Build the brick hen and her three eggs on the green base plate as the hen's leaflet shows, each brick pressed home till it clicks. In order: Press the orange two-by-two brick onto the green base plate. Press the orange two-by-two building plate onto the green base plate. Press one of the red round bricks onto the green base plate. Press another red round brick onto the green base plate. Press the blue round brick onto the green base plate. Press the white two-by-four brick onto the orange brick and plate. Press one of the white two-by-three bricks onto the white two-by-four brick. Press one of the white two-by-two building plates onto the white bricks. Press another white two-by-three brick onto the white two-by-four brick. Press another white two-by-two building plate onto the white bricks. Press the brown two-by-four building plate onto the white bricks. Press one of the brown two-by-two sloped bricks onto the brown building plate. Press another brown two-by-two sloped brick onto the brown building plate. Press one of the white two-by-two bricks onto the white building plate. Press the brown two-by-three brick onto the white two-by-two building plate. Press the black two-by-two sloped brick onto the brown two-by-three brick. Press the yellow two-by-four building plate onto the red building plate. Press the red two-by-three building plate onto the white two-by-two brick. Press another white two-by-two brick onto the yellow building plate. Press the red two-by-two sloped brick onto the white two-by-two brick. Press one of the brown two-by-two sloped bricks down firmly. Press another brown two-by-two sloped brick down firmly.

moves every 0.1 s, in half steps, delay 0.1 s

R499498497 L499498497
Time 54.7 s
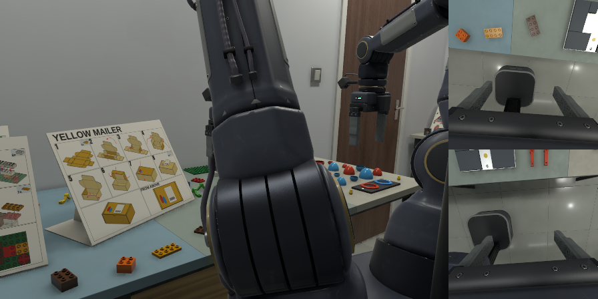C511 R595533480500600500579500562110e616448409 L508540444500600500579500562110e501455370

R499492497 L499494497
R499480497e500482500 L499480497e500482500
R499462497e500464500 L501462498e500464500
R500448496e500452500 L501448498e500452500
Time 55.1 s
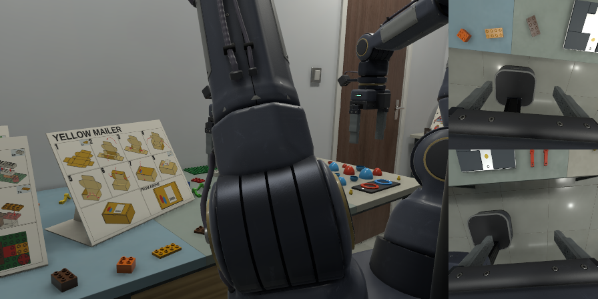C511 R595530480500600500579500561110e616447409 L508538444500600500579500562110e501454370

R499446497e501454498 L500448496e500454500
R499448497e500456500 L499448497e499456497
R499454497e499458502 L499454497e500458500
R499462497e496456502 L499462497e501458503
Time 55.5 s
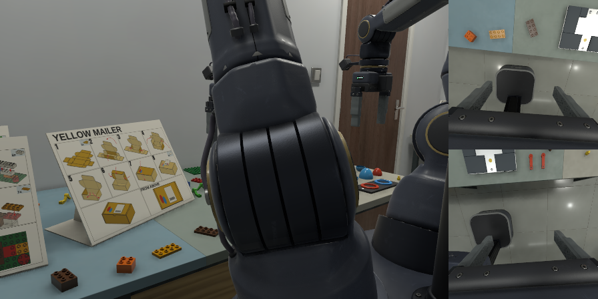C511 R595519480500600500579500561110e616437409 L508527444500600500579500562110e501444370

R502476497e493464503 L500478496e500466504
hold
hold
R499498497 L499498497
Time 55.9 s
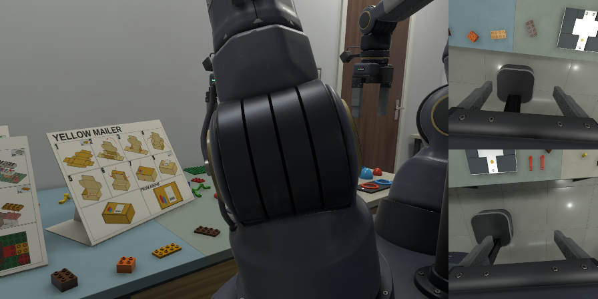C511 R595515480500600500579500562110e615430409 L508523444500600500579500562110e501438370

hold
R498498496500500500460
R480506490502502501460 L497494477
R454516480502506501460 L495490446
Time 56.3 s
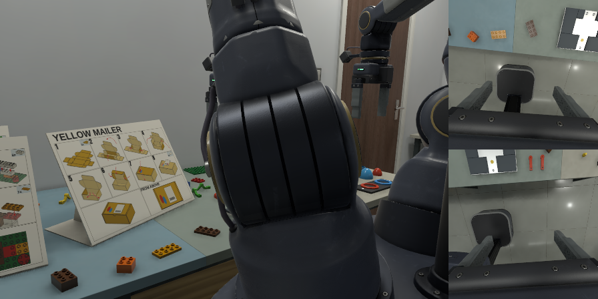C511 R595516480500600500579500561110e615430409 L508523444500600500579500562110e501438370

R424528467503510502500 L490484411
R403536459503512502500 L489480386
R393542457505514503500 L489478375
R390542458505514503460 L488478372
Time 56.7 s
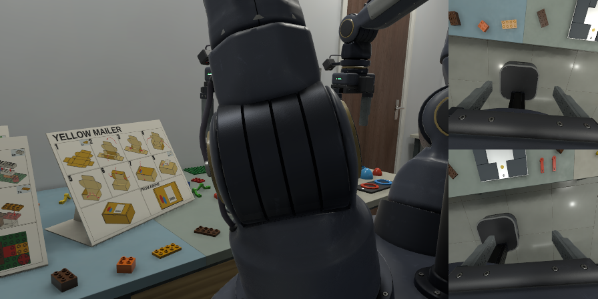C511 R578522474499600502583500555095e614430410 L506520425500600500579500562110e498432356

R391542456505514503460 L488478372
R389542455502516504473 L488478372
R389544455502516504500 L488478372
R390544458505514503500 L488478372
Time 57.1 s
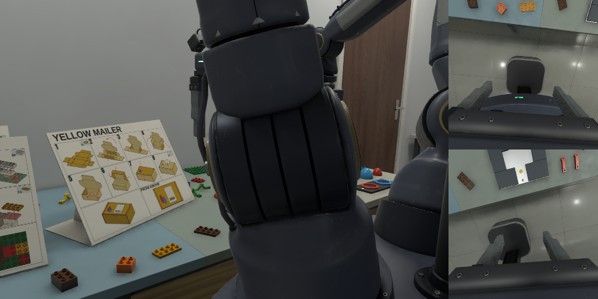C511 R552533464498600505590499544058e599430416 L503515395500600501579500562110e493428322

R391544456505514503500 L488478379
R391542456505514503500 L491480390500500500500
R392542459504514505500 L492484412
R392544459504516505500 L496488432
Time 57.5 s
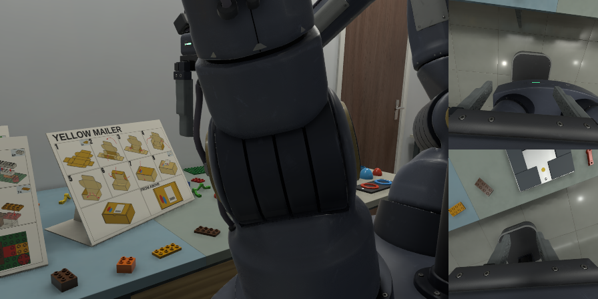C511 R529542456497600509594499535046e579431417 L501512373500600502579499562110e491435297

R391544461505516503500 L498492460
R390544458505514503500
R390544458505514503500 L500498496
R392544459503514502500
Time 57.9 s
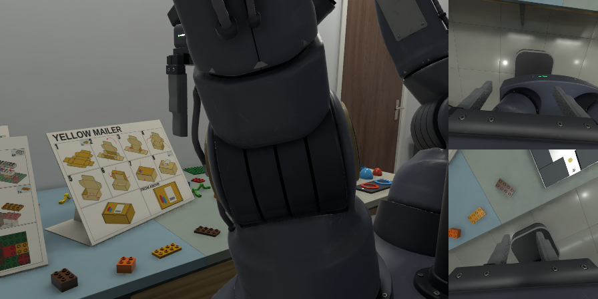C511 R509551448497599512597500526046e562436415 L500511368500600501579499562110e490438291

R390544458503514502500
R392544459505514503500
R392544459505514503500
R394542460505516503500
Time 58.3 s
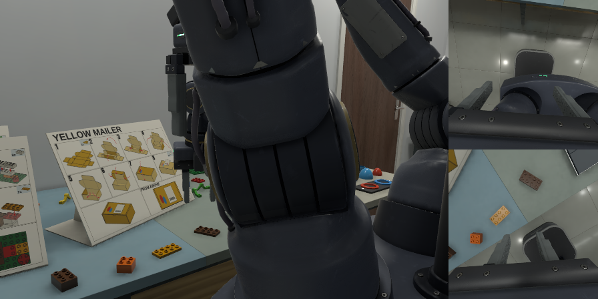C511 R486560440498599516599499515046e541447408 L500511368500600501579500562110e490438291

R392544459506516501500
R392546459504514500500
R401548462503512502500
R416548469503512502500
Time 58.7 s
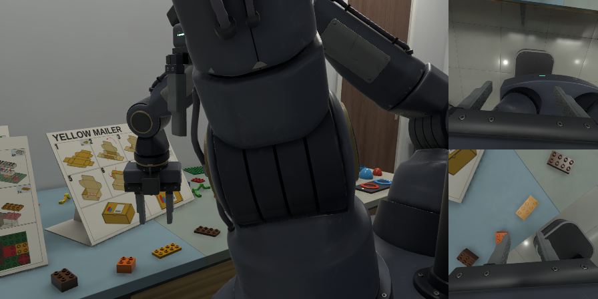C511 R463570431500598519600499504046e524463400 L500511368500600501579500562110e490438291

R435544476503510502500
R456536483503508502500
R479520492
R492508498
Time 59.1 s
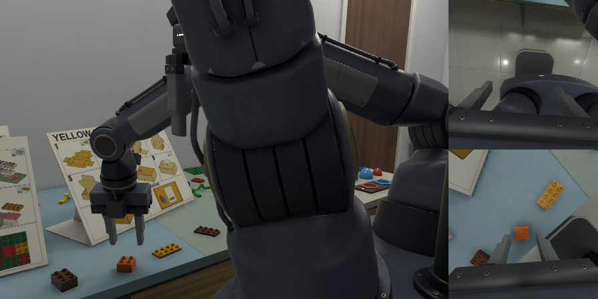C511 R451579426501598521600499497046e515480396 L500511368500600501579499562110e490438291

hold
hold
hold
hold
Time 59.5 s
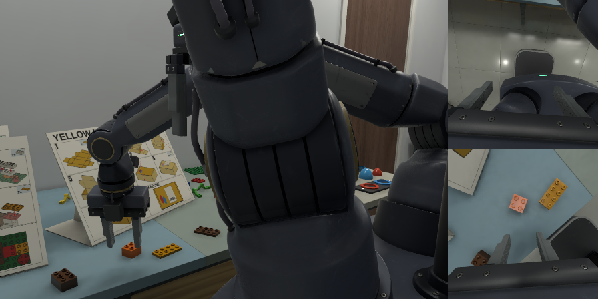C511 R450579426501598521600500498046e515481396 L500511368500600501579499562110e490438291

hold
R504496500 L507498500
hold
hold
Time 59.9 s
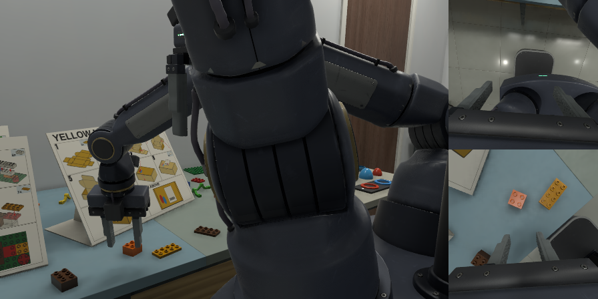C511 R450579426501598521600500498046e515481396 L500511368500600501579499562110e490438291

L503498499
hold
R502498504500496500500
R502498513500480500500
R500500523500460500500
R499502532499444502500
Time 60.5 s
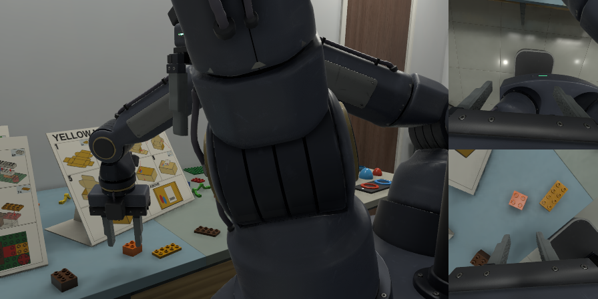C511 R450579428500598522600500503046e515481397 L500510368500600501579499562110e490438291

R498502538499432502500
R498502543500426500500
R498502543500424500500
R497502540500426500500
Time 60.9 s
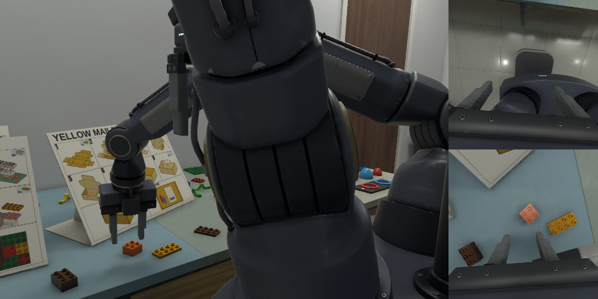C511 R450580435490598519588500547046e518478407 L500510368500600501579499562110e490438291

R498502538500430500500
R499508532500446500500
R501516526499462502500
R501530517499478502500
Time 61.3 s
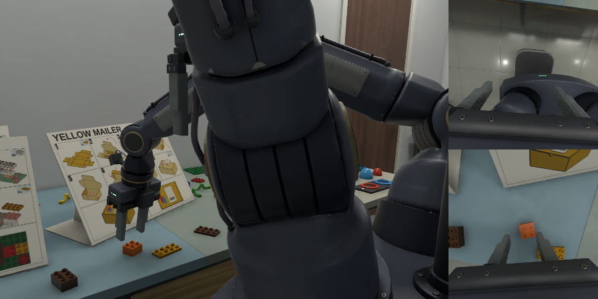C511 R449582444483598511553500585046e522480422 L500510368500600501579499562110e490438291

R503540507
R503540499
R502528501500500500474
R502512501
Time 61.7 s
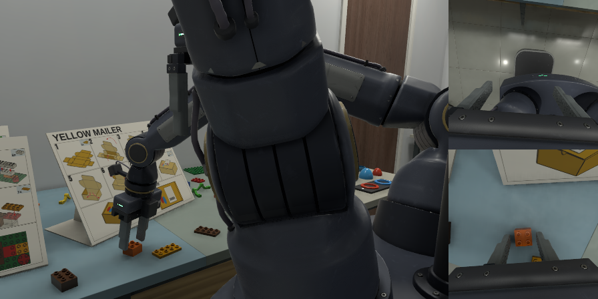C511 R449589445482598510548500588046e520486424 L500510368500600501579499562110e490438291

hold
hold
hold
hold
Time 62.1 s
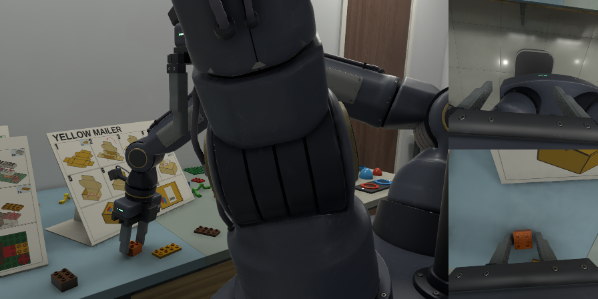C511 R449590446482598510548500588035e520486424 L500510368500600501579499562110e490438291

hold
hold
R503492499
R503468499
R505440499
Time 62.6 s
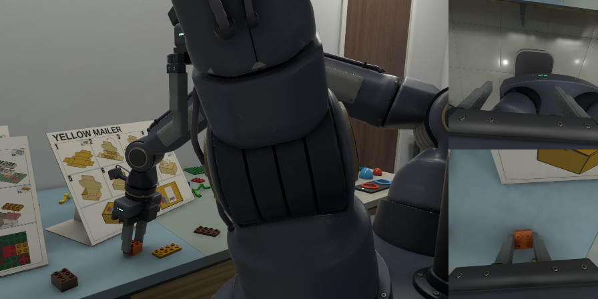C511 R449588445482598510548500588031e521484424 L500510368500600501579499562110e490438291

R516414496
R534404490
R556406484
R572418480
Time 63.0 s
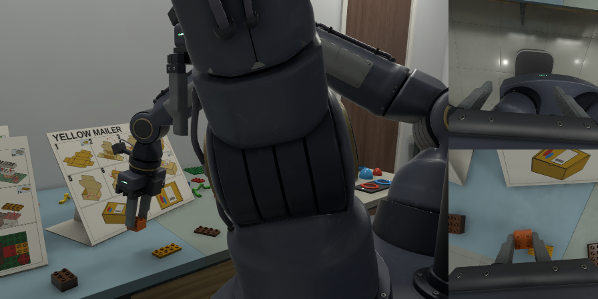C511 R455570444481598510548501588031e528467422 L500510368500600501579499562110e490438291

R573438478
R568452480
R553466485
R537476489
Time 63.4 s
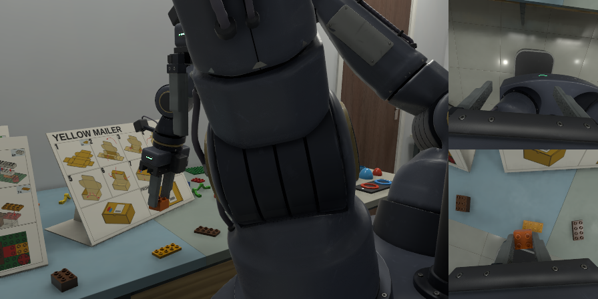C511 R468559440481598510548501588031e539453420 L501510368500600501579499562110e490438291

R522488494
hold
hold
hold
hold
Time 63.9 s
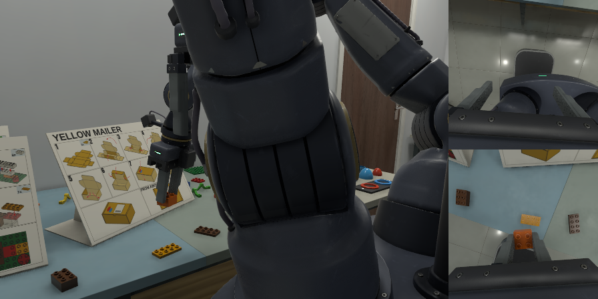C511 R470558439482598510548500588031e541451420 L500510368500600501579499562110e490438291

hold
R501498498
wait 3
B503500497
B510500489
B520499478
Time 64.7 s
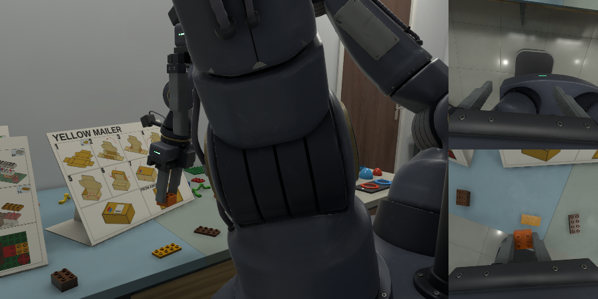C511 R470558439482598510548500588031e540451420 L500510368500600501579499561110e490438291

B531498468
B541497457
B549497448
B555496440
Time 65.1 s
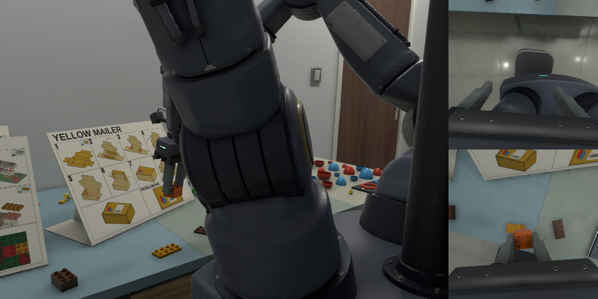C511 R472558457483598511556500583031e540451431 L496510383500600501584499554110e479438308

B562495433
B568493427
B571493424
B570493425
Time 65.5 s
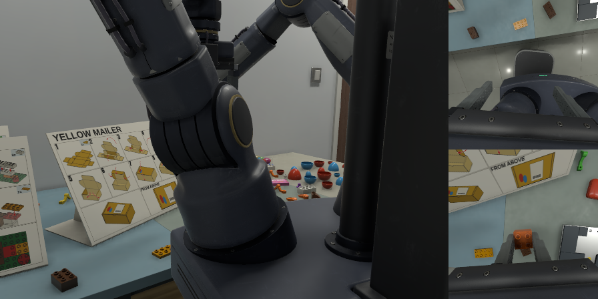C511 R481558494485598515570500571031e544451456 L491510417500600501593499537110e460438346

B571494424
B568494427
B565494429
B560495435
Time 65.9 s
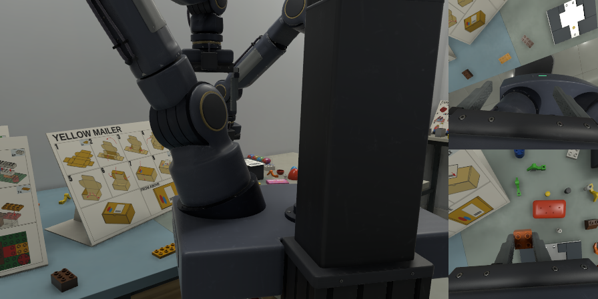C511 R500558533488598517584501554031e553451483 L493510456501600500599499517110e447438394

B553496443
B546497451
B538497460
B528498470
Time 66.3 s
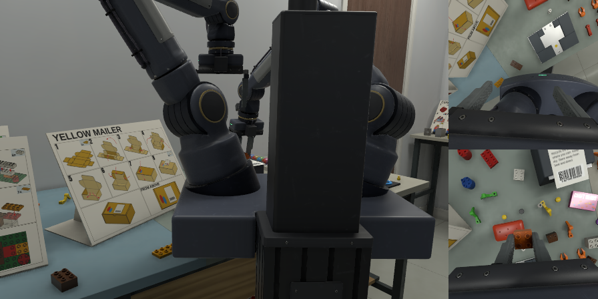C511 R521558561491598519592501539031e564451502 L500510486501600500600499500110e445438432

B517499482
hold
hold
hold
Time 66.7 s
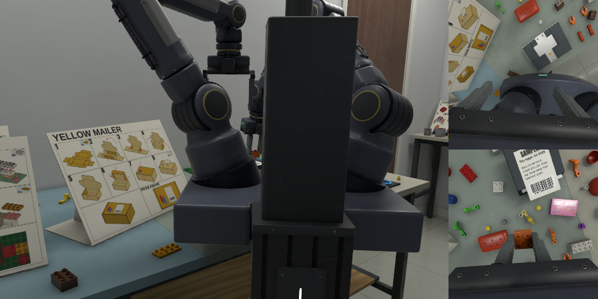C511 R529558570492598519594501534031e569451508 L504510496500600500600500493110e445438446

hold
hold
hold
hold
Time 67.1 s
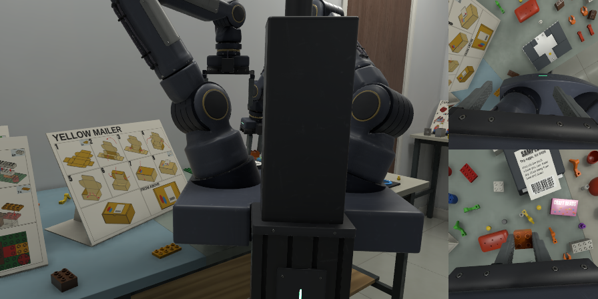C511 R529558570493598519594500534031e569451508 L504510496501600500600499494110e446438446

L496500499500498500460
L470502502500492500460
L436502508500484500460
L403504513500474500500
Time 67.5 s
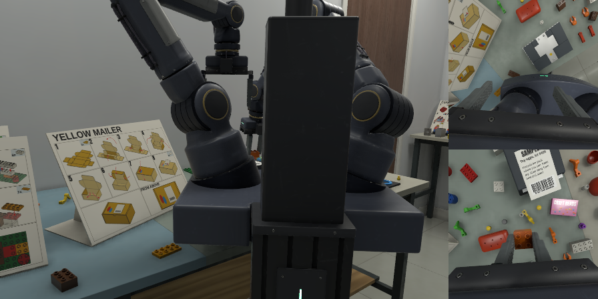C511 R529558570493598519594501534031e569451508 L502511497501600500600499496110e445439444

L385506514500468502460
L375506516500466502460
L377506516500468502469e497520454
L373506516500466502500e503512465
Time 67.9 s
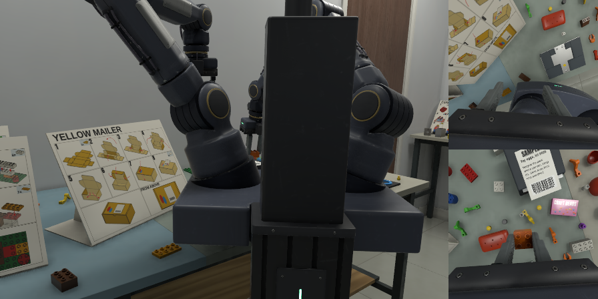C511 R529558570493598519594500534031e569451508 L476512501501600500598499519070e441446429

L377506518500468502500e510502480
L375506518500468502500e517492493
L373506517501466504500e520484506
L375506516501466504500e518478521
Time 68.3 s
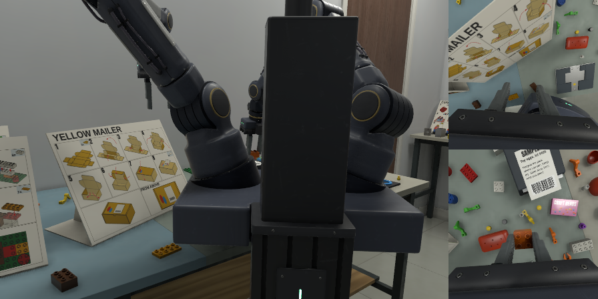C511 R529558570493598519594500534031e569451508 L450514505502600500591498542046e444445427

L375504518500468502500e517472537
L373506518500466502500e519468555
L381506517500468502500
L403508513501474504500e534462581
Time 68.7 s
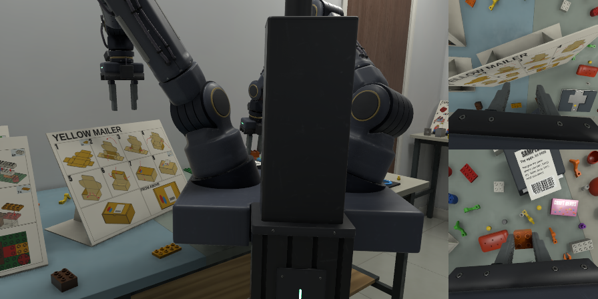C511 R529558570493598519594500534031e569451509 L427515508502600500580499559046e447440434

L431510511501482504500e546460589
L447512508500484502500e565458616
L449510508500484502500e580464650
L445514509501484504500e568488662
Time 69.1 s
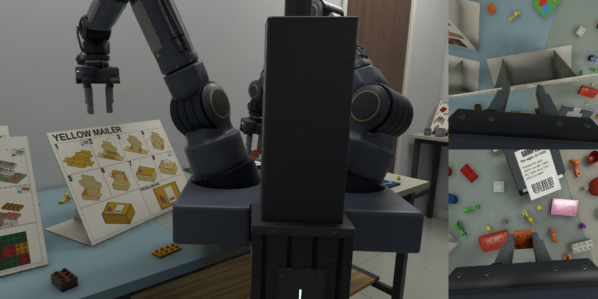C511 R529558570493598519594500534031e569451508 L409518511501600500569499572046e461430462

L442532507501484504500e528516643
L442544507502482502500
L442552505502478500500
L432566509500474500500
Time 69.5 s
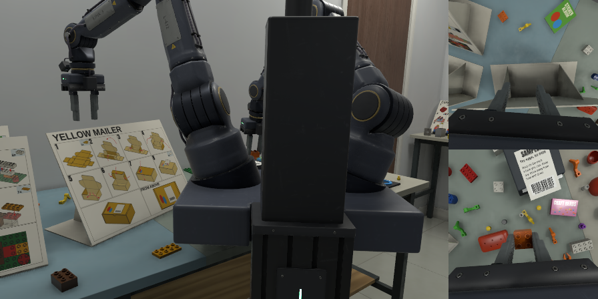C511 R529558570493598519594500534031e569451508 L397526513500600500559500581046e462436487

L425584511500470502500
L419594512500468502500
L420594509500466502500
L418594510502466502500
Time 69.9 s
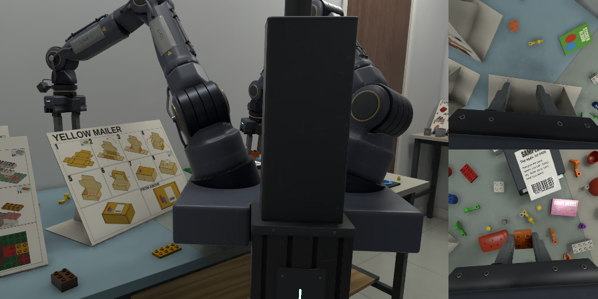C511 R529558570493598519594500534031e569451508 L383541515500600500544500590046e452447501

L419592512502466502500
L419594512500466502500
L423590513500468502500
L429582512502470502500e436612506
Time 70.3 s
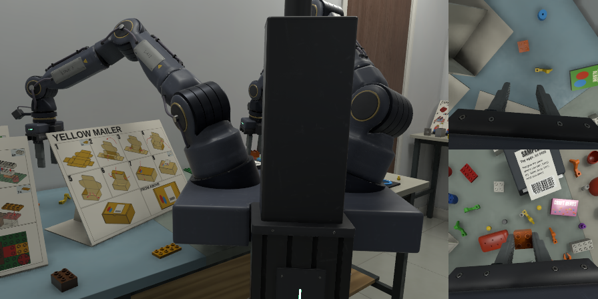C511 R529558570493598519594500534031e569451508 L364564517501600499518501598046e432475510

L437570510502474502500
L455552509500480502500
L469534506500486502500
L487514505
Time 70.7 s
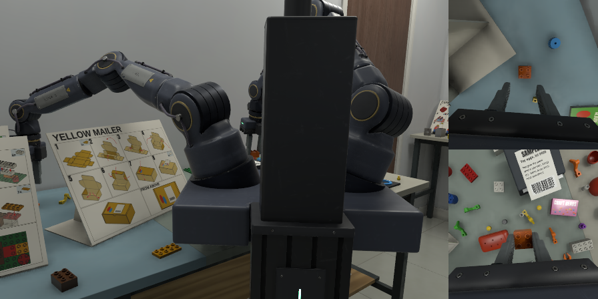C511 R529558570493598519594500534031e569451508 L352578519501600499501501600046e423492508

hold
L502496502
hold
hold
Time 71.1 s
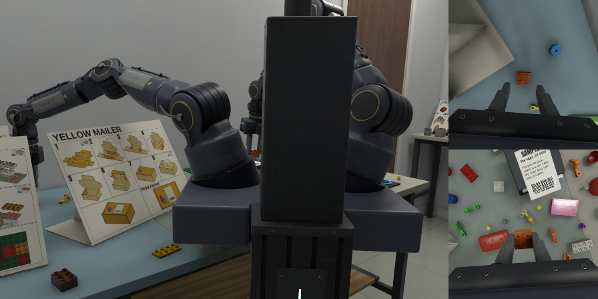C511 R529558570493598519594500534031e569451508 L350579520500600500500500600046e423493508

L502496498
hold
L502494498
L500494500
hold
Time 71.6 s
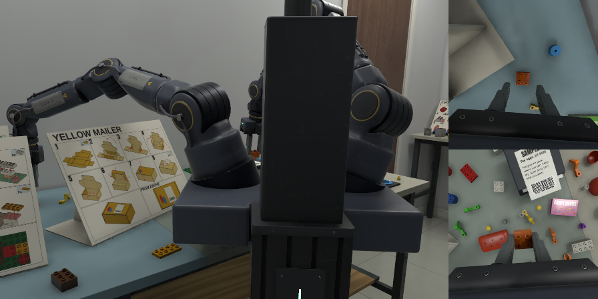C511 R529558570493598519594500534031e569451508 L350579520500600500500500600046e423493508

L502498498
hold
hold
L504512497500498500500
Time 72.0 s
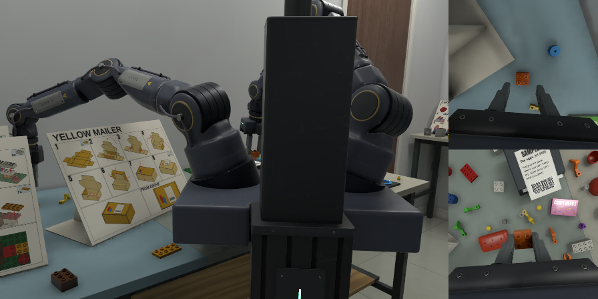C511 R529558570493598519594500534031e569451508 L350579520500600500500500600046e423493508

L505536495500496500500
L507550495500494500500
L506544497
L504534499
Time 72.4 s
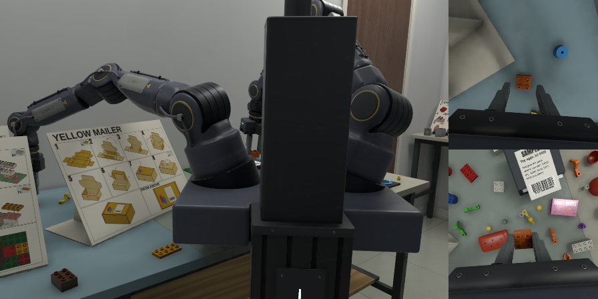C511 R529558570493598519594500534031e569451508 L351588519500600500496500600046e422497508

L502524500502500502467
L502516498
L501504496500500500500
L502498498
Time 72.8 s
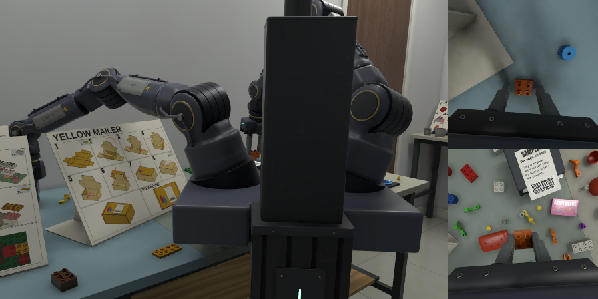C511 R529558570493598519594500534031e569451508 L351592519500600500496500600039e422500508

hold
hold
hold
R523496492500508500500 L509478502
R556490483500522500500 L518446511500502500500
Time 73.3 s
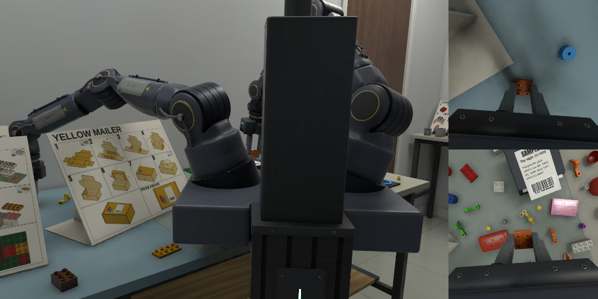C511 R529558570493598519594500533031e569451508 L351591519500600500496500600025e422499508

R593482474500536500500 L547434532500504500500
R617478465500546500500 L580450556500506500500e562436549
R631476462500552500500 L603472578500508500500e579444558
R633478462500552500500 L607484581500510500500e580456554
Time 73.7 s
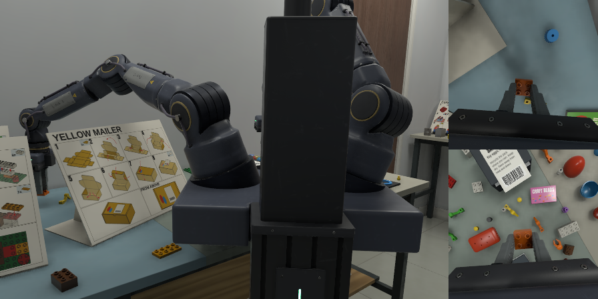C511 R549555564498598521600501507031e577442500 L362581528500600500500500600025e434485517

R635478460500554498500 L610490583500510500500
R634476458500554498500 L609492581500510500500
R630476458500552498500 L609494581500510500500
R633476460500554498500 L612494582500510498500
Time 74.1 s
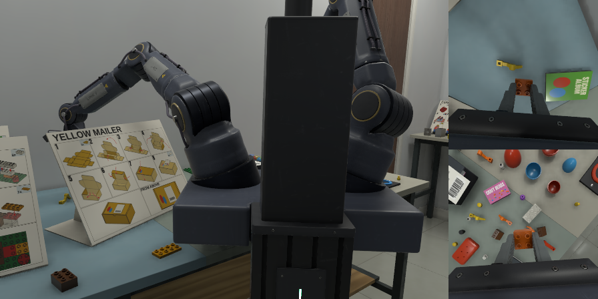C511 R576550556506598520595501469031e586435490 L385579545500600500507500600025e450478525

R625480462500550498500 L607492581500508498500
R615480463500546500500 L607492581500508500500
R598484469500538500500 L610494583500510500500e579498528
R571488478500528498500 L609494579500510500500e576504526
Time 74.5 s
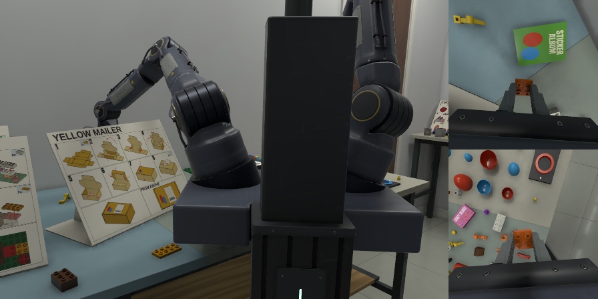C511 R601546549512598517579501438031e594432483 L407578563500600500513500599025e465475531

R542492488498516498500 L610494574502508500500e577500518
L616492565502508500500
R504498497 L623492543500508500500
R500498498502500500500 L630492522500508498500
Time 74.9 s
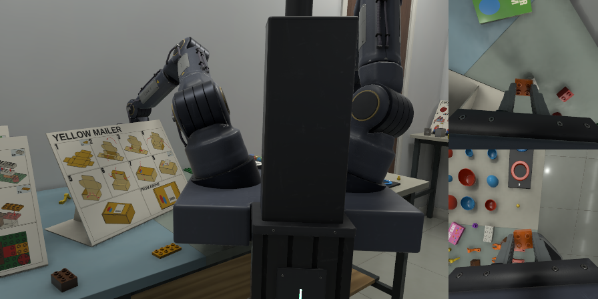C511 R608545546514598514572500431031e595432482 L427577576500600500519500598025e477475533

L636492498500506498500
L630492477500504500500e589464477
L630492467500504500500e592464470
L630492465500504500500
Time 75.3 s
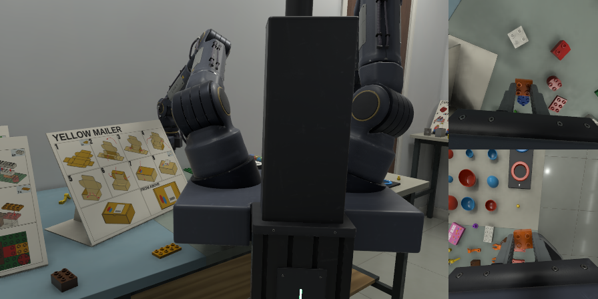C511 R608545546514598515572500430031e595432482 L455576577500600500523500597025e495468531

L632492464500504500500
L629494463500504500500
L633494462500506498500
L629494463e583490453
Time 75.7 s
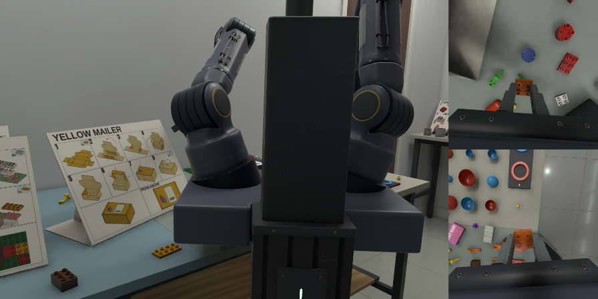C511 R608545546514598515572500430031e595432482 L482575570500600501526499597024e512461522

L631494462500504500500e586494449
L629494463500504500500e581498446
L631494462500504500500e574500441
L629494461498504500500
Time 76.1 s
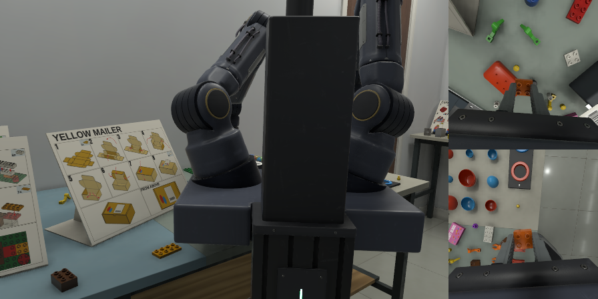C511 R608545547514598515572500430031e595431482 L509574562500600501529499596024e529459511

L630492456500504500500
L625490451500504498500
L618488447500504498500
L602488448500504498500
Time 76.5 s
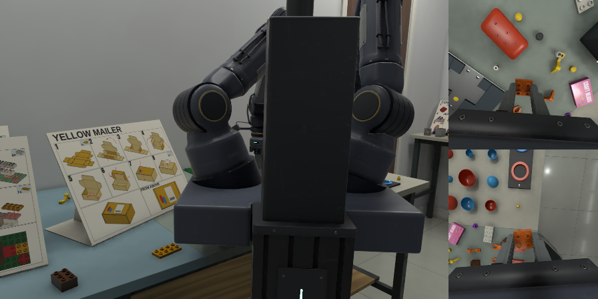C511 R609545546514598515572500431031e595432482 L536572554500600500532500595024e543459497

L579490456e536506446
L557492467500502500500
L533494479
L513496491
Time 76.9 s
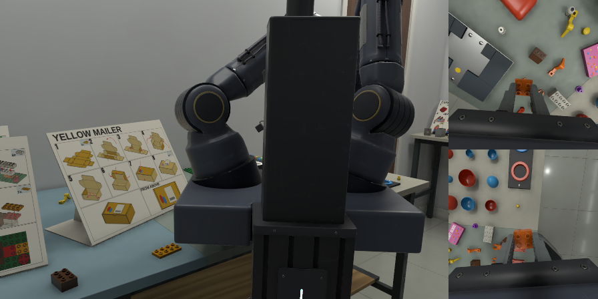C511 R609545546514598515572500431031e595432482 L555571544500600500534500594025e551460484

L500498498
hold
hold
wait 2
R496498499 L494502499
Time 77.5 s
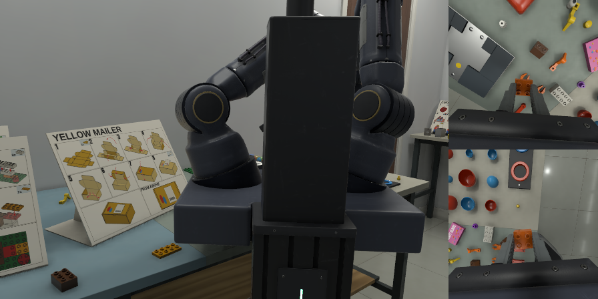C511 R609545546514598515572500431031e595432482 L556570544500600500534500594025e551460484

hold
hold
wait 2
B500499504
B500497510
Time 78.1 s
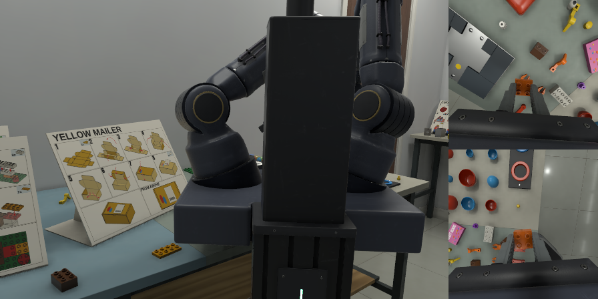C511 R608545547514598515572500431031e595432483 L555571544500600500534500594025e551460485

B500495518
B501492526
B501490534
B501488542
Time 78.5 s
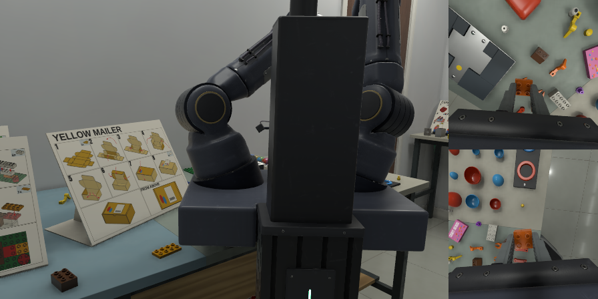C511 R605545550514598516575500434031e595432485 L552571544500600500529500596025e551460485

B501486547
B501484554
B501482561
B501481567
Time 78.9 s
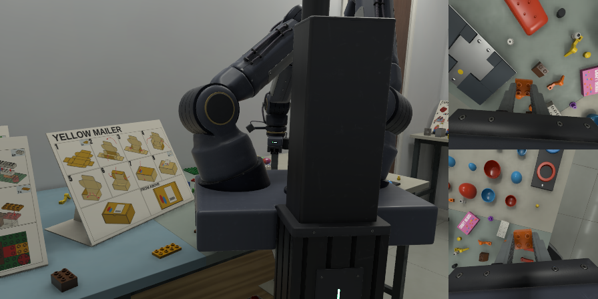C511 R595545558511598517583500445031e594432493 L544571546500600500516500599025e550460487

B502479572
B502479575
B503477579
B503476584
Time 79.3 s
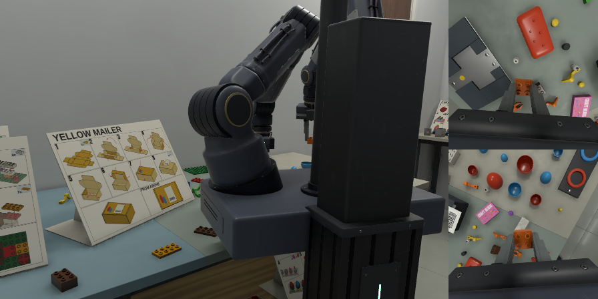C511 R579545568508598519593500462031e590432503 L531571545500600500496500600025e549460489

B503475586
B502476585
B502475587
B502475587
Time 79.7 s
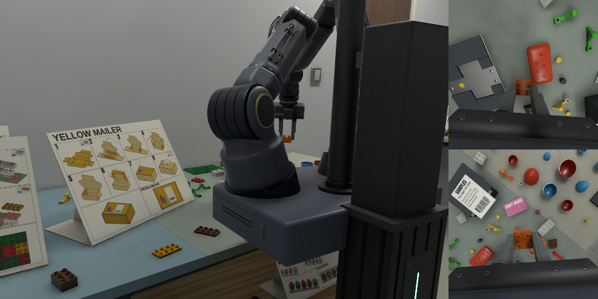C511 R554545575502598521599500489031e581432517 L513571540500600500469500595025e546460491

B503474588
B503475585
B503476583
B502477580
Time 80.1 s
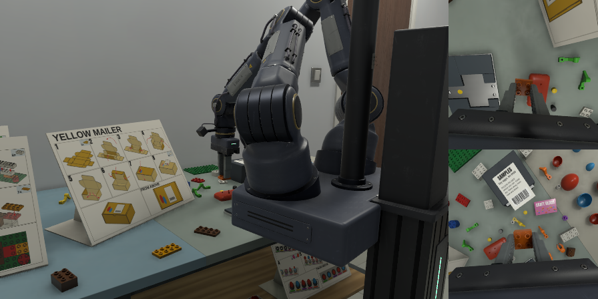C511 R532545576497598521599500512031e573432525 L501571533500600500449500586025e544460493

B502478578
B502479575
B502480571
B502481566
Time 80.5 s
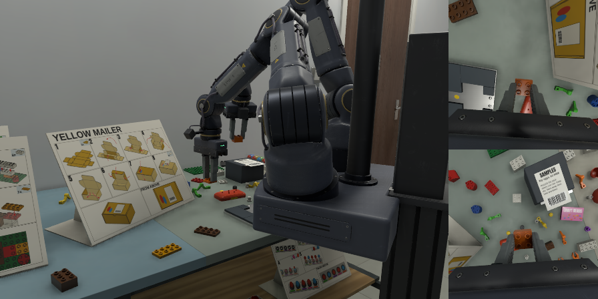C511 R509545571492598519593500536031e560432532 L489571522500600500429500570025e540460493

B501483559
B501484554
R503498496 B501486546
B501488540
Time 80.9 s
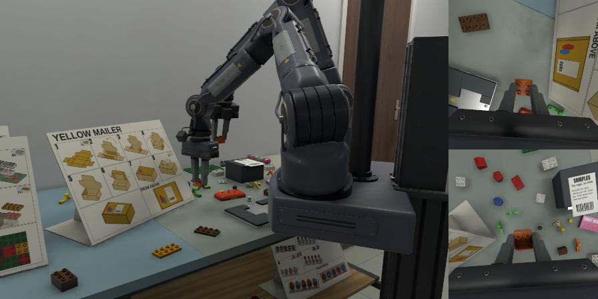C511 R496545566490598518587500549031e553432534 L483571514500600500419500559024e539460493

B501491532
B500493524
B500495516
B500498509
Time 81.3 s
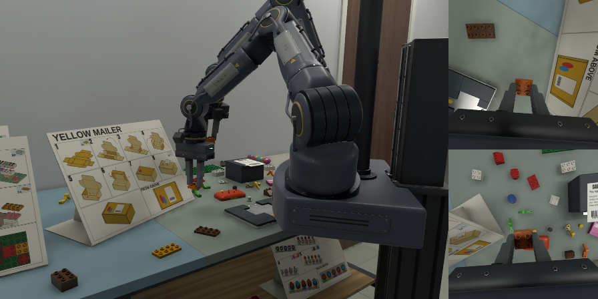C511 R487545561488598517582500558031e548432536 L480571508500600500414500551024e538460493

hold
hold
hold
R501500504
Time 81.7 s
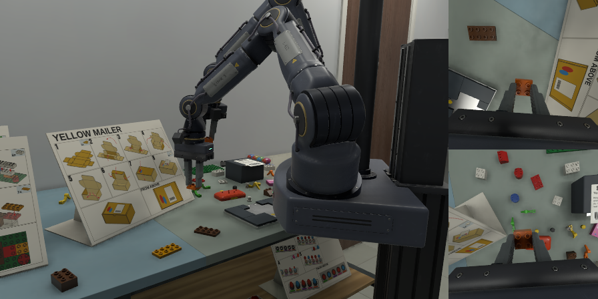C511 R486545560488598517581500559031e547432536 L480571507500600500413500549024e537460493

R500508528
R496518557
R493528588
R493534610
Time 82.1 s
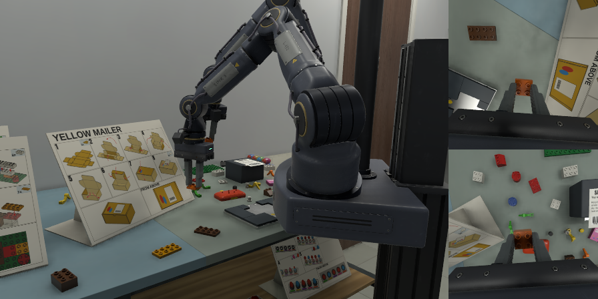C511 R486547566488598517581500559031e545433538 L480571507500600500413500549024e537460493

R493536616
R493536616
R491536617
R492536619
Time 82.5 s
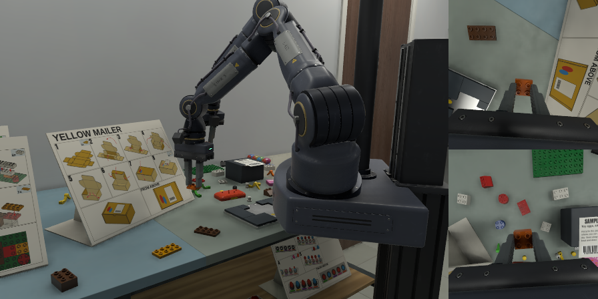C511 R484555589488598516581500559031e537440551 L480571507500600500413500549024e537460493

R491534617
R490534615
R491536617
R491536617
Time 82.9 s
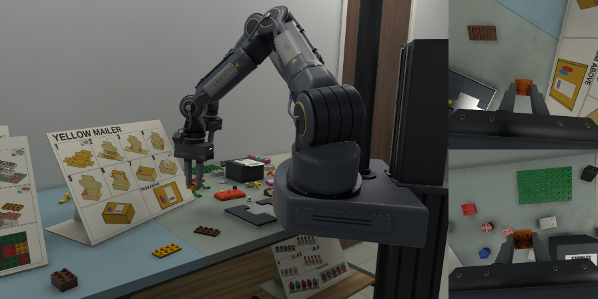C511 R482564618488598516581500559031e531455570 L480571507500600500413500549024e537460493

R492540614
R491546606
R494560586
R496566557
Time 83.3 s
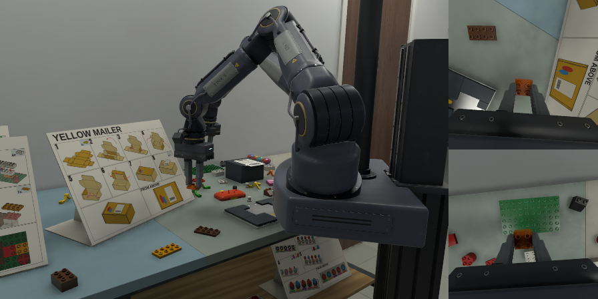C511 R480573641488598516581500559031e528473583 L480571507500600500413500549024e537460493

R497562527
R498548507
R499524498
hold
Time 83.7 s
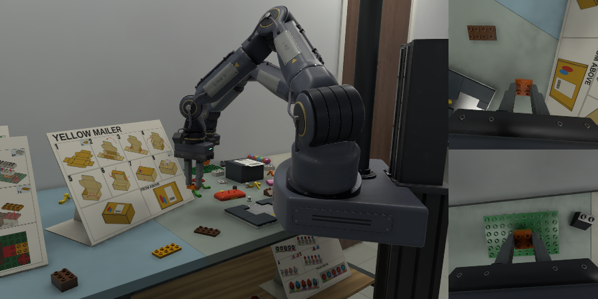C511 R480585647488598517581500559031e527482586 L480571507500600500413500549024e537460493

hold
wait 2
R500496496
hold
hold
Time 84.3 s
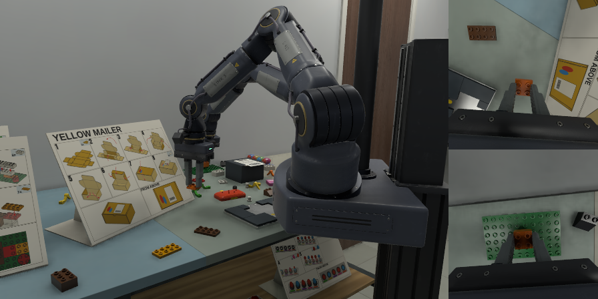C511 R479586647488598517581500559031e526482586 L480571507500600500413500549024e537460493

hold
R499502496
R498506494500502500500
R500510494
R500510496
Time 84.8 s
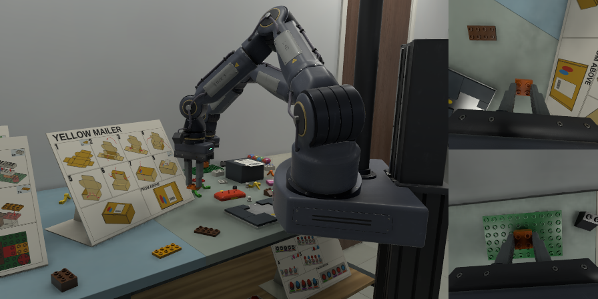C511 R479586646488598517581500559031e526483586 L480571507500600500413500549024e537460493

R503510497
R501508497
R503514497
R503518497
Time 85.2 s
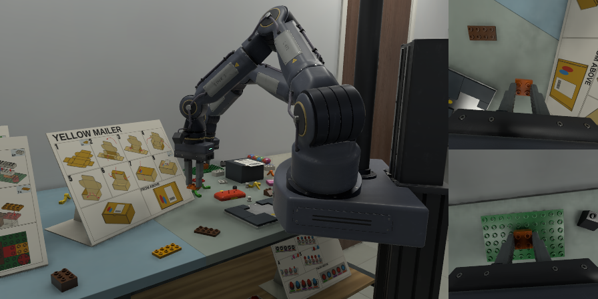C511 R479588646488598517581500558031e525484586 L480571507500600500413500549024e537460493

R503516497
R503514497
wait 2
R501506497
R499492498500500500500 L499498492
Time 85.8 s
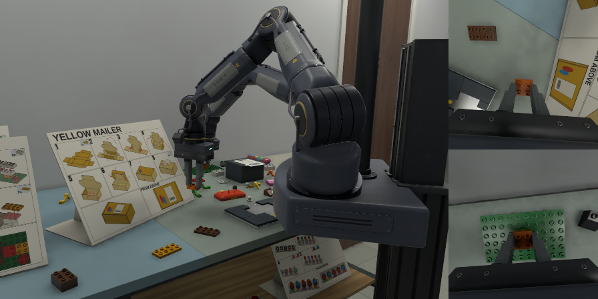C511 R479589646488598517581500558031e525485586 L480571507500600500413500549024e537460493

R499464498 L488496464
R502428493 L475494428
R507396478501496502500 L463490396
R513390456500492500500 L456490378
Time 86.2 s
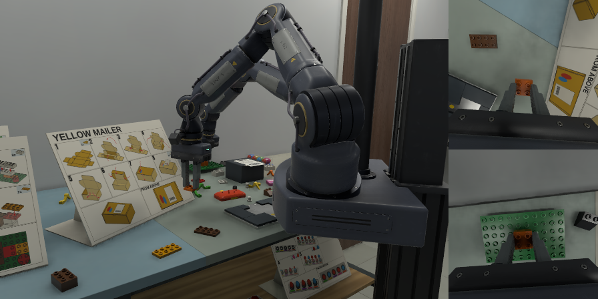C511 R479583646487598517581500558031e526480585 L477570501500600500413500549024e534458490

R523412425500490500500 L452490373e434478450
R532440398500490500500 L450492369e433484446
R537470383499490498500 L453492370e433488442
R539486376499490498500 L453492370e433490438
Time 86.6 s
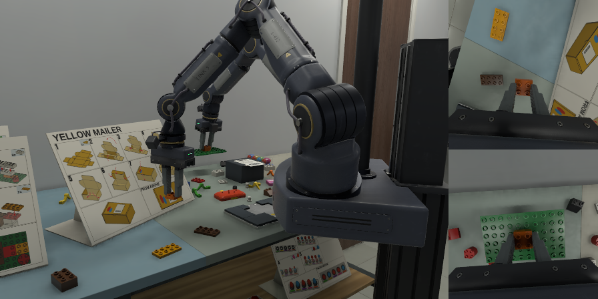C511 R484564629485598517577501564031e535455573 L466569472500600500413500549025e517452476

R538496374499488498500 L454492378500500500500e440494439
R539498376500488500500 L459492393
R537500377500490500500 L471494417
R535498371500490500500 L479494439
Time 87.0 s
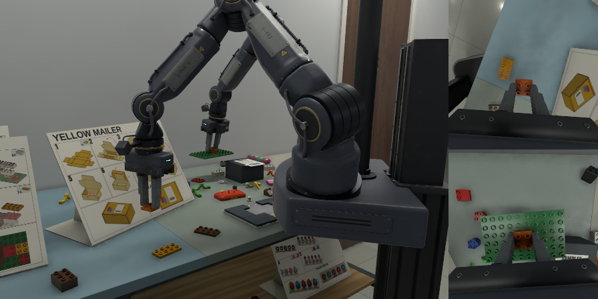C511 R490563607485598516572500569031e539447565 L457567450500600500413500550025e508451466

R526498372499490498500 L490498469
R517500370499490498500 L498498488
R504500370499490498500
R496500371498490501500
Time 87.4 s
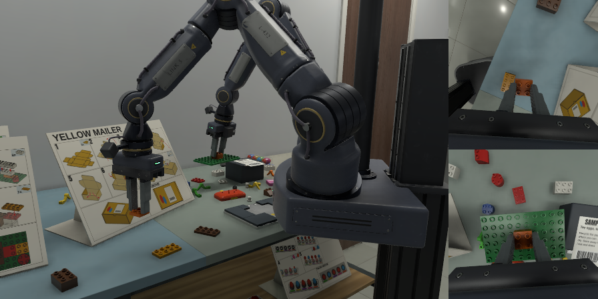C511 R495563577484598515566500575031e539438548 L454567442500600500413500550024e505451462

R487498370498490501500
R480498373500490500500
R476498374499490498500
R474500375500490500500
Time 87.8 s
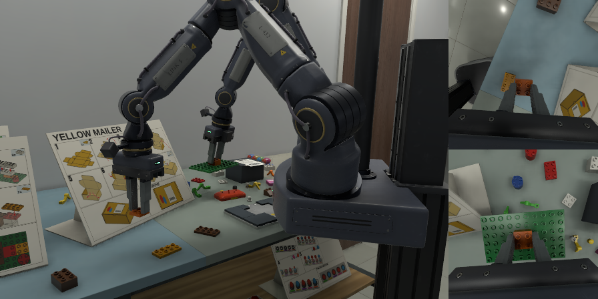C511 R492563551483598513561500579031e536436530 L454567442500600500413500549024e505451462

R473502373500488500500
R474508375500490500500
R476530381498490501500
R479552395498490501500
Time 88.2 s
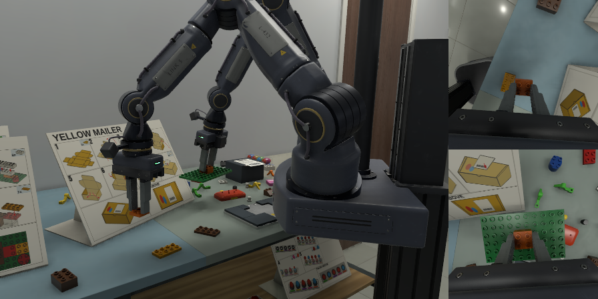C511 R487564528483598513556499583031e534438516 L454567442500600500413500549024e505451462

R486574430498490501500
R493582464498492501500
R498574488
R501554497500498500500
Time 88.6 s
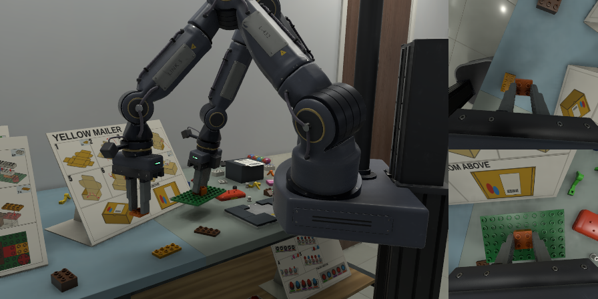C511 R483578512482598511550500587031e524448503 L454567442500600500413500549024e505451462

R503526501
hold
hold
hold
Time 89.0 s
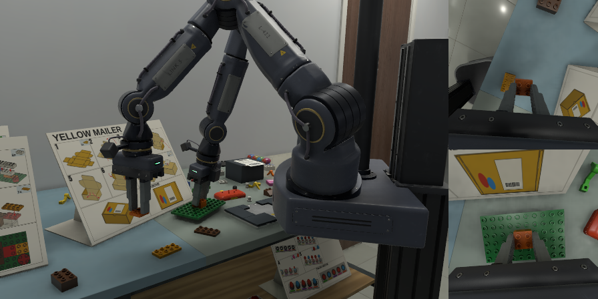C511 R483586512482598511549500587031e518454501 L454567442500600500413500549024e505451462

hold
hold
R503500503 L503498501
L503498503
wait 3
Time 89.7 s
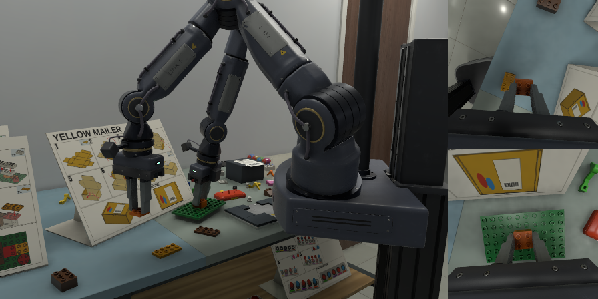C511 R483586512482598511549499587031e518454501 L455567443500600500413500549024e505451462

R501506502498500501500
R501512502
R503514501498500501500
R502510499
R502506499
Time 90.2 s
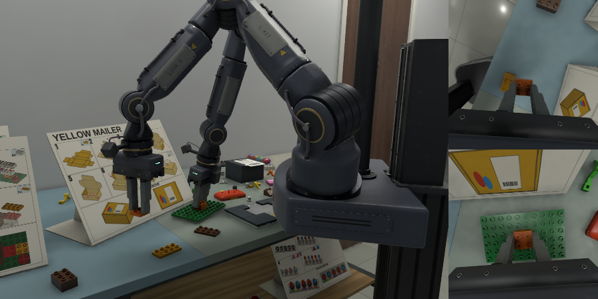C511 R483588512482598510549501587031e516456502 L455567443500600500413500549024e505451462

hold
R502500499
R502500499500500500515
hold
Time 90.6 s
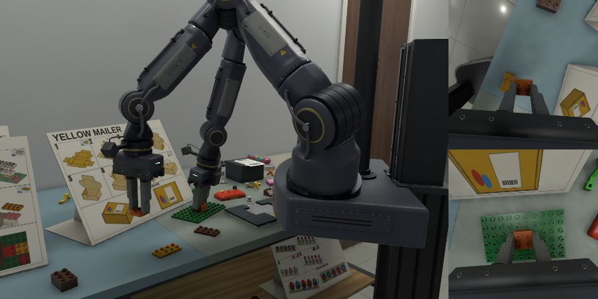C511 R483589512482598510549501587031e516456501 L455567443500600500413500549024e505451462

hold
hold
hold
hold
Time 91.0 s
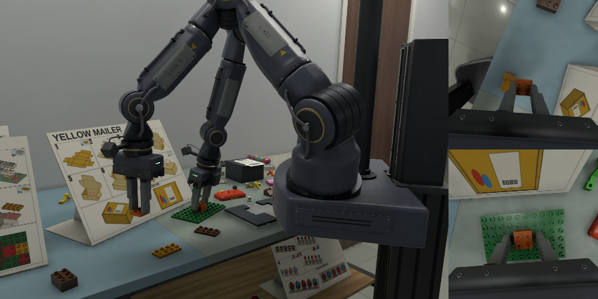C511 R483589512482598510549501587046e516456501 L455567443500600500413500549024e505451462

R503492501
R503464501500498500500
R503430501 L504500505
R502398499499494498500 L513502529
R503380501499488496500 L525504559
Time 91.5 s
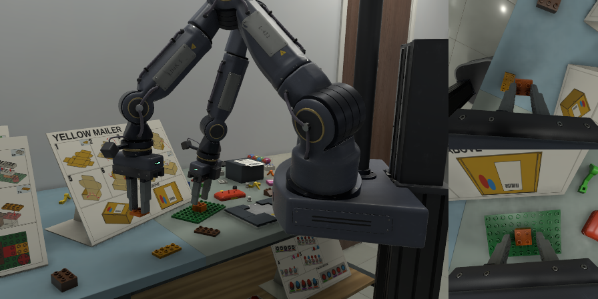C511 R483582512482598510548501587046e520451503 L455567443500600500413500549024e505451462

R505372507498486494500 L538508588
R509376518498486494500 L545510607
R517398549498486494500 L548512614e554514569
R528428584499486496500 L548512614
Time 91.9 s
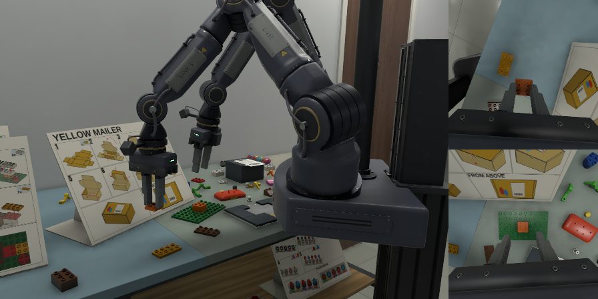C511 R484557514484598506541501591046e539435516 L461569459500600500413500549024e512451471

R538464610499486496500 L545512613
R541488619500486494500 L546510615
R542500623500486494500 L548512614
R541500624500486496500 L547516613
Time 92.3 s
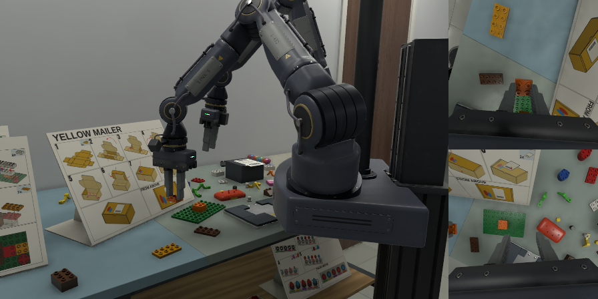C511 R490547534486599503531501595046e550430534 L471571483500600500413500549024e524455484

R543498625500486496500 L541528598e544540548
R541498619500486494500 L532538573
R540500622500486494500 L520544542
R540500622500486496500 L508540516
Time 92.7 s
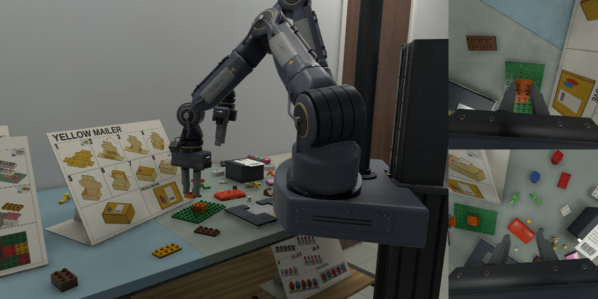C511 R499548560490599501521501598046e557431548 L479577503500600500413500549024e533463493

R540500622500486496500 L500526500
R540498622500486496500
R542500621500486496500 L501500497
R541504619502486495500
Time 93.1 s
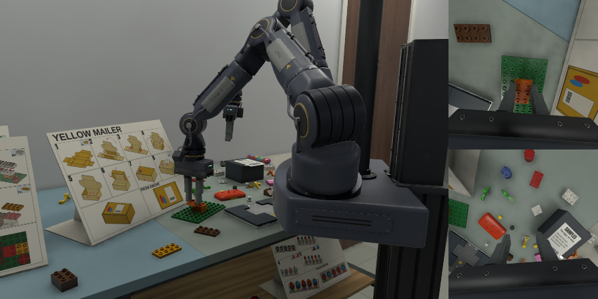C511 R508548589493600499510501599046e558435558 L480583505500600500413500549024e532466495

R541516619502484495500
R539528614500484496500
R539544614500486496500
R538556610502488495500
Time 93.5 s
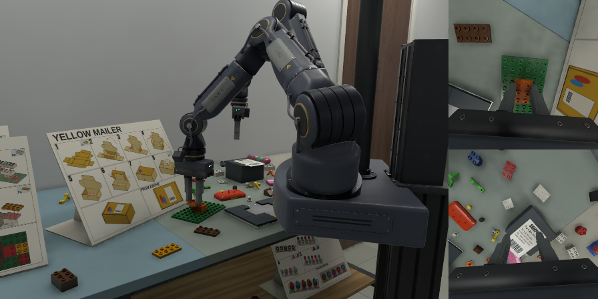C511 R515551610497600499501501600046e554440566 L480583505500600500413500549024e532466495

R535562604503488497500
R535562602501490497500
R535564604
R532562601
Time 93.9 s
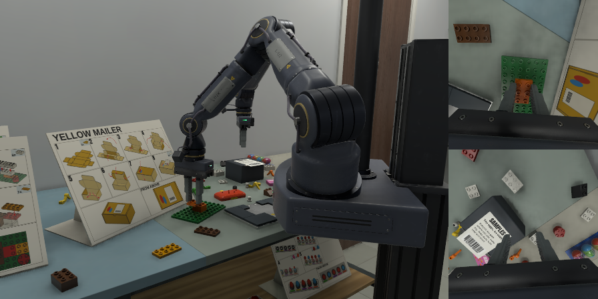C511 R523564633500600499492501600046e549453580 L480583505500600500413500549024e532466495

R529558594
R524550581
R520538563
R514526544
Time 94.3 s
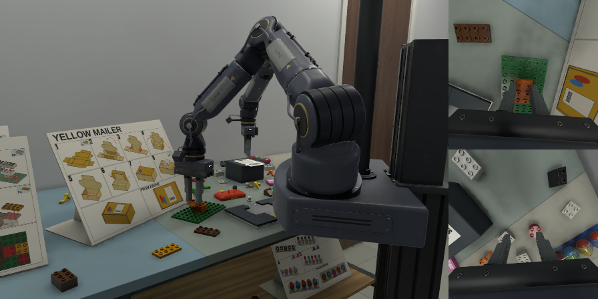C511 R530577655500600498492502600046e548474595 L480583505500600500413500549024e532466495

R508510521
R502502506503500501500
hold
R501498497
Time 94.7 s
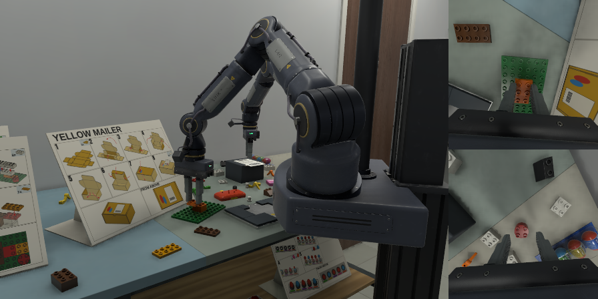C511 R531580659500600499492501600046e549477597 L480583505500600500413500549024e532466495

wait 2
R500496496
L500498496
R500496496
hold
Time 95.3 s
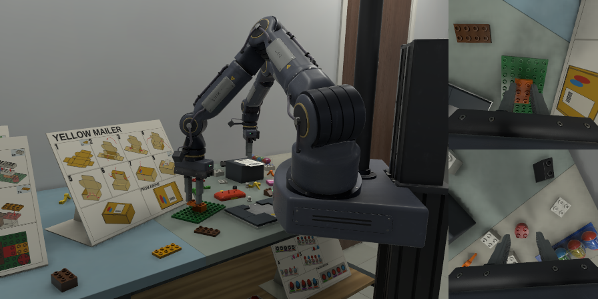C511 R531580659500600500492500600046e549476597 L480583505500600500413500549024e532466495

hold
R501498497
L501502497
L500510496
L500516494
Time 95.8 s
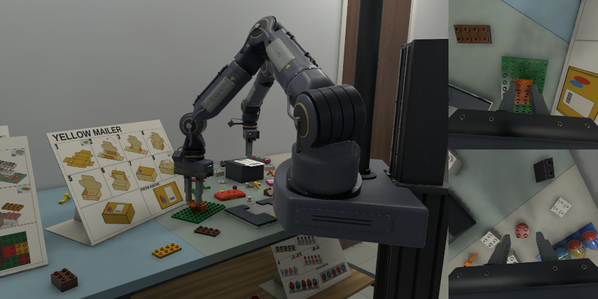C511 R531580659500600500492500600046e549476597 L480583505500600500413500549024e532466495

L500518496
L501518497
L502516499
L502510499
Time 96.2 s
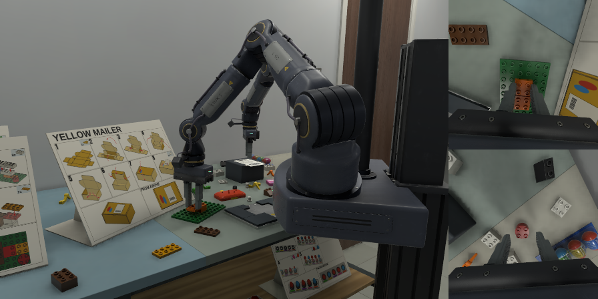C511 R531580659500600499492500600046e549476597 L480588505500600500413500549024e529469496

L501504497
hold
hold
hold
R505520496500508500500 L502500499
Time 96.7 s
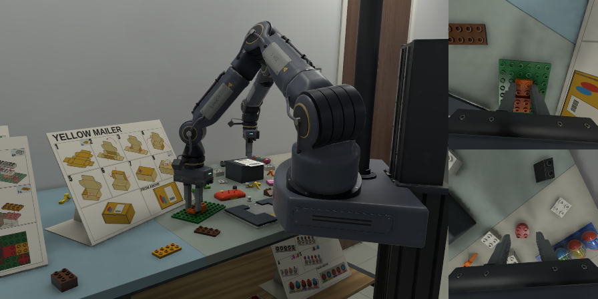C511 R531580659500600499492500600046e549476597 L480588505500600500413500549024e529469496

R509540495502516499500 L502502499
R509546495502514499500e486530508 L502504499
R505534496500508500500 L501504497
R500528496 L501506497
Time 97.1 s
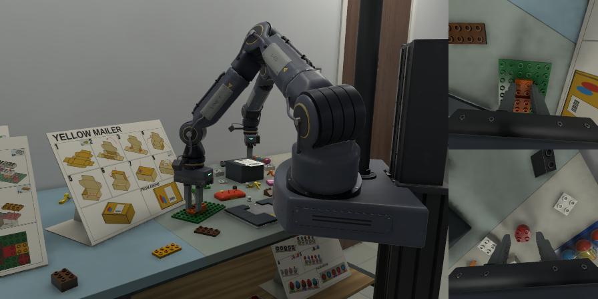C511 R532587658500600500499500600046e548480598 L480589505500600500413500549024e529469496

R501518497 L501510497
R501510497 L503512497
L503514497
hold
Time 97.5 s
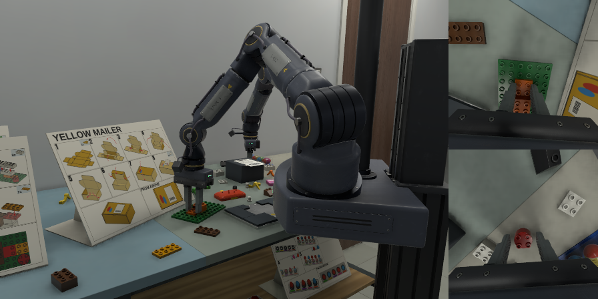C511 R532591658500600500501500600046e547483599 L480590505500600500413500549024e528470497

hold
L503504497
R501496497502500499474 L501498497500500500521
R501496497
hold
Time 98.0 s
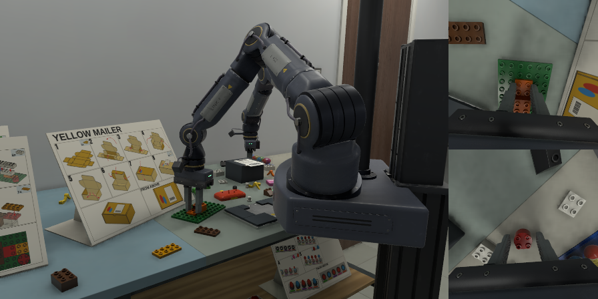C511 R532591658500600500501500600046e547483599 L480590505500600500413500549024e528470497

hold
hold
hold
R501492497 L501492497
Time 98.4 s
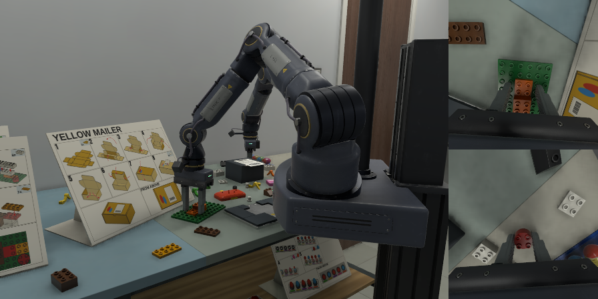C511 R532591658500600500501500600030e546483598 L480590505500600500413500549046e528470497

R501462497 L500464496
R500428496 L501436487
R497394486500504500500 L499422453e522446473
R490386468498508501500 L496428416e506440459
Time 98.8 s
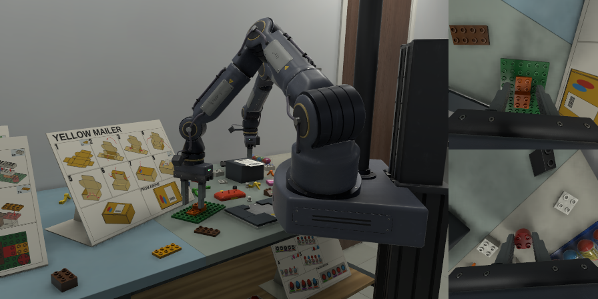C511 R532584658500600501501499600030e547478597 L480583504500600500413500549045e531465495

R474410433500510500500 L492450388
R462448401500510500500 L489474376
R452476379500510500500 L490484367
R452490375497510499500 L491484369
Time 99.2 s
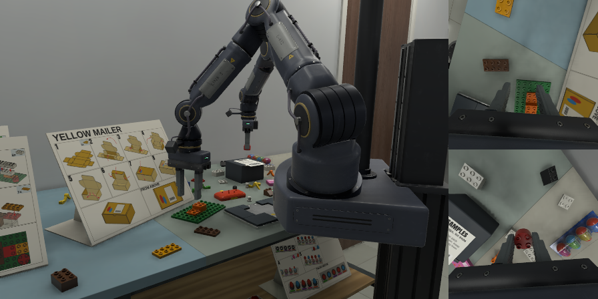C511 R526566643500600501508499600030e547457583 L477572480500600501413500549045e525451480

R452498373497510499500 L492484366
R454500378500510500500 L492486372
R452500375500510500500 L492488379e462482440
R452498373500510500500 L491488392e469488447
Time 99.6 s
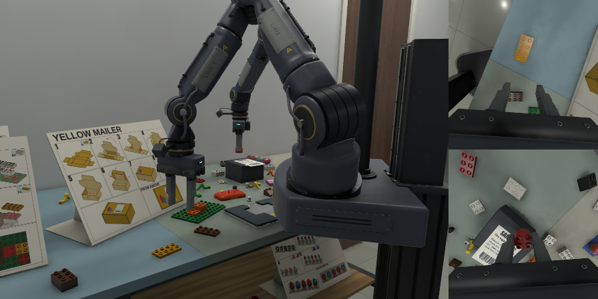C511 R517566621500600500515500599030e544450574 L476570457500600501413500549045e517446468

R452498373498510501500 L494490417e475492458
R452498375500510500500e470478437 L497494441e483494468
R453498377500510500500e466482434 L499496470e490498485
R452498375500510500500e467486431 L499498487498498501500e496500495
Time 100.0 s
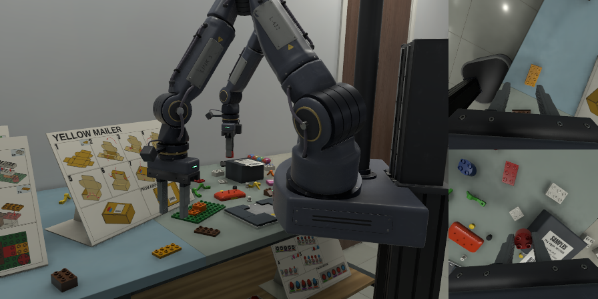C511 R505566592500600501523499597030e537443558 L474568438500600500413500549045e512443457

R454498378498510501500e470490432
R453500377498510501500e469494429
R452500375500510500500e470498426
R452498375500510500500e471500423
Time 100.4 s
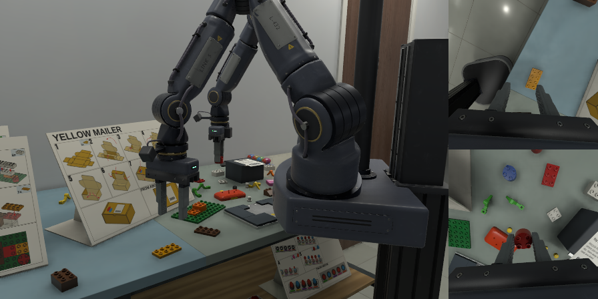C511 R496566570500600500529500596030e533441547 L474568438500600500413500549045e512443457

R453498377498510501500
R452498375498510501500
R452500375500510500500
R451500377500510500500
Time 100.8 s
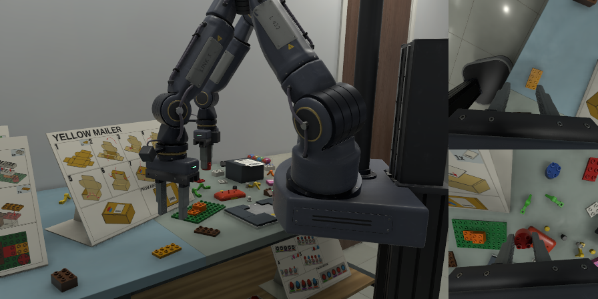C511 R484566540500600500537500593030e526442525 L474568438500600500413500549045e512443457

R452498379498510501500
R454502378498510501500
R455518382498510501500
R459540392500510500500
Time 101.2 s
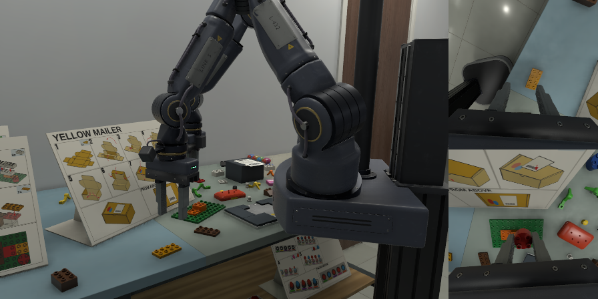C511 R475566518500600500543500590030e523446513 L474568438500600500413500549045e512443457

R472566427500510500500
R485584461499508503500
R496576489499504503500
R502554499
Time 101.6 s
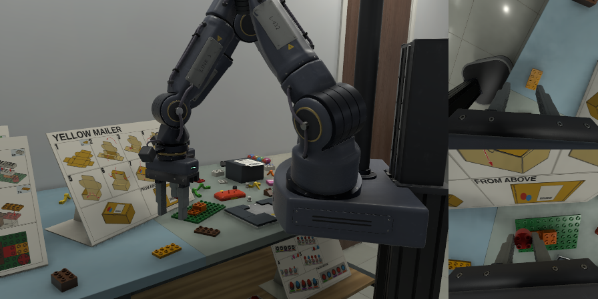C511 R469579502501600501549499587030e515457501 L474568437500600500413500549045e512443457

R503528503
hold
hold
hold
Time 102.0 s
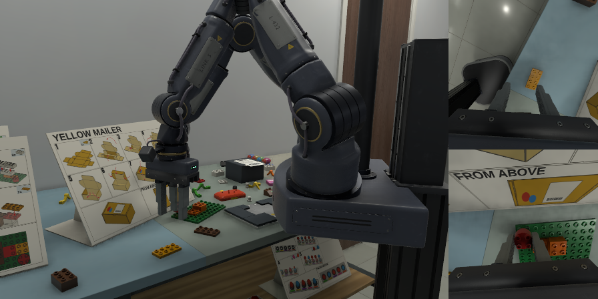C511 R469586502500600500549500587030e512462501 L474568437500600500413500549045e512443457

hold
hold
R501498504 L503498503
hold
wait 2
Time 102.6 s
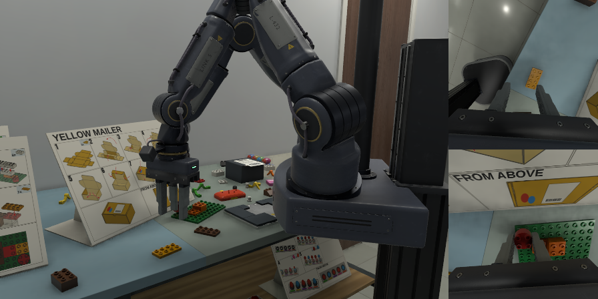C511 R469586502500600500549500587030e512462501 L474568438500600500413500549045e512443458

R503506501500502500500
R503512501
R502514499
R502512499
R502510499
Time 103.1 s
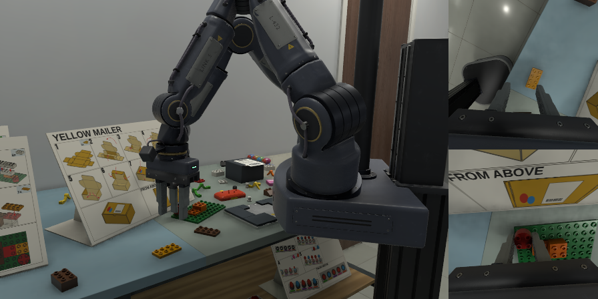C511 R469588502500600500550500587030e511463501 L474568438500600500413500549045e512443458

R503510501
R503514501
R504516500e494512496
Re496510495
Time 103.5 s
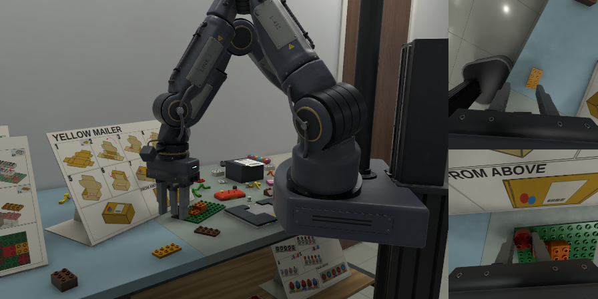C511 R469590502500600500550500587030e510464501 L474568438500600500413500549045e512443458

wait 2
R503506501
R503500501500500500516
R503498501
hold
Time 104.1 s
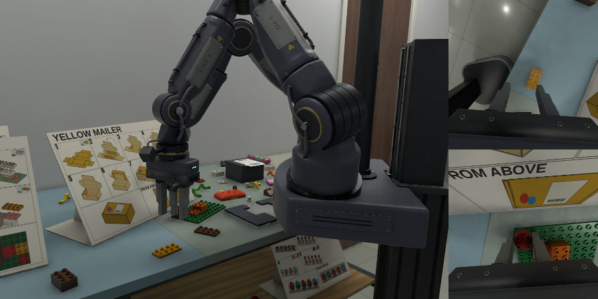C511 R469590502500600500550500587030e510464500 L474568438500600500413500549045e512443458

hold
hold
hold
R502494499 L505500502
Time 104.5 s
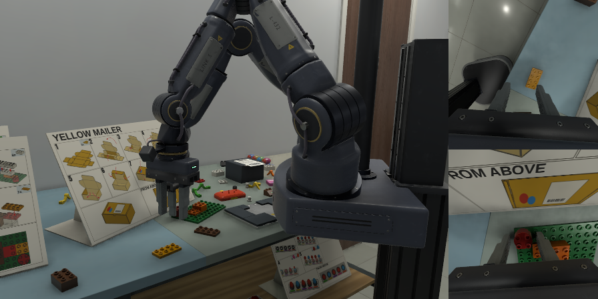C511 R469590502500600500550500587046e510464500 L474568438500600500413500549045e512443458

R504466499500498500500 L522506513500496500500
R509434495500494500500 L542510527500490500500
R527418481500482500500 L557514536500486500500
R545426468500472500500 L557514538500486500500
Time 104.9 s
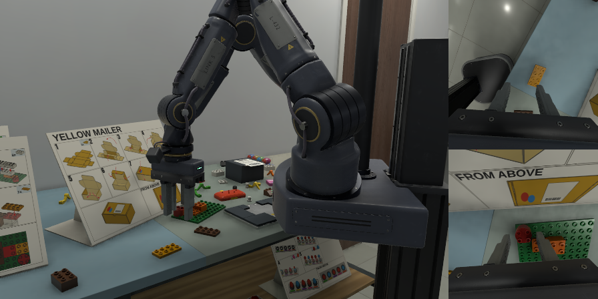C511 R469583502500600500548500588046e514459501 L478569440500600500411500546045e514443459

R548448463500472500500 L548512531500488500500
R542474469500480500500 L536508523500490500500
R525492482499490498500 L519504512
hold
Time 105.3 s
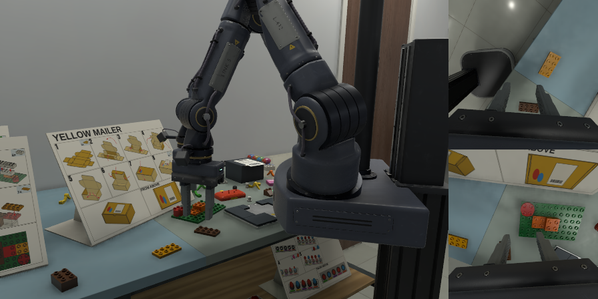C511 R478572495500600500532500595046e523450499 L488571447500600500407500538045e518442463

hold
hold
hold
B501500494
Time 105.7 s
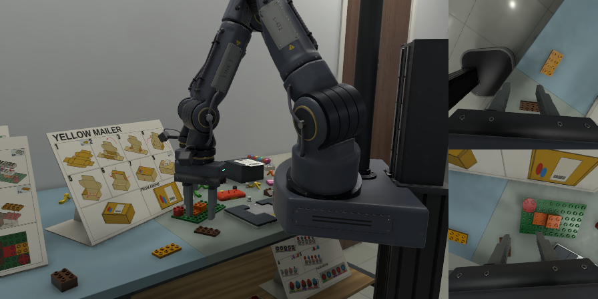C511 R479572494500600500531500595046e524449499 L489572447500600500407500537045e518442463

B502499483
B503498470
B505498458
B506498447
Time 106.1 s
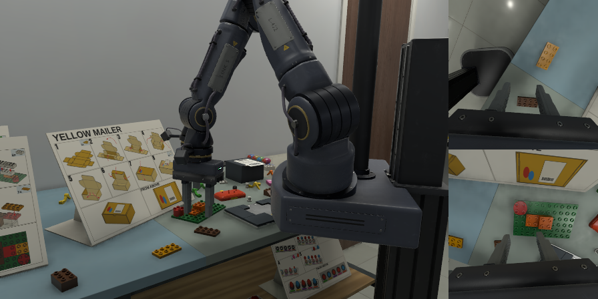C511 R479572501500600500537500593046e524449502 L486572453500600500410500543045e517442466

B507497437
B508496429
B508496425
B509496420
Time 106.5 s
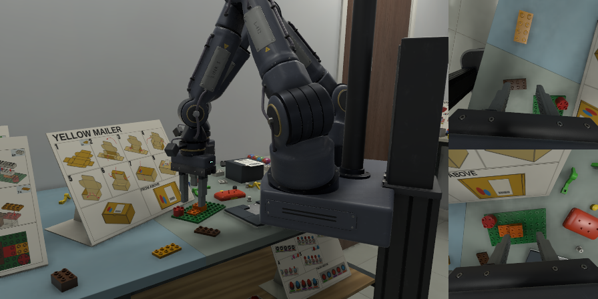C511 R485572524500600500556500583046e530449517 L482572477500600500421500561045e515442483

B509497421
B509497420
B508496422
B508496427
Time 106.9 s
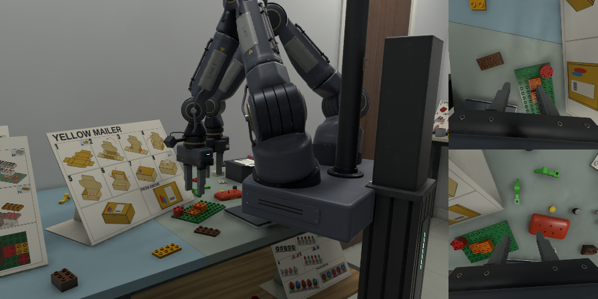C511 R496572547500600500573500568046e538449530 L482572501500600500437500577045e516442500

B507497435
B506497443
B505498455
B504498466
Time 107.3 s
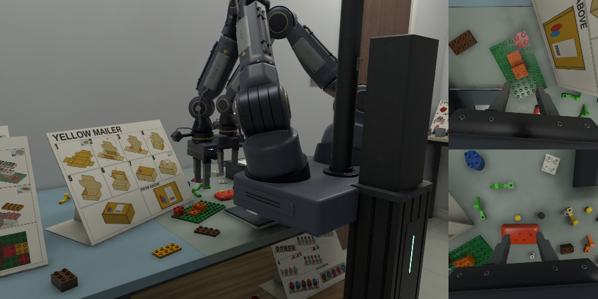C511 R507572560500600499583500556046e545449536 L486572517500600500449500586045e518442510

B503499479
B501500492
hold
hold
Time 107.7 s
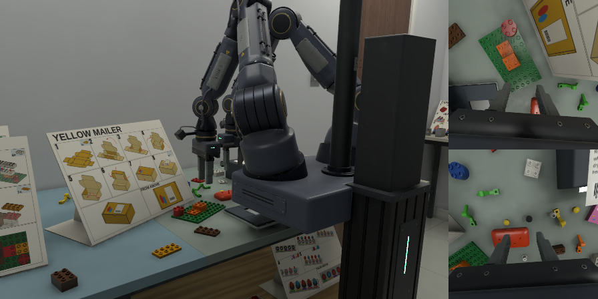C511 R510572565500600499585500552046e548449539 L487572523500600500454500589045e520442515

hold
hold
R534496514 L491484529
R571492529 L480472562
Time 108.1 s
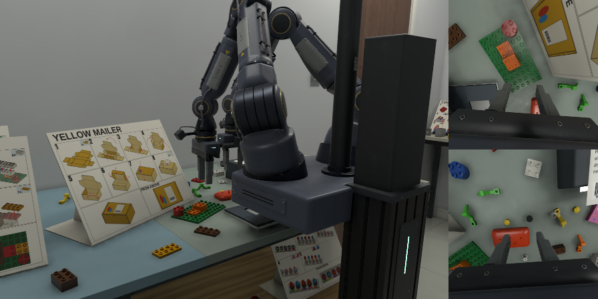C511 R511572564500600500585500552046e548449539 L487572523500600500454500589045e520442515

R605488546 L472474598
R616488550 L466488616
R618488551 L457496629
R606488544 L453498629500498500500
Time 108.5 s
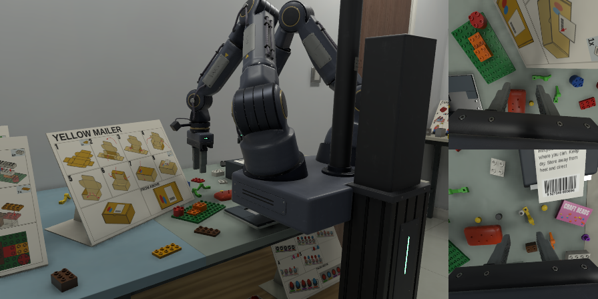C511 R532570574500600499585500552046e558443547 L480567544500600499454500589045e526447521

R582490533 L447500626e481568560
R557492524 L446506621e469572556
R530496512 L444518620e457582554
R511498501 L447530619e449592552
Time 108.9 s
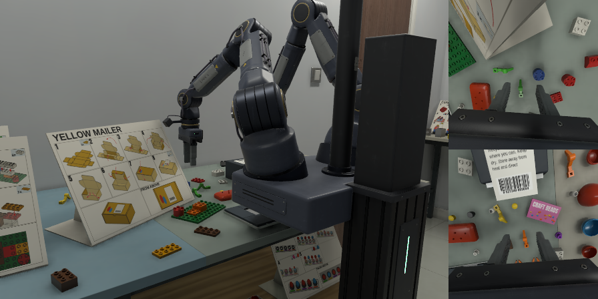C511 R548568581500600499585501552046e570439554 L468569573500600499453501588045e520465536

L451540610
R501498498 L459542596
L470538572
L480526549
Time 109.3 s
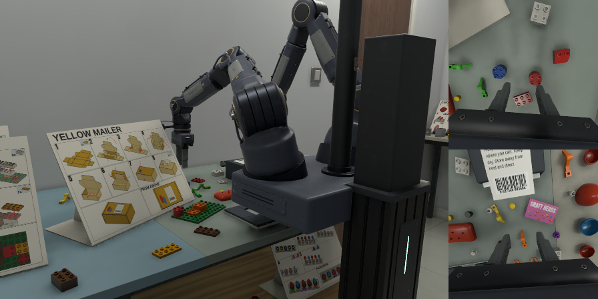C511 R548568581500600500585500552046e570439554 L460576592500600498453502588045e512480543

L488514526
hold
hold
hold
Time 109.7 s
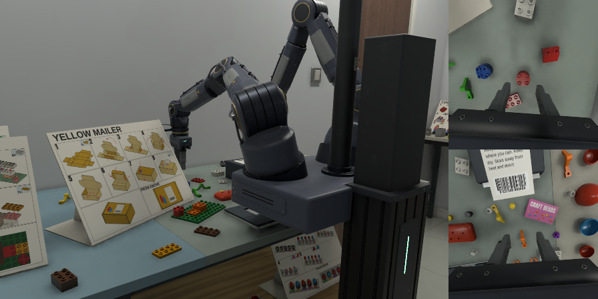C511 R548568581500600500585500552046e570439554 L458579597500600499453501588045e507488544

hold
L499522497502490501500
L497544496503484499500
L497550496503486499500
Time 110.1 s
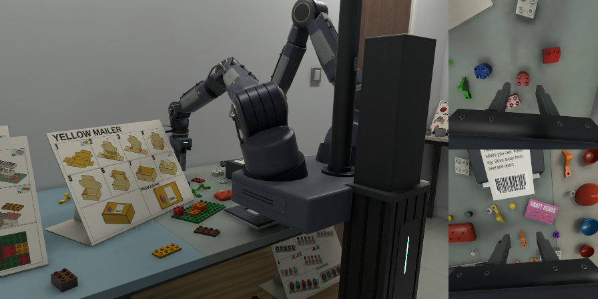C511 R548568581500600500585500552046e570439554 L458582597500600500449500586045e507489545

L498540499
L501528498500498500500
L501522498500498500474
hold
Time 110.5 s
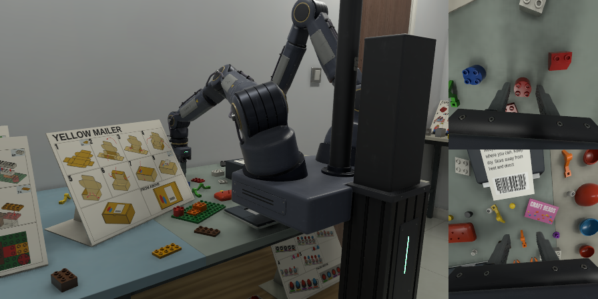C511 R548568581500600500585500552046e570439554 L458590597500600500445500584045e506494545

L499502497
hold
hold
L501498498
L501494498
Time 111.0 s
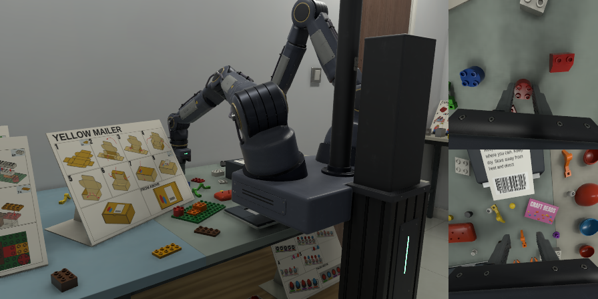C511 R548568581500600500585500552046e570439554 L458591596500600501445500583030e505495546

L502468496
L506438494500504500500e519462494
L523420478500516500500
L545424459499530502500
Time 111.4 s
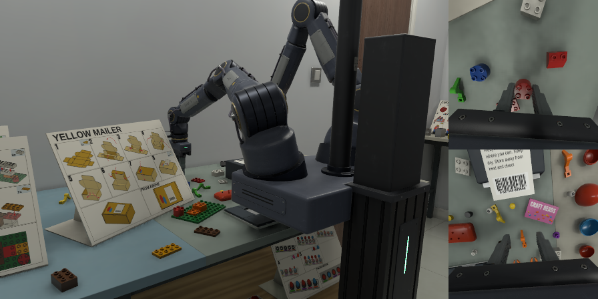C511 R548568581500600500585500552046e570439554 L460581595500600501449499586030e509487544

L567444439499540502500
R496498498502498501500 L584466425500546500500
R471496495502482501500 L586488413498546499500
R439494494500464500500 L579496404498546499500
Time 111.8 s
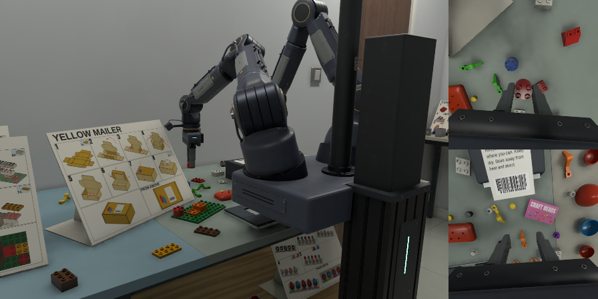C511 R546568581500600500583500556046e569439554 L475573581500600502477498597030e522467537

R410496494500448500500 L564500396497546501500e531434455
R389498494500438500500 L551500386500546500500e512436452
R382498490502432501500 L530500382498546499500e487442452
R380498490502432501500 L513502380498546499500
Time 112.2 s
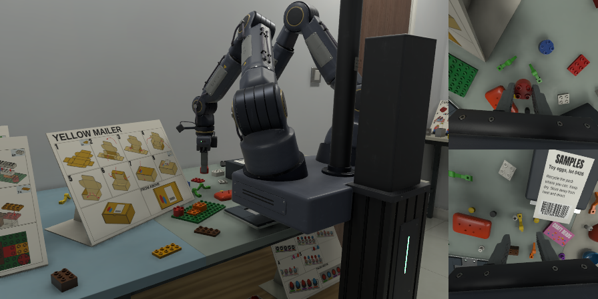C511 R528568580500600500558500581046e563443554 L485573561500600502506498600030e525456530

R378498490500430500500 L502508376497546501500
R379500491500430500500 L495516379499544502500
R383504493499432502500 L495532404500540500500
R383510493501432503500 L496548432500534500500
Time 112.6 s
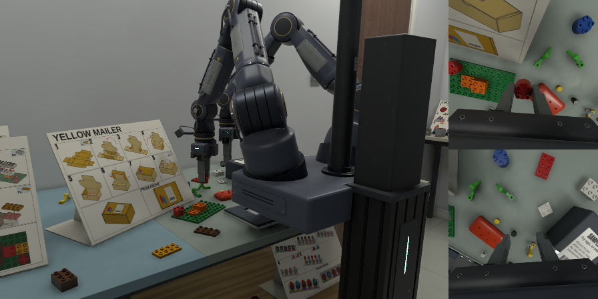C511 R499568578501600500505500600046e550454557 L485577535500600501541499591030e510446518

R386522492501434503500 L497552464497520501500
R392532494501434503500e437586507 L501544485
R403538495500438500500 L504526497500502500500
R419536494500448500500
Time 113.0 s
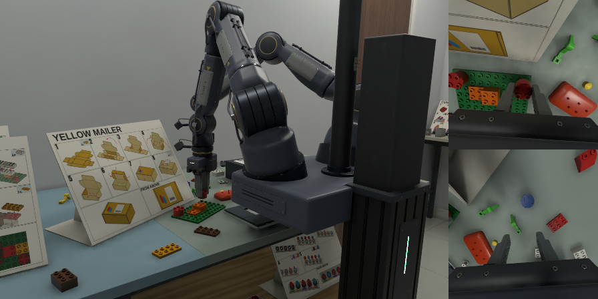C511 R478573577500600500463500593046e541466558 L485586530500600500549500587030e502450520

R439530494501460503500
R458522498501472503500
R479510500501486503500
hold
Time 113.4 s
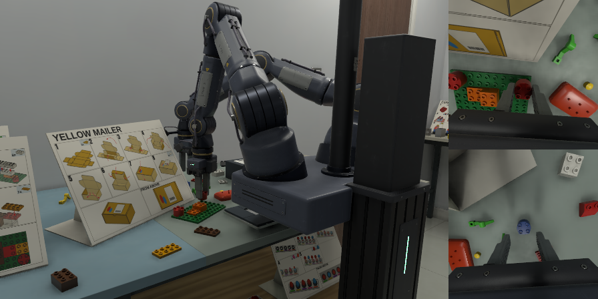C511 R466579576500600500440500580046e533481558 L485586530500600501549500587030e500451521

hold
R503498499500500500500
R501498498
hold
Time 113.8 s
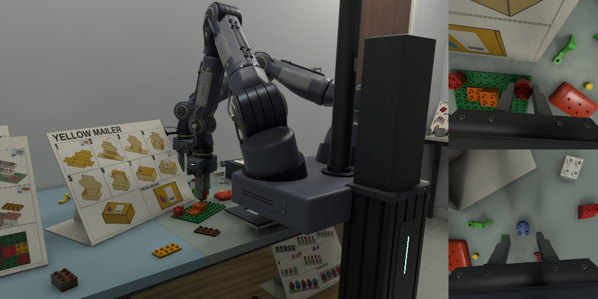C511 R466579577500600500439500580046e533482558 L485586530500600501549500587030e500451521

R502502496
R503522499 L501504498
R503544499 L501508498500502500500
R503550499500502500500 L501512498
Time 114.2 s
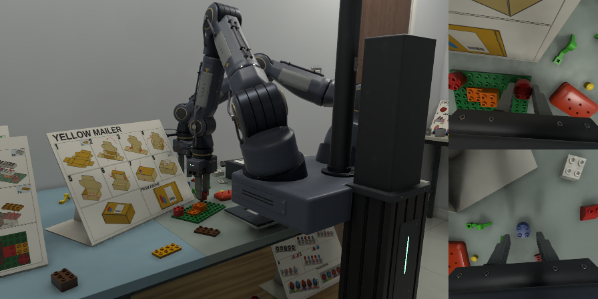C511 R466582576500600500440500580046e532484558 L485587530500600500549500587030e500452521

R501540498 L501512498
R501530498 L501510498
R503522499 L503510499
R503512499 L503512499
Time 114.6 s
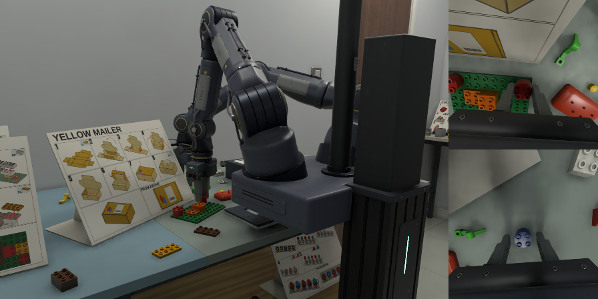C511 R466590576500600500440500580046e531490559 L485589530500600501550499587030e498453522

L504512497
L504510497
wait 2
L501504498
R501498498500500500474 L501498498500500500516
hold
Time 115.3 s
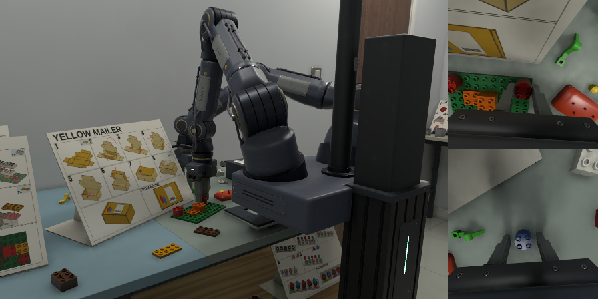C511 R466592576500600500440500580046e530491559 L484590530500600500550500587030e497454522

hold
hold
hold
hold
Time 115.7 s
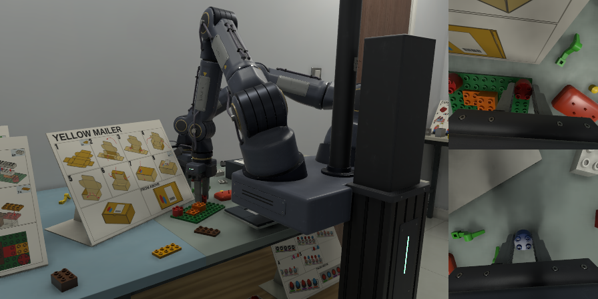C511 R466592576500600500440500580030e530491559 L484590530500600500550500587030e497454522

hold
hold
R503492499 L500492500
R503466499 L499464497
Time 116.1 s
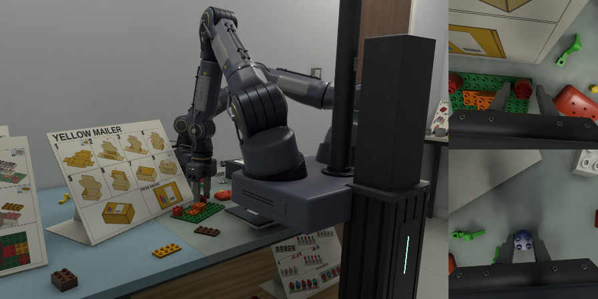C511 R466591576500600500440500580030e530491559 L484590530500600500550500587046e498454522

R509436496500498500500 L494432490
R533416481500492500500 L474420461
R563418464500484500500 L450428429
R588444448500482500500 L430452407
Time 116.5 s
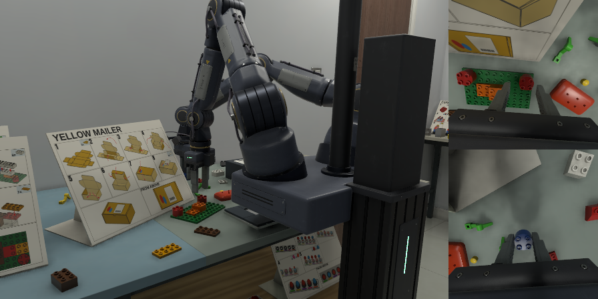C511 R469581575500600500438500579030e534481558 L482579527500600501550499587046e502445514

R602474437498480499500 L421472398
R599494422498480499500 L419484394
R588498409500480500500 L421484393
R568498391501480498500 L425484400e457496440
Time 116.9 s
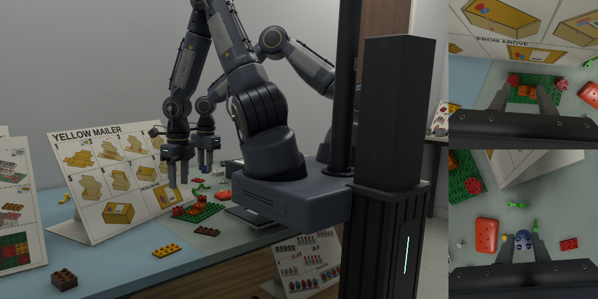C511 R490574559499600500427499568030e546457553 L464571504500600501550499587046e489438493

R547498384499482497500 L434486412
R528504378498482499500 L450488432
R516512379500480500500 L465490451
R509532396500482500500 L482494474
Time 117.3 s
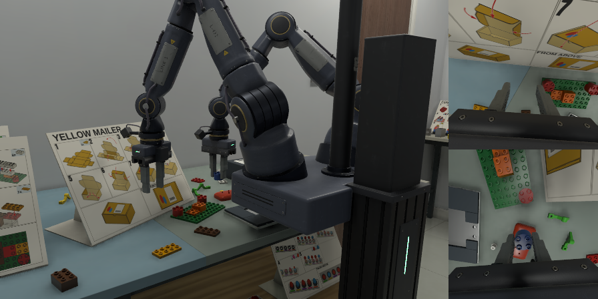C511 R498574535500600500418500558030e545453540 L451568487500600501550499587046e483438483

R504550425500486500500
R504556459498490499500
R501546485
R501526498
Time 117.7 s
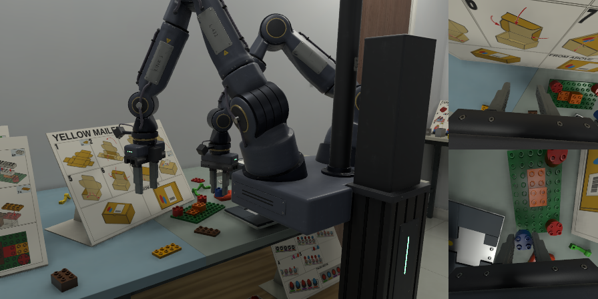C511 R499583522501600500413500550030e539458534 L449568485500600501550499587046e483438483

hold
hold
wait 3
L504498502
hold
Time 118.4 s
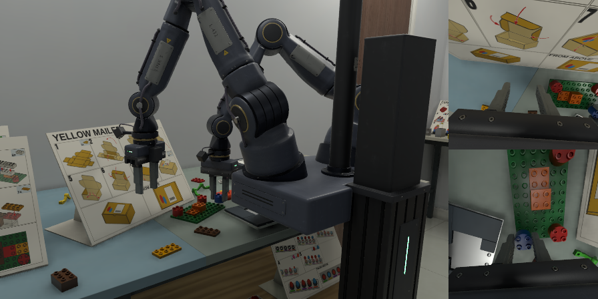C511 R498586522500600500413500550030e537460534 L449568485500600500550500587046e483438483

hold
hold
R501504498501502503500
R499510497501504503500
R501514498
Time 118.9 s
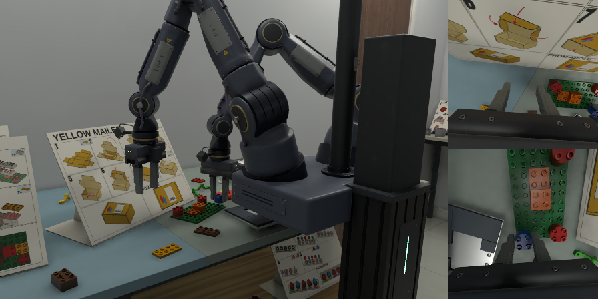C511 R498586522500600500413500550030e537461534 L450568485500600500550500587046e483438483

R502512501
R502510501
R502510501
R503510499
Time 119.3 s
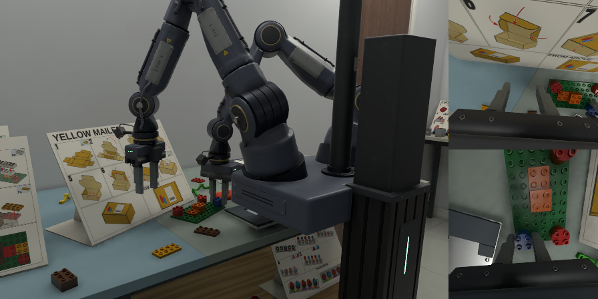C511 R498589522499600500414499551030e536462533 L450568485500600500550500587046e483438483

R504514500
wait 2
R503504499
R503500499500500500516
R503498499
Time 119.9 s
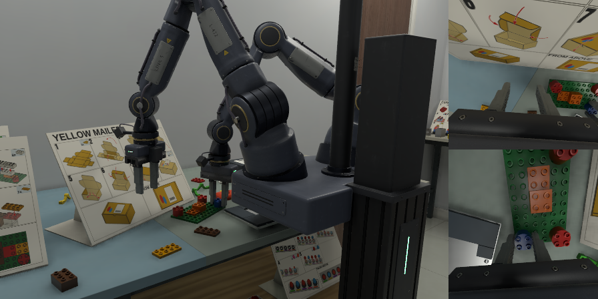C511 R498590522499600500414499551030e535463533 L450568485500600500550500587046e483438484

hold
hold
hold
hold
R504492502 L507498504500502500500
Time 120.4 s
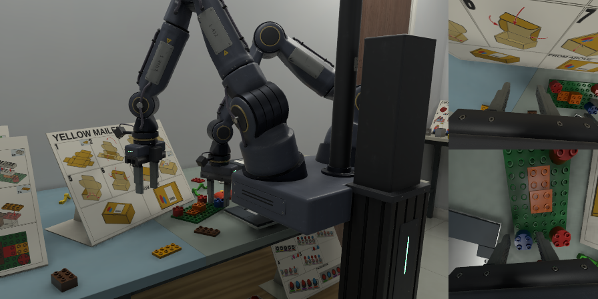C511 R498590521499600500414499551046e535463533 L450568485500600500550500587046e483438483

R507464504e520472497 L526500523500512500500
R517434511501502503500e539448503 L549502547500524500500
R545426534501508503500 L571502571499536502500
R578438558500512500500 L584504584499544502500
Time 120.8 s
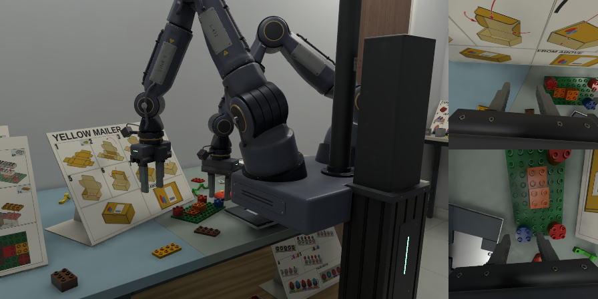C511 R499583523499600500414499552046e539457533 L454568490500600500557499582046e485438486

R599460577498514499500 L591504593500548500500
R606480581500512500500 L590504590500548500500
R612490584501512498500 L592504591500550500500
R608492582501512498500 L590506590501548498500
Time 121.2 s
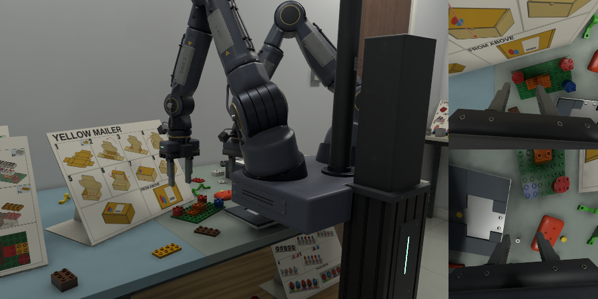C511 R517574537498600500419498559046e554445542 L472570508500600500581501559046e495437496

R607494583500514500500 L590506590501548498500
R604494584500514500500 L594504587501548498500
R602492590501514498500 L598504583500548500500
R598492597501514498500 L604504577500548500500e574512540
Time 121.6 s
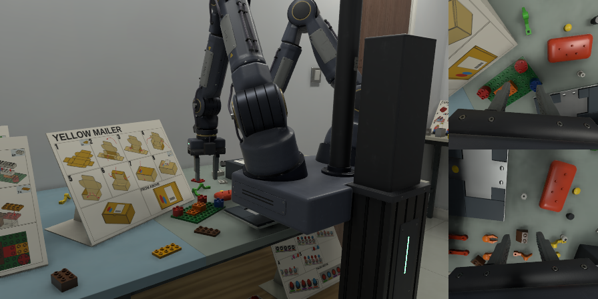C511 R540573554498600500425499566046e567440554 L491571527500600499596500527046e507438506

R586494601500512500500 L607504567501546498500e571512532
R581494610500512500500 L615504560501548498500
R568492614501514498500 L616506550501548498500
R564492621501514498500 L621506545503550499500
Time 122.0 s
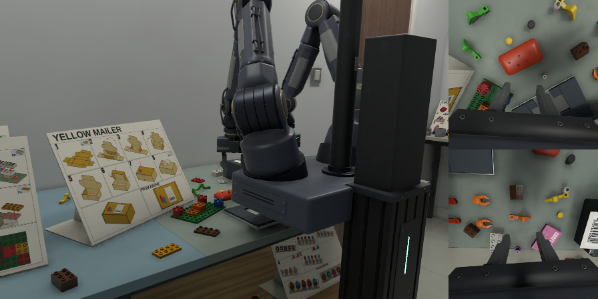C511 R558572575498600500432499573046e586440566 L513572542500600499600500493046e523441513

R557492625501514498500e559518539 L621504541501548498500
R554492623501514498500e545520534 L619504540500546500500
R553492624503514499500e540524535 L622506539500548500500
R553492620502512501500e537528536 L620506538501548498500
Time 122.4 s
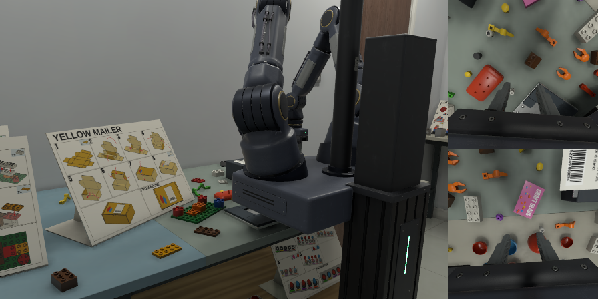C511 R571570601499600500440500580046e599443575 L538573551499600499591500459046e537445516

R549492611500512500500 L618506539501548498500
R544494599500510500500 L617510541501548498500
R531494576500508500500 L606514540501544498500
R525494555503506499500 L592518536501538498500
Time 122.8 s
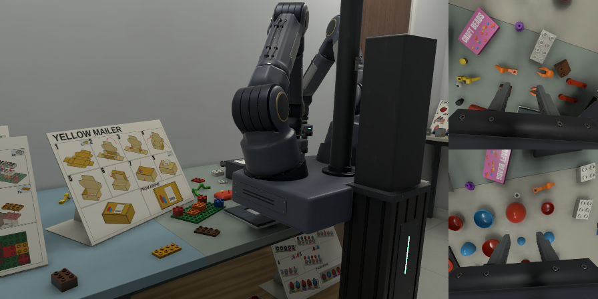C511 R581569625499600499446500584046e606449582 L563575560499600499572500431046e550451519

R511496526 L566518529501528498500
L541518520500520500500
L520510509
L506504501503504499500
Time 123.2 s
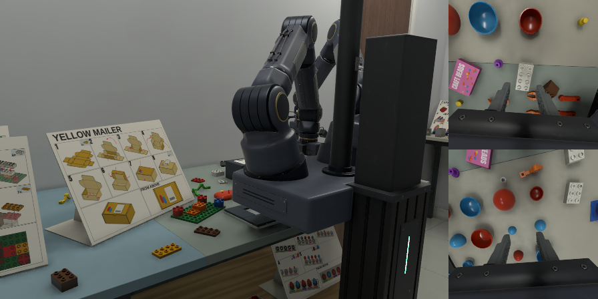C511 R585569632499600500449500586046e607451584 L578580567499600499554500416046e556460524

hold
hold
hold
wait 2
R497498496 L497498496
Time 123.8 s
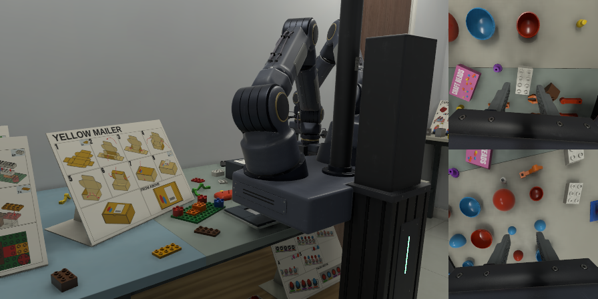C511 R585569632499600500449499586046e607451584 L579580567500600500553500415046e556460523

hold
L497498496
hold
hold
L500522496500504500500
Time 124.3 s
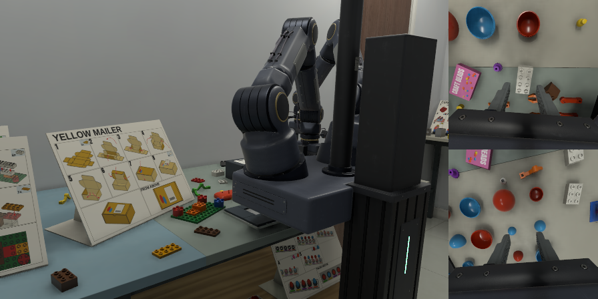C511 R584569632499600500449499586046e607451584 L578580567500600500553500416046e556459523

L499544493500506500500
L499550493498506499500
L500540496e512530516
L499530497
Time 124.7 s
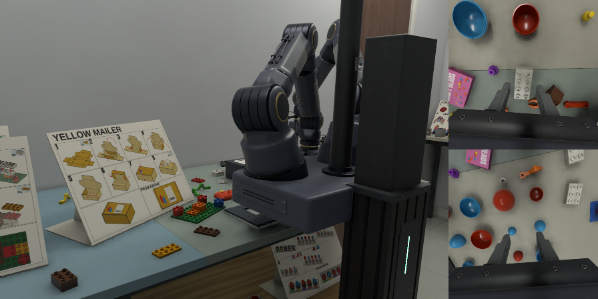C511 R584569632499600500449499586046e607451584 L578588566500600499550499414046e558465527

L501520498502500501474
L499510497
hold
hold
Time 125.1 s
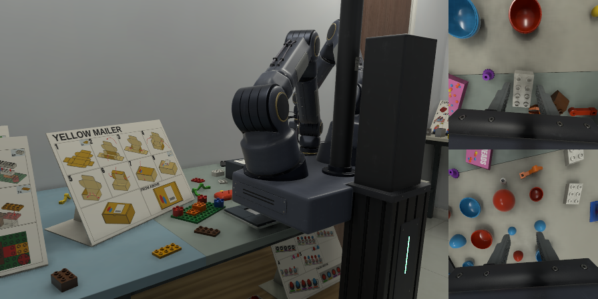C511 R584569632499600500449499586046e607451584 L578592566500600499551500414039e559467528

hold
hold
R496498500 L501492498
R474504515500504500500 L498466499
R447510535500506500500 L490436497
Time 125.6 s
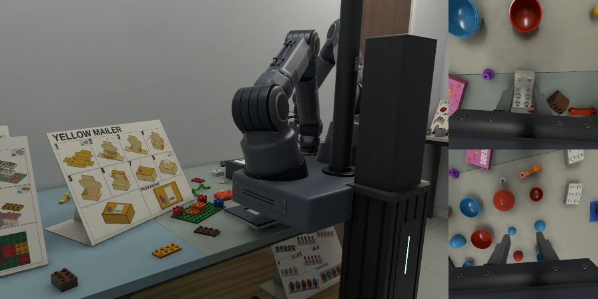C511 R584569633499600500449499586046e606452585 L578591566500600499551500414030e559465527

R421518553500508500500 L460420490500494500500
R407522561500510500500 L427424483500488500500
R408528559500512500500 L397446476500484500500
R416532554501510498500 L381470472500484500500
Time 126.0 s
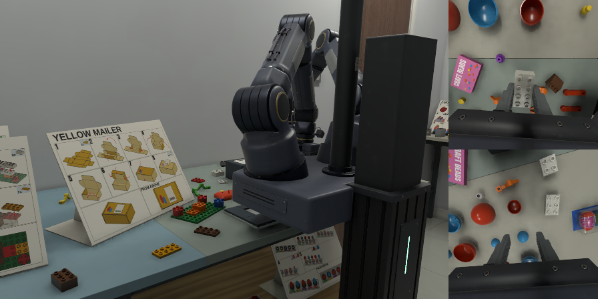C511 R570572642499600500454500589046e597460591 L571577564500600500554500416030e552455522

R440530540501508498500 L375490471500484500500
R461524526 L377498471499484502500
R482512513 L378498465499484502500
L379498459499484502500
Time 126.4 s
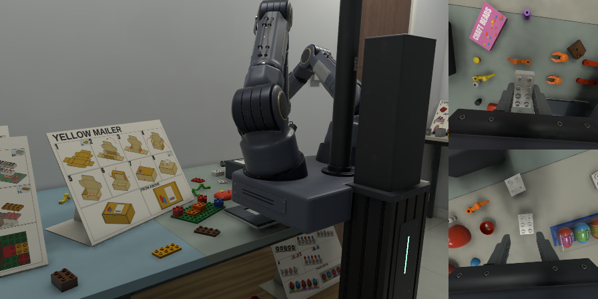C511 R556579652501600499459501591046e587473597 L546574559500600500563500423030e536448520

L382498449500484500500e431482485
R502498496 L385500440500484500500
L396498427500484500500
L400498416499484502500
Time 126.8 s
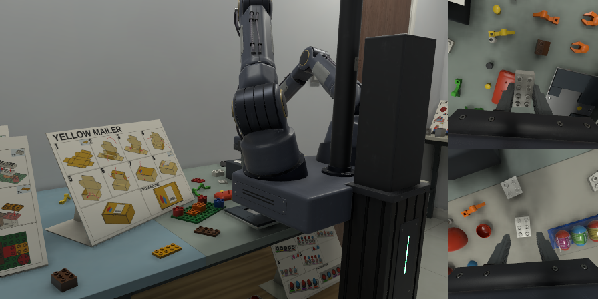C511 R556579652500600500459500591046e587473597 L518574548500600500573499432030e517443515

L407498411499484502500
L412500407500484500500
L414500403500484500500
L416504404499484502500
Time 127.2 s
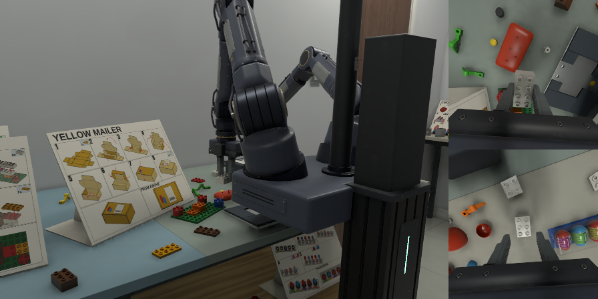C511 R556579652500600500459500591046e587473597 L499574529501600500580499441030e502439506

L423512415499486502500
L435522428499488502500
L458532452500492500500
L482536479500496500500
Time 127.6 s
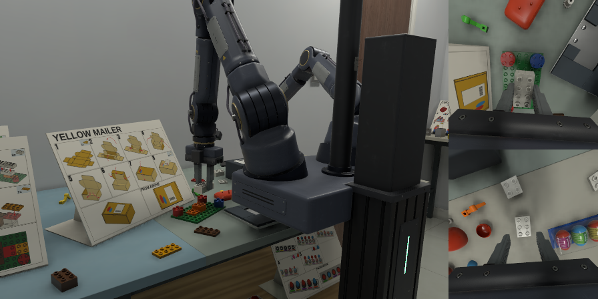C511 R556579652500600500459500591046e587473597 L485576514500600500585500448030e492440501

L497524494
hold
R501498498 L501500498
hold
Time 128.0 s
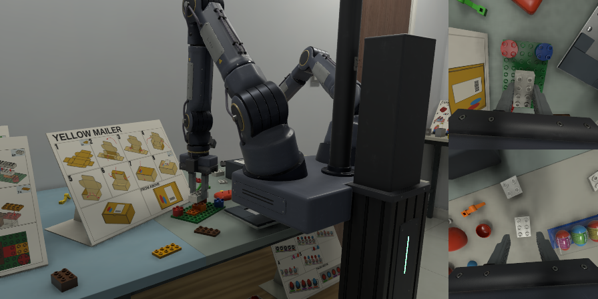C511 R556579652500600500459500591046e587473597 L483581512500600499586499449030e487445504

hold
hold
L502498501
R501498498
hold
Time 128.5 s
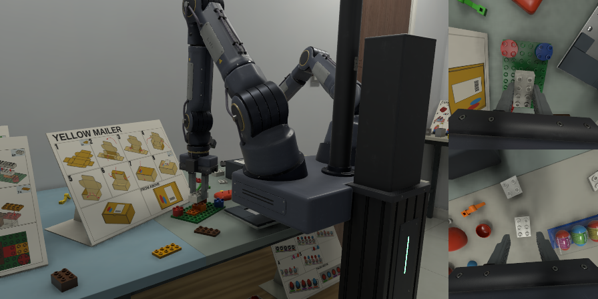C511 R556579652500600500459500591046e587474598 L483581512500600499586500449030e487445504

hold
R501522498 L501508498
R501546498 L502514496502500501500
R501552498499498502500 L502518496
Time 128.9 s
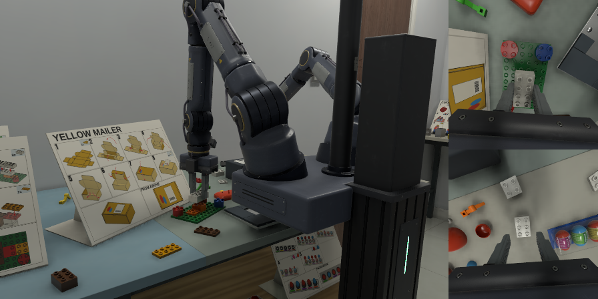C511 R556582652500600500459500591046e586477599 L483582512500600500586500449030e486446506

R499542497 L502514496
R498530499 L501512498
R499520497 L501510498
R501510498 L501512498
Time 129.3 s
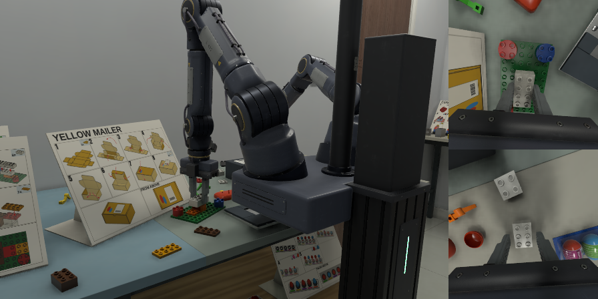C511 R555590652500600499458500591046e585481600 L483585512500600500586500449030e485448508

L502514496
hold
hold
hold
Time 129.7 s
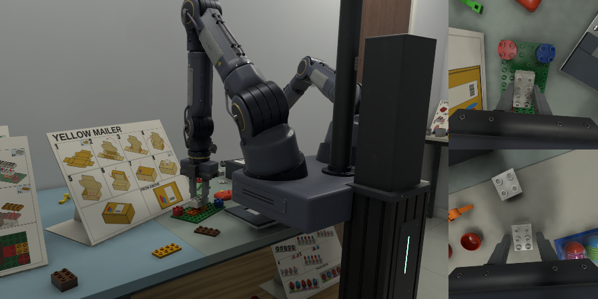C511 R556592653499600499458500591046e585482601 L483585512500600500586500449030e485449509

hold
hold
R499496497
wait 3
L501504498
R499498497501500498474 L501500498500500500515
L501498498
hold
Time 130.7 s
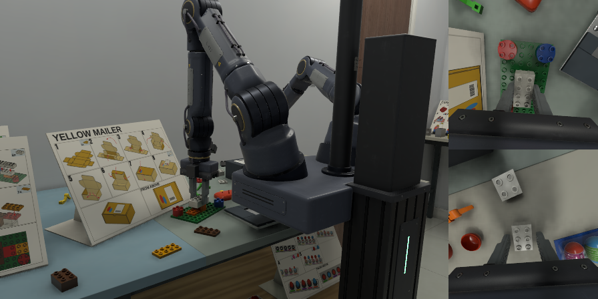C511 R555592652500600500458500591046e585482601 L483585512500600500586500449033e486448509

hold
hold
hold
R501494498 L499494497
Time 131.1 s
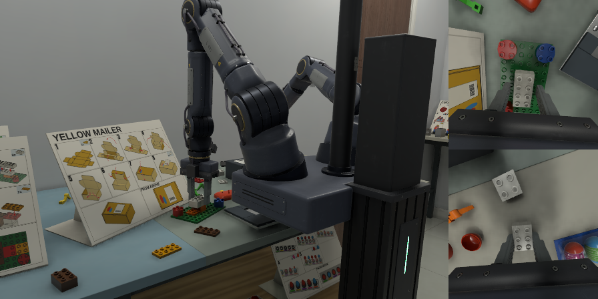C511 R555592652500600500458500591031e585482601 L483585512500600500586500449045e486448509

R501464498 L495470493
R500428496 L489446483502498501500
R494396485502494501500 L469442451500494500500
R487386470500490500500 L448454419500488500500
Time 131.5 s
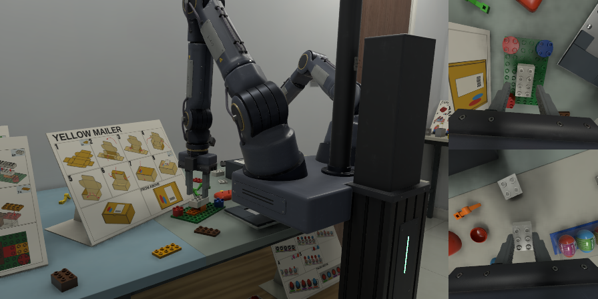C511 R555582652500600500458500591031e586477599 L482578510499600501587501450045e487443502

R468412437500488500500 L433472402500486500500
R450448407498486499500 L432484399500486500500
R442478389498486499500 L430488398500486500500
R442490382500486500500e469454453 L429486395500486500500e486498413
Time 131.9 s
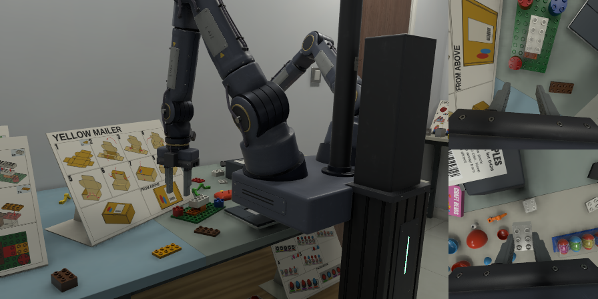C511 R548566638500600500449500586031e587461590 L468572490500600501591501459045e482438479

R442498380500488500500e464462453 L429486395499486502500e495500426
R441498379499488502500e462470457 L433486397497486501500
R441500383497488501500 L439488407498488499500
R440500381497486501500 L445490418500488500500
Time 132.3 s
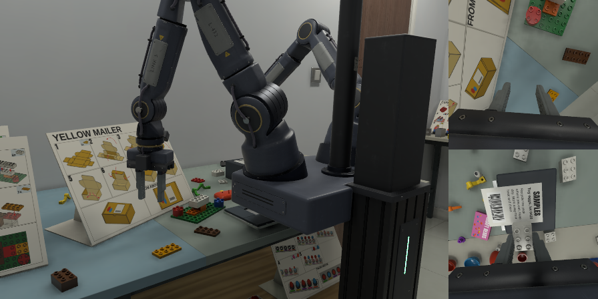C511 R535566614500600500442500581031e580452580 L454569469500600500595500468045e480437462

R441500379500486500500 L459492437500490500500
R443498383500486500500 L473494458
R444498385500488500500 L486496479499498502500
R443498383500488500500
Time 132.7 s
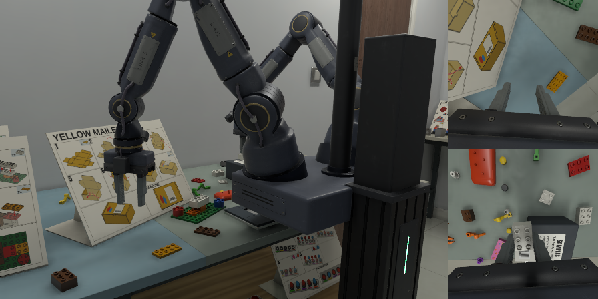C511 R522566589500600500434500575031e572448571 L445568457500600501596500474045e479438456

R442498384499488502500 L503498499
R441500379497486501500
R442498384500486500500
R442498382500486500500
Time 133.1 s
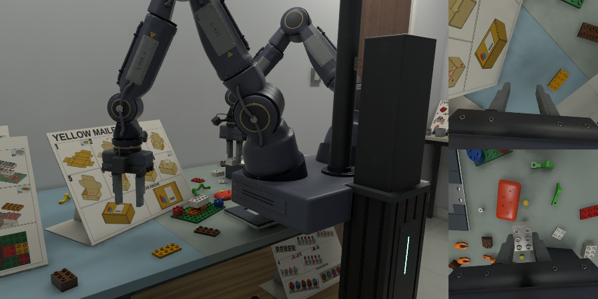C511 R510566565500600500428500569031e562447560 L445568457500600500596500474045e479438455

R442498382499488502500
R442500384499488502500
R443498383500486500500e451516430
R442498380500486500500e453520427
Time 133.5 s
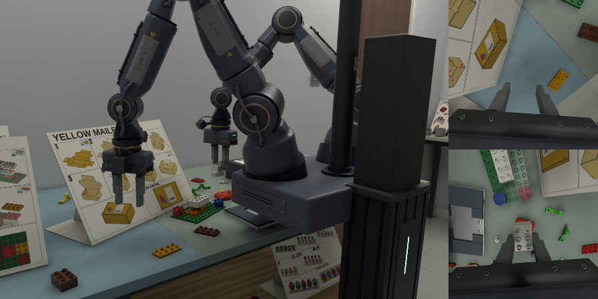C511 R497566540500600500421500562031e551449548 L445568457500600500596500474045e479438456

R442500380499488502500
R445504388499488502500
R450520400499488502500
R462538420500490500500
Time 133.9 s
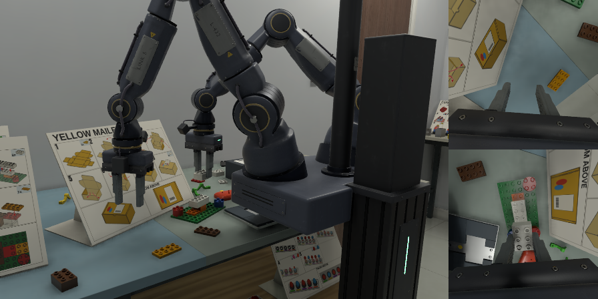C511 R485566516500600500416500554031e542454534 L445568457500600500596500474045e479438456

R479548455500494500500
R492544485499496502500
R500526500
R504508502
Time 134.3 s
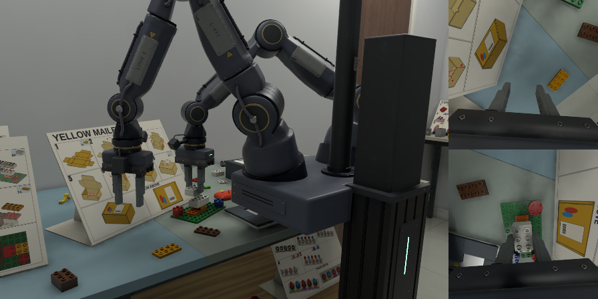C511 R480576508500600500414500551031e534463527 L445568457500600500596500474045e479438456

R504500500
hold
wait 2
R504500502
L504498500
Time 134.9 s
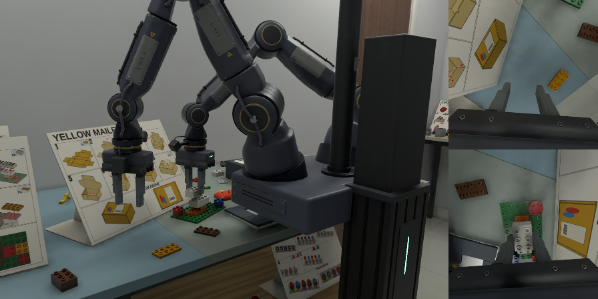C511 R480576508500600500414500551031e534463527 L445568457500600500596500474045e479438456

hold
hold
hold
R503506499
R504512500500502500500
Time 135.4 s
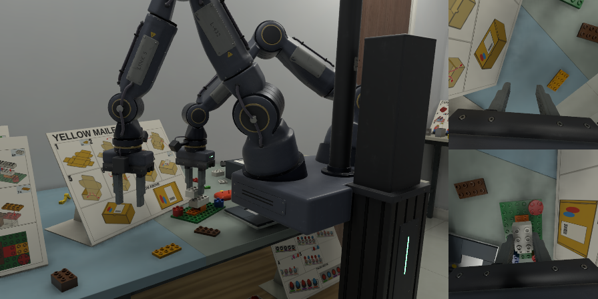C511 R481577508500600500414500551031e534464527 L445568457500600500596500474045e479438456

R504514500
R503512499
R503510499
R504510500
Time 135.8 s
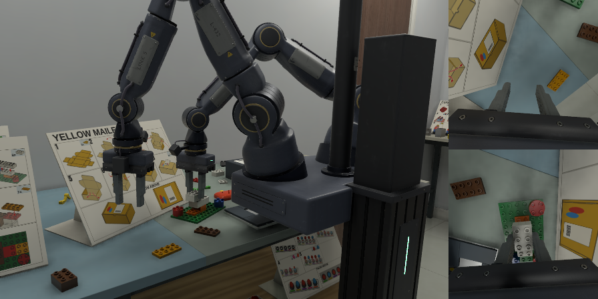C511 R481580508500600500414500551031e533465527 L445568457500600500596500474045e479438456

R506512501
R506516501
R506516501
hold
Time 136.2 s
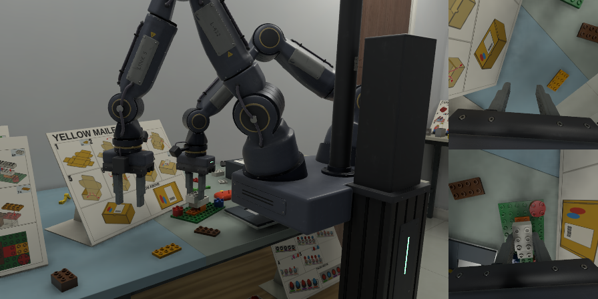C511 R481580508500600500414500551031e533466526 L445568457500600500596500474045e479438456

hold
R504504500
R502498501500500500515
hold
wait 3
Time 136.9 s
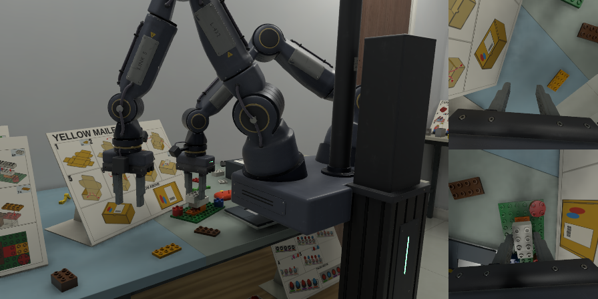C511 R481580509500600500414500551046e533466527 L445568457500600500596500474045e479438456

hold
R504492500 L504498505500498500500
R508466507 L516496534500486500500
R515438518 L530494566500470500500
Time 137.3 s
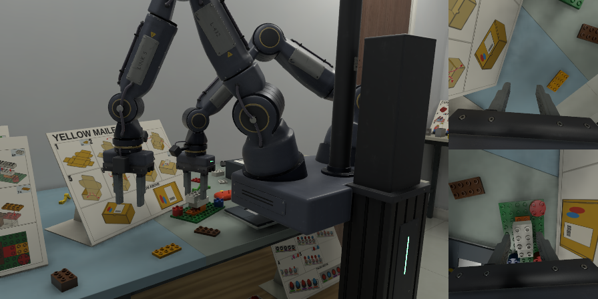C511 R481579509500600500414500551046e533465527 L445568458500600500597500475045e479438456

R536434551 L542494598500458500500
R559450584 L549496615500450500500
R572474603 L552498622500446500500
R578488608 L554498627500444500500
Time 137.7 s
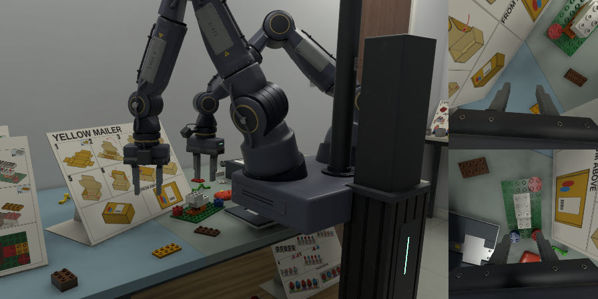C511 R489568521499600500414500551046e541455534 L454567478500600500600500506045e481436465

R585498608 L554498627500444500500
R589498603e556470556 L554498627500444500500e538502602
R598498592 L553498624502444501500e547506601
R605498580 L553498624503446499500e555510596
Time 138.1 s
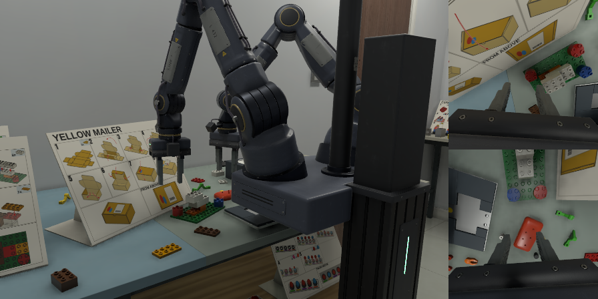C511 R509567545499600499414500551046e556446550 L466567508499600499587501549045e490436490

R615500565 L553498624503446499500e559514589
R624500556 L552498626501446498500
R628498545 L552498626500446500500
R628498538 L552498626502446501500
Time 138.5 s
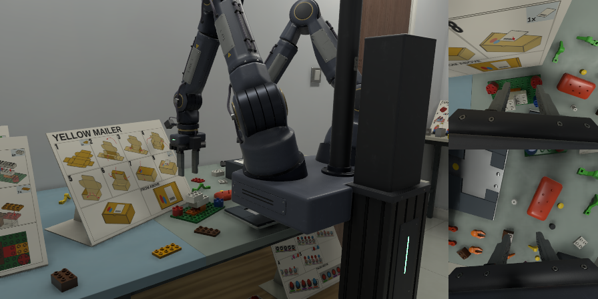C511 R534567557499600500414500551046e572440557 L476567534500600499563501578045e504440508

R621500532 L554498627503444499500
R604500527 L551500624503446499500
R582502522 L550502625503446499500
R558502515 L549506623501446498500
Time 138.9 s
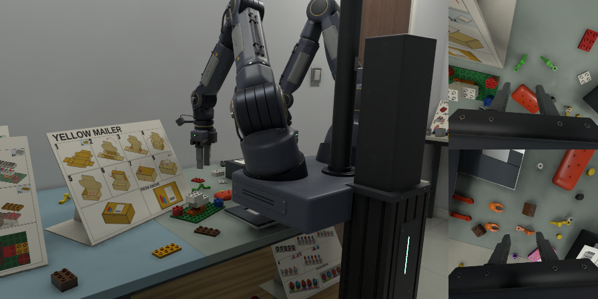C511 R556568563499600499414500551046e585436560 L487568560500600499528501596045e519448522

R530502507 L548518622501444498500
L545530618502446501500
R499498497501500498500 L543540605502450501500
R499498497 L539542592502456501500
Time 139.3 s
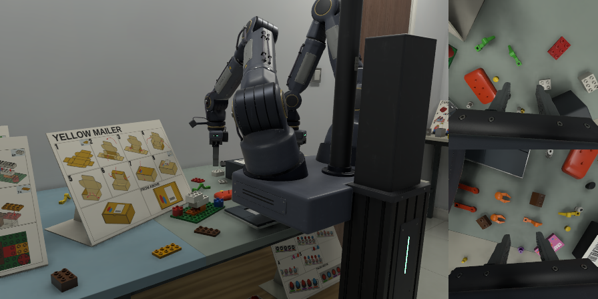C511 R559568564500600500414500551046e587436561 L496572582500600499494501600045e528459532

L527536567503466499500
L517526548503476499500
L505512523503488499500
L502504505
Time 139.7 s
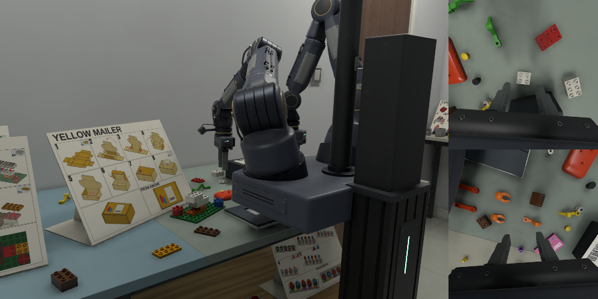C511 R559568564500600500414500551046e587436561 L501579595500600499473501596045e533473540

hold
L499498497500500500500
hold
hold
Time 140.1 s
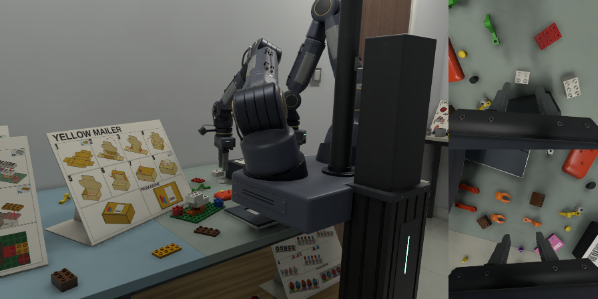C511 R559568564500600500414500551046e587436561 L501579596500600500472500596045e533474540

hold
hold
R499500497 L497498496
R497500496
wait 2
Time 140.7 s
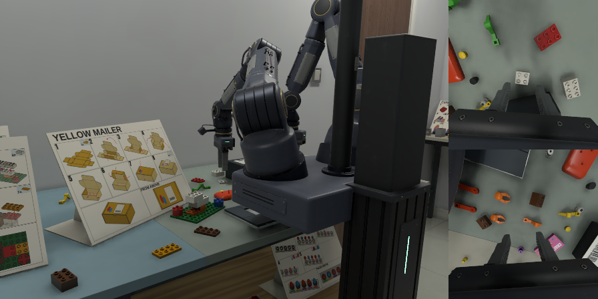C511 R559568564500600500414500551046e587436561 L501579595500600500472500596045e532474540

hold
L500524496500504500500e506518506
L501550494502506501500
L501558494502506501500
L500544496
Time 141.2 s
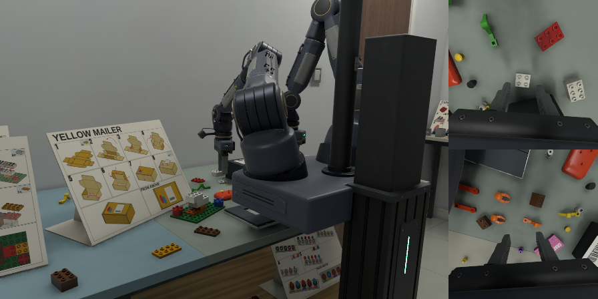C511 R559568564500600500414500551046e587436561 L501584595500600500474500597045e533478542

L502534496500502500500
L501524498500502500474
hold
L499502497
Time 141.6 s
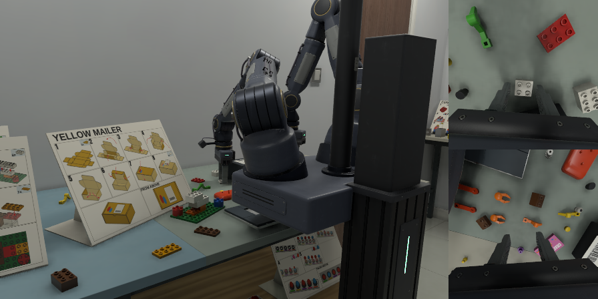C511 R559568564500600500414500551046e587436561 L501592595500600500476500597045e532482544

hold
hold
hold
L501494498
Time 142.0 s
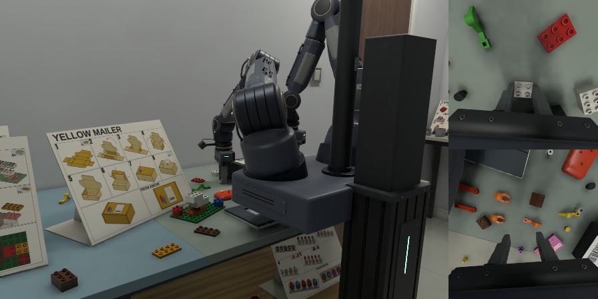C511 R559568564500600500414500551046e587436561 L501593595500600500476500597031e532483544

L499468497
L498436492
L493412471
L486410442
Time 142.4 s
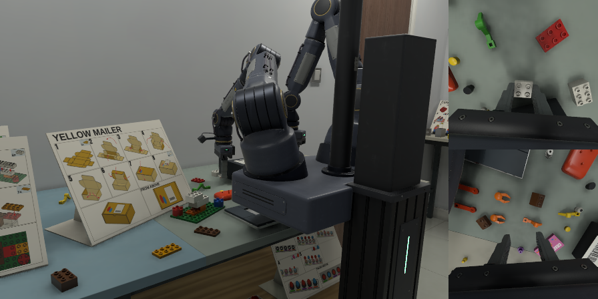C511 R559568564500600500414500551046e587436561 L501582593500600500476499597031e533474540

L478432411
R496498500 L473460390
R469502511500502500500 L472478380
R437508523500504500500 L469484376e481442455
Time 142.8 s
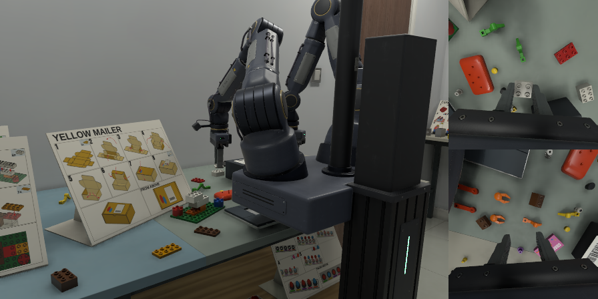C511 R557568565500600500414500552046e586437561 L496572572500600501476499597031e531457530

R407512536500506500500 L469486376
R391514545502508501500 L469486381
R384514553502512501500 L473486390
R385514556500516500500 L477488403
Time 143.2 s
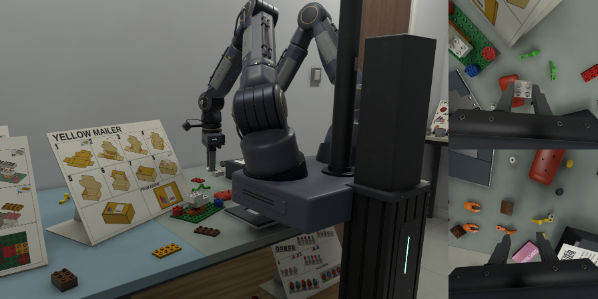C511 R535571575500600500418500557046e574445567 L489569548500600501476499597031e524446519

R390512563500520500500 L484492425
R395512572502522501500 L488494448
R403512582501526503500 L495496472
R411514593501530503500e449566527
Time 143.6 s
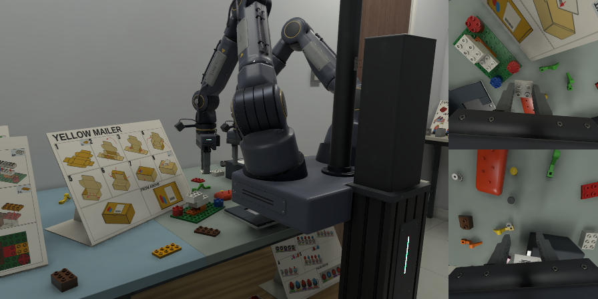C511 R513574590501600500428501569046e562457573 L487568536500600500476500597031e520441514

R420514600502532501500 L501498498
R426514606502530501500
R442512603502520501500
R455512596
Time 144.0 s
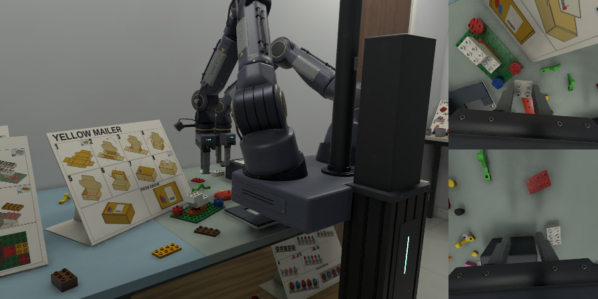C511 R498577611501600500443501582046e553473579 L486568536500600500476500597031e520441514

R476508573502488501500
R494506549501474503500
R502500526501480503500
R502498508502492501500
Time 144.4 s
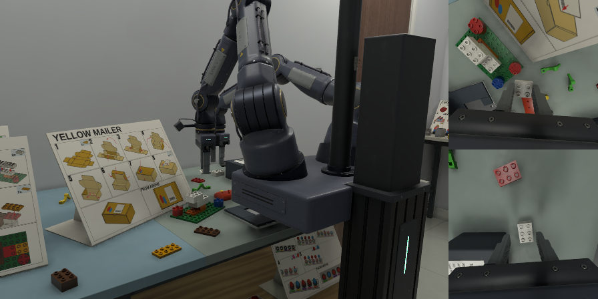C511 R495579623500600499434501575046e552483584 L487568536500600500476500597031e520441514

hold
hold
R501524498
R498548499502498501500
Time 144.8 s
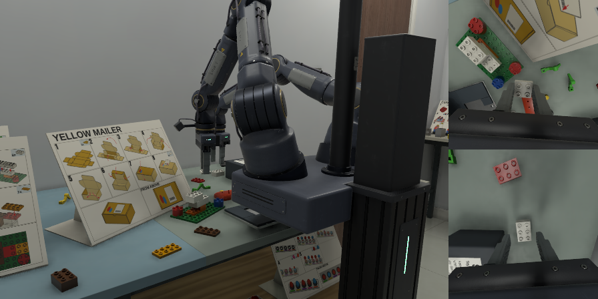C511 R495579623500600500434500575046e552483584 L487568536500600500476500597031e520441514

R499554497
R498540499
R501530498500500500500
R501524498500500500474
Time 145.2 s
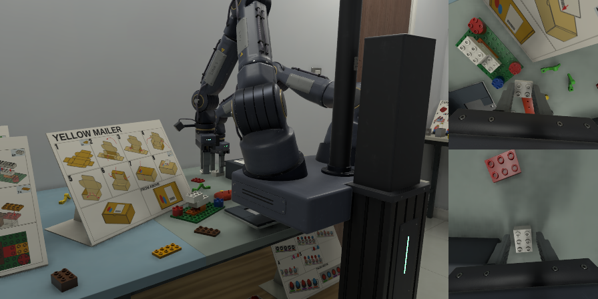C511 R494590623500600500433500574046e550490585 L487568536500600500476500597031e520441514

R501512498
hold
hold
hold
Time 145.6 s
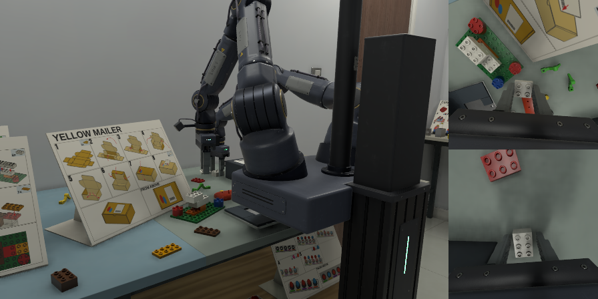C511 R494592623500600501433500574042e550492585 L487568536500600500476500597031e520441514

hold
R501494498
R502466496
R504432493500502500500
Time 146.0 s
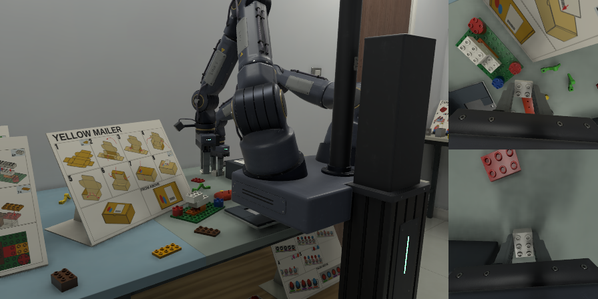C511 R495591623500600500433500574031e550491585 L487568536500600500476500597031e520441514

R513406473500510500500
R523402444500520500500
R535416414500526500500
R546438395498528499500
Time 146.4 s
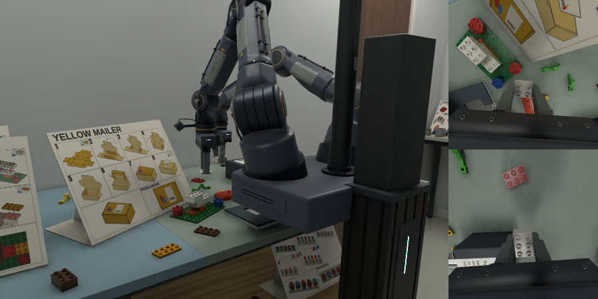C511 R497573616499600501440499580031e554475582 L487568536500600500476500597031e520441514

R550456384498528499500
R550460384498526499500
R547466393498524499500
R542470407498522499500
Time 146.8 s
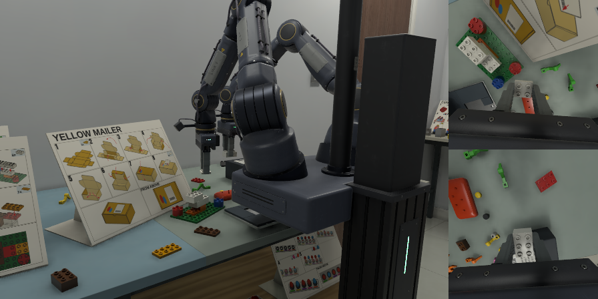C511 R507564592499600500457499590031e561455570 L487568536500600500476500597031e520441514

R532476429501518498500
R522482446501512498500
R512490470
Re499498490
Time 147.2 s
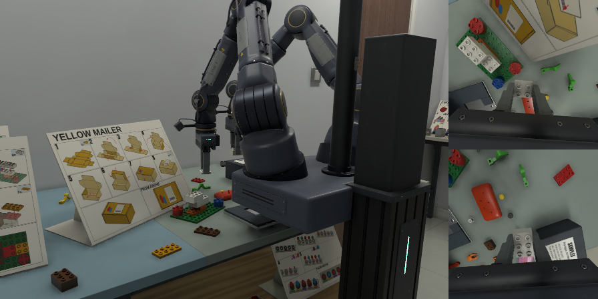C511 R513559578500600501467499594031e565445560 L487568536500600500476500597031e520441514

hold
hold
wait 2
R502500501
hold
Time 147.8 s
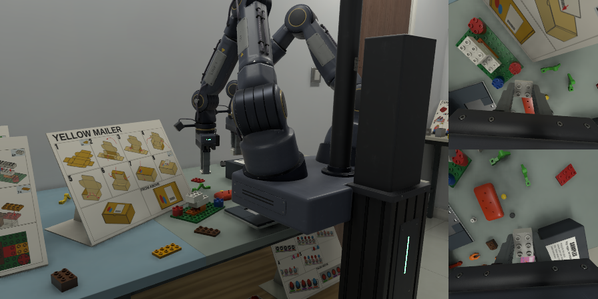C511 R513559578500600501467499594031e565445560 L486568536500600500476500597031e520442514

R503498499
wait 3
B500500502
B498499511
B496497524
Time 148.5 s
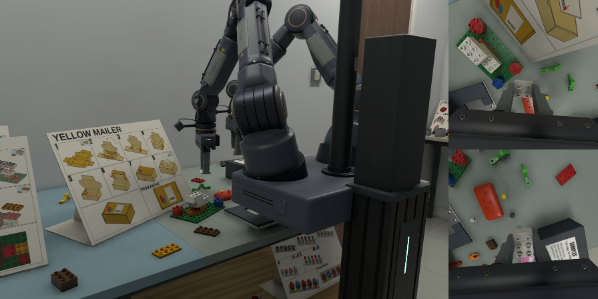C511 R513559578500600501467499594031e565445560 L486568536500600500476500597031e520442514

B493495536
B491494547
B490493558
B489492566
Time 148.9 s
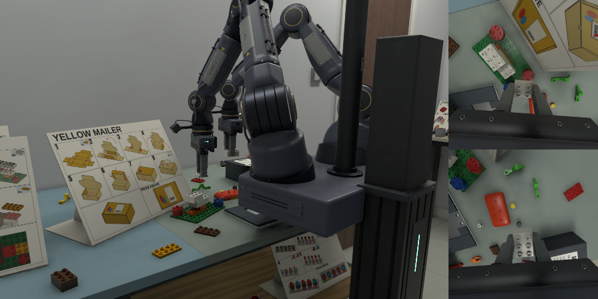C511 R506559569500600501456499590031e561445558 L484568524500600500465500594031e520442507

R500500500 B488490574
B487490578
B486490581
B486490580
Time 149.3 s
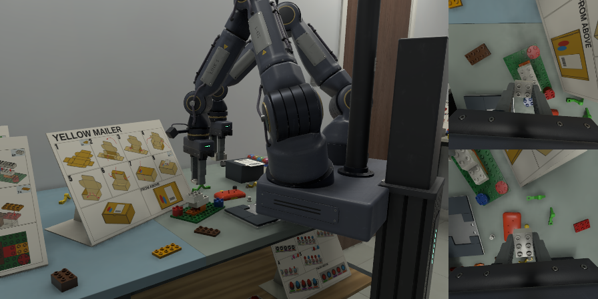C511 R494559549500600501436500577031e549445550 L484568500500600500443500582031e523442491

B486490579
B487490575
B489491567
B490492559
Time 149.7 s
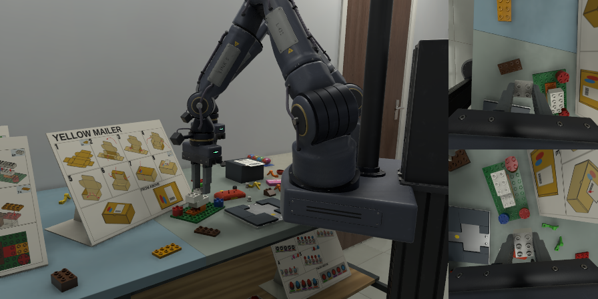C511 R488559531500600501422499563031e543445543 L488568481500600500429500570031e527442481

B491494550
B493496538
B496497527
B498498514
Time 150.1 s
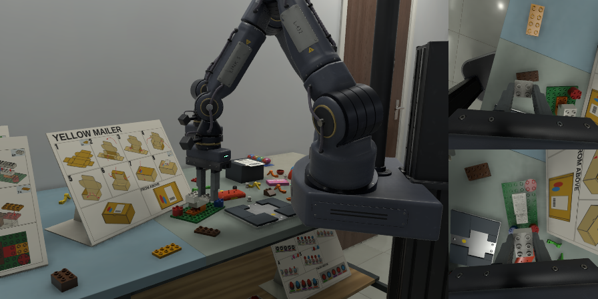C511 R486559518500600501414499552031e538445537 L492568468500600500420500560031e532442473

hold
hold
hold
R501530497
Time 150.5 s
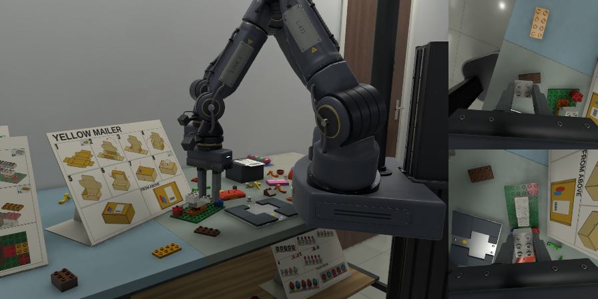C511 R486560517500600501414500551031e537445536 L493568467500600500419500559031e533442472

R501560497498500501500
R501570497
R501554497
R504530499
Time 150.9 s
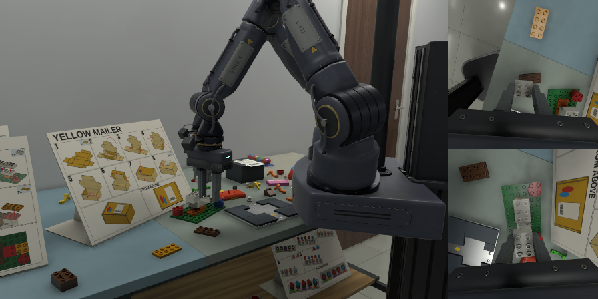C511 R486572516500600500414500551031e531451534 L493568467500600500419500559031e533442472

hold
hold
hold
R498506501
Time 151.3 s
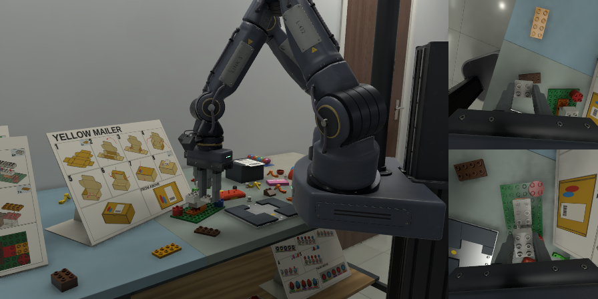C511 R486573516500600500414500551031e530452534 L493568467500600500419500559031e533442472

R496514501499502498500
R498520501
R500518500500500500500
R502516499
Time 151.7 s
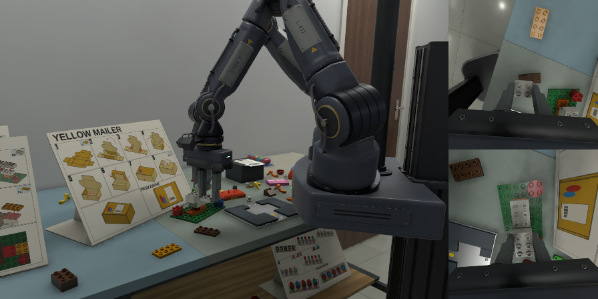C511 R485576516501600499414501551031e528454534 L493568467500600500419500559031e533442472

R502514499
hold
R502502499
hold
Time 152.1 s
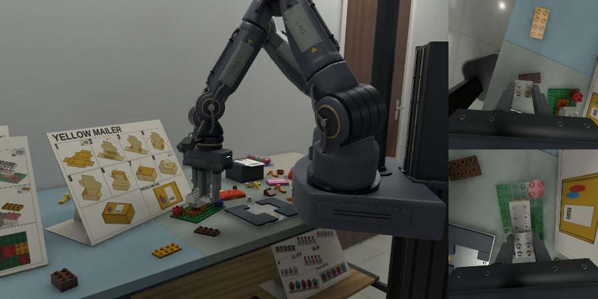C511 R485579516500600500414500551031e526456533 L493568467500600500419500559031e533442472

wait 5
R501500497
R501502497502500499500
R501504497
R502506499
R502508499
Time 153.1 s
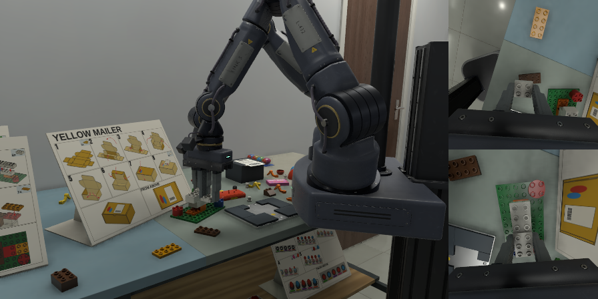C511 R485580516501600500414500551031e526456532 L493568467500600500419500559031e533442472

R502508499
R504512499
R504514499
R504512499
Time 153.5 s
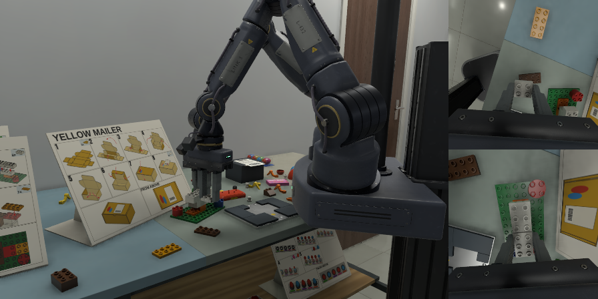C511 R485580516500600500414500551031e526457532 L493568467500600500419500559031e533442472

R504510499500500500500
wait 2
R504504499
R502500499500500500515
R502498499
hold
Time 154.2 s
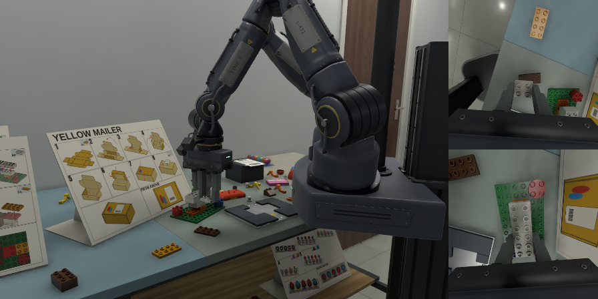C511 R485581516500600500414500551031e526457532 L493568467500600500419500559031e533442472

hold
R502494499 L501498504
R503464503500502500500 L498498529500498500500
R506434517499506503500 L496498557
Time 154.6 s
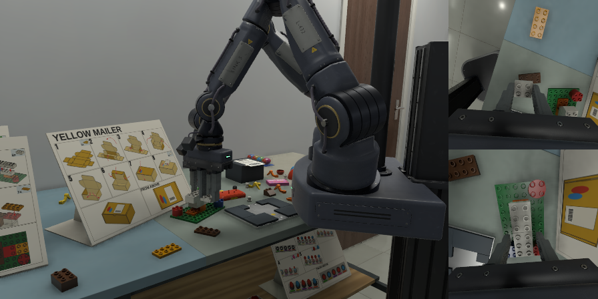C511 R485580516500600501414500551046e526457532 L493568468500600500419500558031e533442472

R513432555497518503500 L493498586500496500500
R522450596493530505500 L491498604500494500500
R524476619491534505500 L488498614500494500500
R528490629493536505500 L490496618501494502500
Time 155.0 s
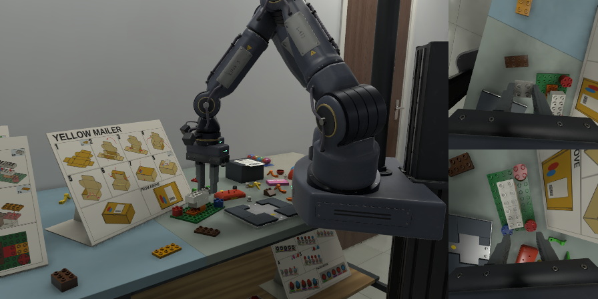C511 R488568529497600497423499563046e534448541 L491568486500600499417501556031e538446482

R528498629494536507500 L489498616503494501500
R527498625494536507500 L489500609503494501500
R527498627495536508500 L490506596502496499500
R525498627497534508500 L492514580500496500500
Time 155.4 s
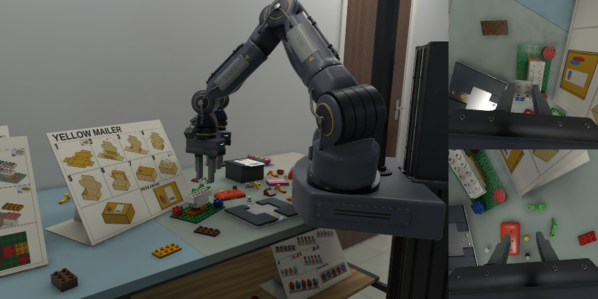C511 R493567557491599494442500581046e543445558 L488567510500600500415500552031e543453494

R527498627497534508500 L495524549
R527498631497536508500 L499530524e493532522
R525498627497536510500 L500520504e495516510
R526498629497536510500 Le498508505
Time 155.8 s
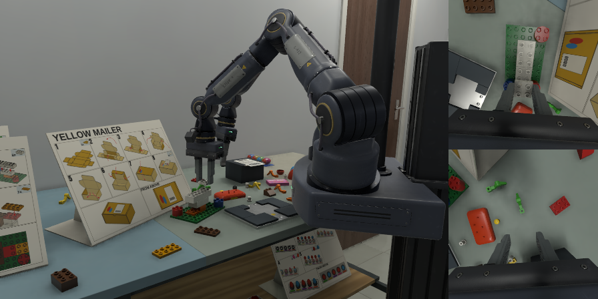C511 R499567584484598494464500593046e552446572 L487573520500600499414500551031e543461500

R525496626499534509500
R526498629499536509500
R525496632499536509500e521522543
R526498629499534509500e518526540
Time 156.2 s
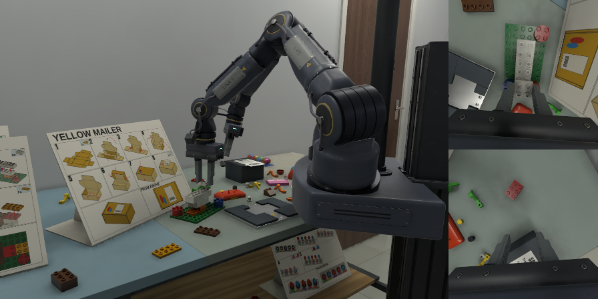C511 R504567611476597497490500599046e559449583 L487573520500600500414500551031e542462501

R526498629502534510500
R528498633502536510500
R527498631502536510500
R527504631504536509500
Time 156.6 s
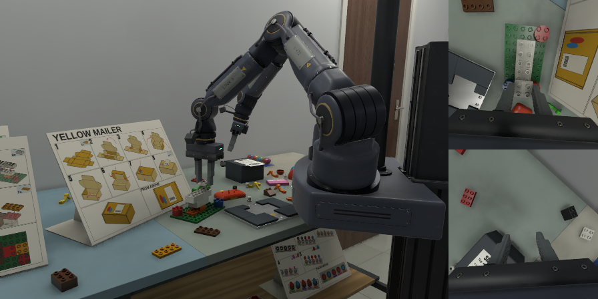C511 R510567642469595505518500598046e564457594 L487573520500600500414500551031e542462501

R528516629504536509500
R527528625504536509500
R524538613505534509500
R520540597505530509500
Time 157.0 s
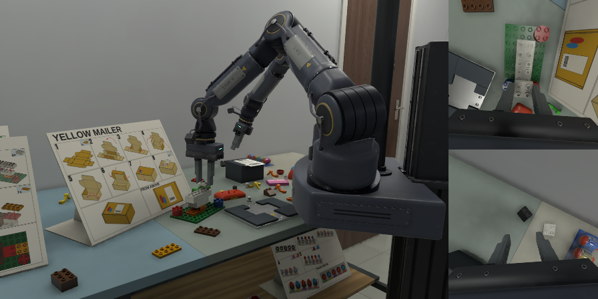C511 R515572666466593514539500592046e564467601 L487573520500600500414500551031e542462501

R516532569505522507500
R512524549504516505500
R505510524
hold
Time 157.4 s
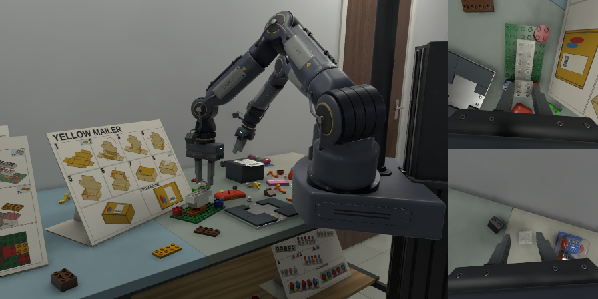C511 R518578680465591521552500585046e565479608 L487573520500600500414500551031e542462501

hold
hold
R501498497
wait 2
R499498496
hold
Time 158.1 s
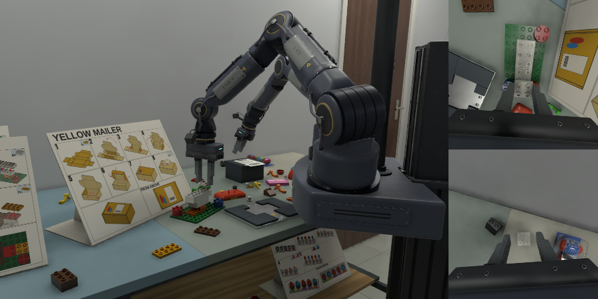C511 R518578680465591522552500585046e564480608 L487573520500600500414500551031e542462501

hold
hold
R504522499500504500500 L502504493502500499500
R506546498500506500500 L501510491504500499500
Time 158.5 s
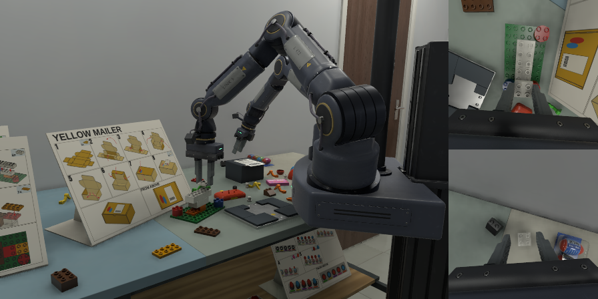C511 R517579680465591522553500585046e564480608 L487573520500600500414500551031e542462501

R506554498499506498500 L501514491504500499500
R502542499 L502512495
R501530497 L502510495
R503522497 L500506496
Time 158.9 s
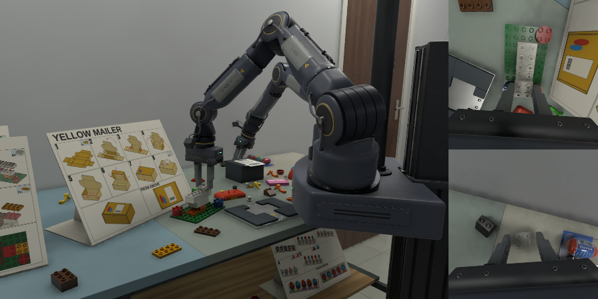C511 R518590680467592522555500583046e563487610 L487576519501600502414500551031e540462500

R501510497 L500506494498500501500
L500508494
R499496498 L499510492
L499514492
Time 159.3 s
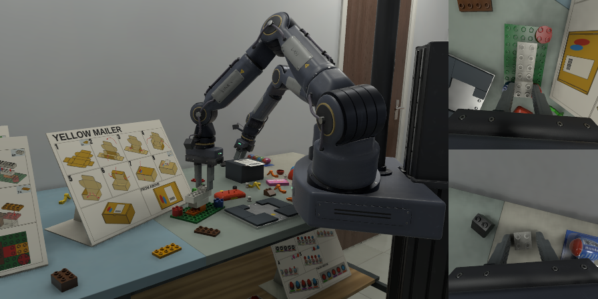C511 R518592680467592522555500583046e563489610 L487576519501600501414500551031e540463500

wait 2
L500502496
R501496497501500502474 L501498497500500500515
R501496497
hold
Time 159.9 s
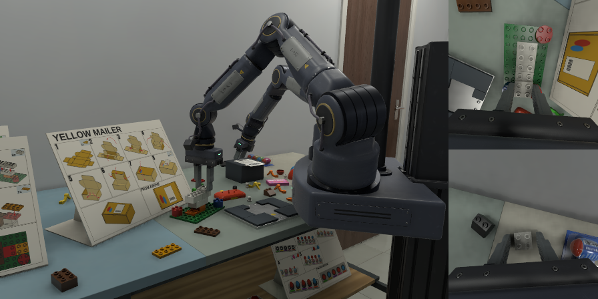C511 R518592680466591523555500583046e563488611 L487577518501600501414500551031e539463500

hold
hold
hold
R501492497 L502492495
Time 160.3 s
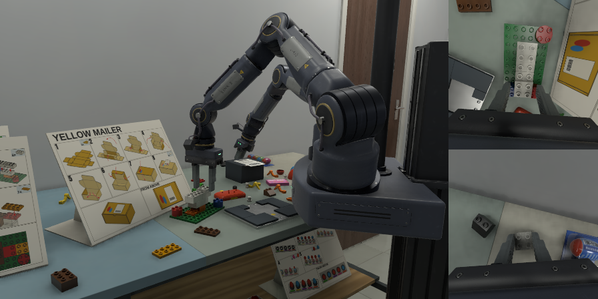C511 R518592680466591523555500583031e563488611 L487577518501600501414500551046e540463500

R501466497 L502468484
R499434492500496500500 L504446466
R495414470500482500500 L509452428500496500500
R489412444500466500500 L513472390500492500500
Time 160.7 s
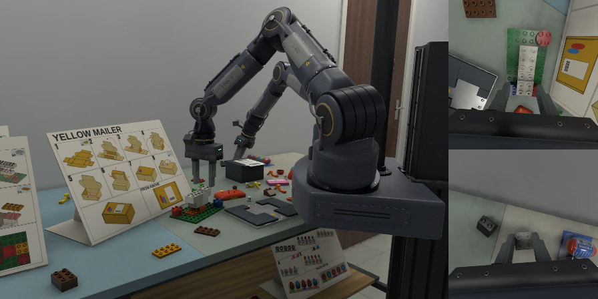C511 R518586680466591522555500584031e564484609 L487571516500600501414500551046e541458498

R481434413500456500500 L514500370500492500500e482462453
R473454386499450498500 L514520368498492501532
R470472372497450499500 L512538382498492501500
R470480372498450501500e508454471 L512546403498494501500
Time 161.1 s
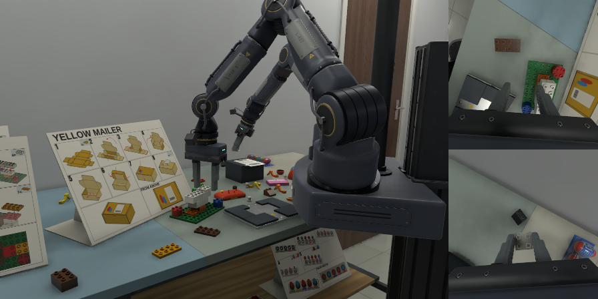C511 R513571660461591510525499597031e569466602 L490571488500600501411500546046e535449485

R471482370498448501500 L510544425498496501500
R471480370500448500500 L508534450500496500500
R472480371500450500500 L504516473500498500500
R475482373500452500500
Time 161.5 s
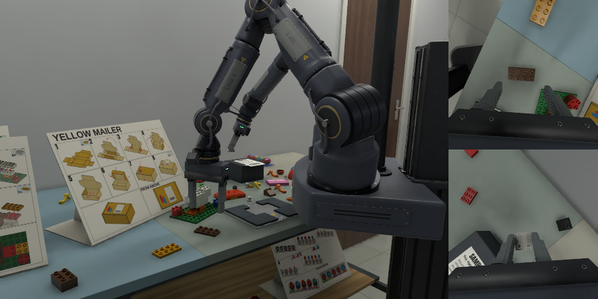C511 R508568637460591497492500600031e570459598 L491579475500600501410500543078e527450480

R475482368498450501500 L501500497
R475480373498450501500
R474480371500448500500
R475480375500450500500
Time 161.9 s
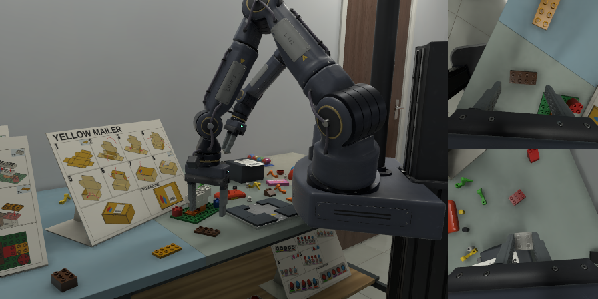C511 R501564608464591481454500589031e569452592 L491579474500600500410500543078e526451480

R476480370500450500500
R478482376500452500500
R479484384500456500500
R483486399499462498500
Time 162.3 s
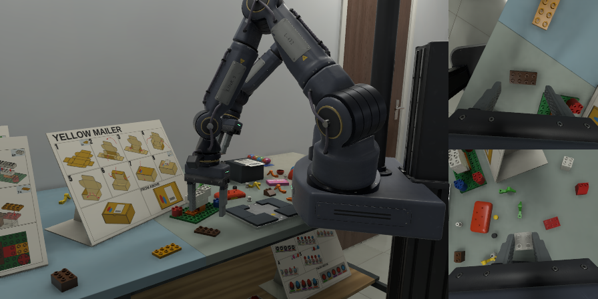C511 R496560585471591472429500570031e566450588 L491579474500600500410500543078e526451480

R488488423497470499500
R492490445498478501500
R496494472
R499496487500496500500
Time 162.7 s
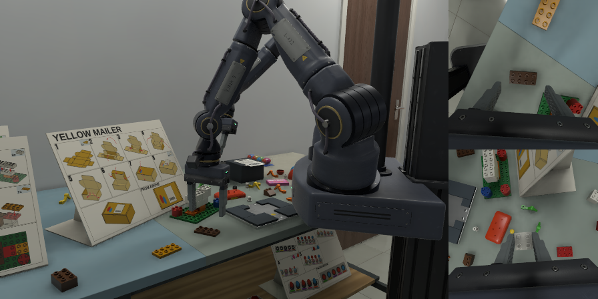C511 R493558568479591465415500552031e562450585 L491579474500600500410500543078e526451480

hold
hold
hold
hold
L501524497500498500500
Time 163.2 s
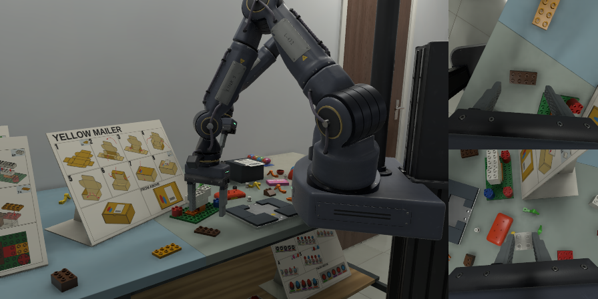C511 R493558567480591465414501551031e561450585 L491579474500600500410500543078e526451480

L501550497
L501558497
L500546500
L502532499
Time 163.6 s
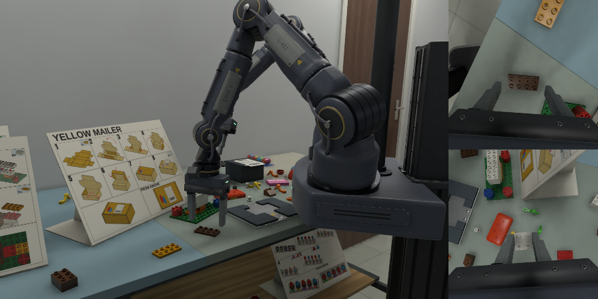C511 R493558567480591465414501551031e561450585 L491589474500600500409500542078e518458480

L504522499500500500474
L501512497
hold
hold
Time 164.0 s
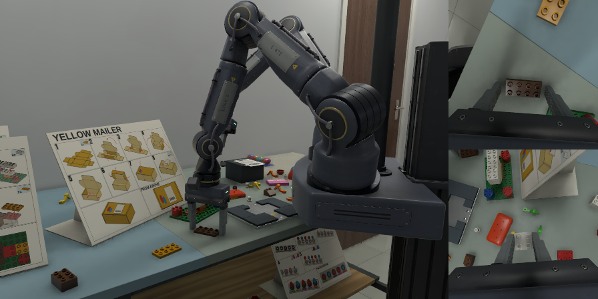C511 R493558567480591465414500551031e561450585 L491593474500600500409500542078e516460480

L502498499
hold
hold
hold
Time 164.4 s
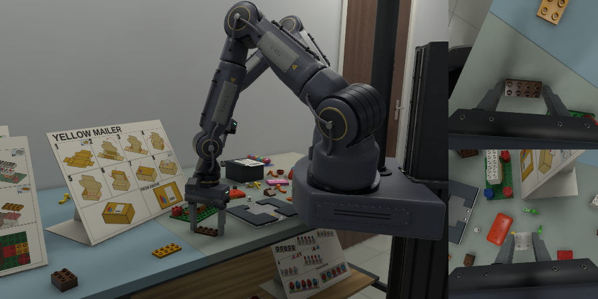C511 R493558567480591465414500551031e561450585 L491593474500600500409500542063e516460480

hold
hold
L501494497
L501468497
L500434500
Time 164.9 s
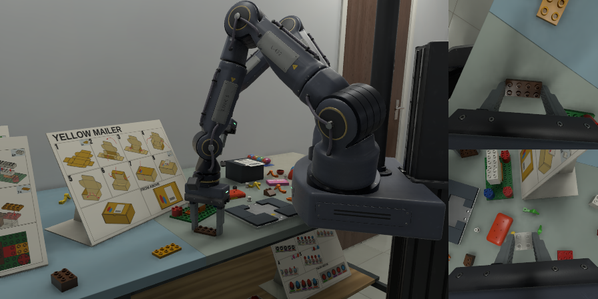C511 R493558567480591465414501551031e561450585 L491590474500600500409500542063e518458480

L499404509500502500500
L497392520500506500500
L489410554500506500500
L480440587500506500500
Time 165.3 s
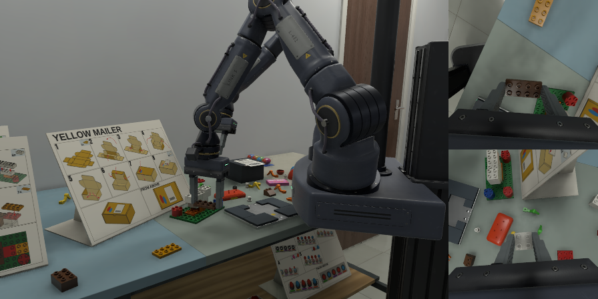C511 R493558567480591465414501551031e561450585 L490572478500600501410500545063e530449481

L476470610498508501500
L474490617500508500500
L477504612502506499500
L480514593502506499500e498546546
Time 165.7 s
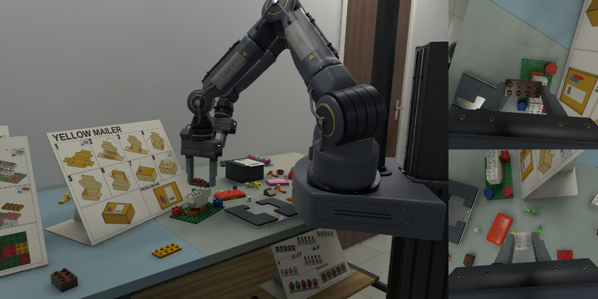C511 R493558567480591465414500551031e561450585 L485567503500600499413501549063e540454492

L487526561
L494532528
L498522507
hold
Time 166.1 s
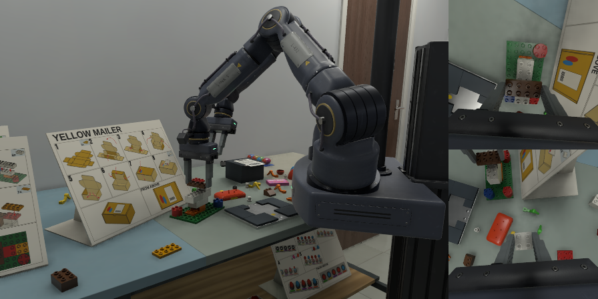C511 R493558567480591465414500551031e561450585 L483572512501600500414501551063e538460497

hold
hold
L501506497
L500512496
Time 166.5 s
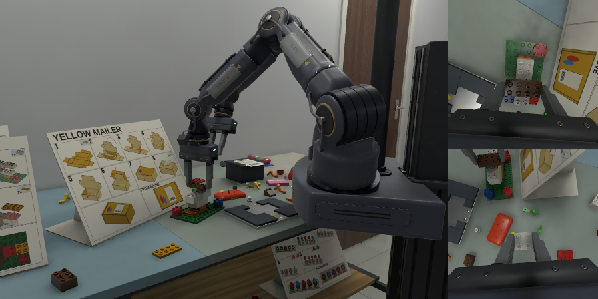C511 R493558567480591465414501551031e561450585 L483573512500600500414500551063e538460498

L500514496
L499508496501500502500
hold
L501500497
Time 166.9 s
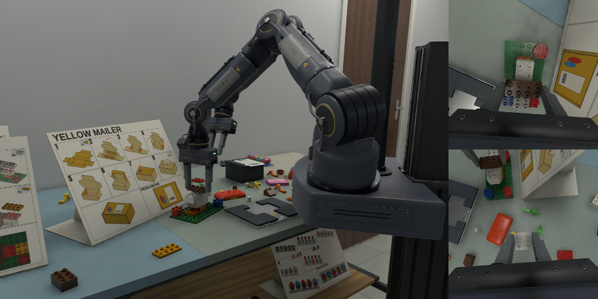C511 R493558567480591465414501551031e561450585 L482575512500600500414500551063e537461498

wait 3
L503500497
hold
L504502499499502498500
L502504499
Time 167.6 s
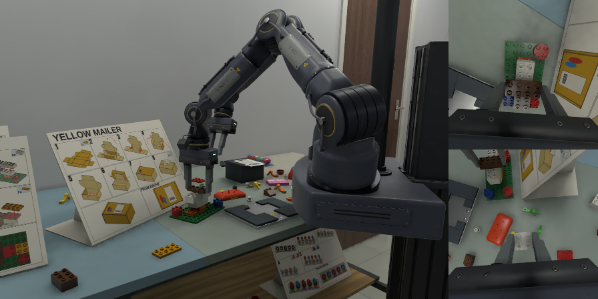C511 R493558567480591465414500551031e561450585 L483576512500600500414500551063e537461498

L501506497500500500500
L501508497
L502512495
L502516495
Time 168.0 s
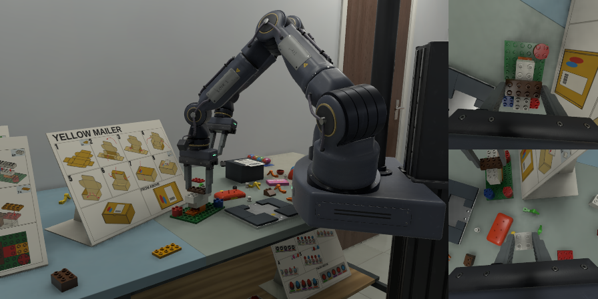C511 R493558567480591465414500551031e561450585 L483576512500600500414500551063e536462498

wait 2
L503506497
L503500497500500500515
hold
L501498497
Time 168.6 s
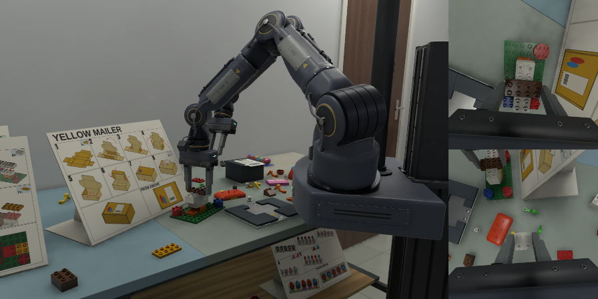C511 R493558567480591465414501551031e561450585 L483577512500600500414500551063e536462498

hold
L501498497
hold
R501498491 L502494495
R495502464 L502470482
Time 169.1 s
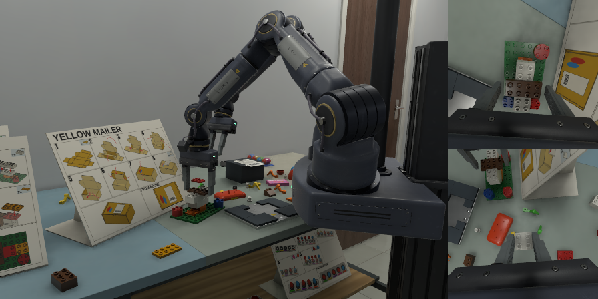C511 R493558567480591465414501551031e561450585 L483577511500600500414500551078e536462498

R485506428 L505448462
R476512393 L508454422
R472514371 L511472382
R469514364 L511490361e477458440
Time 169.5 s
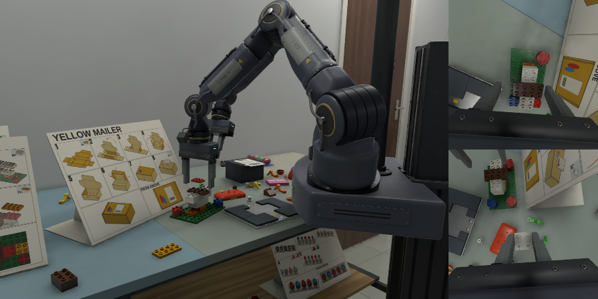C511 R489560551480591465414501551031e553449579 L484569500500600500414500551078e537452489

R469514364501500502500 L513496360
R471514363 L515498361
R472514367 L514498364
R473520375 L512498369
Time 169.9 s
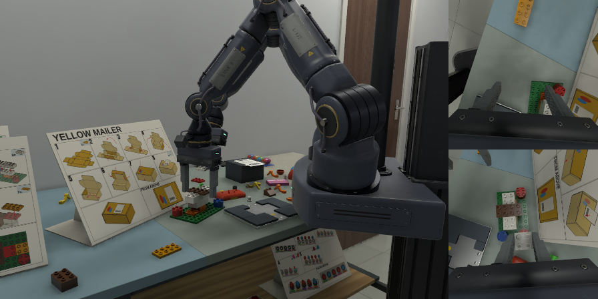C511 R483563527479591465414500551031e543450568 L486568476500600501414500551078e532446479

R475526392 L510498382
R485532428 L509498411
R494536462 L508500437
R498524490 L506500470
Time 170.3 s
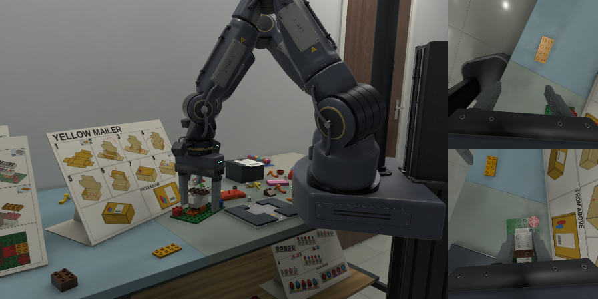C511 R478568505479591465414500551031e531453552 L488568452500600501414500551078e526441463

L503498490
R503498501
hold
hold
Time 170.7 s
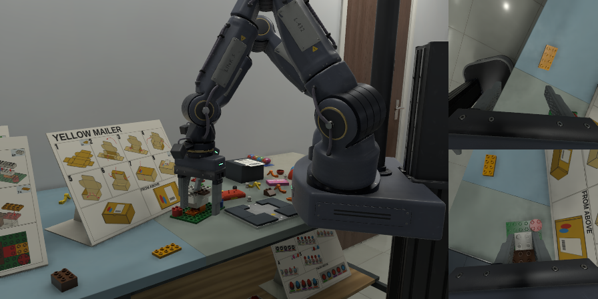C511 R478572503479591465414500551031e529456551 L488568448500600500414500551078e525441460

hold
R503500501
R503500503 L501500502
hold
hold
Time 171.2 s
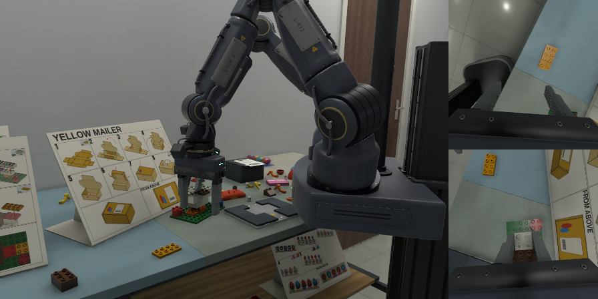C511 R478572504479591465414500551031e529456552 L488568448500600500414500551078e525441461

hold
R501504497
R499510496
R499512498
R500508500
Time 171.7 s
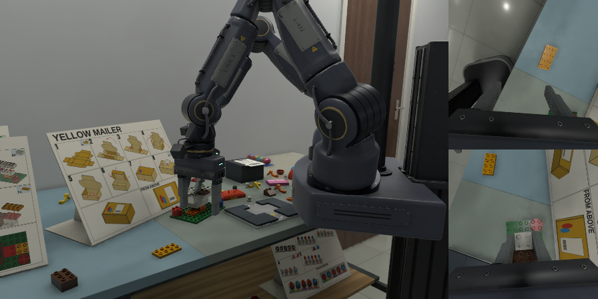C511 R478573503479591465414500551031e528457551 L488568448500600500414500551078e525441461

hold
R502500499
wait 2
R504500500500502500500
R505502502
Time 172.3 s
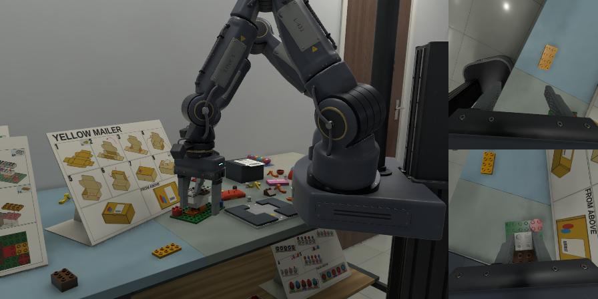C511 R478574503479591465414500551031e527457551 L488568448500600500414500551078e525441461

hold
R503504501
R503506501
R503506501
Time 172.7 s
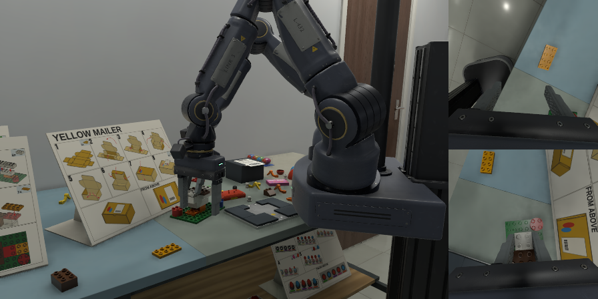C511 R478575503479591465414500552031e527458551 L488568448500600500414500551078e525441461

R505508502501500497500
R506510504
R506514504503500497500
R507518506
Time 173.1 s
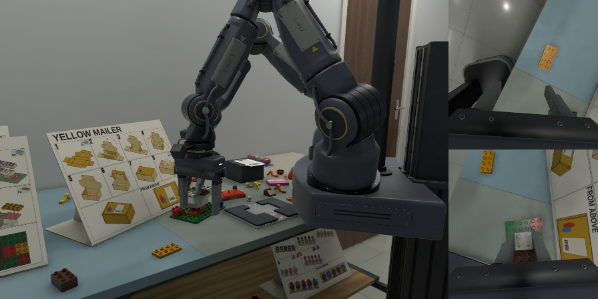C511 R478575504479591465414500551031e527458551 L488568448500600500414500551078e525441461

hold
hold
R505506502
R504500500500500500515
R502498499
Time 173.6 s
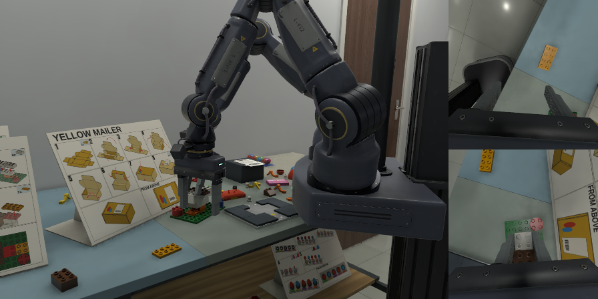C511 R478576504479592466414500551031e527458551 L488568448500600500414500551078e525441461

hold
R502498499
hold
hold
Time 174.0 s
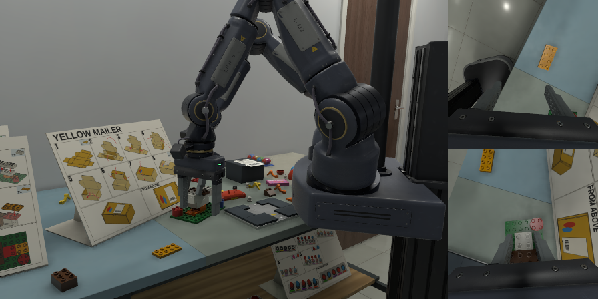C511 R478576504479591465414500551045e527458551 L488568448500600500414500551078e525441461

R503494501
R507474506500502500500
R514456514502506499500
R523458526505520496500
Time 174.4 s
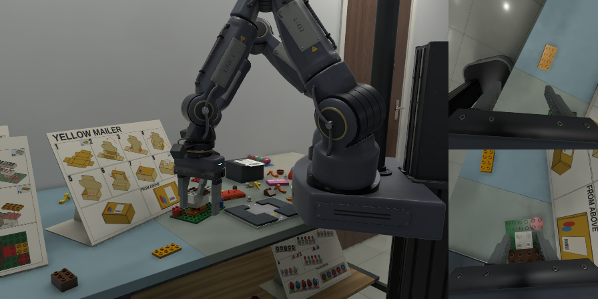C511 R478574504479592465414500552046e528457551 L488568448500600500414500551078e525441461

R531474537510534492500
R544488552513550489500e539452434
R552494563516562485500e539456423
R558498568515568483500e535466429
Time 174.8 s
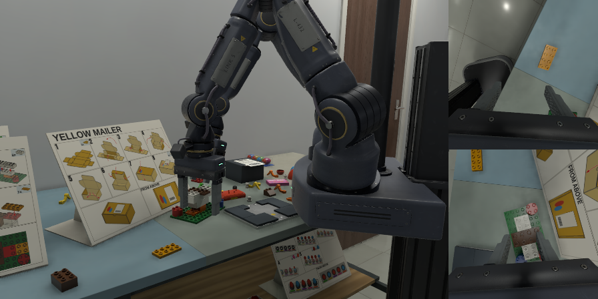C511 R485568512477594476429501570046e537446544 L488568448500600500414500551078e525441461

R561500571512570480500e529476435
R561502569509570479500e522484446
R562502566508568477500
R563502564504566477500
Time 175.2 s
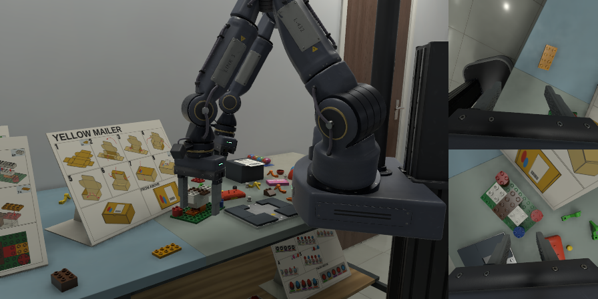C511 R497568526483598494471501596046e543440532 L488568448500600500414500551078e525441461

R560500561502564478500
R549500550500552483500
R537500535499538487500
R522500519499522492500
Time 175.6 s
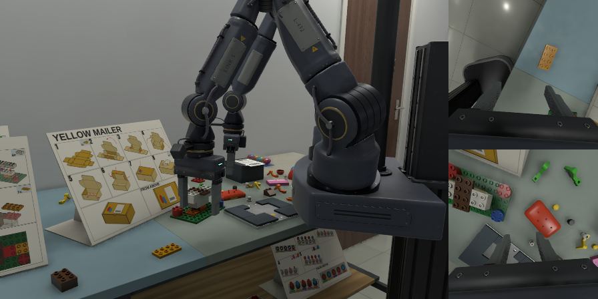C511 R508568538496600500514500599046e545439529 L488568448500600500414500551078e525441461

R508500505
hold
hold
hold
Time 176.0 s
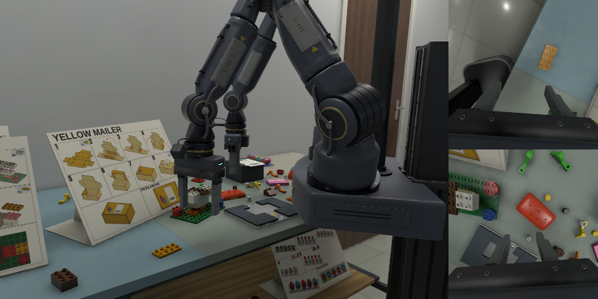C511 R511568540500600500524500597046e545439530 L488568448500600500414500551078e525441461

B498501491
B495503475
B491506458
B488508444
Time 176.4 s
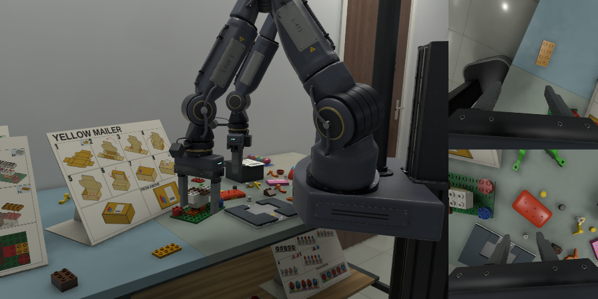C511 R516568544500600500530500595046e550439531 L487568453500600500417500556078e525441463

B486509434
B486509432
B486509433
B488508441
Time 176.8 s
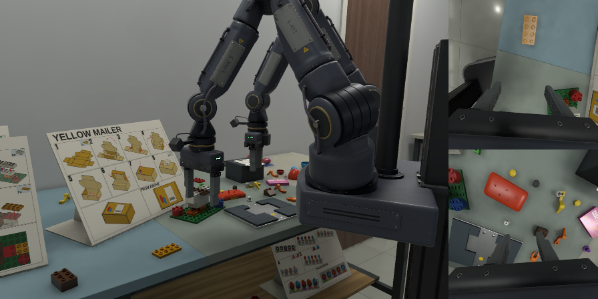C511 R532568551500600500545500589046e561439533 L488568467500600500428500570078e527441470

B491507455
B494504472
hold
hold
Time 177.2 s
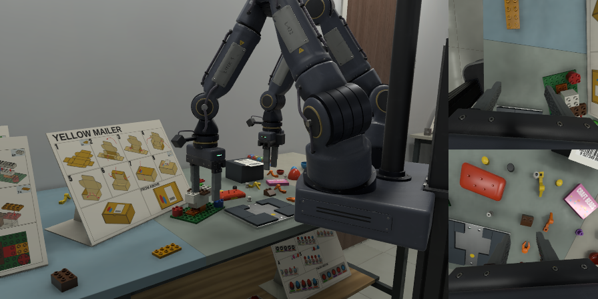C511 R543568555500600500555500583046e571440533 L490568476500600500437500577078e529441475

hold
hold
hold
R501530504500514500500
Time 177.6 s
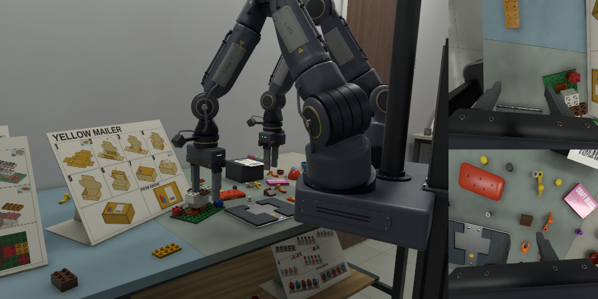C511 R543568555500600500555500583046e571440533 L490568476500600500437500577078e529441475

R501560510500530500500
R500580513500538500500
R499576511501538502500
R501564507501526502500
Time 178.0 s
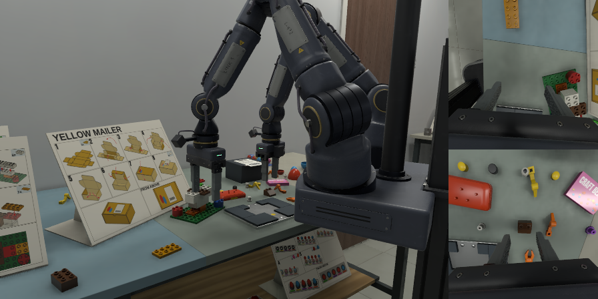C511 R542583557500600500573500568046e560450539 L490568476500600500436500577078e529441475

R501548504500512500500
R501534502
R502524499500500500474
R502512499
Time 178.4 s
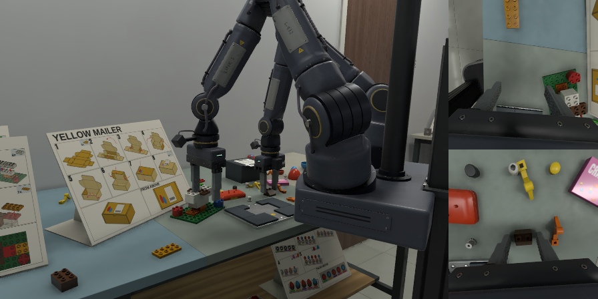C511 R542590558500600500577500564046e555455543 L490568476500600500436500577078e529441475

hold
hold
hold
hold
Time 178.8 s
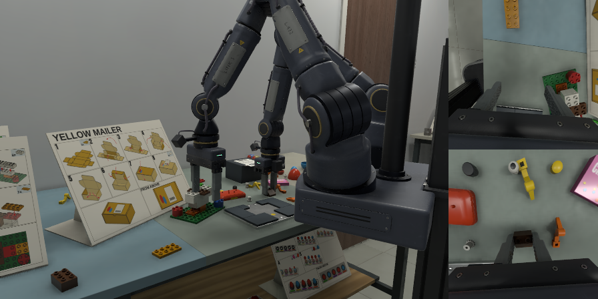C511 R542591558500600500577500564031e555457544 L490568476500600500436500577078e529441475

R502492499 L504500502500504500468
R502464499 L514500519500522500500
R500430500501498502500 L528502539500544500500
R493398504501490502500 L541502557500564500500
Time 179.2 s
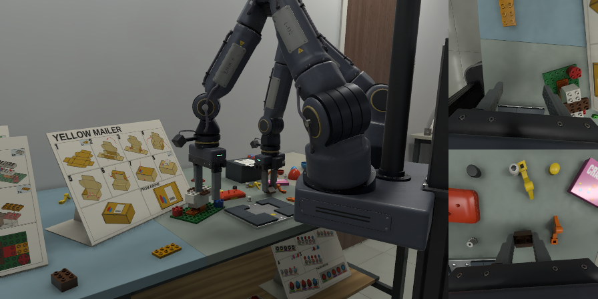C511 R542587558500600500577500564031e556455542 L492568479500600500445500583064e529441475

R485382507500482500500 L548502567500576500500
R474376512499478498500 L549502572500580500500
R462374517499478498500 L551504575500582500500
R457376521502478499500e557464474 L550504573500582500500
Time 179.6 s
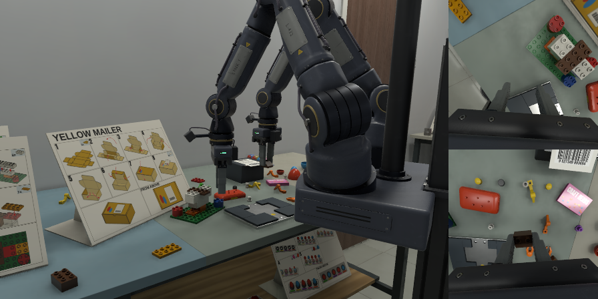C511 R538563560500600500568501573031e570440533 L501569492500600499496501600046e534441478

R456378522502478499500e548472482 L550504573502582499500
R456384519500478500500e539480493 L553504573502584499500
R462400517500482500500 L553504571500582500500
R471422515500486500500 L557504569501582502500
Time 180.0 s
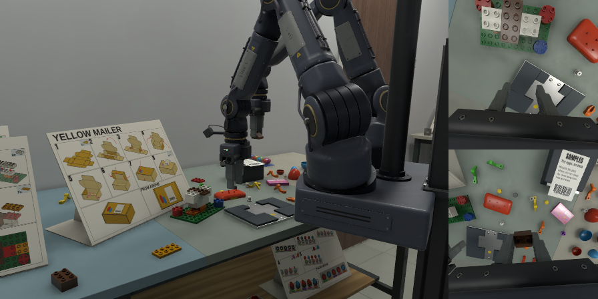C511 R528536565500600500555500583031e583433530 L513570510500600499560501580046e539443484

R479446510500490500500 L559504562502580499500
R490470504500494500500 L565504560502582499500
L570504556500582500500
L574504549500582500500
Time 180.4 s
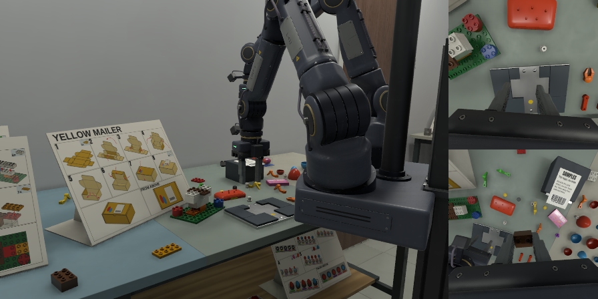C511 R526529566500600500551500586031e585432530 L524571521500600499591500541046e541444487

L578504544500582500500
L578504538502580499500
L583504534502582499500e524510519
L581504530500580500500
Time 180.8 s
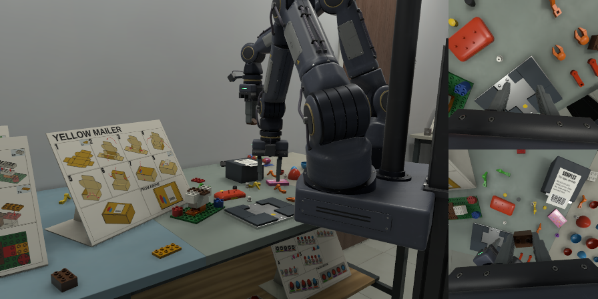C511 R526529566500600500551500586031e585432530 L540572530500600500598500483046e545446491

L584504530500582500500
L586504532502584499500
R499498498 L584504530502582499500
L583506532500582500500
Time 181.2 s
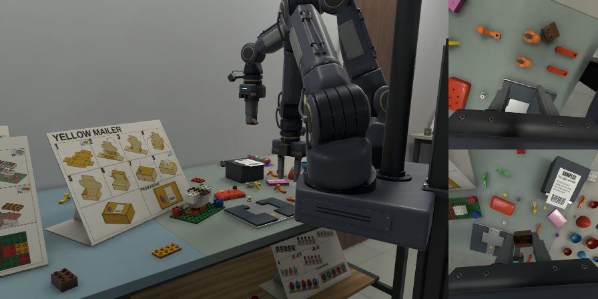C511 R526529566500600500551500586031e585432530 L558574537500600500572500430046e550449495

L583508532500582500500
L580512534500580500500
L575518535502580499500
L559520531502566499500
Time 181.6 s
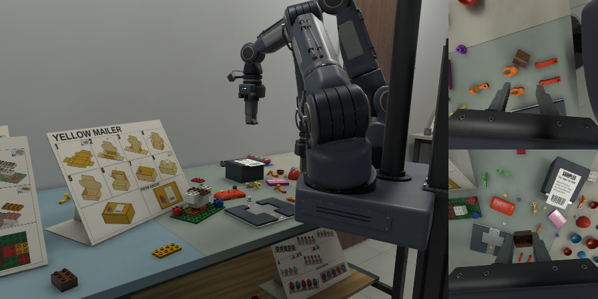C511 R525529566500600500551500586031e584432530 L574576544499600500520500402046e554454501

L542520524500550500500
L523512514500528500500
hold
hold
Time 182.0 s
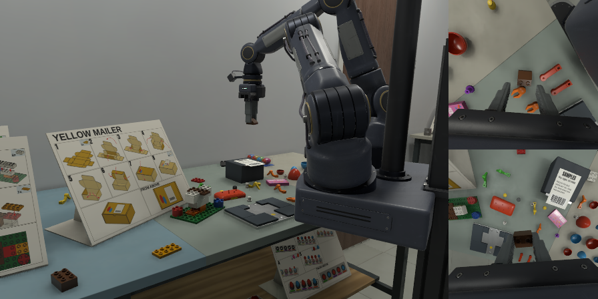C511 R525529566500600500551500586031e584432530 L582579549500600499489499401046e556461506

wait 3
L500498497
hold
hold
L499522493
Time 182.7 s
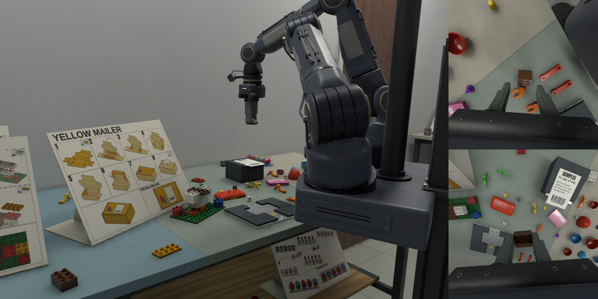C511 R525529566500600500551500586031e584432530 L582579549500600500490500401046e555461506

L498544491502502499500
L498550491
L499540496
L500532497
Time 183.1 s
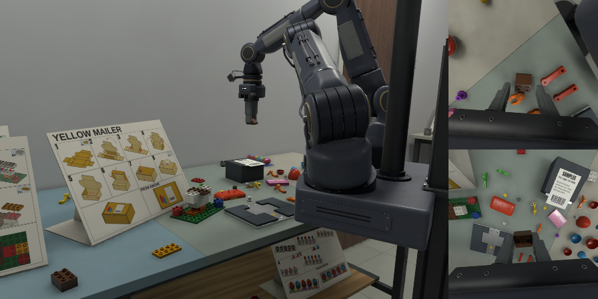C511 R525529566500600500551500586031e584432530 L581587548500600500489500401046e556465509

L500522497500500500474
L500510497
hold
hold
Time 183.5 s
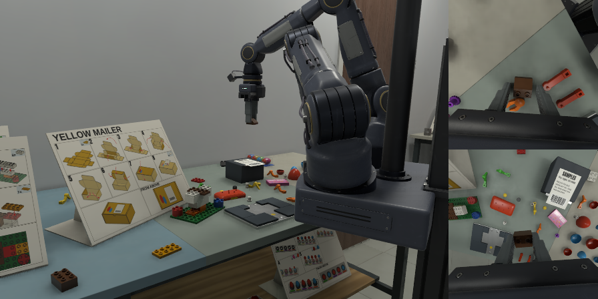C511 R525529566500600500551500586031e584432530 L581591548500600500489500401046e557468511

hold
hold
L502494499
L500466497501498502500
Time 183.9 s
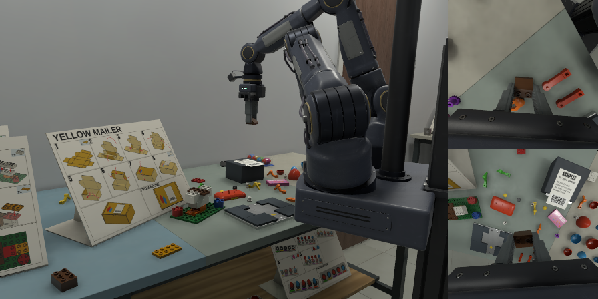C511 R525529566500600500551500586031e584432530 L581591548500600500489500401030e557468511

L496436495501494502500
L487428491500476500500
L473438481499452498500e493448461
L454454471500434500500
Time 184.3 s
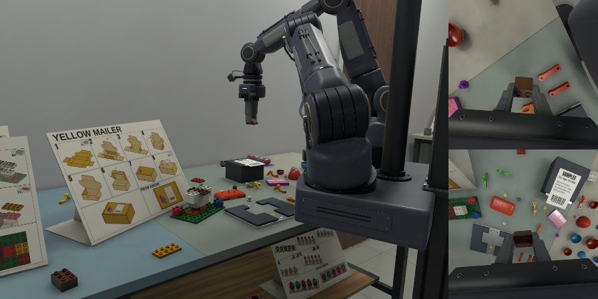C511 R525529566500600500551500586031e584432530 L579580547500600500501500400030e555460506

L438462461500424500500
L427474455500418500500
L423484453500418500500
L425492453500420500500
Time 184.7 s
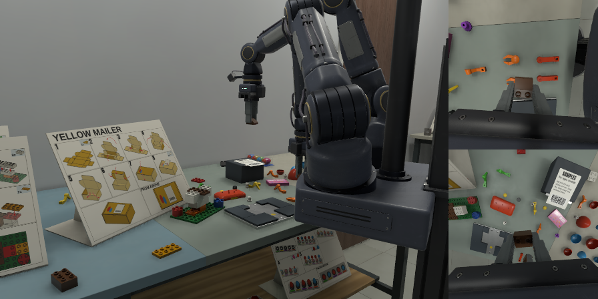C511 R525529566500600500551500586031e584432530 L566573539500600501553500415030e553450497

L424494452500420500500
L420494450497418500500
L423494453497418500500
L424496455500418500500
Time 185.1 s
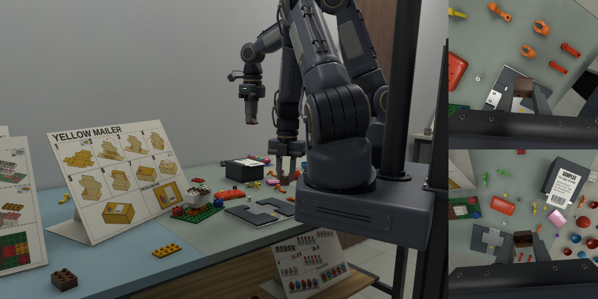C511 R525529566500600500551500586031e584432530 L548572528501600500594499466030e548445490

L423496453501418502500
L424494452500420500500
L423494450500418500500
L423494450500418500500
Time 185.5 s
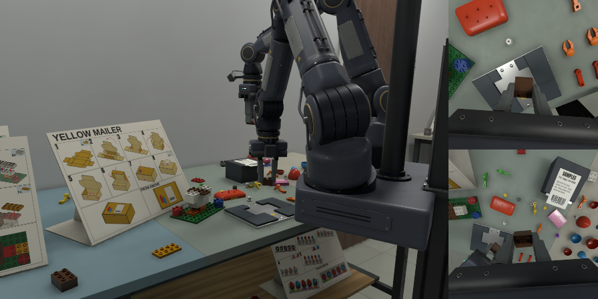C511 R525529566500600500551500586031e584432530 L534571520501600501598499517030e545443486

L424496449498418501500
L429496445498418501500e484496487
R499502493 L432496443500420500500e484496487
R484516472 L435494440500420500500e481496484
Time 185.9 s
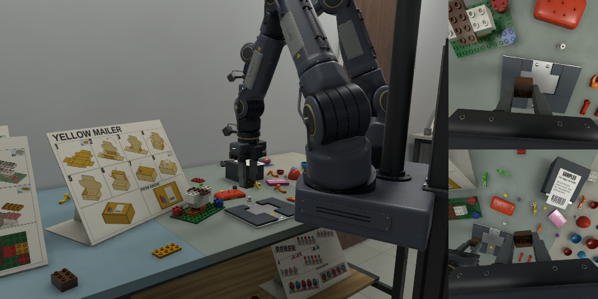C511 R525529566500600500551500586031e584432530 L516570508500600500567499574030e539441482

R464532446 L435494434500418500500
R446546422 L440496430500418500500
R437554406 L443496431500420500500
R434562399 L446496425498418501500
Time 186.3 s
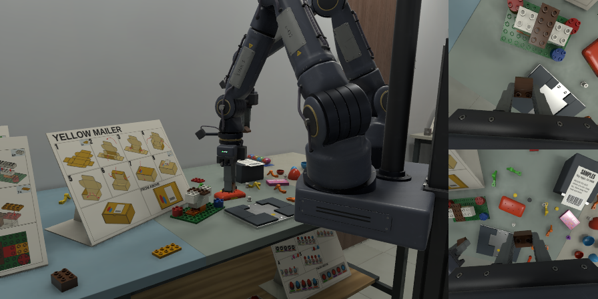C511 R515538552500600500551500586031e575437524 L503569494500600501513499599030e534440477

R435560400e434544446 L449496425498420501500
R435558403 L452494426500420500500
R433560402500498500500 L453494427500420500500
R432562400 L452496426500418500500
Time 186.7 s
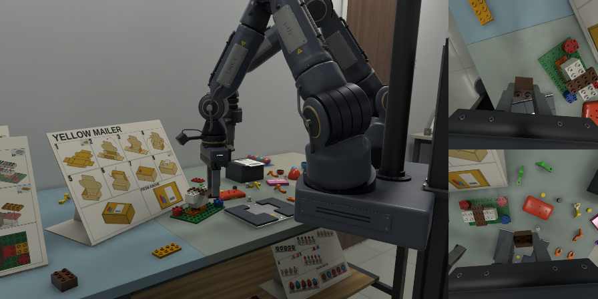C511 R503549534500600500551500586031e565443515 L494569481500600501462499592030e530440475

R435560406 L450496427500420500500
R441560413 L450494427499420498500
R450560427 L452494426497420500500
R468556451 L452494426498418501500
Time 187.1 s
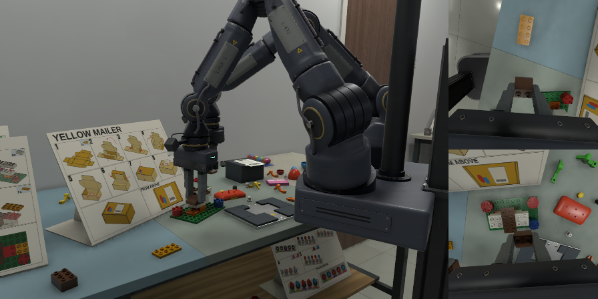C511 R489563515501600500551499586031e553457505 L483568465501600501417500556030e524442472

R485546476 L452496426498418501500e463524506
R496526493 L452494426500418500500e461530507
L455494433500424500500
L462496441500434500500
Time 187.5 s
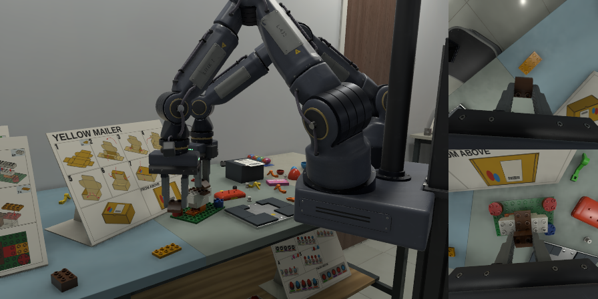C511 R486571510501600500551500586031e548465502 L472567450501600501400501501030e517447473

L472496455498452501500
L485498473498474501500
hold
L503498500
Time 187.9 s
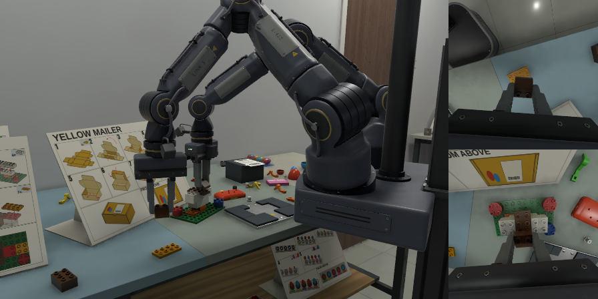C511 R486571510500600500551500586031e548465502 L467567442500600500404500471030e511451472

L504498502500500500500
hold
R503500500 L503498500
L503498503
L504496505
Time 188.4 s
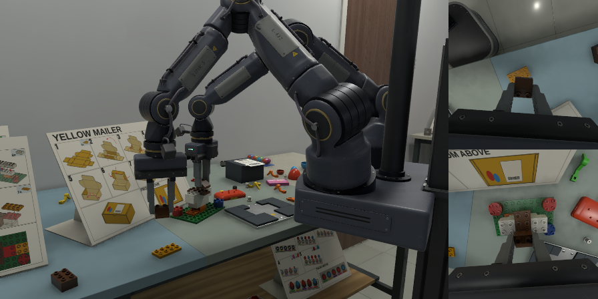C511 R486571510500600500551500586031e548465502 L467567442500600500404500471030e511451472

hold
hold
hold
R500502503
R500504506501502502500
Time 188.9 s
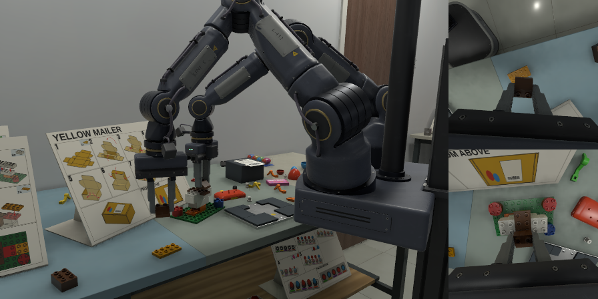C511 R486571510500600500551500586031e548465502 L467567443500600500404500471030e512451473

R501510504
R501512502
R503512500
R503510500
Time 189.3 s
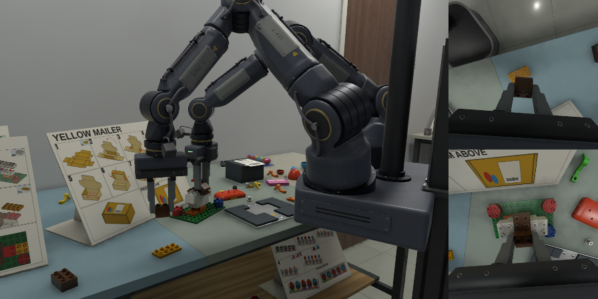C511 R485573510500600501551499586031e547466502 L467567443500600500404500471030e512451473

R504512502
R506516500
hold
hold
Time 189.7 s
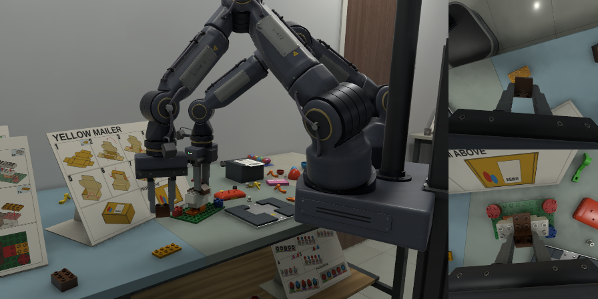C511 R485574510500600501551500586031e547467502 L467567443500600500404500471030e512451473

R503504500
R503498500500500500515
L503498500
R503496500
hold
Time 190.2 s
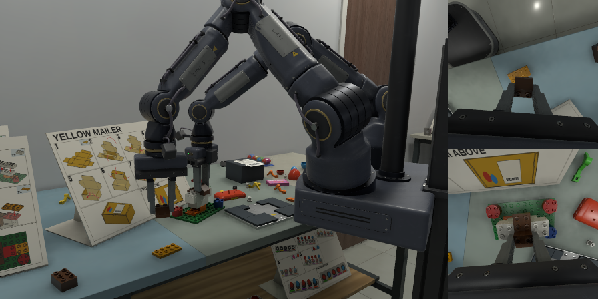C511 R485574510500600501551500586031e547467502 L467567443500600500404500471030e512451473

hold
hold
R503494503500502500500e500500494 L503498503500502500500
R506468510500508500500e510484496 L507496520500520500500
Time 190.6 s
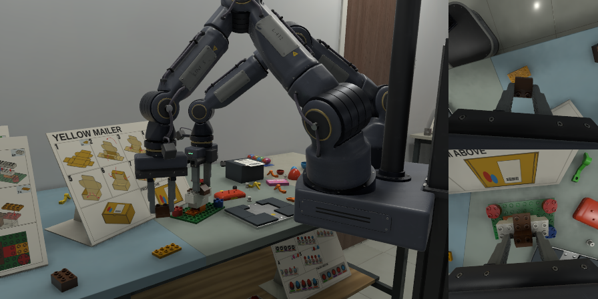C511 R485573510500600501551500586046e547466502 L467567443500600500404500472030e512451473

R514442522498516501500e522464504 L510494542500540500500
R530438553498540501500 L515492563498560501500
R546454587500562500500 L516492573498572501500
R554466609500568500500 L517492581500580500500
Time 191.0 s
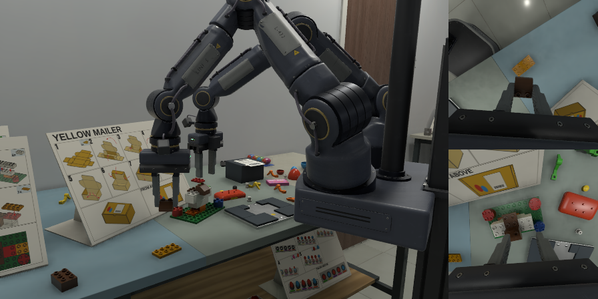C511 R489564518499600500567500574046e551460502 L469566452500600500400500503030e515449474

R558472616500560500500 L515492582501580502500
R558478616500550500500 L517490583501580502500
R557482615500540500500 L517490581500578500500
R557486618500534500500e508486552 L517490581500580500500
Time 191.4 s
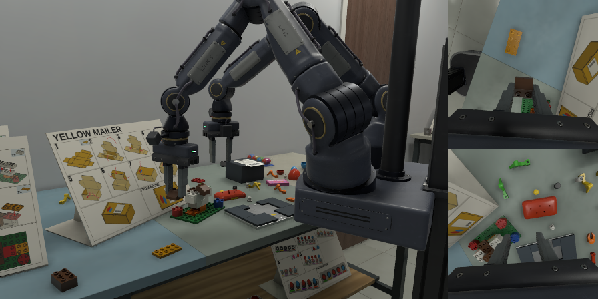C511 R502558544499600500593501538046e556451514 L472564471500600500422500563030e522445476

R557488618500530500500 L517492581502578499500
R557488618502530499500 L515492582503580500500
R555488619502530499500 L517492581501580502500e512502514
R555490619500530500500 L517490581501580502500
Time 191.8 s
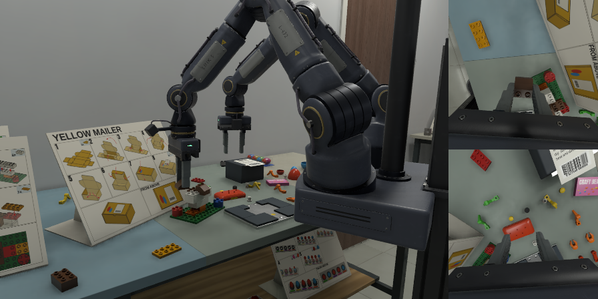C511 R512556566500600500598500519046e558449522 L475563486500600501463499593030e524444476

R555490616500530500500 L517490581500578500500
R557488618500532500500 L517492581500578500500
R554490615500530500500e501514562 L517496578500576500500
R554494617500532500500 L515502569502568499500
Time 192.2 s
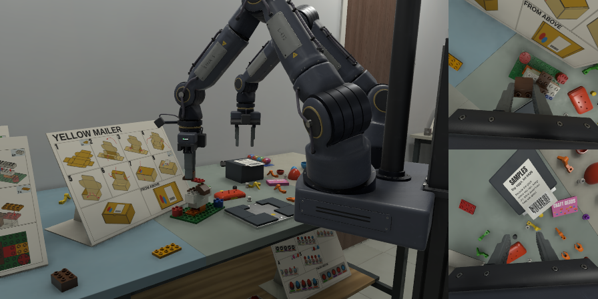C511 R523554590500600500600500497046e560449536 L478562503500600500519500598030e526445479

R551502614500534500500 L512508553502554499500
R547518615500540500500 L507520536500534500500
R537538610500546500500 L506528522501514502500
R528562606502552499500 L504522507
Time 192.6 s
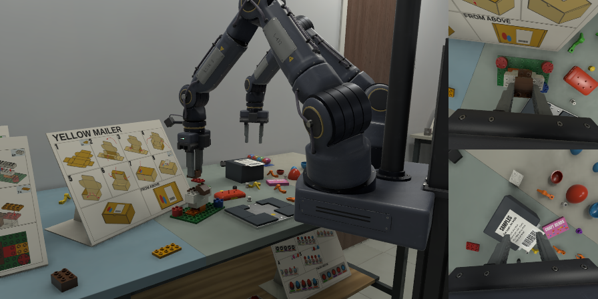C511 R533556615500600499596500471046e559455551 L480565513500600500550499587030e525448482

R519578592500554500500
R511580577501550502500 L502498499500500500500
R508576567501546502500 L502498499
R503560550501536502500
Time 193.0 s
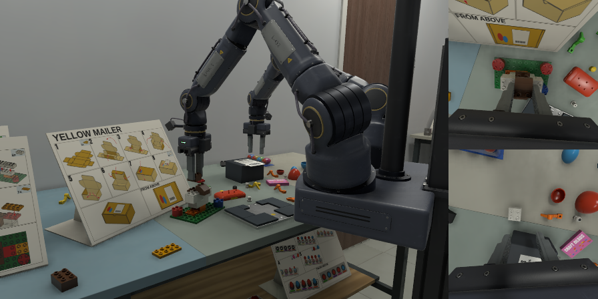C511 R537574635500600499576499435046e556476570 L480566514500600501551499586030e524449483

R502540533501526502500e494556526
R500518516
R498506504503504500500
R499498498
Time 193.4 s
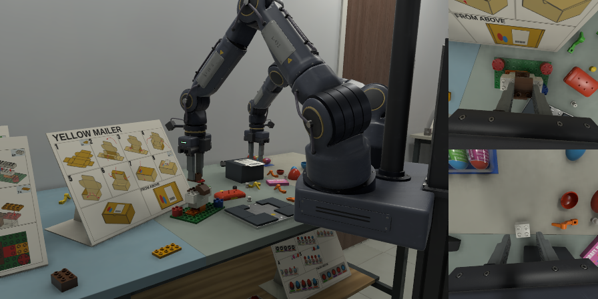C511 R537580640500600500568500427046e555484573 L480567514500600501551499586030e524449483

hold
R502498499500500500500
hold
L500500497
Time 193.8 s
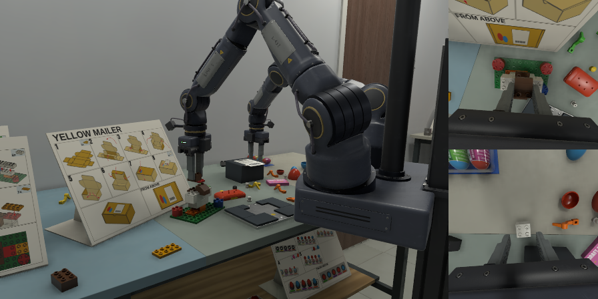C511 R537580640500600500568500426046e555484573 L480566514500600501551499586030e524449483

L499500496
hold
hold
hold
L500504497500502500500
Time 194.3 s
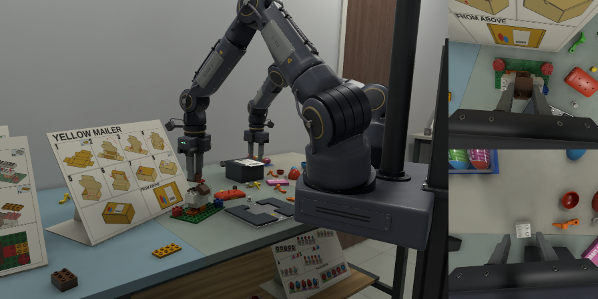C511 R537580640500600500568500426046e555484573 L480567513500600501551499586030e524449483

L500512497
L500518497
L500520497
L500518497
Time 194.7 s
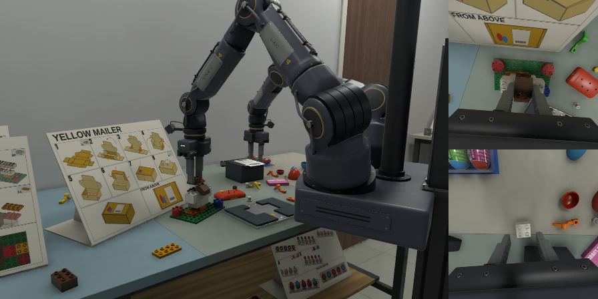C511 R537580640500600500568500426046e555484573 L480569513500600501551499586030e523451484

L502514496
L503506497
hold
hold
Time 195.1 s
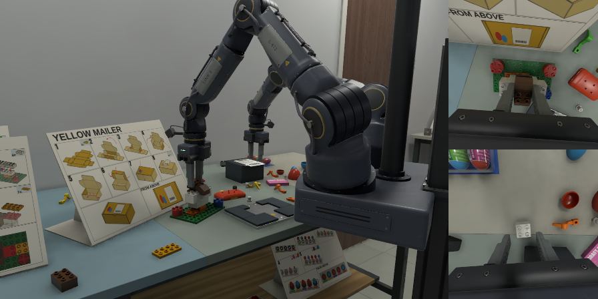C511 R537580640500600500568500426046e555484573 L480572513500600501551499586030e521452485

hold
R500520497 L500502497
R499544496 L500504497
R499550496 L502506499
R500538497 L502506499
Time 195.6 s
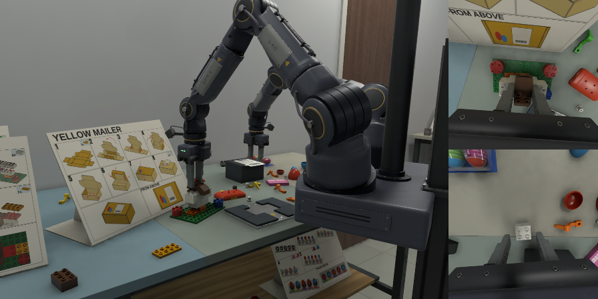C511 R537584640500600500568500426046e554486574 L480573513500600501551499586030e521453485

R502528499 L500508497
R502520499 L500510497
R500510497 L502514496
L502518496
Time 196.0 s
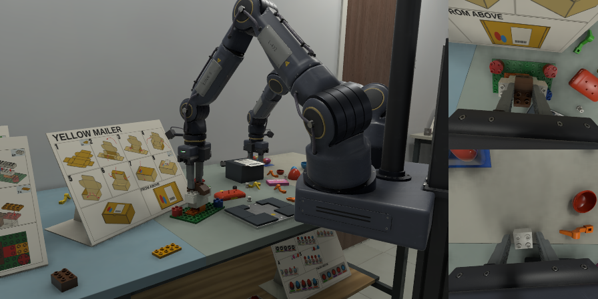C511 R537592640500600500568500426046e554491576 L480573513500600501551499586030e520453486

hold
hold
L500506497500500500500
R499498498500500500474 L502500499500500500515
L500498497
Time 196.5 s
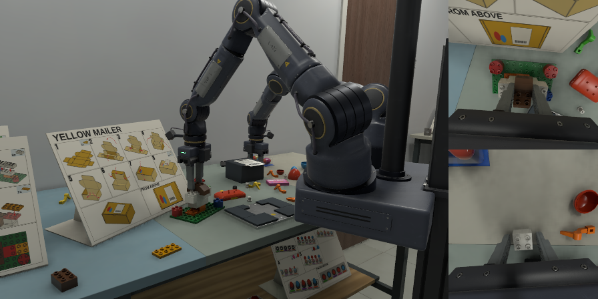C511 R537592640500600500568500426046e554491576 L480574513500600501551500586030e521453486

hold
R503496497
L502498499
hold
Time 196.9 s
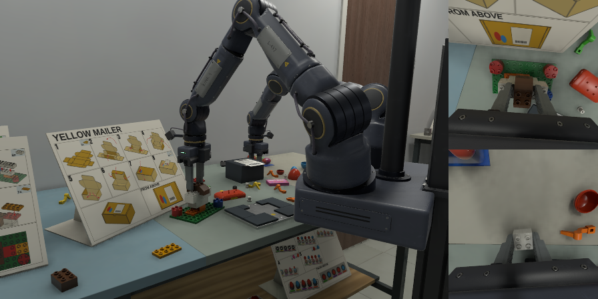C511 R537592640500600500568500426031e554491576 L480574513500600501551500586045e521453486

R502494499 L502494499
R502466499 L500466494500502500500
R502434496 L497436487501508502500
R501400489 L486424454501522502500
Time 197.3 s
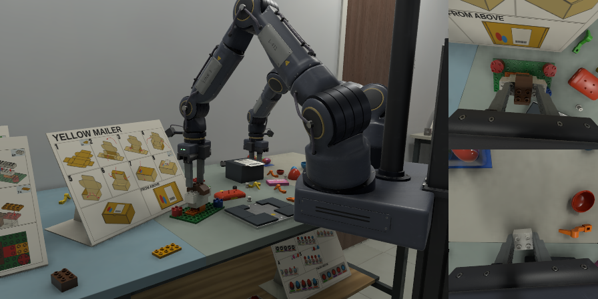C511 R537588640500600500568500426031e554490575 L480569513500600501552499585045e521452485

R505390475500502500500 L475440416500536500500e495458430
R507402441 L464474388497544500500e474474427
R515432408500502497500e493418421 L462510382497546500500e457494432
R517462385500502497500e492426412 L464540391500542500500e444512445
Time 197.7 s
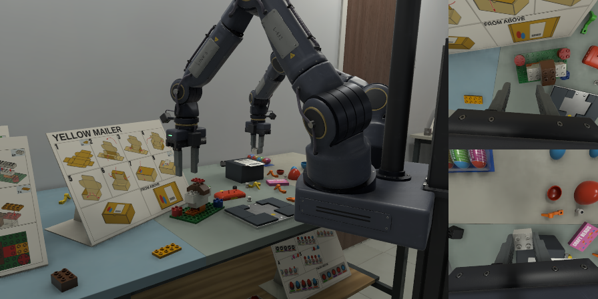C511 R539567629499600500567501426031e555469563 L473561493500600500575500566045e519443467

R520480377e498432412 L470552407500538500500e443522459
R521488374500502500500e505440414 L479548433498530501500
R522490375 L487536458498520501500
R522490373499504498500 L494522478500512500500
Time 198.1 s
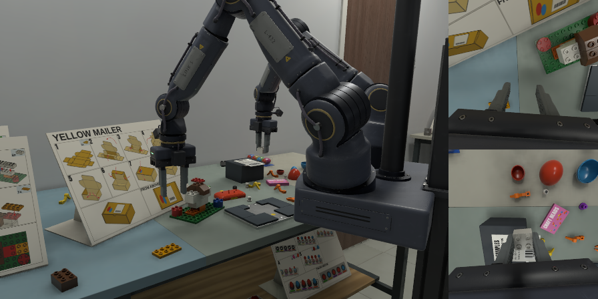C511 R542564607499600501566501425031e556458549 L468570479500600500587500549045e511446461

R520490374 L501506492500504500500
R519490375
R522490375500502500500 L503498500
R522490375
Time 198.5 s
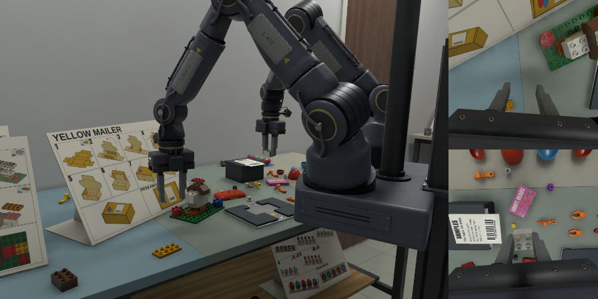C511 R546562581500600500565500424031e561447531 L468572477500600500589500546045e508448460

R522490378499502498500
R519492388499502498500e533482416
R517492403e534488426
R514494424e530492443
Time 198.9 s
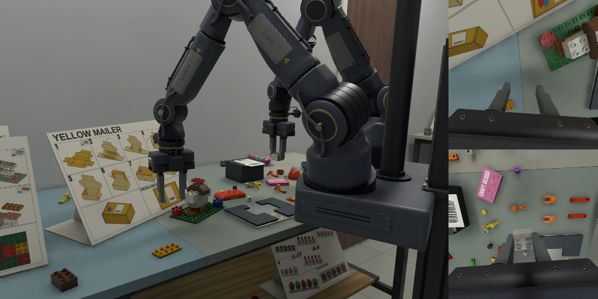C511 R549560557500600501564500423031e568441513 L468572477500600500589500546045e508448460

R510496447498502501500e523494462
R506498474
hold
hold
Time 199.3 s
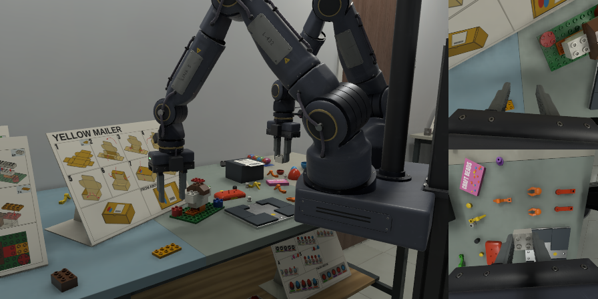C511 R551559547500600500563500422031e574440503 L468572477500600500589500546045e508448460

hold
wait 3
L501498502
hold
hold
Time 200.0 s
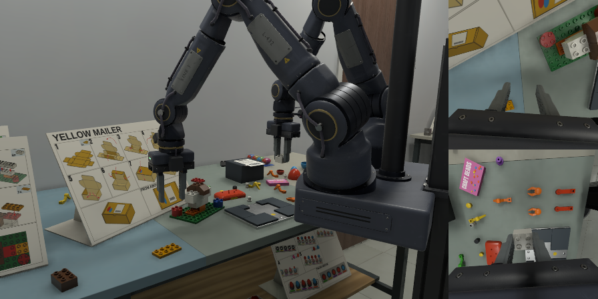C511 R551559547500600500563500422031e574439504 L468572477500600500589500546045e508448460

L503498500
B501501500
B505505507
B513515519
B523526533
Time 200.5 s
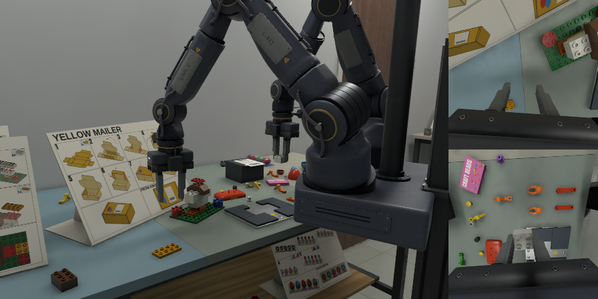C511 R547559546499600500565500424031e570439502 L465571474499600500588501548045e505448457

B531536544
B537543553
B540548559
B541549561
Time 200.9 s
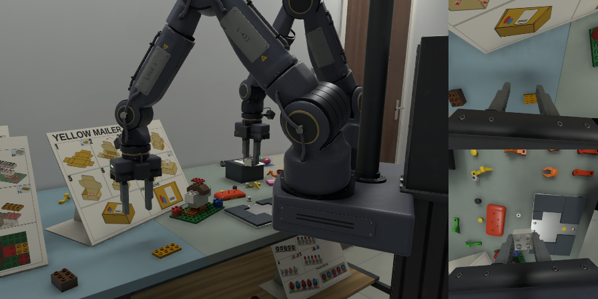C511 R519559533500600500574500432031e552440495 L447572451500600500581500559045e492448443

B539546558
B536543553
B529535544
B521524531
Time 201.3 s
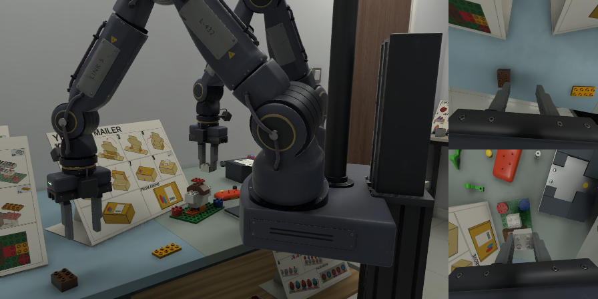C511 R487559511500600500583500445031e525439478 L429572419500600500571500571045e475448417

B513514518
hold
hold
hold
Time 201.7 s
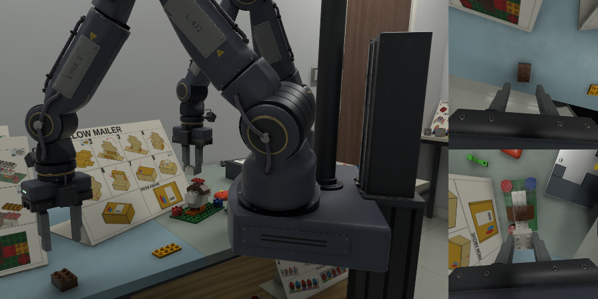C511 R479559504500600500586500449031e516439471 L426572410500600500567500574045e470447408

hold
hold
hold
hold
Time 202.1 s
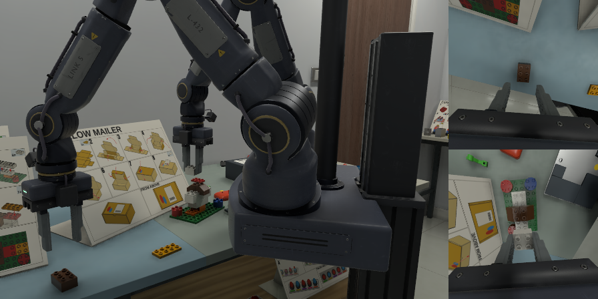C511 R479559504500600500586500449031e516439471 L425572410500600500567500574045e469448408

L503536501
L503574501
L503586501
L503570501
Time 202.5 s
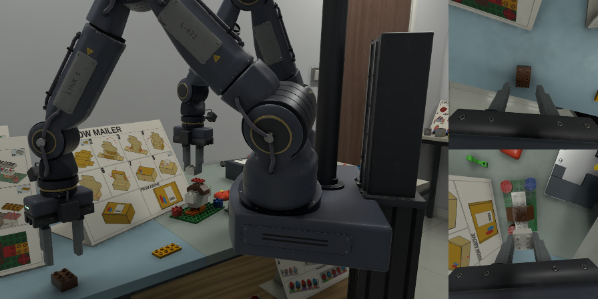C511 R479559504500600500586500449031e516439471 L425582410500600500567500574045e465452409

L503548501
L502534499500500500474
L502516499
hold
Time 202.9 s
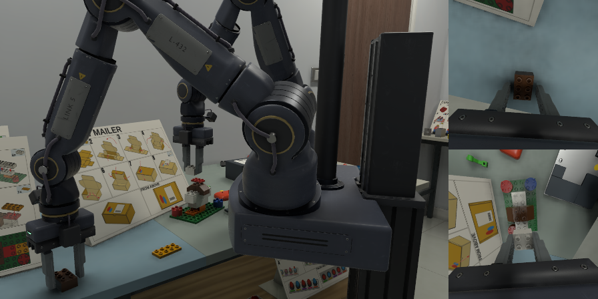C511 R479559504500600500586500449031e516439471 L425592410500600500567500574045e458461409

L503498501
hold
hold
R503502501 L501492502
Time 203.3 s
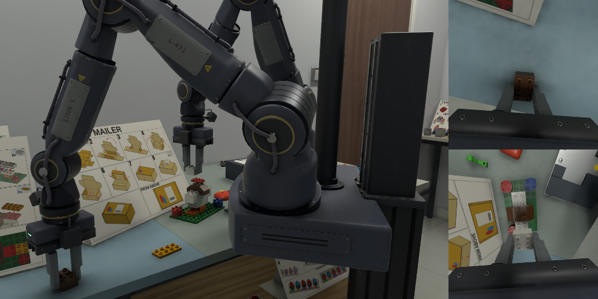C511 R479559504500600500586500449031e516439471 L426592410500600500567500574030e457461409

R501516504 L501466502
R502532506502500499500 L503440501501504502500
R501538504 L508428505500518500500
R501532502 L514432510500538500500
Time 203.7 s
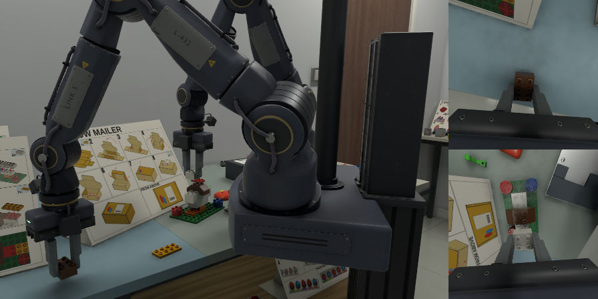C511 R479565505500600501586500449031e510442472 L426582410500600500571500570030e463454408

R503518501 L526430522500556500500
L537426535500568500500
L548428548498574501500
L557436553498576501500
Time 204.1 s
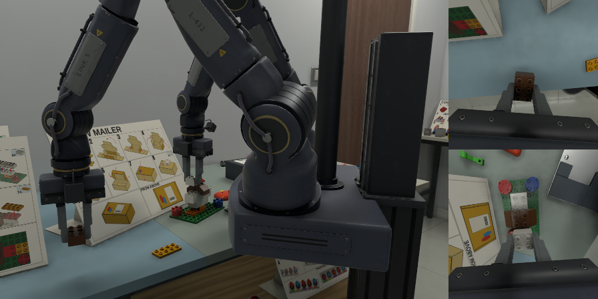C511 R479567505500600501586500449031e508443473 L431569416499600500593500537030e471446405

L560442556499576498500e556462496
L561444558499576498500e552466491
L558446557500572500500e548472486
L554450552500566500500e543478484
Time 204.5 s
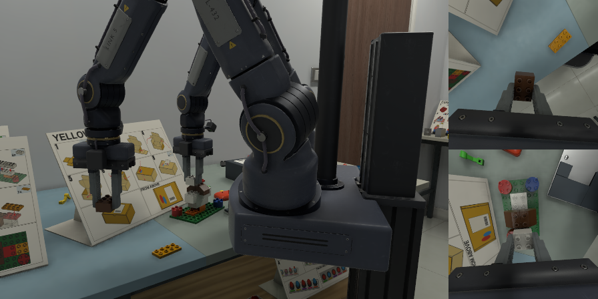C511 R479567505500600501586500449031e508443473 L443557427500600500599500483030e484437403

L545460541499554498500
L532472528499540498500
L517484517500520500500
L507494506502506499500
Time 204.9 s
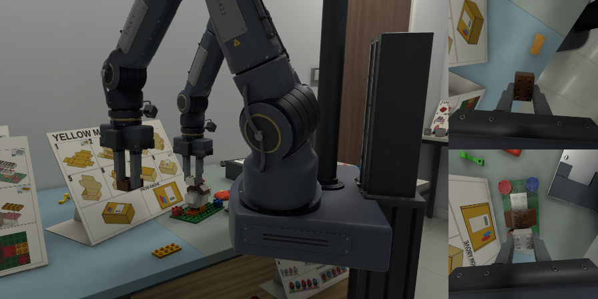C511 R479567505500600501586500449031e508443473 L451550435500600499586500449030e491433400

hold
L502500499500500500500
hold
hold
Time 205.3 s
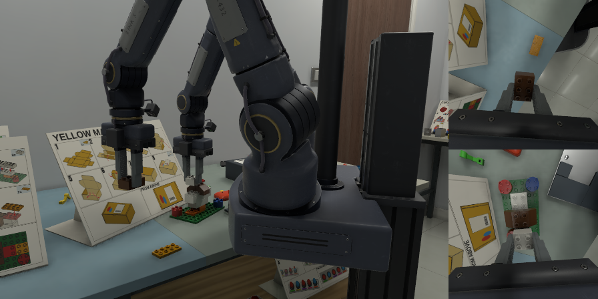C511 R479567505500600501586500449031e508443473 L452549435500600500586500449030e492433400

R497504499
R495512498498498501500
R496518500
R501518502
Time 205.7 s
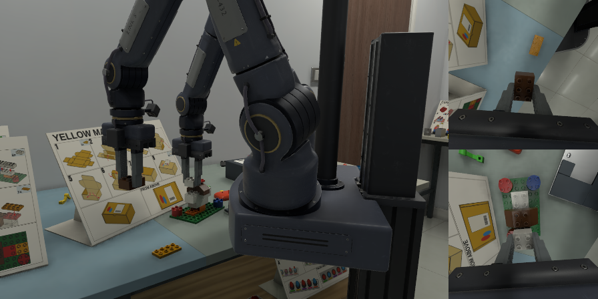C511 R478569505500600500586500449031e506444475 L452549435500600500586500449030e492433400

R503516501
R504514500
R503508501
hold
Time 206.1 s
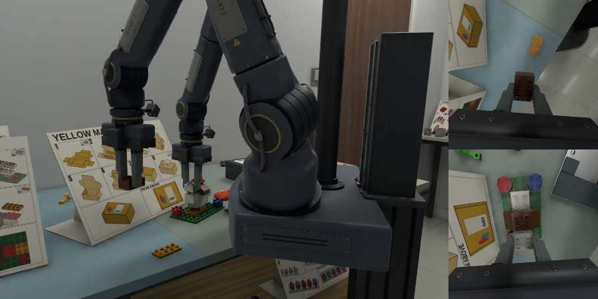C511 R478572505500600500586500449031e503445476 L452549435500600500586500449030e492433400

hold
R503500501
R503502501500502500500
R503504501
R502504499
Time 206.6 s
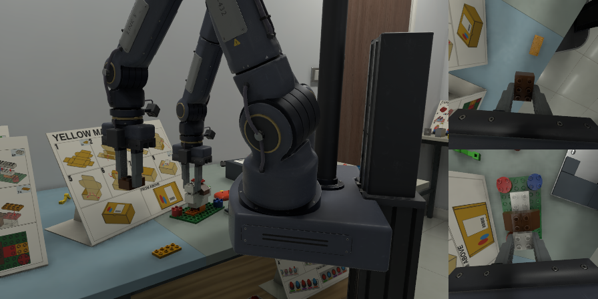C511 R478573505500600500586500449031e502445476 L452549435500600500586500449030e492433400

R503506501
R503506503
R505506502
R506508504502500499500
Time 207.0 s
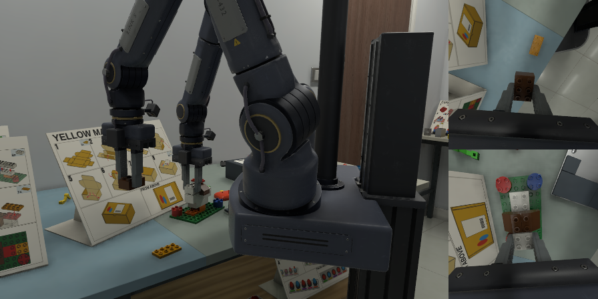C511 R478574505500600500586500449031e502445477 L452549435500600500586500449030e492433400

R506512504 L503498501
R507514506
R506510504
hold
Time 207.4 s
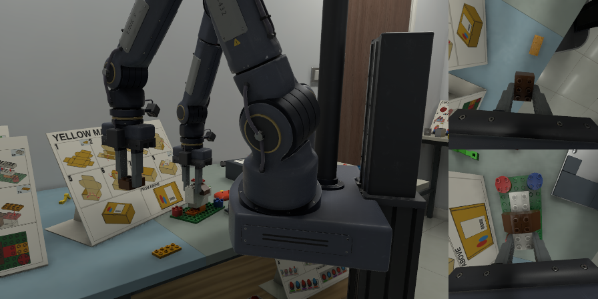C511 R479574505500600500586500449031e501446477 L452549435500600500586500449030e492433400

hold
R503504501
R502500499500500500515
R502498499
hold
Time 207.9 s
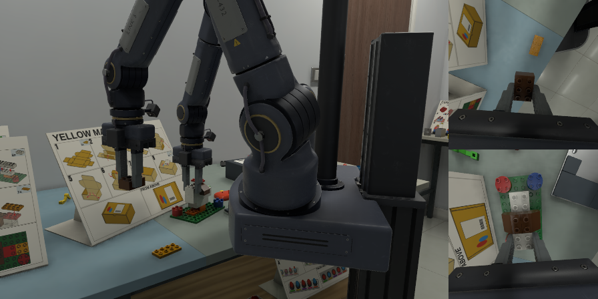C511 R479574505500600500586500449031e501446477 L452549435500600500586500449030e492433400

hold
hold
hold
R501494502 L504500505
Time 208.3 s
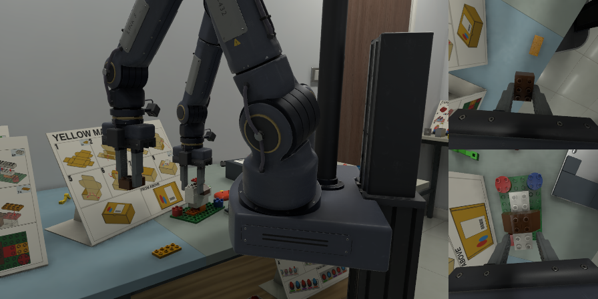C511 R479574505500600500586500449046e501446477 L452549435500600500586500449030e492433400

R501464504 L515504533
R502432512502498499500 L529508566
R510424550504492499500 L544510599
R517438590507486497500 L550514616
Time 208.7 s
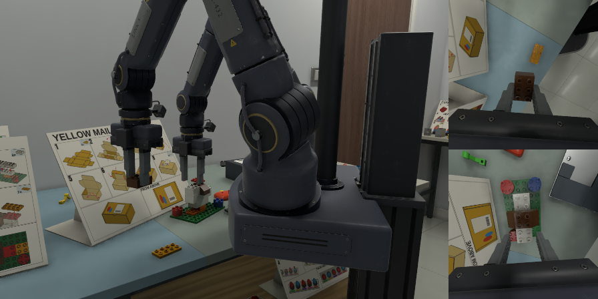C511 R479565507500600501586500450046e507443475 L455551444500600499586500449030e491433404

R521462623509482495500 L552516626
R521486633509482495500 L554516625
R523498639509484496500e460504581 L554516625e508518595
R522500637509484496500 L553516623e515522595
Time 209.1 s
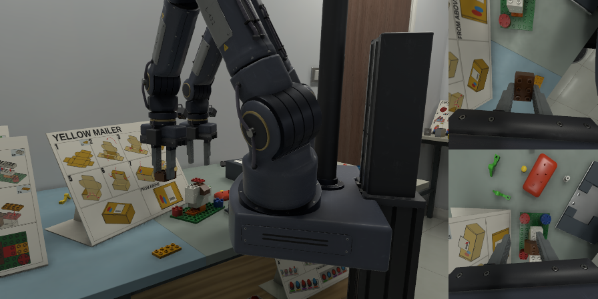C511 R483559535502600507592500462046e507438490 L467554473500600499586500449030e490437427

R523498635509482496500 L553514623e516528592
R522498637511482496500 L555516623e517532590
R521498635512484498500 L555516623e521538588
R520500633510484498500 L552516619e524542585
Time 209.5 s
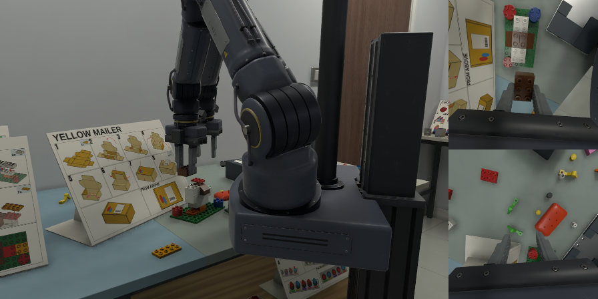C511 R487559564504599514596500473046e502440508 L478558499500600499586500449030e494444446

R521498633510482498500 L548520610e523546579
R521498635510482498500 L542526595
R520498631510484498500 L528534562
R519496634511484500500 L514536531
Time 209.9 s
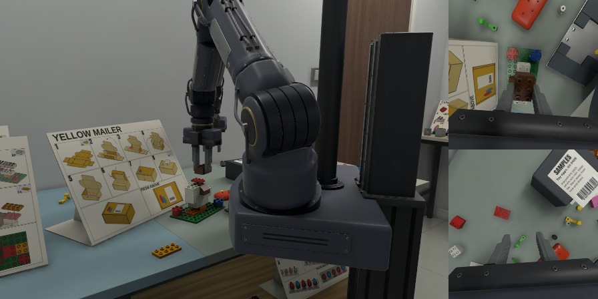C511 R491559588503598520599500484046e501443522 L486562517500600499586500449030e498451458

R519496634511482500500 L504524509
R519498630511482500500
R521504633513484499500
R518514628511484500500
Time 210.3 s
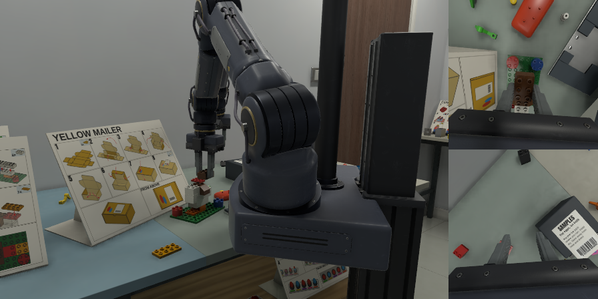C511 R495559617501596527600500497046e504450540 L487567520500600500586500449030e498455463

R517528628511484502500
R515540625511482502500 L501500497
R515548618510482503500
R516554616510484503500
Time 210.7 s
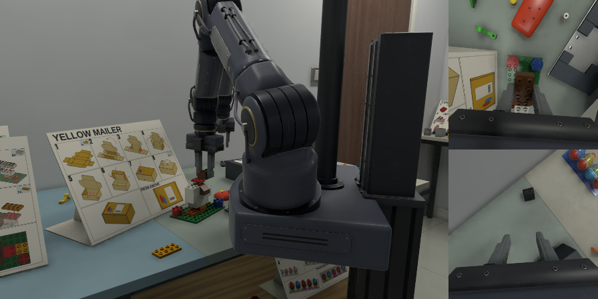C511 R499567647497594534599500510046e508467562 L487567520500600500586500449030e498455463

R513554608510486503500e523600572
R510548595510486503500e523598560
R506536573508488503500
R505524547505492502500
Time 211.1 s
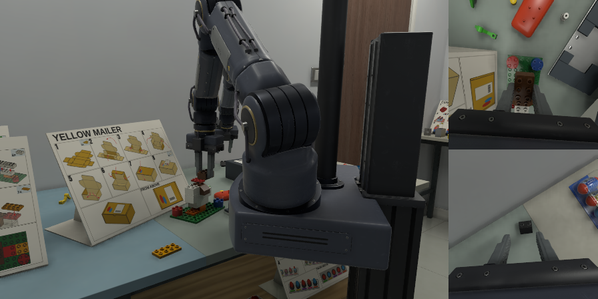C511 R502577667492592538598500520046e514486575 L487567520500600500586500449030e498455463

R500510522
R498504505
hold
R501498497
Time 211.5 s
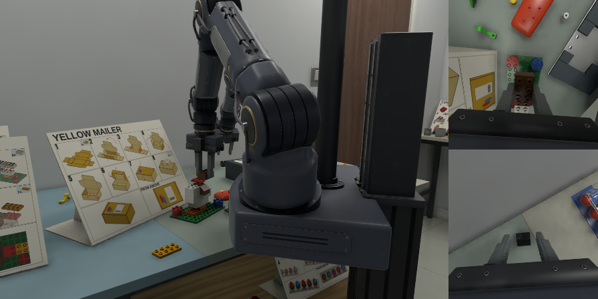C511 R502579670491592539598500521046e515490577 L487567520500600500586500449030e498455463

hold
hold
R500496496 L500498496
R500494494 L500498494
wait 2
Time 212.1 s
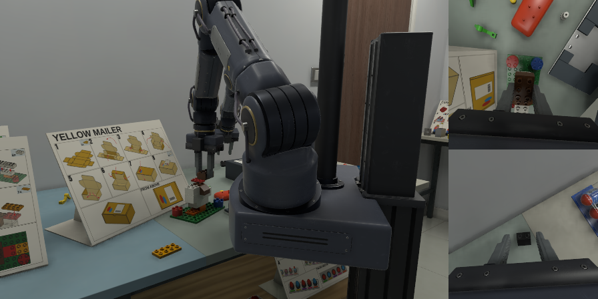C511 R502578670491591540598500521046e515489577 L487567519500600500586500449030e498455462

hold
L504506499504500499500
R501498497 L506514498
L505518496
L504518499
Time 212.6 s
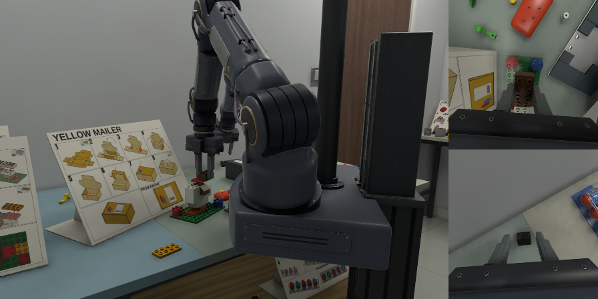C511 R502579670491591539598500521046e515489577 L487568519501600501586500449030e497455462

L501518497
L501514497
L501508497502500499500
hold
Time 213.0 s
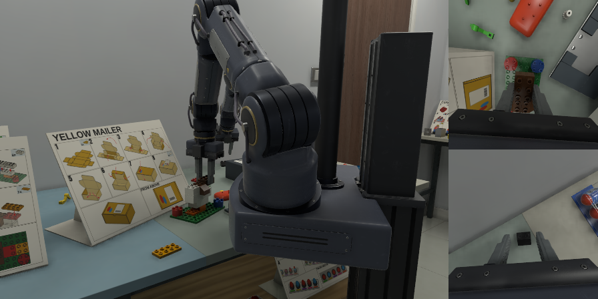C511 R502579670491591539598500521046e515489577 L487572519501600501586500449030e497457464

hold
hold
R501522497502498499500 L500500496
R501546497 L500502494498498501500
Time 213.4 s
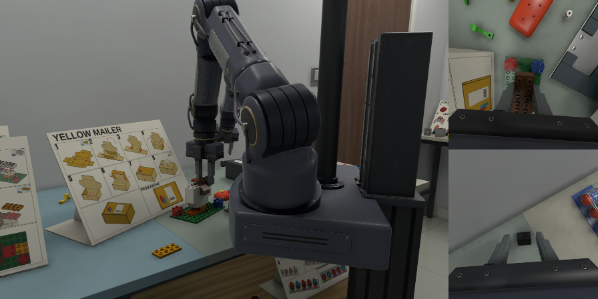C511 R502579670491591539598500521046e515489577 L487573519501600502586500449030e497458464

R501552497
R500540500 L501502497
R499528498 L501504497
R501520497 L500506496
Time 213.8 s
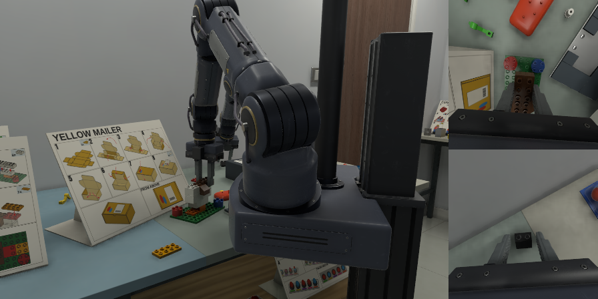C511 R502588670491591540598500522046e515496578 L487573519501600501586500450030e497458464

R501508497 L500506494
R501502497 L499508492498500501500
L499512492
L499516492
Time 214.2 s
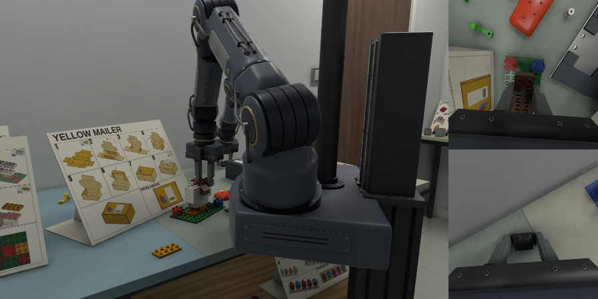C511 R502591670491591540598500522046e515498579 L487574519500600501586500449030e497458465

L499514492498500501500
hold
L501510491
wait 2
L500504494
R501496497500500500474 L501498497500500500515
hold
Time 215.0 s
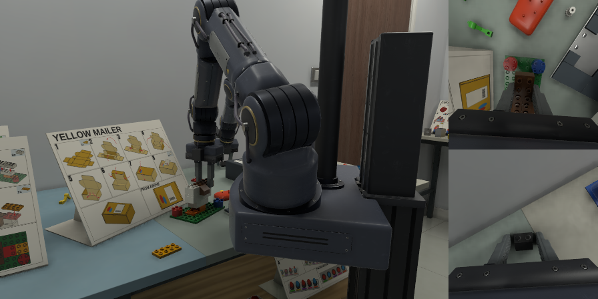C511 R502591670491591540598500522046e515498579 L487574519500600501586500449030e497459465

hold
hold
R503498497
hold
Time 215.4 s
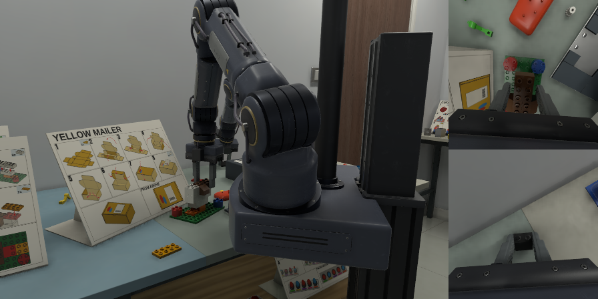C511 R502591670491591540598500522031e515498579 L487574519500600501586500449045e497459465

R501492497 L501492497
R500462496 L502466495
R498428488501502502500 L499436487
R487410456501508502500 L492424456500504500500
R476416419500514500500 L482432419500508500500
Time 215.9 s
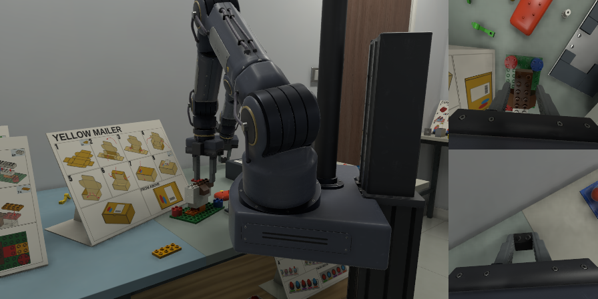C511 R501584669491591540598500522031e514492577 L487568518500600501586500449045e497454461

R465436389499518498500 L475458390500510500500
R464462377499520498500 L473484378498510501500
R461480369500520500500 L473498371498510501500e487464426
R461486369500520500500 L473502373498510501500
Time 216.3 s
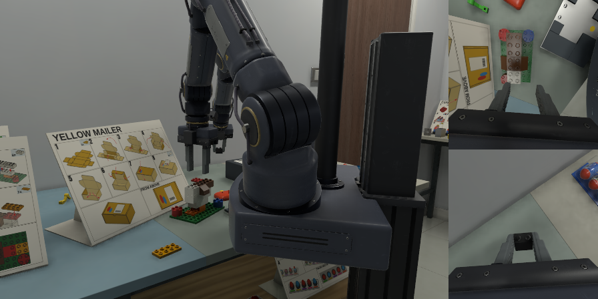C511 R494571646496591541600500509031e502467558 L481559495500600500582500443045e494441441

R462486371499520498500e433466397 L475514377500510500500
R462486371499520498500e432474389 L474528380500510500500
R464486370500520500500 L474546386498508501500
R467488367500520500500 L476560391498508501500
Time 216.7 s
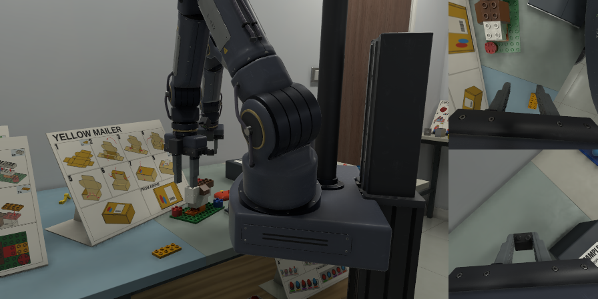C511 R487569623501591541600500496031e493461542 L476562473500600501578500438045e490438431

R478488369502520499500 L482564406498508501500
R485486365501520497500 L484560418500508500500
R497486362499520498500 L489548438500508500500
R506486363500520500500 L492534456
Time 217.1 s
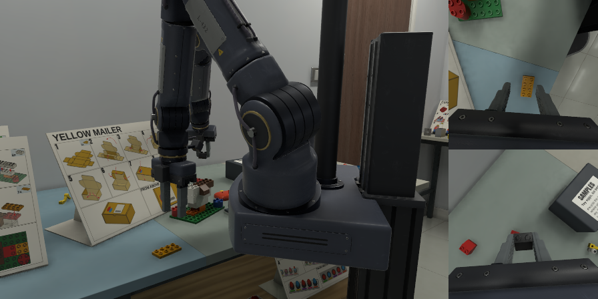C511 R481566596507591541598500482031e485458516 L472574453500600500575500433045e482442428

R517488363500520500500 L498518477
R520486366500518500500 L501504491
R523488367499518498500
R524488365499520498500
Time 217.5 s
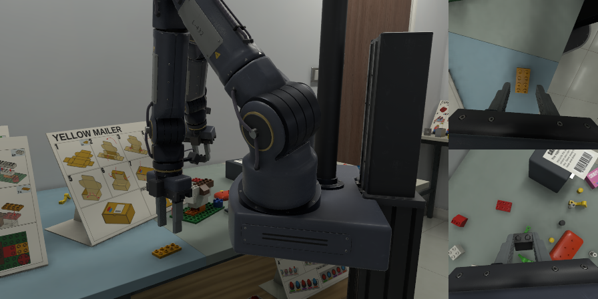C511 R484563564513591540595501467031e488456481 L471579447500600500573500432045e478445429

R523488367499520498500e554524360
R522490366500520500500e568528363
R522496376500518500500e572530385
R518506390499516498500e566516420
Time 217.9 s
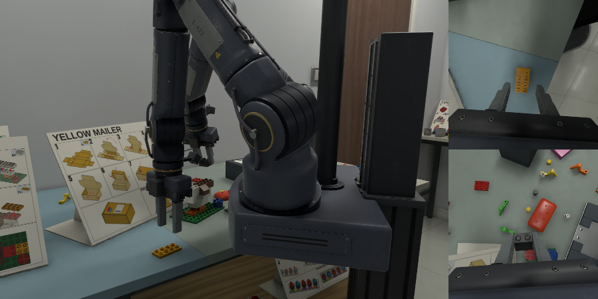C511 R488561537519590538589501454031e502461453 L471579447500600500573500432045e478445429

R512520425497510499500e536504465
R507528461e507502491
R503522486e494504500
R502510495e494502502
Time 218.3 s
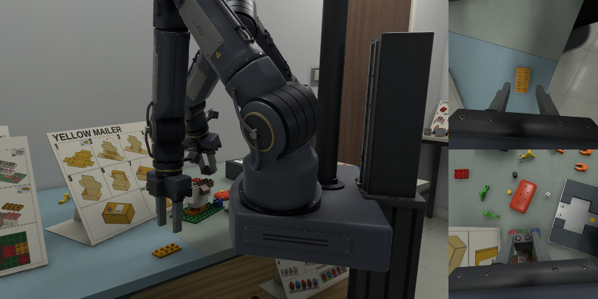C511 R490564523521590537586500449031e507462448 L471579447500600500573500432045e478445429

Re499500503
hold
hold
hold
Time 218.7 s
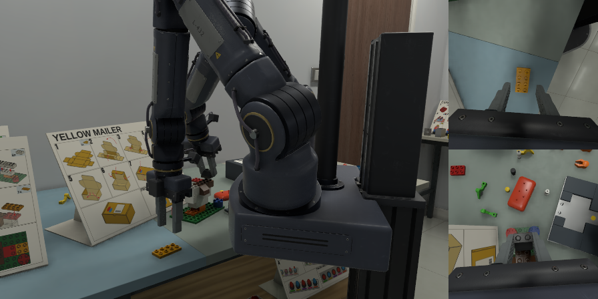C511 R490565523521591536586500449031e506462448 L471579447500600500573500432045e479445429

hold
R501500502 L501500502
R501502504
hold
hold
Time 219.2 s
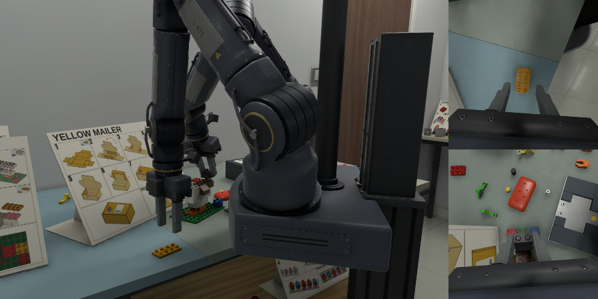C511 R490566523521591536586500449031e506463448 L470579447500600500573500432045e478445429

hold
hold
L503500501e490502491
Le481506479
Le478508470
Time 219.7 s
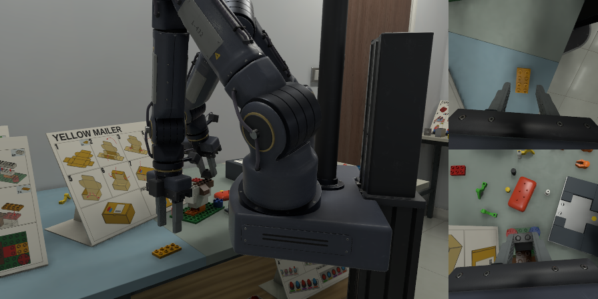C511 R490566523521591536586500449031e506462449 L471579448500600500573500432045e477445427

Le476508466
Le473510463
L502504499e472516470
R500502500 L502528499e475526512
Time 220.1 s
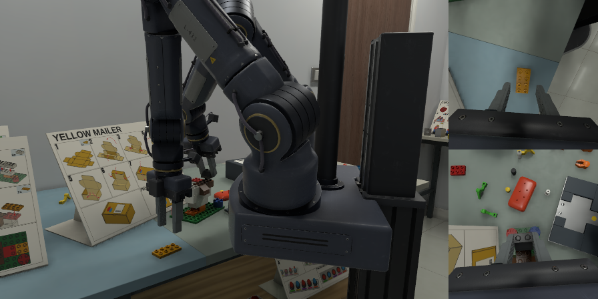C511 R490566523521591536586500449031e506462449 L470579448500600500573500432045e473447421

R498506501502500499500 L503550501501502502500e480534555
R499510503 L503554501e488536571
R501512502 L503546501e493534560
R501510497498500501500 L502534499
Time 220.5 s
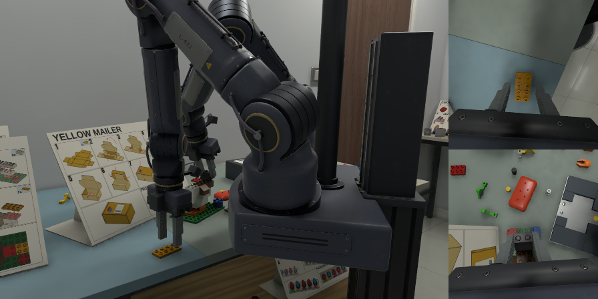C511 R490567523522590537586500449031e505464448 L470589447500600500573500431045e469453429

R499506498 L502522499
R500508496498500501500 L502512499
R500510496496500501500
R500512496
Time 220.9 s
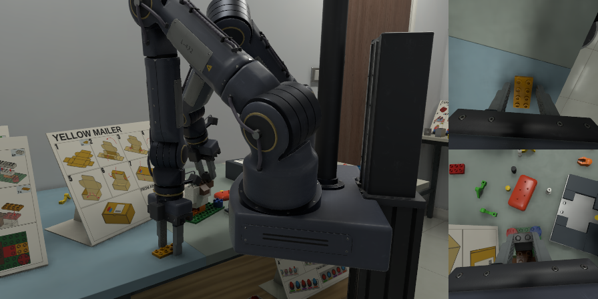C511 R490568523521590537586501449031e504464448 L471593447500600500573501431045e469457437

R500514496
hold
hold
R499506498500500500500
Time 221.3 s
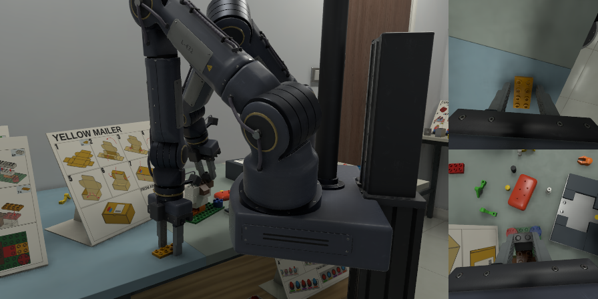C511 R490568523521591536586500449031e504464449 L471593448499600500573501431045e469457437

R501500502
R501500502499500498500
hold
R502500499
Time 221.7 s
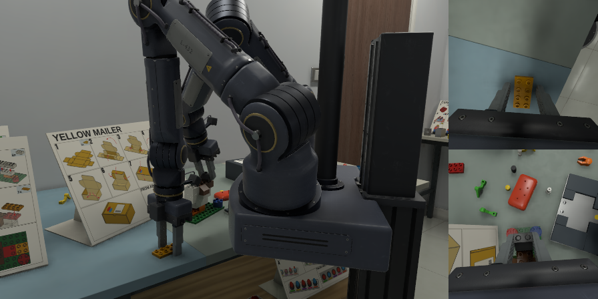C511 R489568523522590536586499449031e504464449 L470593447500600500573500431045e469457437

R504502499
R503506497499500503500
R502508495
R500508496
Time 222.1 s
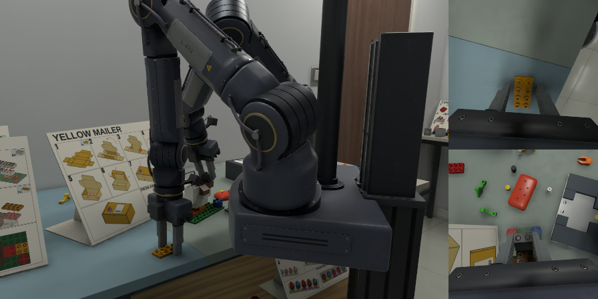C511 R489568523521591537586500449031e504464449 L471593447500600500573501431045e469457437

R501510497
R501510497496500501500
hold
hold
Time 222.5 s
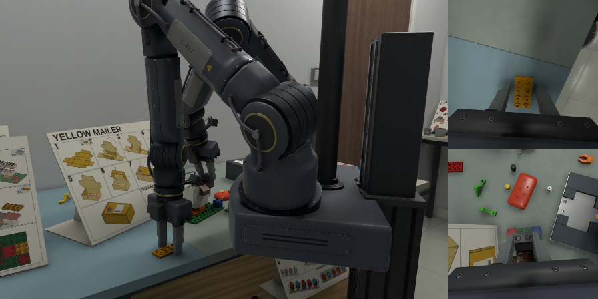C511 R489569523521591536586500449031e503464449 L471593447500600500573501431045e469457437

R502502499500500500500
R502498499500500500515 L500498500500500500474
hold
hold
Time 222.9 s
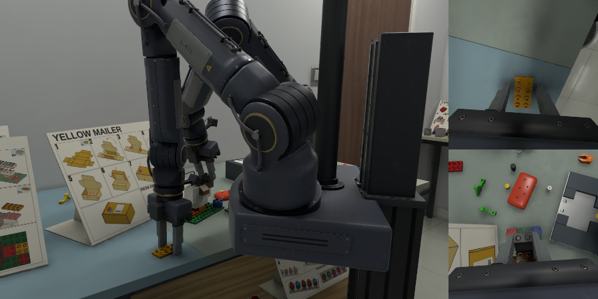C511 R489569523521591536586500449038e503464449 L470593447500600500573500431045e469457436

R504498500
hold
hold
R501494502 L502494499
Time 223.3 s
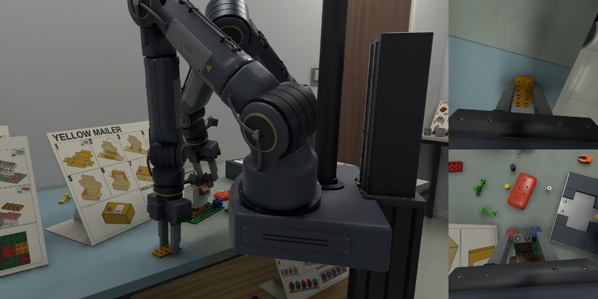C511 R490569523521591536586500449046e503464449 L470593447500600500573500431031e469457436

R500468506500498500500 L503464501
R496444519498492501500 L503426501500496500500
R489446551493474505500 L504392499500488500500
R482464588487454505500 L504374499500480500500
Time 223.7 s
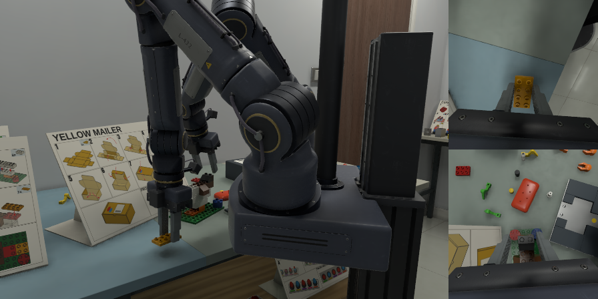C511 R489561526519592535588500453046e506460450 L470583448499600500574501433031e469452426

R477484615484442504500 L503374501500476500500
R475496627482436504500 L503384503499478498500
R474502630482432503500 L504408500499484498500
R474502630481432501500 L503434501499488498500
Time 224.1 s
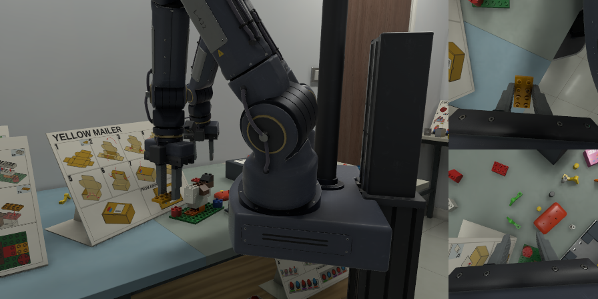C511 R483559552501596527600499499046e503440493 L471556447499600500584501446031e485437399

R476510629482434498500e515496687 L503466501
R478522624484436497500e508522664 L503488501
R481540614483436496500e495544645
R485554606485436493500e488562633
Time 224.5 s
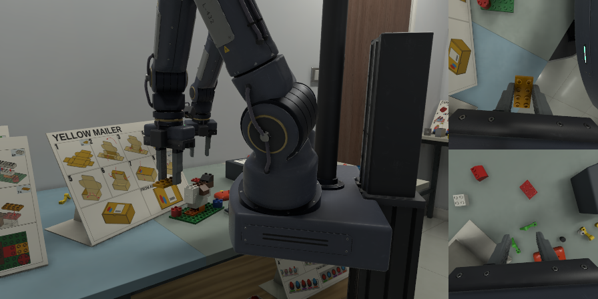C511 R478563578494599513590499544046e505443528 L471551448500600500586500448031e488435397

R487562595486440490500e479574615
R489564585488444492500e477582597
R492554569491454493500e480574572
R496540551493466494500 L501500497
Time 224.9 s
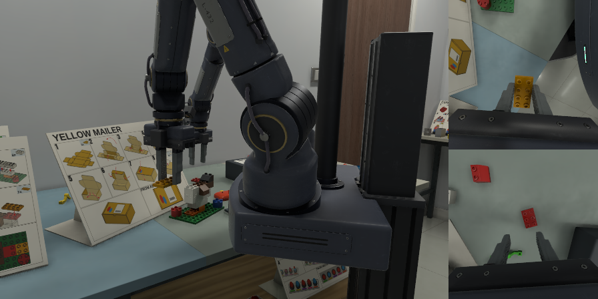C511 R476575595498600502568500573046e501455545 L471551448500600500586500448031e488435397

R497522527497480497500
R499508509499492498500
hold
hold
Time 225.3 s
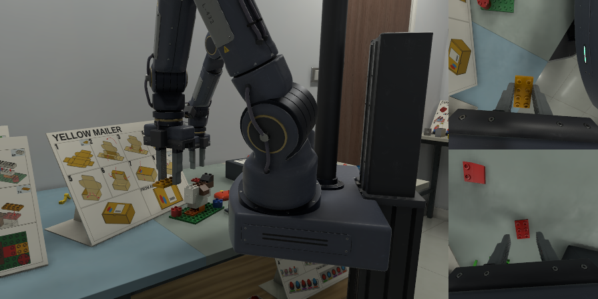C511 R475579601500600500558500581046e500463552 L471551448500600500586500448031e488435397

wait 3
L500500496
R500496496
hold
R501498497
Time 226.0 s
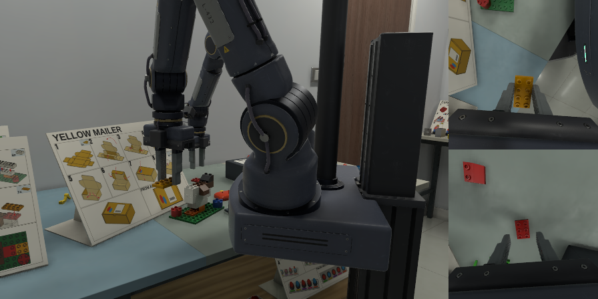C511 R475579600500600500558500581046e500463552 L471552448500600500586500448031e488436396

hold
R503506497
R510528492501498502500
R515550488500496500500
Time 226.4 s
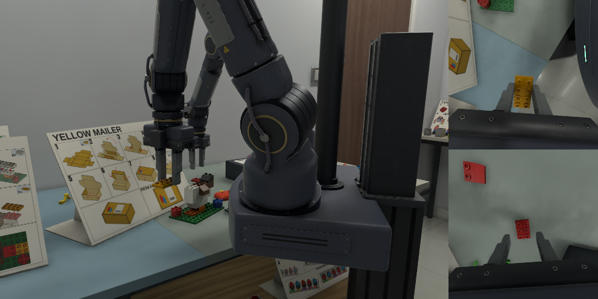C511 R476581600500600500558500582046e499464553 L471551447500600500586500448031e488436396

R514554491500496500500
R506546493
R503530497
R501522497500500500474
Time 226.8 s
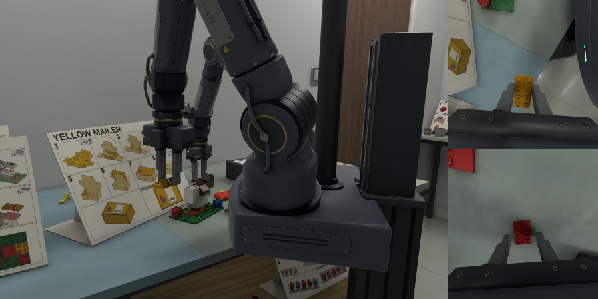C511 R477591599500600500556500583046e498469555 L471551448500600500586500448031e488436396

hold
hold
hold
hold
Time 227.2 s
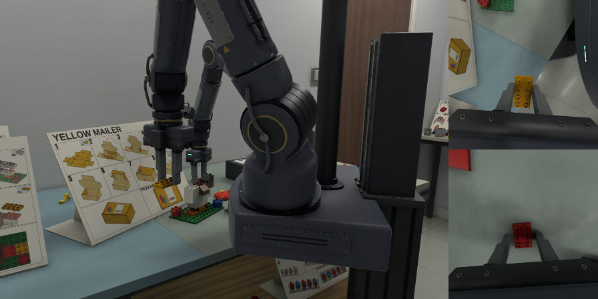C511 R477593599500600500557500582042e497471556 L471551448500600500586500448031e488436396

hold
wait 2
R501488497
R501458497
R502422499501494502500
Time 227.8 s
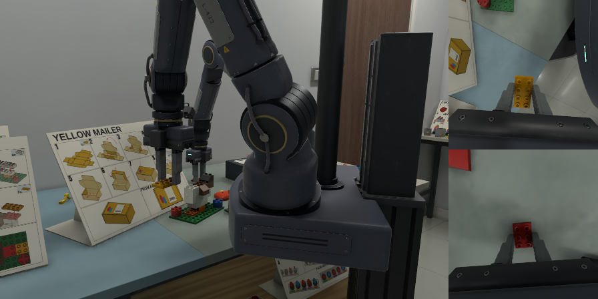C511 R477592599500600500557500582031e497471556 L471552448500600500586500448031e488436396

R502390499501478502500
R501374497500462500500
R500370496499456498500
R503376484499454498500
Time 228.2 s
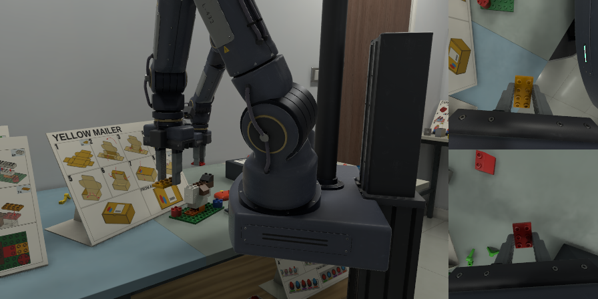C511 R477572599499600500544500590031e505457551 L471551448500600500586500448031e488436397

R502386454500454500500
R503414418500454500500
R502450388499454498500e547446444
R502482371499454498500e538458449
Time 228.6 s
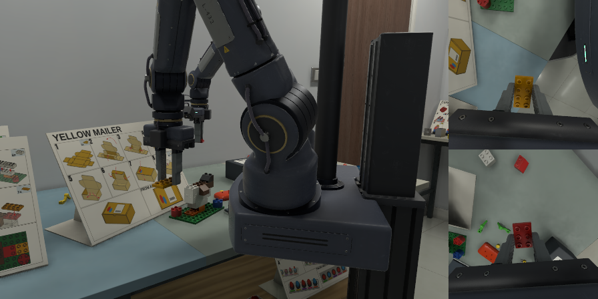C511 R478550590499600500513500599031e518442542 L471552448500600500586500448031e488436397

R501496363499454498500
R504498364500454500500
R505500366500454500500
R504500364500454500500
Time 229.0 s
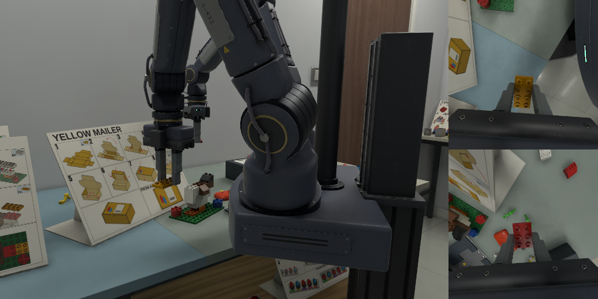C511 R478547563500600501480499598031e526435533 L471552447500600500586500448031e487436397

R503498366499454498500
R502498364499454498500
R502498364500454500500
R503504366498454501500
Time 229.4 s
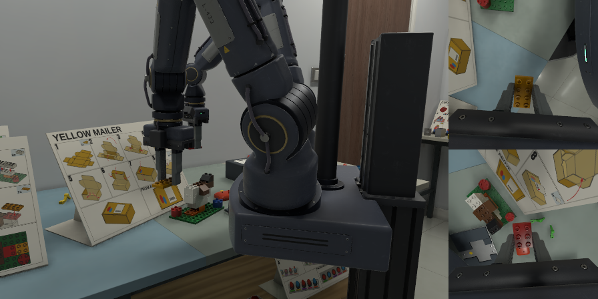C511 R478547536501600501449499586031e531431527 L471552447500600500586500448031e487436397

R504518375498456501500
R502540388499456498500
R503568422499458498500
R503584456498466501500e409526462
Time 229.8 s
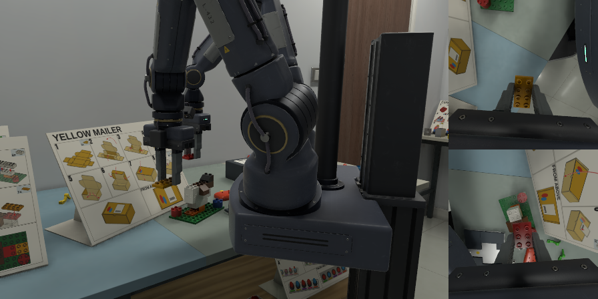C511 R478553507501600502421500562031e521432518 L471551447500600500586500448031e488436397

R503574484498480501500e423528471
R501550497
R503524501
hold
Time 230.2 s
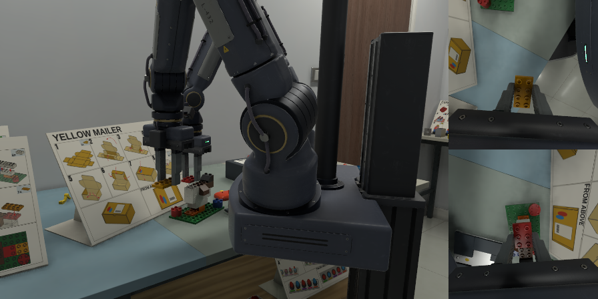C511 R478566504501600501414500551031e510436514 L471552447500600500586500448031e487435397

hold
hold
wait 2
R501500502
hold
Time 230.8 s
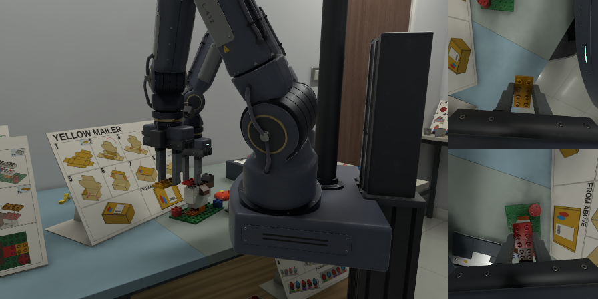C511 R478567504500600501414500552031e509437514 L471552447500600500586500448031e487435397

hold
hold
R501504497499498503500
R500508496497498503500
R501512497
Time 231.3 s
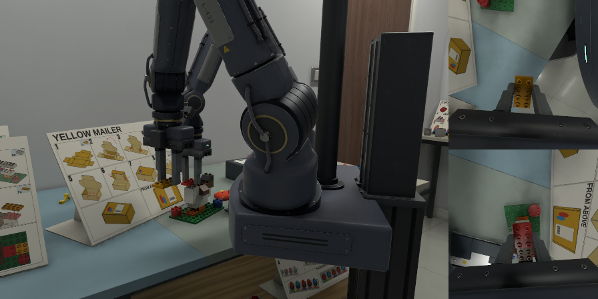C511 R478568504500600500414499551031e508437514 L471552447500600500586500448031e487435397

R502512499498500501500
R502508499
R502506499
R503506501
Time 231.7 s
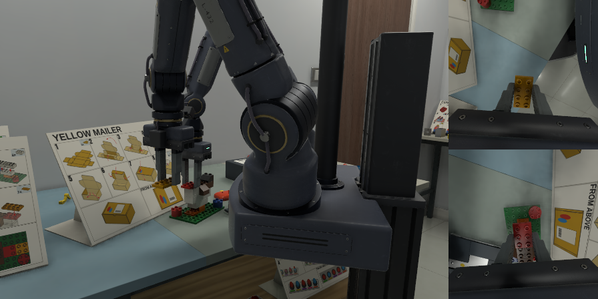C511 R478570504499600499414500551031e506438514 L471552447500600500586500448031e487435397

R505508502
R506512504502500499500
R507514506
hold
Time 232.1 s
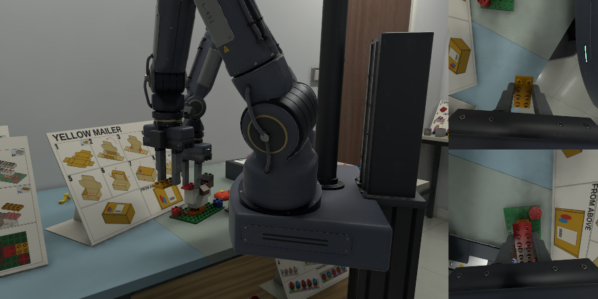C511 R478570504499600500414499551031e506439514 L471552447500600500586500448031e487435397

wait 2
R505504502
R503500501500498500515
R502498499
hold
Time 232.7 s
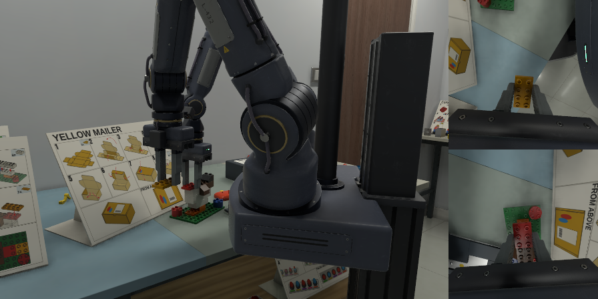C511 R478570504499600500414499550031e506439514 L471552447500600500586500448031e487436397

hold
hold
hold
R501494502501502502500 L502500506
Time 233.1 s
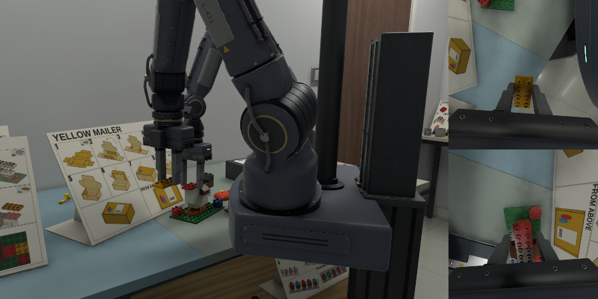C511 R478570504499600500413499550046e506439514 L471551447500600500586500448031e487435397

R501470513501506502500 L505502530
R501446530500512500500 L508506561
R496442570500528500500 L513510591
R492454603500542500500 L515514612
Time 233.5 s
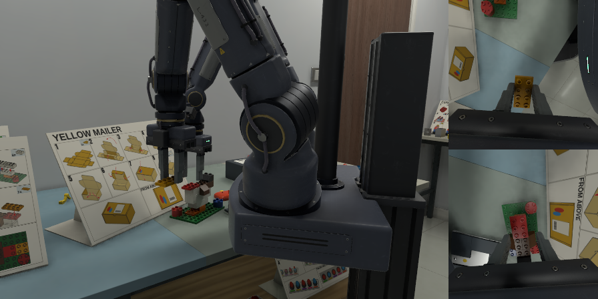C511 R478563508499600500417499555046e512436517 L472552456500600500586500448031e485436401

R491472623499542498500 L516516620501498502500
R487484629499534498500 L516516622
R486496627500522500500 L515516618501500502500
R484502628502512499500 L515516618500500500500
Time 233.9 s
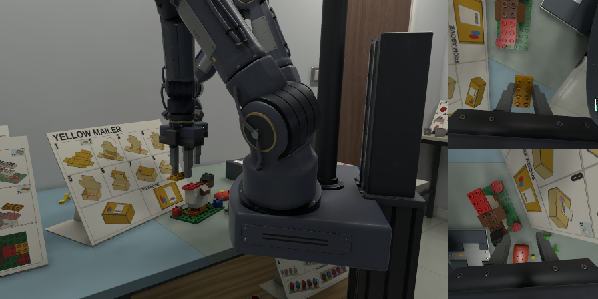C511 R475558534499600499435500576046e521435528 L474556481499600499586500449031e479442422

R481510625 L514520604
R478514622500496500500 L511526586
R468520619501492502500 L507534553
R457526612503490501500 L505534524
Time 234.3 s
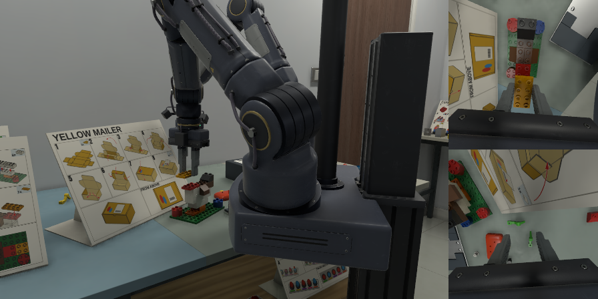C511 R471560560500600499436500577046e518440538 L477561501499600499586500449031e478451441

R435536593502492499500 L502522506
R415546570502498499500e423576533
R396550541501516502500e411582514
R387548517501536502500e409586496
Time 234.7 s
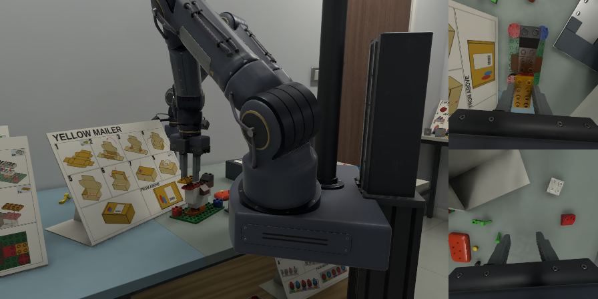C511 R456569579500600499434501575046e506453548 L477565503499600499586500449031e477454445

R388540498503548501500e417582484
R398536490502552499500e426578481
R422524487501544502500e444562483
R447518490501532502500
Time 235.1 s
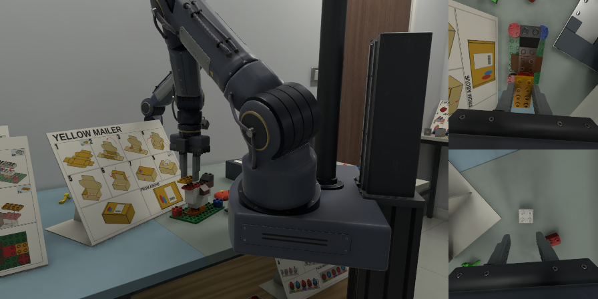C511 R433578579500600499465501593046e486473545 L477565503499600499586500449031e477454445

R472508494
hold
hold
hold
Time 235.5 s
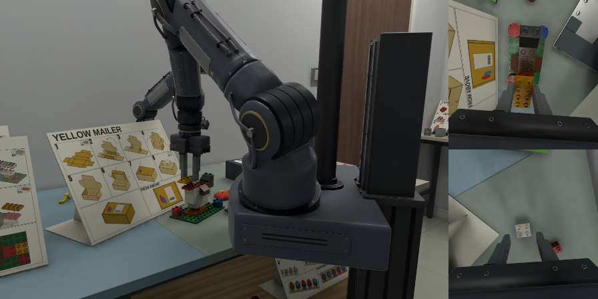C511 R429579579500600500471500596046e484476544 L477565503499600499586500449031e477454445

hold
R501498497500502500500
R501496497
hold
hold
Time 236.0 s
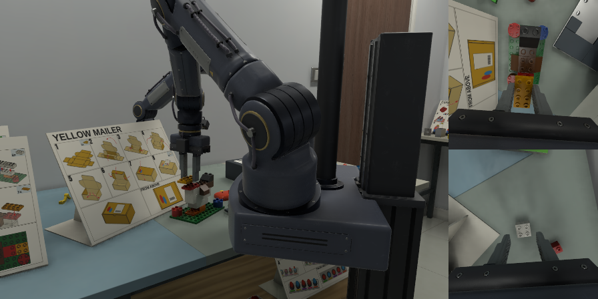C511 R429579579500600500472500596046e484476544 L477565503499600499586500449031e477454445

hold
R503522497502492499500 L504506494
R504546499502488499500 L506512493
R504552499500490500500 L504514494500498500500
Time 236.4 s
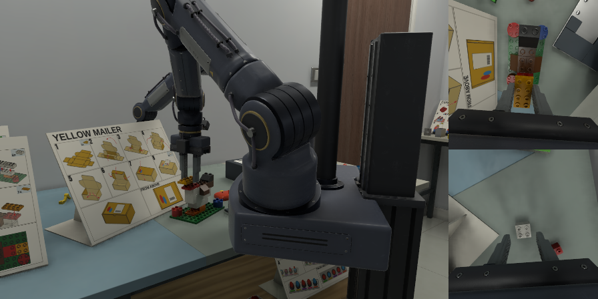C511 R429582579500600500468500595046e484477544 L478566503499600499586500449031e477454445

R502542499500494500500 L503512497
R501530497 L501508497
R501520497 L501506497
R501510497 L504506499
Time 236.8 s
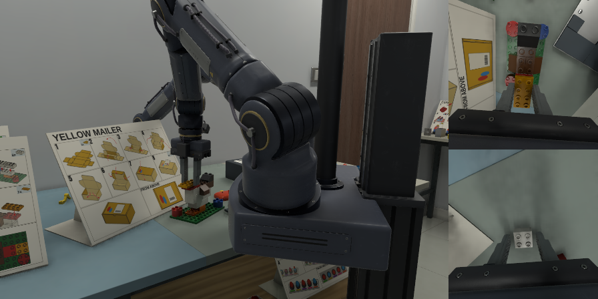C511 R429591579500600500465500594046e482484546 L478568503499600499586500450031e477455446

L504510499502500499500
L504514500
R502498499 L506518500
L506518500
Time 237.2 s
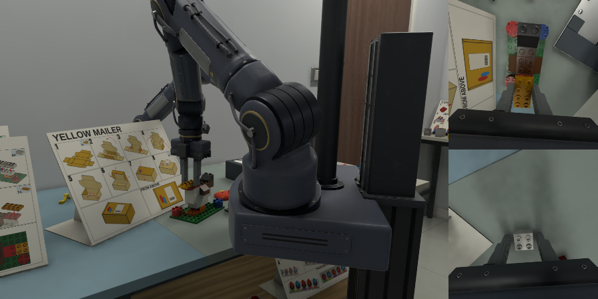C511 R429592579500600500465500594046e481484546 L478569503499600500586501450031e477456447

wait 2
L504506499
R502498499500500500474 L501500497500500500515
L501498497
hold
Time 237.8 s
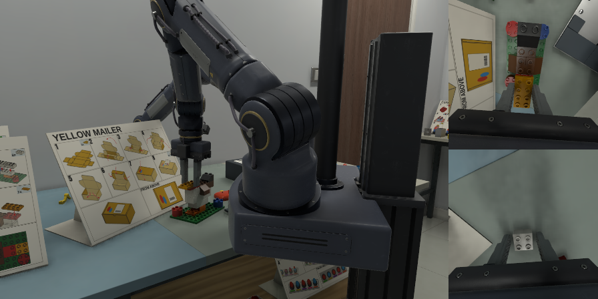C511 R429592579500600500465500594046e481485546 L478569503499600500586501450031e477456446

hold
hold
hold
R503492497 L500494496
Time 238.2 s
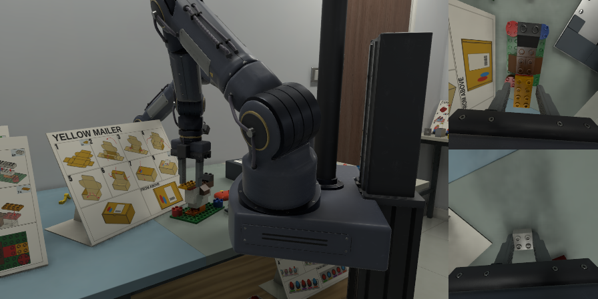C511 R429592579500600500465500594031e482484546 L478569503499600500586500450046e477455446

R510464498500498500500 L501468487
R525434497500494500500 L499444470
R559418497500486500500 L495444429
R592422495500478500500 L491466390
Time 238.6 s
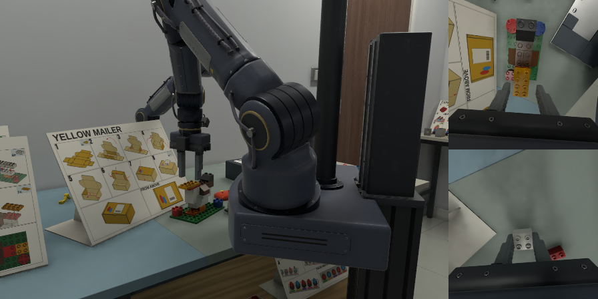C511 R432583579500600500462500593031e484478546 L477562499499600500586501450046e478451442

R615428493500474500500 L488484368
R621436486500472500500 L489496363
R611440466499474498500 L490500367
R600438443501478497500 L490502367
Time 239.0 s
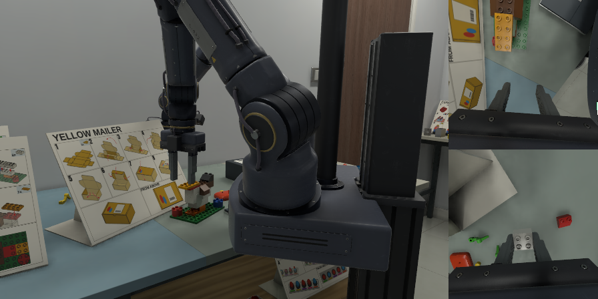C511 R456569577499600500446499584031e500457546 L475559472499600500586501450046e479442422

R580442412501482497500 L490510365
R560452392499484498500 L489520369
R542466379499482498500 L490528382
R533478372499478498500 L492534398
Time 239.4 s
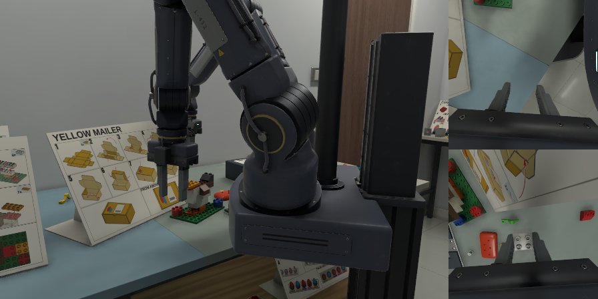C511 R472558555500600501434499575031e519439536 L472562443499600500586501450046e482438401

R526490364500476500500e520472450 L496532420
R522496366500476500500 L497524446
R520500366499476498500 L498512473
R519500369499476498500 L501504491
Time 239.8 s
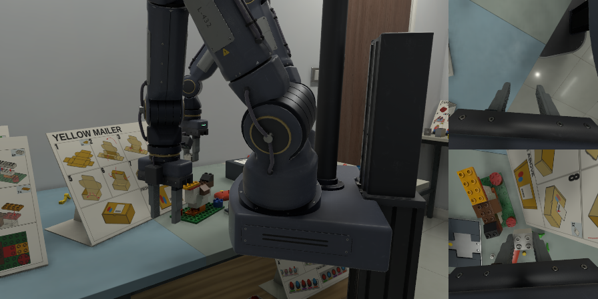C511 R476557531500600501423499564031e522435529 L471568431499600500586501450046e482439397

R517506376500476500500
R515514394498480501500
R511526427498486501500
R507532461
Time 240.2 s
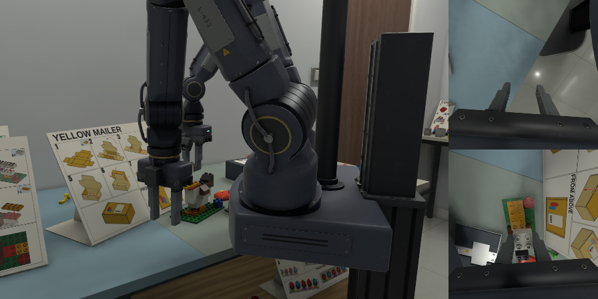C511 R479560506500600501414499550031e517434518 L471568430499600500586501450046e481439397

R503522486
R503508497
L502498499
hold
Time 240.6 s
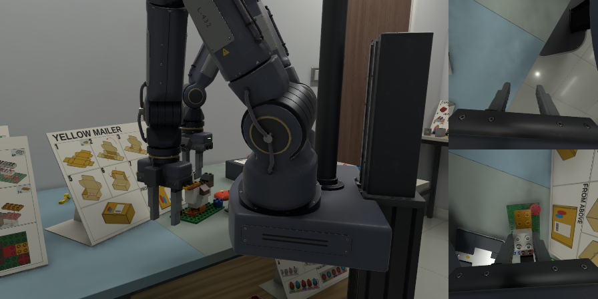C511 R479563504500600501413500550031e514435516 L471568430499600500586501450046e481439397

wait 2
R501500502
hold
R501500502
hold
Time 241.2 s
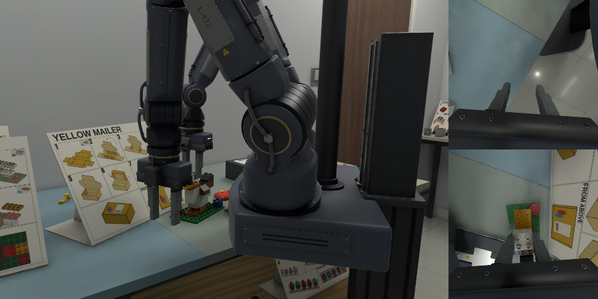C511 R479563504500600501413500550031e514435516 L471568430499600500586501450046e481439397

hold
hold
R501504502
R501510502497500499500
R500512500
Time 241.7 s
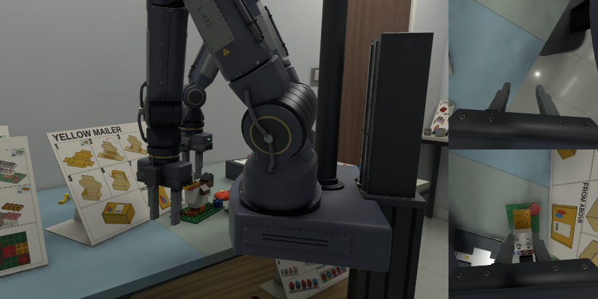C511 R479564505500600500413500550031e512436516 L471568430499600500586501450046e481439397

R500512500
R502508499
R503506501
R504506500
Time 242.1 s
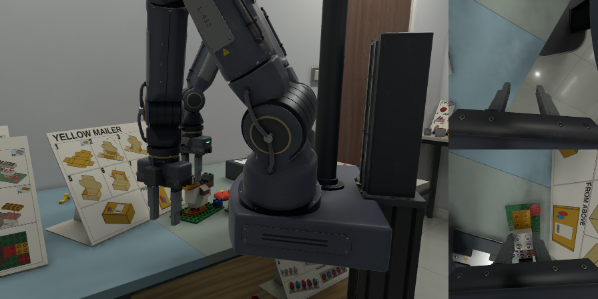C511 R478566505501600500414501550031e511437516 L471568430499600500586501450046e481439397

R505508502
R506510504502500499500
R508514505
hold
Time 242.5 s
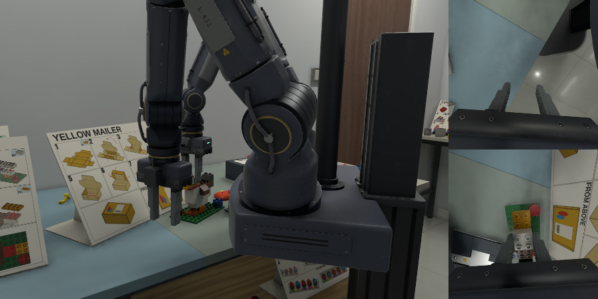C511 R478566505500600500413500550031e510437516 L471568430499600500586501450046e481439397

hold
hold
R505504502
R502498499500500500515
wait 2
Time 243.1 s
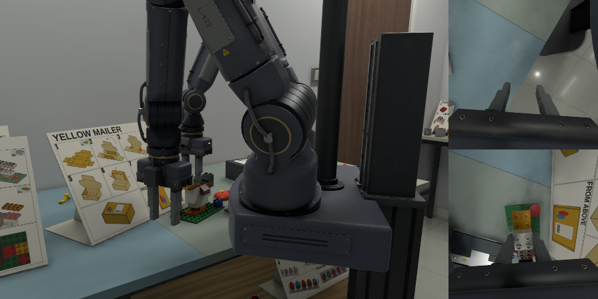C511 R479566505500600500413500550031e510437516 L471568430499600500586501450046e481439397

hold
hold
hold
R501494502
R501466508
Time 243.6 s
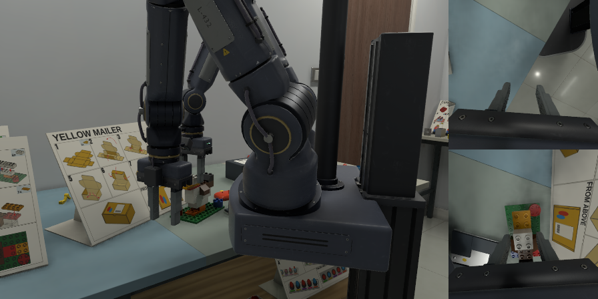C511 R479566505500600500413500550046e510437516 L471568430499600500586501450046e482439397

R498440522500502500500
R491446561500510500500
R486466604500518500500
R482484629500524500500
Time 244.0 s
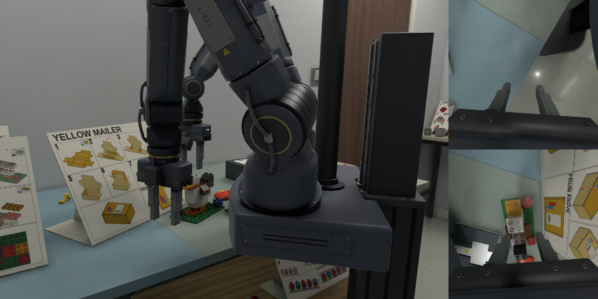C511 R477557513500600500416500554046e520433521 L471568430499600500586501450046e481439397

R483488630500526500500
R484492628502526499500
R482494629502524499500
R480504629500518500500e474522533
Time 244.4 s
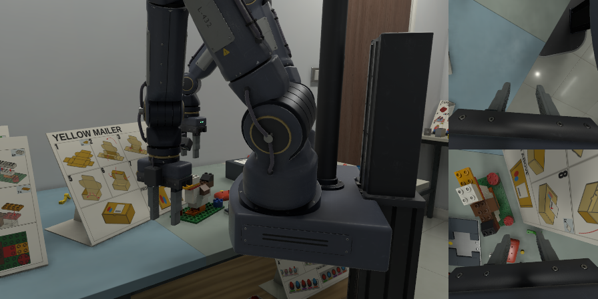C511 R473555540500600500427500568046e523435531 L471568430499600500586501450046e481439397

R475514627500512500500
R461528617
R444540607
R431550599
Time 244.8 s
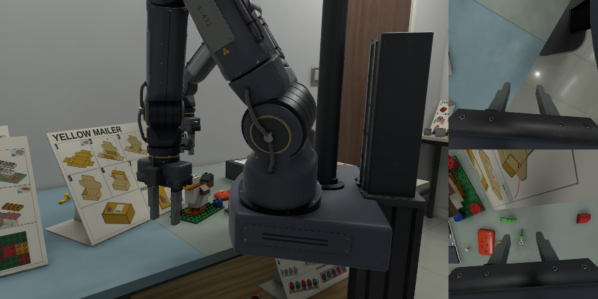C511 R465560569501600499432501573046e512445542 L471568430499600500587501450046e481439397

R427552590
R423554589
R424554587
R430550580
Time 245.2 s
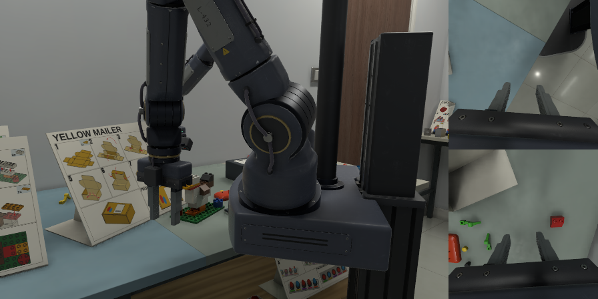C511 R451570586501600499432501573046e501459549 L471568430499600500586501450046e481439397

R438542568
R451532553
R466524534
R482510515
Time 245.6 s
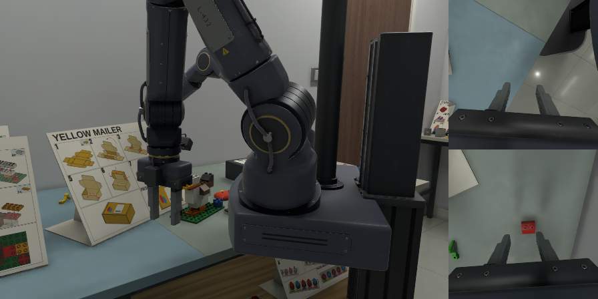C511 R439579600501600499432501573046e492481557 L471568430499600500586501450046e481439397

hold
hold
R499498498501500502500
R499502498
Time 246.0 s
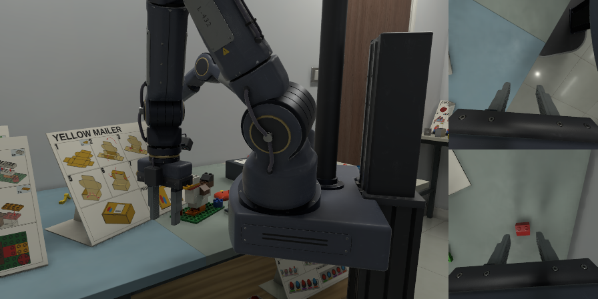C511 R438579601501600500432501573046e491483557 L471568430499600500586501450046e481439397

R501524497
R503546497501500502500
R504550499
R504540499501502502500
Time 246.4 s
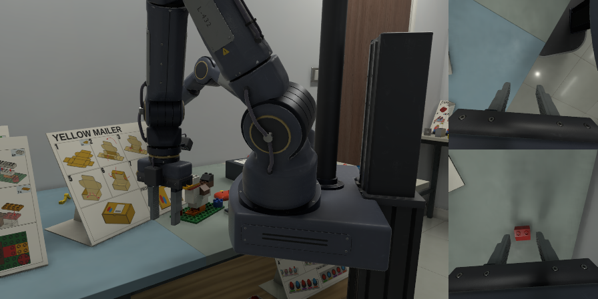C511 R438586601500600500432500573046e491486558 L471568430499600500586500450046e481439397

R501530497
R501524497500500500474
hold
R501502497
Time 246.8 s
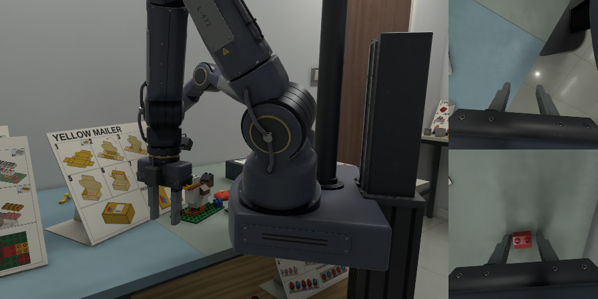C511 R438592601500600500432500574046e490490559 L471568430499600500586501450046e481439397

R501498497
hold
hold
R502492499
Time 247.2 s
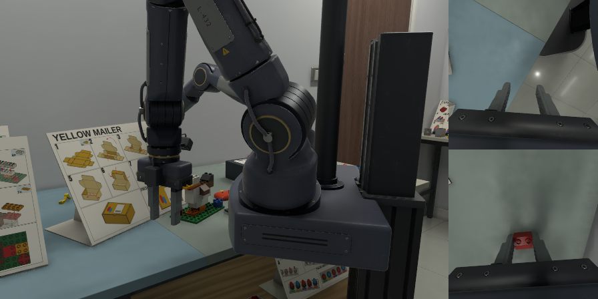C511 R438593601499600500432500574031e490491559 L471568430499600500586501450046e481439397

R503466497
R509434495
R531412480500496500500
R557410464500494500500
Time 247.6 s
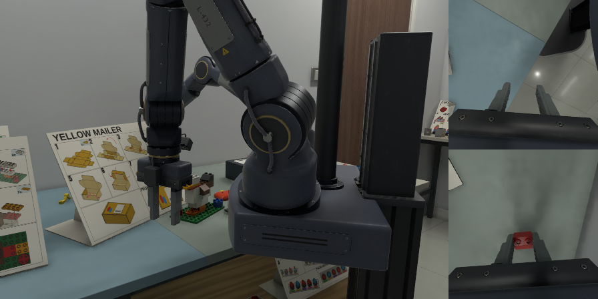C511 R439584600499600500432499573031e491485558 L471568430499600500586500450046e481439397

R583428447500492500500
R599450439499492498500
R606468434499490498500e560410471
R609474431500490500500
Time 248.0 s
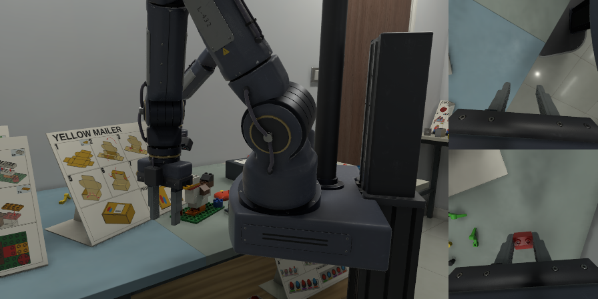C511 R459570588499600501427499569031e505458552 L471568430499600500586500450046e481439397

R607478432500492500500
R608478429499492498500
R594476422499492498500
R583476409499492498500
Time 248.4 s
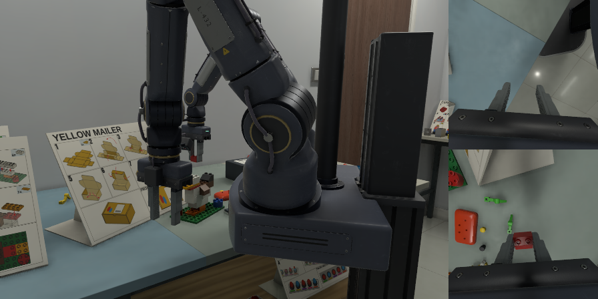C511 R480566573499600501423499564031e520444546 L471568430499600500586500450046e481439397

R559474396499492498500
R538474385499490498500
R510476379500490500500
R491478379500492500500
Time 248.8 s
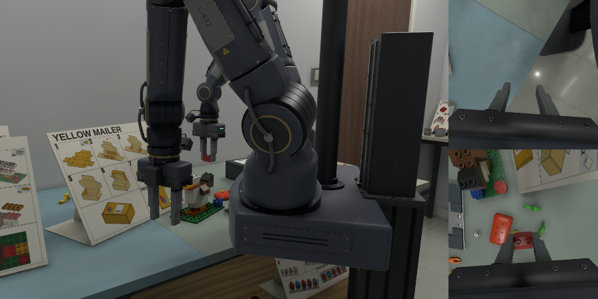C511 R488561550499600501419499559031e528436536 L471568430499600500586500450046e481439397

R477478376500492500500
R474476375498492501500
R474478380498492501500
R473482378497492499500
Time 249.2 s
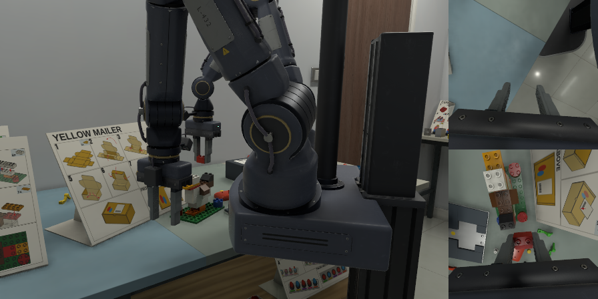C511 R484557528499600501417499555031e528433530 L471568430499600500586500450046e481439397

R475490388499492498500e468496450
R478498403500492500500
R486512435
R494524466498498501500
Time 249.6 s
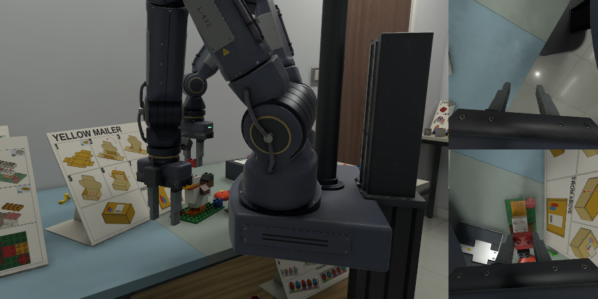C511 R478556505499600501413499550031e520432519 L471568430499600500586501450046e481439397

R499520487
hold
hold
hold
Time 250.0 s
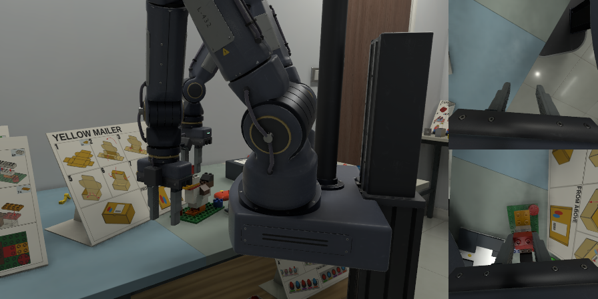C511 R478559504499600500413499550031e517433517 L471568430499600500586501450046e481439397

R501502502
R499508503
R500510500
R502510499
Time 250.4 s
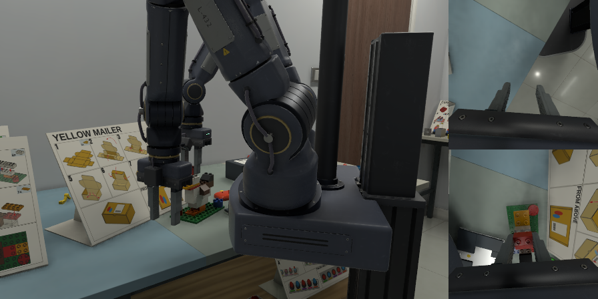C511 R478560504499600500413499550031e517434517 L471568430499600500586501450046e481439397

R502508499
R503508501
R503506501
R505506502
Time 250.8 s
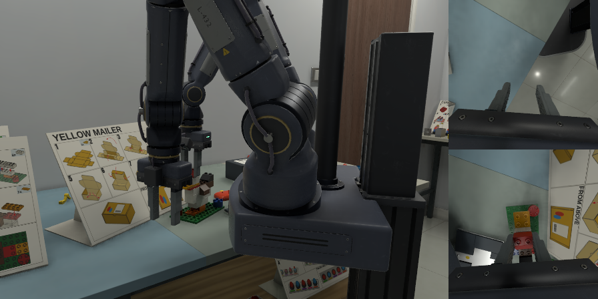C511 R478561504499600500413499550031e515435517 L471568430499600500586501450046e481439397

R506510504
R507512506501500497500
hold
R506508504
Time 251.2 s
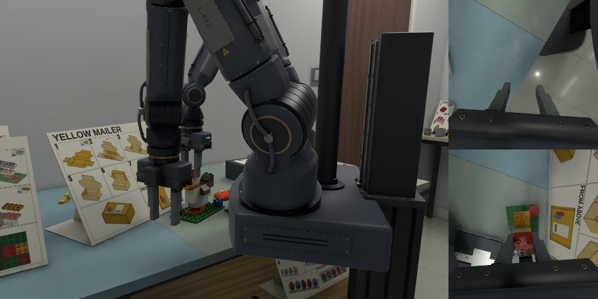C511 R478562504500600500413500550031e514435517 L471568430499600500586501450046e481439397

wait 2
R503504503500500500500
R502498499500500500515
R500498500
hold
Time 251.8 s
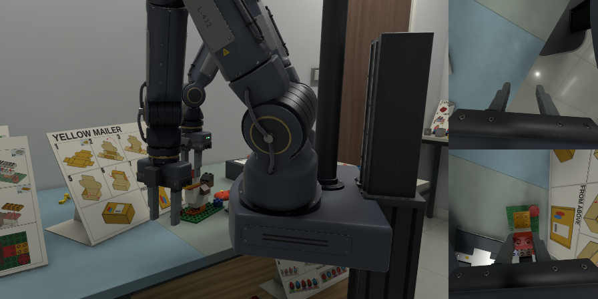C511 R478562504500600500413500550031e514435517 L471568430499600500586501450046e481439397

hold
hold
hold
R504498500
R511496513
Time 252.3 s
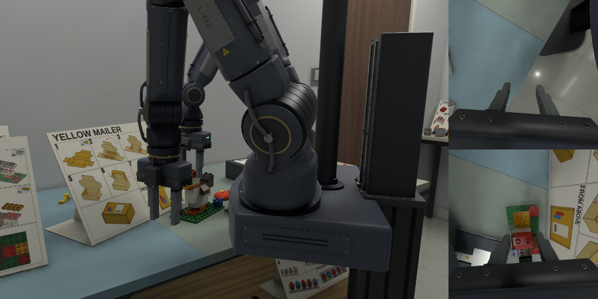C511 R478562504500600500413500550046e514435517 L471568430499600500586501450046e481439397

R517494528
R525500544
R530508551500500500466
R524516536
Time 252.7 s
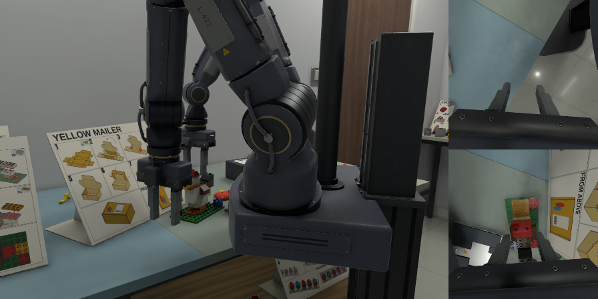C511 R482562511500600500413500550046e517434520 L471568430499600500586501450046e481439397

R509520512
R502522499
R502520499
R503516501
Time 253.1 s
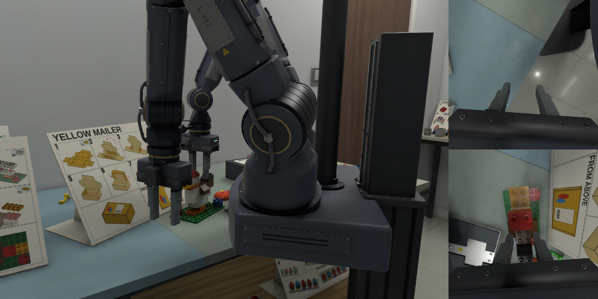C511 R483566514500600500413500550028e515436522 L471568430499600500586501450046e481439397

R503514501
R500510500
R502508499
R502508499
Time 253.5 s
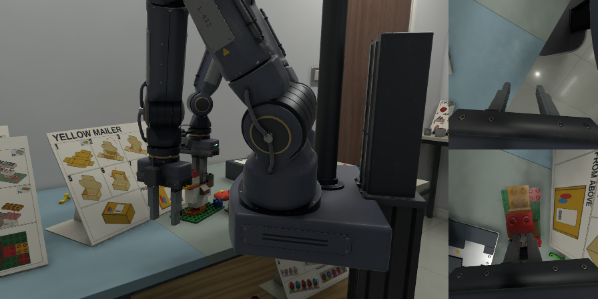C511 R483569514500600500413500550012e511437521 L471568430499600500586501450046e481439397

R504510499
R504508499
R504512499
hold
hold
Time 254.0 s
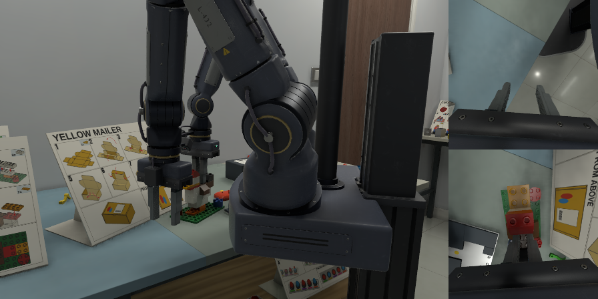C511 R483570514499600500413499550012e510438521 L471568430499600500586501450046e481439397

hold
R504478499
R508442503
R525406514
R545394530
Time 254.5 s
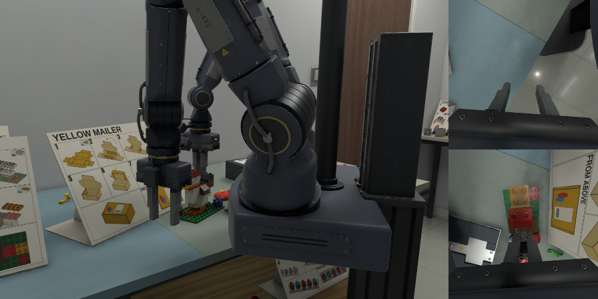C511 R484562514500600500413500550012e517435522 L471568430499600500586500450046e481439397

R567404547
R584422558500500500534
R587434561
R579446556
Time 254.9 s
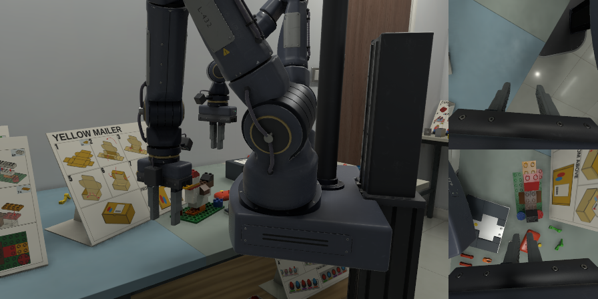C511 R498544524499600500413499550012e551430530 L471568430499600500586500450046e481439397

R564458544
R546470532
R523484515501500497500
R508494505
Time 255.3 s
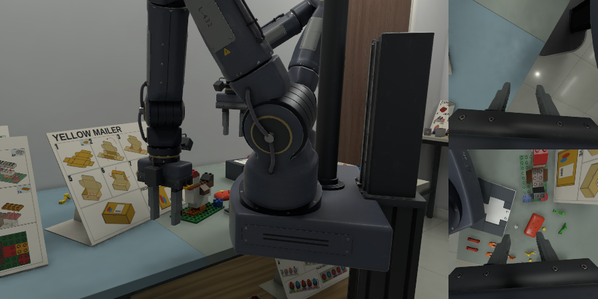C511 R510536533499600500413499550046e576435532 L471568430499600500586501450046e481439397

hold
hold
hold
hold
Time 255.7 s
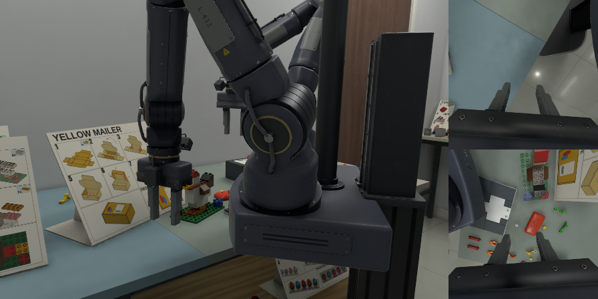C511 R510536533500600500413500550046e577436531 L471568430499600500586501450046e481439397

hold
hold
hold
hold
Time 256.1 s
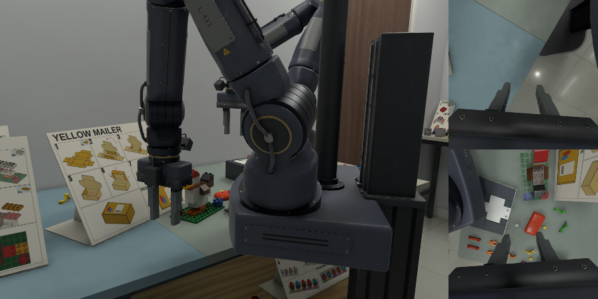C511 R510536533500600500413500550046e577436531 L471568430499600500586501450046e481439397

hold
hold
hold
hold
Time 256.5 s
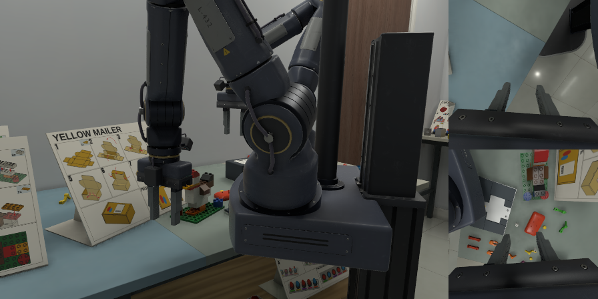C511 R510536533500600500413500550046e577436531 L471568430499600500586501450046e481439397

done
